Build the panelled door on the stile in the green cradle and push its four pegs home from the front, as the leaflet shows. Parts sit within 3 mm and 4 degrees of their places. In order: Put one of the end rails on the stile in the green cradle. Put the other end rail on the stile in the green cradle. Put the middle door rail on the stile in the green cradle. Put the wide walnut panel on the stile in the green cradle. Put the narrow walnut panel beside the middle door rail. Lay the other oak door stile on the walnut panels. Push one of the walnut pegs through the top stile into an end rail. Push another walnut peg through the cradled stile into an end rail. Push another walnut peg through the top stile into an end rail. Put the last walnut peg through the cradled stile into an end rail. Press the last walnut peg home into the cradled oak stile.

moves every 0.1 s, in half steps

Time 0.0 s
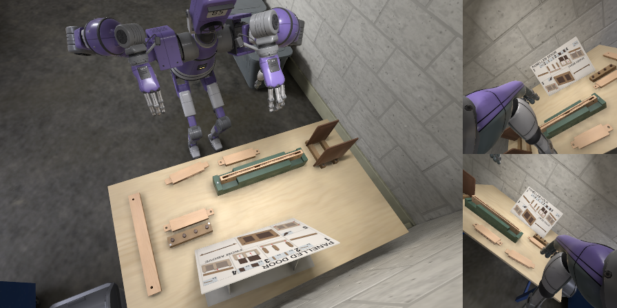C560 R439670407500600500542500409096t515488623i521606624m504606625r487607622e365651458 L536651399500600500458500591096t515512623i521394624m504394625r487393622e564640474

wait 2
L500502500
R500502500e498498497 Le504496502
Re496496498 Le507492503
Re495494496 Le507490503
Re497494495 Le507490503
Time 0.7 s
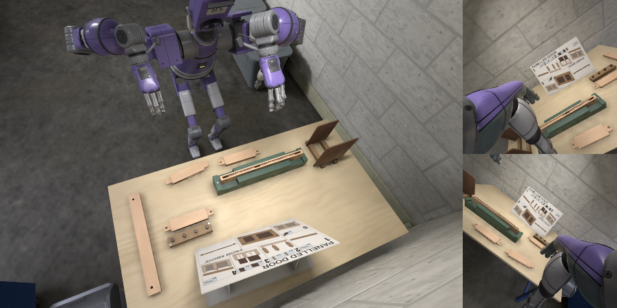C560 R439670407500600500542500409096t515488623i521606624m504606625r487607622e364650457 L536651399500600500458500591096t515512623i521394624m504394625r487393622e565639474

Re495494493 Le508486504
Re495494493 Le510486503
Re494494492 Le510484503
Re494496492 Le510484503
Re496498491 L500502500e508482504
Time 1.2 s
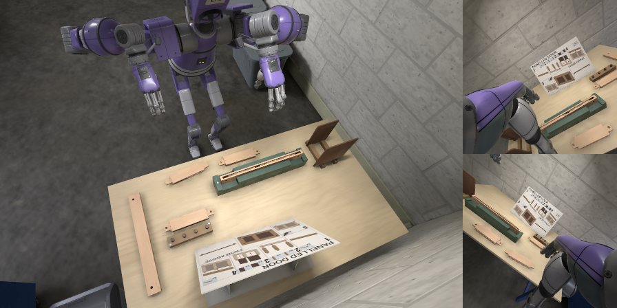C560 R439670407500600500542500409096t515488623i521606624m504606625r487607622e362648455 L536651399500600500458500591096t515512623i521394624m504394625r487393622e568635475

Re496500491 Le508482504
Re496504488 Le508482504
Re498510484 Le508480504
Re503526476 Le506480505
Re513548464 Le506482505
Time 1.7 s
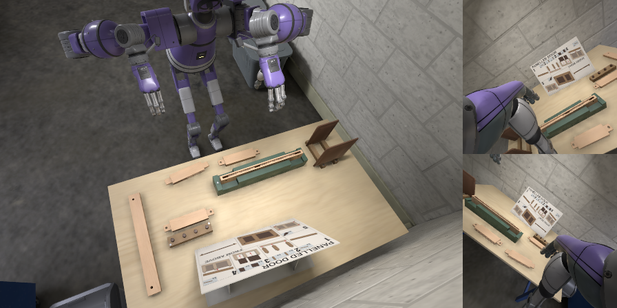C560 R439670407500600500542500409096t515488623i521606624m504606625r487607622e362651451 L536651399500600500458500591096t515512623i521394624m504394625r487393622e570630477

Re518556463 Le505484504
Re515538477 Le503484505
R500500500e510518490 L500500500e502486503
Re507508495 L501496502e502488503
Le502490503
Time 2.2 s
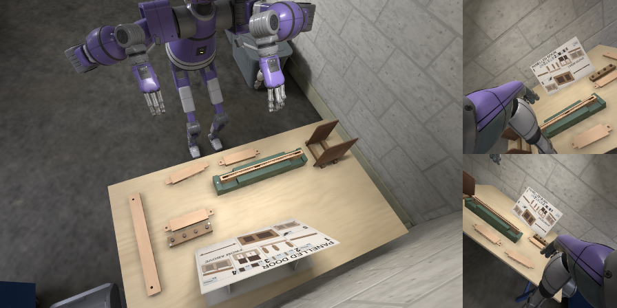C560 R439670407500600500542500409096t515488623i521606624m504606625r487607622e366660446 L536651399500600500458500591096t515512623i521394624m504394625r487393622e571626478

hold
hold
hold
hold
R501500502502500499500
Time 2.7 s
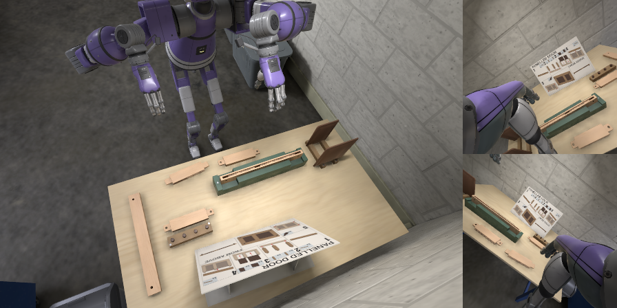C560 R439670407500600500542500409096t515488623i521606624m504606625r487607622e366661446 L536651399499600500458500591096t515512623i521394624m504394625r487393622e571625478

R505500507507502495500
R509502509510504490500
R514504512514508488500
R517506517520510486500e497492502
R522504521524512483500e497488502
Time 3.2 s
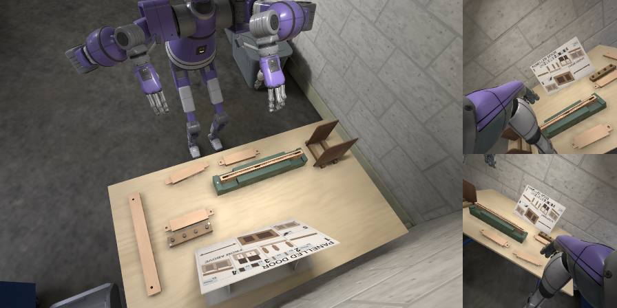C560 R442671411510599513537508407096t515488623i521606624m504606625r487607622e366661445 L536651399500600500458500591096t515512623i521394624m504394625r487393622e571625478

R525504524531514478500e498496501
R528504529536518475500
R530500532540522474500e500500500
R531494534546524475500e500490500
R533490536553526475500e500490500
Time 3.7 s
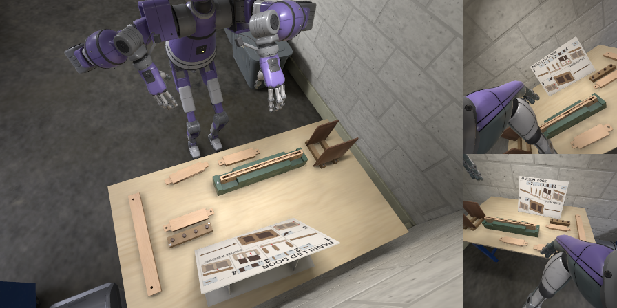C560 R451671420537583543524536410096t515488623i521606624m504606625r487607622e366659445 L536651399500600500458500591096t515512623i521394624m504394625r487393622e571625478

R534484537559532473500e500498500
R534478537565534474500e500498500
R534472537571538476500
R533462533579540481500
R532456528586540483500
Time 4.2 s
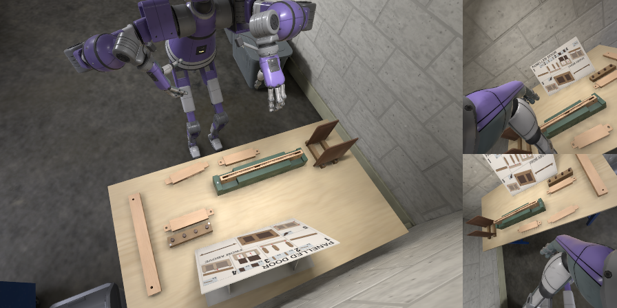C560 R462661431569535564510582444096t515488623i521606624m504606625r487607622e366659445 L536651399500600500458500591096t515512623i521394624m504394625r487393622e571625478

R531448522593542486500e497492502
R528442515600542488500
R528430505608542490500
R530422494615540490500e504502495
R534408476624538485500e502498496
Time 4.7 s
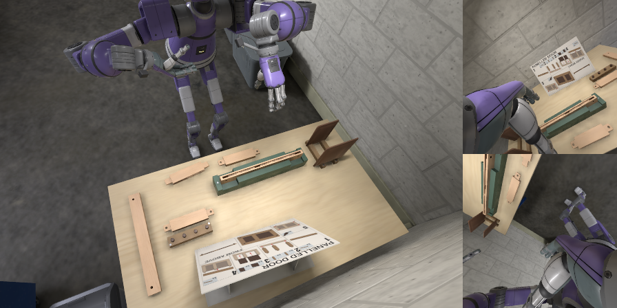C560 R469644432589480541512597523096t515488623i521606624m504606625r487607622e366658445 L536651399500600500458500591096t515512623i521394624m504394625r487393622e571625478

R539396455630536479500e506502491
R543396436622534472500e513506484
R542412424601534470500e516512481
R541428419584534470500e519510479
R538446419571534472500e520508476
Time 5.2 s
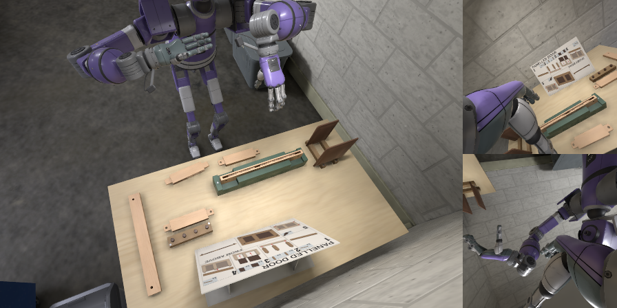C560 R481617411580450468548523585096t515488623i521606624m504606625r487607622e370660440 L536651399500600500458500591096t515512623i521394624m504394625r487393622e571625478

R538466422561534479500e525506473
R534480424559534483500e525506473
R532494428556534490500
R531514434555534495500
R530526439556534500500
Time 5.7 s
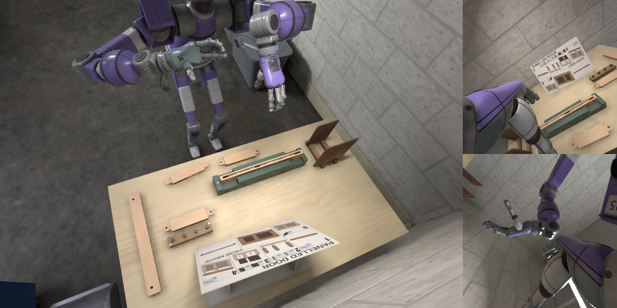C560 R489616390559472424572474565096t515488623i521606624m504606625r487607622e376660433 L536651399500600500458500591096t515512623i521394624m504394625r487393622e571625478

R526544447557532504500
R521560453557530508500
R514576461562530512500
R505588465566532514500
R493594473569534515500e517482483
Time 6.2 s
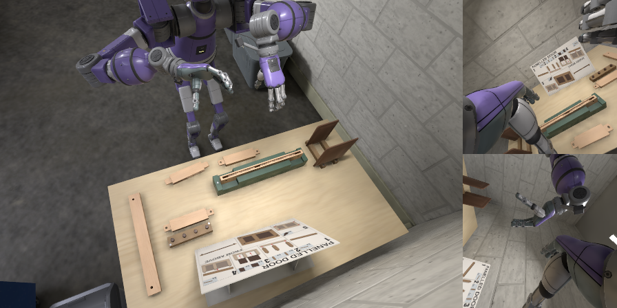C560 R492637378535526410588456521096t515488623i521606624m504606625r487607622e383657427 L536651399500600500458500591096t515512623i521394624m504394625r487393622e571625478

R479600481572536512500e515474487
R462594485575542508500e509468491
R450582491575546506500e505470494
R436566499574552501500e503466498
R430544505569552497500e495464503
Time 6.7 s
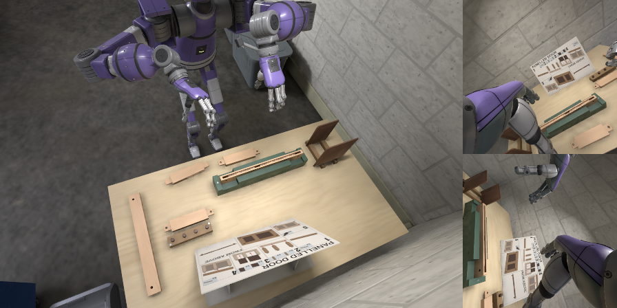C560 R478661376500580440584468457096t515488623i521606624m504606625r487607622e385650425 L536651399500600500458500591096t515512623i521394624m504394625r487393622e571625478

R430516513561552493500e496462505
R438492517552546490500e493462507
R446478521542540490500e491466511 Le499500498
R455470522535534490500e491470511
R460468523530530491500e493474510
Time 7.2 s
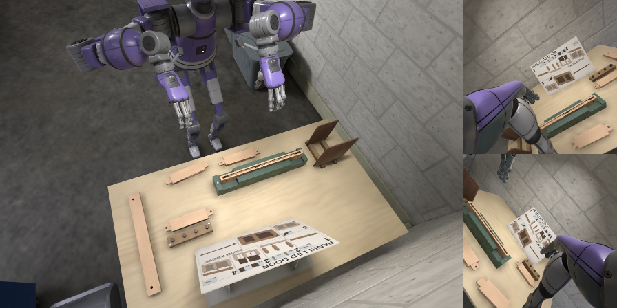C560 R463658383494598479559487420096t515488623i521606624m504606625r487607622e383641428 L536651399499600500458500591096t515512623i521394624m504394625r487393622e571625478

R467468523525524490500e491478511
R473472521521520492500e493480510
R478474521519516492500e494484509
R483478517515514494500e495490506
R485482513511510495500e495492506
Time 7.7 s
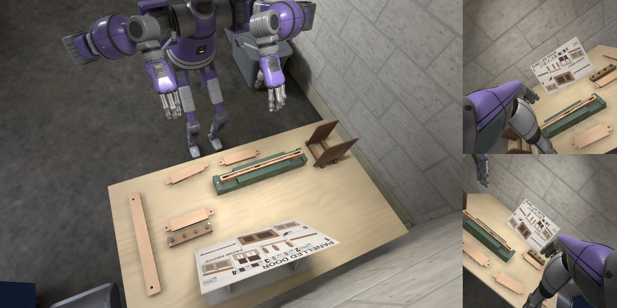C560 R457651389499600497544498410096t515488623i521606624m504606625r487607622e381637430 L536651399499600500458500591096t515512623i521394624m504394625r487393622e571625478

R490488510508506497500e496492505
R495494506504504499500
hold
hold
hold
L496516498500502500500t500495501i500505501m500505500r500505500
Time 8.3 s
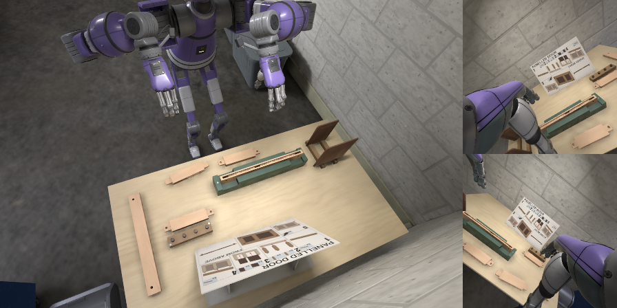C560 R456650390500600500542500409096t515488623i521606624m504606625r487607622e380635431 L536651399499600500458500591096t515512623i521394624m504394625r487393622e571625478

L491536494t500490501i500510501m500511500r500511500
L485564493500504500500t500489501i500512501m500512500r500512500
L480584489500504500500t500487500i500512500m500512500r500512500
L480596489500504500500t500488500i500511500m500512500r500512500
L479598488501504502500t500497500i500501500m500501500r500506500e502542489
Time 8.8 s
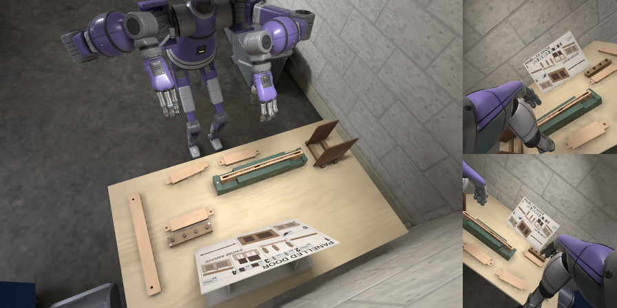C560 R456650390500600500542500409096t515488623i521606624m504606625r487607622e380635431 L532668397500600500461500592070t515496624i521411625m504410625r488410622e572634475

L480598489501504502500t500486500i500508500m500505500r500506500
L481598491t500496500i500504500m500504500
L481598491499502498500t500491500m500504500r500503500
L480598492499502498500t501481497i500510499m500508499
L478596493t500502500i500500499m500502500e488544486
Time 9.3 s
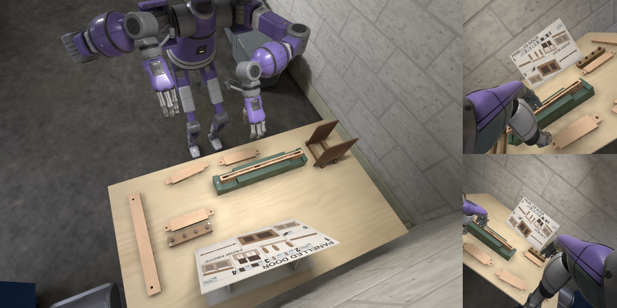C560 R456650390500600500542500409096t515488623i521606624m504606625r487607622e380636431 L527694394500600501463499593051t515483624i521418625m504416625r488416622e570647472

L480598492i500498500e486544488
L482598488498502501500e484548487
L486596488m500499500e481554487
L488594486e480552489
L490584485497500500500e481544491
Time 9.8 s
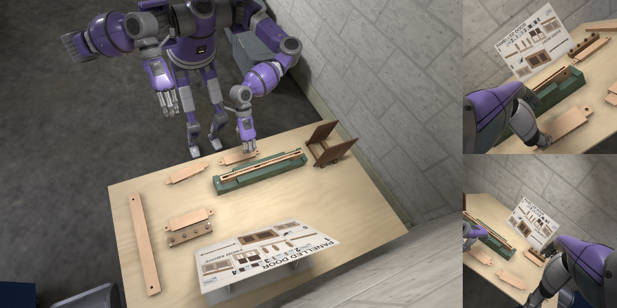C560 R456650390500600500542500409096t515488623i521606624m504606625r487607622e380635431 L523717392500600501464499593057t515489624i521416625m504417625r488416622e566659468

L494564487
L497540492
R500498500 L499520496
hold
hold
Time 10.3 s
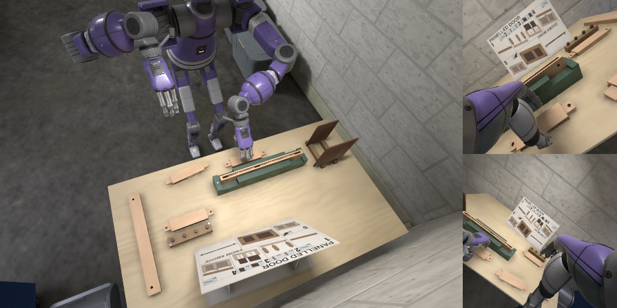C560 R456650390500600500542500409096t515488623i521606624m504606625r487607622e380636431 L521730390500600500464500593057t515489624i521416625m504417625r488416622e563665467

hold
hold
L505500504t500506500i500495500m500494500r500495500
L512500506t500511500i500489500m500489500r500489500
L519500509t500516500i500485500m500484500r500486500
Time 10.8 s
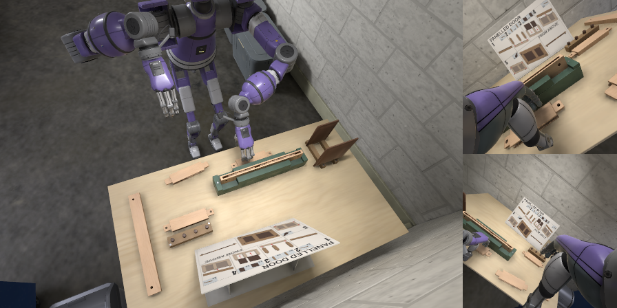C560 R456650390500600500542500409096t515488623i521606624m504606625r487607622e380636431 L523730390500600500464500593067t515494625i521412626m504412625r488411622e564665468

L521500512500498500500t500515499i500485499m500484500r500485500
L525500514t500511499r500490500
L525500514
L525500514
L524500513502498499500
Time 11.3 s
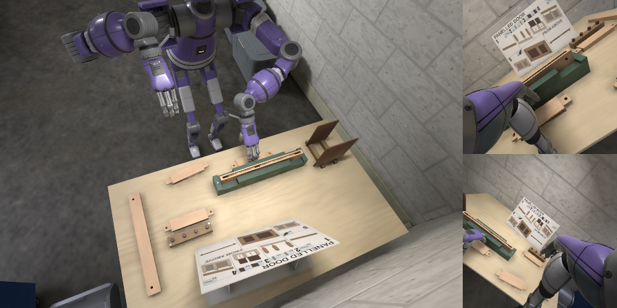C560 R456650390500600500542500409096t515488623i521606624m504606625r487607622e380636431 L529730394500600499463500593096t515510624i521397625m504396625r488396622e569665472

L520500511
L515500507500498500500t500501500i500499500m500499500r500498500
Lt500502500i500497500m500498500r500497500
L503500500m500498500
hold
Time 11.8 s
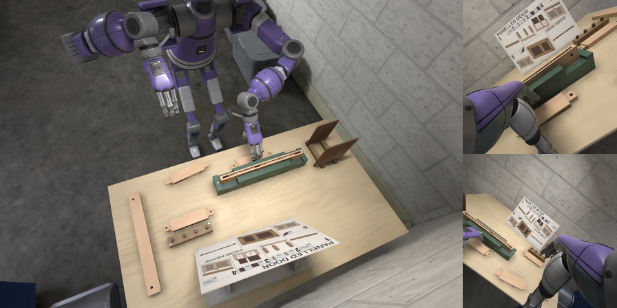C560 R456650390500600500542500409096t515488623i521606624m504606625r487607622e380636431 L532730395500600500462500593096t515511623i521395624m504394625r487393622e571665474

hold
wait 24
Lt504498501i500497499m500499500
Lt529480503i501488495m500492499r500498499
Lt555450492i503474485m500482496r499488496
Lt556422472i505468477m500468488r497477489
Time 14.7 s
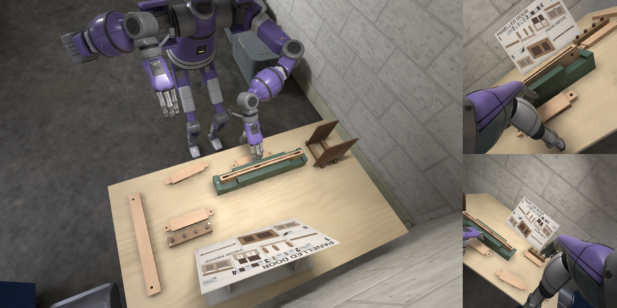C560 R456650390500600500542500409096t515488623i521606624m504606625r487607622e380636431 L532730395500600500462500593094t544495625i522384620m504387625r487390621e571665474

Lt524410454m500462479r496472484
Lt490428459i505476479m501472484r496475481
Lt477459475i505480481m501477485r497481484
Lt488488494i504489490m501483488r498493494
Lt494501505i503495495m501502500r498499499
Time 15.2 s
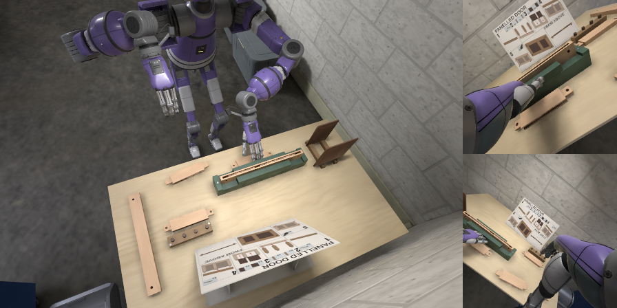C560 R455650391500600500542500409096t515488623i521606624m504606625r487607622e380636431 L530731398499600502461498592014t560399576i523370611m504369620r485369610e571665474

L511488477t494511513i502506504m501556504r500535511
Lt484516516i505513507m502588470r504581493
Lt476518512i504509504m501579444r506588452
Lt480513506i503506502m501538445r505556438
Lt489506502i502502500
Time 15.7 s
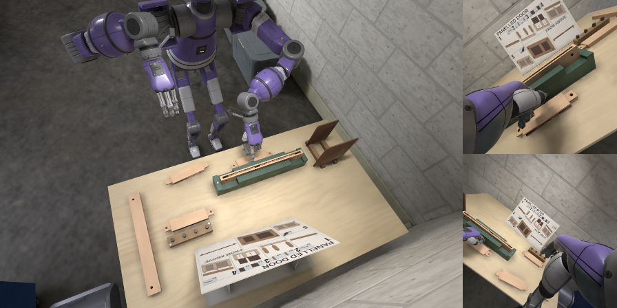C560 R456650390500600500542500409096t515488623i521606624m504606625r487607622e380636431 L532730395500600500462500592000t537418594i527390622m505460574r490464575e571665474

Lt497502500i502499499r500499485
Lt499502500m500499495r500499496
L503502500i501497498
L507506500t500502500
L514512500t499501500m500500499
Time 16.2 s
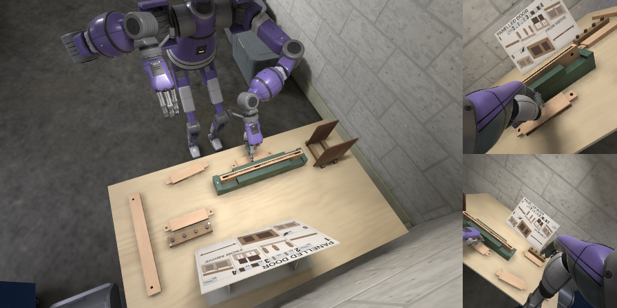C560 R456650390500600500542500409096t515488623i521606624m504606625r487607622e380636431 L532730395500600500462500593000t533422594i528393624m505459564r490462559e572665474

L520518501e506498505
L520522501e505502507
L516524498
L508526497
L502526499
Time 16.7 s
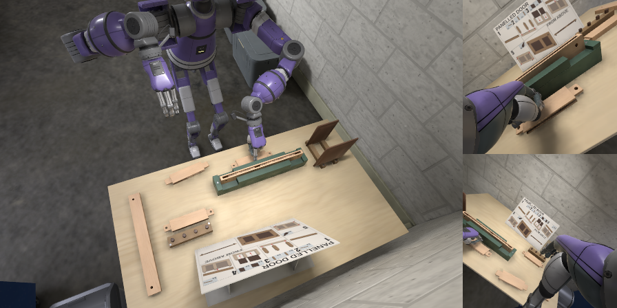C560 R456650390500600500542500409096t515488623i521606624m504606625r487607622e380635431 L537736395500600500462500592000t532422594i528393624m505459564r490462559e572667476

L499520498
L500520500
L500518503
L499512508i501497498
L494508516i501497498
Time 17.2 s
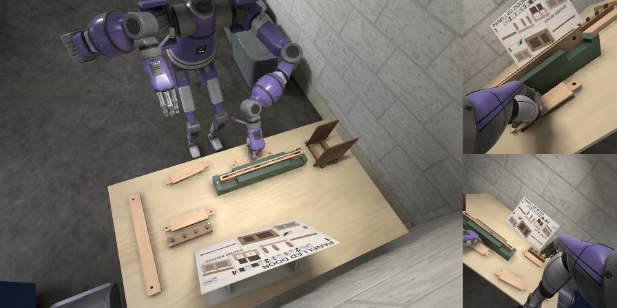C560 R456650390500600500542500409096t515488623i521606624m504606625r487607622e380635431 L536740395500600500462500593000t532422594i528393624m505459564r490462559e571670476

L492504523i501497498
L489502525i500496497
L490502527i500496496
L491500526e509496506
L492496520i501496496
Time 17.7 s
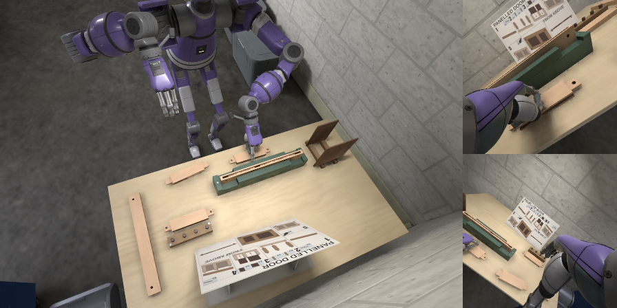C560 R456650390500600500542500409096t515488623i521606624m504606625r487607622e380636431 L534741402500600500462500592000t532422594i529390621m505459564r490462559e574670478

L494488509i500499498
L497478492i500501500
L499468478i500502502
L498460470i500502502
L498462470i500501501
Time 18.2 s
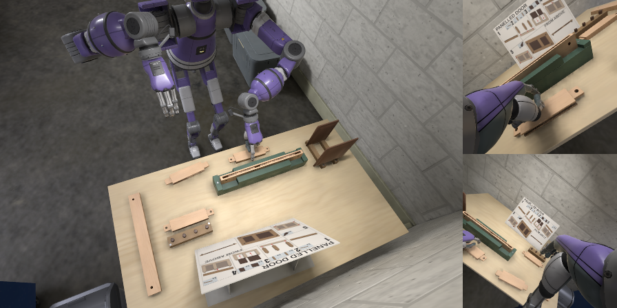C560 R456650390500600500542500409096t515488623i521606624m504606625r487607622e380636431 L533735400500600500462500592000t532422594i529390621m505459564r490462559e573667477

L499466474
L498480484
L500490493
hold
hold
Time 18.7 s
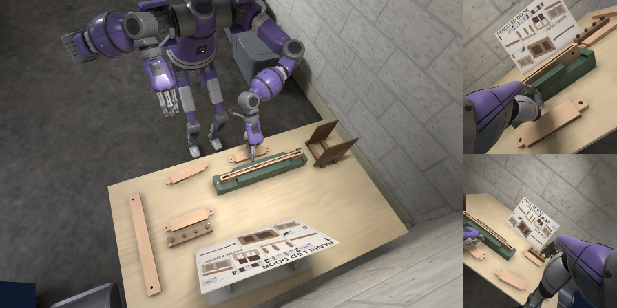C560 R456650390500600500542500409096t515488623i521606624m504606625r487607622e380636431 L533730396500600500462500593000t532422594i529390621m505459564r490462559e572665475

hold
Lt500501502
Lt499513514i498501501m500502510r500502504
Lt494543531i495502503m500493538r500503524
Lt489571530i493504503m499464556r498477556
Lt487570517i494505503m498441549r497439558
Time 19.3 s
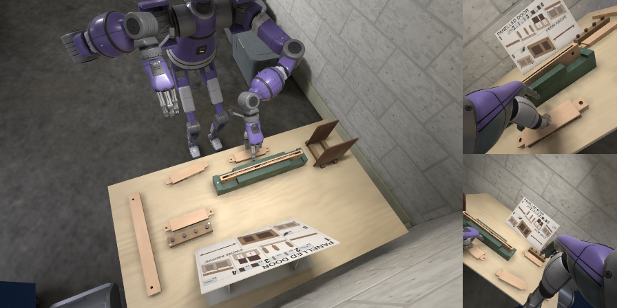C560 R456650390500600500542500409096t515488623i521606624m504606625r487607622e380636431 L533730396500600500462500593039t525472627i523393624m504444612r489458600e572665475

Lt487552500i497502501m499447525r498435538
Lt492528495m500470505r499450509
Lm500483500
Lr500490498
Lr500496499
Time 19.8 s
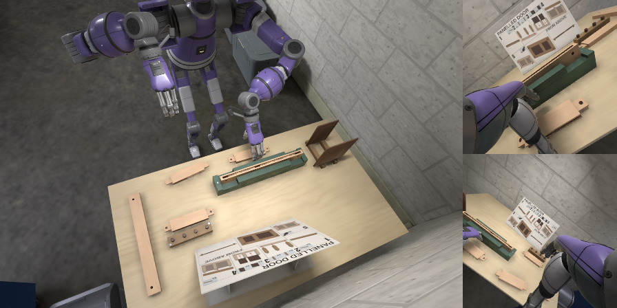C560 R456650390500600500542500409096t515488623i521606624m504606625r487607622e380636431 L533730396500600500462500593096t515512623i521394624m504395626r488394622e572665475

L500504500t500495501i500505501m500508499r500504499
L499510498501502502500t500490501i500511501m500511499r500511500e498496497
L500518497t500486501i500512501m500511500r500512500
L502526496500504500500t500487500i500512500m500511500r500512500
L502532496t500488500i500512500m500512500r500512500
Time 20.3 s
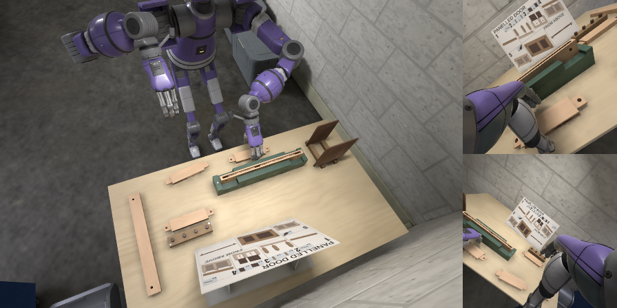C560 R456650390500600500542500409096t515488623i521606624m504606625r487607622e380636431 L533734395500600500464500593072t515497624i521409625m504409625r488408621e572666475

L502528496500504500500t500493500i500504500m500503500r500507500
L502524496t500497500i500501500m500501500r500501500
L502520496t500499500i500501500m500501500r500503500
L501520494t500490500i500507500m500505500r500505500
L502514496t500499500i500501500m500501500r500502500
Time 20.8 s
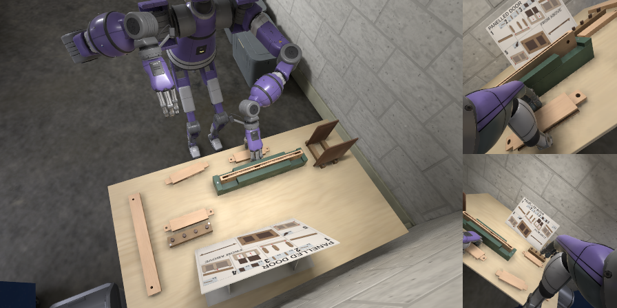C560 R456650390500600500542500409096t515488623i521606624m504606625r487607622e380636431 L534740394500600501465499594057t515488624i521417625m504415625r488417622e570669474

L500510497t500498500i500504500m500504500r500503500
Lt500491499i500506500m500504500
Lt500499500i500501500m500501500
Lt500497500i500502500m500501500r500503500
Lt500489498i500507499m500505499r500507500
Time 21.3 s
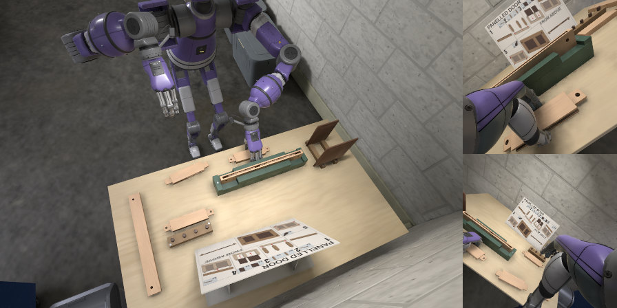C560 R456650390500600500542500409096t515488623i521606624m504606625r487607622e380636431 L534741394500600500465499594051t515484624i521419625m504418625r488419622e570670474

Lt501476496i499515498m500509499
Lt500502500i500501500m500501500r500501500
Lt500503501i500500501m500499501r500501500
Lt500491498i500507499m500502500r500502500
Lt502476495i500514498m500507499r500503499
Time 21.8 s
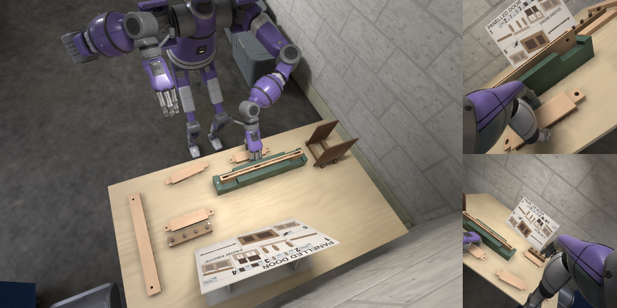C560 R456650390500600500542500409096t515488623i521606624m504606625r487607622e380636431 L534741394500600500465500594041t515479624i521424625m504422625r488423622e570670474

Lt503469491i499518496m500509498r500505499
Lt502472491
L500496500t502471491i499520496m500509498
L500492500r500505499
L500482500
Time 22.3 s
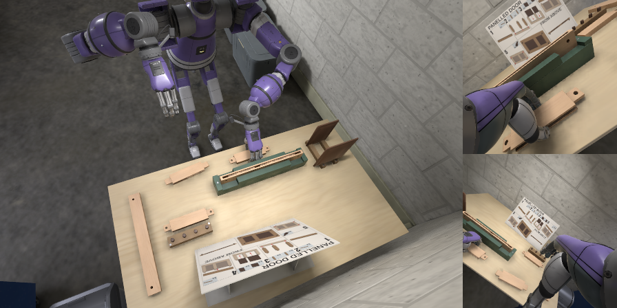C560 R456650390500600500542500409096t515488623i521606624m504606625r487607622e380636431 L534740394500600500465499594038t516477624i520424626m503424625r487424621e570670474

L500474500i500520495
L500466500
L500464500e504478499
L500468500e503478498
L500478500e503484498
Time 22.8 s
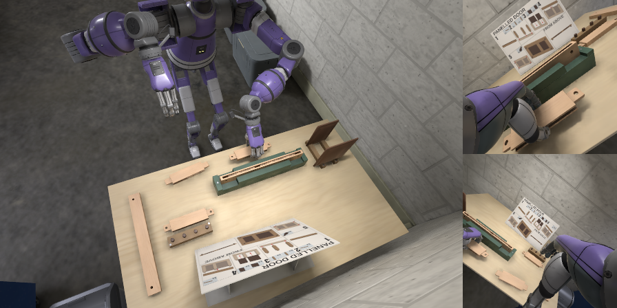C560 R456650390500600500542500409096t515488623i521606624m504606625r487607622e380635431 L534732394500600500465500594038t516477624i521424625m503424625r487425621e571665474

L500490500
L500494500
hold
hold
L496494498497504495500
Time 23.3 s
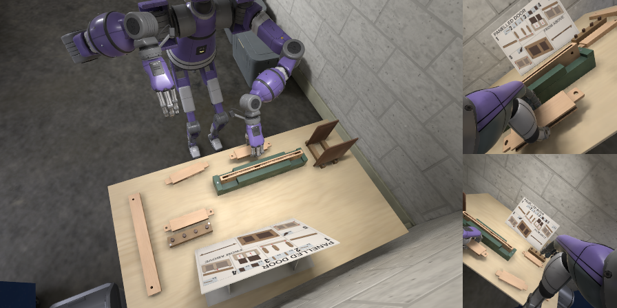C560 R456650390500600500542500409096t515488623i521606624m504606625r487607622e380636431 L534731394500600500465500594038t516477624i521424625m503424625r487425621e572664474

L490486497494508492500t500471491m501508498
L482474496491516484500
L479466495488522479500
L478462493485524476500
L480464492485524476500
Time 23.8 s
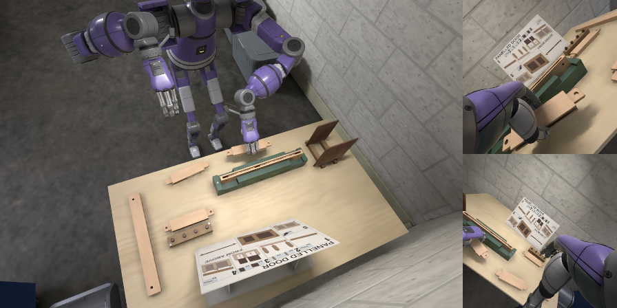C560 R456650390500600500542500409096t515488623i521606624m504606625r487607622e380636431 L530724392514599490480512597038t515477624i521425625m504424625r487424621e571661473

L480466492485524476500
L481468494485524476500e495478493
L482470496485524476500e495478493
L484470494485524476500e497482495
L483476497485524476500e498486497
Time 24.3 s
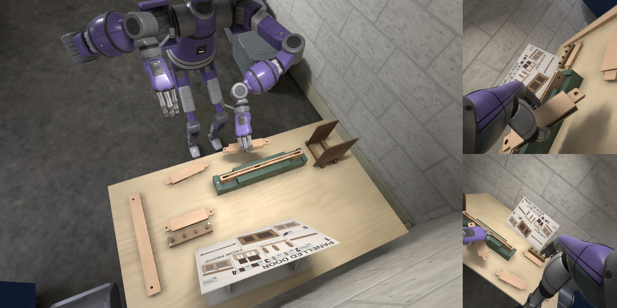C560 R456650390500600500542500409096t515488623i521606624m504606625r487607622e380636431 L526715390533590470509528595038t515477624i521425625m504424625r487424621e570656472

L483476497485524476500
L483480500485524476500
L484482502485524476500
L485484503485524476500
L486486505485524476500
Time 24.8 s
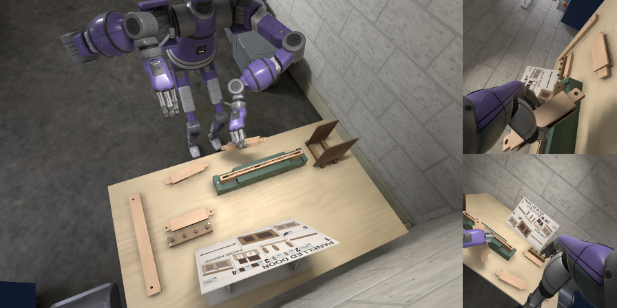C560 R456650390500600500542500409096t515488623i521606624m504606625r487607622e380636431 L522709389542576451537535586038t515477624i521425625m504424625r487424621e570654472

L486488505485524476500
L486488505484524474500
L486488505484524474500e501490502
L488490504485522476500e500488500
L486488500485524476500
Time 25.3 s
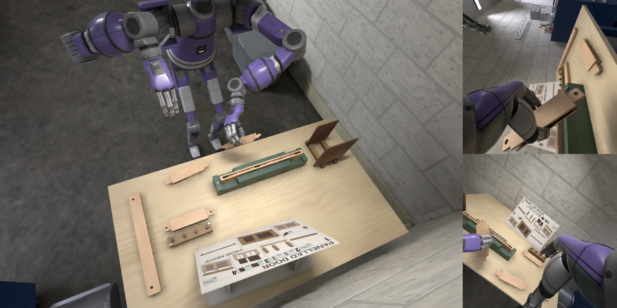C560 R456650390500600500542500409096t515488623i521606624m504606625r487607622e380635431 L518706389545558432562535570038t515477624i521425625m504424625r487424621e571652472

L483488500485524476500
L483486497485522476500
L483488497485524476500
L480486497483524476500
L477484499483524476500e499488498
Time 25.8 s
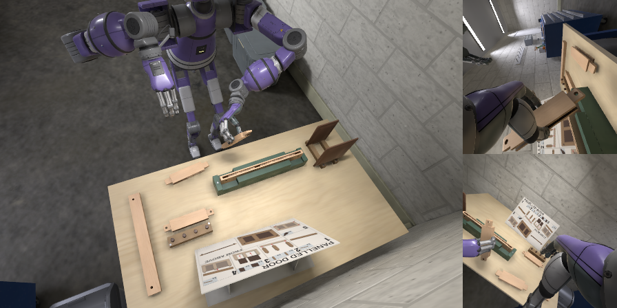C560 R456650390500600500542500409096t515488623i521606624m504606625r487607622e380635431 L513701388539537416582527550038t515477624i521425625m504424625r487424621e571651473

L472484505484524477500e494486495
L468484510484524477500
L459488519483524476500
L455488527483524476500
L448488537484524477500
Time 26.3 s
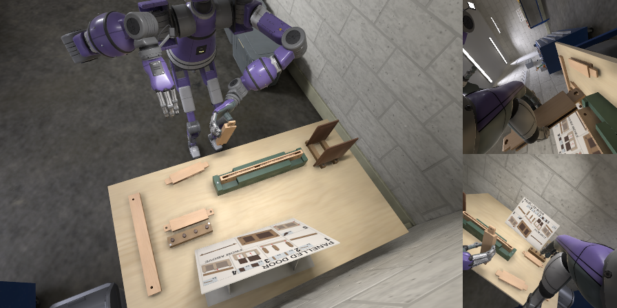C560 R456650390500600500542500409096t515488623i521606624m504606625r487607622e380636431 L502697392525516404595514527038t515477624i521425625m504424625r487424621e570649471

L444488545485524479500e500508500
L440490550485522479500
L441490552486520480500
L450492543490516485500
L466494529493510490500
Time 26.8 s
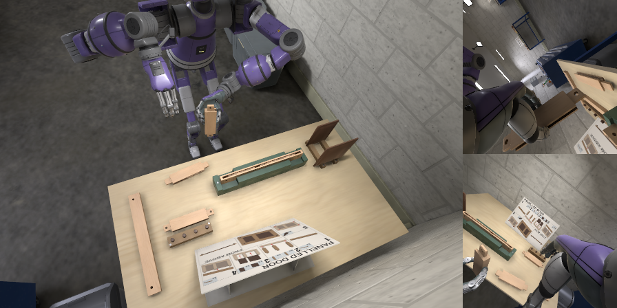C560 R456650390500600500542500409096t515488623i521606624m504606625r487607622e380635431 L488694404509502400600499509038t515477624i521425625m504424625r487424621e568650470

L483496514497506495500
hold
hold
hold
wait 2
B503497503
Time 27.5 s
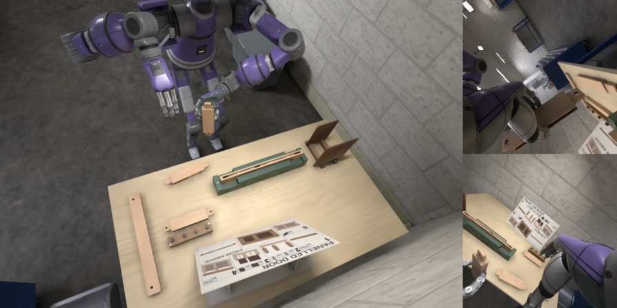C560 R456650390500600500542500409096t515488623i521606624m504606625r487607622e380635431 L486693405508501400600498508038t515477624i521425625m504424625r487424621e568650469

B508492507
B514485513
B519480518
B524475523
B529471527
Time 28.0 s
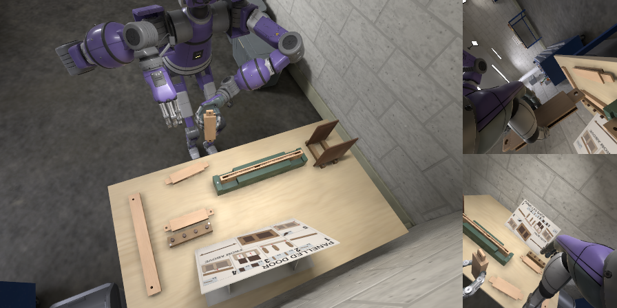C560 R459650378500600500548500412096t515488623i521606624m504606625r487607622e381635416 L489693395514501401599498514038t515477624i521425625m504424625r487424621e566650464

B532468530
B534465532
B535464533
B535464533
B535465532
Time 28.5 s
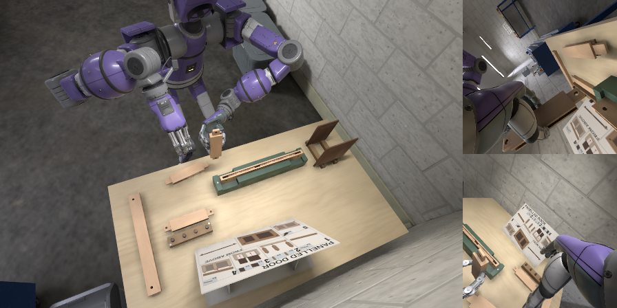C560 R468650353500600500558500418096t515488623i521606624m504606625r487607622e386635383 L496693373525501403597498525038t515477624i521425625m504424625r487424621e565650452

B533467531
B529471528
B526474524
B521478520
B516483515
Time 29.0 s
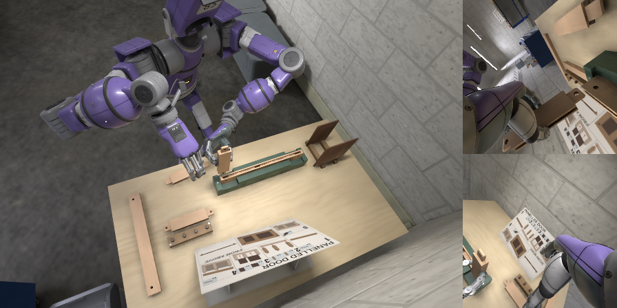C560 R477650335500600500565500424096t515488623i521606624m504606625r487607622e393635356 L503693357534501406594498534038t515477624i521425625m504424625r487424621e564650442

B511489511
R501498504 B505495505
Lt500471490i500519496r501504500
hold
hold
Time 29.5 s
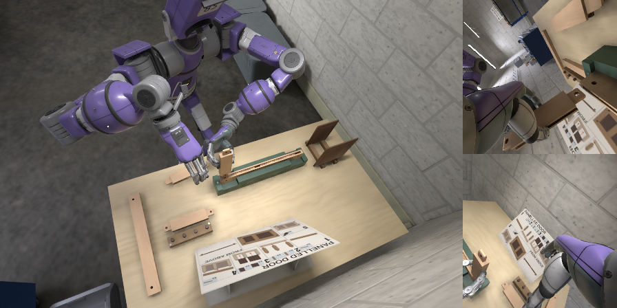C560 R479650333500600500566500425096t515488623i521606624m504606625r487607622e395635351 L504693356535501406594498535038t514477624i521425625m504424625r488424622e564650440

hold
hold
hold
hold
L503500500
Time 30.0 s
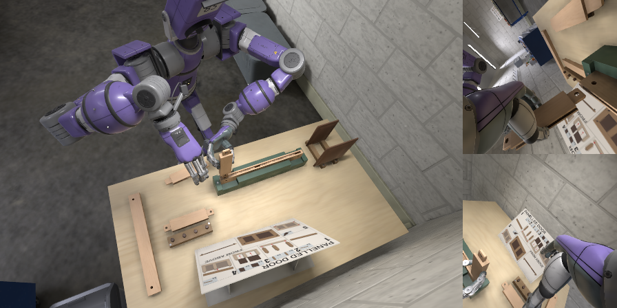C560 R479650333500600500566500425096t515488623i521606624m504606625r487607622e395635351 L504693356535501406594498535038t514477624i522425625m504424625r488424622e564650440

L508502501498502501500
L511502502t502471491r501506499
L510504503498500501500
L504504502498500501500
L500508500
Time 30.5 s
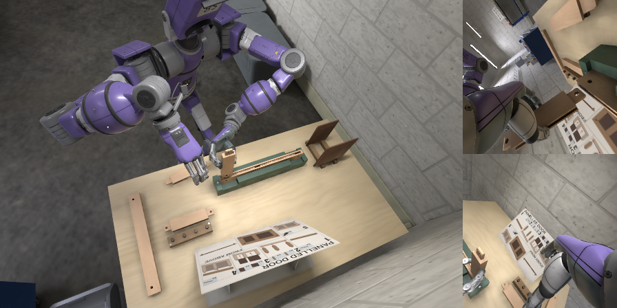C560 R479650333500600500566500425096t515488623i521606624m504606625r487607622e395635351 L506694356535500406594500535038t515477624i522425625m504424625r488424622e566651442

L500510500
L500512500e502524506
L497512500e502528506
L496510498e501524504
L493508497
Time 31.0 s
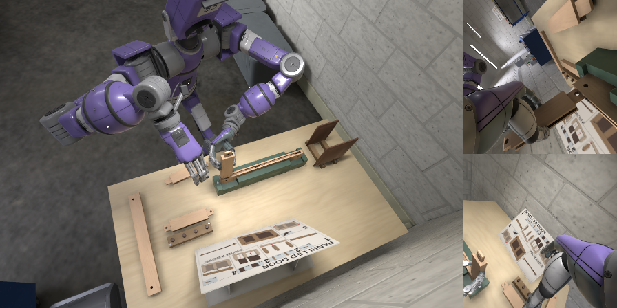C560 R479650333500600500566500425096t515488623i521606624m504606625r487607622e395635351 L506697356535500406594500535038t515477624i522425625m504424625r489424622e566656443

L496506498
L497510500
L498512501t503470491r500505499
L500516500
L503516500
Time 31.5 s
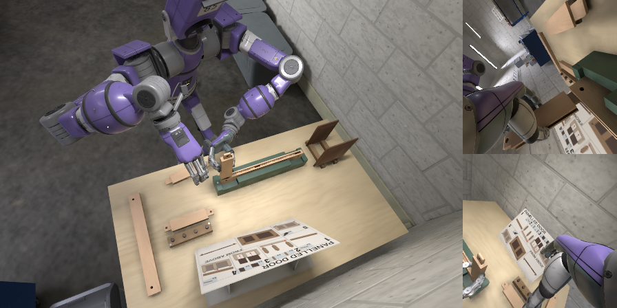C560 R479650333500600500566500425096t515488623i521606624m504606625r487607622e395635351 L505700356535500406594500535038t515478624i522425625m504424625r488424622e566659443

L503516500
L501514502
L500510500
L500506500
L500504500
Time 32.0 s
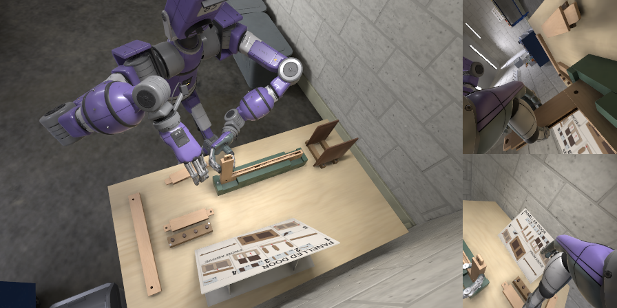C560 R479650333500600500566500425096t515488623i521606624m504606625r487607622e395635351 L506703356535500406594500535038t515477624i522425626m504424625r488424622e565661443

hold
hold
R494512499498494501500 Lt502484496i499509498m500504499r500503500
R484526499498486501500 Lt501500500i501500500m500501500r501500500
R474546499497476502500 Lt500501500i500499500m500499500r500499500
R469562498495466503500 Lt500501500i500499500m500498500r500498500
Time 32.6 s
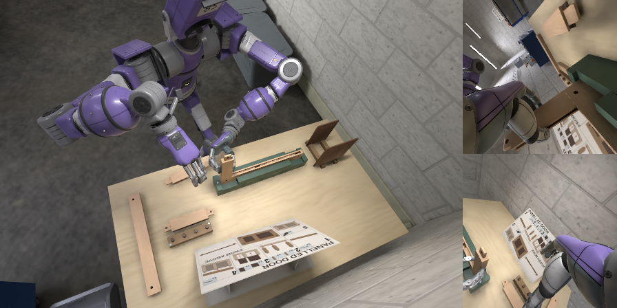C560 R476655333499600498573500431096t515488623i521606624m504606625r487607622e390639352 L506703356535500406594500535041t515480624i522423626m504423625r489423622e565662443

R468574496493462505500 Lt500501500i500498500m500498500r500498500
R471574494492462503500 Lt500502500i500497500m500497500r500497500
R477574492494462502500 Lt500510500i500493500m500493500r500493500
R484570487494462502500 L498500504t500509500i500495500m500495500r499495500
R490568483494462502500 L493500515i500498500m500498500r499498500
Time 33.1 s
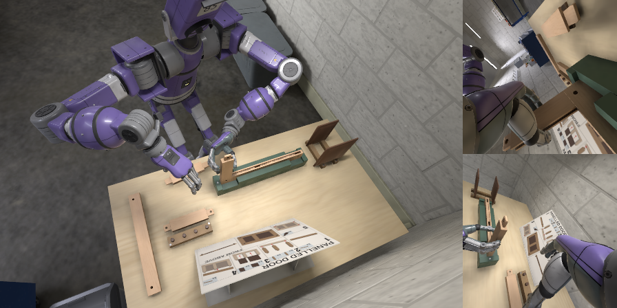C560 R470673331498600492590499457096t515488623i521606624m504606625r487607622e378647359 L506703356535500406594500535052t515485624i522418626m504418625r488418622e565662443

R494564482496462501500 L488498528t500502500m500501500e503500505
R500560483497462500500 L485496545500500503500e507500510
R501556484497462500500 L484496553499496506500e508524521
R504556488497462500500 L493502552499490513500e509550537
R503556490499460498500 L505508545499484520500e506560540
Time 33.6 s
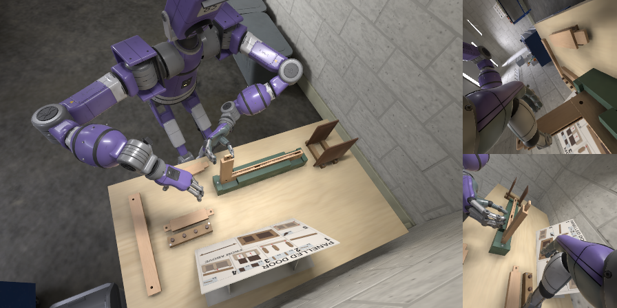C560 R469690326501599488600498495096t515488623i521606624m504606625r487607622e377650360 L502703367538502407593504538057t515489624i522418626m504417625r487417622e567667448

R502556496500462500500 L519510533500480527500e504548534
R499556498500462500500 L526508523499476530500e501540526
R500554500500462500500 L538502515499474530500
R500552503501460502500 L546496509501474529500
R500548503501460502500 L557492501501476529500
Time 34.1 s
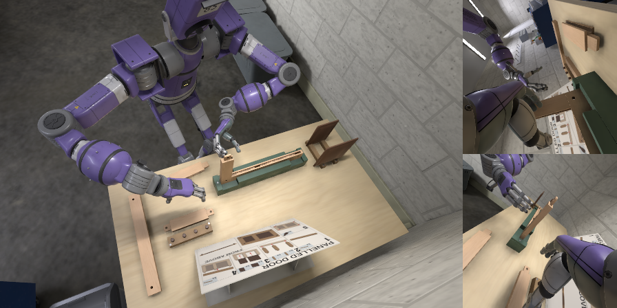C560 R469705326505599490595498530096t515488623i521606624m504606625r487607622e381652357 L511704374554514417578527556057t515489624i522418626m504418625r487417622e568676456

R500546503501462502500 L567488497501474529500e512496528
R500544503501462502500 L575482491502474528500e514484527
R500540503502462503500 L580478485502474528500e516478526
R498536501502462503500e537506479 L586476483504474529500e517474527
R498534501502462503500 L591472482504474529500e516470526
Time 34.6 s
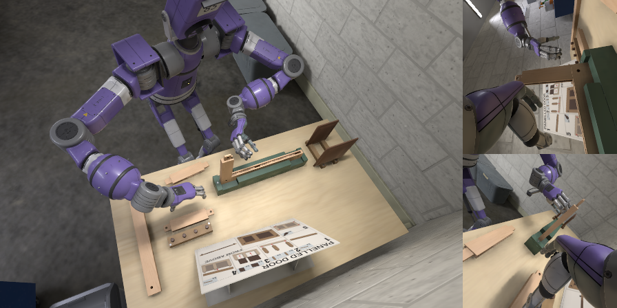C560 R469716327506600494579498561096t515488623i521606624m504606625r487607622e390655352 L532701372566532432554543573057t515489624i522418626m504418625r487417622e572672464

R499528498501462502500 L587466485505474528500e515466524
R500528500500460503500 L584462487506474530500e513462522
R500524497500460503500 L577458494506474530500e512462521
R500522497501462504500 L572452501506474530500e511458519
R499520496501462504500 L561446510508474529500e511454519
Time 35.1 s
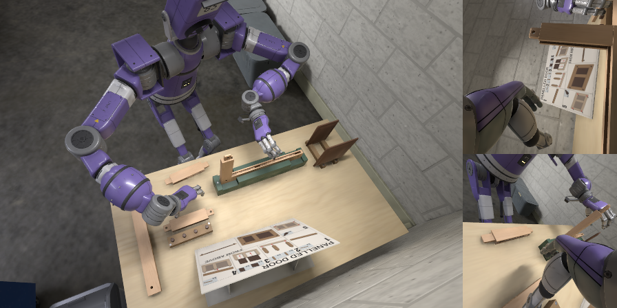C560 R469723326506600497553499585096t515488623i521606624m504606625r487607622e400658347 L553691370569553450523549584056t515489624i522418626m504418625r487417622e576663470

R499516496501462504500 L553442519508474529500e509452520
R499516496501460504500 L541438527508476529500e508452521
R501512494500462503500 L534438535508476529500e505452521
R500512493500462503500 L527436542509476530500e504452527
R498510494500462503500 L524436547509478530500e501454529
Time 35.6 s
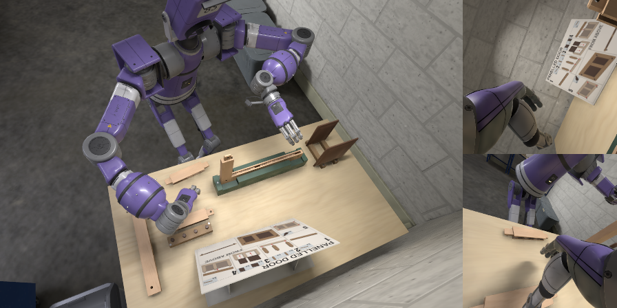C560 R469727325504600500520500598096t515488623i521606624m504606625r487607622e412660344 L563676379560574470490544589056t515489624i522418626m504418625r487417622e577650476

R498508494500462503500 L523436550509478530500e501452536
R498508494499462506500 L524442554510478532500
R500506493498462504500 L525442556509478533500
R498508494498462504500 L527450559509480533500
R498504494500462503500 L532448563509480533500
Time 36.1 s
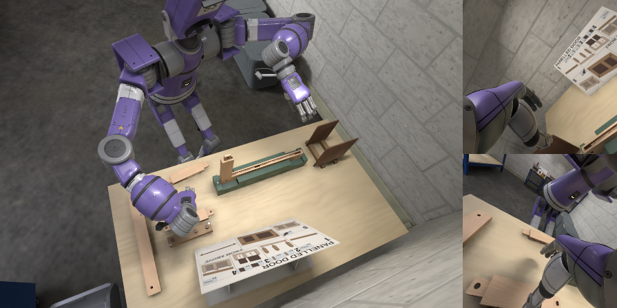C560 R468729323501600500484500599096t515488623i521606624m504606625r487607622e422661343 L569661394540590486462531587056t515489624i522418626m504418625r487417622e577640487

R498504494500464503500 L535456563509480533500
R498504494500472503500 L536464565509480533500
R499502496498480501500 L539470568508480531500
R500500500498490501500 L538476574508480531500
L536480575506480533500
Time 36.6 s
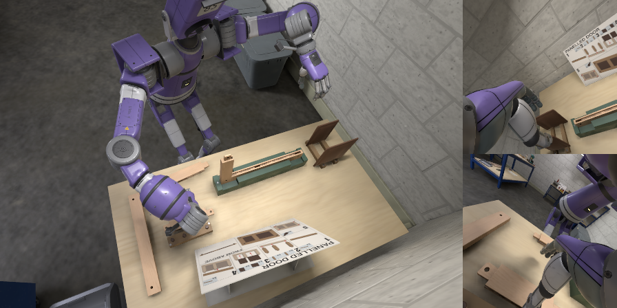C560 R468730322500600500463500593096t515488623i521606624m504606625r487607622e427661343 L578652412513599497441510580056t515489624i522418626m504418625r487417622e575638499

L527488559505486524500
L519494541503490515500
L508496521503494508500
L503498508
hold
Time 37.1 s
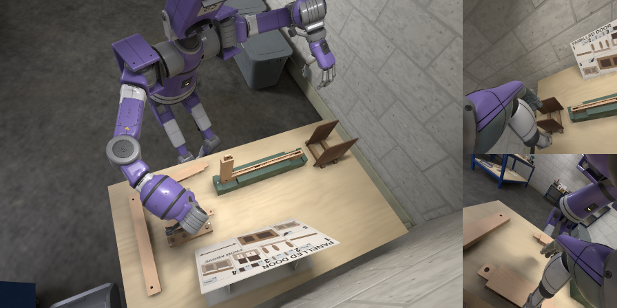C560 R468730322500600500463500593096t515488623i521606624m504606625r487607622e427661343 L581650422500600500434500575056t515489624i522418626m504418625r487417622e574639505

hold
R499508498
R499518498
R500528497
R499532496
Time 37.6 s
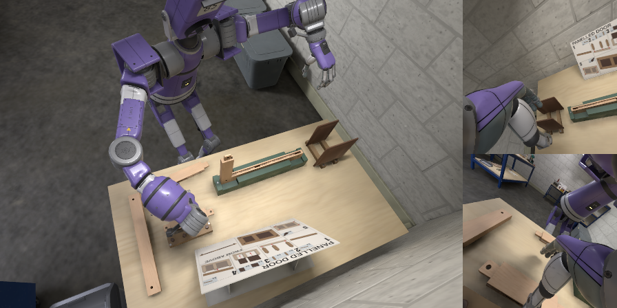C560 R468734322500600500463500593096t515488623i521606624m504606625r487607622e428663343 L581650422500600500434500575056t515489624i522418626m504418625r487417622e574639505

R500532497
R500526500
R498526501
R497532500503500500500
R499532498t499503501e516510501
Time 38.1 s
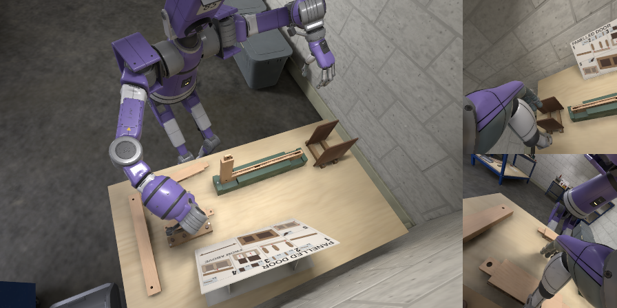C560 R468737322502600496463504593096t516484622i521606624m504606625r487607622e427665344 L581650423500600500434500575056t515489624i522418626m504418625r487417622e574639505

R499534498t499506502i500498501m500497500r500497500 Le498496504
Rt499512503i500492501m500492500r500492500
Rt499516503i500489501m500488500r500488500
Ri500487500m500488500r500488500
Ri500489500m500488500r500488500
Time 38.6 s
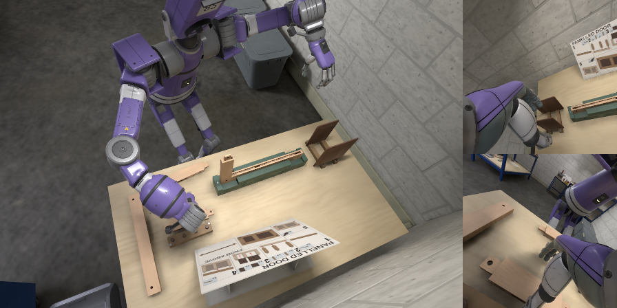C560 R468737322503600493464508593091t516487622i521592625m504593625r488593622e425663343 L581650423500600500434500575056t515489624i522418626m504418625r487417622e574638506

Rt499519502i500495500m500495500r500495500
Rt499519502i500495500m500495500r500495500
Rm500496500r500497500
Rt499518502
hold
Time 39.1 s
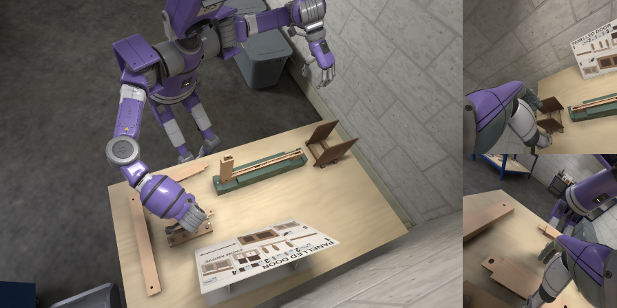C560 R468737321504600492464509593081t516489623i521586625m504585625r488586622e425663343 L581650423500600500434500575056t515489624i522418626m504418625r487417622e574638506

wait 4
Rt499509502i500498500m500499500
Rt499519503i500492500m500496500
Rt500532503i500486499m500493499
Rt500543501i500483498m500491498
Rt501544500
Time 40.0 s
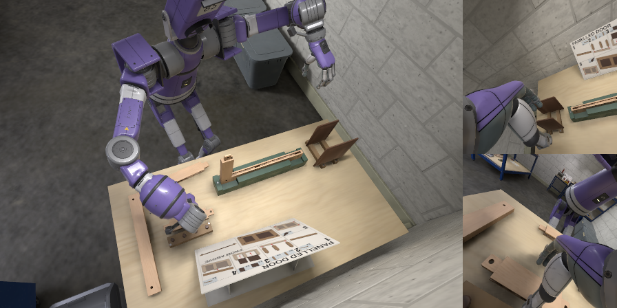C560 R468737321504600492464509593068t516490623i521570624m504577624r488586622e425663343 L581650423500600500434500575056t515489624i522418626m504418625r487417622e574638506

Ri500495500m500497500
Rt500538500i500502501m500501501
Rt500532500i500506501m500503501
Rt500528501i500501500m500498500r500488500
Rt500538499i500495498m500494499
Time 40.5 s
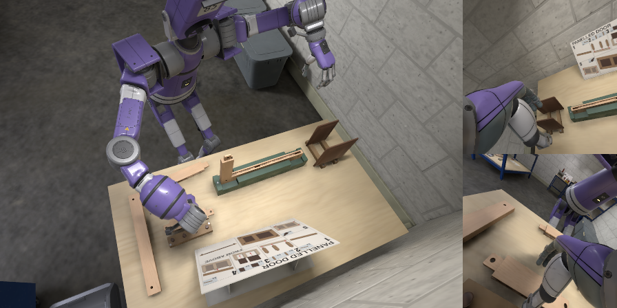C560 R469737320504600492464509593066t516492624i521570624m504576624r488581622e426663343 L581650423500600500434500575056t515489624i522418626m504418625r487417622e574638506

Rt501543498i500491498m500493499
hold
Rt501544497i500496499m500497499r500498500
Ri500498500r500498500
Ri500498500
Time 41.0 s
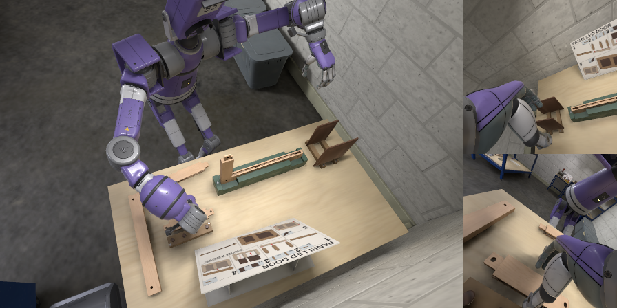C560 R469736320504600491464510593056t516495624i521562623m504569623r488573622e426663343 L581650422500600500434500575056t515489624i522418626m504418625r487417622e574638506

Rt501543497m500499500
R500502497500500500500t501541498i499500500
Rt500534499i500507501m500505501r500504500
Rt499502499i500518503m500512502r500509500
Rt498480501i501522502m500515502r500511500
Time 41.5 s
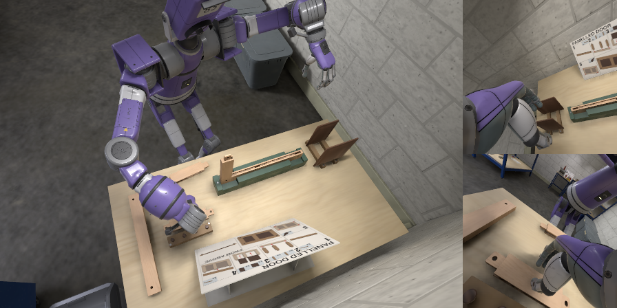C560 R469737319505599490464511593035t516524624i521572625m504577624r488578622e425663343 L581650422500600500434500575056t515489624i522418626m504418625r487417622e574638506

hold
Ri500508500
Rr500502500
hold
Rt501500500i500499500m500499500r500499500
R501494502504500502500r500499500
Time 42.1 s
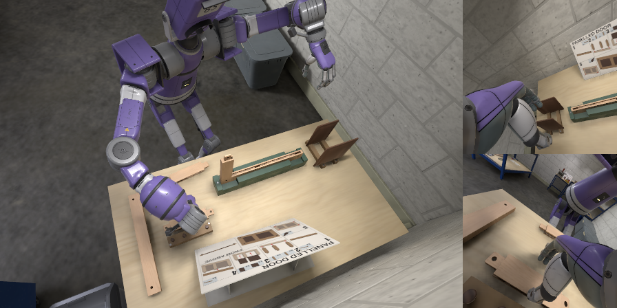C560 R469737319504600491464510593060t515510624i521584625m504584625r488585622e426663343 L581650422500600500434500575056t515489624i522418626m504418625r487417622e574638506

R503488500508498504500t500501500
R509480499511498505500
R516478501513498505500
R536484509511500505500
R558494516507500503500
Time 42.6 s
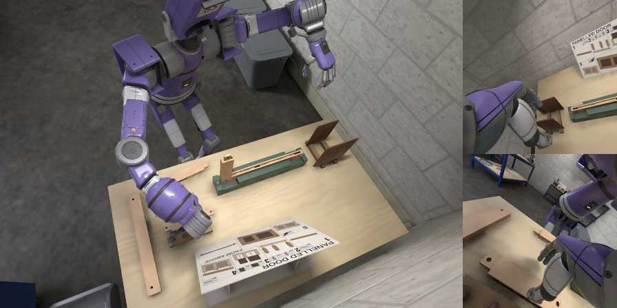C560 R473732321500600501463499593058t515510624i521583625m504583625r488584622e434663343 L581650422500600500434500575056t515489624i522418626m504418625r487417622e574638506

R573500520
R577504522
R565504520
R549504514
R525502507
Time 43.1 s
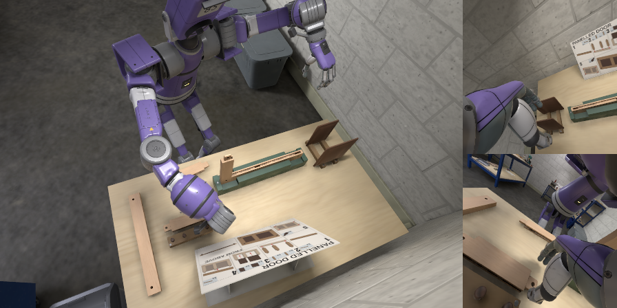C560 R490732326500600502463498593058t515510624i521583625m504583625r488584622e450666347 L581650422500600500434500575056t515489624i522418626m504418625r487417622e574638506

hold
R500500500
hold
hold
R500508500
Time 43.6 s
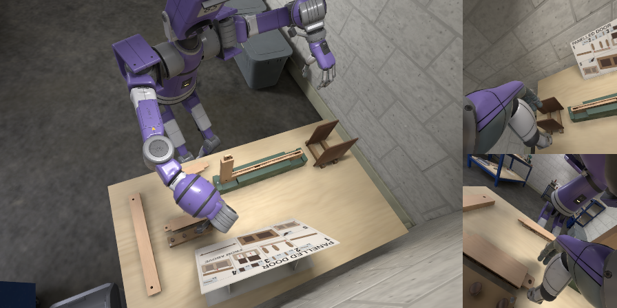C560 R491732326500600502463498593058t515510624i521583625m504583625r488584622e450666347 L581650422500600500434500575056t515489624i522418626m504418625r487417622e574638506

R500514500498500501500
R500524500
R500528500e511506505
R501530502497498500500e508508504
R500526503e502510503
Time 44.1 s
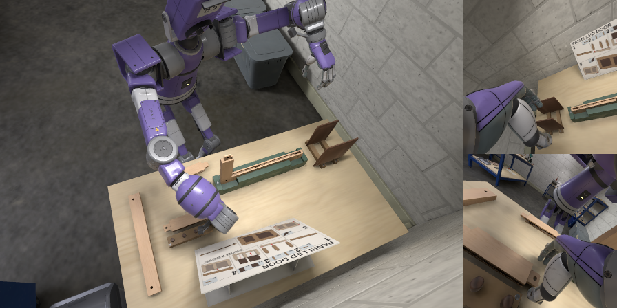C560 R491739326500600500462500593058t515510624i521583625m504583625r488584622e452668348 L581650422500600500434500575056t515489624i522418626m504418625r487417622e574638506

R495520511e489508498
R491512519
R490504527
R487500534
R487500534
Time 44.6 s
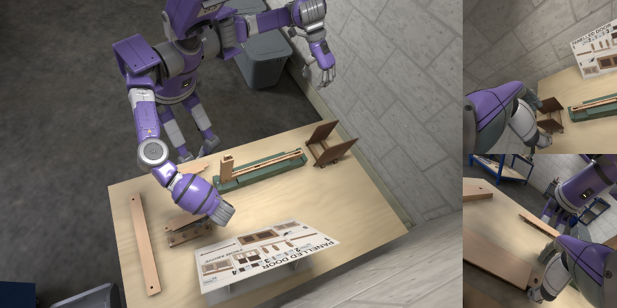C560 R488741332499600499462500593058t515510624i521583625m504583625r488584622e445668346 L581650422500600500434500575056t515489624i522418626m504418625r487417622e574638506

R487500534
R489498530
R490492524
R494482512
R494474499
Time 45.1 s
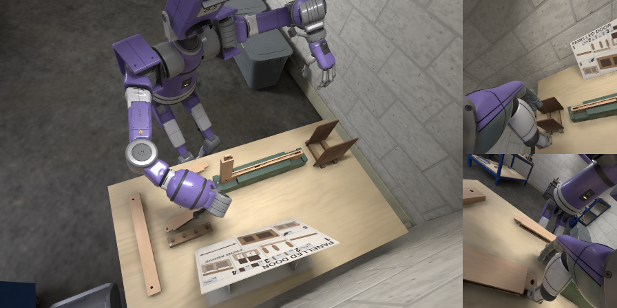C560 R486738338500600499462500593058t515510624i521583625m504583625r488584622e438667345 L581650422500600500434500575056t515489624i522418626m504418625r487417622e574638506

R492468489500498500500e494478495
R483468480500494500500
R465472464500488500500
R448482451501480502500
R440486442501476502500
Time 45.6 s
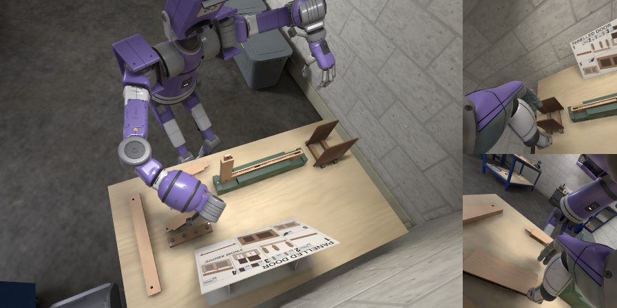C560 R478732329500600500452500588058t515510624i521583625m504583625r488584622e434663343 L581650422500600500434500575056t515489624i522418626m504418625r487417622e574638506

R440488442500476500500
R449490453500480500500
R464494467500486500500e493488497
R480496482
R494498495498498501500
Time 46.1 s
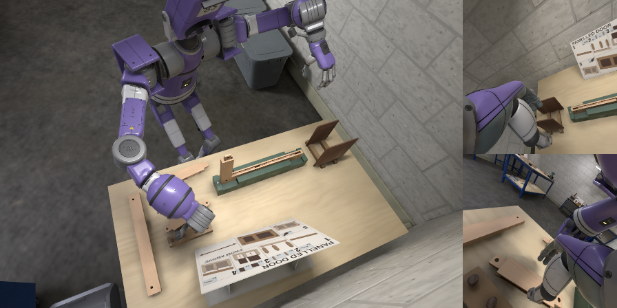C560 R468730320500600500442500581058t515510624i521583625m504583625r488584622e431660343 L581650422500600500434500575056t515489624i522418626m504418625r487417622e574638506

hold
hold
hold
R503512500
R503524500
R502534499500498500500
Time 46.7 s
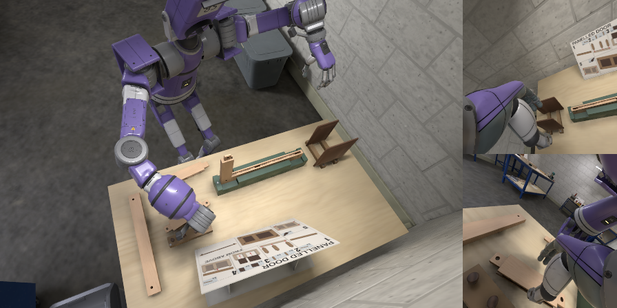C560 R468733320500600500441500581058t515510624i521583625m504583625r488584622e432662343 L581650422500600500434500575056t515489624i522418626m504418625r487417622e574638506

R500536497
R500534500
R500528500t500502500i500498500m500498500r500498500
R500520500t500505500i500497500m500499500
R500514500t500502500i500498500m500498500
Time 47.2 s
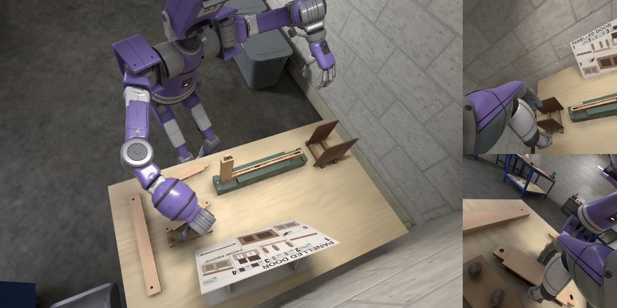C560 R468740320500600500441500581054t515513624i521581625m504582625r488582622e434666344 L581650422500600500434500575056t515489624i522418626m504418625r487417622e574638506

R500508500t500504500i500498500
Rt500499500i500501500
hold
Rt500502500i500497500m500497500r500497500
Rt500505500i500495500m500495500r500495500
Rm500495500r500495500
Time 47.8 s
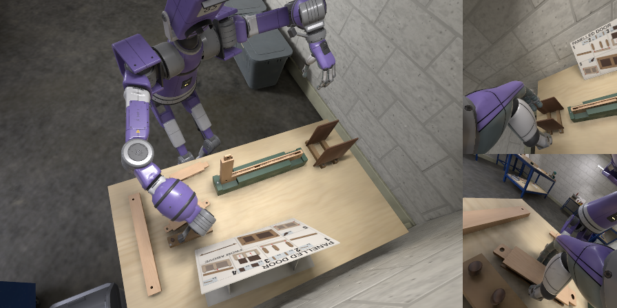C560 R468741320500600500441500580047t515516624i521578625m504578625r488579622e434666344 L581650422500600500434500575056t515489624i522418626m504418625r487417622e574638506

Rt500504500i500495500m500495500r500495500
Rt500499500i500496500m500495500r500495500
Ri500495500m500495500r500495500
Rt500506500i500498500m500499500r500495500
Rt501520497i500493499m500498499r500497500
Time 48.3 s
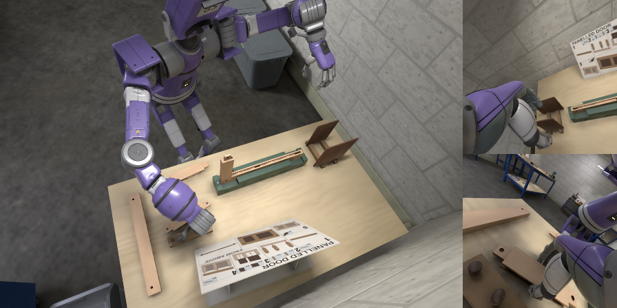C560 R468741320500600500441500580042t515516624i521573625m504573625r488572622e434666344 L581650422500600500434500575056t515489624i522418626m504418625r487417622e574638506

Rt503532492i500488497m500496498r500496499
Rt502532491i500485497m500493498r500494498
Rt502531490i499482495m500490497
R500496500t501530491i499481495m500489497
R500490500
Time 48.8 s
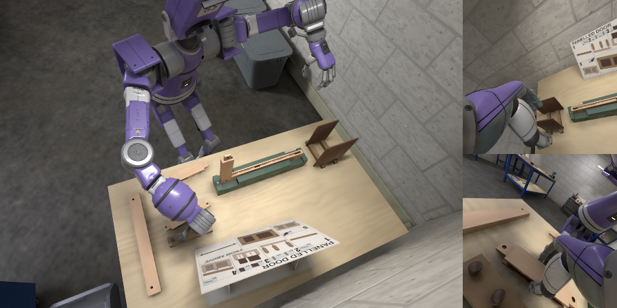C560 R468741320500600500441500580038t517521624i520574625m504573625r487572621e434666344 L581650422500600500434500575056t515489624i522418626m504418625r487417622e574638506

R502480499t500530491
R502472499
R500466500
R500466500
R500470500
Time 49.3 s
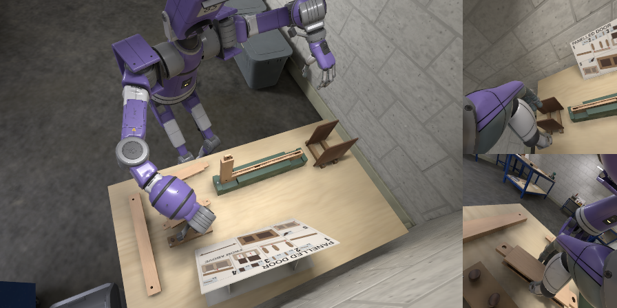C560 R468733320500600500441500580038t516521624i520574625m504573625r487572621e432663343 L581650422500600500434500575056t515489624i522418626m504418625r487417622e574638506

R500478500
hold
Rt499530491m501491498r501495499
R500500500
hold
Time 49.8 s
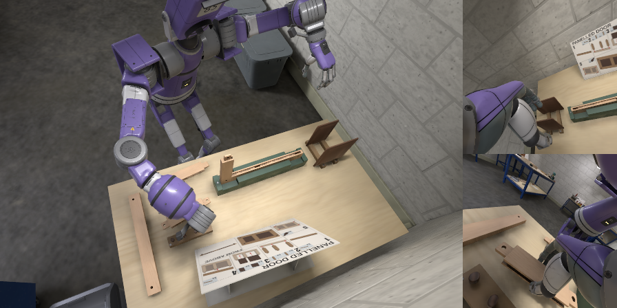C560 R468731320500600500441500581038t516521624i520574625m504573625r487573622e431662343 L581650422500600500434500575056t515489624i522418626m504418625r487417622e574638506

R503498500
R513488501498504494500e496486498
R526476501495508489500
R546458502487512482500
R562446505483514476500
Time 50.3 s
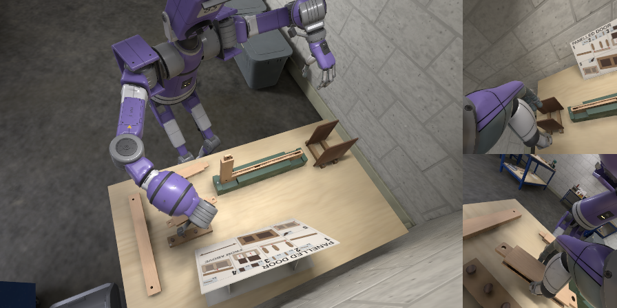C560 R476725320509599493446511584038t516521624i520574625m504573625r488573622e430658343 L581650422500600500434500575056t515489624i522418626m504418625r487417622e574638506

R569440505480518472500
R572438505480520472500t498530490m500490497
R572440508482520474500
R575440508482520474500e496472501
R577440509480520472500
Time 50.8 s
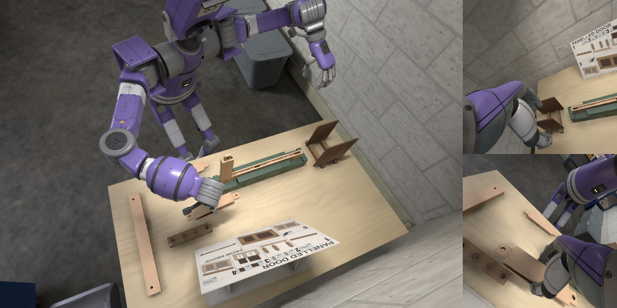C560 R496708321529591472468537587038t514521624i520573625m504573625r487573622e427652342 L581650422500600500434500575056t515489624i522418626m504418625r487417622e574638506

R579442511480522475500
R580446512480522475500
R581448514482522474500
R588450516483524473500e526482501
R589454518484524474500t501530491i500482496e530478504
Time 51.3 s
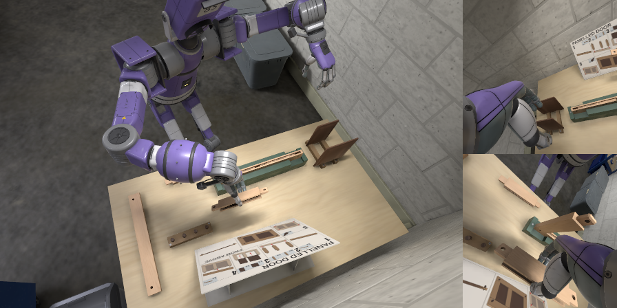C560 R518694323540577450498556583038t514521624i520573625m504573625r487573622e431647342 L581650422500600500434500575056t515489624i522418626m504418625r487417622e574638506

R587456519484524474500
R585458523486524473500
R586460528486526473500
R581462528488526472500
R579464532489524471500e541484510
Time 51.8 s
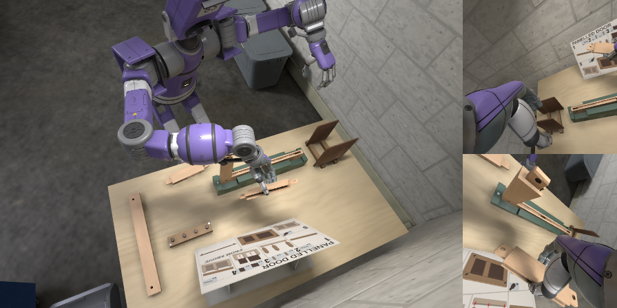C560 R541683329542559431530562572038t514520624i521573625m504573625r488573622e442643344 L581650422500600500434500575056t515489624i522418626m504418625r487417622e574638506

R574464536491522470500
R566466541491522470500
R561470545492522469500
R557474550494520467500
R553478553495518465500
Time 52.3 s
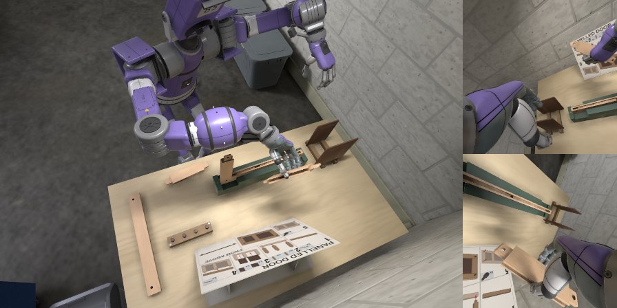C560 R558674341542542420560554559038t514520624i521573625m504573625r488573622e453640347 L581650422500600500434500575056t515489624i522418626m504418625r487417622e574638506

R548486561495518465500
R546496565495516465500
R546508572493512463500t502530491e548532520
R547518577493512463500
R548530581493512463500
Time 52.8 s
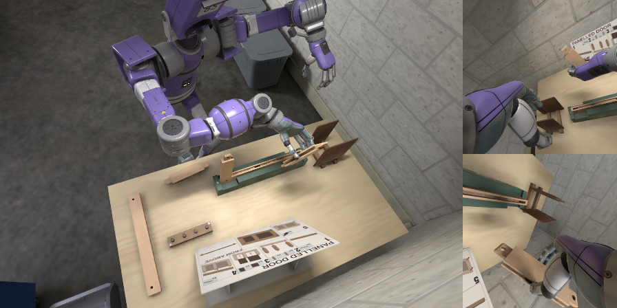C560 R570675359541525412582533548038t515520624i521573625m504573625r488573622e465648352 L581650422500600500434500575056t515489624i522418626m504418625r487417622e574638506

R549542583493510463500
R547550587492508464500
R543554585491506467500e563570561
R539558583491504470500e555572567
R533554575491504474500e540586570
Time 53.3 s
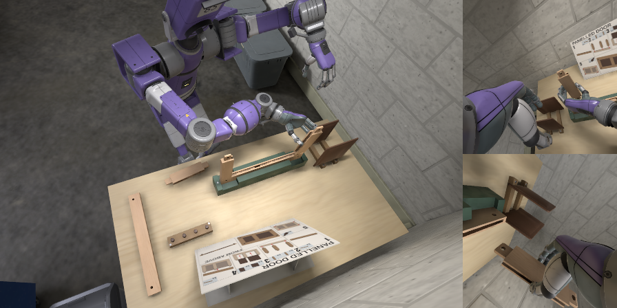C560 R581688380540507409591510541038t515520624i521573625m504573625r488573622e482667367 L581650422500600500434500575056t515489624i522418626m504418625r487417622e574638506

R522542555493502480500e522582558
R514530537496502488500e508562543
R507514517498500494500e503532522
hold
hold
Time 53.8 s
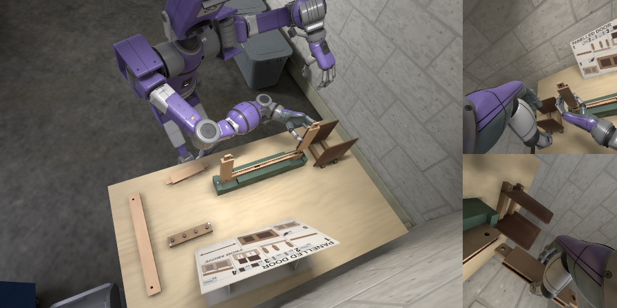C560 R584693387539502408592503539038t515520624i521573625m504573625r488573622e485680377 L581650422500600500434500575056t515489624i522418626m504418625r487417622e574638506

hold
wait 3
R497504502497496500500
R493510505497492500500e484518492
R494512502e483526497
R497510500e490522503
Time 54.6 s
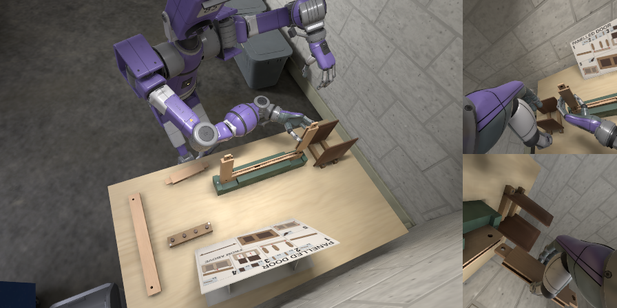C560 R583695388543501410590504543038t515520624i521573625m504573625r488573622e483683376 L581650422500600500434500575056t515489624i522418626m504418625r487417622e574638506

R500510500
R500512500
R503512500
R504508502
R505508504
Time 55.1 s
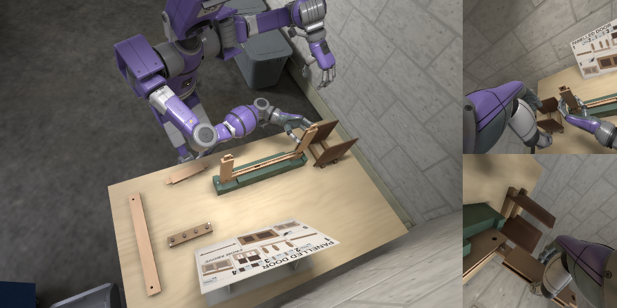C560 R584697388542501409590503542038t515520624i521573625m504573625r488573622e482685377 L581650422500600500434500575056t515489624i522418626m504418625r487417622e574638506

R506508501
R503510500
R500512500
R497514500
R497516500e491518504
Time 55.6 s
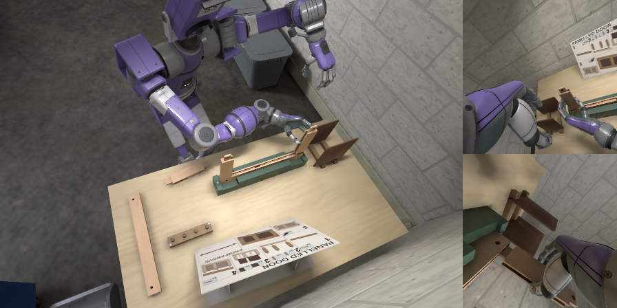C560 R584700388542501409590504542038t515520624i521573625m504573625r488573622e482687378 L581650422500600500434500575056t515489624i522418626m504418625r487417622e574638506

R499516498e489524508
R499514498e490522507
R499510498e493514505
R499508498e497506502
R500504500
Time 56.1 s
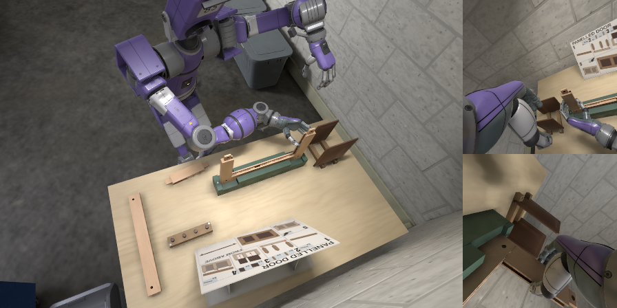C560 R584703388542501409590503542038t515520624i521573625m504573625r488573622e481691380 L581650422500600500434500575056t515489624i522418626m504418625r487417622e574638506

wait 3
Rt501516497i500491498m500495499r500497500
Rt501500500i500499500m500499500r501500500
Rt500499500i500501500m500501500r500501500
Rt500499500i500502500m500502500r500502500
Rt500499500i500502500m500503500r500503500
Rt500498500i500503500m500503500r500503500
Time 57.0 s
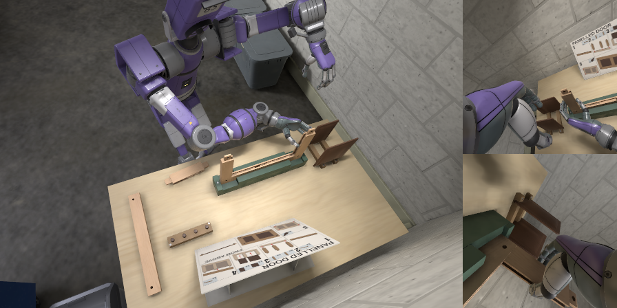C560 R584704388542501409590503542043t515517624i521576625m504576625r488575622e481691380 L581650422500600500434500575056t515489624i522418626m504418625r487417622e574638506

Rt500492500i500507500m500507500r500508500
R500500500t500493500
Rt500496500i500504500
hold
R498500504
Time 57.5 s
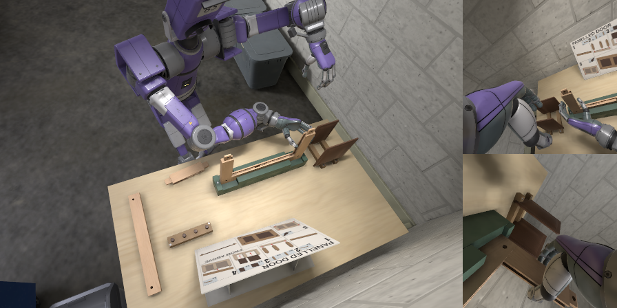C560 R584704388542501409590503542056t515511624i521582625m503582625r488583622e481691380 L581650422500600500434500575056t515489624i522418626m504418625r487417622e574638506

R495500511
R491498526
R483494542
R474492546502496503500t500499500i500501500m501501500r500501500
R464488535504492509500
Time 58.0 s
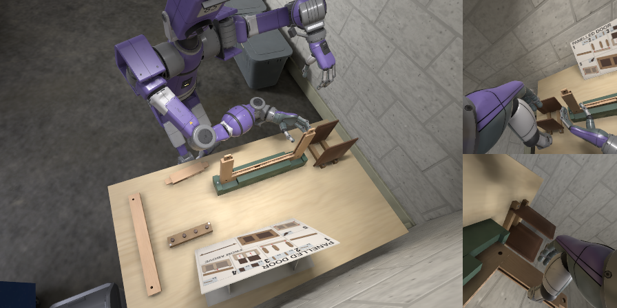C560 R580703395544502410590504544057t515511624i521582625m504583625r488583622e480693381 L581650422500600500434500575056t515489624i522418626m504418625r487417622e574638506

R456488514506488518500m500501500
R448488495509482526500e466478441
R443490482511480529500e457468430
R439490477511480529500e450464430
R438494478512480531500
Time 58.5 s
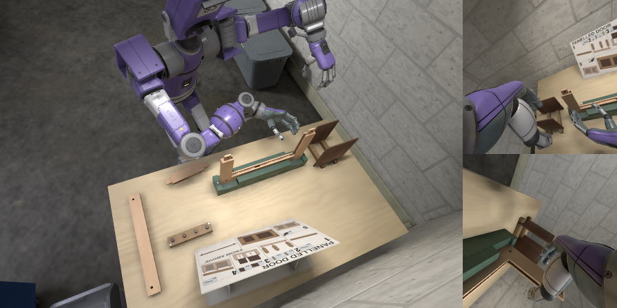C560 R567701395555519419579519558058t515510624i521583625m504583625r488584622e471688367 L581650422500600500434500575056t515489624i522418626m504418625r487417622e574638506

R435496477512478531500
R432502477512478531500
R434504476512480531500
R434508476510480532500
R431512475510480532500
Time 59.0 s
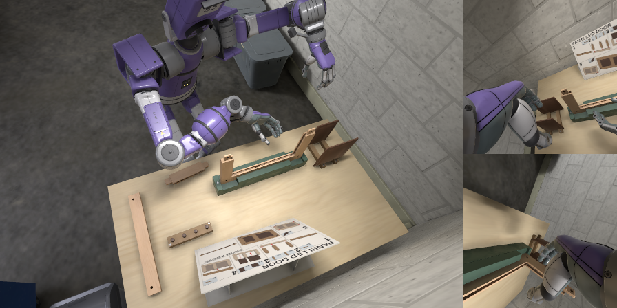C560 R550702390561542433559532574058t515510624i521583625m504583625r488584622e455677352 L581650422500600500434500575056t515489624i522418626m504418625r487417622e574638506

R427516473512480531500
R426518472512478531500
R424520473512478531500
R424522473510478532500e429454476
R420524473510478532500e432456484
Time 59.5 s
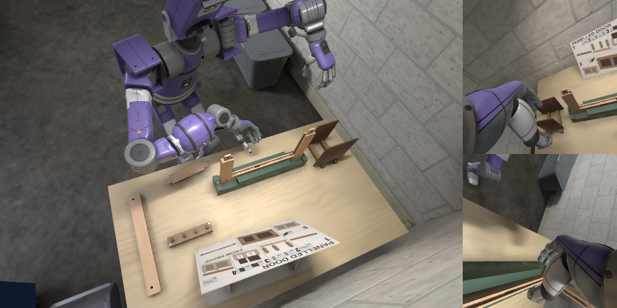C560 R530708384558564450533537587058t515510624i521583625m504583625r488584622e436666344 L581650422500600500434500575056t515489624i522418626m504418625r487417622e574638506

R421524475512480531500
R419524476512480531500
R421526478512478531500
R418526477510478532500
R415524480510478532500
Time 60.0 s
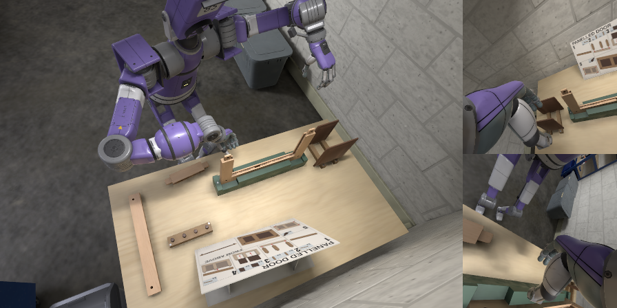C560 R508715379546583468505534594058t515510624i521583625m504583625r488584622e421661343 L581650422500600500434500575056t515489624i522418626m504418625r487417622e574638506

R416524481511478529500
R419526479511478529500
R418526477512478531500
R418526477510478532500
R424526476509478530500e482498503
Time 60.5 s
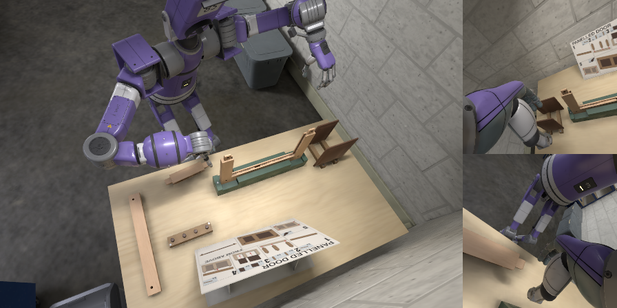C560 R485722375528595484478522595058t515510624i521583625m504583625r488584622e411661345 L581650422500600500434500575056t515489624i522418626m504418625r487417622e574638506

R425528474512476531500e491498501
R430526471512478531500e496502501
R434526469512478531500e503506500
R444522473509480526500e504506499
R459516480507486520500
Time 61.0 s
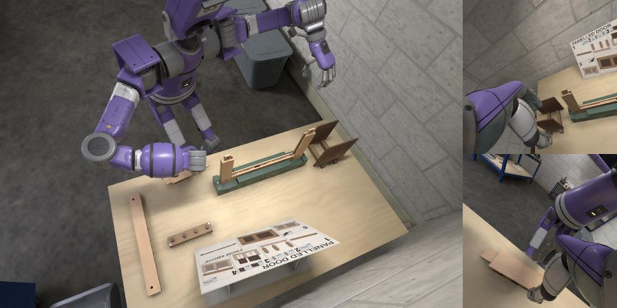C560 R468728369507600497457506590058t515510624i521583625m504583625r488584622e409661345 L581650422500600500434500575056t515489624i522418626m504418625r487417622e574638506

R478510486504492512500
R490504493
R498502497
R500500500498500501500
hold
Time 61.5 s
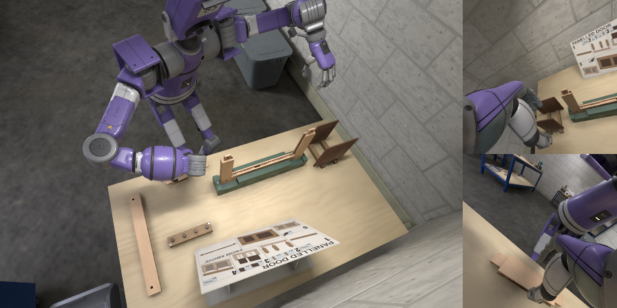C560 R463730367500600500452500588058t515510624i521583625m504583625r488584622e410662345 L581650422500600500434500575056t515489624i522418626m504418625r487417622e574638506

hold
hold
R502512499
R502524499
R501534502
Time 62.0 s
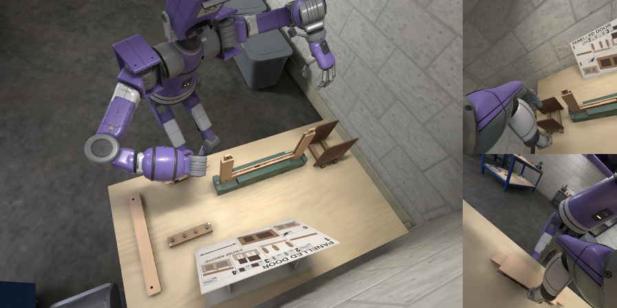C560 R464732367500600499452500588058t515510624i521583625m504583625r488584622e410663345 L581650422500600500434500575056t515489624i522418626m504418625r487417622e574638506

R501538502
R501534502
R501528502t500502500i500498500m500498500r500498500
R500520500t501505500
R499514498t500502500
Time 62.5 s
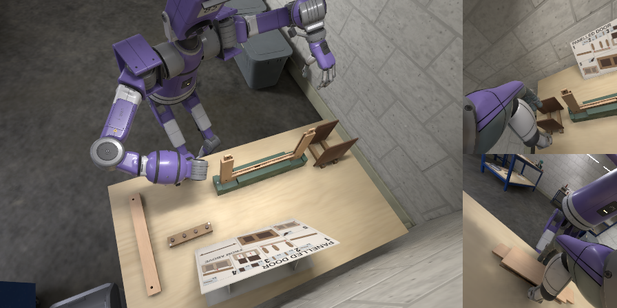C560 R464740367500600499452500588055t515512624i521582625m504582625r488583622e412666345 L581650422500600500434500575056t515489624i522418626m504418625r487417622e574638506

hold
R500502500t500499500
Rt500502500i500497500m500497500r500497500
Rt500505500i500495500m500495500r500495500
Rm500495500r500495500
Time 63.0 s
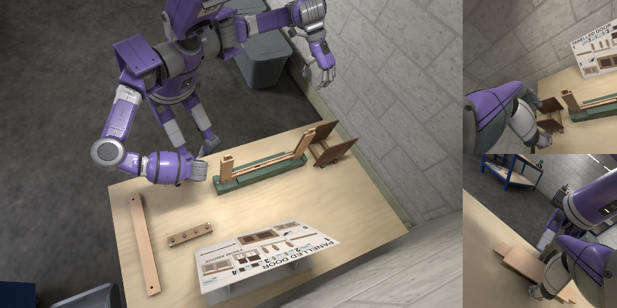C560 R464741367500600499452501588048t515516624i521578625m504578626r488579622e412667345 L581650422500600500434500575056t515489624i522418626m504418625r487417622e574638506

Rt500504500i500495500m500495500r500495500
Rt500504500i500495500m500495500r500495500
Ri500495500m500495500r500494500
Rt500499500i500498500m500494500r500494500
Rt501511498i500495499m500497499r500498499
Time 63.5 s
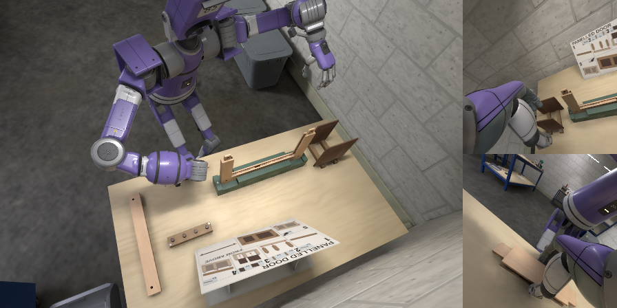C560 R464741367500600499452500588041t515516625i521573626m504572626r488572622e412667345 L581650422500600500434500575056t515489624i522418626m504418625r487417622e574638506

Rt502524495i500489498m500496498r500497499
Rt502534490i500484495m501494497r500496499
Rt502531491i500484496r500496499
R501496502t501531491i500481495m501490498r500495499
R501492502
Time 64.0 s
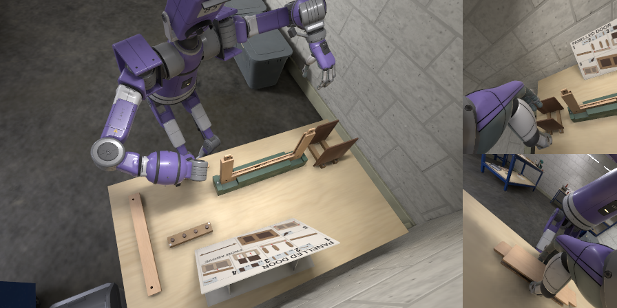C560 R464741367500600499452500588037t516521624i521572625m504572625r487573622e412667345 L581650422500600500434500575056t515489624i522418626m504418625r487417622e574638506

R500482500
R497472500m500491497
R500466500e496480498
R500466500
R500472500
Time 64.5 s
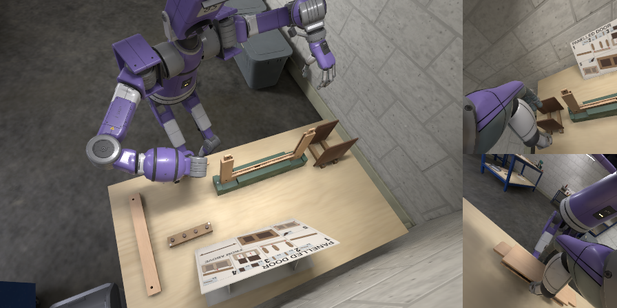C560 R464733367500600499452501588037t516520624i521572625m504572625r487573622e411663345 L581650422500600500434500575056t515489624i522418626m504418625r487417622e574638506

R500480500
R500488500
hold
hold
hold
R507488503499502496500
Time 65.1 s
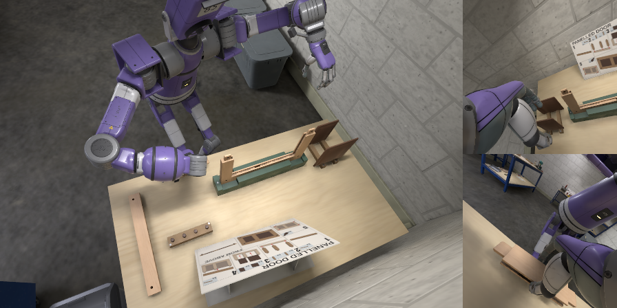C560 R464731367500600499452501588037t516520624i521572625m504572625r487573622e410662345 L581650422500600500434500575056t515489624i522418626m504418625r487417622e574638506

R513476508496508491500
R525458514492514481500
R533448518488516476500
R542440522486520473500t500531490r501494499
R549440521486520473500
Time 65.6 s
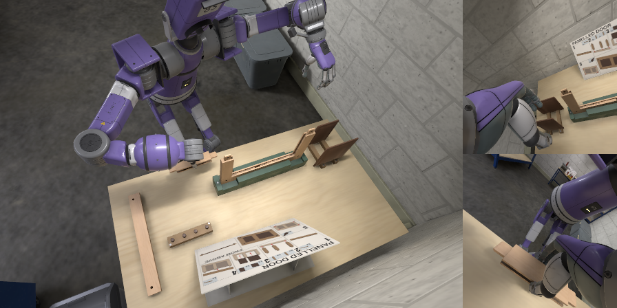C560 R473719371518598488466517592036t516520624i521572625m504572625r487573622e405658346 L581650422500600500434500575056t515489624i522418626m504418625r487417622e574638506

R557438521486520470500
R562440522486520470500e508476497
R568444523488520472500e520474493
R575444523486520473500
R581446524486520473500
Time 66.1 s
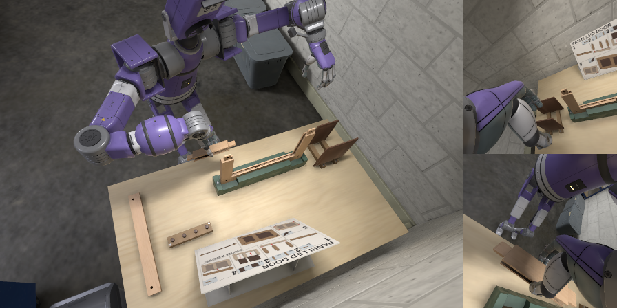C560 R492703377538588470490535593036t516521624i521572625m504572625r488573622e409652344 L581650422500600500434500575056t515489624i522418626m504418625r487417622e574638506

R582452523488520472500
R587458519486520470500
R592460516486520470500e566482493
R592468508486520470500
R589474501486520470500
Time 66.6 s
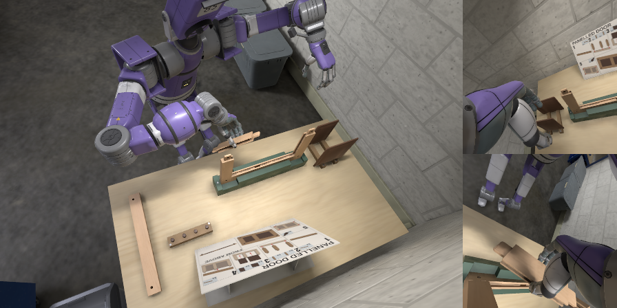C560 R513693380550574454515545588036t516521624i521572625m504572625r488573622e426648342 L581650422500600500434500575056t515489624i522418626m504418625r487417622e574638506

R583484493485520472500
R578490489485520472500
R573496485485520472500
R566500483486520470500
R556506482485520472500
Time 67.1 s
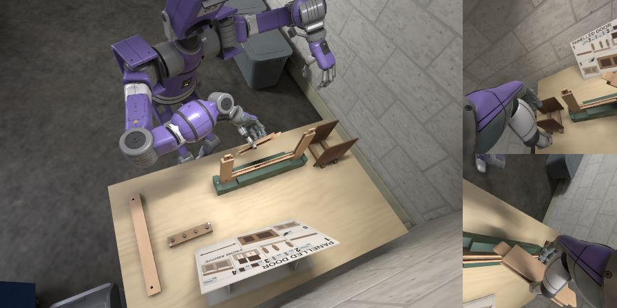C560 R535690376556551435545547576036t516521624i521572625m504572625r488573622e440652343 L581650422500600500434500575056t515489624i522418626m504418625r487417622e574638506

R547508484485520472500
R540510487485520472500
R534512489485520472500e530542511
R523512491484520474500e528540512
R519514492485520472500e526548516
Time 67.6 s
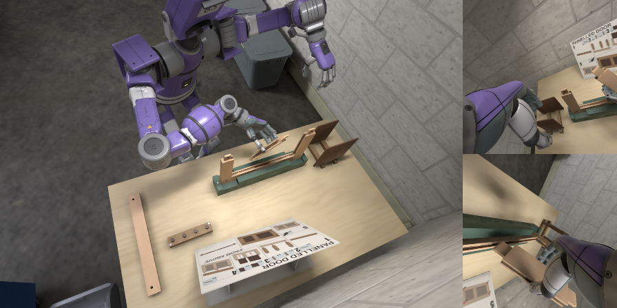C560 R544691373552528420569542560036t516521624i521572625m504572625r488573622e449662346 L581650422500600500434500575056t515489624i522418626m504418625r487417622e574638506

R513514494485520472500e526548519
R508514497485520472500
R502514499485520472500
R500514500486520473500
R497510500488516479500
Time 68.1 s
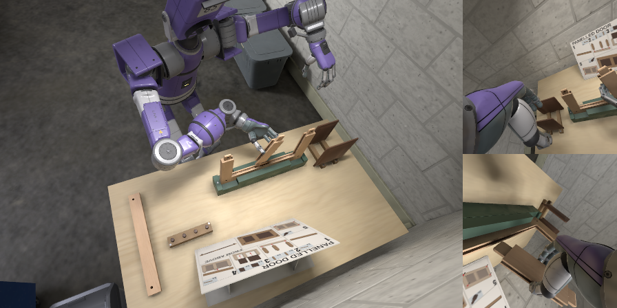C560 R545694371541506409587529541036t516521624i521572625m504572625r488573622e455675351 L581650422500600500434500575056t515489624i522418626m504418625r487417622e574638506

R497506500491510487500
R498504501495506493500
R500502500498502497500
hold
R499500498
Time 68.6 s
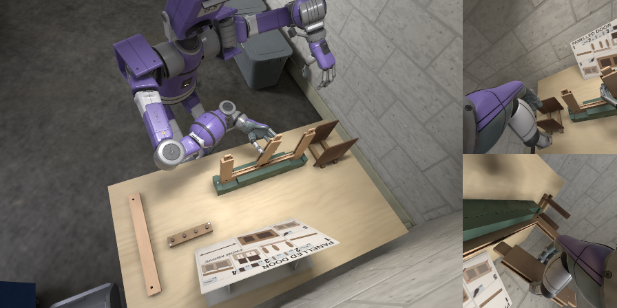C560 R544694371538501408589525537036t516521624i521572625m504572625r488573622e456678353 L581650422500600500434500575056t515489624i522418626m504418625r487417622e574638506

hold
hold
hold
R498504501500498503500
R498510501
R498514501500498503500t499531490i499482495m500492498r501493498
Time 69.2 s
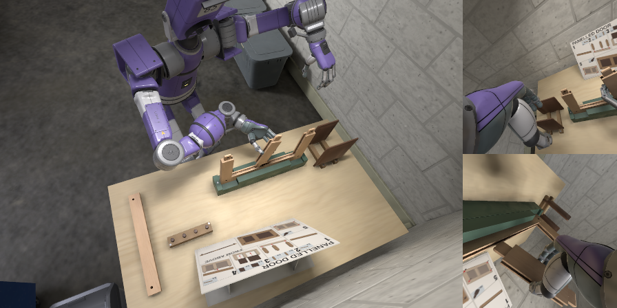C560 R544696372539501408589527538036t516521624i521572625m504572625r488573622e455678353 L581650422500600500434500575056t515489624i522418626m504418625r487417622e574638506

R498516501
R499512498
R500510500
R503506500
R507504503
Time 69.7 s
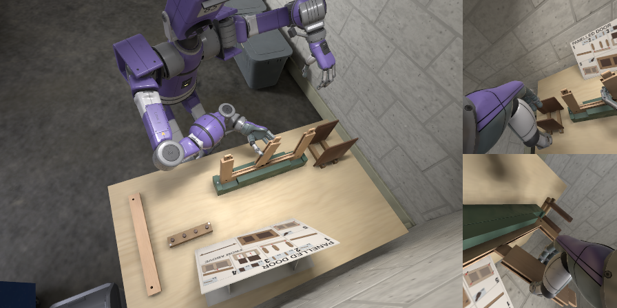C560 R544698372539501408588527538036t515521624i521572625m504572625r488573622e455680353 L581650422500600500434500575056t515489624i522418626m504418625r487417622e574638506

R507504503
R501504502502500496500
R490504497507500485500
R477504492510500476500e465514493
R472506488510498473500t502531490r501494498
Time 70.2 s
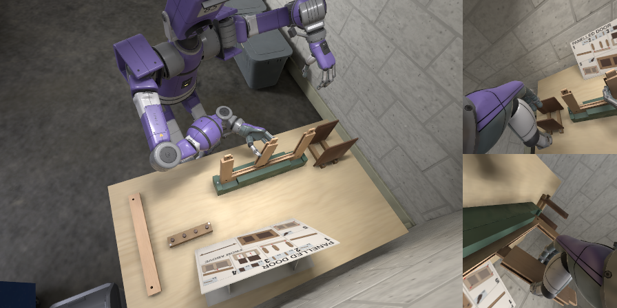C560 R542699371539501408591515539037t514520624i521571625m504572625r488573622e452682353 L581650422500600500434500575056t515489624i522418626m504418625r487417622e574638506

R473508490509498474500
R480512492507500483500
R490514497
R496512498500500497500
R500510500
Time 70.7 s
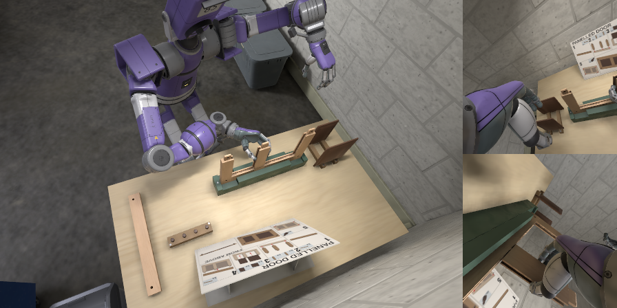C560 R539702369540501408592503540036t515521624i521572625m504572625r489573621e445686353 L581650422500600500434500575056t515489624i522418626m504418625r487417622e574638506

R500506500
hold
hold
Rt500516497i499491498m500496499r500498499 L513510491500504500500t500495500i499505500m500505500r500505500
Rt501500500i500499500m500499500r500500501 L528520480500508500500
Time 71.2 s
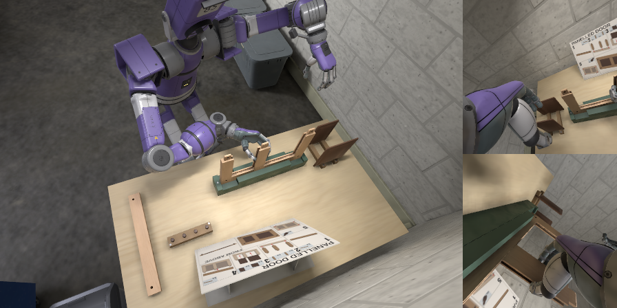C560 R539703370540501408592503540037t515520624i520572625m504572625r489573621e445686353 L583651421500600500435500576052t515487624i521420626m504420625r487420622e574638505

Rt500499500i500501500m500501500r500501500 L547536469500512500500t500495500i500505500m500505500r500505500
Rt500499500i501501500m500502500r500502500 L562548459497516500500t500496500i500505500m500505500r500505500
Rt500499500i500502500m500503500r500502499 L568556454497518500500t500496500i500505500m500504500
Rt500498500i500502500m500503500r500503500 L570560453497518500500t500496500i500503500m500503500
Rt500492500i500509500m500508500r500508500 L567562450499518498500i500503500
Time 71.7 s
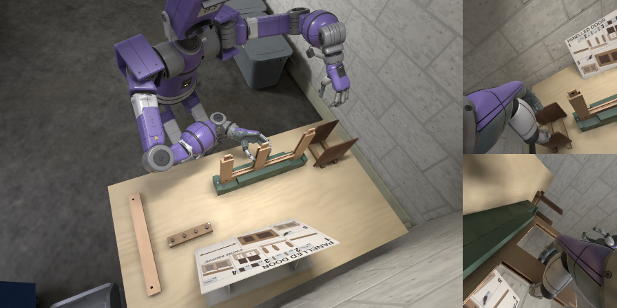C560 R539703370540501408592503540044t515517624i521575625m504576625r489577621e445686353 L599665410500600499447501585039t515481624i521427626m504426625r487426622e576644500

Rr499507500 L567560450499516498500t501492499i500505499m500503499e508514463
R499500506t500495500i500506500r499505500 L568560447499514498500t500499500i500500499m500501500
R495500513t500499500i500501500 L568560447499512498500i500498500
R488498531 L563566448500512500500
R482490544 L559568451500510500500m500499500
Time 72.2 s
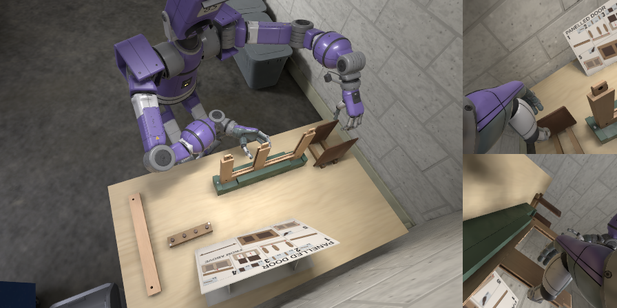C560 R537703373540501408592503540057t515511624i521582625m504582625r488583621e446688354 L615679397499600499457500590037t515479624i521427625m504427625r487426622e578648486

R486470549502498503500e527500508 L553568457500508497500
R495444545506496508500e534480500 L547564462500506497500
R507416527512492514500e534456489 L535550470499504498500
R513396508520490518500e525432477 L523534481499504498500
R508392487526488519500e504418468 L510518493
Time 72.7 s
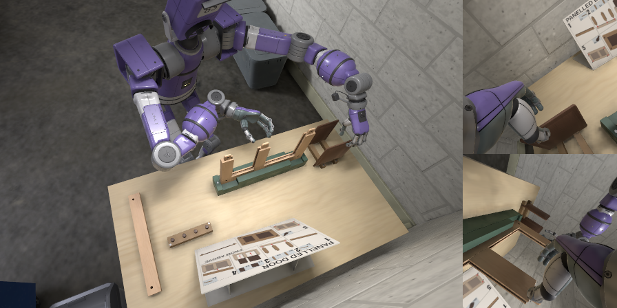C560 R537687381544513411589508545056t515511624i521582625m504582625r488583621e453680352 L626694389500600500463500593038t515479624i521426625m504427625r487426622e577654472

R498392470527488518500e477412465
R486408449532490514500e443420462 L499500498
R476420429535492512500e417432466
R466440414537496508500
R459452407537500503500
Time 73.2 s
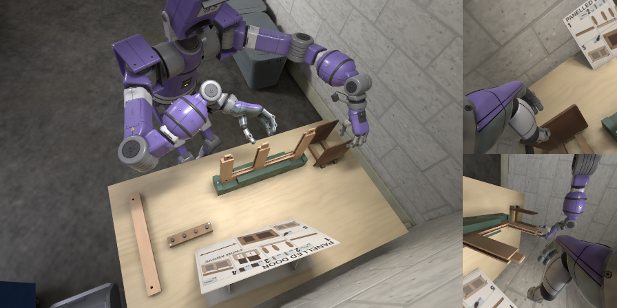C560 R532664365548545424584502554056t515511624i521582625m504582625r488583621e437661344 L626694388500600500463500593038t515479624i521426625m504427625r487426622e577654472

R452464401537504501500
R449474401538508498500
R446482406535514495500
R444486414534518493500
R447488429531520492500
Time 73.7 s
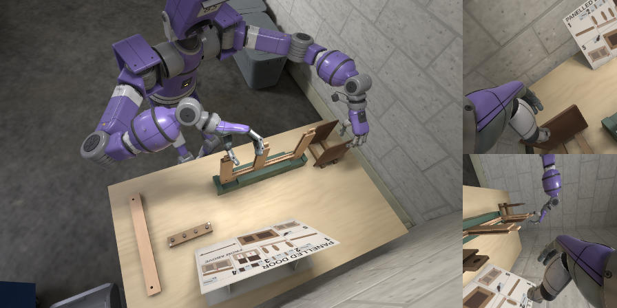C560 R518658342543565438589483543056t515511624i521582625m504582625r488583621e412658344 L626694388500600500463501593038t515479624i521426625m504427625r487426622e577654472

R448492441531522492500
R452494453530524494500
R453494462530526494500e458488513
R456494470527528493500e462488512
R457494474525530494500e466488511
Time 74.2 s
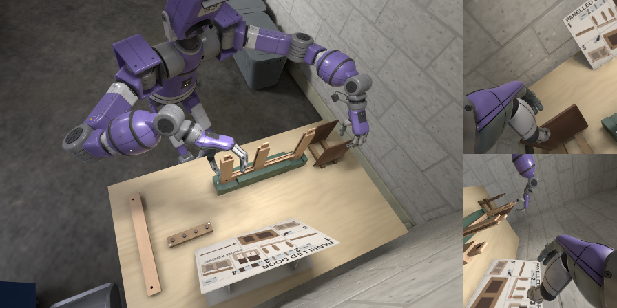C560 R505657331534578448594469515056t515511624i521582625m504582625r488583621e400656347 L626694388500600500463500593038t515479624i521426625m504427625r487426622e577654472

R461494479525530497500
R464494484525530497500
R465494488525530497500
R463494489524530500500
R467494492523530501500
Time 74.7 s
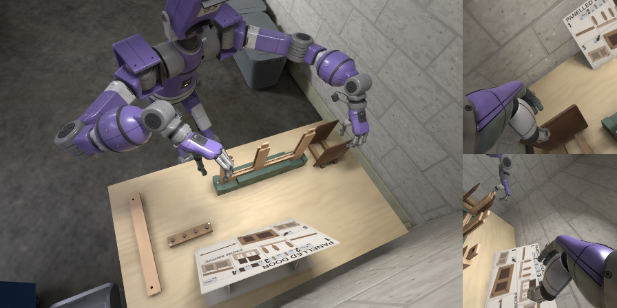C560 R495656328523588459593468482056t515511624i521582625m504582625r488583621e395654349 L626694388500600500463501593038t515479624i521426625m504427625r487426622e577654472

R470494492523530501500
R469494495524530503500
R470492496525530504500
R473490500525530504500
R473490504525530504500
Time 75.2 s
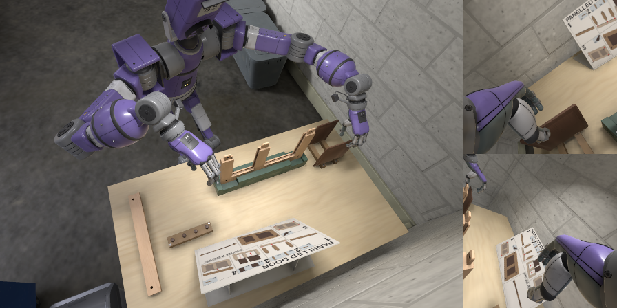C560 R487654327511596475584477451056t515511624i521582625m504582625r488583621e396651349 L626694388500600500463500593038t515479624i521426625m504427625r487426622e577654472

R476490507525530507500
R477488509525530507500
R479486512525528507500
R480486517525526507500
R484488516520520508500
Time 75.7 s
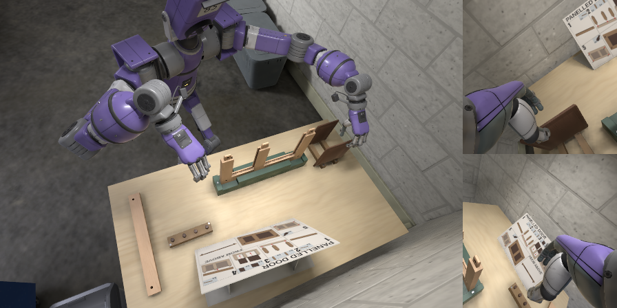C560 R481651332502600496569496428056t515511624i521582625m504582625r488583621e401648347 L626694388500600500463500593038t515479624i521426625m504427625r487426622e577654472

R491492511513514505500
R496496505507508503500
hold
hold
hold
L500510500
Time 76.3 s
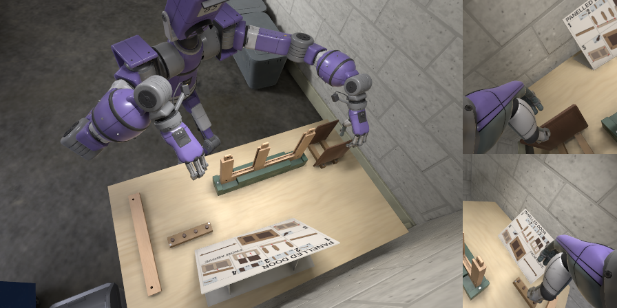C560 R480650333500600500566500425056t515511624i521582625m504582625r488583621e404647346 L626694388500600500463500593038t515479624i521426625m504427625r487426622e577654472

L500522497
L500536497501500502500
L499546496
L500546497
L500540500
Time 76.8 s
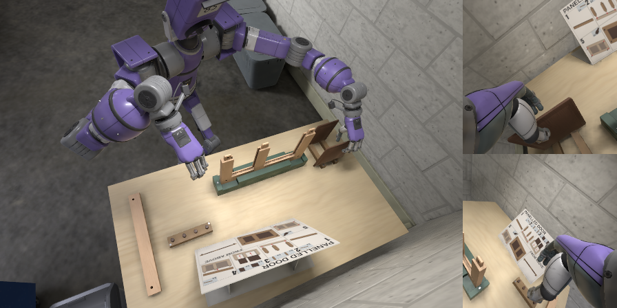C560 R480650333500600500566500425056t515511624i521582625m504582625r488583621e404647346 L626704388500600500463500593038t515479624i521426625m504427625r487426622e576658471

L500530500
L500524500t500498500i500502500m500502500r500502500
L500518500t500496500m500501500
L500514500t500499500i500502500m500502500
Lt500496500i500502500
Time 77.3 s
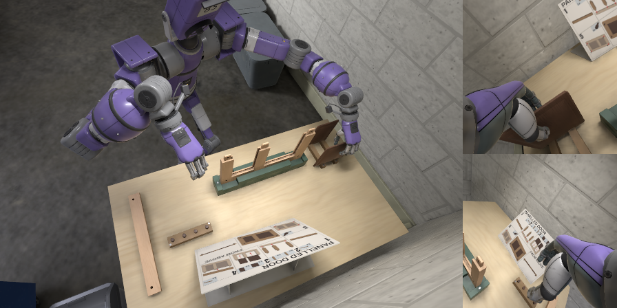C560 R480650333500600500566500425056t515511624i521582625m504582625r488583621e404647346 L626710388500600500463500593034t515477624i521428625m504428625r487428622e576661471

Lt500501500i500501500
hold
Lt500496500i500505500m500505500r500506500
hold
Li500505500r500506500
Lt500496500i500505500m500505500r500506500
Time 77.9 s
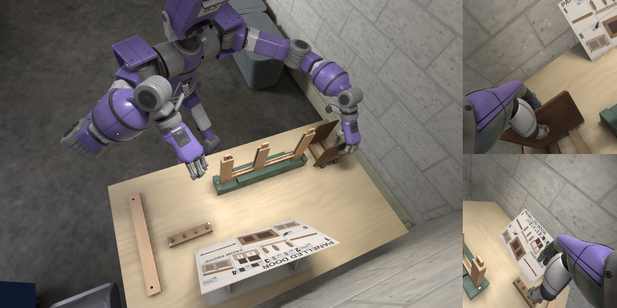C560 R480650333500600500566500425056t515511624i521582625m504582625r488583621e404647346 L626710388500600500463500593024t515472624i521434625m504433625r487433622e576661471

Lt500496500i500505500r500506500
Lt500496500i500505500m500505500r500506500
Lt500496500i500506500m500505500r500506500
Lt500496500i500506500m500505500r500506500
Lt500501500i500504500m500505500r500501499
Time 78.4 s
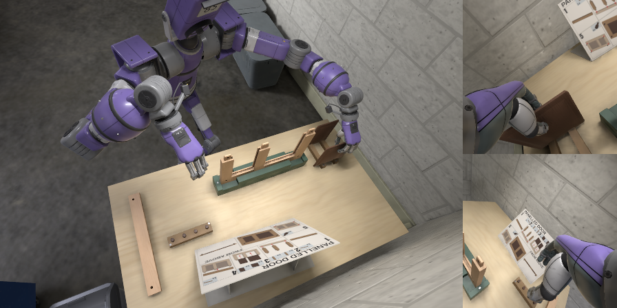C560 R480650333500600500566500425056t515511624i521582625m504582625r488583621e404647346 L626710388500600500463500593014t515469625i521441626m504440625r487441622e576661471

Li500500499m500505500r500500499
L500502500t500495499i500503499m500500499r500502499
Lt501487497i500506498m500500499r500501500
Lt501480494i499510497m500502498r500502499
Lt502478493i499512496m500505498r501503499
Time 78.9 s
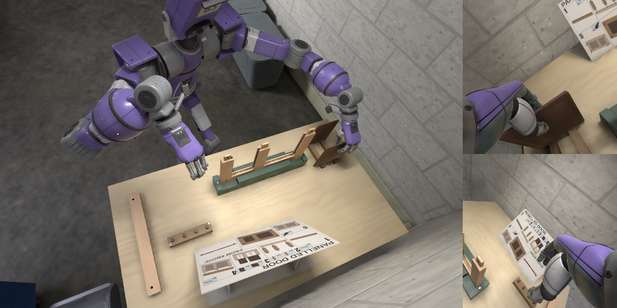C560 R480650333500600500566500425056t515511624i521582625m504582625r488583621e404647346 L626710388500600500463500593011t515468625i521442626m504441625r487442622e576661471

L500498500
L500494500t502480493i500513495
L500488500
L500478500i499513495e503484500
L500470500e503480500
L500460500
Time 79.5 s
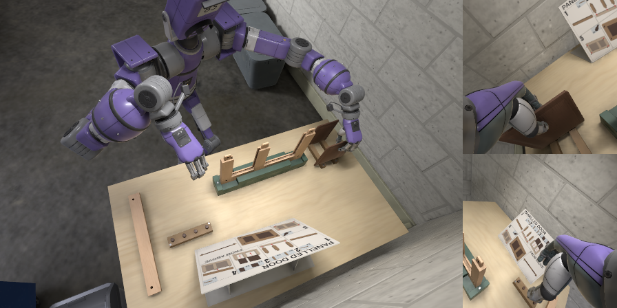C560 R480650333500600500566500425056t515511624i521582625m504582625r488583621e404646346 L626706388500600500463500593011t516468625i521442626m504442625r488442622e576659471

L500462500
L502468499
L500480500
hold
hold
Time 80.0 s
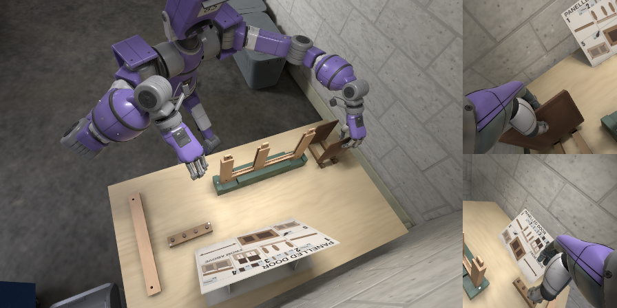C560 R480650333500600500566500425056t515511624i521582625m504582625r488583621e404646346 L626700388500600500463500593011t516468625i521442626m504442625r488442622e577656471

L500498500
hold
L496490498
L487476495497500500500
L473452492492500499500
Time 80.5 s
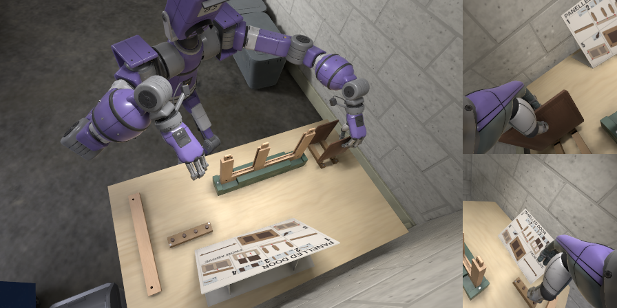C560 R480650333500600500566500425056t515511624i521582625m504582625r488583621e403647346 L625698387500600499463500593011t516468625i521442626m504442625r488442622e577655471

L457430488486500498500
L446418487483502497500
L440418488483502497500e503476539
L431422493483502497500e503474539
L423430498483502497500
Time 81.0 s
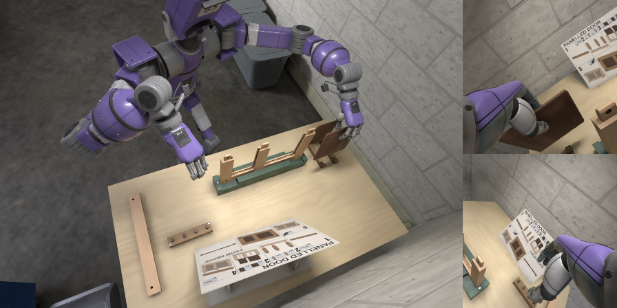C560 R480650333500600500566500425056t515511624i521582625m504582625r488583621e404647346 L611678384503599485464515592011t516468625i521442626m504442625r488443622e578650482

L418440502483502497500
L412442504482502496500t500481494r500503499
L412446504485502496500
L414442502488502496500
L417436497490502497500
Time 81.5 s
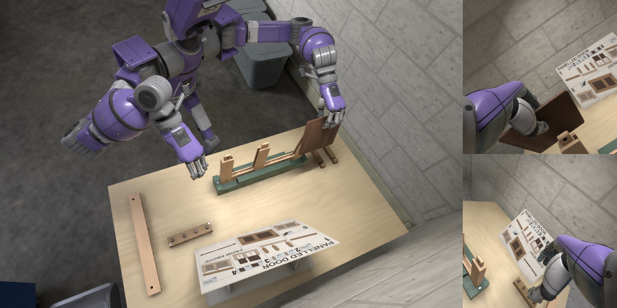C560 R480650333500600500566500425056t515511624i521582625m504582625r488583621e404647346 L588663384507596471466529590011t515468625i521442626m504442625r488443622e577647491

L422432494492500496500
L424430490493500497500e499466481
L421430492495498496500
L422442504497498495500
L423458516497498495500
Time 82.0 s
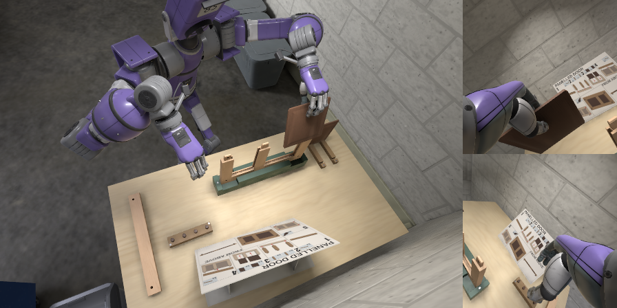C560 R480650333500600500566500425056t515511624i521582625m504582625r488583621e404647346 L568646382511594466467535587011t515468625i521442626m504442625r488443622e577639486

L433474523497498495500
L452490522499498496500
L472496515
hold
hold
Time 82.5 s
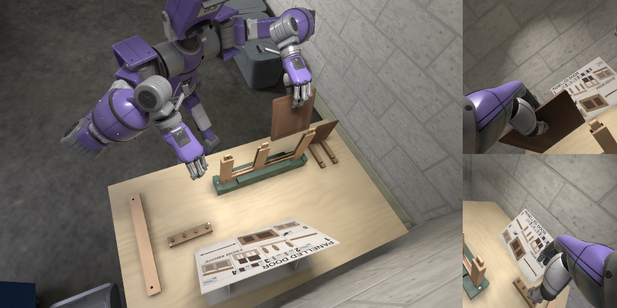C560 R480650333500600500566500425056t515511624i521582625m504582625r488583621e404647346 L557643387514593465466537586011t515468625i521442626m504442625r488443622e576637485

hold
hold
hold
Li500514495m500503499
hold
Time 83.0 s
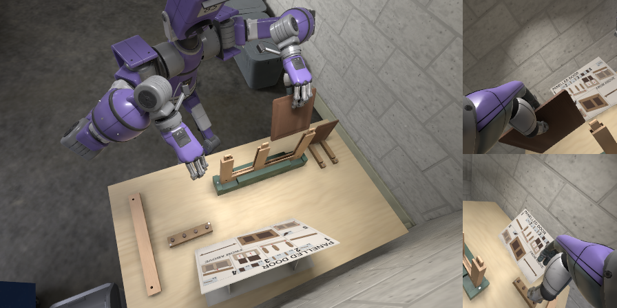C560 R480650333500600500566500425056t515511624i521582625m504582625r488583621e404647346 L557643387514593466466537587011t515468625i521442626m504442625r488443622e576637485

hold
L498502501497500500500
L498506501496502498500
L500510500495506496500
L500514500497506495500
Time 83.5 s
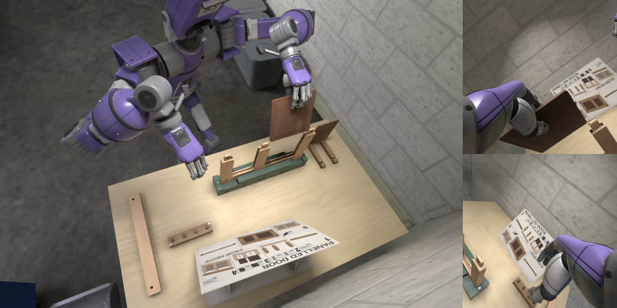C560 R480650333500600500566500425056t515511624i521582625m504582625r488583621e404647346 L557644387515592464468539586011t515468625i522443626m504442625r488443622e577638486

L500520500497504495500
L499524498e501510509
L500526497e500506507
L500524500
L499518506
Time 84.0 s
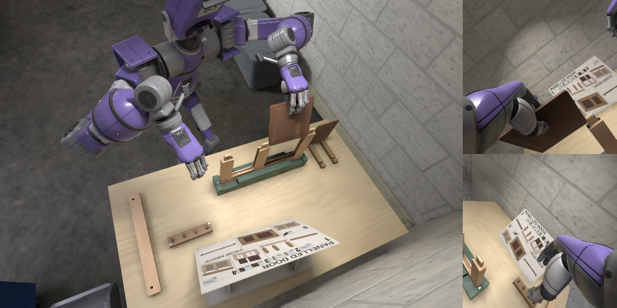C560 R480650333500600500566500425056t515511624i521582625m504582625r488583621e404647346 L557650386516591462471541586011t515468625i522443626m504442625r488443622e577641489

L497510510
L495508511
L497504507503500500500
L503500493511500505500
L508494480519500509500
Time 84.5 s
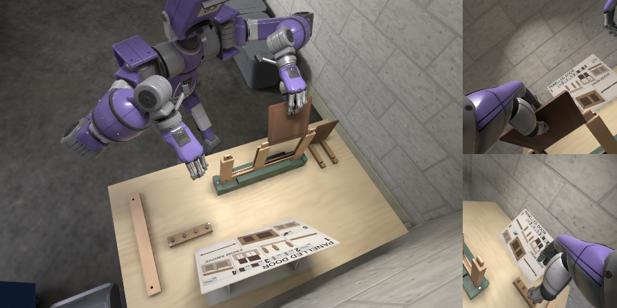C560 R480650333500600500566500425056t515511624i521582625m504582625r488583621e404647346 L557653387515592464470539587011t515469625i522443626m504442625r488443622e577641489

L512494469525500511500
L513494466527500510500
L513498464530500511500
L515498465527500510500
L512498469521500509500
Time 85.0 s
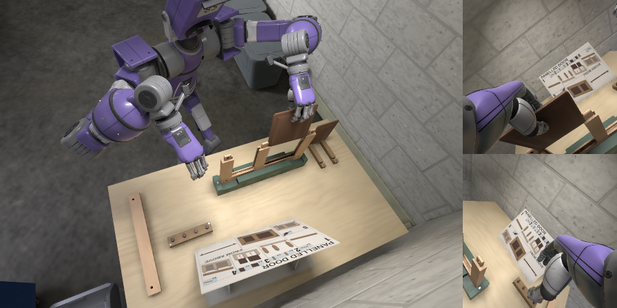C560 R480650333500600500566500425056t515511624i521582625m504582625r488583621e404647346 L560653380505599488468513594011t515469625i522443626m504442625r488443622e576636473

L510500476516500506500
L505500487510500503500
hold
hold
hold
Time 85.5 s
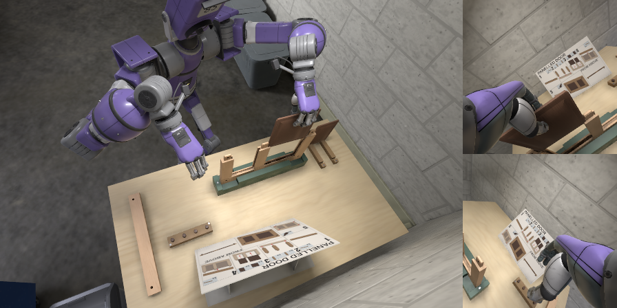C560 R480650333500600500566500425056t515511624i521582625m504582625r488583621e404647346 L561653377501600496468504595011t515469625i522443626m504442625r488443622e574634467

Li498514494r500504498
hold
hold
hold
L500504500500498500500
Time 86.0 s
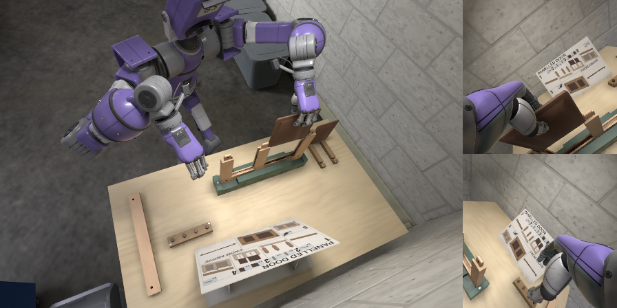C560 R480650333500600500566500425056t515511624i521582625m504582625r488583621e404647346 L561653377501600496468504594011t515469625i521443626m504442625r487443621e574634468

L500512500502498499500
L502520499503496500500
L502528499503496500500e501504502
L502544499503496500500
L502558499
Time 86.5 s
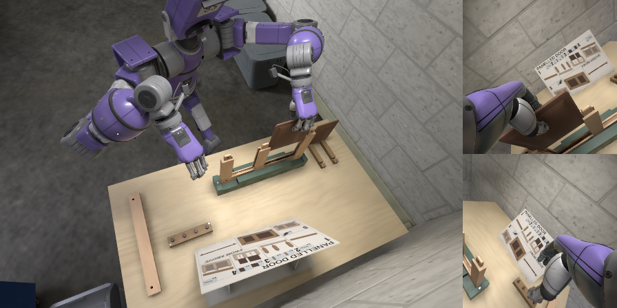C560 R480650333500600500566500425056t515511624i521582625m504582625r488583621e404646346 L561661376501600498464502593011t515469625i521443626m504442625r487443621e575636468

L500572500
L500578500
L500580500
L500574500e505532511
L500560500e503522508
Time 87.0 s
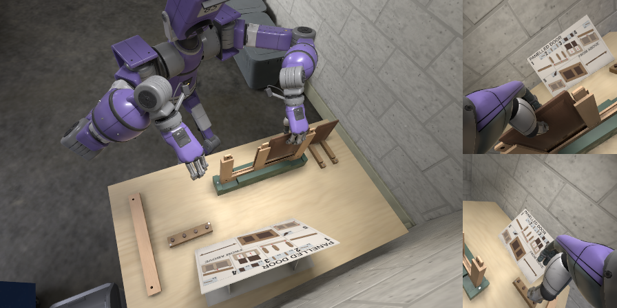C560 R480650333500600500566500425056t515511624i521582625m504582625r488583621e404647346 L561682376501600499464502593011t515469625i521443626m504442625r487443621e576646470

L500544500e502514506
L500530500e500512500
L500522500
L500516500
L500512500
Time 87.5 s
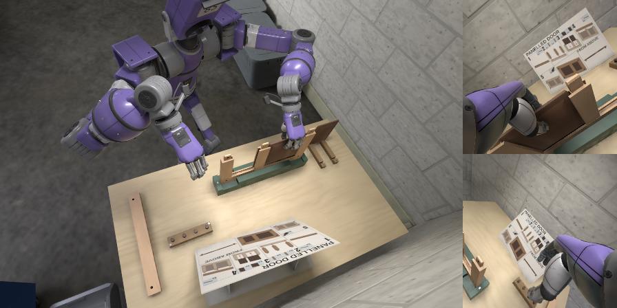C560 R480650333500600500566500425056t515511624i521582625m504582625r488583621e404647346 L561689376501600498464502593011t515469625i521443626m504442625r487443621e577649471

L500510500
L500506500
L500502500
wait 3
Li499515494r501502499
hold
hold
L500502500t500490497i498508497m500501500r500501500
Lt499500500i499500500m500501500r499500500
Lt500501500i500499500m500499500r499499500
Lt500501500i501498500m500498500r500498500
Lt500501500i500498500m500497500r500497500
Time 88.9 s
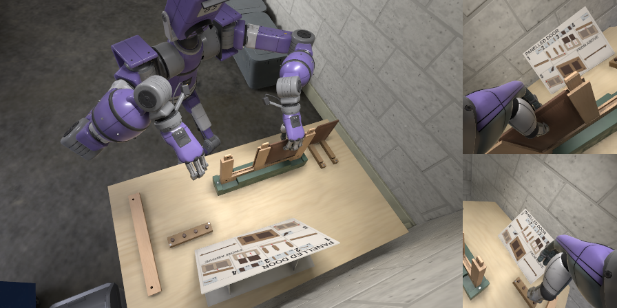C560 R480650333500600500566500425056t515511624i521582625m504582625r488583621e404647346 L561690376501600498464502593015t515471625i522442626m504441625r487442621e577650471

Lt500502500i500497500m500497500r500497500
Lt500507500i500490500m500492500r500491500
Lt500508499i500488499m500489500r500490500
Lt500505499r500490500
hold
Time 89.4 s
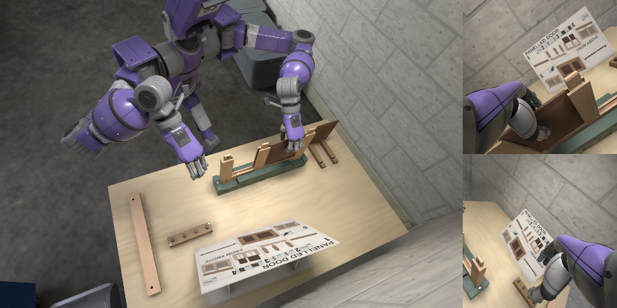C560 R480650333500600500566500425056t515511624i521582625m504582625r488583621e404647346 L561690376501600498464502593033t515478625i522430625m504430625r487431621e577650471

Li499499500
hold
L500496500
L500488500
L500472500
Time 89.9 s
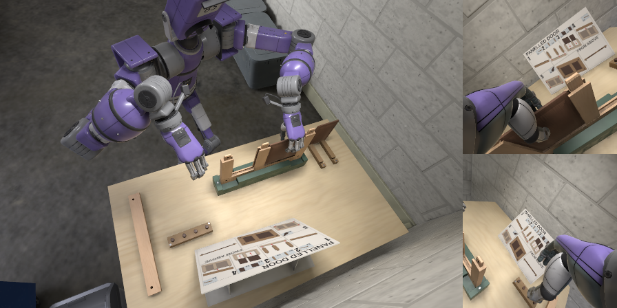C560 R480650333500600500566500425056t515511624i521582625m504582625r488583621e404647346 L561688376501600498464502593035t515478624i521429625m504429625r487428621e577650471

L500452500
L507434503
L519426509
L541432520500498500500t500501500i500498500m500498500r500498500
L568444530e503476535
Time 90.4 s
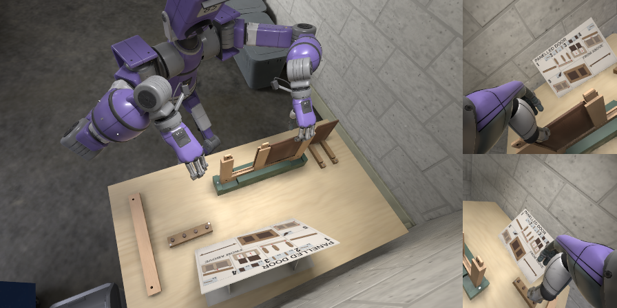C560 R480650333500600500566500425056t515511624i521582625m504582625r488583621e404647346 L567672379501600498464502593036t515479624i521428625m504428625r487427621e577644472

L587462539500498500500e504486544
Re497496502 L596478545500496500500t500501500e505496545
L595500551e504506547
L587520551503498500500
L578546555
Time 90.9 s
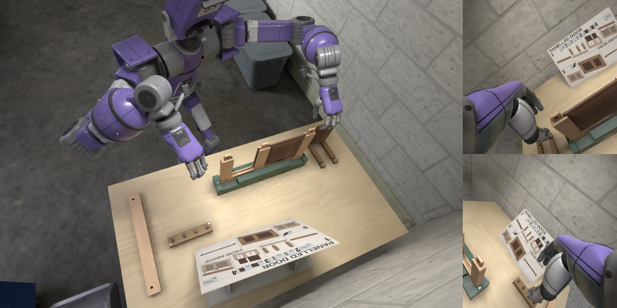C560 R480650333500600500566500425056t515511624i521582625m504582625r488583621e403646346 L591671392501600499462501592038t515479624i521427625m504427625r487426621e577643485

L570560558
L564570560500500500500
L563570561
L562564559500502500500
L562558557
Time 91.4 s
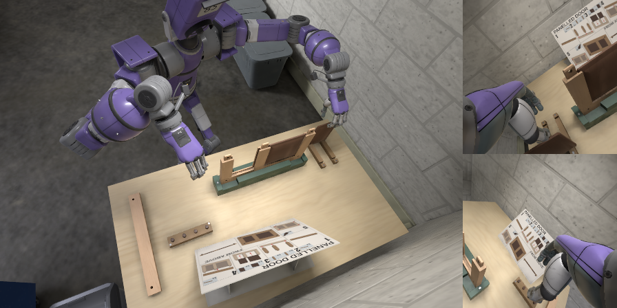C560 R480650333500600500566500425056t515511624i521582625m504582625r488583621e403646346 L608688407501600499463501593038t515480624i521427625m504427625r487426621e576651498

L555550550501500502500
L539532534
L523518518
L507506507
hold
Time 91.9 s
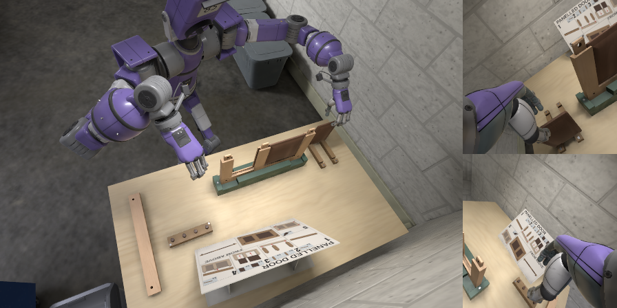C560 R480650333500600500566500425056t515511624i521582625m504582625r488583621e403646346 L615694414500600500462500593038t515480624i521427625m504427625r487426621e576654503

L500500500
hold
L500500500
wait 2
L500510500
L500524500e500498503
L500538497
L500544497
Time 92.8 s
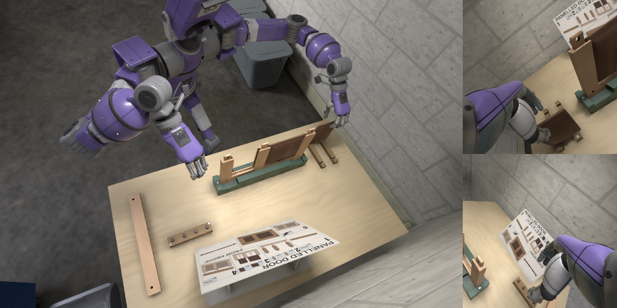C560 R480650333500600500566500425056t515511624i521582625m504582625r488583621e403646346 L615698414500600500462500593038t515480624i521427625m504427625r487426621e575654503

L500546497
L500542497
L500534500
L500526500t500498500i500502500m500502500r500502500
L500518500t500496500i500501500m500501500
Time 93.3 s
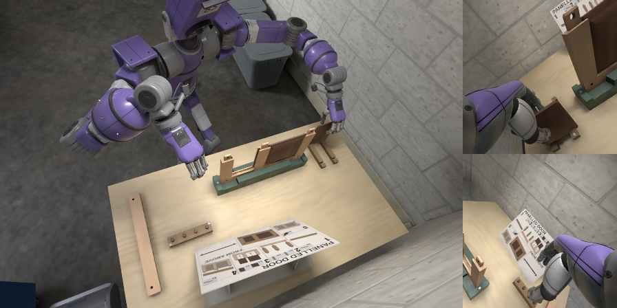C560 R480650333500600500566500425056t515511624i521582625m504582625r488583621e403646346 L615708413500600500462500593037t515479624i521427625m504427625r487426621e575657502

L500514500t500498500i500501500m500502500
L500508500500502500500t500496500i500502500
Lt500501500i500501500
L500500500500500500500
Lt500499500i500502500m500503500r500502500
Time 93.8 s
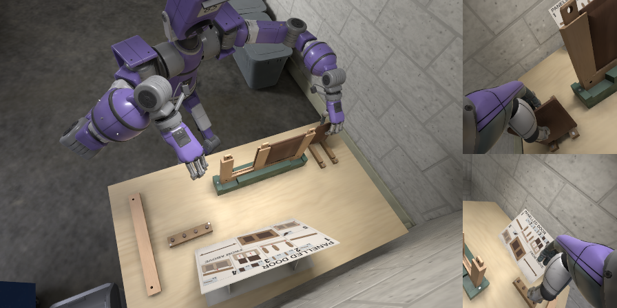C560 R480650333500600500566500425056t515511624i521582625m504582625r488583621e403646346 L615710413500600500463500593033t515477624i521429625m504429625r487428621e575658502

Lt500496500i500504500m500505500r500505500
Lm500505500
Lt500496500i500504500m500505500r500505500
Lt500496500i500504500m500505500r500505500
Li500504500m500505500r500505500
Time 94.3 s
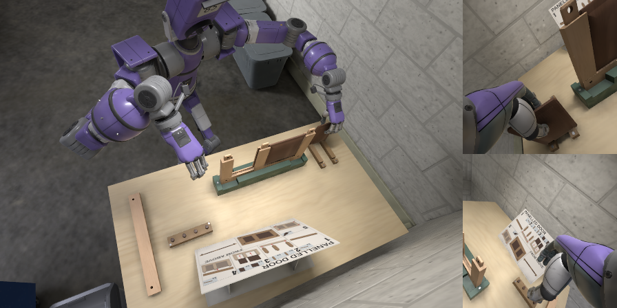C560 R480650333500600500566500425056t515511624i521582625m504582625r488583621e403646346 L615710413500600500463500593022t515472624i521435625m504436625r487435621e575658502

Lt500496500i500504500m500505500r500505500
Lt500496500i500504500m500505500r500505500
Lt500496500i500504500m500505500r500505500
Lt500501500i500504500m500501500r500505500
Li500504500r501500500
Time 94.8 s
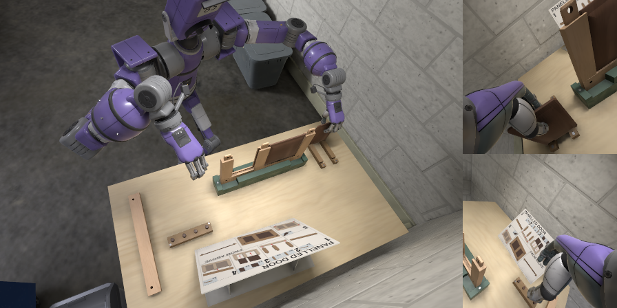C560 R480650333500600500566500425056t515511624i521582625m504582625r488583621e403646346 L615710413500600500463500593014t515470625i521441625m504441626r487442622e575658502

Li500505500
Li500505500
Lt500491498i500503499m501503499r500501500
Lt501484496i500505497m501505498r500502499
Lt502478493i500508495m501506497
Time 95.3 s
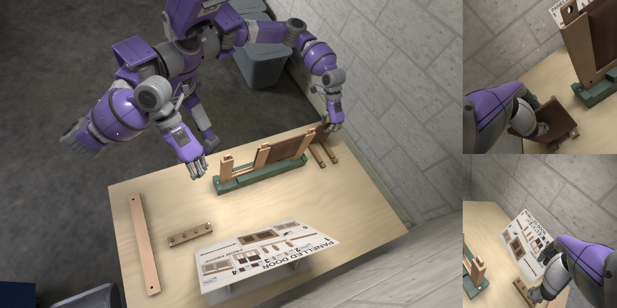C560 R480650333500600500566500425056t515511624i521582625m504582625r488583621e403646346 L615710413500600500463500593012t515469624i521442625m504442625r488442621e575658502

Lt502481494i499510496r500502499
L500496500i499511496m500506497
L500490500
L500482500
L500474500
L499466498
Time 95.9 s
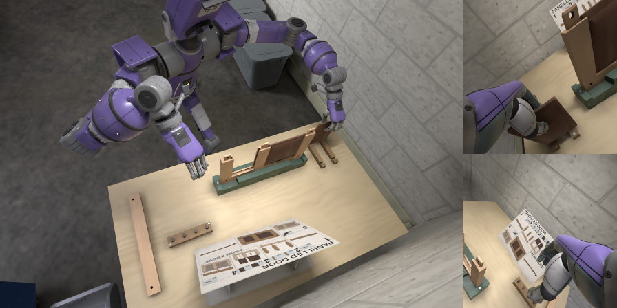C560 R480650333500600500566500425056t515511624i521582625m504582625r488583621e403646346 L615707413500600500463500593011t515468624i521442625m504442625r488442621e575657503

L499462498
L500468500
L501474502
L500484500
hold
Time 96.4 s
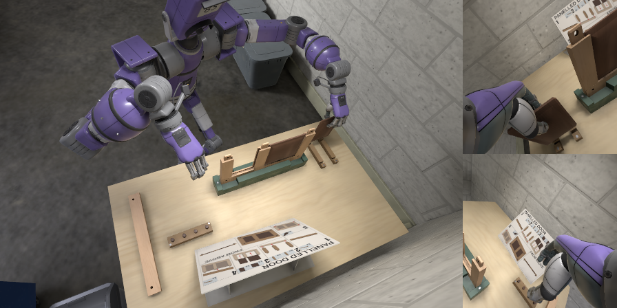C560 R480650333500600500566500425056t515511624i521582625m504582625r488583621e403646346 L615700413500600500463500593011t515468624i521442625m504442625r488442621e575655503

hold
hold
B496501500
B485505501
L500498503 B469510502
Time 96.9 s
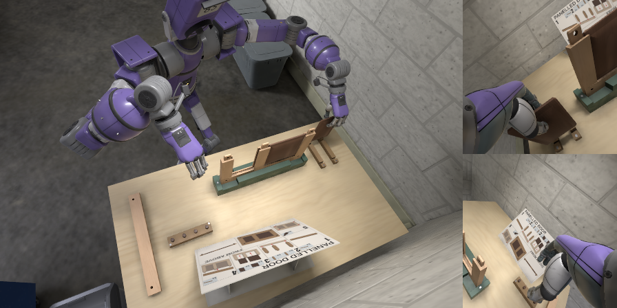C560 R480651334500600501566501425056t515511624i521582625m504582625r488583621e402646348 L615701414500600500463500593011t515468624i521442625m504442625r488442621e575655505

B456514503
B451516503
B453516503
B463512502
B477507501
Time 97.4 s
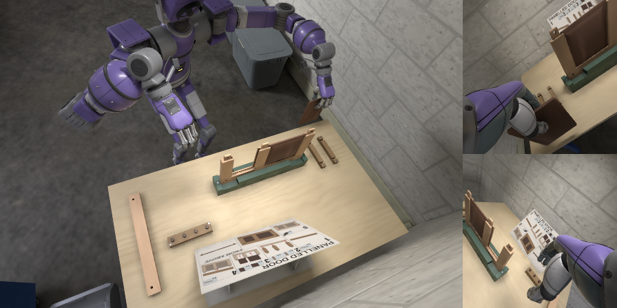C560 R471650358500600500567500425056t515511624i521582625m504582625r488583621e394646370 L605700440500600500462500592011t515468624i521442625m504442625r488442621e565655528

hold
hold
hold
hold
hold
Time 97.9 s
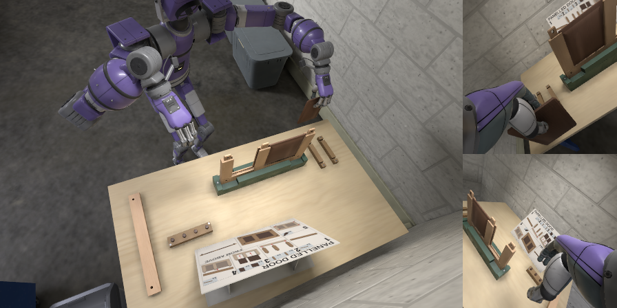C560 R470650359500600500567500425056t515511624i521582625m504582625r488583621e393646371 L605700441500600500462500592011t516468624i521442625m504442625r488442621e564655530

hold
hold
hold
hold
Lt500482494m500506498
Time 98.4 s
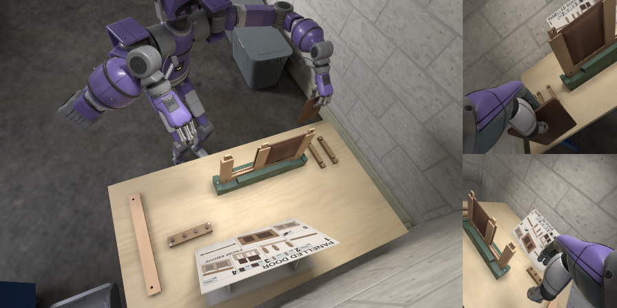C560 R470650359500600500567500425056t515511624i521582625m504582625r488583621e393646372 L605700441500600500462500592011t516468624i521442625m504442625r488442621e564655530

L499498498
L490492490
L478482476499500498500
L461466459496498498500
L445452443495498496500
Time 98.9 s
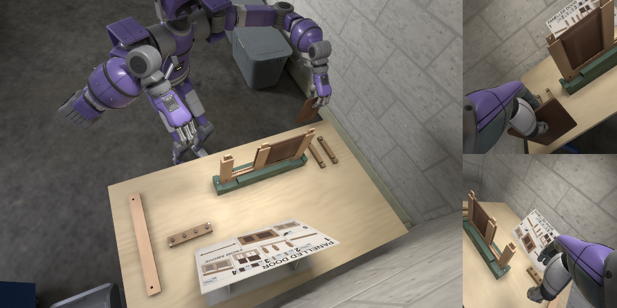C560 R470650359500600500567500425056t515511624i521582625m504582625r488583621e393646372 L600697436501600499461501592011t515468624i521442625m504442625r488442621e564655528

L438446436495498496500
L436446437495498496500
L433444440495496496500e507480461
L428444440e505476452
L428448443496498498500e504478453
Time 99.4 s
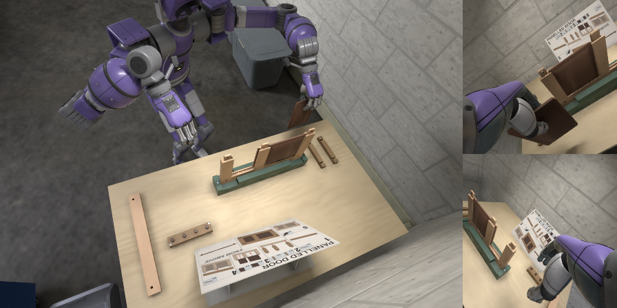C560 R470650359500600500567500425056t515511624i521582625m504582625r488583621e393646372 L583683420504600495459506591011t515468624i521442625m504442625r488442621e566651518

L426448444496498498500
L423452444496498498500
L423450444496498498500
L420454446496500498500
L421452448496500498500e490470438
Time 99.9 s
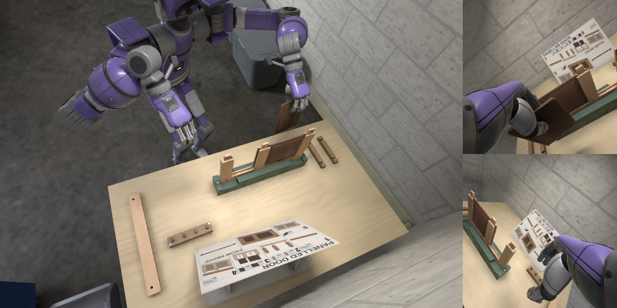C560 R470650359500600500567500425056t515511624i521582625m504582625r488583621e393646372 L565671406506599492458510590011t515468624i521442625m504442625r488442621e566645502

L423452449496500498500e485466434
L424450451495500496500e482464437
L422446452493500497500
L423446457493500497500
L422438459490500497500
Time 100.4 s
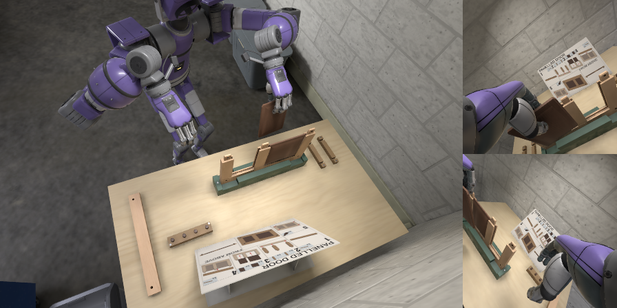C560 R470650359500600500567500425056t515511624i521582625m504582625r488583621e393646372 L543657392508599487458516589011t515468624i521442625m504442625r488442621e560636485

L423438461488502496500
L425442460487504495500e468460454
L424446456484506494500
L430466449481508494500
L438486443480508492500
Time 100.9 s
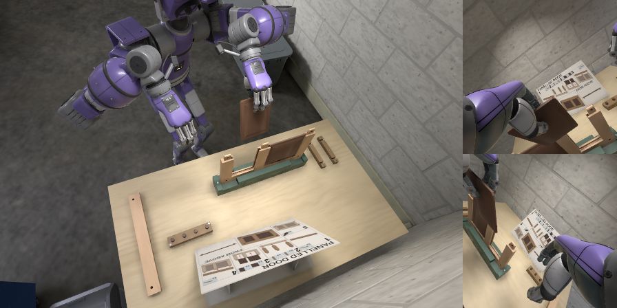C560 R470650359500600500567500425056t515511624i521582625m504582625r488583621e393646372 L523643380512596474462529588011t515468624i521442625m504442625r488442621e552628472

L455500451484506494500
L473506465488504496500
L488506484
hold
L500498500
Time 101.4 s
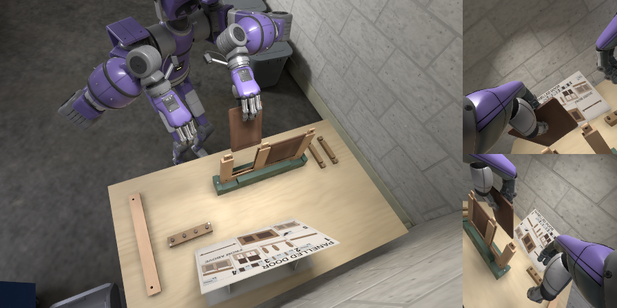C560 R470650359500600500567500425056t515511624i521582625m504582625r488583621e393646372 L517644372514593465466538586011t515468624i521442625m504442625r488442621e548629466

L500498500
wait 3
L499502498500502497500
L502508496499504496500
L501514494498504494500
L504518495498502494500
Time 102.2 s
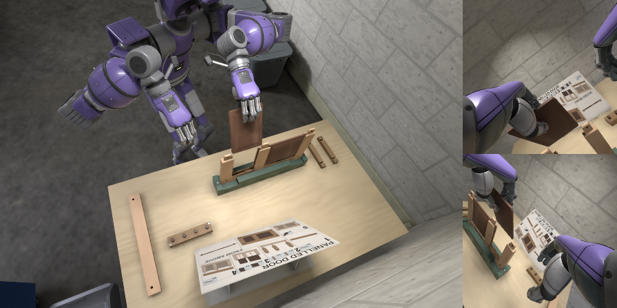C560 R470650359500600500567500425056t515511624i521582625m504582625r488583621e393646372 L517645371516592464469539587011t515468624i521442625m504442625r488442621e549630466

L502524496499502496500
L502526496e503508500
L500526497
L498522501
L497516507
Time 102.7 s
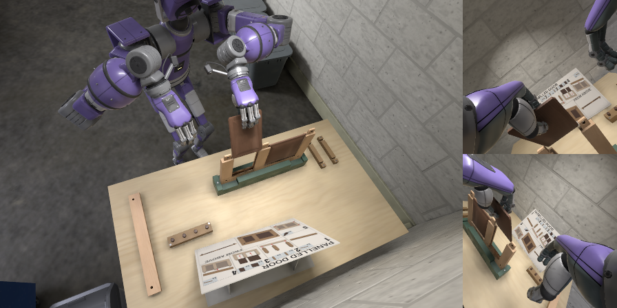C560 R470650359500600500567500425056t515511624i521582625m504582625r488583621e393646372 L517652370517592464470540587011t515468624i521442625m504442625r488442621e550633466

L497508510
L498506511501500502500
L497504507504500502500
L504500492512500504500
L508494477520500508500
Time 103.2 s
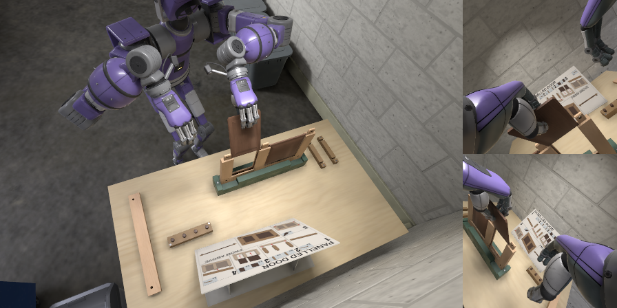C560 R470650359500600500567500425056t515511624i521582625m504582625r488583621e393646372 L517653371516593467470536588011t515468624i521442625m504442625r488442621e550633466

L511492467524500510500
L511494467527500510500
L513494466527500510500
L513498466526500509500
L511502470520500508500
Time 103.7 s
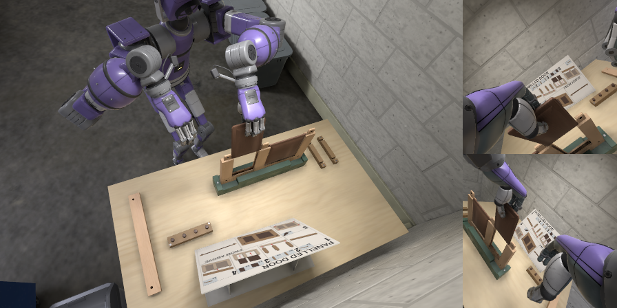C560 R470650359500600500567500425056t515511624i521582625m504582625r488583621e393646372 L520653364507599491467511594011t515468624i521442625m504442625r488442621e540630456

L508502477516500506500
L506498488510498503500i499512496m500507497r500501500
hold
L500498500
hold
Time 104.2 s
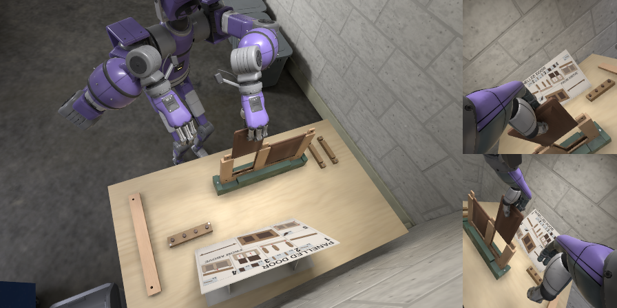C560 R470650359500600500567500425056t515511624i521582625m504582625r488583621e393646372 L521653361503600499467502594011t515468624i520442625m503443625r488442621e535629452

hold
L500504500
L500512500
L503522500
L503532500501500502500e510512503
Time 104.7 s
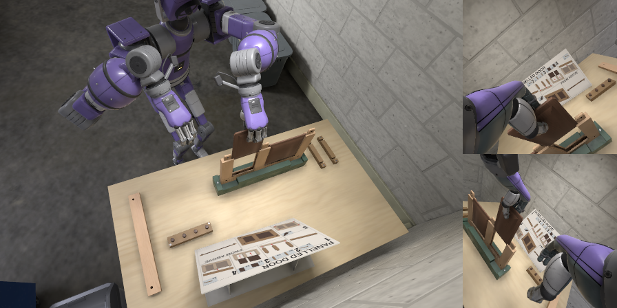C560 R470650359500600500567500425056t515511624i521582625m504582625r488583621e393646372 L521656361504600499467502594011t515468624i520442625m503443625r488442621e536631452

L500546500e511520502
L500558500e515528504
L499572498e515534504
L500576500
L500578500
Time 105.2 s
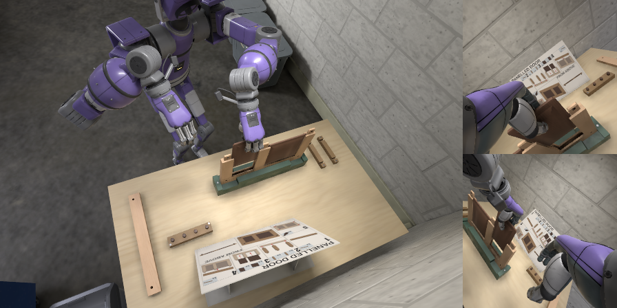C560 R470650359500600500567500425056t515511624i521582625m504582625r488583621e393646372 L521672360503600500467501594011t515468624i520442625m503443625r488442621e539638453

L499576498
L499562498
L500544500
L500530500
L500522500
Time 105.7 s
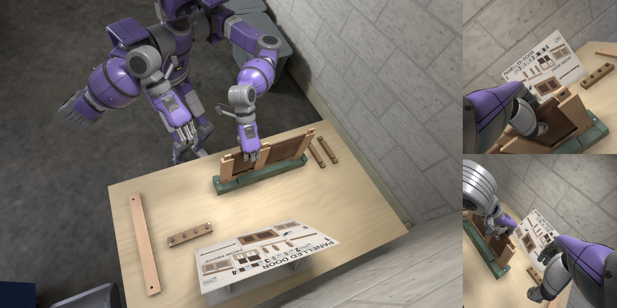C560 R470650359500600500567500425056t515511624i521582625m504582625r488583621e393646372 L521687360503600500467501594011t515468624i520442625m503443625r488442621e541647453

L500516500
L500514500
L500510500
L500506500
L500502500
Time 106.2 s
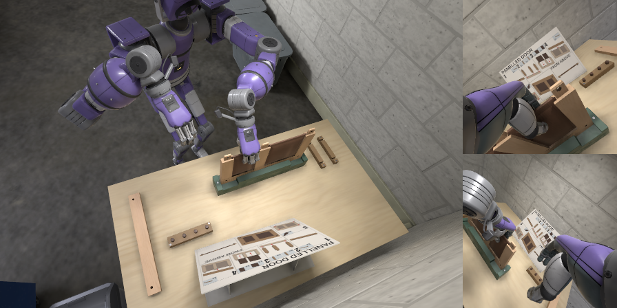C560 R470650359500600500567500425056t515511624i521582625m504582625r488583621e393646372 L521690360503600500466501594011t515468624i520442625m503443625r488442621e541649453

hold
Lt500483495i500512495
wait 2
L500502500t500491497i500506498m501503498
Lt500499500i500499500m500499500r500499500
Lt500501500
Lt500501500i500498500m499498500r500498500
Lt500502500i500498500m500498500r500497500
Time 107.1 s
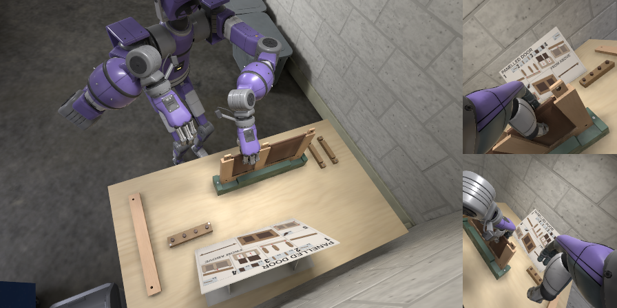C560 R470650359500600500567500425056t515511624i521582625m504582625r488583621e393646372 L521691360503600500466501594015t514471625i520441625m503441625r488441621e541649453

Lt500502500i500497500m500497500r500496500
Lt500507500i500490500m500490500r500490500
Lt500507500i500489500m500489500r500490500
Lt501505500m501491500r500491500
hold
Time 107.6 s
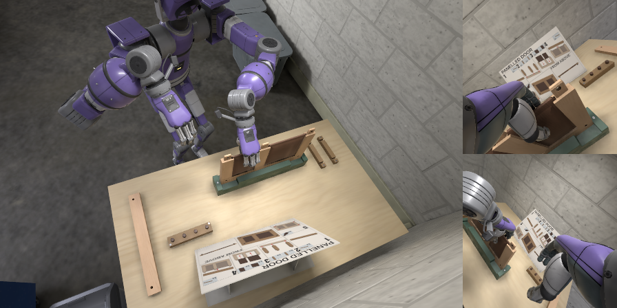C560 R470650359500600500567500425056t515511624i521582625m504582625r488583621e393646372 L521691360503600500466501594033t515478625i520429625m504429625r488429621e541649453

hold
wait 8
L500498500
L500490500
L500478500
L498458501e497472500
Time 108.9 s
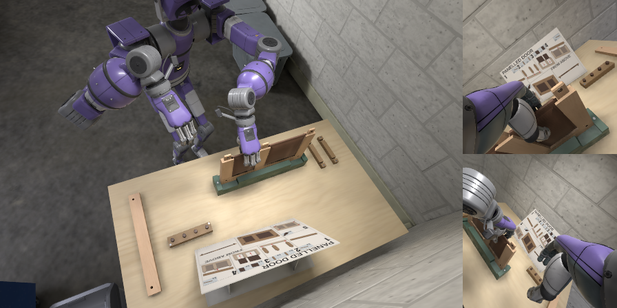C560 R470650359500600500567500425056t515511624i521582625m504582625r488583621e393646372 L522688360503600500466501594034t515478625i520429625m504429625r488428621e541648453

L500438503e497458502
L503424515500498500500
L510424535503496500500
L519432558503492500500
L528438578502490499500
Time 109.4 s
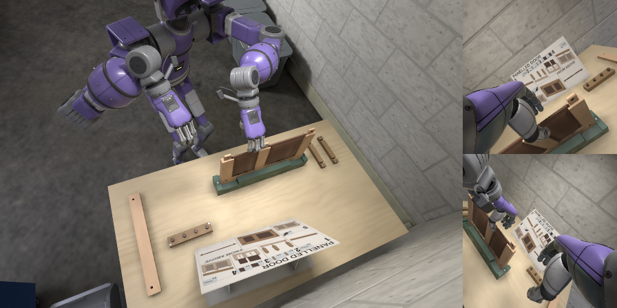C560 R470650359500600500567500425056t515511624i521582625m504582625r488583621e393646372 L523671367503600500464501593034t515478625i520429625m504429625r488428621e544638457

L539450590503488500500
L549462590503488500500e546480568
L558472592504488499500e546484575
L561480594504488499500e543488582
L563484593503488500500
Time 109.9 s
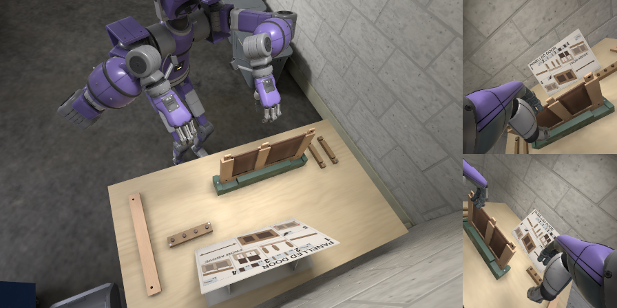C560 R470650359500600500567500425056t515511624i521582625m504582625r488583621e393646372 L536661391504600502454500589034t515478625i520429625m504429625r488428621e556633476

L566490593503486500500
L563486593501486502500
L560488592501486502500
L558484596500486503500e521506598
L553482599500486503500e513504598
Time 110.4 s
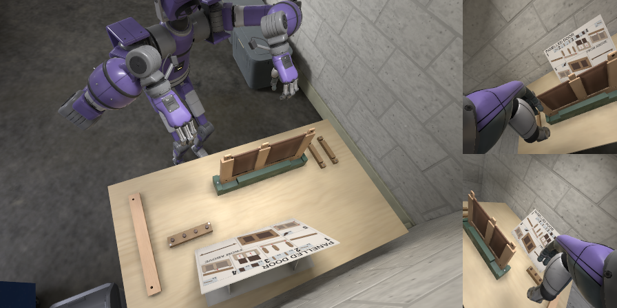C560 R470650359500600500567500425056t515511624i521582625m504582625r488583621e393646372 L552658415502600502443499582034t515478625i520429625m504429625r488428621e564635500

L552480601500488503500e507506600
L552482598500488503500e500508593
L553482595498490501500e494510592
L549482590498492501500
L540482574498494501500
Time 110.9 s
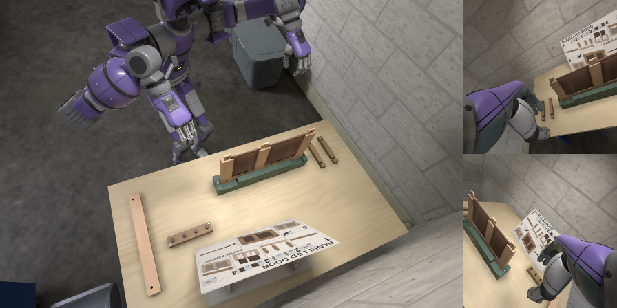C560 R470650359500600500567500425056t515511624i521582625m504582625r488583621e393646372 L565652441501600500435500576034t515478625i520429625m504429625r488428621e564638526

L528488554498496501500
L516494530
hold
hold
hold
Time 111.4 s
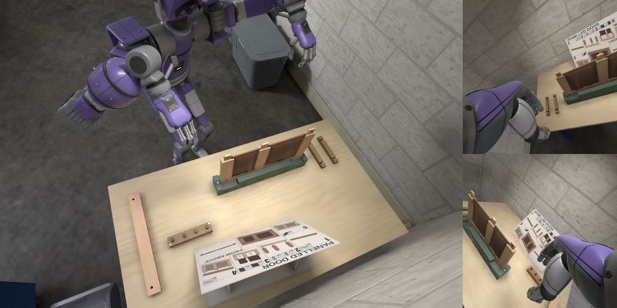C560 R470650359500600500567500425056t515511624i521582625m504582625r488583621e393646372 L569651449500600499434501575034t515478625i520429625m504429625r488428621e562639533

hold
L500498500 B501500500
B509497500
B523493499
B539489499
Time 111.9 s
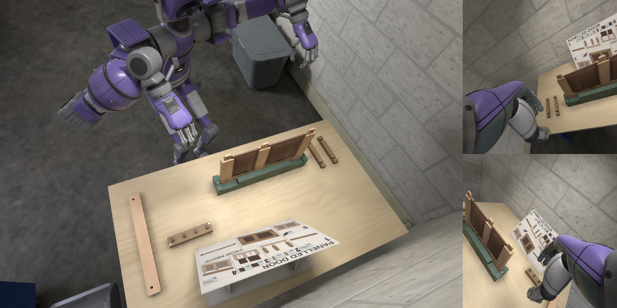C560 R472649355500600499567499425056t515511624i521582625m504582625r488583621e395646368 L571650444500600499434501575034t515478625i520429625m504429625r488428621e564639529

B549487498
B550486499
B544487499
L496498505500498500500 B532491499
B516496499
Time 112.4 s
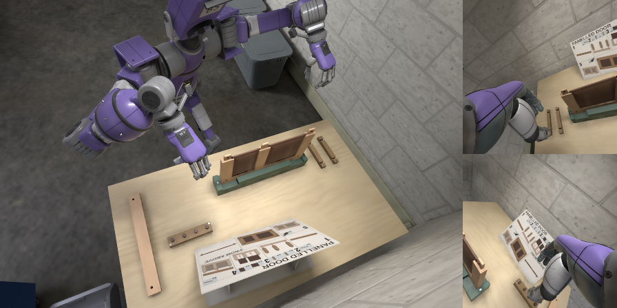C560 R482651332500600500566500425056t515511624i521582625m504582625r488583621e405646347 L582651421500600500434500575034t515478625i520429625m504429625r488428621e575639506

hold
hold
hold
hold
hold
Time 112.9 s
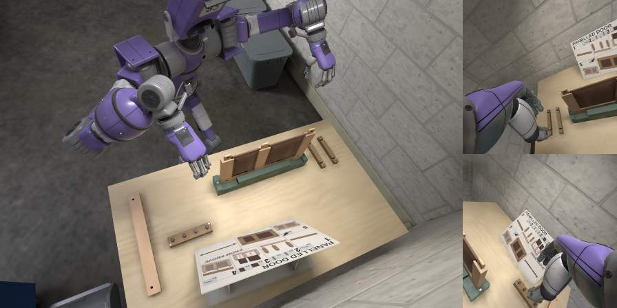C560 R482650333500600500566500425056t515511624i521582625m504582625r488583621e405646346 L582651422500600499434500575034t515478625i520429625m504429625r488428621e575639506

hold
hold
hold
hold
R494512487503494500500t500499500i500501500m500501500r500501500
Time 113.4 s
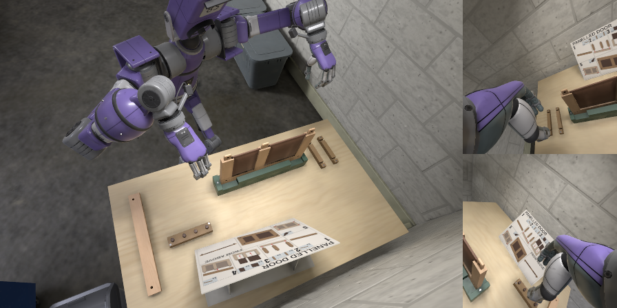C560 R482650333500600500567500425056t515511624i521582625m504582625r488583621e405646346 L582651422500600499434500575034t515478625i520429625m504429625r488428621e575639506

R484526474504488499500
R470546458507478500500
R458560444509470499500
R452566439512466499500
R447568439510464500500
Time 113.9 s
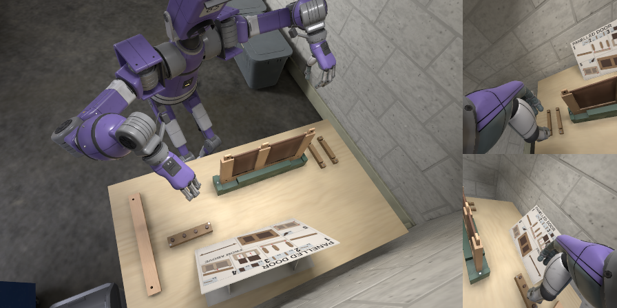C560 R473664320499600508582506444058t515510624i521583625m504583625r488584621e393652351 L582651422500600499434500575034t515478625i520429625m504429625r488428621e575639506

R445568446507464500500
R441570451506464501500
R442570456503464500500
R444574459500464500500
R445576460498464501500
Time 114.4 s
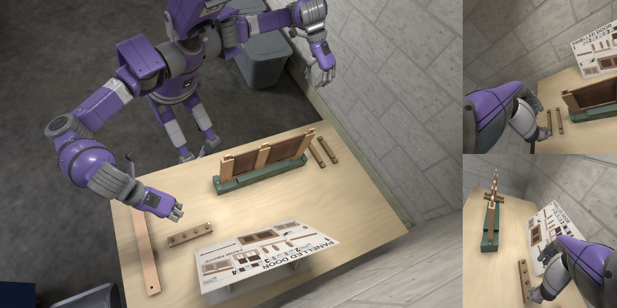C560 R459681309496599511595507470058t515510624i521583625m504583625r488584621e385654355 L582651422500600499434500575034t515478625i520429625m504429625r488428621e575639506

R448580461498462501500
R449582463496462498500
R451584469495464496500
R448586475495466496500
R446588479493464497500e508516497
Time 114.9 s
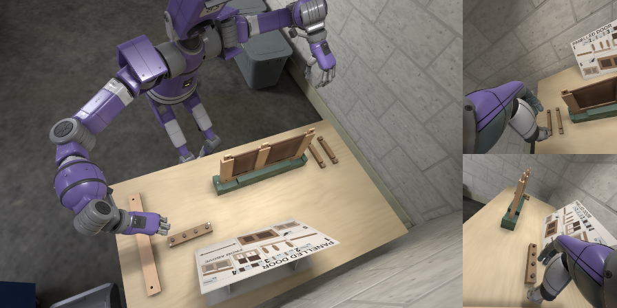C560 R444705300496600506600504506058t515510624i521583625m504583625r488584621e386659355 L582651422500600499434500575034t515478625i520429625m504429625r488428621e575639506

R447588484493464497500e511514495
R446588487494466495500e514522495
R448584493494470495500
R450578496495472496500
R464558498498478497500
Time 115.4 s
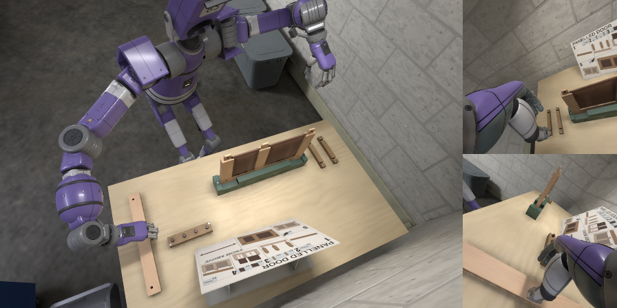C560 R430727297499600501594500533058t515510624i521583625m504583625r488584621e389665354 L582651422500600499434501575034t515478625i520429625m504429625r488428621e575639506

R477538499499486498500
R490518500
R497506500498498501500
hold
hold
hold
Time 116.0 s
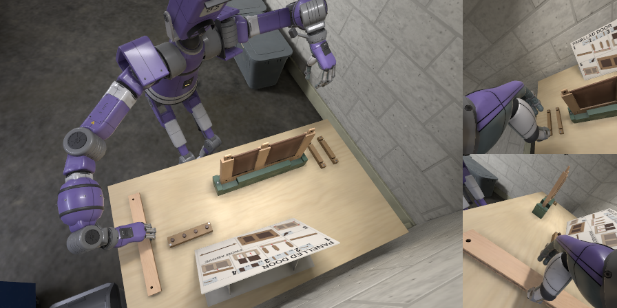C560 R429730297500600500593500537058t515510624i521583625m504583625r488584621e392668353 L582651422500600499434500575034t515478625i520429625m504429625r488428621e575639506

R498510501
R498522501
R501534502
R501540502
R501536502
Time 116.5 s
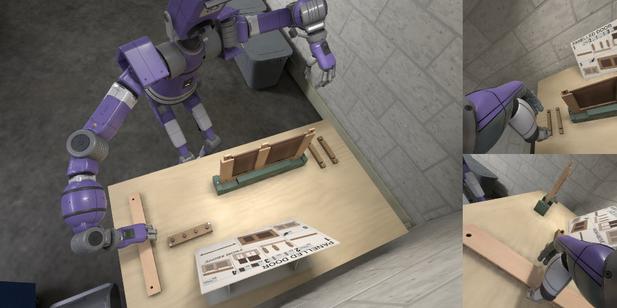C560 R429736297500600500593500537058t515510624i521583625m504583625r488584621e393670353 L582651422500600499434500575034t515478625i520429625m504429625r488428621e575639506

R500528500t500501500r500498500
R500520500t500506500i500497500m500499500
R500514500t500502500i500498500m500498500
Rt500504500i500497500
Rt500499500i500501500
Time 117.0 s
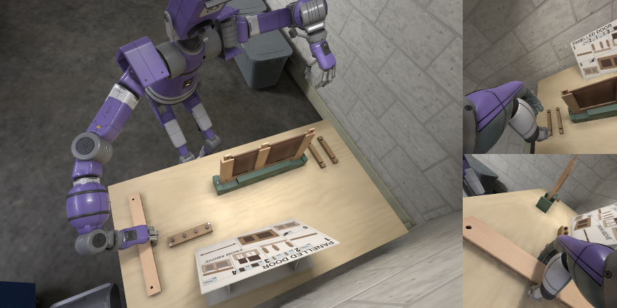C560 R428741298500600500593500537053t515514624i521581625m504582625r488582621e395673353 L582651422500600499434500575034t515478625i520429625m504429625r488428621e575639506

Rt500502500i500497500m500497500r500497500
Rt500504500i500495500m500495500r500495500
Rm500495500r500495500
Rt500504500i500495500m500495500r500495500
Rt500504500i500495500m500495500r500495500
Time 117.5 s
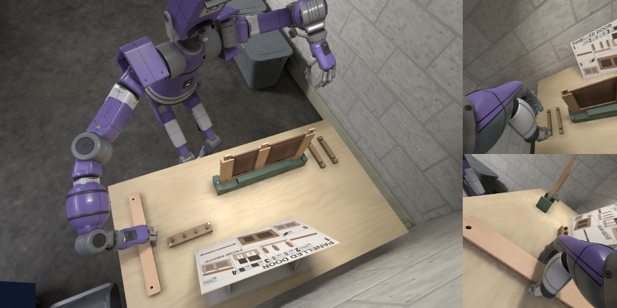C560 R429741298500600500593500537043t515518624i521575626m504576625r488576622e395673353 L582651422500600499434500575034t515478625i520429625m504429625r488428621e575639506

Ri500499500m500495500r500495500
Rt500505499i500497499m500499499r500495500
Rt501517496i500491498m500497498r500498500
Rt502529493i500485497m501493498r500497499
R500500500t502531491i499484496m501492498r500495499
Rt502531491i499482496m500490498
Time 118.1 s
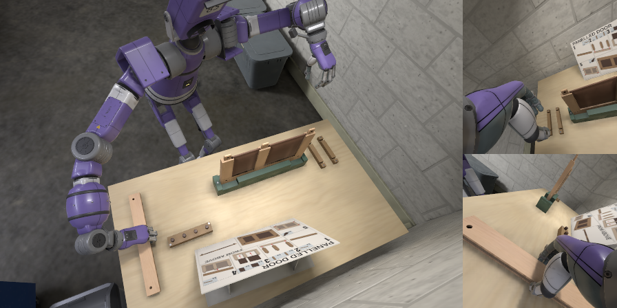C560 R428741298500600500593500537038t516521624i521574625m504574625r487574622e395673353 L582651422500600499434500575034t515478625i520429625m504429625r488428621e575639505

R500496500
R500492500
R500480500
R500470500
R500466500
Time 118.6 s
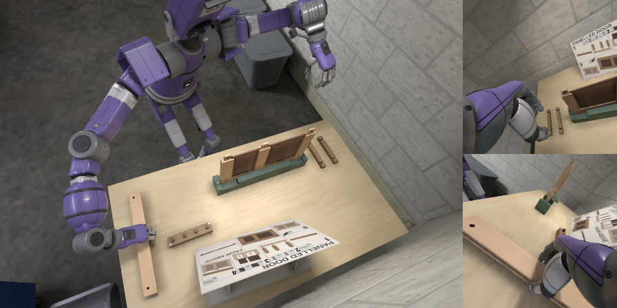C560 R428738298500600500593500537038t516521624i520574625m503573625r487573622e393671353 L582651422500600499434500575034t515478625i520429625m504429625r488428621e575639506

R500466500
R500468500
R500476500
R500488500
hold
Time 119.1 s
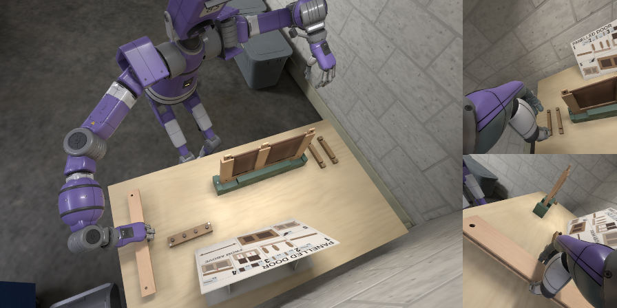C560 R428731297500600500593500537038t516521624i520574625m503573625r487573622e391669354 L582651422500600499434500575034t515478625i520429625m504429625r488428621e575639506

Rt500530491r501495499
hold
R501496502499500498500
R512486499497500495500
R524470495493502493500
R544448493487502489500
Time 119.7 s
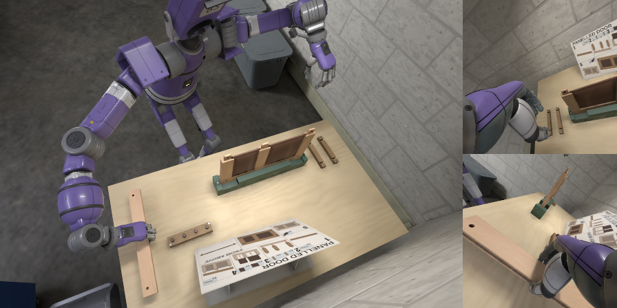C560 R431728297503600497593499537038t516521624i520574625m503573625r488573622e390667354 L582651422500600499434500575034t515478625i520429625m504429625r488428621e575639506

R557430491485504486500
R567418491480506482500
R569418493479506481500e477468509
R569418497479506481500
R569420500479508481500t499530491
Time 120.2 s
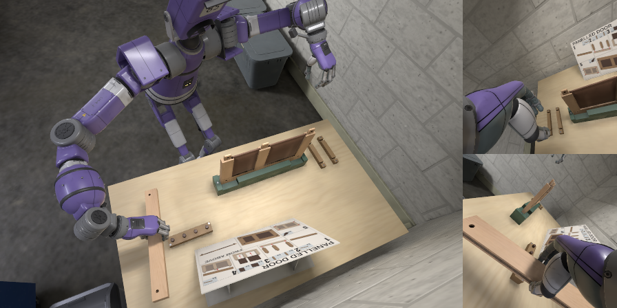C560 R449709294516597480594491533038t516521624i520574625m503573625r488573622e384661356 L582651422500600499434500575034t515478625i520429625m504429625r488428621e575639506

R569422505479510481500
R573422507478510479500
R576424510476512480500
R576428514476512480500
R580428519478514479500
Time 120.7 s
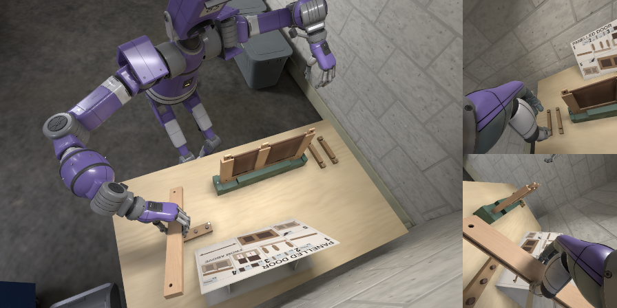C560 R468689296529587459595481526038t515521624i520573625m503574625r488573622e381657358 L582651422500600500434500575034t515478625i520429625m504429625r488428621e575639506

R581434521478516479500
R585440526479516478500
R584444531479516478500
R587444536479518478500
R585448540481518477500
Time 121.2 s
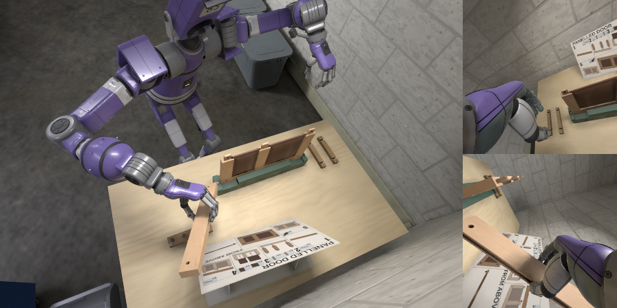C560 R490672302535571439593468517038t515521624i520573625m503573625r488573622e385658356 L582651422500600500434500575034t515478625i520429625m504429625r488428621e575639505

R583450544482520474500
R578452548483522473500
R566454549485522472500e558548478
R557456550486522470500
R547458552488522469500
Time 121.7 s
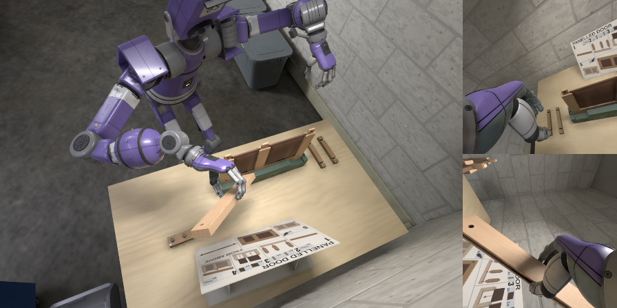C560 R510659314537552423585447506038t515521624i520573625m503573625r488573622e400669350 L582651422500600500434500575034t515478625i520429625m504429625r488428621e575639505

R535464553488520469500
R527468555490518468500
R522472555491518467500
R522478558491516467500
R522488563493516466500 L499500498t500501500i501499500m500499500r500499500
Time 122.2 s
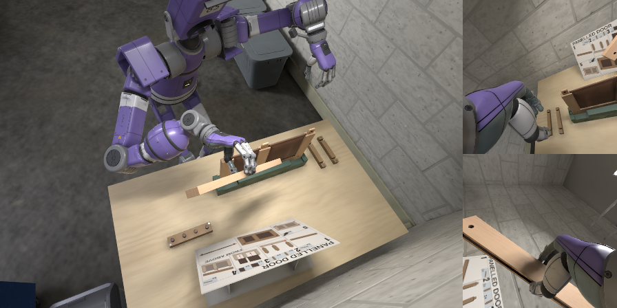C560 R517651328537535414566425498038t515520624i520573625m503573625r488573622e418686351 L582651422500600500434500575034t515478625i520429625m504429625r488428621e575639505

R525496566495514465500e580568534 L491500484500504500500
R529504568495512465500e576564542 L480498465499510498500
R535512571493510466500 L466498438499514498500
R542522573493508466500 L457500418499518498500
R550532577495506465500e571562570 L452504404499520498500
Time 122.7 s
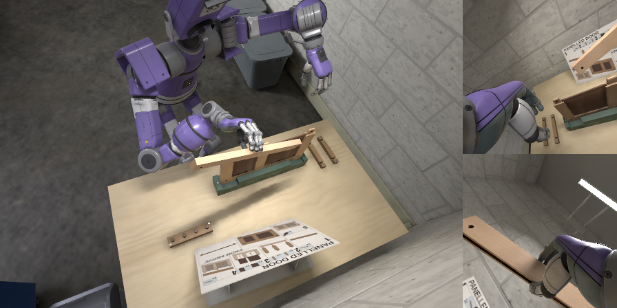C560 R525652346537519409538408496038t515520624i520573625m503573625r488573622e439704364 L575650410501600499441501581036t515479625i521428625m504428625r487427621e577637495

R555536578493504466500e566548569 L452508404499520498500
R557542577492504469500e560538568 L452508404498518501500
R558546574492502469500e555528564 L451510407498518501500
R557550570495500472500e550520557 L455518409500518500500
R551544562494500477500e546510548 L462526419502518499500
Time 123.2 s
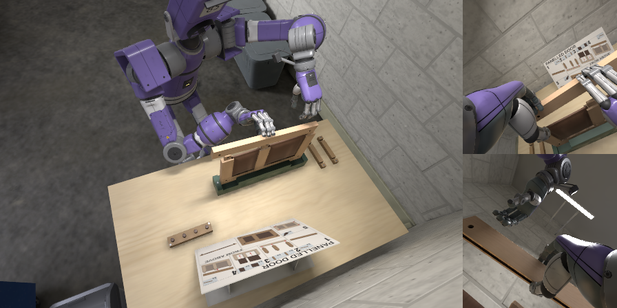C560 R540663366538504407510400500038t515520624i520573625m503573625r488573622e455714381 L563653385501600499456501590036t515479625i521428625m504428625r487427621e576635472

R538534544496500483500 L474528442501514502500
R524522527497498490500 L486524466
R512510514 L494514485500502500500
R503502505500500500500t499530491i500482496r500494498 L499504496
L500500500
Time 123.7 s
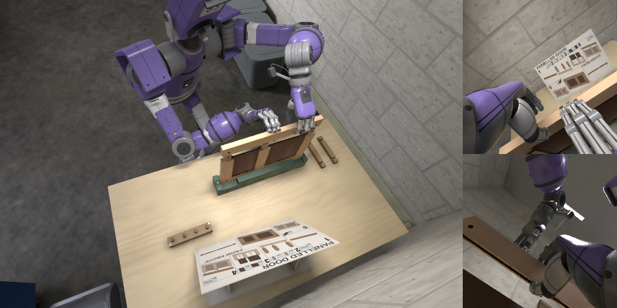C560 R546668373538498407501400502038t515520624i520573625m503573625r488573622e460714387 L559658376500600501462500593036t515479625i521428625m504428625r487427621e575636464

hold
R500500500
hold
hold
hold
R500502500 L500508500498502501500
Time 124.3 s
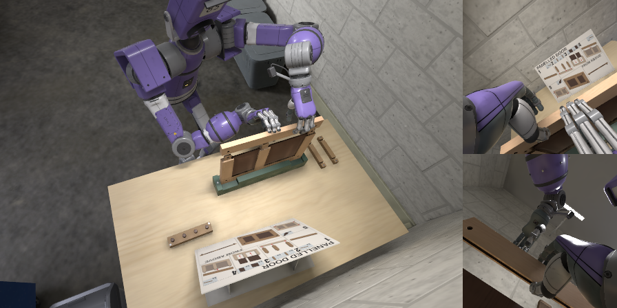C560 R546668373538498407501400502038t515520624i521573625m503573625r487573621e460714387 L560658376500600500462500593036t515479625i521428625m504428625r487427621e575636464

R500504497 L500516500
R502508496500498500500m501491498r501495499 L500526500
R502510496 L500532500
R500512497500498500500 L500534500
R500512497 L500530500
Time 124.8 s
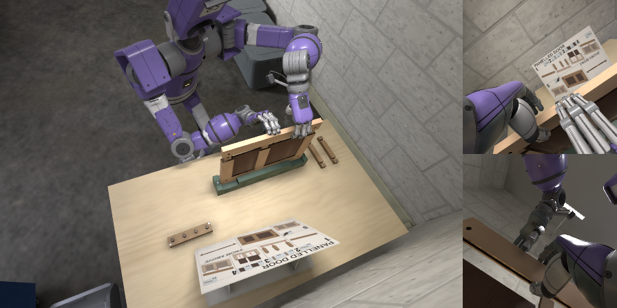C560 R546671372539498408501400502038t515520624i521573625m504573625r488573621e459715387 L560665376500600500463500593036t515479625i521428625m504428625r487427621e576640466

R500512500 L501526502e503508508
R500512500 L500526500e503508508
R500508500 L500520500e502504506
R500506500 L500514500e501506502
L500506500
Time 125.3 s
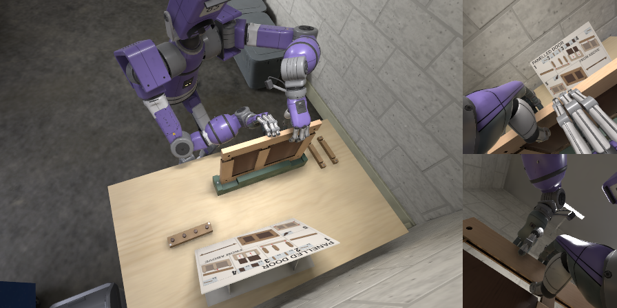C560 R546673372539498408501400502038t515520624i521573626m504573626r488573621e459715387 L560671376500600500463500593036t515479625i521428625m504428625r487427621e577642467

hold
hold
L500500500
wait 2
Lt500494500i500505500m500505500r500504500
hold
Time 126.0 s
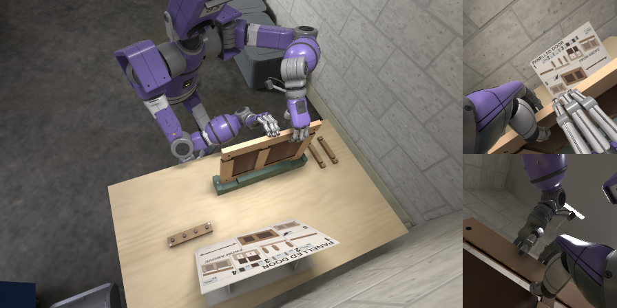C560 R546673372539498408501400502038t515520624i521573626m504573626r488573621e459715387 L560671376500600500463500593032t515476625i521430625m504430625r487429621e577643467

Lt500494500i500505500m500505500r500505500
Rt501530491m501491497r500495499 Lt500495500i500505500m500505500r500504500
Lt500495500i500505500m500505500r500504500
Lt500495500i500505500m500505500r500504500
Lt500498500i500506500m500505500r500504500
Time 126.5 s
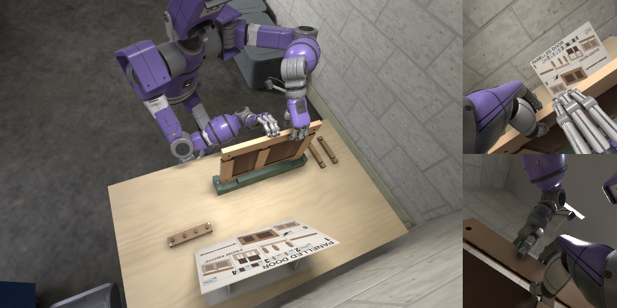C560 R546673372539498408501400502038t515520624i521573626m504573625r488573621e459715387 L560671376500600500463500593017t515470625i521437626m504437626r488435621e577643467

Lt500501500i500505500m500505500r500504500
Lt500498500i500502500m500501500r500505500
Lt501489497i499504498m500502499r500507500
Lt501480494i499507497m500503498
Lt502475491i499511496m500505497r500503499
Lm500505497r501505498
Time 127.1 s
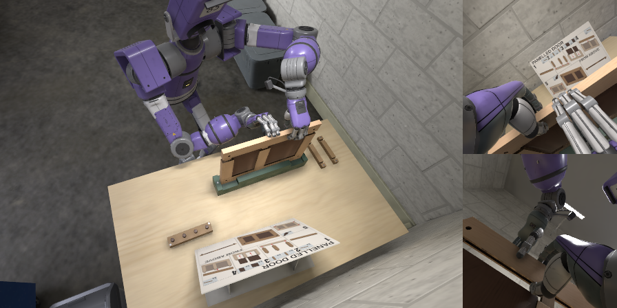C560 R546673372539498408501400502038t515520624i521573626m504573625r488573621e459715387 L560671376500600500463500593014t515468624i521440625m504439625r488440622e577643467

Lm500506498
Li499511496r501505498
hold
Lr500504498
Rt501516497i500491498m500495499r500498499
R500498500t499500500i500499500m500499500r500499500
R500496500t500499500i500501500m500501500r500501500
R500496500t500499500i500502500m500502500r500502500
R500496500t500499500i500503500m500503500r500503500
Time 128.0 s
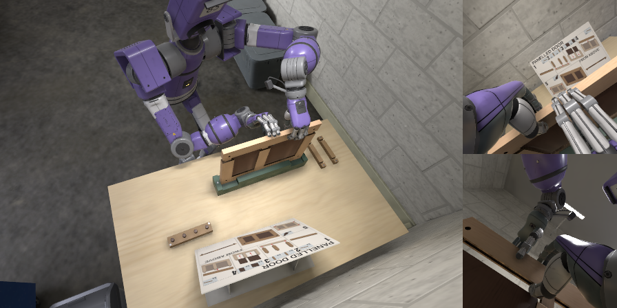C560 R546673372539498408501400502042t515517624i521574626m504574625r488574621e459715387 L560671376500600500463500593014t515468624i520440625m504440625r487440621e577643467

R500494500t500499500i500503500m500503500r500504500
R500494500t500495500i500506500m500506500r500506500
Rm500504500
R498496501i500503500r500503500
R497498507 L500502500
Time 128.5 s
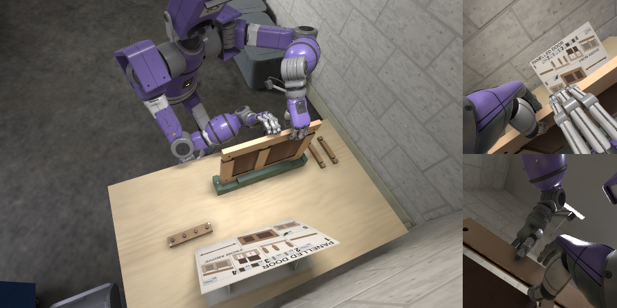C560 R546672372539498408501400502054t515512625i521580626m504580626r488581621e459715387 L560671376500600500463500593014t515468624i520440625m504440625r487440621e577643467

R495500513
R492502520t499501500 L500502500
R488502528t499502500
R484500536 L500502500
R485500538t500503500 Lt501478492i500511496m501506497
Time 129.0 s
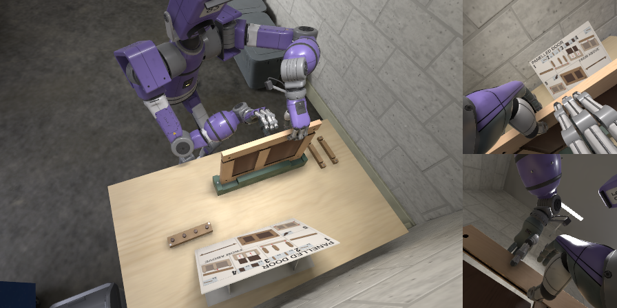C560 R544672378539498408501400502054t515512625i521580626m504580626r488581621e458717390 L559671376500600500463500593014t515468624i520440625m504439626r487440621e577643467

R488500531
R492500520
R497502510
hold
R500500500
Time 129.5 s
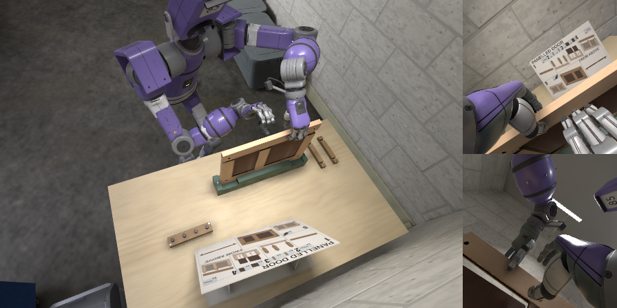C560 R542672383539498408501400502052t515513625i521580626m504580626r488581621e458718392 L559671376500600500463500593014t515468624i521440625m504439625r487440621e577643467

Re504496495
hold
hold
hold
hold
L501500502499500498500
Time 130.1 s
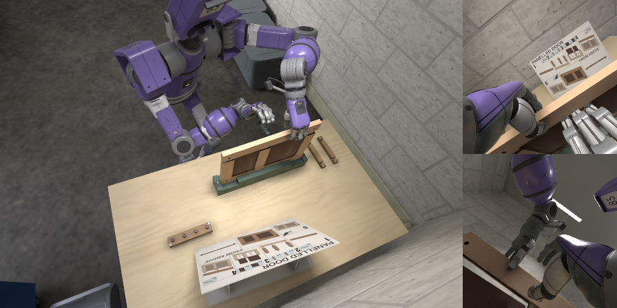C560 R542672383539498408501400502052t515513625i521580626m504580626r488581621e458718392 L560671376500600500463500593014t515468624i521440625m504439625r487440621e577643467

L500500503497500500500
L501500504497500500500
L500500503497500500500
L500502503497500500500
L501504502
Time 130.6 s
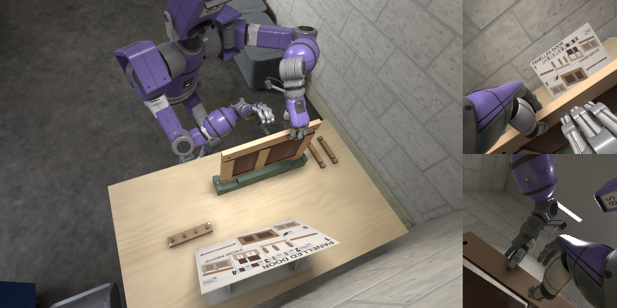C560 R542672383539498408501400502052t515513625i521580626m504580626r488581621e458718392 L560672377501600497463503593014t515468624i521440625m504439625r487440621e577644468

L501508502
L500512500
L500514500
L498512501
L497512500500502500500
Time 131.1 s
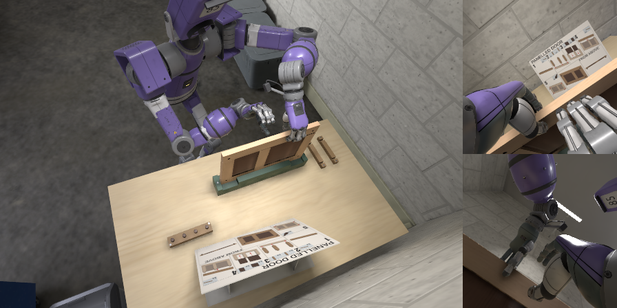C560 R542672383539498408501400502052t515513625i521580626m504580626r488581621e458718392 L559675377501600497464503593014t515468624i521440625m504439625r487440621e577645469

L499510498
L500508500
hold
hold
L500506500500500500500
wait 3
Rt500498500i500504500m500502500r500499500
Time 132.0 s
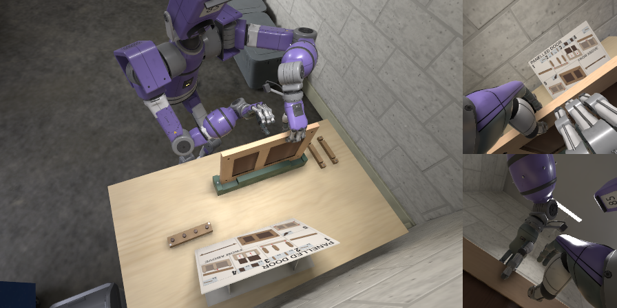C560 R542672383539498408501400502052t515513625i521580626m504580626r488581621e458718392 L559676376501600497464504593013t515468624i521440625m504439625r487440621e577646469

Rt500490501i501512501m500508501r500487496
Rt500481500i502517501m501517501r501469480
Rt501480499i502521499m502522500r502461456
Rt500484498m502518499r502474452
Rr502490466
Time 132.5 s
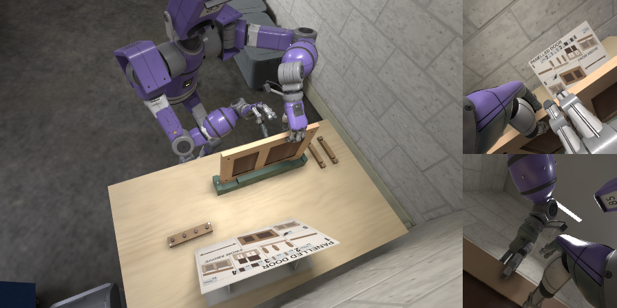C560 R542672383539498408501400502096t515490624i523604625m506604626r489540575e458718392 L559676376501600497464504593013t515468624i521440625m504439625r487440621e577646469

Rr501499486
Rr500500495
Lt501484495i500508498m500504499r501503499
Lt500494498i500503499m500501499r500501500
Lt500501500i500499500m500499500r500499500
Lt500501500i500499500m500499500r500499500
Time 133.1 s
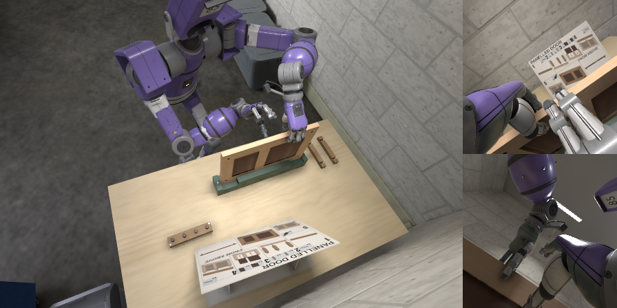C560 R542672383539498408501400502096t515488623i523604625m506606626r490540566e458718392 L559676376501600497464504593016t515469624i521439625m504439625r487439622e577646469

Lt500502500i500498500m500498500r500498500
Lt500502500i500498500m500497500r500497500
Lt500505500i500494500m500494500r500494500
Lt500508500i500491500m500491500r500490500
hold
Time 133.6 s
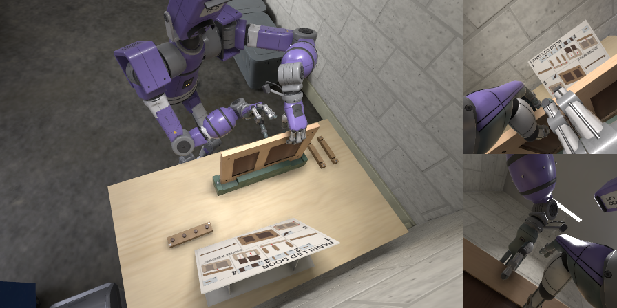C560 R542672383539498408501400502096t515488623i523604625m506606626r490540566e458718392 L559677377501600497464503593031t515476625i521431625m504430625r487430622e577646469

hold
hold
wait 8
L500498500
R500498500503500500500t500507502i500498501m500498500 L500494500
R497482500507498503500t500513502i500492501m500492500 L500480500
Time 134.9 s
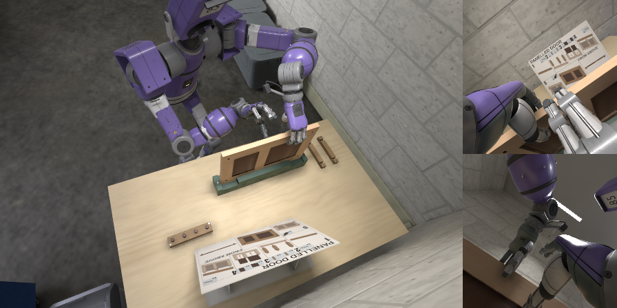C560 R542671383539500408501400501096t515491624i523603625m506605626r490540566e458718392 L559676377501600497464503593036t515479624i521428625m504428625r487427622e577646469

R495460496512498504500t500516501i500489500m500489500 L501466502
R491434487523496508500i501490500m500489500 L503448505500498500500
R490422475533494511500t500508499i501491499m500489499e533486508 L509440516
R489426461535492515500t500510500i500489500m500488500e539470482 L522448541500494500500
R490440448533490518500t500514500i500489500m500488500e538454453 L537462569500490500500
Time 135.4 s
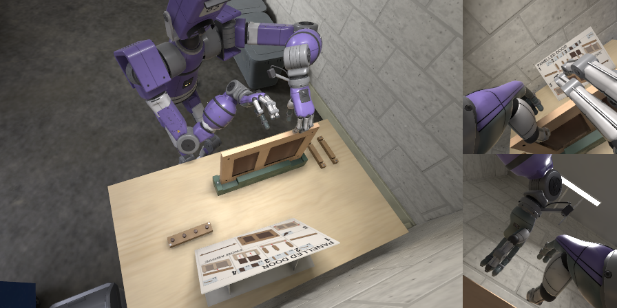C560 R540656376543526413512403477061t515510624i524585625m506586625r490540566e465714392 L562663383501600497461503592036t515479624i521428625m504428625r487427622e577641472

R493460434528490522500t500513500i500488500m500488500e525454438 L547476587501488502500
R497474423527490525500t500510500i500488500m500488500e512462448 L549480593503488500500e504496588
R496490415524486527500t500509500i500488500m500488500e496466446 L550482595503486500500e498498590
R495502413522484528500t500501500i500498500m500498500e475460427 L551482596503486500500e493502591
R488518413519484531500t501512497i499494498m500494498r500500498e457460418 L551484596503486500500e488506587
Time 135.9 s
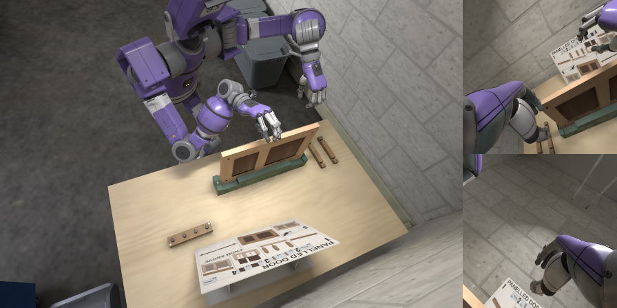C560 R539653358542552426535415461033t515523625i524570626m506571625r490540566e466704376 L574658405501600498452502588036t515479624i521428625m504428625r487427622e578641495

R482524419516482530500t500502500i500498500m500497500r500500501e447470432 L550482595501486502500
R475532430515480528500t501506499i500495499m500495499r501500500e440486450 L550484595501488502500
R468536437514478530500t501513497i499492499m500493498r500501498 L551480596503488500500
R461544445512476528500t500500501i500500501m500499500r500500501 L551480596503486500500
R457548450511474529500t499495501i500503501m500501501r500500501 L553484595503486500500
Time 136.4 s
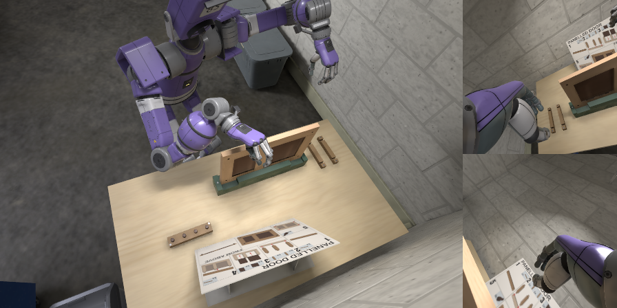C560 R530664339538573443565435461017t516533623i523565625m506566624r490540565e450699362 L589653433500600499440501580036t515479624i521428625m504428625r487427622e572643515

R453550455510472527500t499490502 L550484592503488500500
R452552460511472526500m500502501 L545486584503488500500
R452556463511472526500 L533488565501490502500
R453558465510472525500 L521492539501494502500
R452560463510470525500 L511496519
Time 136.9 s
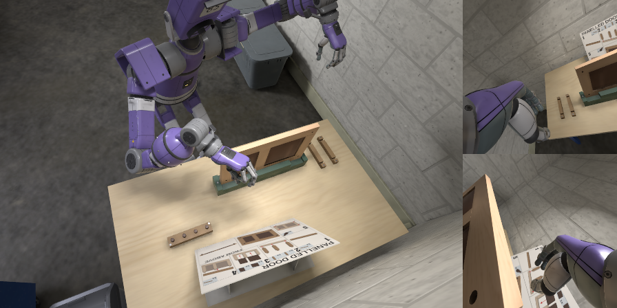C560 R519676331532584456585454474028t515526624i523569625m506568625r490540566e428697357 L597650449500600499434500575036t515479624i521428625m504428625r487427622e567645526

R452562463512470524500
R455564464512470524500
R457564464511470522500
R459564463512470521500
R459566463514470520500
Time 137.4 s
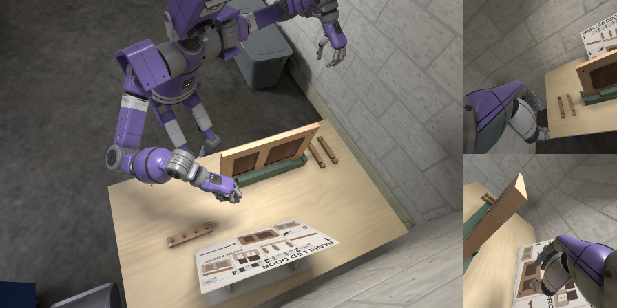C560 R506695321523594475597476499028t515525624i523569625m506568625r490540566e413692356 L598650450500600500434500575036t515479624i521428625m504428625r487427622e566645527

R459570463512470521500
R461572462512470521500
R463572462515470521500
R462570463515470521500
R463574465514470520500
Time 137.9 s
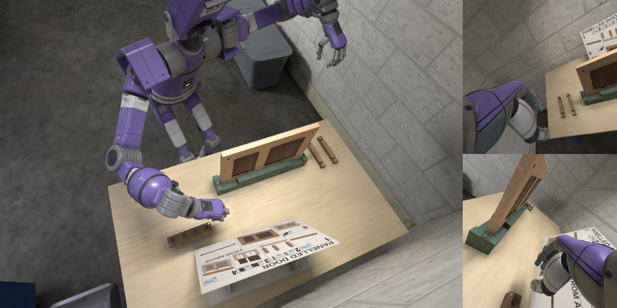C560 R496713312511599491597492521028t515525624i523569625m506568625r490540566e415689353 L598650450500600500434500575036t515479624i521428625m504428625r487427622e566645527

R465570468513472518500
R472554474510478515500
R480536482508486511500
R490520493
R496506498500498503500
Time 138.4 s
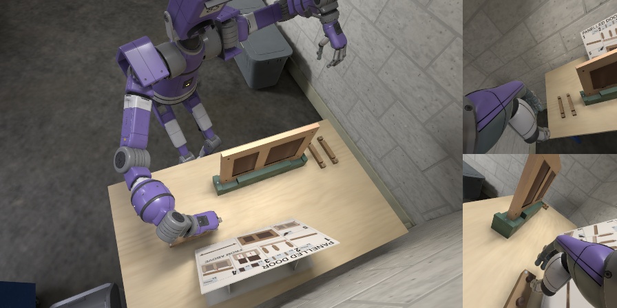C560 R489725307501600501593499537028t515525624i523569625m506568625r490540566e423687351 L598650450500600500434500575036t515479624i521428625m504428625r487427622e566645527

hold
hold
hold
R500510500
R500520500
R501524502
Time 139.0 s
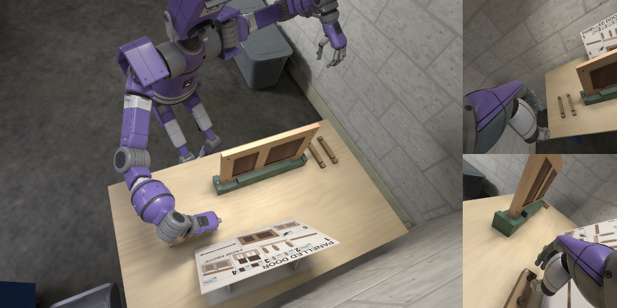C560 R489727307500600500593500538028t515525624i523569625m506568625r490540566e423687351 L598650450500600500434500575036t515479624i521428625m504428625r487427622e566645527

R501524502501500502500
R501522502
R502518499t500503500i500497500m500497500
R500516500t500504500i500498500m500498500
R500514500t501508499i500496499m500496499r500500497
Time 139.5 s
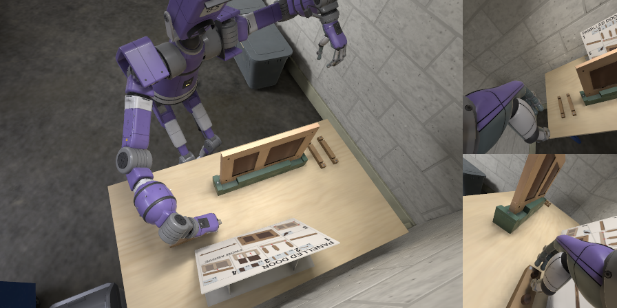C560 R489732307500600500593500538024t515527624i523567625m506566625r490540566e424689352 L598650450500600500434500575036t515479624i521428625m504428625r487427622e566645527

R500512500t500503500i500496500m500496500r499500500
R500508500t500502500i500498500m500498500r499500500
Rt500499501r500500502
Rt500501500i500499500m500499500
Rt500505498i500497499m500497499r501500499
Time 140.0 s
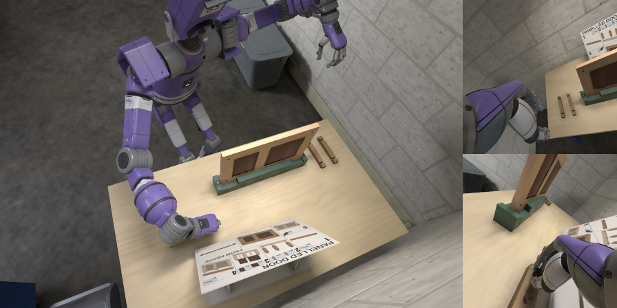C560 R489734307500600500593500538017t515531624i523563625m506563625r490540566e424689352 L598650450500600500434500575036t515479624i521428625m504428625r487427622e566645527

Rt500504500i500495500m500495500r501500500
Rr500499500
Rm500496500r500500501
Rt500503500i500495500m500495500
Rt500499500i500495500
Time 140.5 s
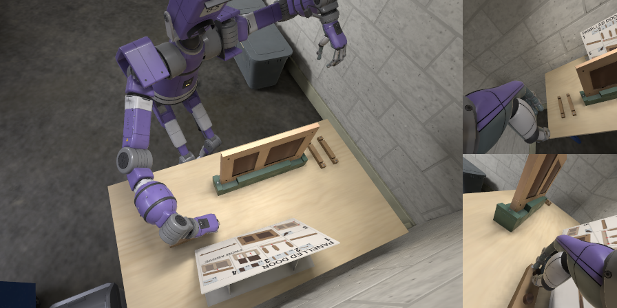C560 R489734307500600500593500538008t515534625i524558626m506557625r490540566e424689352 L598650450500600500434500575036t515479624i521428625m504428625r487427622e566645527

Ri500499500m500496500
Rt500503499i500498499m500500499
Rt501510498i499498499m500499499r500500498
Rt501513496i499495498m500498498r500500497
Rt501509498i499496499
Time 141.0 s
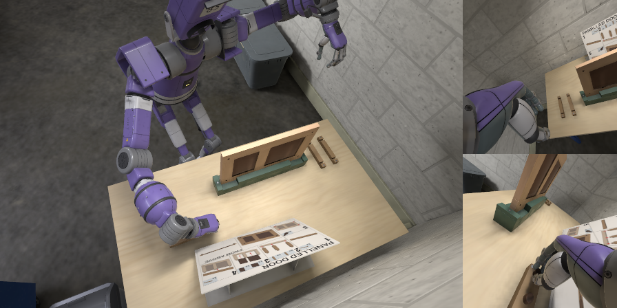C560 R489734307500600500593500538006t515536624i524558626m506556625r490540564e424689352 L598650450500600500434500575036t515479624i521428625m504428625r487427622e566645527

Ri499494498r500500497
Rr500500497
R500498500
R500492500r500500497
R500486500
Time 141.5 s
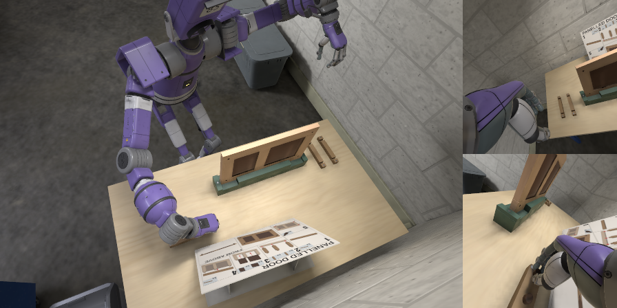C560 R489733307500600500593500538006t515536624i524558626m506555624r490540560e424689352 L598650450500600500434500575036t515479624i521428625m504428625r487427622e566645527

R500482500t501508497r500500497
R500476500t501509497r500501497
R502470499
R500470500i499494498
R500476500t502509497r499501499
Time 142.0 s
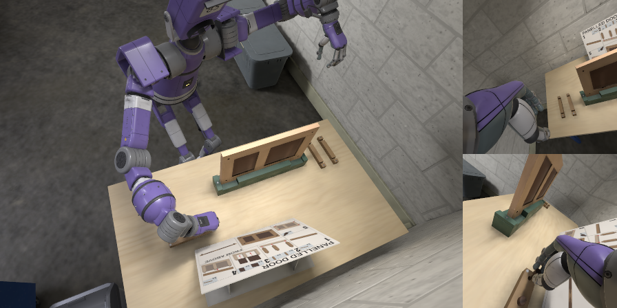C560 R489726307500600500593500538006t515536624i524558626m506555624r490541557e424687351 L598650450500600500434500575036t515479624i521428625m504428625r487427622e566645527

R500486500m500497499
Ri498493498r499501499
R500500500r500501499
Rt501510497
R501498502499500498500
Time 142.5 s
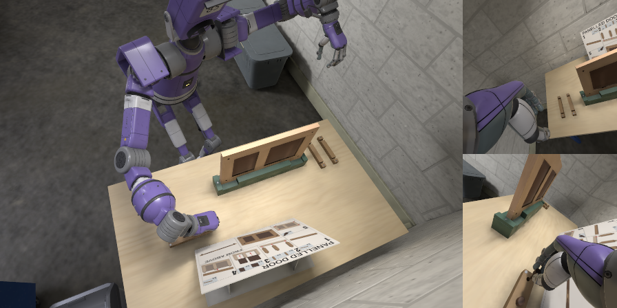C560 R489725307500600500593500538006t515536624i524558626m507555625r490543555e424687351 L598650450500600500434500575036t515479624i521428625m504428625r487427622e566645527

R505484507495500496500
R509468513489502491500m499497499
R517442524480502485500t502510497i499492497
R523426535474502481500
R527416542469500478500
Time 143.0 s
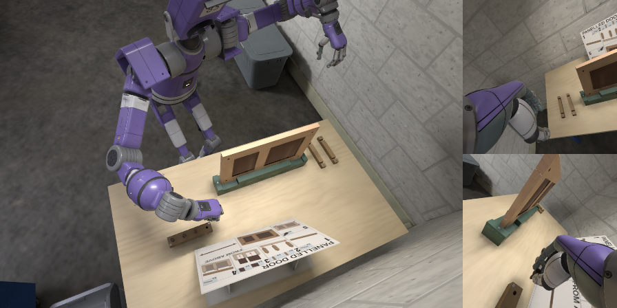C560 R493712312511598484593496537005t515536624i525557626m506554624r490543555e416688353 L598650450500600500434500575036t515479624i521428625m504428625r487427622e566645527

R531418544469500478500
R535418549471500476500
R537418552470500475500
R539420555470498475500
R544422559469498478500
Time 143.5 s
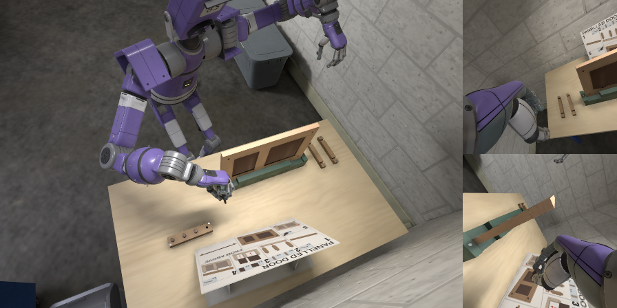C560 R504690325531585457591487540005t515536624i525558626m506554624r490543555e409689355 L598650450500600500434500575036t515479624i521428625m504428625r487427622e566645527

R551424562469496478500
R554428562471496476500
R556436566472496478500
R560438568472496478500
R564446570473496480500t502510497i497491497
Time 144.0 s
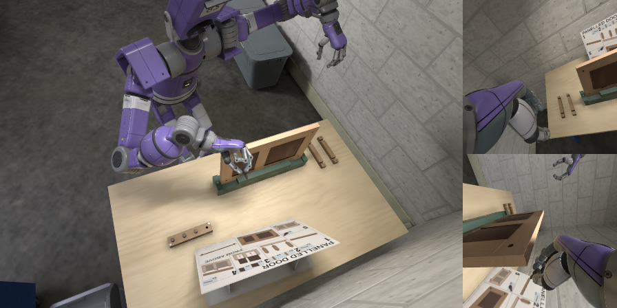C560 R519671341547563439586480546004t515537624i525558626m506554624r490543555e419691354 L598650450500600500434500575036t515479624i521428625m504428625r487427622e566645527

R567452570476498483500
R568460575475498486500
R568468579476498487500
R569478584479498488500
R567486587480498489500e595518533
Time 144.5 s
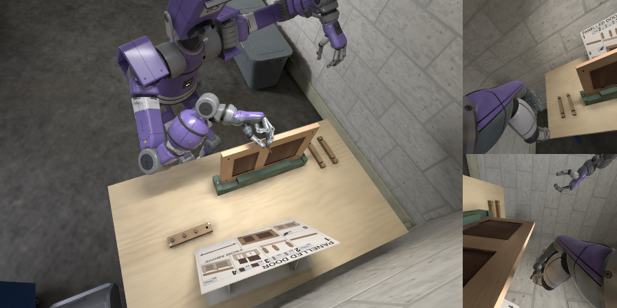C560 R538662361555543428583480552005t515536624i524558626m506554624r490543555e442693356 L598650450500600500434500575036t515479624i521428625m504428625r487427622e566645527

R565496591481500491500e593520542
R561504594483502493500
R560512595484504494500
R559518593485504496500
R561526594485506496500
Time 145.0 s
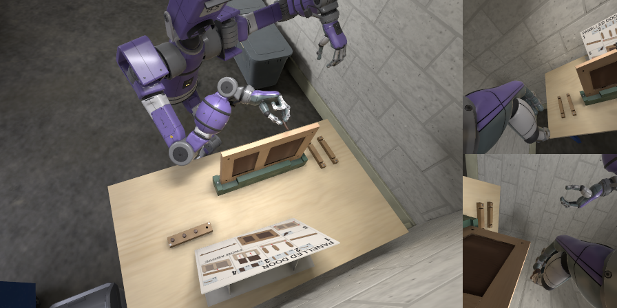C560 R554664386554529421584484552005t515536624i524558626m506554624r490543555e465697368 L598650450500600500434500575036t515479624i521428625m504428625r487427622e566645527

R564532587483508497500
R568540575483512497500e557504560
R574550563480514497500e555480540
R577556539477516495500m501499500e552456515
R572554512475516496500e547444501
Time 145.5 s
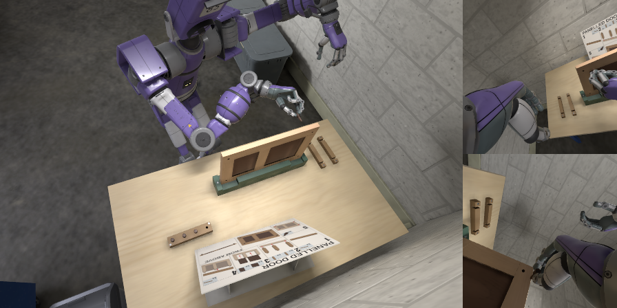C560 R572675401544512411590489543005t515536624i524558626m506554625r490543555e481694381 L598650450500600500434500575036t515479624i521428625m504428625r487427622e566645527

R557542494480512497500e536450499
R539528489488508496500e524462500
R519514492493504497500e510480497
Re503492498
hold
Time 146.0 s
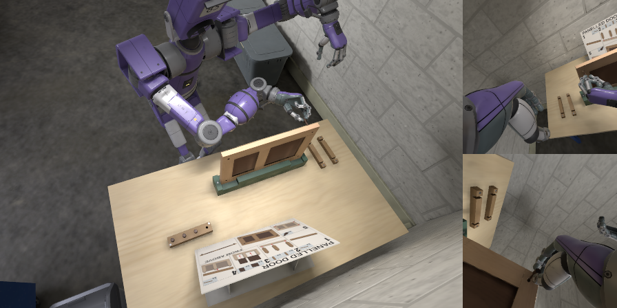C560 R579680400539502408592491539005t515536624i524558626m506554625r490543555e487686382 L598650450500600500434500575036t515479624i521428625m504428625r487427622e566645527

R500500497
hold
hold
hold
R499500498501498502500
R498500494503496500500
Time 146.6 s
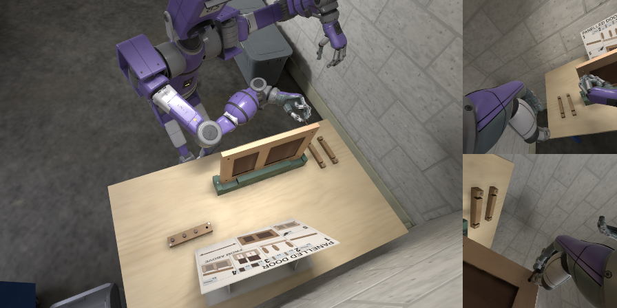C560 R579680399540503408591492540005t515536624i524558626m506554625r490543555e487686381 L598650450500600500434500575036t515479624i521428625m504428625r487427622e566645527

R500498490503496500500e495492486
R500498490503496500500e497484482
R502498489e497480482
R502500489e500482486
R503500490
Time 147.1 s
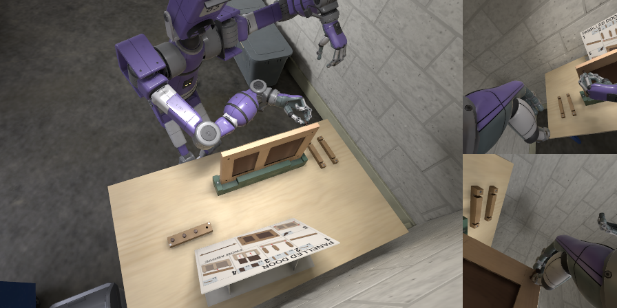C560 R579680397542505409590491542005t515536624i524558626m506554625r490543555e486682377 L598650450500600500434500575036t515479624i521428625m504428625r487427622e566645527

R503502490
R504500492
R503500493
hold
hold
hold
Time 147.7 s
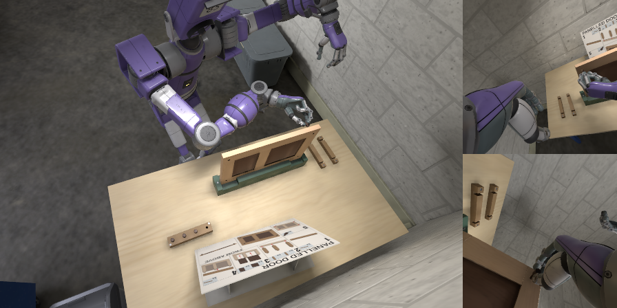C560 R580679395542505409590491542005t515536624i524558626m506554625r490543555e485682376 L598650450500600500434500575036t515479624i521428625m504428625r487427622e566645527

hold
hold
R502500496
R503500493
R505500489
R505502487
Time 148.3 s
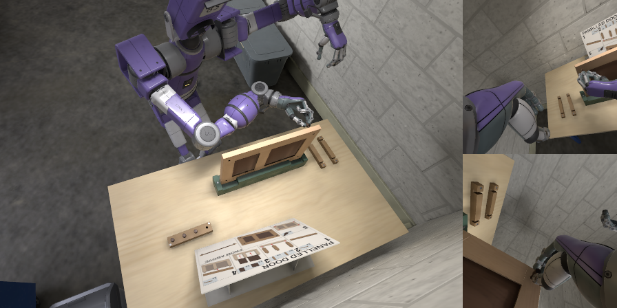C560 R581679394542505409590491542005t515536624i524558626m506554625r490543555e485682376 L598650450500600500434500575036t515479624i521428625m504428625r487427622e566645527

R506502484t501508498m499500500
R506502484t501507498i498492497
R507500485t501508498m500499500
R506500488
R505500489i499492497
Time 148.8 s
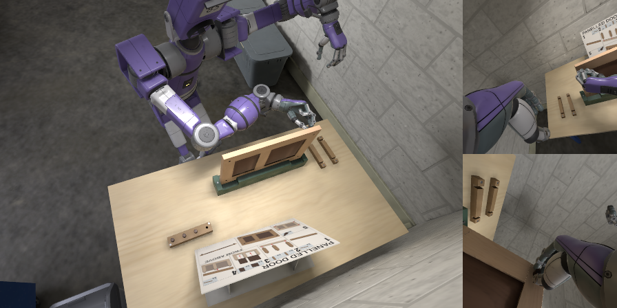C560 R582680390542505409590491542005t515536624i523558626m506555625r490543555e484681375 L598650450500600500434500575036t515479624i521428625m504428625r487427622e566645527

R501500492t502507498i499494498
R501502494t501502499i500498499m500500499
Rt500499500i500501500m500501500
Ri499502500
Rt500498500i499502500m500502500
Rt500497500i499503500m500503500
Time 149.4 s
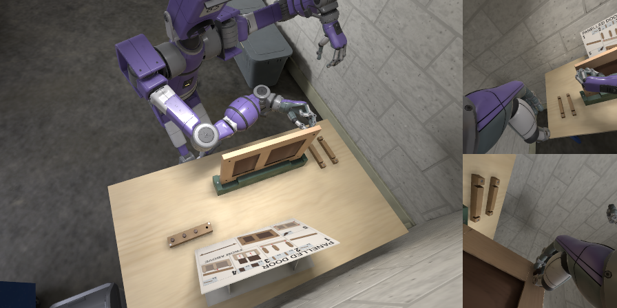C560 R582680390542505409590491542009t514534624i523560626m506556625r490543555e484681374 L598650450500600500434500575036t515479624i521428625m504428625r487427622e566645527

Rt500494500i500506500m500508500r500499502
Rt501494500i500506500m500511500r500499505
Rr500498508
Rt501497500i501502500m500504500r500498507
Rr500499505
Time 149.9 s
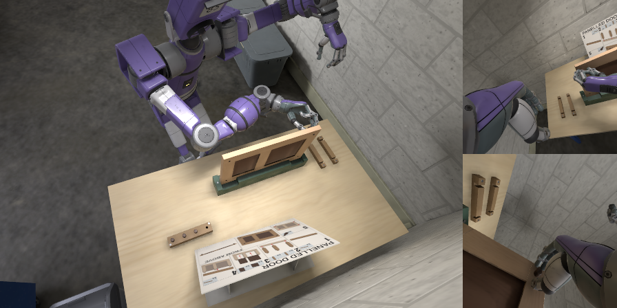C560 R582680390542505409591491542024t515528624i523566626m506568625r490541563e484681374 L598650450500600500434500575036t515479624i521428625m504428625r487427622e566645527

R497498507t500499500m500499500r500500503
R494498512
R489498520
R488498521
R484498519e500498500
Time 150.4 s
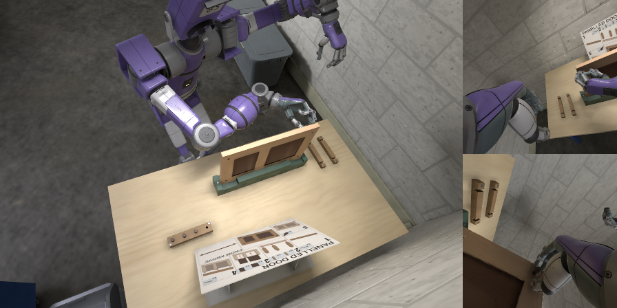C560 R580679393542505409590491542025t515527624i524567626m506567625r490541566e484682375 L598650450500600500434500575036t515479624i521428625m504428625r487427622e566645527

R482496513
R479494505
R482494498
R490496490
R500498486
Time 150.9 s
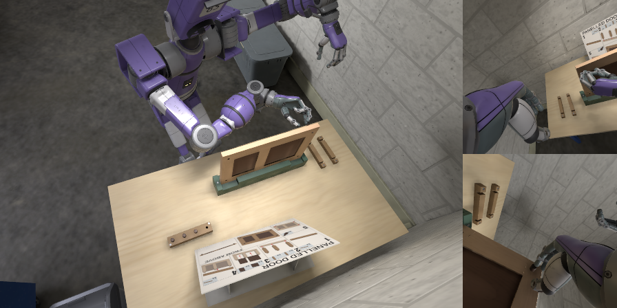C560 R576678394542505409590491542025t515527624i524567626m506567625r490541566e483682373 L598650450500600500434500575036t515479624i521428625m504428625r487427622e566645527

R507498485
R507498485
R507498485
R505500487
R503502490
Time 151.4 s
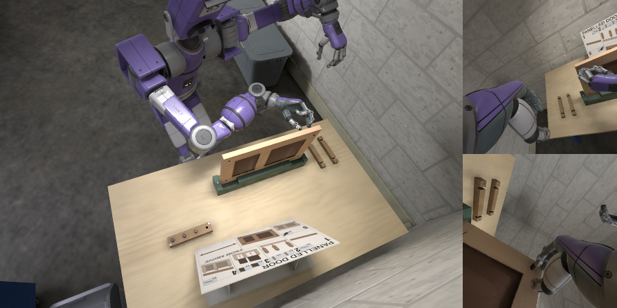C560 R577678390542505410590491542024t515527624i524566626m506567625r490541566e482681372 L598650450500600500434500575036t515479624i521428625m504428625r487427622e566645527

R501504494
R500506500
R496506505
R496504508
R496502512
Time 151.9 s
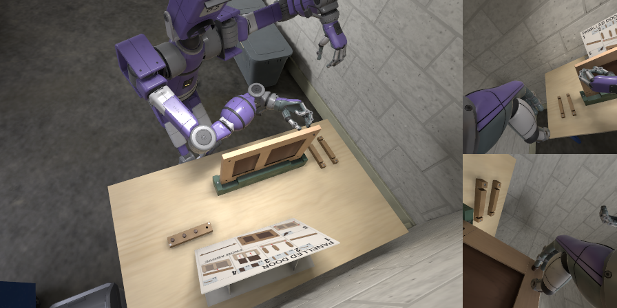C560 R577679391542505409590491542025t515527624i524566626m506567625r490541566e482682373 L598650450500600500434500575036t515479624i521428625m504428625r487427622e566645527

R494502516
R493502517
R491500519
R492498523
R491496526e510496507
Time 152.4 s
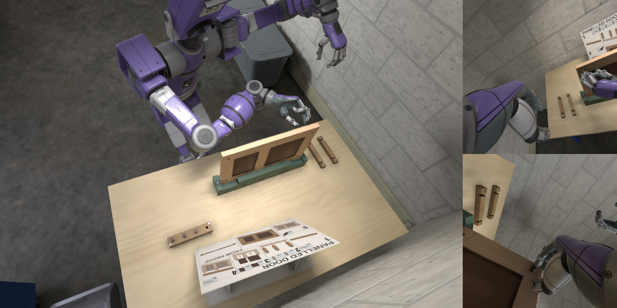C560 R575679396542505409590491542025t515527624i524566626m506567625r490541566e483683375 L598650450500600500434500575036t515479624i521428625m504428625r487427622e566645527

R490496524
R493496515
hold
hold
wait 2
R497500507t500498500i500502499m500502500
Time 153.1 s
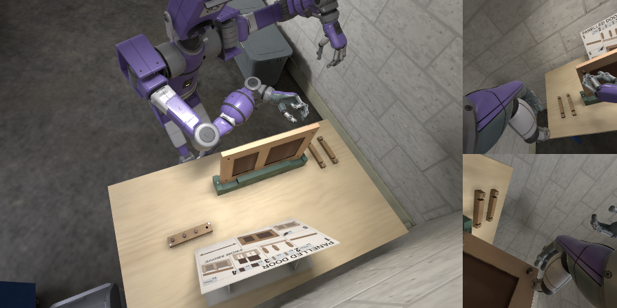C560 R574678399542505409590491542025t515527624i524566626m506567625r490541566e485683376 L598650450500600500434500575036t515479624i521428625m504428625r487427622e566645527

R492496516501498502500
R482478516508496504500i500502500e503486493
R469456508515496507500e501460477
R451442490521494509500e489458464
R436438479528494512500e477468457
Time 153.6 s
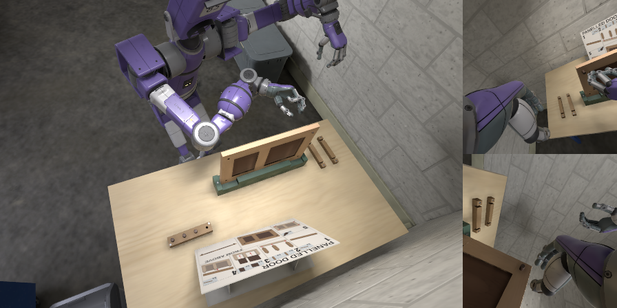C560 R567671401545515412589491544029t515525624i524569625m506569625r490541566e484677372 L598650450500600500434500575036t515479624i521428625m504428625r487427622e566645527

R423442471534494513500
R419452472534496513500
R422470469534500513500
R434486469531502512500e465492468
R452496473526502509500e465486468
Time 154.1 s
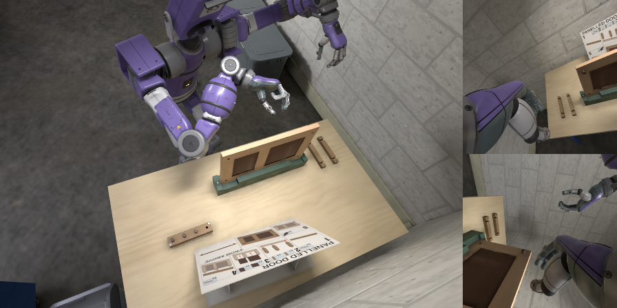C560 R548662394545545422589488544029t515525624i524569625m506569625r490541566e475675362 L598650450500600500434500575036t515479624i521428625m504428625r487427622e566645527

R471500479517502507500e474488477
R487502489e487496489
R497502495504502502500e497498495
hold
R500500500500500500500
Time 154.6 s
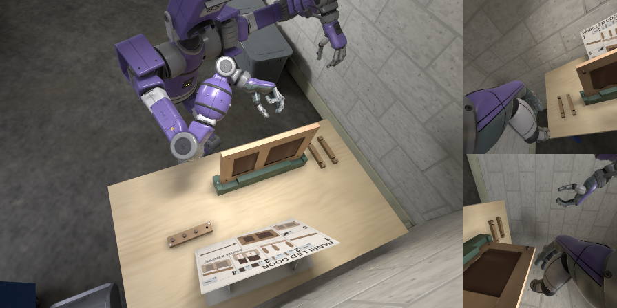C560 R544662391542553426590487542029t515525624i524569625m506569625r490541566e471673359 L598650450500600500434500575036t515479624i521428625m504428625r487427622e566645527

hold
B499497496
B498491488
R499500498 B497483479
B496477471
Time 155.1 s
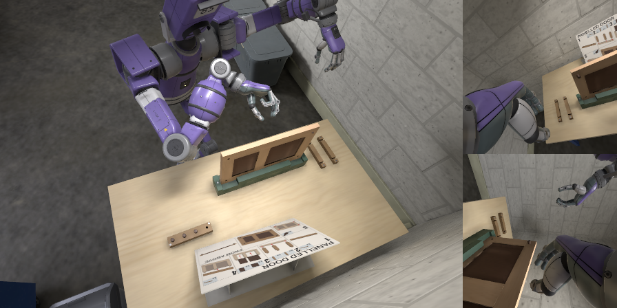C560 R537662386539552424591488539029t515525624i524569625m506569625r490541566e465673357 L593650442499600500437500578036t515479624i521428625m504428625r487427622e565645521

B495472464
B494469459
B493466455
B493465454
B493465455
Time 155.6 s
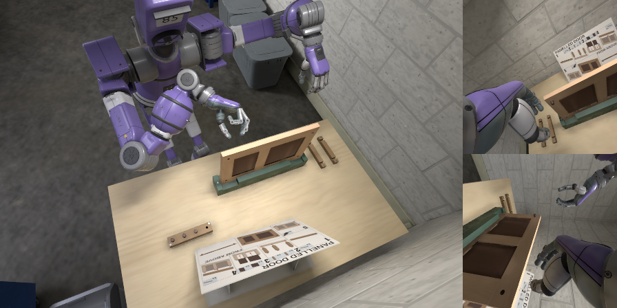C560 R507662365527552419596487524029t515525624i524569625m506569625r490541566e434673348 L572650411500600500450500587036t515479624i521428625m504428625r487427622e558645496

B494467457
B494470461
B495474467
B496479473
B498485481
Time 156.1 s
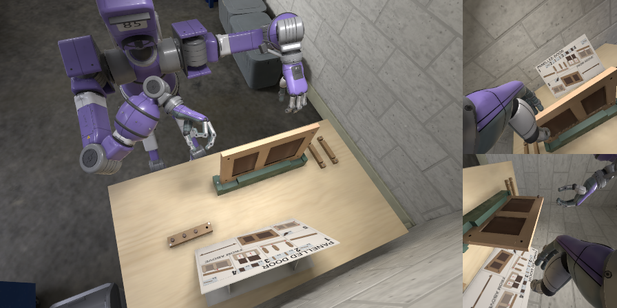C560 R482662352517552417598487512029t515525624i524569625m506569625r490541566e405673344 L551650390500600500461500592036t515479624i521428625m504428625r487427622e547645474

B499492489
hold
hold
hold
hold
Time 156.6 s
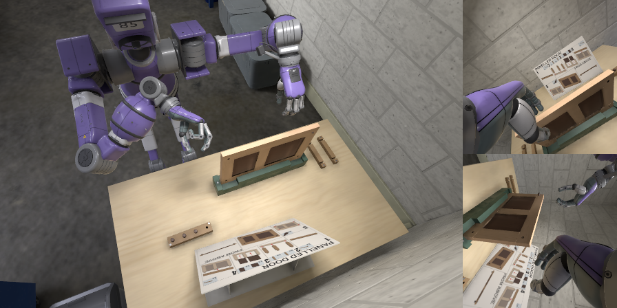C560 R480662351516552416599487511029t515525624i524569625m506569625r490541566e401673344 L550650389500600500463500593036t515479624i521428625m504428625r487427622e546645471

hold
hold
hold
R496508491507500500500e485496496
R494518477514502500500e474502494
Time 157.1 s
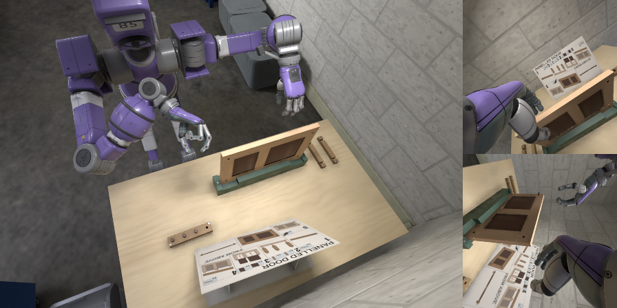C560 R479663350516555418599487510029t515525624i524569625m506569625r490541566e400673344 L550650388500600500463500593036t515479624i521428625m504428625r487427622e546645471

R496536459524502500500
R502554444531504502500
R511568433536504502500
R518574428536504502500
R521578429536504502500
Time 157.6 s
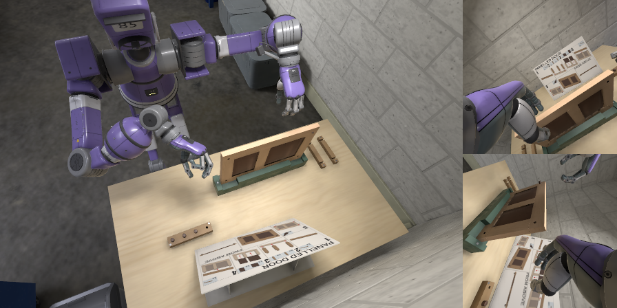C560 R481680335512577437599487502029t515525624i524569625m506569625r490541566e391681345 L550650388500600500463500593036t515479624i521428625m504428625r487427622e546645471

R519578430533506501500
R516582430534506503500
R510580431534506503500
R504582433537506503500
R497578436537506503500
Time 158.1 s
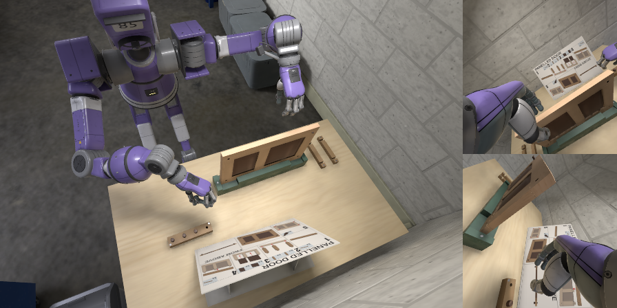C560 R484702318506593465599491493029t515525624i524569625m506569625r490541566e390687347 L550650388500600500463500593036t515479624i521428625m504428625r487427622e546645471

R489580439537506503500
R484576443534506503500
R481576445532504504500
R479570449532504504500
R482556461525504504500
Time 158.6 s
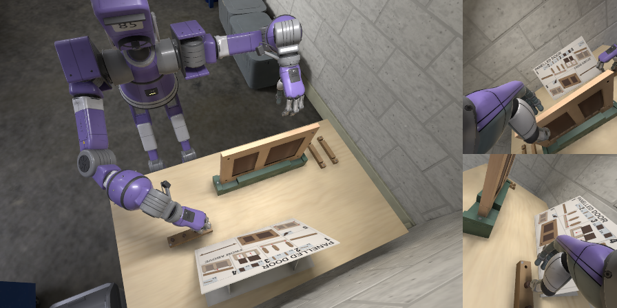C560 R479722305501600495599498487029t515525624i524569625m506569625r490541566e394687348 L550650388500600500463500593036t515479624i521428625m504428625r487427622e546645471

R490534475516504501500e514484495
R494518487e503488493
hold
R500502500500500500500
hold
hold
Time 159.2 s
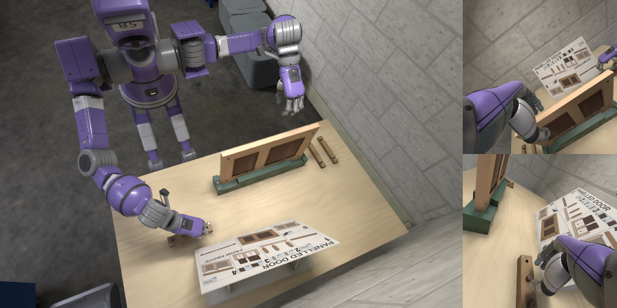C560 R478725303501600500599499486029t515525624i524569625m506569625r490541566e396685348 L550650388500600500463500593036t515479624i521428625m504428625r487427622e546645471

hold
R500508500
R500518500500500503500
R501524502
R503522500
R500520500
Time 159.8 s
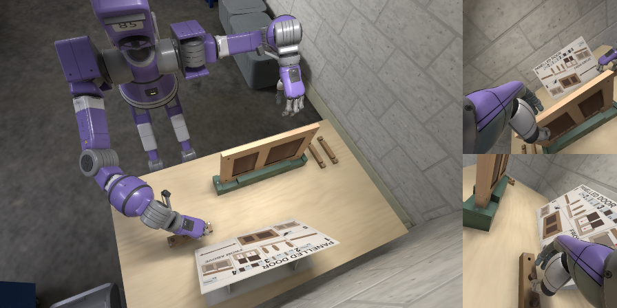C560 R479729303499600500599501486029t515525624i524569625m506569625r490541566e397686348 L550650388500600500463500593036t515479624i521428625m504428625r487427622e546645471

R500518500t500503500i500497500m500498500
R500516500i499498500m500499500
R500514500t500507499i499496499m500497499r500500498
R500512500t500503500i500496500m500496500r500500501
R500508500t500502500
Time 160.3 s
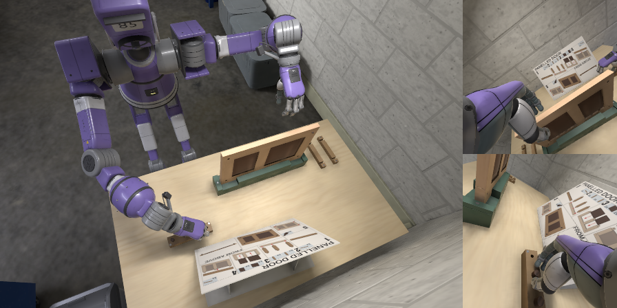C560 R479733303499600500599501486020t515530624i523565625m506566624r490541565e397688349 L550650388500600500463500593036t515479624i521428625m504428625r487427622e546645471

Rt500498500i500501500m500501500
Rt500504499i500498499m500499499r500500499
Rt500500501i500497500m500498500r500499500
Rt500503501
Rt500502501i500497501m500497501
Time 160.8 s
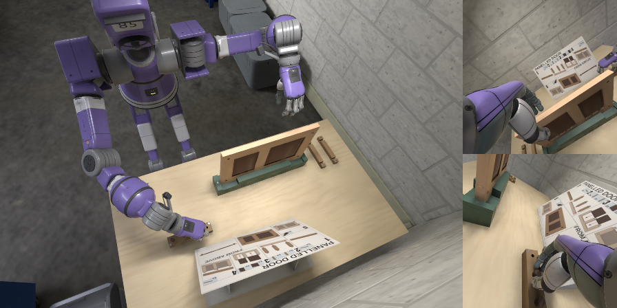C560 R479734303499600500599501486016t515531624i524561625m506563625r490540566e397688349 L550650388500600500463500593036t515479624i521428625m504428625r487427622e546645471

Rt500505500i500495500m500496501
Rt500506500i500495500m500496500
Rt500505500i500494500m500495500
Rt500500499i500499500m500495500
Rt500500499m500495500
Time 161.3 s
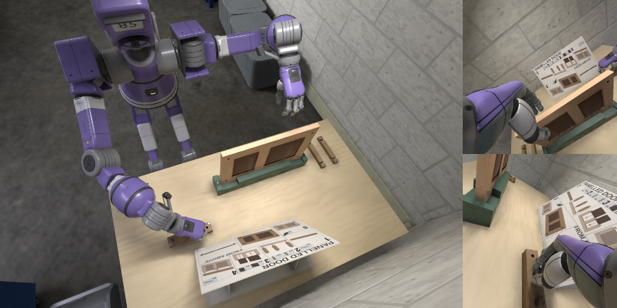C560 R479734303499600500599501486008t515535625i524557627m506557626r490540566e397688349 L550650388500600500463500593036t515479624i521428625m504428625r487427622e546645471

Ri499500499m500495500
Rt500507499i499495499m500499499
Rt501512497i499493498m500499498r500501498
Rt501512497r500500497
Ri499493498m500498498
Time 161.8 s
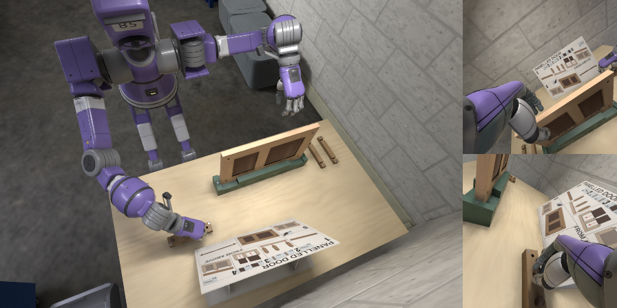C560 R479734303499600500599501486006t514536625i525557626m506555625r490540565e397688349 L550650388500600500463500593036t515479624i521428625m504428625r487427622e546645471

Rm500497499r500500497
Rr500500497
R500498500i498492497
R500494500t502510497r500500497
R500488500
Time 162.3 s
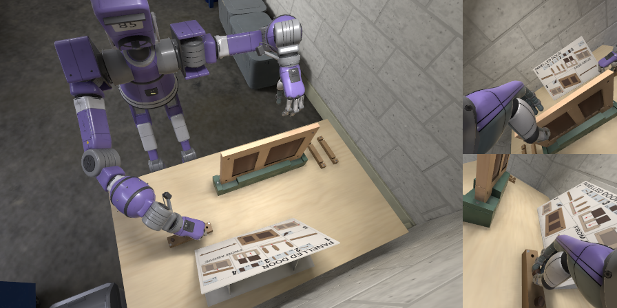C560 R479733303499600500599501486005t514536625i525556626m506555625r490540561e397688349 L550650388500600500463500593036t515479624i521428625m504428625r487427622e546645471

R500482500t502511497r500501497
R500474500r500501497
R500470500
R500470500t503511496m500497498r500501498
R500474500t503512496i497492497r500502499
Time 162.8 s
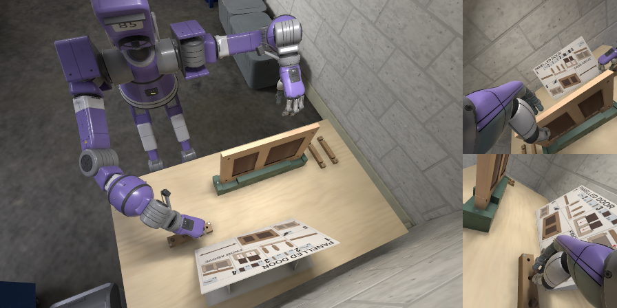C560 R478727303499600500599501486005t514536625i525557626m506555625r490541557e396686348 L550650388500600500463500593036t515479624i521428625m504428625r487427622e546645471

hold
R500496500i497491497
hold
hold
R503498508496496501500i498490496
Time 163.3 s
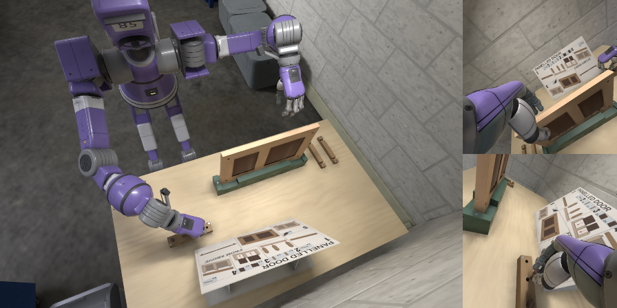C560 R478725303499600500599501486005t515536624i524557626m506555624r490543556e396685348 L550650388500600500463500593036t515479624i521428625m504428625r487427622e546645471

R504496517488492501500
R506492530478488501500
R508488543472486502500
R508488553468484503500
R508488553468484503500
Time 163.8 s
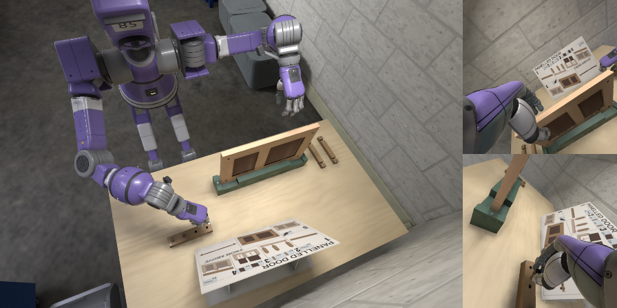C560 R480722311499598479600500496005t515536624i524557626m506555624r490543556e391689349 L550650388500600500463500593036t515479624i521428625m504428625r487427622e546645471

R505490553468484503500
R503492552468484503500
R500494552468484503500
R498496553468484503500
R499498550468484503500e482508503
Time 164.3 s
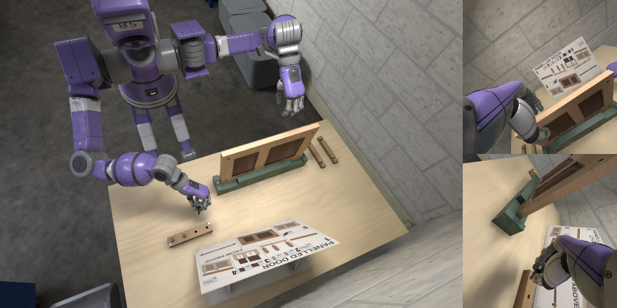C560 R481720323502587451599504510005t515536624i524557626m506555624r490543556e385693350 L550650388500600500463500593036t515479624i521428625m504428625r487427622e546645471

R497500551468484503500
R497500551466484504500
R498500556467484501500
R501498560467486501500
R503498564467486501500
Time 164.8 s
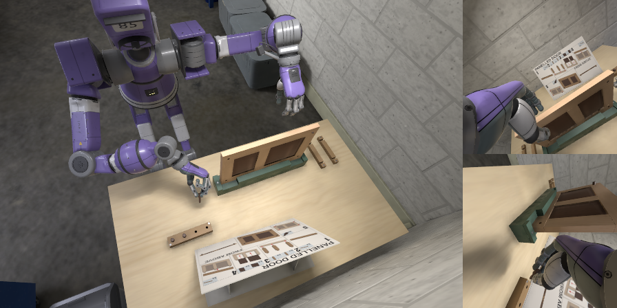C560 R481719335508571430597510521005t515536624i524557626m506555624r490543556e382696352 L550650388500600500463500593036t515479624i521428625m504428625r487427622e546645471

R508494570467484501500
R512492572468486500500t504513496m500498499
R517494576467486499500
R521494578466484500500
R523498574466484500500
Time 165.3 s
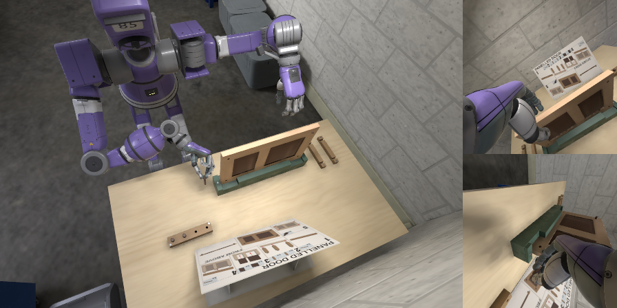C560 R485716356520544412593519531005t515536624i525557626m506555624r490543556e388702358 L550650388500600500463500593036t515479624i521428625m504428625r487427622e546645471

R527502566467484499500e538514519
R532512556467484499500e534510517
R536522543467484499500e529510516
R540536525469484498500e520508515
R543546512470484496500e515506511
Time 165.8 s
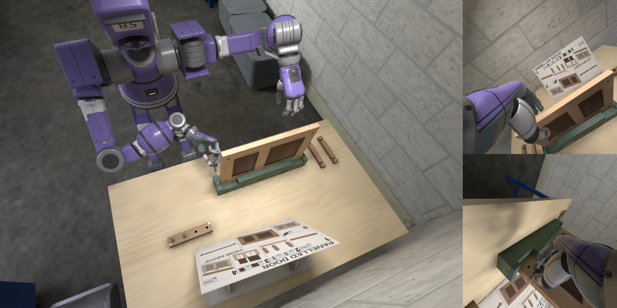C560 R494719368533516407589528537005t515537624i525557626m506555624r490543556e396705362 L550650388500600500463500593036t515479624i521428625m504428625r487427622e546645471

R537544501478486496500
R527534496486490498500
R514518495
R503506498498498501500
hold
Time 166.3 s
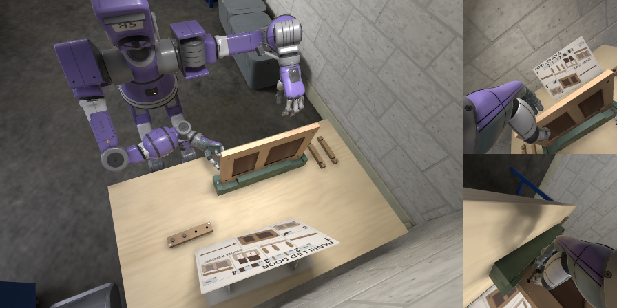C560 R500726368540504408587531539005t515537624i525557626m506555624r490543556e398706364 L550650388500600500463500593036t515479624i521428625m504428625r487427622e546645471

hold
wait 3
R500498497
R501498494503500500500
R503496490506498501500
R503496490506498501500
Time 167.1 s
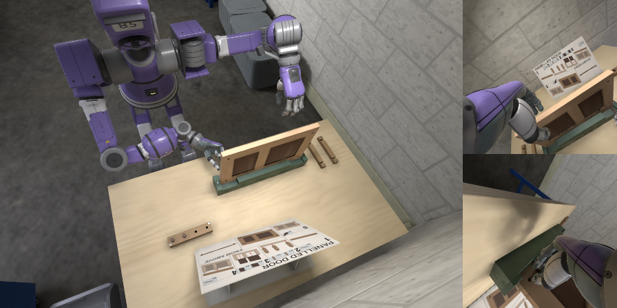C560 R500725367541506409586531540005t515537624i525557626m506555624r490543556e398705363 L550650388500600500463500593036t515479624i521428625m504428625r487427622e546645471

R505496489
R505500489501500502500
R505500489
R503500490t503512496i497489496m500498500
R503500493
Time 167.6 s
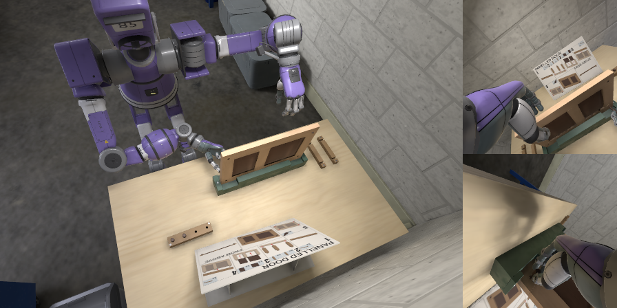C560 R501725365541508409586531541005t515537624i525557626m506555624r490543556e398704362 L550650388500600500463500593036t515479624i521428625m504428625r487427622e546645471

R501500494
hold
R502500499
hold
R500500500
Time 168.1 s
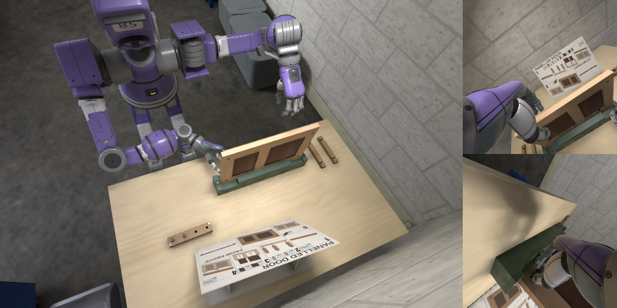C560 R502725364541508409586531541005t515536624i524557626m506555625r490543556e398704361 L550650388500600500463500593036t515479624i521428625m504428625r487427622e546645471

hold
hold
R502500496
R503500493
R504500488
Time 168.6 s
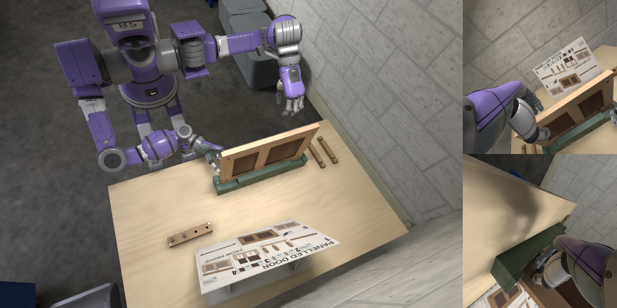C560 R502725363541508409586531541005t515536624i524557626m506555625r490543556e398704361 L550650388500600500463500593036t515479624i521428625m504428625r487427622e546645471

R505500487
R505500487
R505500489t502509497i499492497
Rt501503499i500497499m500499500
Rt500499500i500501500m500501500
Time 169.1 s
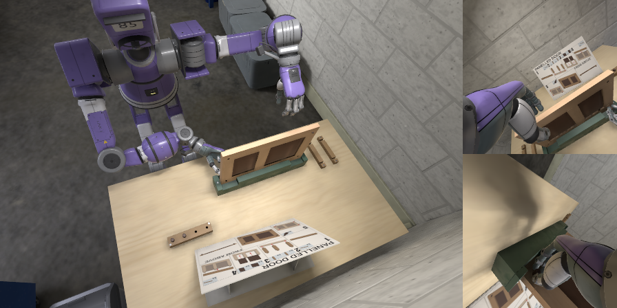C560 R503725360541508409586531541005t515536624i525557626m506555625r490543556e398703360 L550650388500600500463500593036t515479624i521428625m504428625r487427622e546645471

Rt500499500i499502500m500502500
Rt500498500i499502500m500503500
Rt500498500i499502500m500503500
Rt500495500i500506500m500507500r500499502
Rt500493500i500507499m500509500r500499505
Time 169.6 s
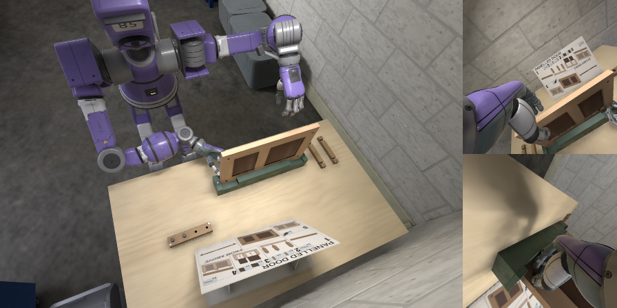C560 R503725360541508409586531541013t515533625i524561626m506559625r490543556e398703360 L550650388500600500463500593036t515479624i521428625m504428625r487427622e546645471

Rt500495500r500497506
Rt500497500r500498506
Rr500499505
hold
Ri500499500r500500502
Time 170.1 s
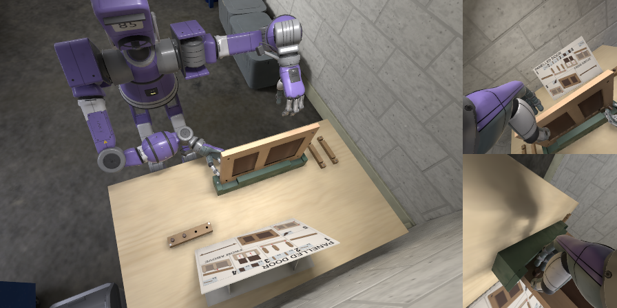C560 R503725360541508409586531541024t515528624i524567625m506566625r490540565e398703360 L550650388500600500463500593036t515479624i521428625m504428625r487427622e546645471

R496498505
R491496511
R486494515r500500501
R482490513e492498496
R482488506e489494491
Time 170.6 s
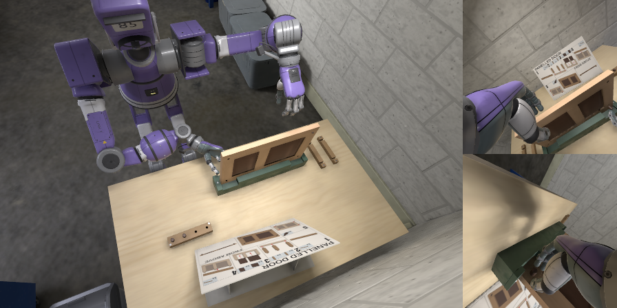C560 R500724363541508409586531541024t515527625i524566625m506567625r490540566e397703360 L550650388500600500463500593036t515479624i521428625m504428625r487427622e546645471

R483486497e487492489
R491490494
R500496490
R505498489
R505498489
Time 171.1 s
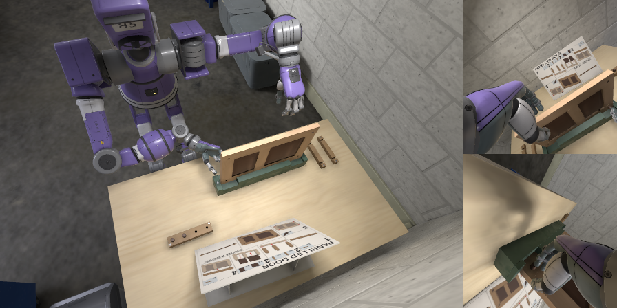C560 R499722361541508409586531541024t515527625i524566625m506567625r490540566e395702359 L550650388500600500463500593036t515479624i521428625m504428625r487427622e546645471

R503502493
R501504494
R500506497i499501501
R498506501
R496506505i500502501
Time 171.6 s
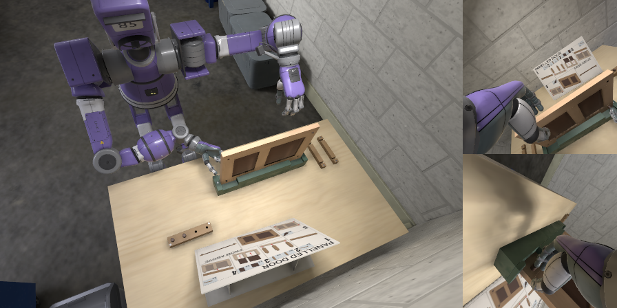C560 R499722361541508409586531541024t515527625i523565625m506567625r490540566e395702359 L550650388500600500463500593036t515479624i521428625m504428625r487427622e546645471

R494504512
R492500520
R490498524
R490496527
R490496524i500500499
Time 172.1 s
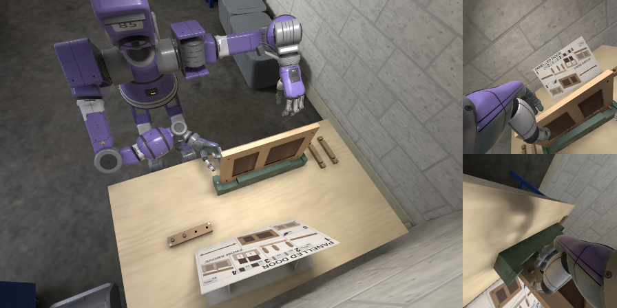C560 R496722366541508409586531541025t515527625i524567626m506567625r490540566e395704361 L550650388500600500463500593036t515479624i521428625m504428625r487427622e546645471

R495498513
R499498506
hold
R500500500
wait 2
R496500508t500498500i500502500m500502500
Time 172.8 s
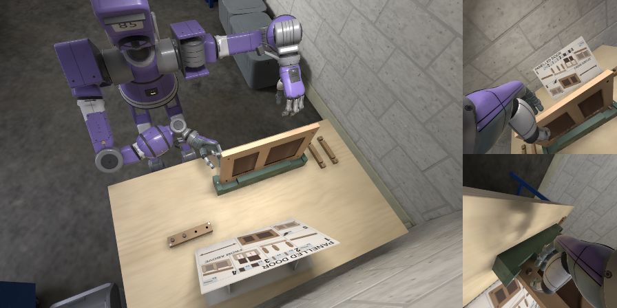C560 R496722368541508409586531541025t515527625i524567625m506567625r490540566e395705361 L550650388500600500463500593036t515479624i521428625m504428625r487427622e546645471

R492500513503500500500
R482494506510504500500e493498497
R473490490517510500500e484494492
R467484464524514500500
R465482444532516500500
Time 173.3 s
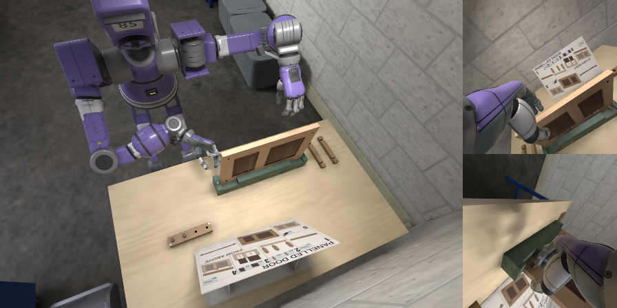C560 R489720365534521408589525539028t515525625i524569625m506568625r490540566e391704360 L550650388500600500463500593036t515479624i521428625m504428625r487427622e546645471

R461482432534516500500
R462486426534516500500
R462492419534516500500
R462496412534518500500e452462470
R464500408534518500500
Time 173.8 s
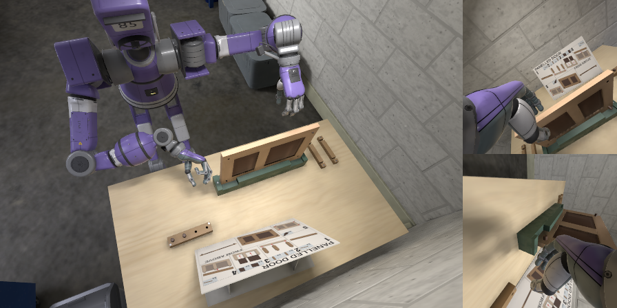C560 R479719344521549415594514531028t515525625i524569625m506568625r490540566e378697353 L550650388500600500463500593036t515479624i521428625m504428625r487427622e546645471

R466502407534518500500
R469500412534516500500
R472498415534516500500
R476494424536516499500
R480492433536516499500
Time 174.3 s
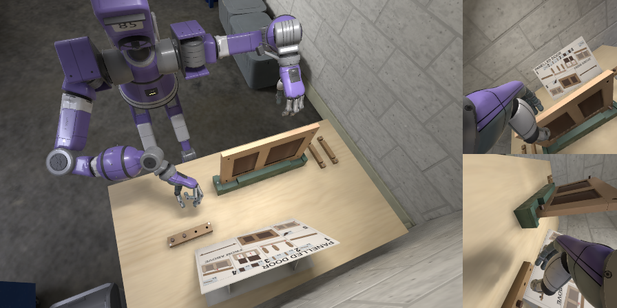C560 R471719323509574433598506520028t515525625i524569625m506568625r490540566e370687348 L550650388500600500463500593036t515479624i521428625m504428625r487427622e546645471

R483488438536516499500
R486488446535516497500
R490492451535516497500
R493496451535516497500
R495502455534516500500
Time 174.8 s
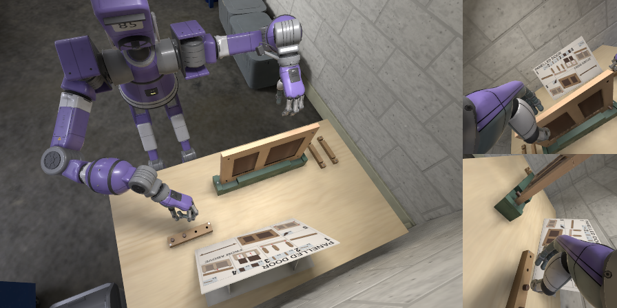C560 R468718310503591459600500506028t515525625i524569625m506568625r490540566e371681345 L550650388500600500463500593036t515479624i521428625m504428625r487427622e546645471

R497508458533516499500
R498514460535516497500
R499518461533516499500
R501520463533516499500
R502524464533516499500
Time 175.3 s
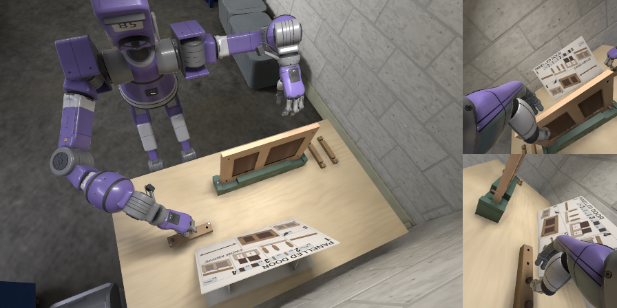C560 R468723301500599489600499491028t515525625i524569625m506568625r490540566e379680344 L550650388500600500463500593036t515479624i521428625m504428625r487427622e546645471

R502520472526514499500
R501514484516508498500
R500506493507504500500
hold
hold
hold
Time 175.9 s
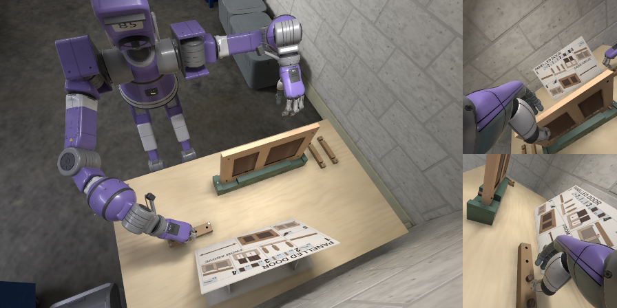C560 R468725299500600500599500486028t515525625i524569625m506568625r490540566e385679344 L550650388500600500463500593036t515479624i521428625m504428625r487427622e546645471

hold
R502510499
R502520499
R503524500
R501524502
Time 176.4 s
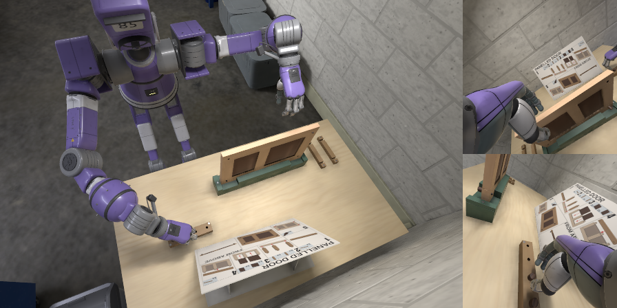C560 R468728298500600500599500486028t515525625i524569625m506568625r490540566e386681344 L550650388500600500463500593036t515479624i521428625m504428625r487427622e546645471

R501520502
R500518500t500503500i500499500m500497500e500500500
R502514499i500501500m500499500
R499514498t501508498i500498500m500497499r500500498
R501512502t500504500i500497500m500496500r501500500
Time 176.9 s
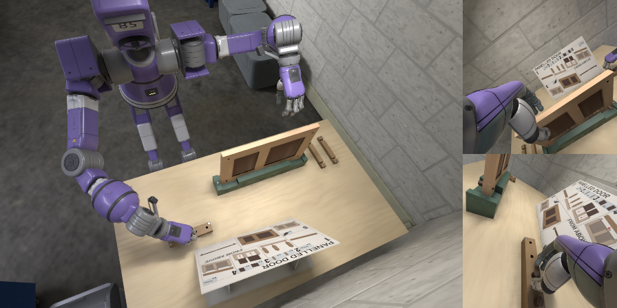C560 R468733299500600500599500486022t515530624i524568625m506566625r490540565e386682345 L550650388500600500463500593036t515479624i521428625m504428625r487427622e546645471

R500508500t500502500
R500504500i500496501r500500501
Ri500501500m500499500
Rt500505498i500498499m500498499r499500499
Rt500504500i500495500m500495500r499500500
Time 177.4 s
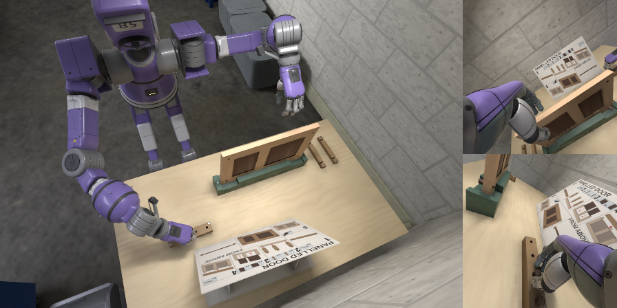C560 R468734299500600500599500486015t515533623i524565625m506562625r490540566e386682345 L550650388500600500463500593036t515479624i521428625m504428625r487427622e546645471

Ri500496500r501500500
Ri500497501r501500500
Rt500503500i500495500m500495500
Rt500499500m500495500
Ri500494500m500495500
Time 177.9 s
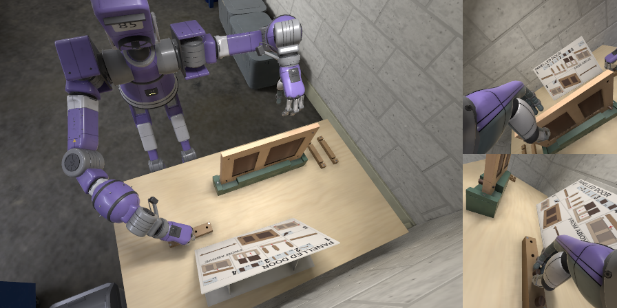C560 R468734299500600500599500486009t515533625i524558626m506555626r491540566e386682345 L550650388500600500463500593036t515479624i521428625m504428625r487427622e546645471

Rt500504499i500498499m500500499
Rt501510498i499498499m500500499r499500498
Rt501515496i499498498m500498498r500500497
Ri499496498m499496498
Rt501510497i499494498r500500497
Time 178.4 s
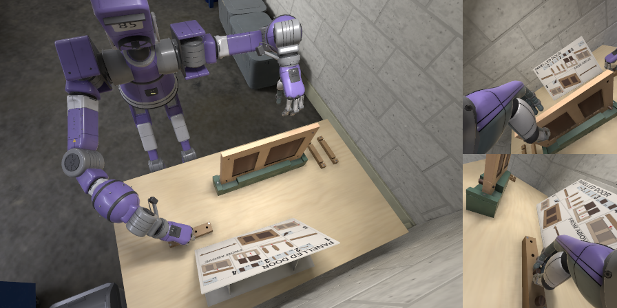C560 R468734299500600500599500486006t515537624i524559625m506555625r490540563e386682345 L550650388500600500463500593036t515479624i521428625m504428625r487427622e546645471

Rm499495498r500500497
R502496499i499493498
R502492499r500500497
R500488500
R500482500
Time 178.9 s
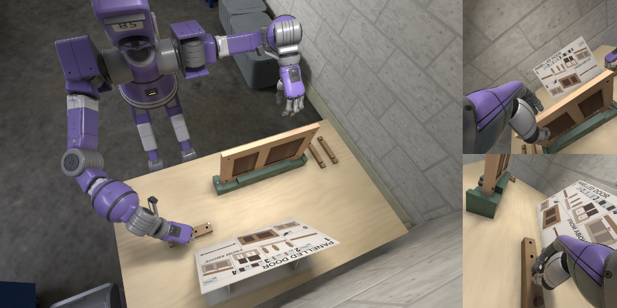C560 R468732298500600500599500486005t515537624i525558625m505554624r490540559e386682345 L550650388500600500463500593036t515479624i521428625m504428625r487427622e546645471

R500474500t502510497m501498499r500501498
R501470502
R500470500
R500476500t501510497i498493498r500501499
R500486500
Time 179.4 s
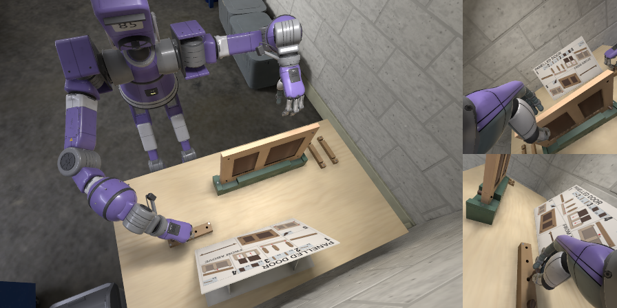C560 R468725299500600500599500486005t515537624i525559626m507554624r490542557e385679343 L550650388500600500463500593036t515479624i521428625m504428625r487427622e546645471

Rr500501499
Ri498492497r500501499
Rt501511496
R500498500
R502492506494500499500
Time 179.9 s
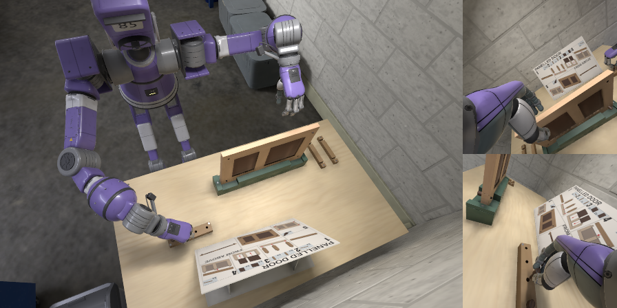C560 R468725299500600500599500486005t515537624i524558626m507554624r490543556e385679343 L550650388500600500463500593036t515479624i521428625m504428625r487427622e546645471

R504484512486498498500
R506474525475494496500
R511464539468492496500
R511460551465492495500
R512462558465492493500
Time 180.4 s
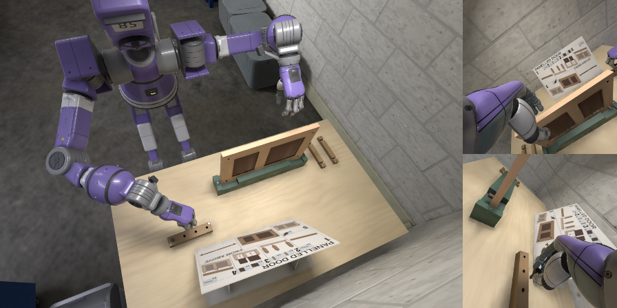C560 R471716307505596474599493492005t515537624i524558626m507554624r490543556e376679343 L550650388500600500463500593036t515479624i521428625m504428625r487427622e546645471

R511466564465492493500
R511466568464492494500
R513464574464492494500
R511466578465492493500
R512464582465492493500e502512506
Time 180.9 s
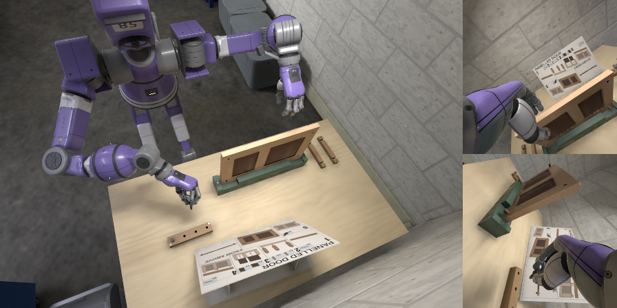C560 R474706325514582445599485503005t515537624i524558626m507554624r490543556e370683346 L550650388500600500463500593036t515479624i521428625m504428625r487427622e546645471

R513466584464492494500
R517466586464490494500
R518470588464490494500
R521472588464492494500
R522474587464492494500
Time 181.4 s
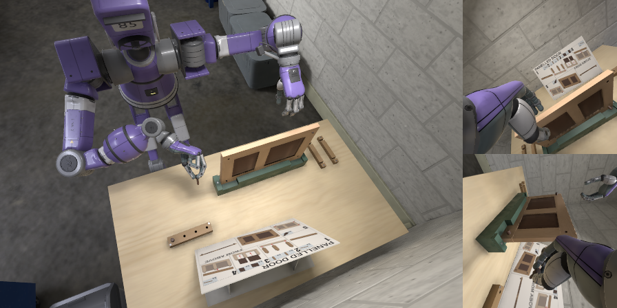C560 R479697347524559423597482516005t515537624i524558626m507554624r490543556e377689348 L550650388500600500463500593036t515479624i521428625m504428625r487427622e546645471

R526478582464490494500
R528482578464490494500e559518514
R533482570464490494500t502510497i498491497m500498500e562512512
R536480565464490494500e564508514
R541478554464490494500e559504514
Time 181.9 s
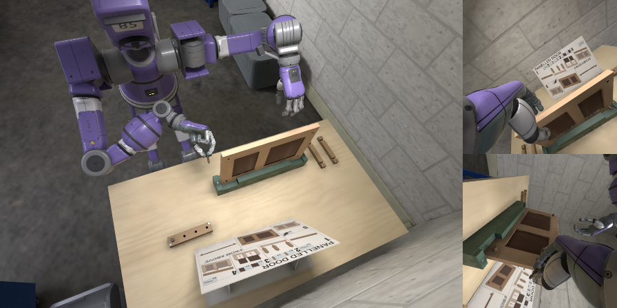C560 R487691365534530411594484530005t515537624i525558626m507554625r490543556e393693352 L550650388500600500463500593036t515479624i521428625m504428625r487427622e546645471

R544472542464490494500e553492509
R545466522465490495500
R545462505468490496500
R539466492473492497500
R526474489483494497500
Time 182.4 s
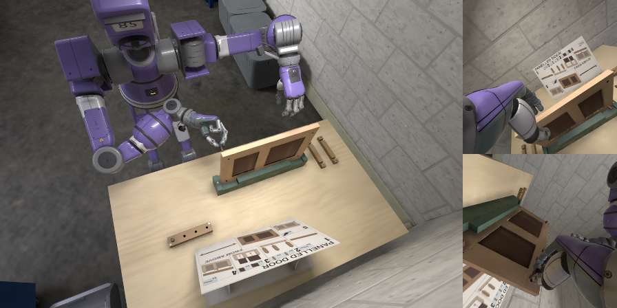C560 R499681369541503409591491541005t515537624i525558626m507554625r490543556e403689352 L550650388500600500463500593036t515479624i521428625m504428625r487427622e546645471

R513486491
R504496495497498500500
hold
hold
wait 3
R502500499
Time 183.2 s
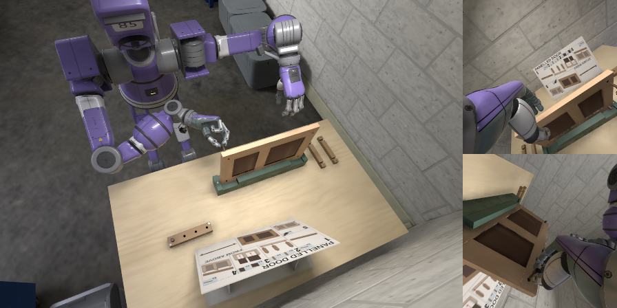C560 R500680368543500410590491542005t515537624i525558626m507554625r490543556e403687351 L550650388500600500463500593036t515479624i521428625m504428625r487427622e546645471

R502498496500498500500
R501498492
R500498490497496500500
R503498490
R504500492
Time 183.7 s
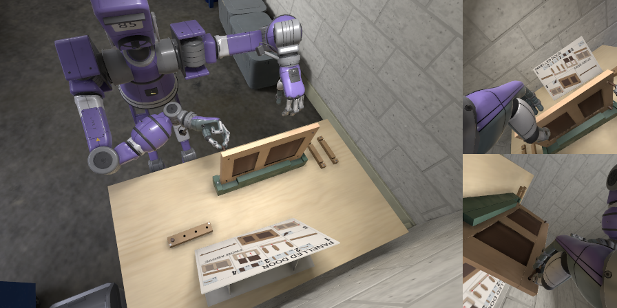C560 R500679366545499411589492545005t515537624i525558626m507554625r490543556e401686350 L550650388500600500463500593036t515479624i521428625m504428625r487427622e546645471

R505500489
R503500490t503511497i497491497
R501500492
R501500494
hold
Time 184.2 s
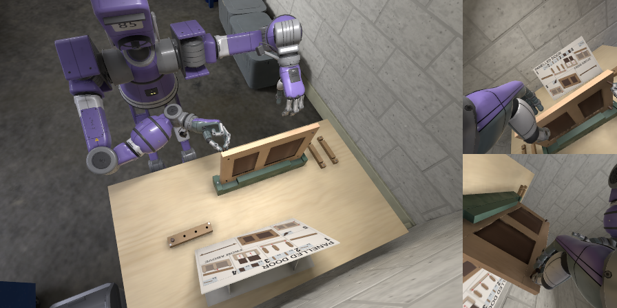C560 R501679364545499410589492544005t516537624i524559626m507554625r490543556e401686349 L550650388500600500463500593036t515479624i521428625m504428625r487427622e546645471

R502500499
hold
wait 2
R500500497
R503500493e501492494
R505500489e498490494
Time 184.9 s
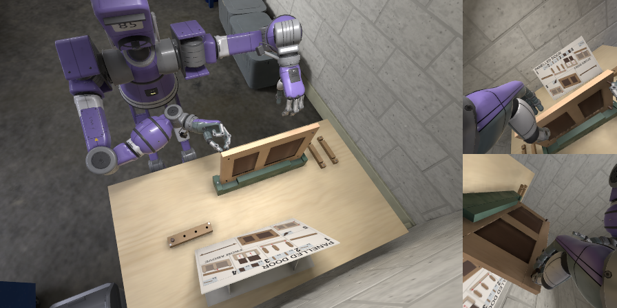C560 R501679363545499410589492544005t516537624i524559626m507554625r490543556e401685349 L550650388500600500463500593036t515479624i521428625m504428625r487427622e546645471

R507500485
R506500484
R506500484
R505500487t501511496
R503500490t501508497i499493497m500499499
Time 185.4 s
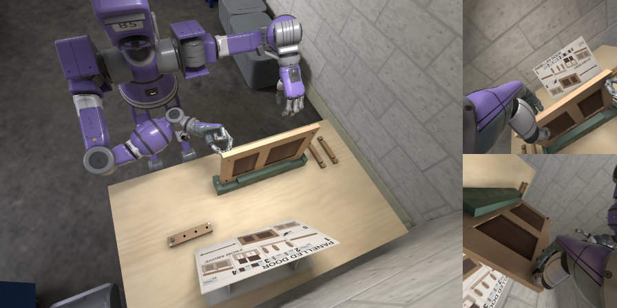C560 R503679359545499410589492544005t516537624i524559626m507554625r490543556e400684348 L550650388500600500463500593036t515479624i521428625m504428625r487427622e546645471

R502500496t500503499i500497499m500499500
Rt500499500i500501500m500501500
Rt500499500i499502500
Rt500498500i499502500m500502500
Rt501498500i500502500m500503500
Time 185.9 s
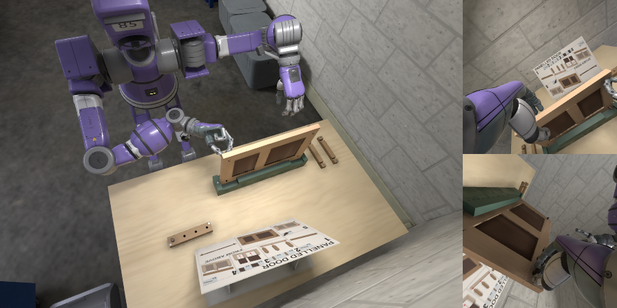C560 R503679359545499410589492544009t515535624i523561626m507555625r490543556e400684348 L550650388500600500463500593036t515479624i521428625m504428625r487427622e546645471

Rt500494500i500505500m500508500r500499502
Rt500490500i500507500m500513500r500499505
Rt499490500i500504499m500510500r500499505
Rt499491500m500505500r500499505
Rt500498500r500499505
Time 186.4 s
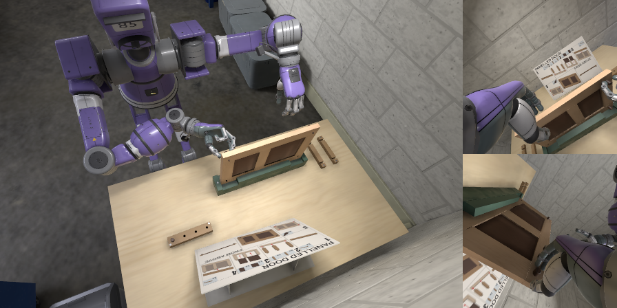C560 R503679359545499410589492544029t515524624i524567625m507567625r490541562e400684348 L550650388500600500463500593036t515479624i521428625m504428625r487427622e546645471

R496500505t500501500m500499500r500499505
R493500510t500504500
R490500514
R488498518
R484496516
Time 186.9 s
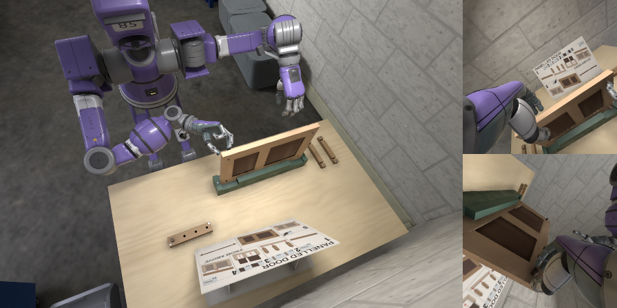C560 R501679362545499410589492544025t515527624i524567625m507567625r490540566e400685348 L550650388500600500463500593036t515479624i521428625m504428625r487427622e546645471

R483496510
R481496504
R483494497e487492492
R493496493
R500498490
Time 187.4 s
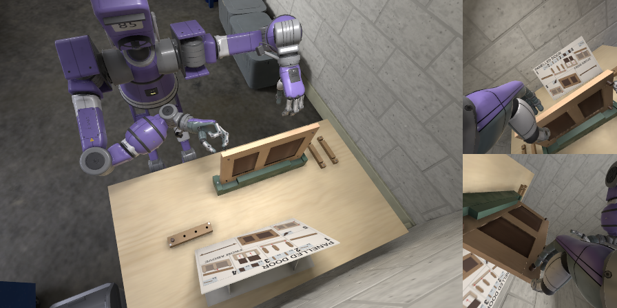C560 R497678362545499411589492545025t515527624i524567625m507567625r490540566e397684347 L550650388500600500463500593036t515479624i521428625m504428625r487427622e546645471

R504498488
R505496487
R503500490
R500504497
R498506504
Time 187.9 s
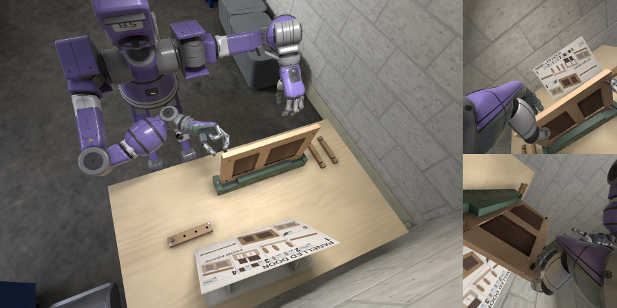C560 R498678360545499410589492544025t515527624i524567625m507567625r490540566e396683347 L550650388500600500463500593036t515479624i521428625m504428625r487427622e546645471

R497506510
R496504512
R496502515
R492500520
R490498524
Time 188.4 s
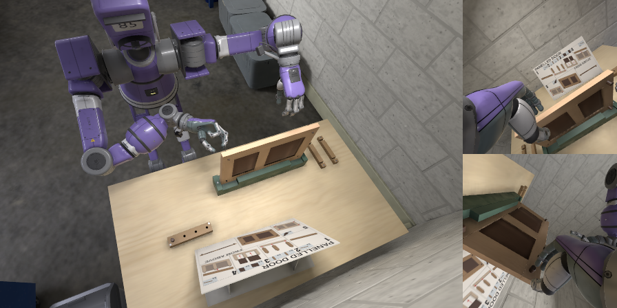C560 R496679364545499411589492545025t515527624i524567625m507567625r490540566e397685348 L550650388500600500463500593036t515479624i521428625m504428625r487427622e546645471

R489496525e510502503
R491496521
R495496513
hold
hold
R500500500
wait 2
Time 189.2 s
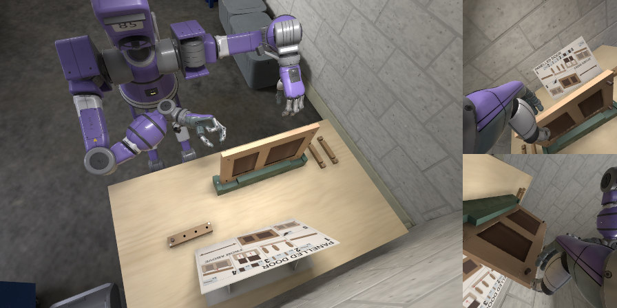C560 R495678368545499410589492544025t515527624i524567625m507567625r490540566e399686349 L550650388500600500463500593036t515479624i521428625m504428625r487427622e546645471

Lt500501500i500498500
Lt500508501i501490502m500494501r501505498
Lt500520502i502478502m501483502r501519487
Lt500527500i502475500m502473501r502531467
Lt500525497i502478497m502473499r502527453
Li501487497m501481498r502513460
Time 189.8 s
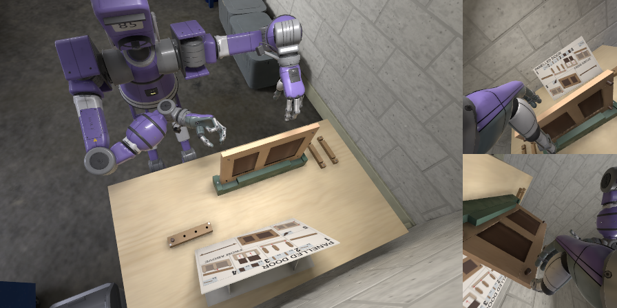C560 R495678368545499410589492544025t515527624i524567625m507567625r490540566e399686349 L550650388500600500463500593088t515505625i523401626m506403627r489458590e546645471

Lr501502480
Lr501501493
Lr500500496
hold
Rt500498500i500502500m500502500
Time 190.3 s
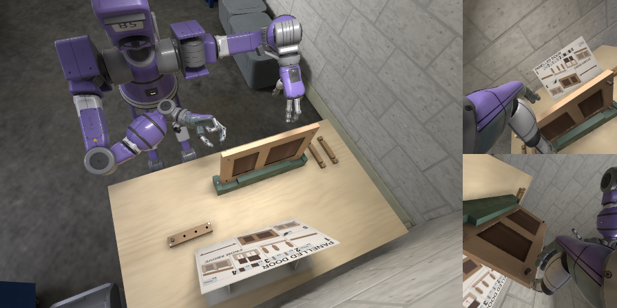C560 R495678368545499410589492544025t515527624i524567625m507567625r490540566e399686349 L550650388500600500463500593096t515512623i524396625m506393625r490460566e546645471

R496500508
R491500511503500500500
R481498494507502500500
R470494468513506501500 L498500497t500492502i500503501m500503500
R459490436520510501500e442482480 L485502486t500487502i500508501m500509500
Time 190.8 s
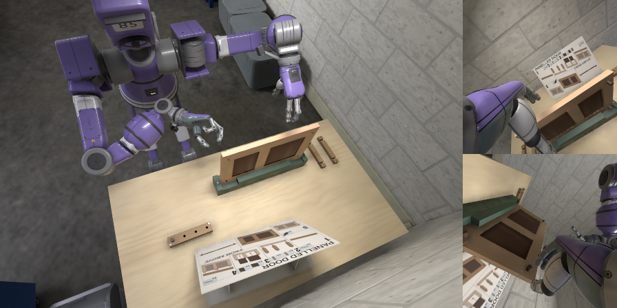C560 R491678366543504410590490542028t515525624i524569625m507569625r490540566e395686348 L550650388500600500463500593096t515511623i523396625m506394625r490460566e546645471

R455488412524510500500e424470476 L469502473t500484501i500511500m500512500
R451486403526512499500e415466477 L445506453500498500500t500488500m500512500
R449486401529512499500 L425508436500496500500t500491499i500504498m500512500
R448484402532512500500 L416508427t500490500i500506499m500512500
R446486403533514499500 L415510425497496500500t500486500i500511500m500512500
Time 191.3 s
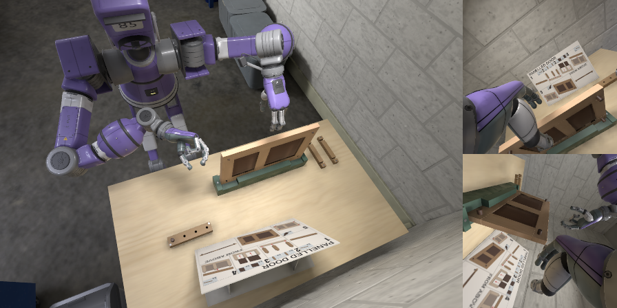C560 R478675342534526410594481529029t515525624i524569625m507569625r490540566e374678343 L535652375500600500461500592065t515491624i523409625m506412625r490460566e547643458

R447486408535514497500 L415512425t500487500i500512500m500512500
R449486414537514496500e432460501 L417514424t500490500i500512500m500512500e491482408
R450488423535514495500e441462503 L417518424500498500500t500493500i500512500m500512500
R451490431534514493500e450468506 L421524426t500499500i500511500m500505500
R455492444534516493500 L423532429t500498500i500505500m500504500
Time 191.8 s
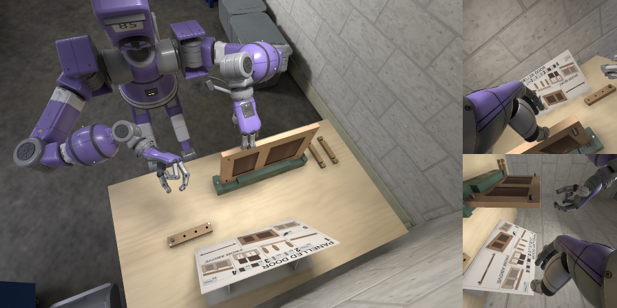C560 R464673320524553419595471509029t515525624i524569625m507569625r490540566e358669344 L513656356500600500458500591033t515477624i523428625m506430625r490460566e545639433

R457490450536516492500 L424538431
R457492460534516493500 L425546436t501492498i500502499m500505498r500499499
R453490465533518491500 L425552436t500499500i500501500m500501500r500499500e463506423
R450486471532520490500 L425556436t501494499i500504499m500503499r500500499
R449484477530522491500 L429556438t500502501i500500501m501499501r500500501
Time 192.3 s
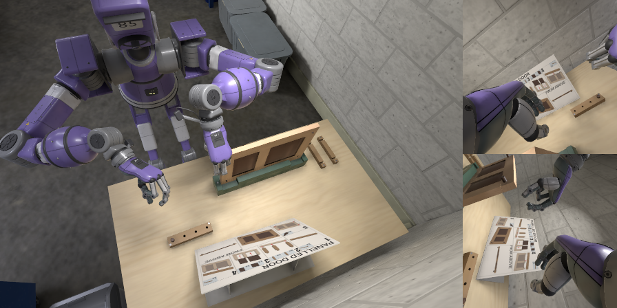C560 R452671310518574435592464484029t515525624i524569625m507569625r490540566e349663346 L494668338500600500458500591026t515473624i523432625m506433625r490459565e535641412

R444480483530524491500 L430564439
R440474488527524490500 L432564438497502500500r500500501
R437470493527524490500 L433566440m500499500e447526439
R432468497529526492500 L436570440t500501500e446526445
R432466501527528493500 L444572442500502500500
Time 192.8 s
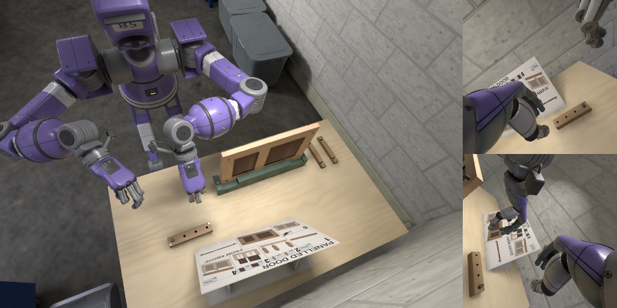C560 R435665308512588454582465455029t515525624i524569625m507569625r490540566e340659350 L476686322500600500459500591027t515474624i523431626m507432625r490460566e522648394

R435466505525528494500 L448576441
R436468506524528495500 L453580440
R435468509525530497500 L456584438497504500500
R438472512526530499500 L463584441e442540470
R442474514524530500500 L467586443e439538472
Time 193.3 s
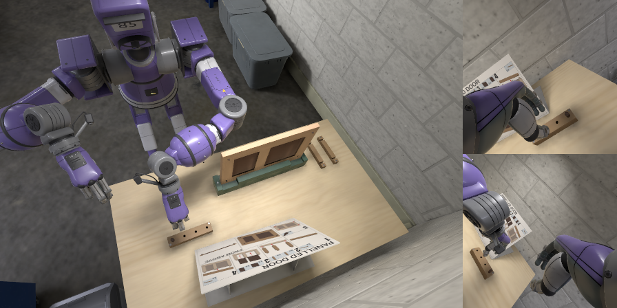C560 R418657311506596473565475428029t515525624i524569625m507569625r490540566e334652354 L463707306500600500461500592028t515475624i523431626m507432625r490460566e506658384

R444476515524530500500 L472584446500502500500e438540478
R446478514526528501500 L476578453e441538483
R446480514526528501500e495474506 L485558464
R450482513524528503500 L491538477
R461486511520522503500 L498516487
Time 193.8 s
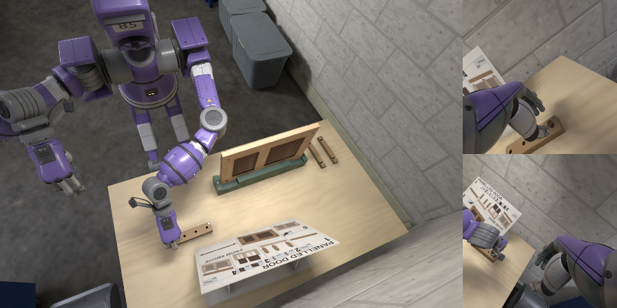C560 R403651316501600494543494410029t515525624i524569625m507569625r490540566e332647355 L457724295500600501462500593028t515475624i523431626m507432625r490460566e492666379

R474490509514514502500
hold
R496498501
L501500502500502500500
hold
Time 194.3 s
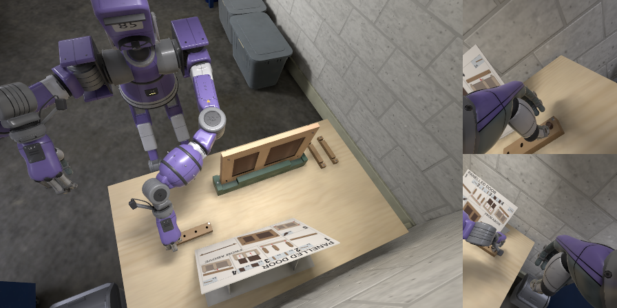C560 R400650317500600500538500407029t515525624i524569625m507569625r490540566e332646356 L457725294500600500462500593028t515475624i523431626m507432625r490460566e491667379

hold
hold
L500510500
L502518499
L502524499
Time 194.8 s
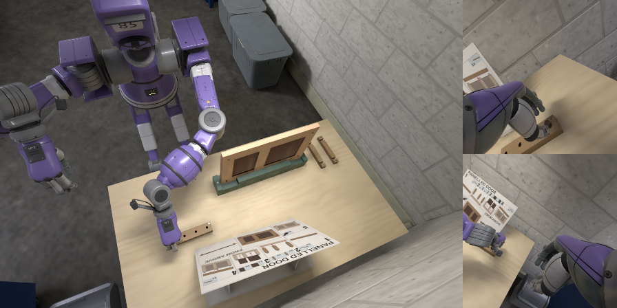C560 R400650317500600500538500407029t515525624i524569625m507569625r490540566e332646356 L458727294500600500463500593028t515475624i523431626m507432625r490460566e491668379

L503524500498500501500
L501522502
L501518502t500497500i500503499m500502500
L500516500t500496499m500501500
L500516500t500492498i500505499m500503499r500500497
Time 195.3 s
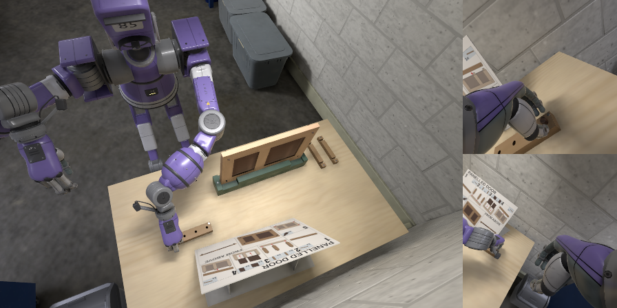C560 R400650317500600500538500407029t515525624i524569625m507569625r490540566e332646356 L458733295500600500463500593023t515472624i523434625m506433625r490460566e491671380

L500512500t500497500i500504500m500504500r500501500
L500508500t500499500i500499500m500501500r500501500
Lt500496500i500501500m500502500r500500499
Lt500502500i500499500m500499500r500499501
Lt500499500i500502500m500502500r500499500
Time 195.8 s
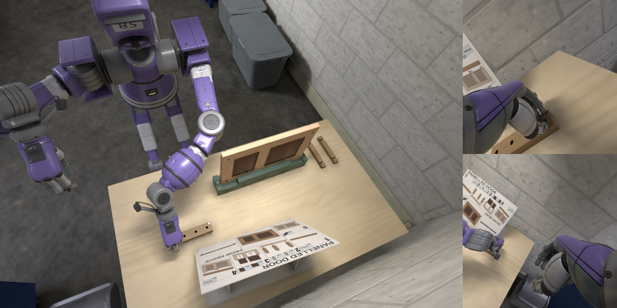C560 R400650317500600500538500407029t515525624i524569625m507569625r490540566e332646356 L458734295500600500463500593018t515468624i523436625m507435625r490460565e490672380

Lt500501501i500500501r500500502
Lt500498501i500504501m500504501
Lt500497500i500504500m500504500
Lt500496500i500507499m500505500
Lt500495500i500507500m500505500
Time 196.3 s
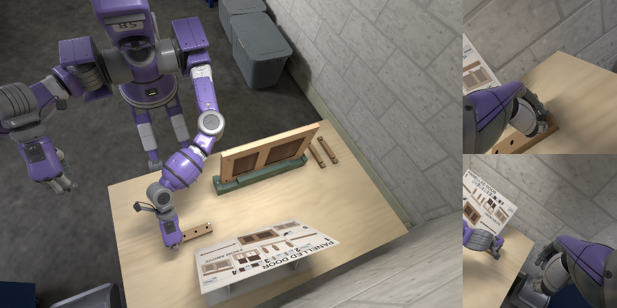C560 R400650317500600500538500407029t515525624i524569625m507569625r490540566e332646356 L458734295500600500463500593011t515467624i523440625m507440625r490460566e490672380

Lt500498500i500505500m500505500
Lt500501500i501500500m500505500
Lt500496499i500502499m500501499r500500499
L500502500t501490497i499504498m499502498r500500498
Lt501487496i499506498m499503498r500500497
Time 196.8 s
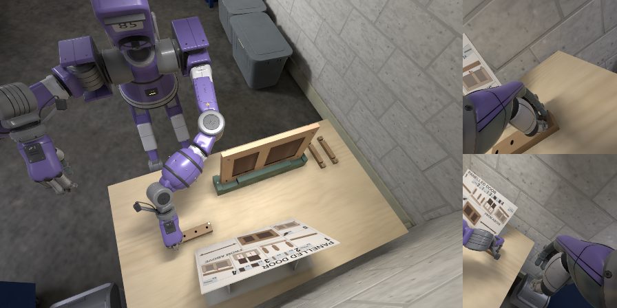C560 R400650317500600500538500407029t515525624i524569625m507569625r490540566e332646356 L458734295500600500463500593007t515466625i524444625m506443625r490460566e490672380

Lt501490497i499504498m500503498r500500497
Li499504499r500500497
Li499504499m500504499r500500497
Li499505499m500504499r500500497
L500498500t500490497r500500497
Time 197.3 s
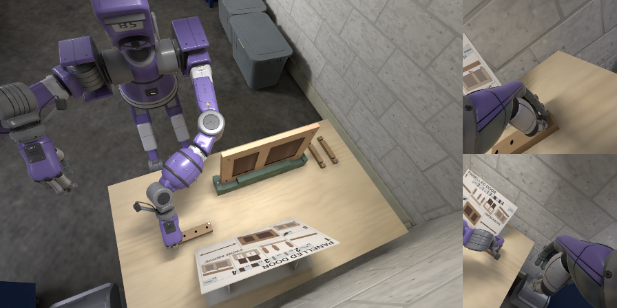C560 R400650317500600500538500407029t515525624i524569625m507569625r490540566e332646356 L458734295500600500463500593006t515465624i524444626m506443625r490460560e490672380

L500494500m500504498r500499497
L500488500r500499497
L500482500m499505498
L500474500
L500470500t501489497i498505498r500499499
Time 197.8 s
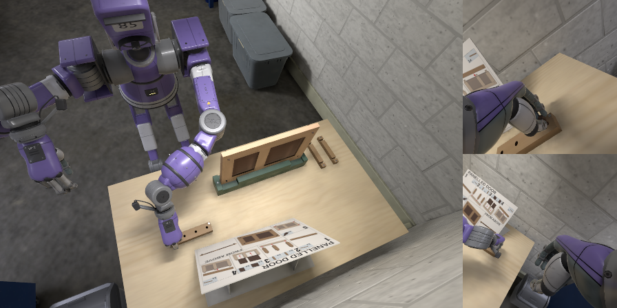C560 R400650317500600500538500407029t515525624i524569625m507569625r490540566e332646356 L458729295500600499463500593005t515464624i524444626m506443625r490459557e491670380

L500470500
L500474500i499506498r500499499
Lm500505497r500499499
L500496500
hold
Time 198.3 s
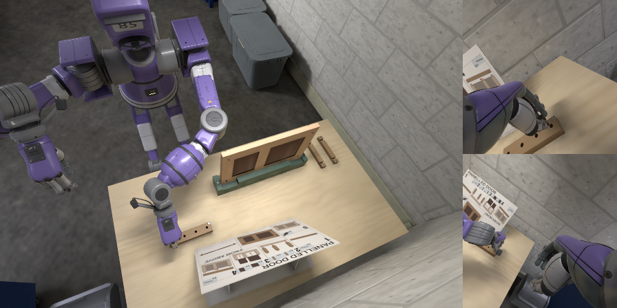C560 R400650317500600500538500407029t515525624i524569625m507569625r490540566e332646356 L458725295500600500463500593005t515464624i524445626m506443625r490457556e492668380

hold
L502496506497502495500e508492501
L503490515490506490500e523488505
L508482529484510484500
L512478541478512479500
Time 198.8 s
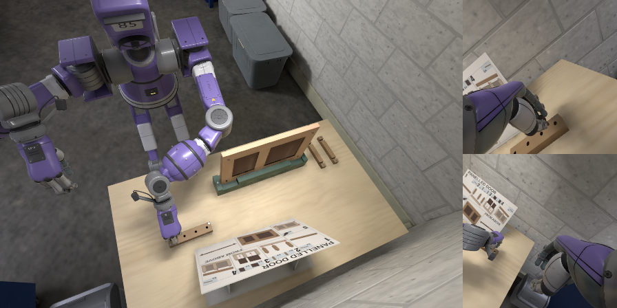C560 R400650317500600500538500407029t515525624i524569625m507569625r490540566e331646356 L459722299508599491468512594005t515464624i524445626m506443625r490457556e497666381

L516478550475514479500
L518480553475516479500
L523480557473518480500
L524482559473518480500e559490534
L529484565473518480500
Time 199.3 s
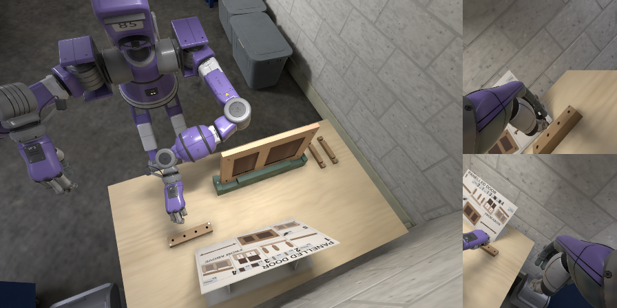C560 R400650317500600500538500407029t515525624i524569625m507569625r490540566e331646356 L465716312523590464488540591005t515464624i524445626m506443625r490457556e513665389

L531486571473518480500
L535492581474520481500
L538496585474522481500e564502563
L543500595474522481500e565502571
L542502598477522482500e563506583
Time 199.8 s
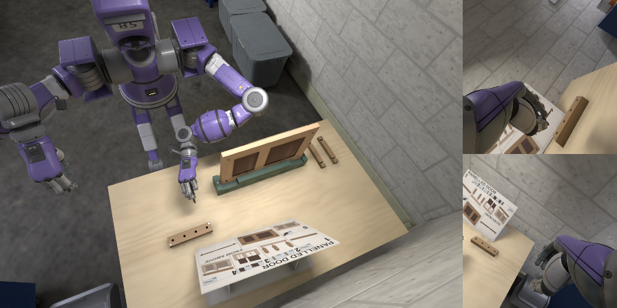C560 R400650317500600500538500407029t515525624i524569625m507569625r490540566e331646356 L475714334528574439512560579005t515464624i524445626m506443625r490457556e530665405

L544506601480522482500e562510598
L547510604481522484500e562522625
L548514603482520486500e556532652
L551514603484520484500e544522670
L554514601486520483500e528500671
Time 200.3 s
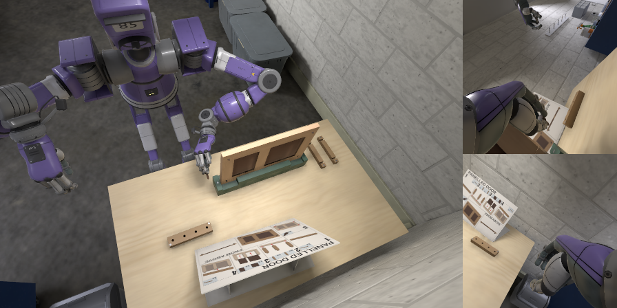C560 R400650317500600500538500407029t515525624i524569625m507569625r490540566e332646356 L487715361524559423535569563005t515464624i524445626m506443625r490457556e545670439

L557514597488520484500t500490496i498506497m500505498e513476660
L563514593490518483500e500458649
L570512592492518481500e488446639
L577512588493518480500
L583508583496518481500
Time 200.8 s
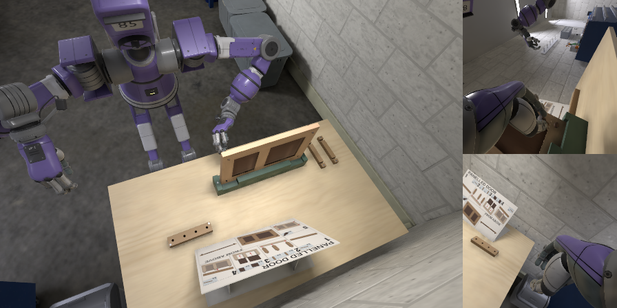C560 R400650317500600500538500407029t515525624i524569625m507569625r490540566e331646356 L504716384519548414555567550005t514464624i524445625m506443625r490457556e544659476

L588506575499516478500
L594502571500514476500
L599500564501512474500
L599498557501512474500e474466543
L600498552502510472500
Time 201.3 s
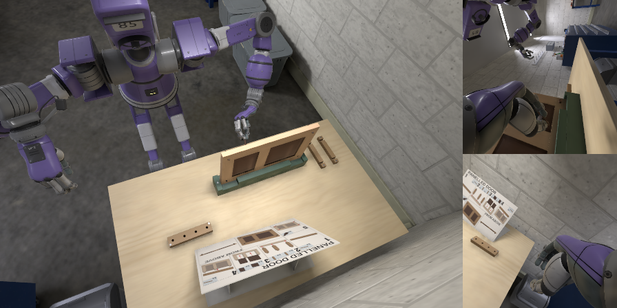C560 R400650317500600500538500407029t515525624i524569625m507569625r490540566e331646356 L528715401518544412574553542005t514464624i524445625m506443625r490457556e536646494

L602498548502508469500
L604498546503508466500
L600502544502506464500e507482485
L592506540499506464500
L587510536497504461500
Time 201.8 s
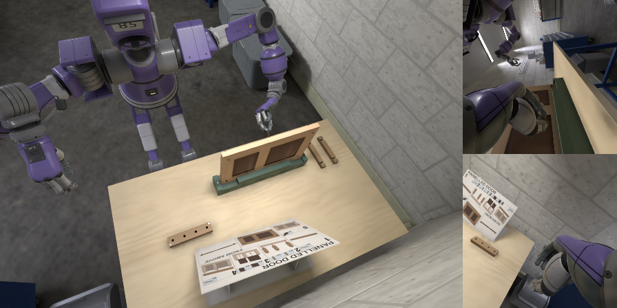C560 R400650317500600500538500407029t515525624i524569625m507569625r490540566e332646356 L554715413525538411589526536005t514464624i524445625m506443625r490457556e536641494

L579512532497504461500
L572516530497504461500
L566520527495502462500
L562524525492502461500
L555524520491502463500
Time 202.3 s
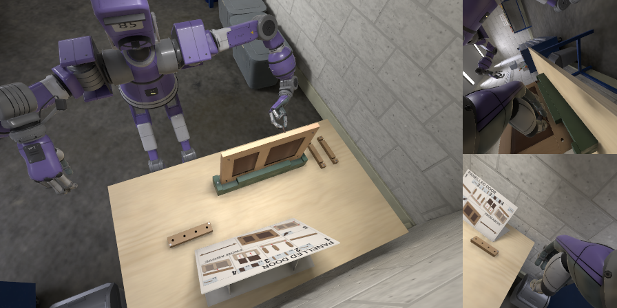C560 R400650317500600500538500407029t515525624i524569625m507569625r490540566e332646356 L572720420533522408594495533005t514464624i524445625m506443625r490457556e539646490

L552524515491502463500
L548526513489504464500
L546528509489504464500
L534522503490502473500
L521514502493502483500
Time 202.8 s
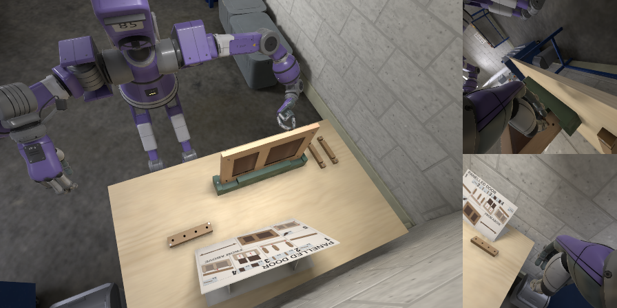C560 R400650317500600500538500407029t515525624i524569625m507569625r490540566e332646356 L583725423533504406591471531005t514464624i524445625m506443625r490457556e543656481

L511506502496500491500
hold
hold
hold
B504498500
B513491500
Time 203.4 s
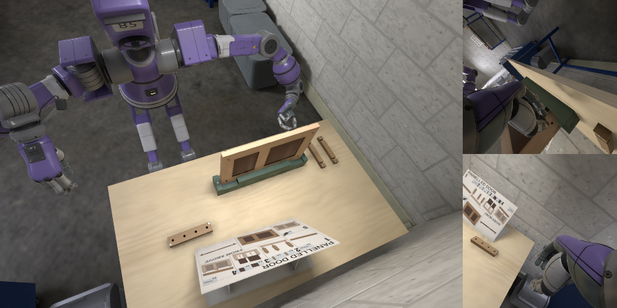C560 R400650317500600500538500407029t515525624i524569625m507569625r490540566e331646355 L584725423534502406590469532005t514464624i524445625m506443625r490457556e543658480

B526483500
L497500492 B536476499
B538475499
B532478499
B521486500
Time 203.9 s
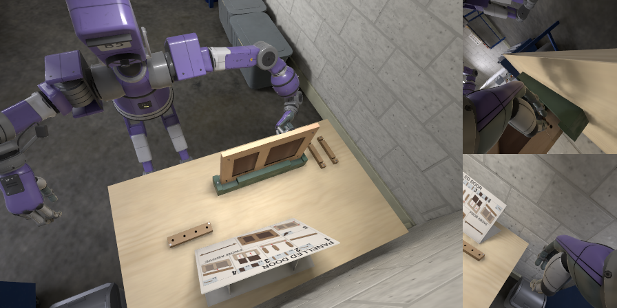C560 R395651296500600500538500407029t515525624i524569625m507569625r490540566e327646336 L579725402534502406590469531005t514464624i524445625m506443625r490457556e539658460

hold
hold
hold
hold
hold
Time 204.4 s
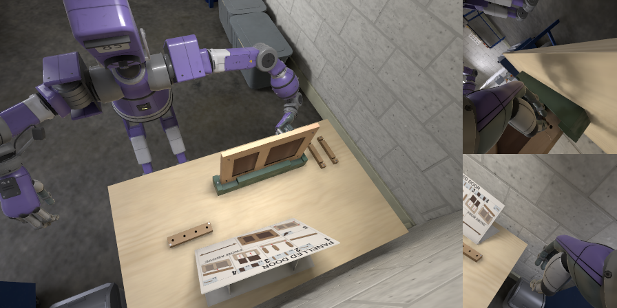C560 R395650296500600500538500407029t515525624i524569625m507569625r490540566e327646334 L579725401534502406590469531005t514464624i524445625m506443625r490457556e539658458

hold
hold
L502500499
L502500496
L503500490499502498500
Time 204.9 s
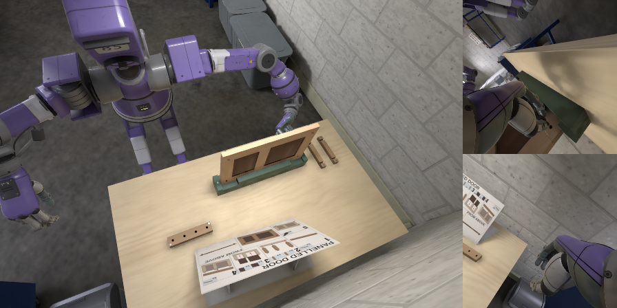C560 R395650295500600500538500407029t515525624i524569625m507569625r490540566e327646334 L579725400534502406590469531005t514464624i524445625m506443625r490457556e539658458

L505500489497504500500
L505500489
L506500491499502498500
L505500489
L505500489
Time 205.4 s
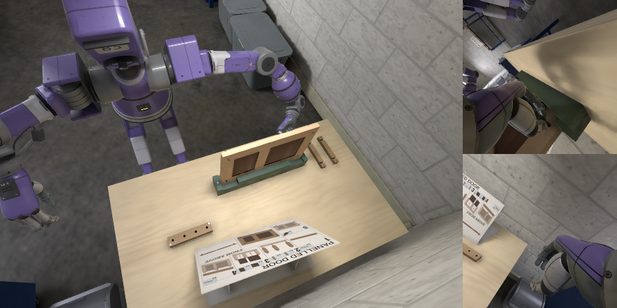C560 R395650295500600500538500407029t515525624i524569625m507569625r490540566e327646334 L580725398531500405590469530005t514464624i524445625m506443625r490457556e539660456

L503500490
L503500490
L503500493
L502500496t502490497i498506498
L500500497
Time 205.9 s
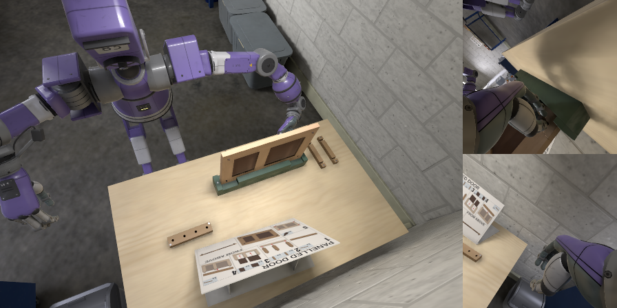C560 R395650295500600500538500407029t515525624i524569625m507569625r490540566e327646334 L581725396531500405590469530005t514464624i524445625m506443625r490457556e539661455

hold
hold
hold
hold
L502500496
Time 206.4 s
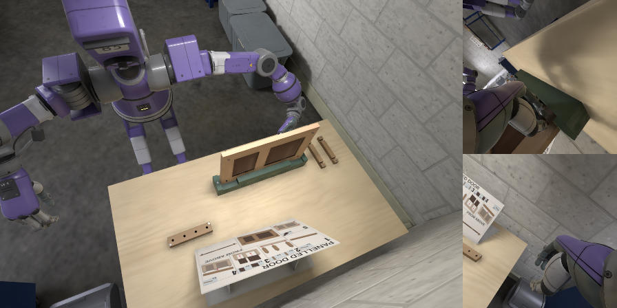C560 R395650295500600500538500407029t515525624i524569625m507569625r490540566e327646334 L581725395531500405590469530005t515464624i523445625m506444625r490457556e539661455

L503500493
L504500488
L507500485
L505500487
L503500490t500492498i499505498m500504498
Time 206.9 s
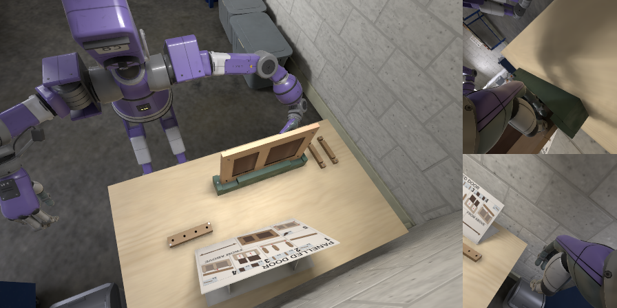C560 R395650295500600500538500407029t515525624i524569625m507569625r490540566e327646334 L583725392531500405590469530005t515464624i523445625m506444625r490457556e540662453

L502500496t500497499i500502499m500501499
Lt500501500i500499500m500499500
Li500499500m500499500
Lt500502500i499498500m500498500
Lt500503500i500498500m500498500
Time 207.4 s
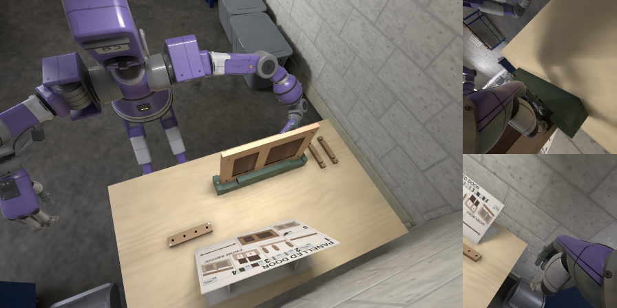C560 R395650295500600500538500407029t515525624i524569625m507569625r490540566e327646334 L583725392531500405590469530009t515465624i524442625m506441625r490457556e540662453

Lt500507500i500493500m500494500r500501502
Lt500510501i500490500m500492500r500501505
Lt500511501i500493500m500494500r500503506
Lt500509501r500502506
Lt500507500r500501505
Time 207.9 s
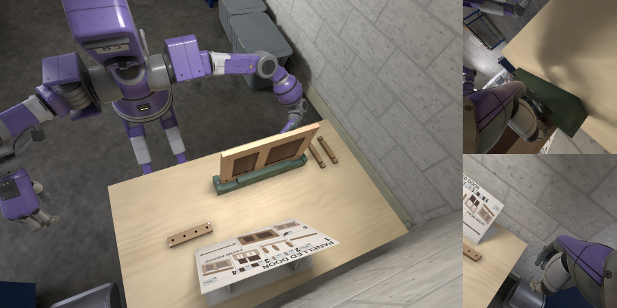C560 R395650295500600500538500407029t515525624i524569625m507569625r490540566e327646334 L583725392531500405590469530028t515477624i524433625m506434625r490460562e540662453

L500498503r500500504
L497498510t500497500
L497498517t500495500
L497496520t500495500
L503492518t500497500
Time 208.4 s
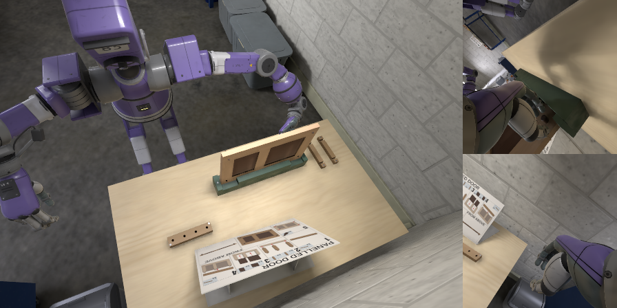C560 R395650295500600500538500407029t515525624i524569625m507569625r490540566e327646334 L582724395531500405590469530025t515474624i524433625m506434625r490460566e539661454

L506488513
L510486510
L510486507
L509492499
L506498491
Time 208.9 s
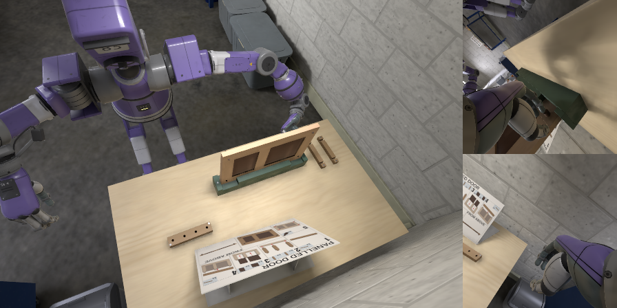C560 R395650295500600500538500407029t515525624i524569625m507569625r490540566e327646334 L584722397531500405590469530024t515473624i524433625m506434625r490460566e539660455

L505498489
L505498489
L503500493
L503504493
L502506496
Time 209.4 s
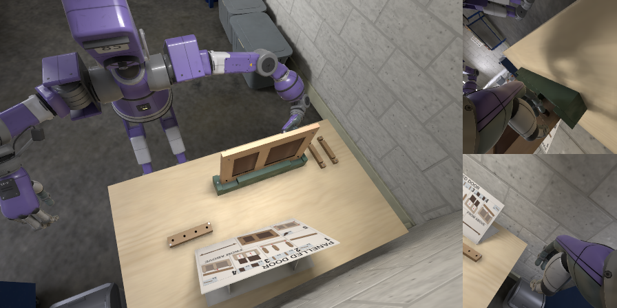C560 R395650295500600500538500407029t515525624i524569625m507569625r490540566e327646334 L585722396531501405590469529024t515473624i524433625m506434625r490460566e539661454

L500506500
L498506504
L495504511
L491500519
L490498524
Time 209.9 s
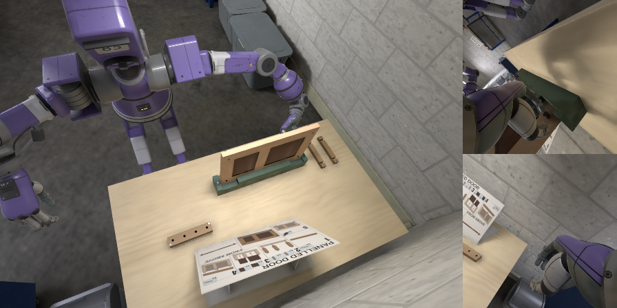C560 R395650295500600500538500407029t515525624i524569625m507569625r490540566e327646334 L584723399531500405590469530024t515473624i524434625m506434625r490460566e539661455

L490496527
L490496524
L493496515
hold
hold
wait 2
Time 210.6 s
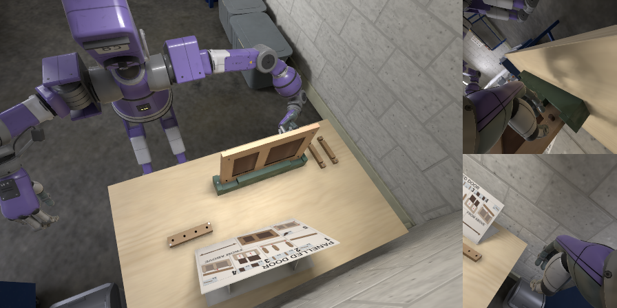C560 R395650295500600500538500407029t515525624i524569625m507569625r490540566e327646334 L582722403531500405590469530024t515473624i524434625m506434625r490460566e539658457

L497500510t500502500i500498500m500498500
L492500520t500503500i500497500m500496500
L485494535t500509500i500491500m500491500
L480486548t500513500i500487500m500487500
L478478559t500517500i500483500m500484500
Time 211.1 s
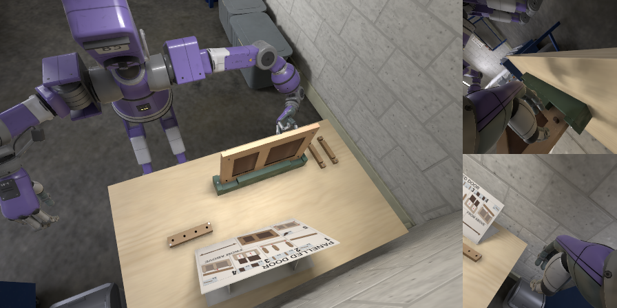C560 R395650295500600500538500407029t515525624i524569625m507569625r490540566e327646334 L579720409531500405590468530040t515481624i524425625m506425625r490460566e538655460

L475476562t500518500i500482500m500483500
L473472563t500519500i500484500m500482500
L476472559t500517500i500484500m500482500
L482480547t500515499m500485500e488478521
L488488531
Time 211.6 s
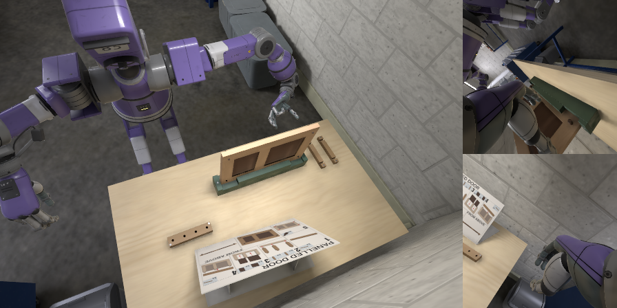C560 R395650295500600500538500407029t515525624i524569625m507569625r490540566e327646334 L573714425532501405590468530095t515508624i524399626m506398625r490460566e535647467

L494494516i500495499
hold
hold
hold
hold
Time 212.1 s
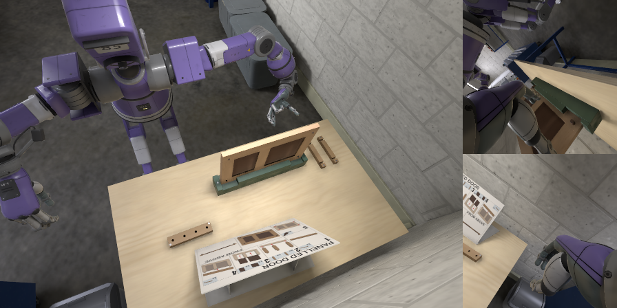C560 R395650295500600500538500407029t515525624i524569625m507569625r490540566e327646334 L572713427531500405590468530096t515512623i524396625m506394625r490460566e534646468

hold
hold
hold
hold
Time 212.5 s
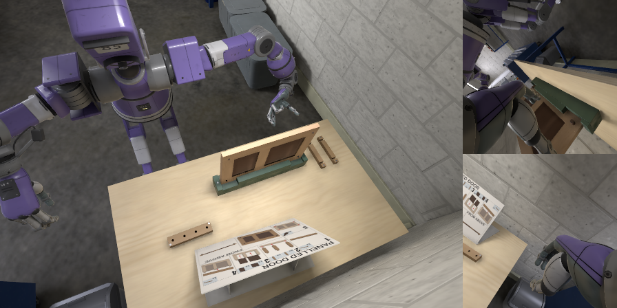C560 R395650295500600500538500407029t515525624i524569625m507569625r490540566e327646334 L573713427531500405590468530096t515512623i524396625m506394625r490460566e534647468

hold
hold
hold
hold
hold
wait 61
done
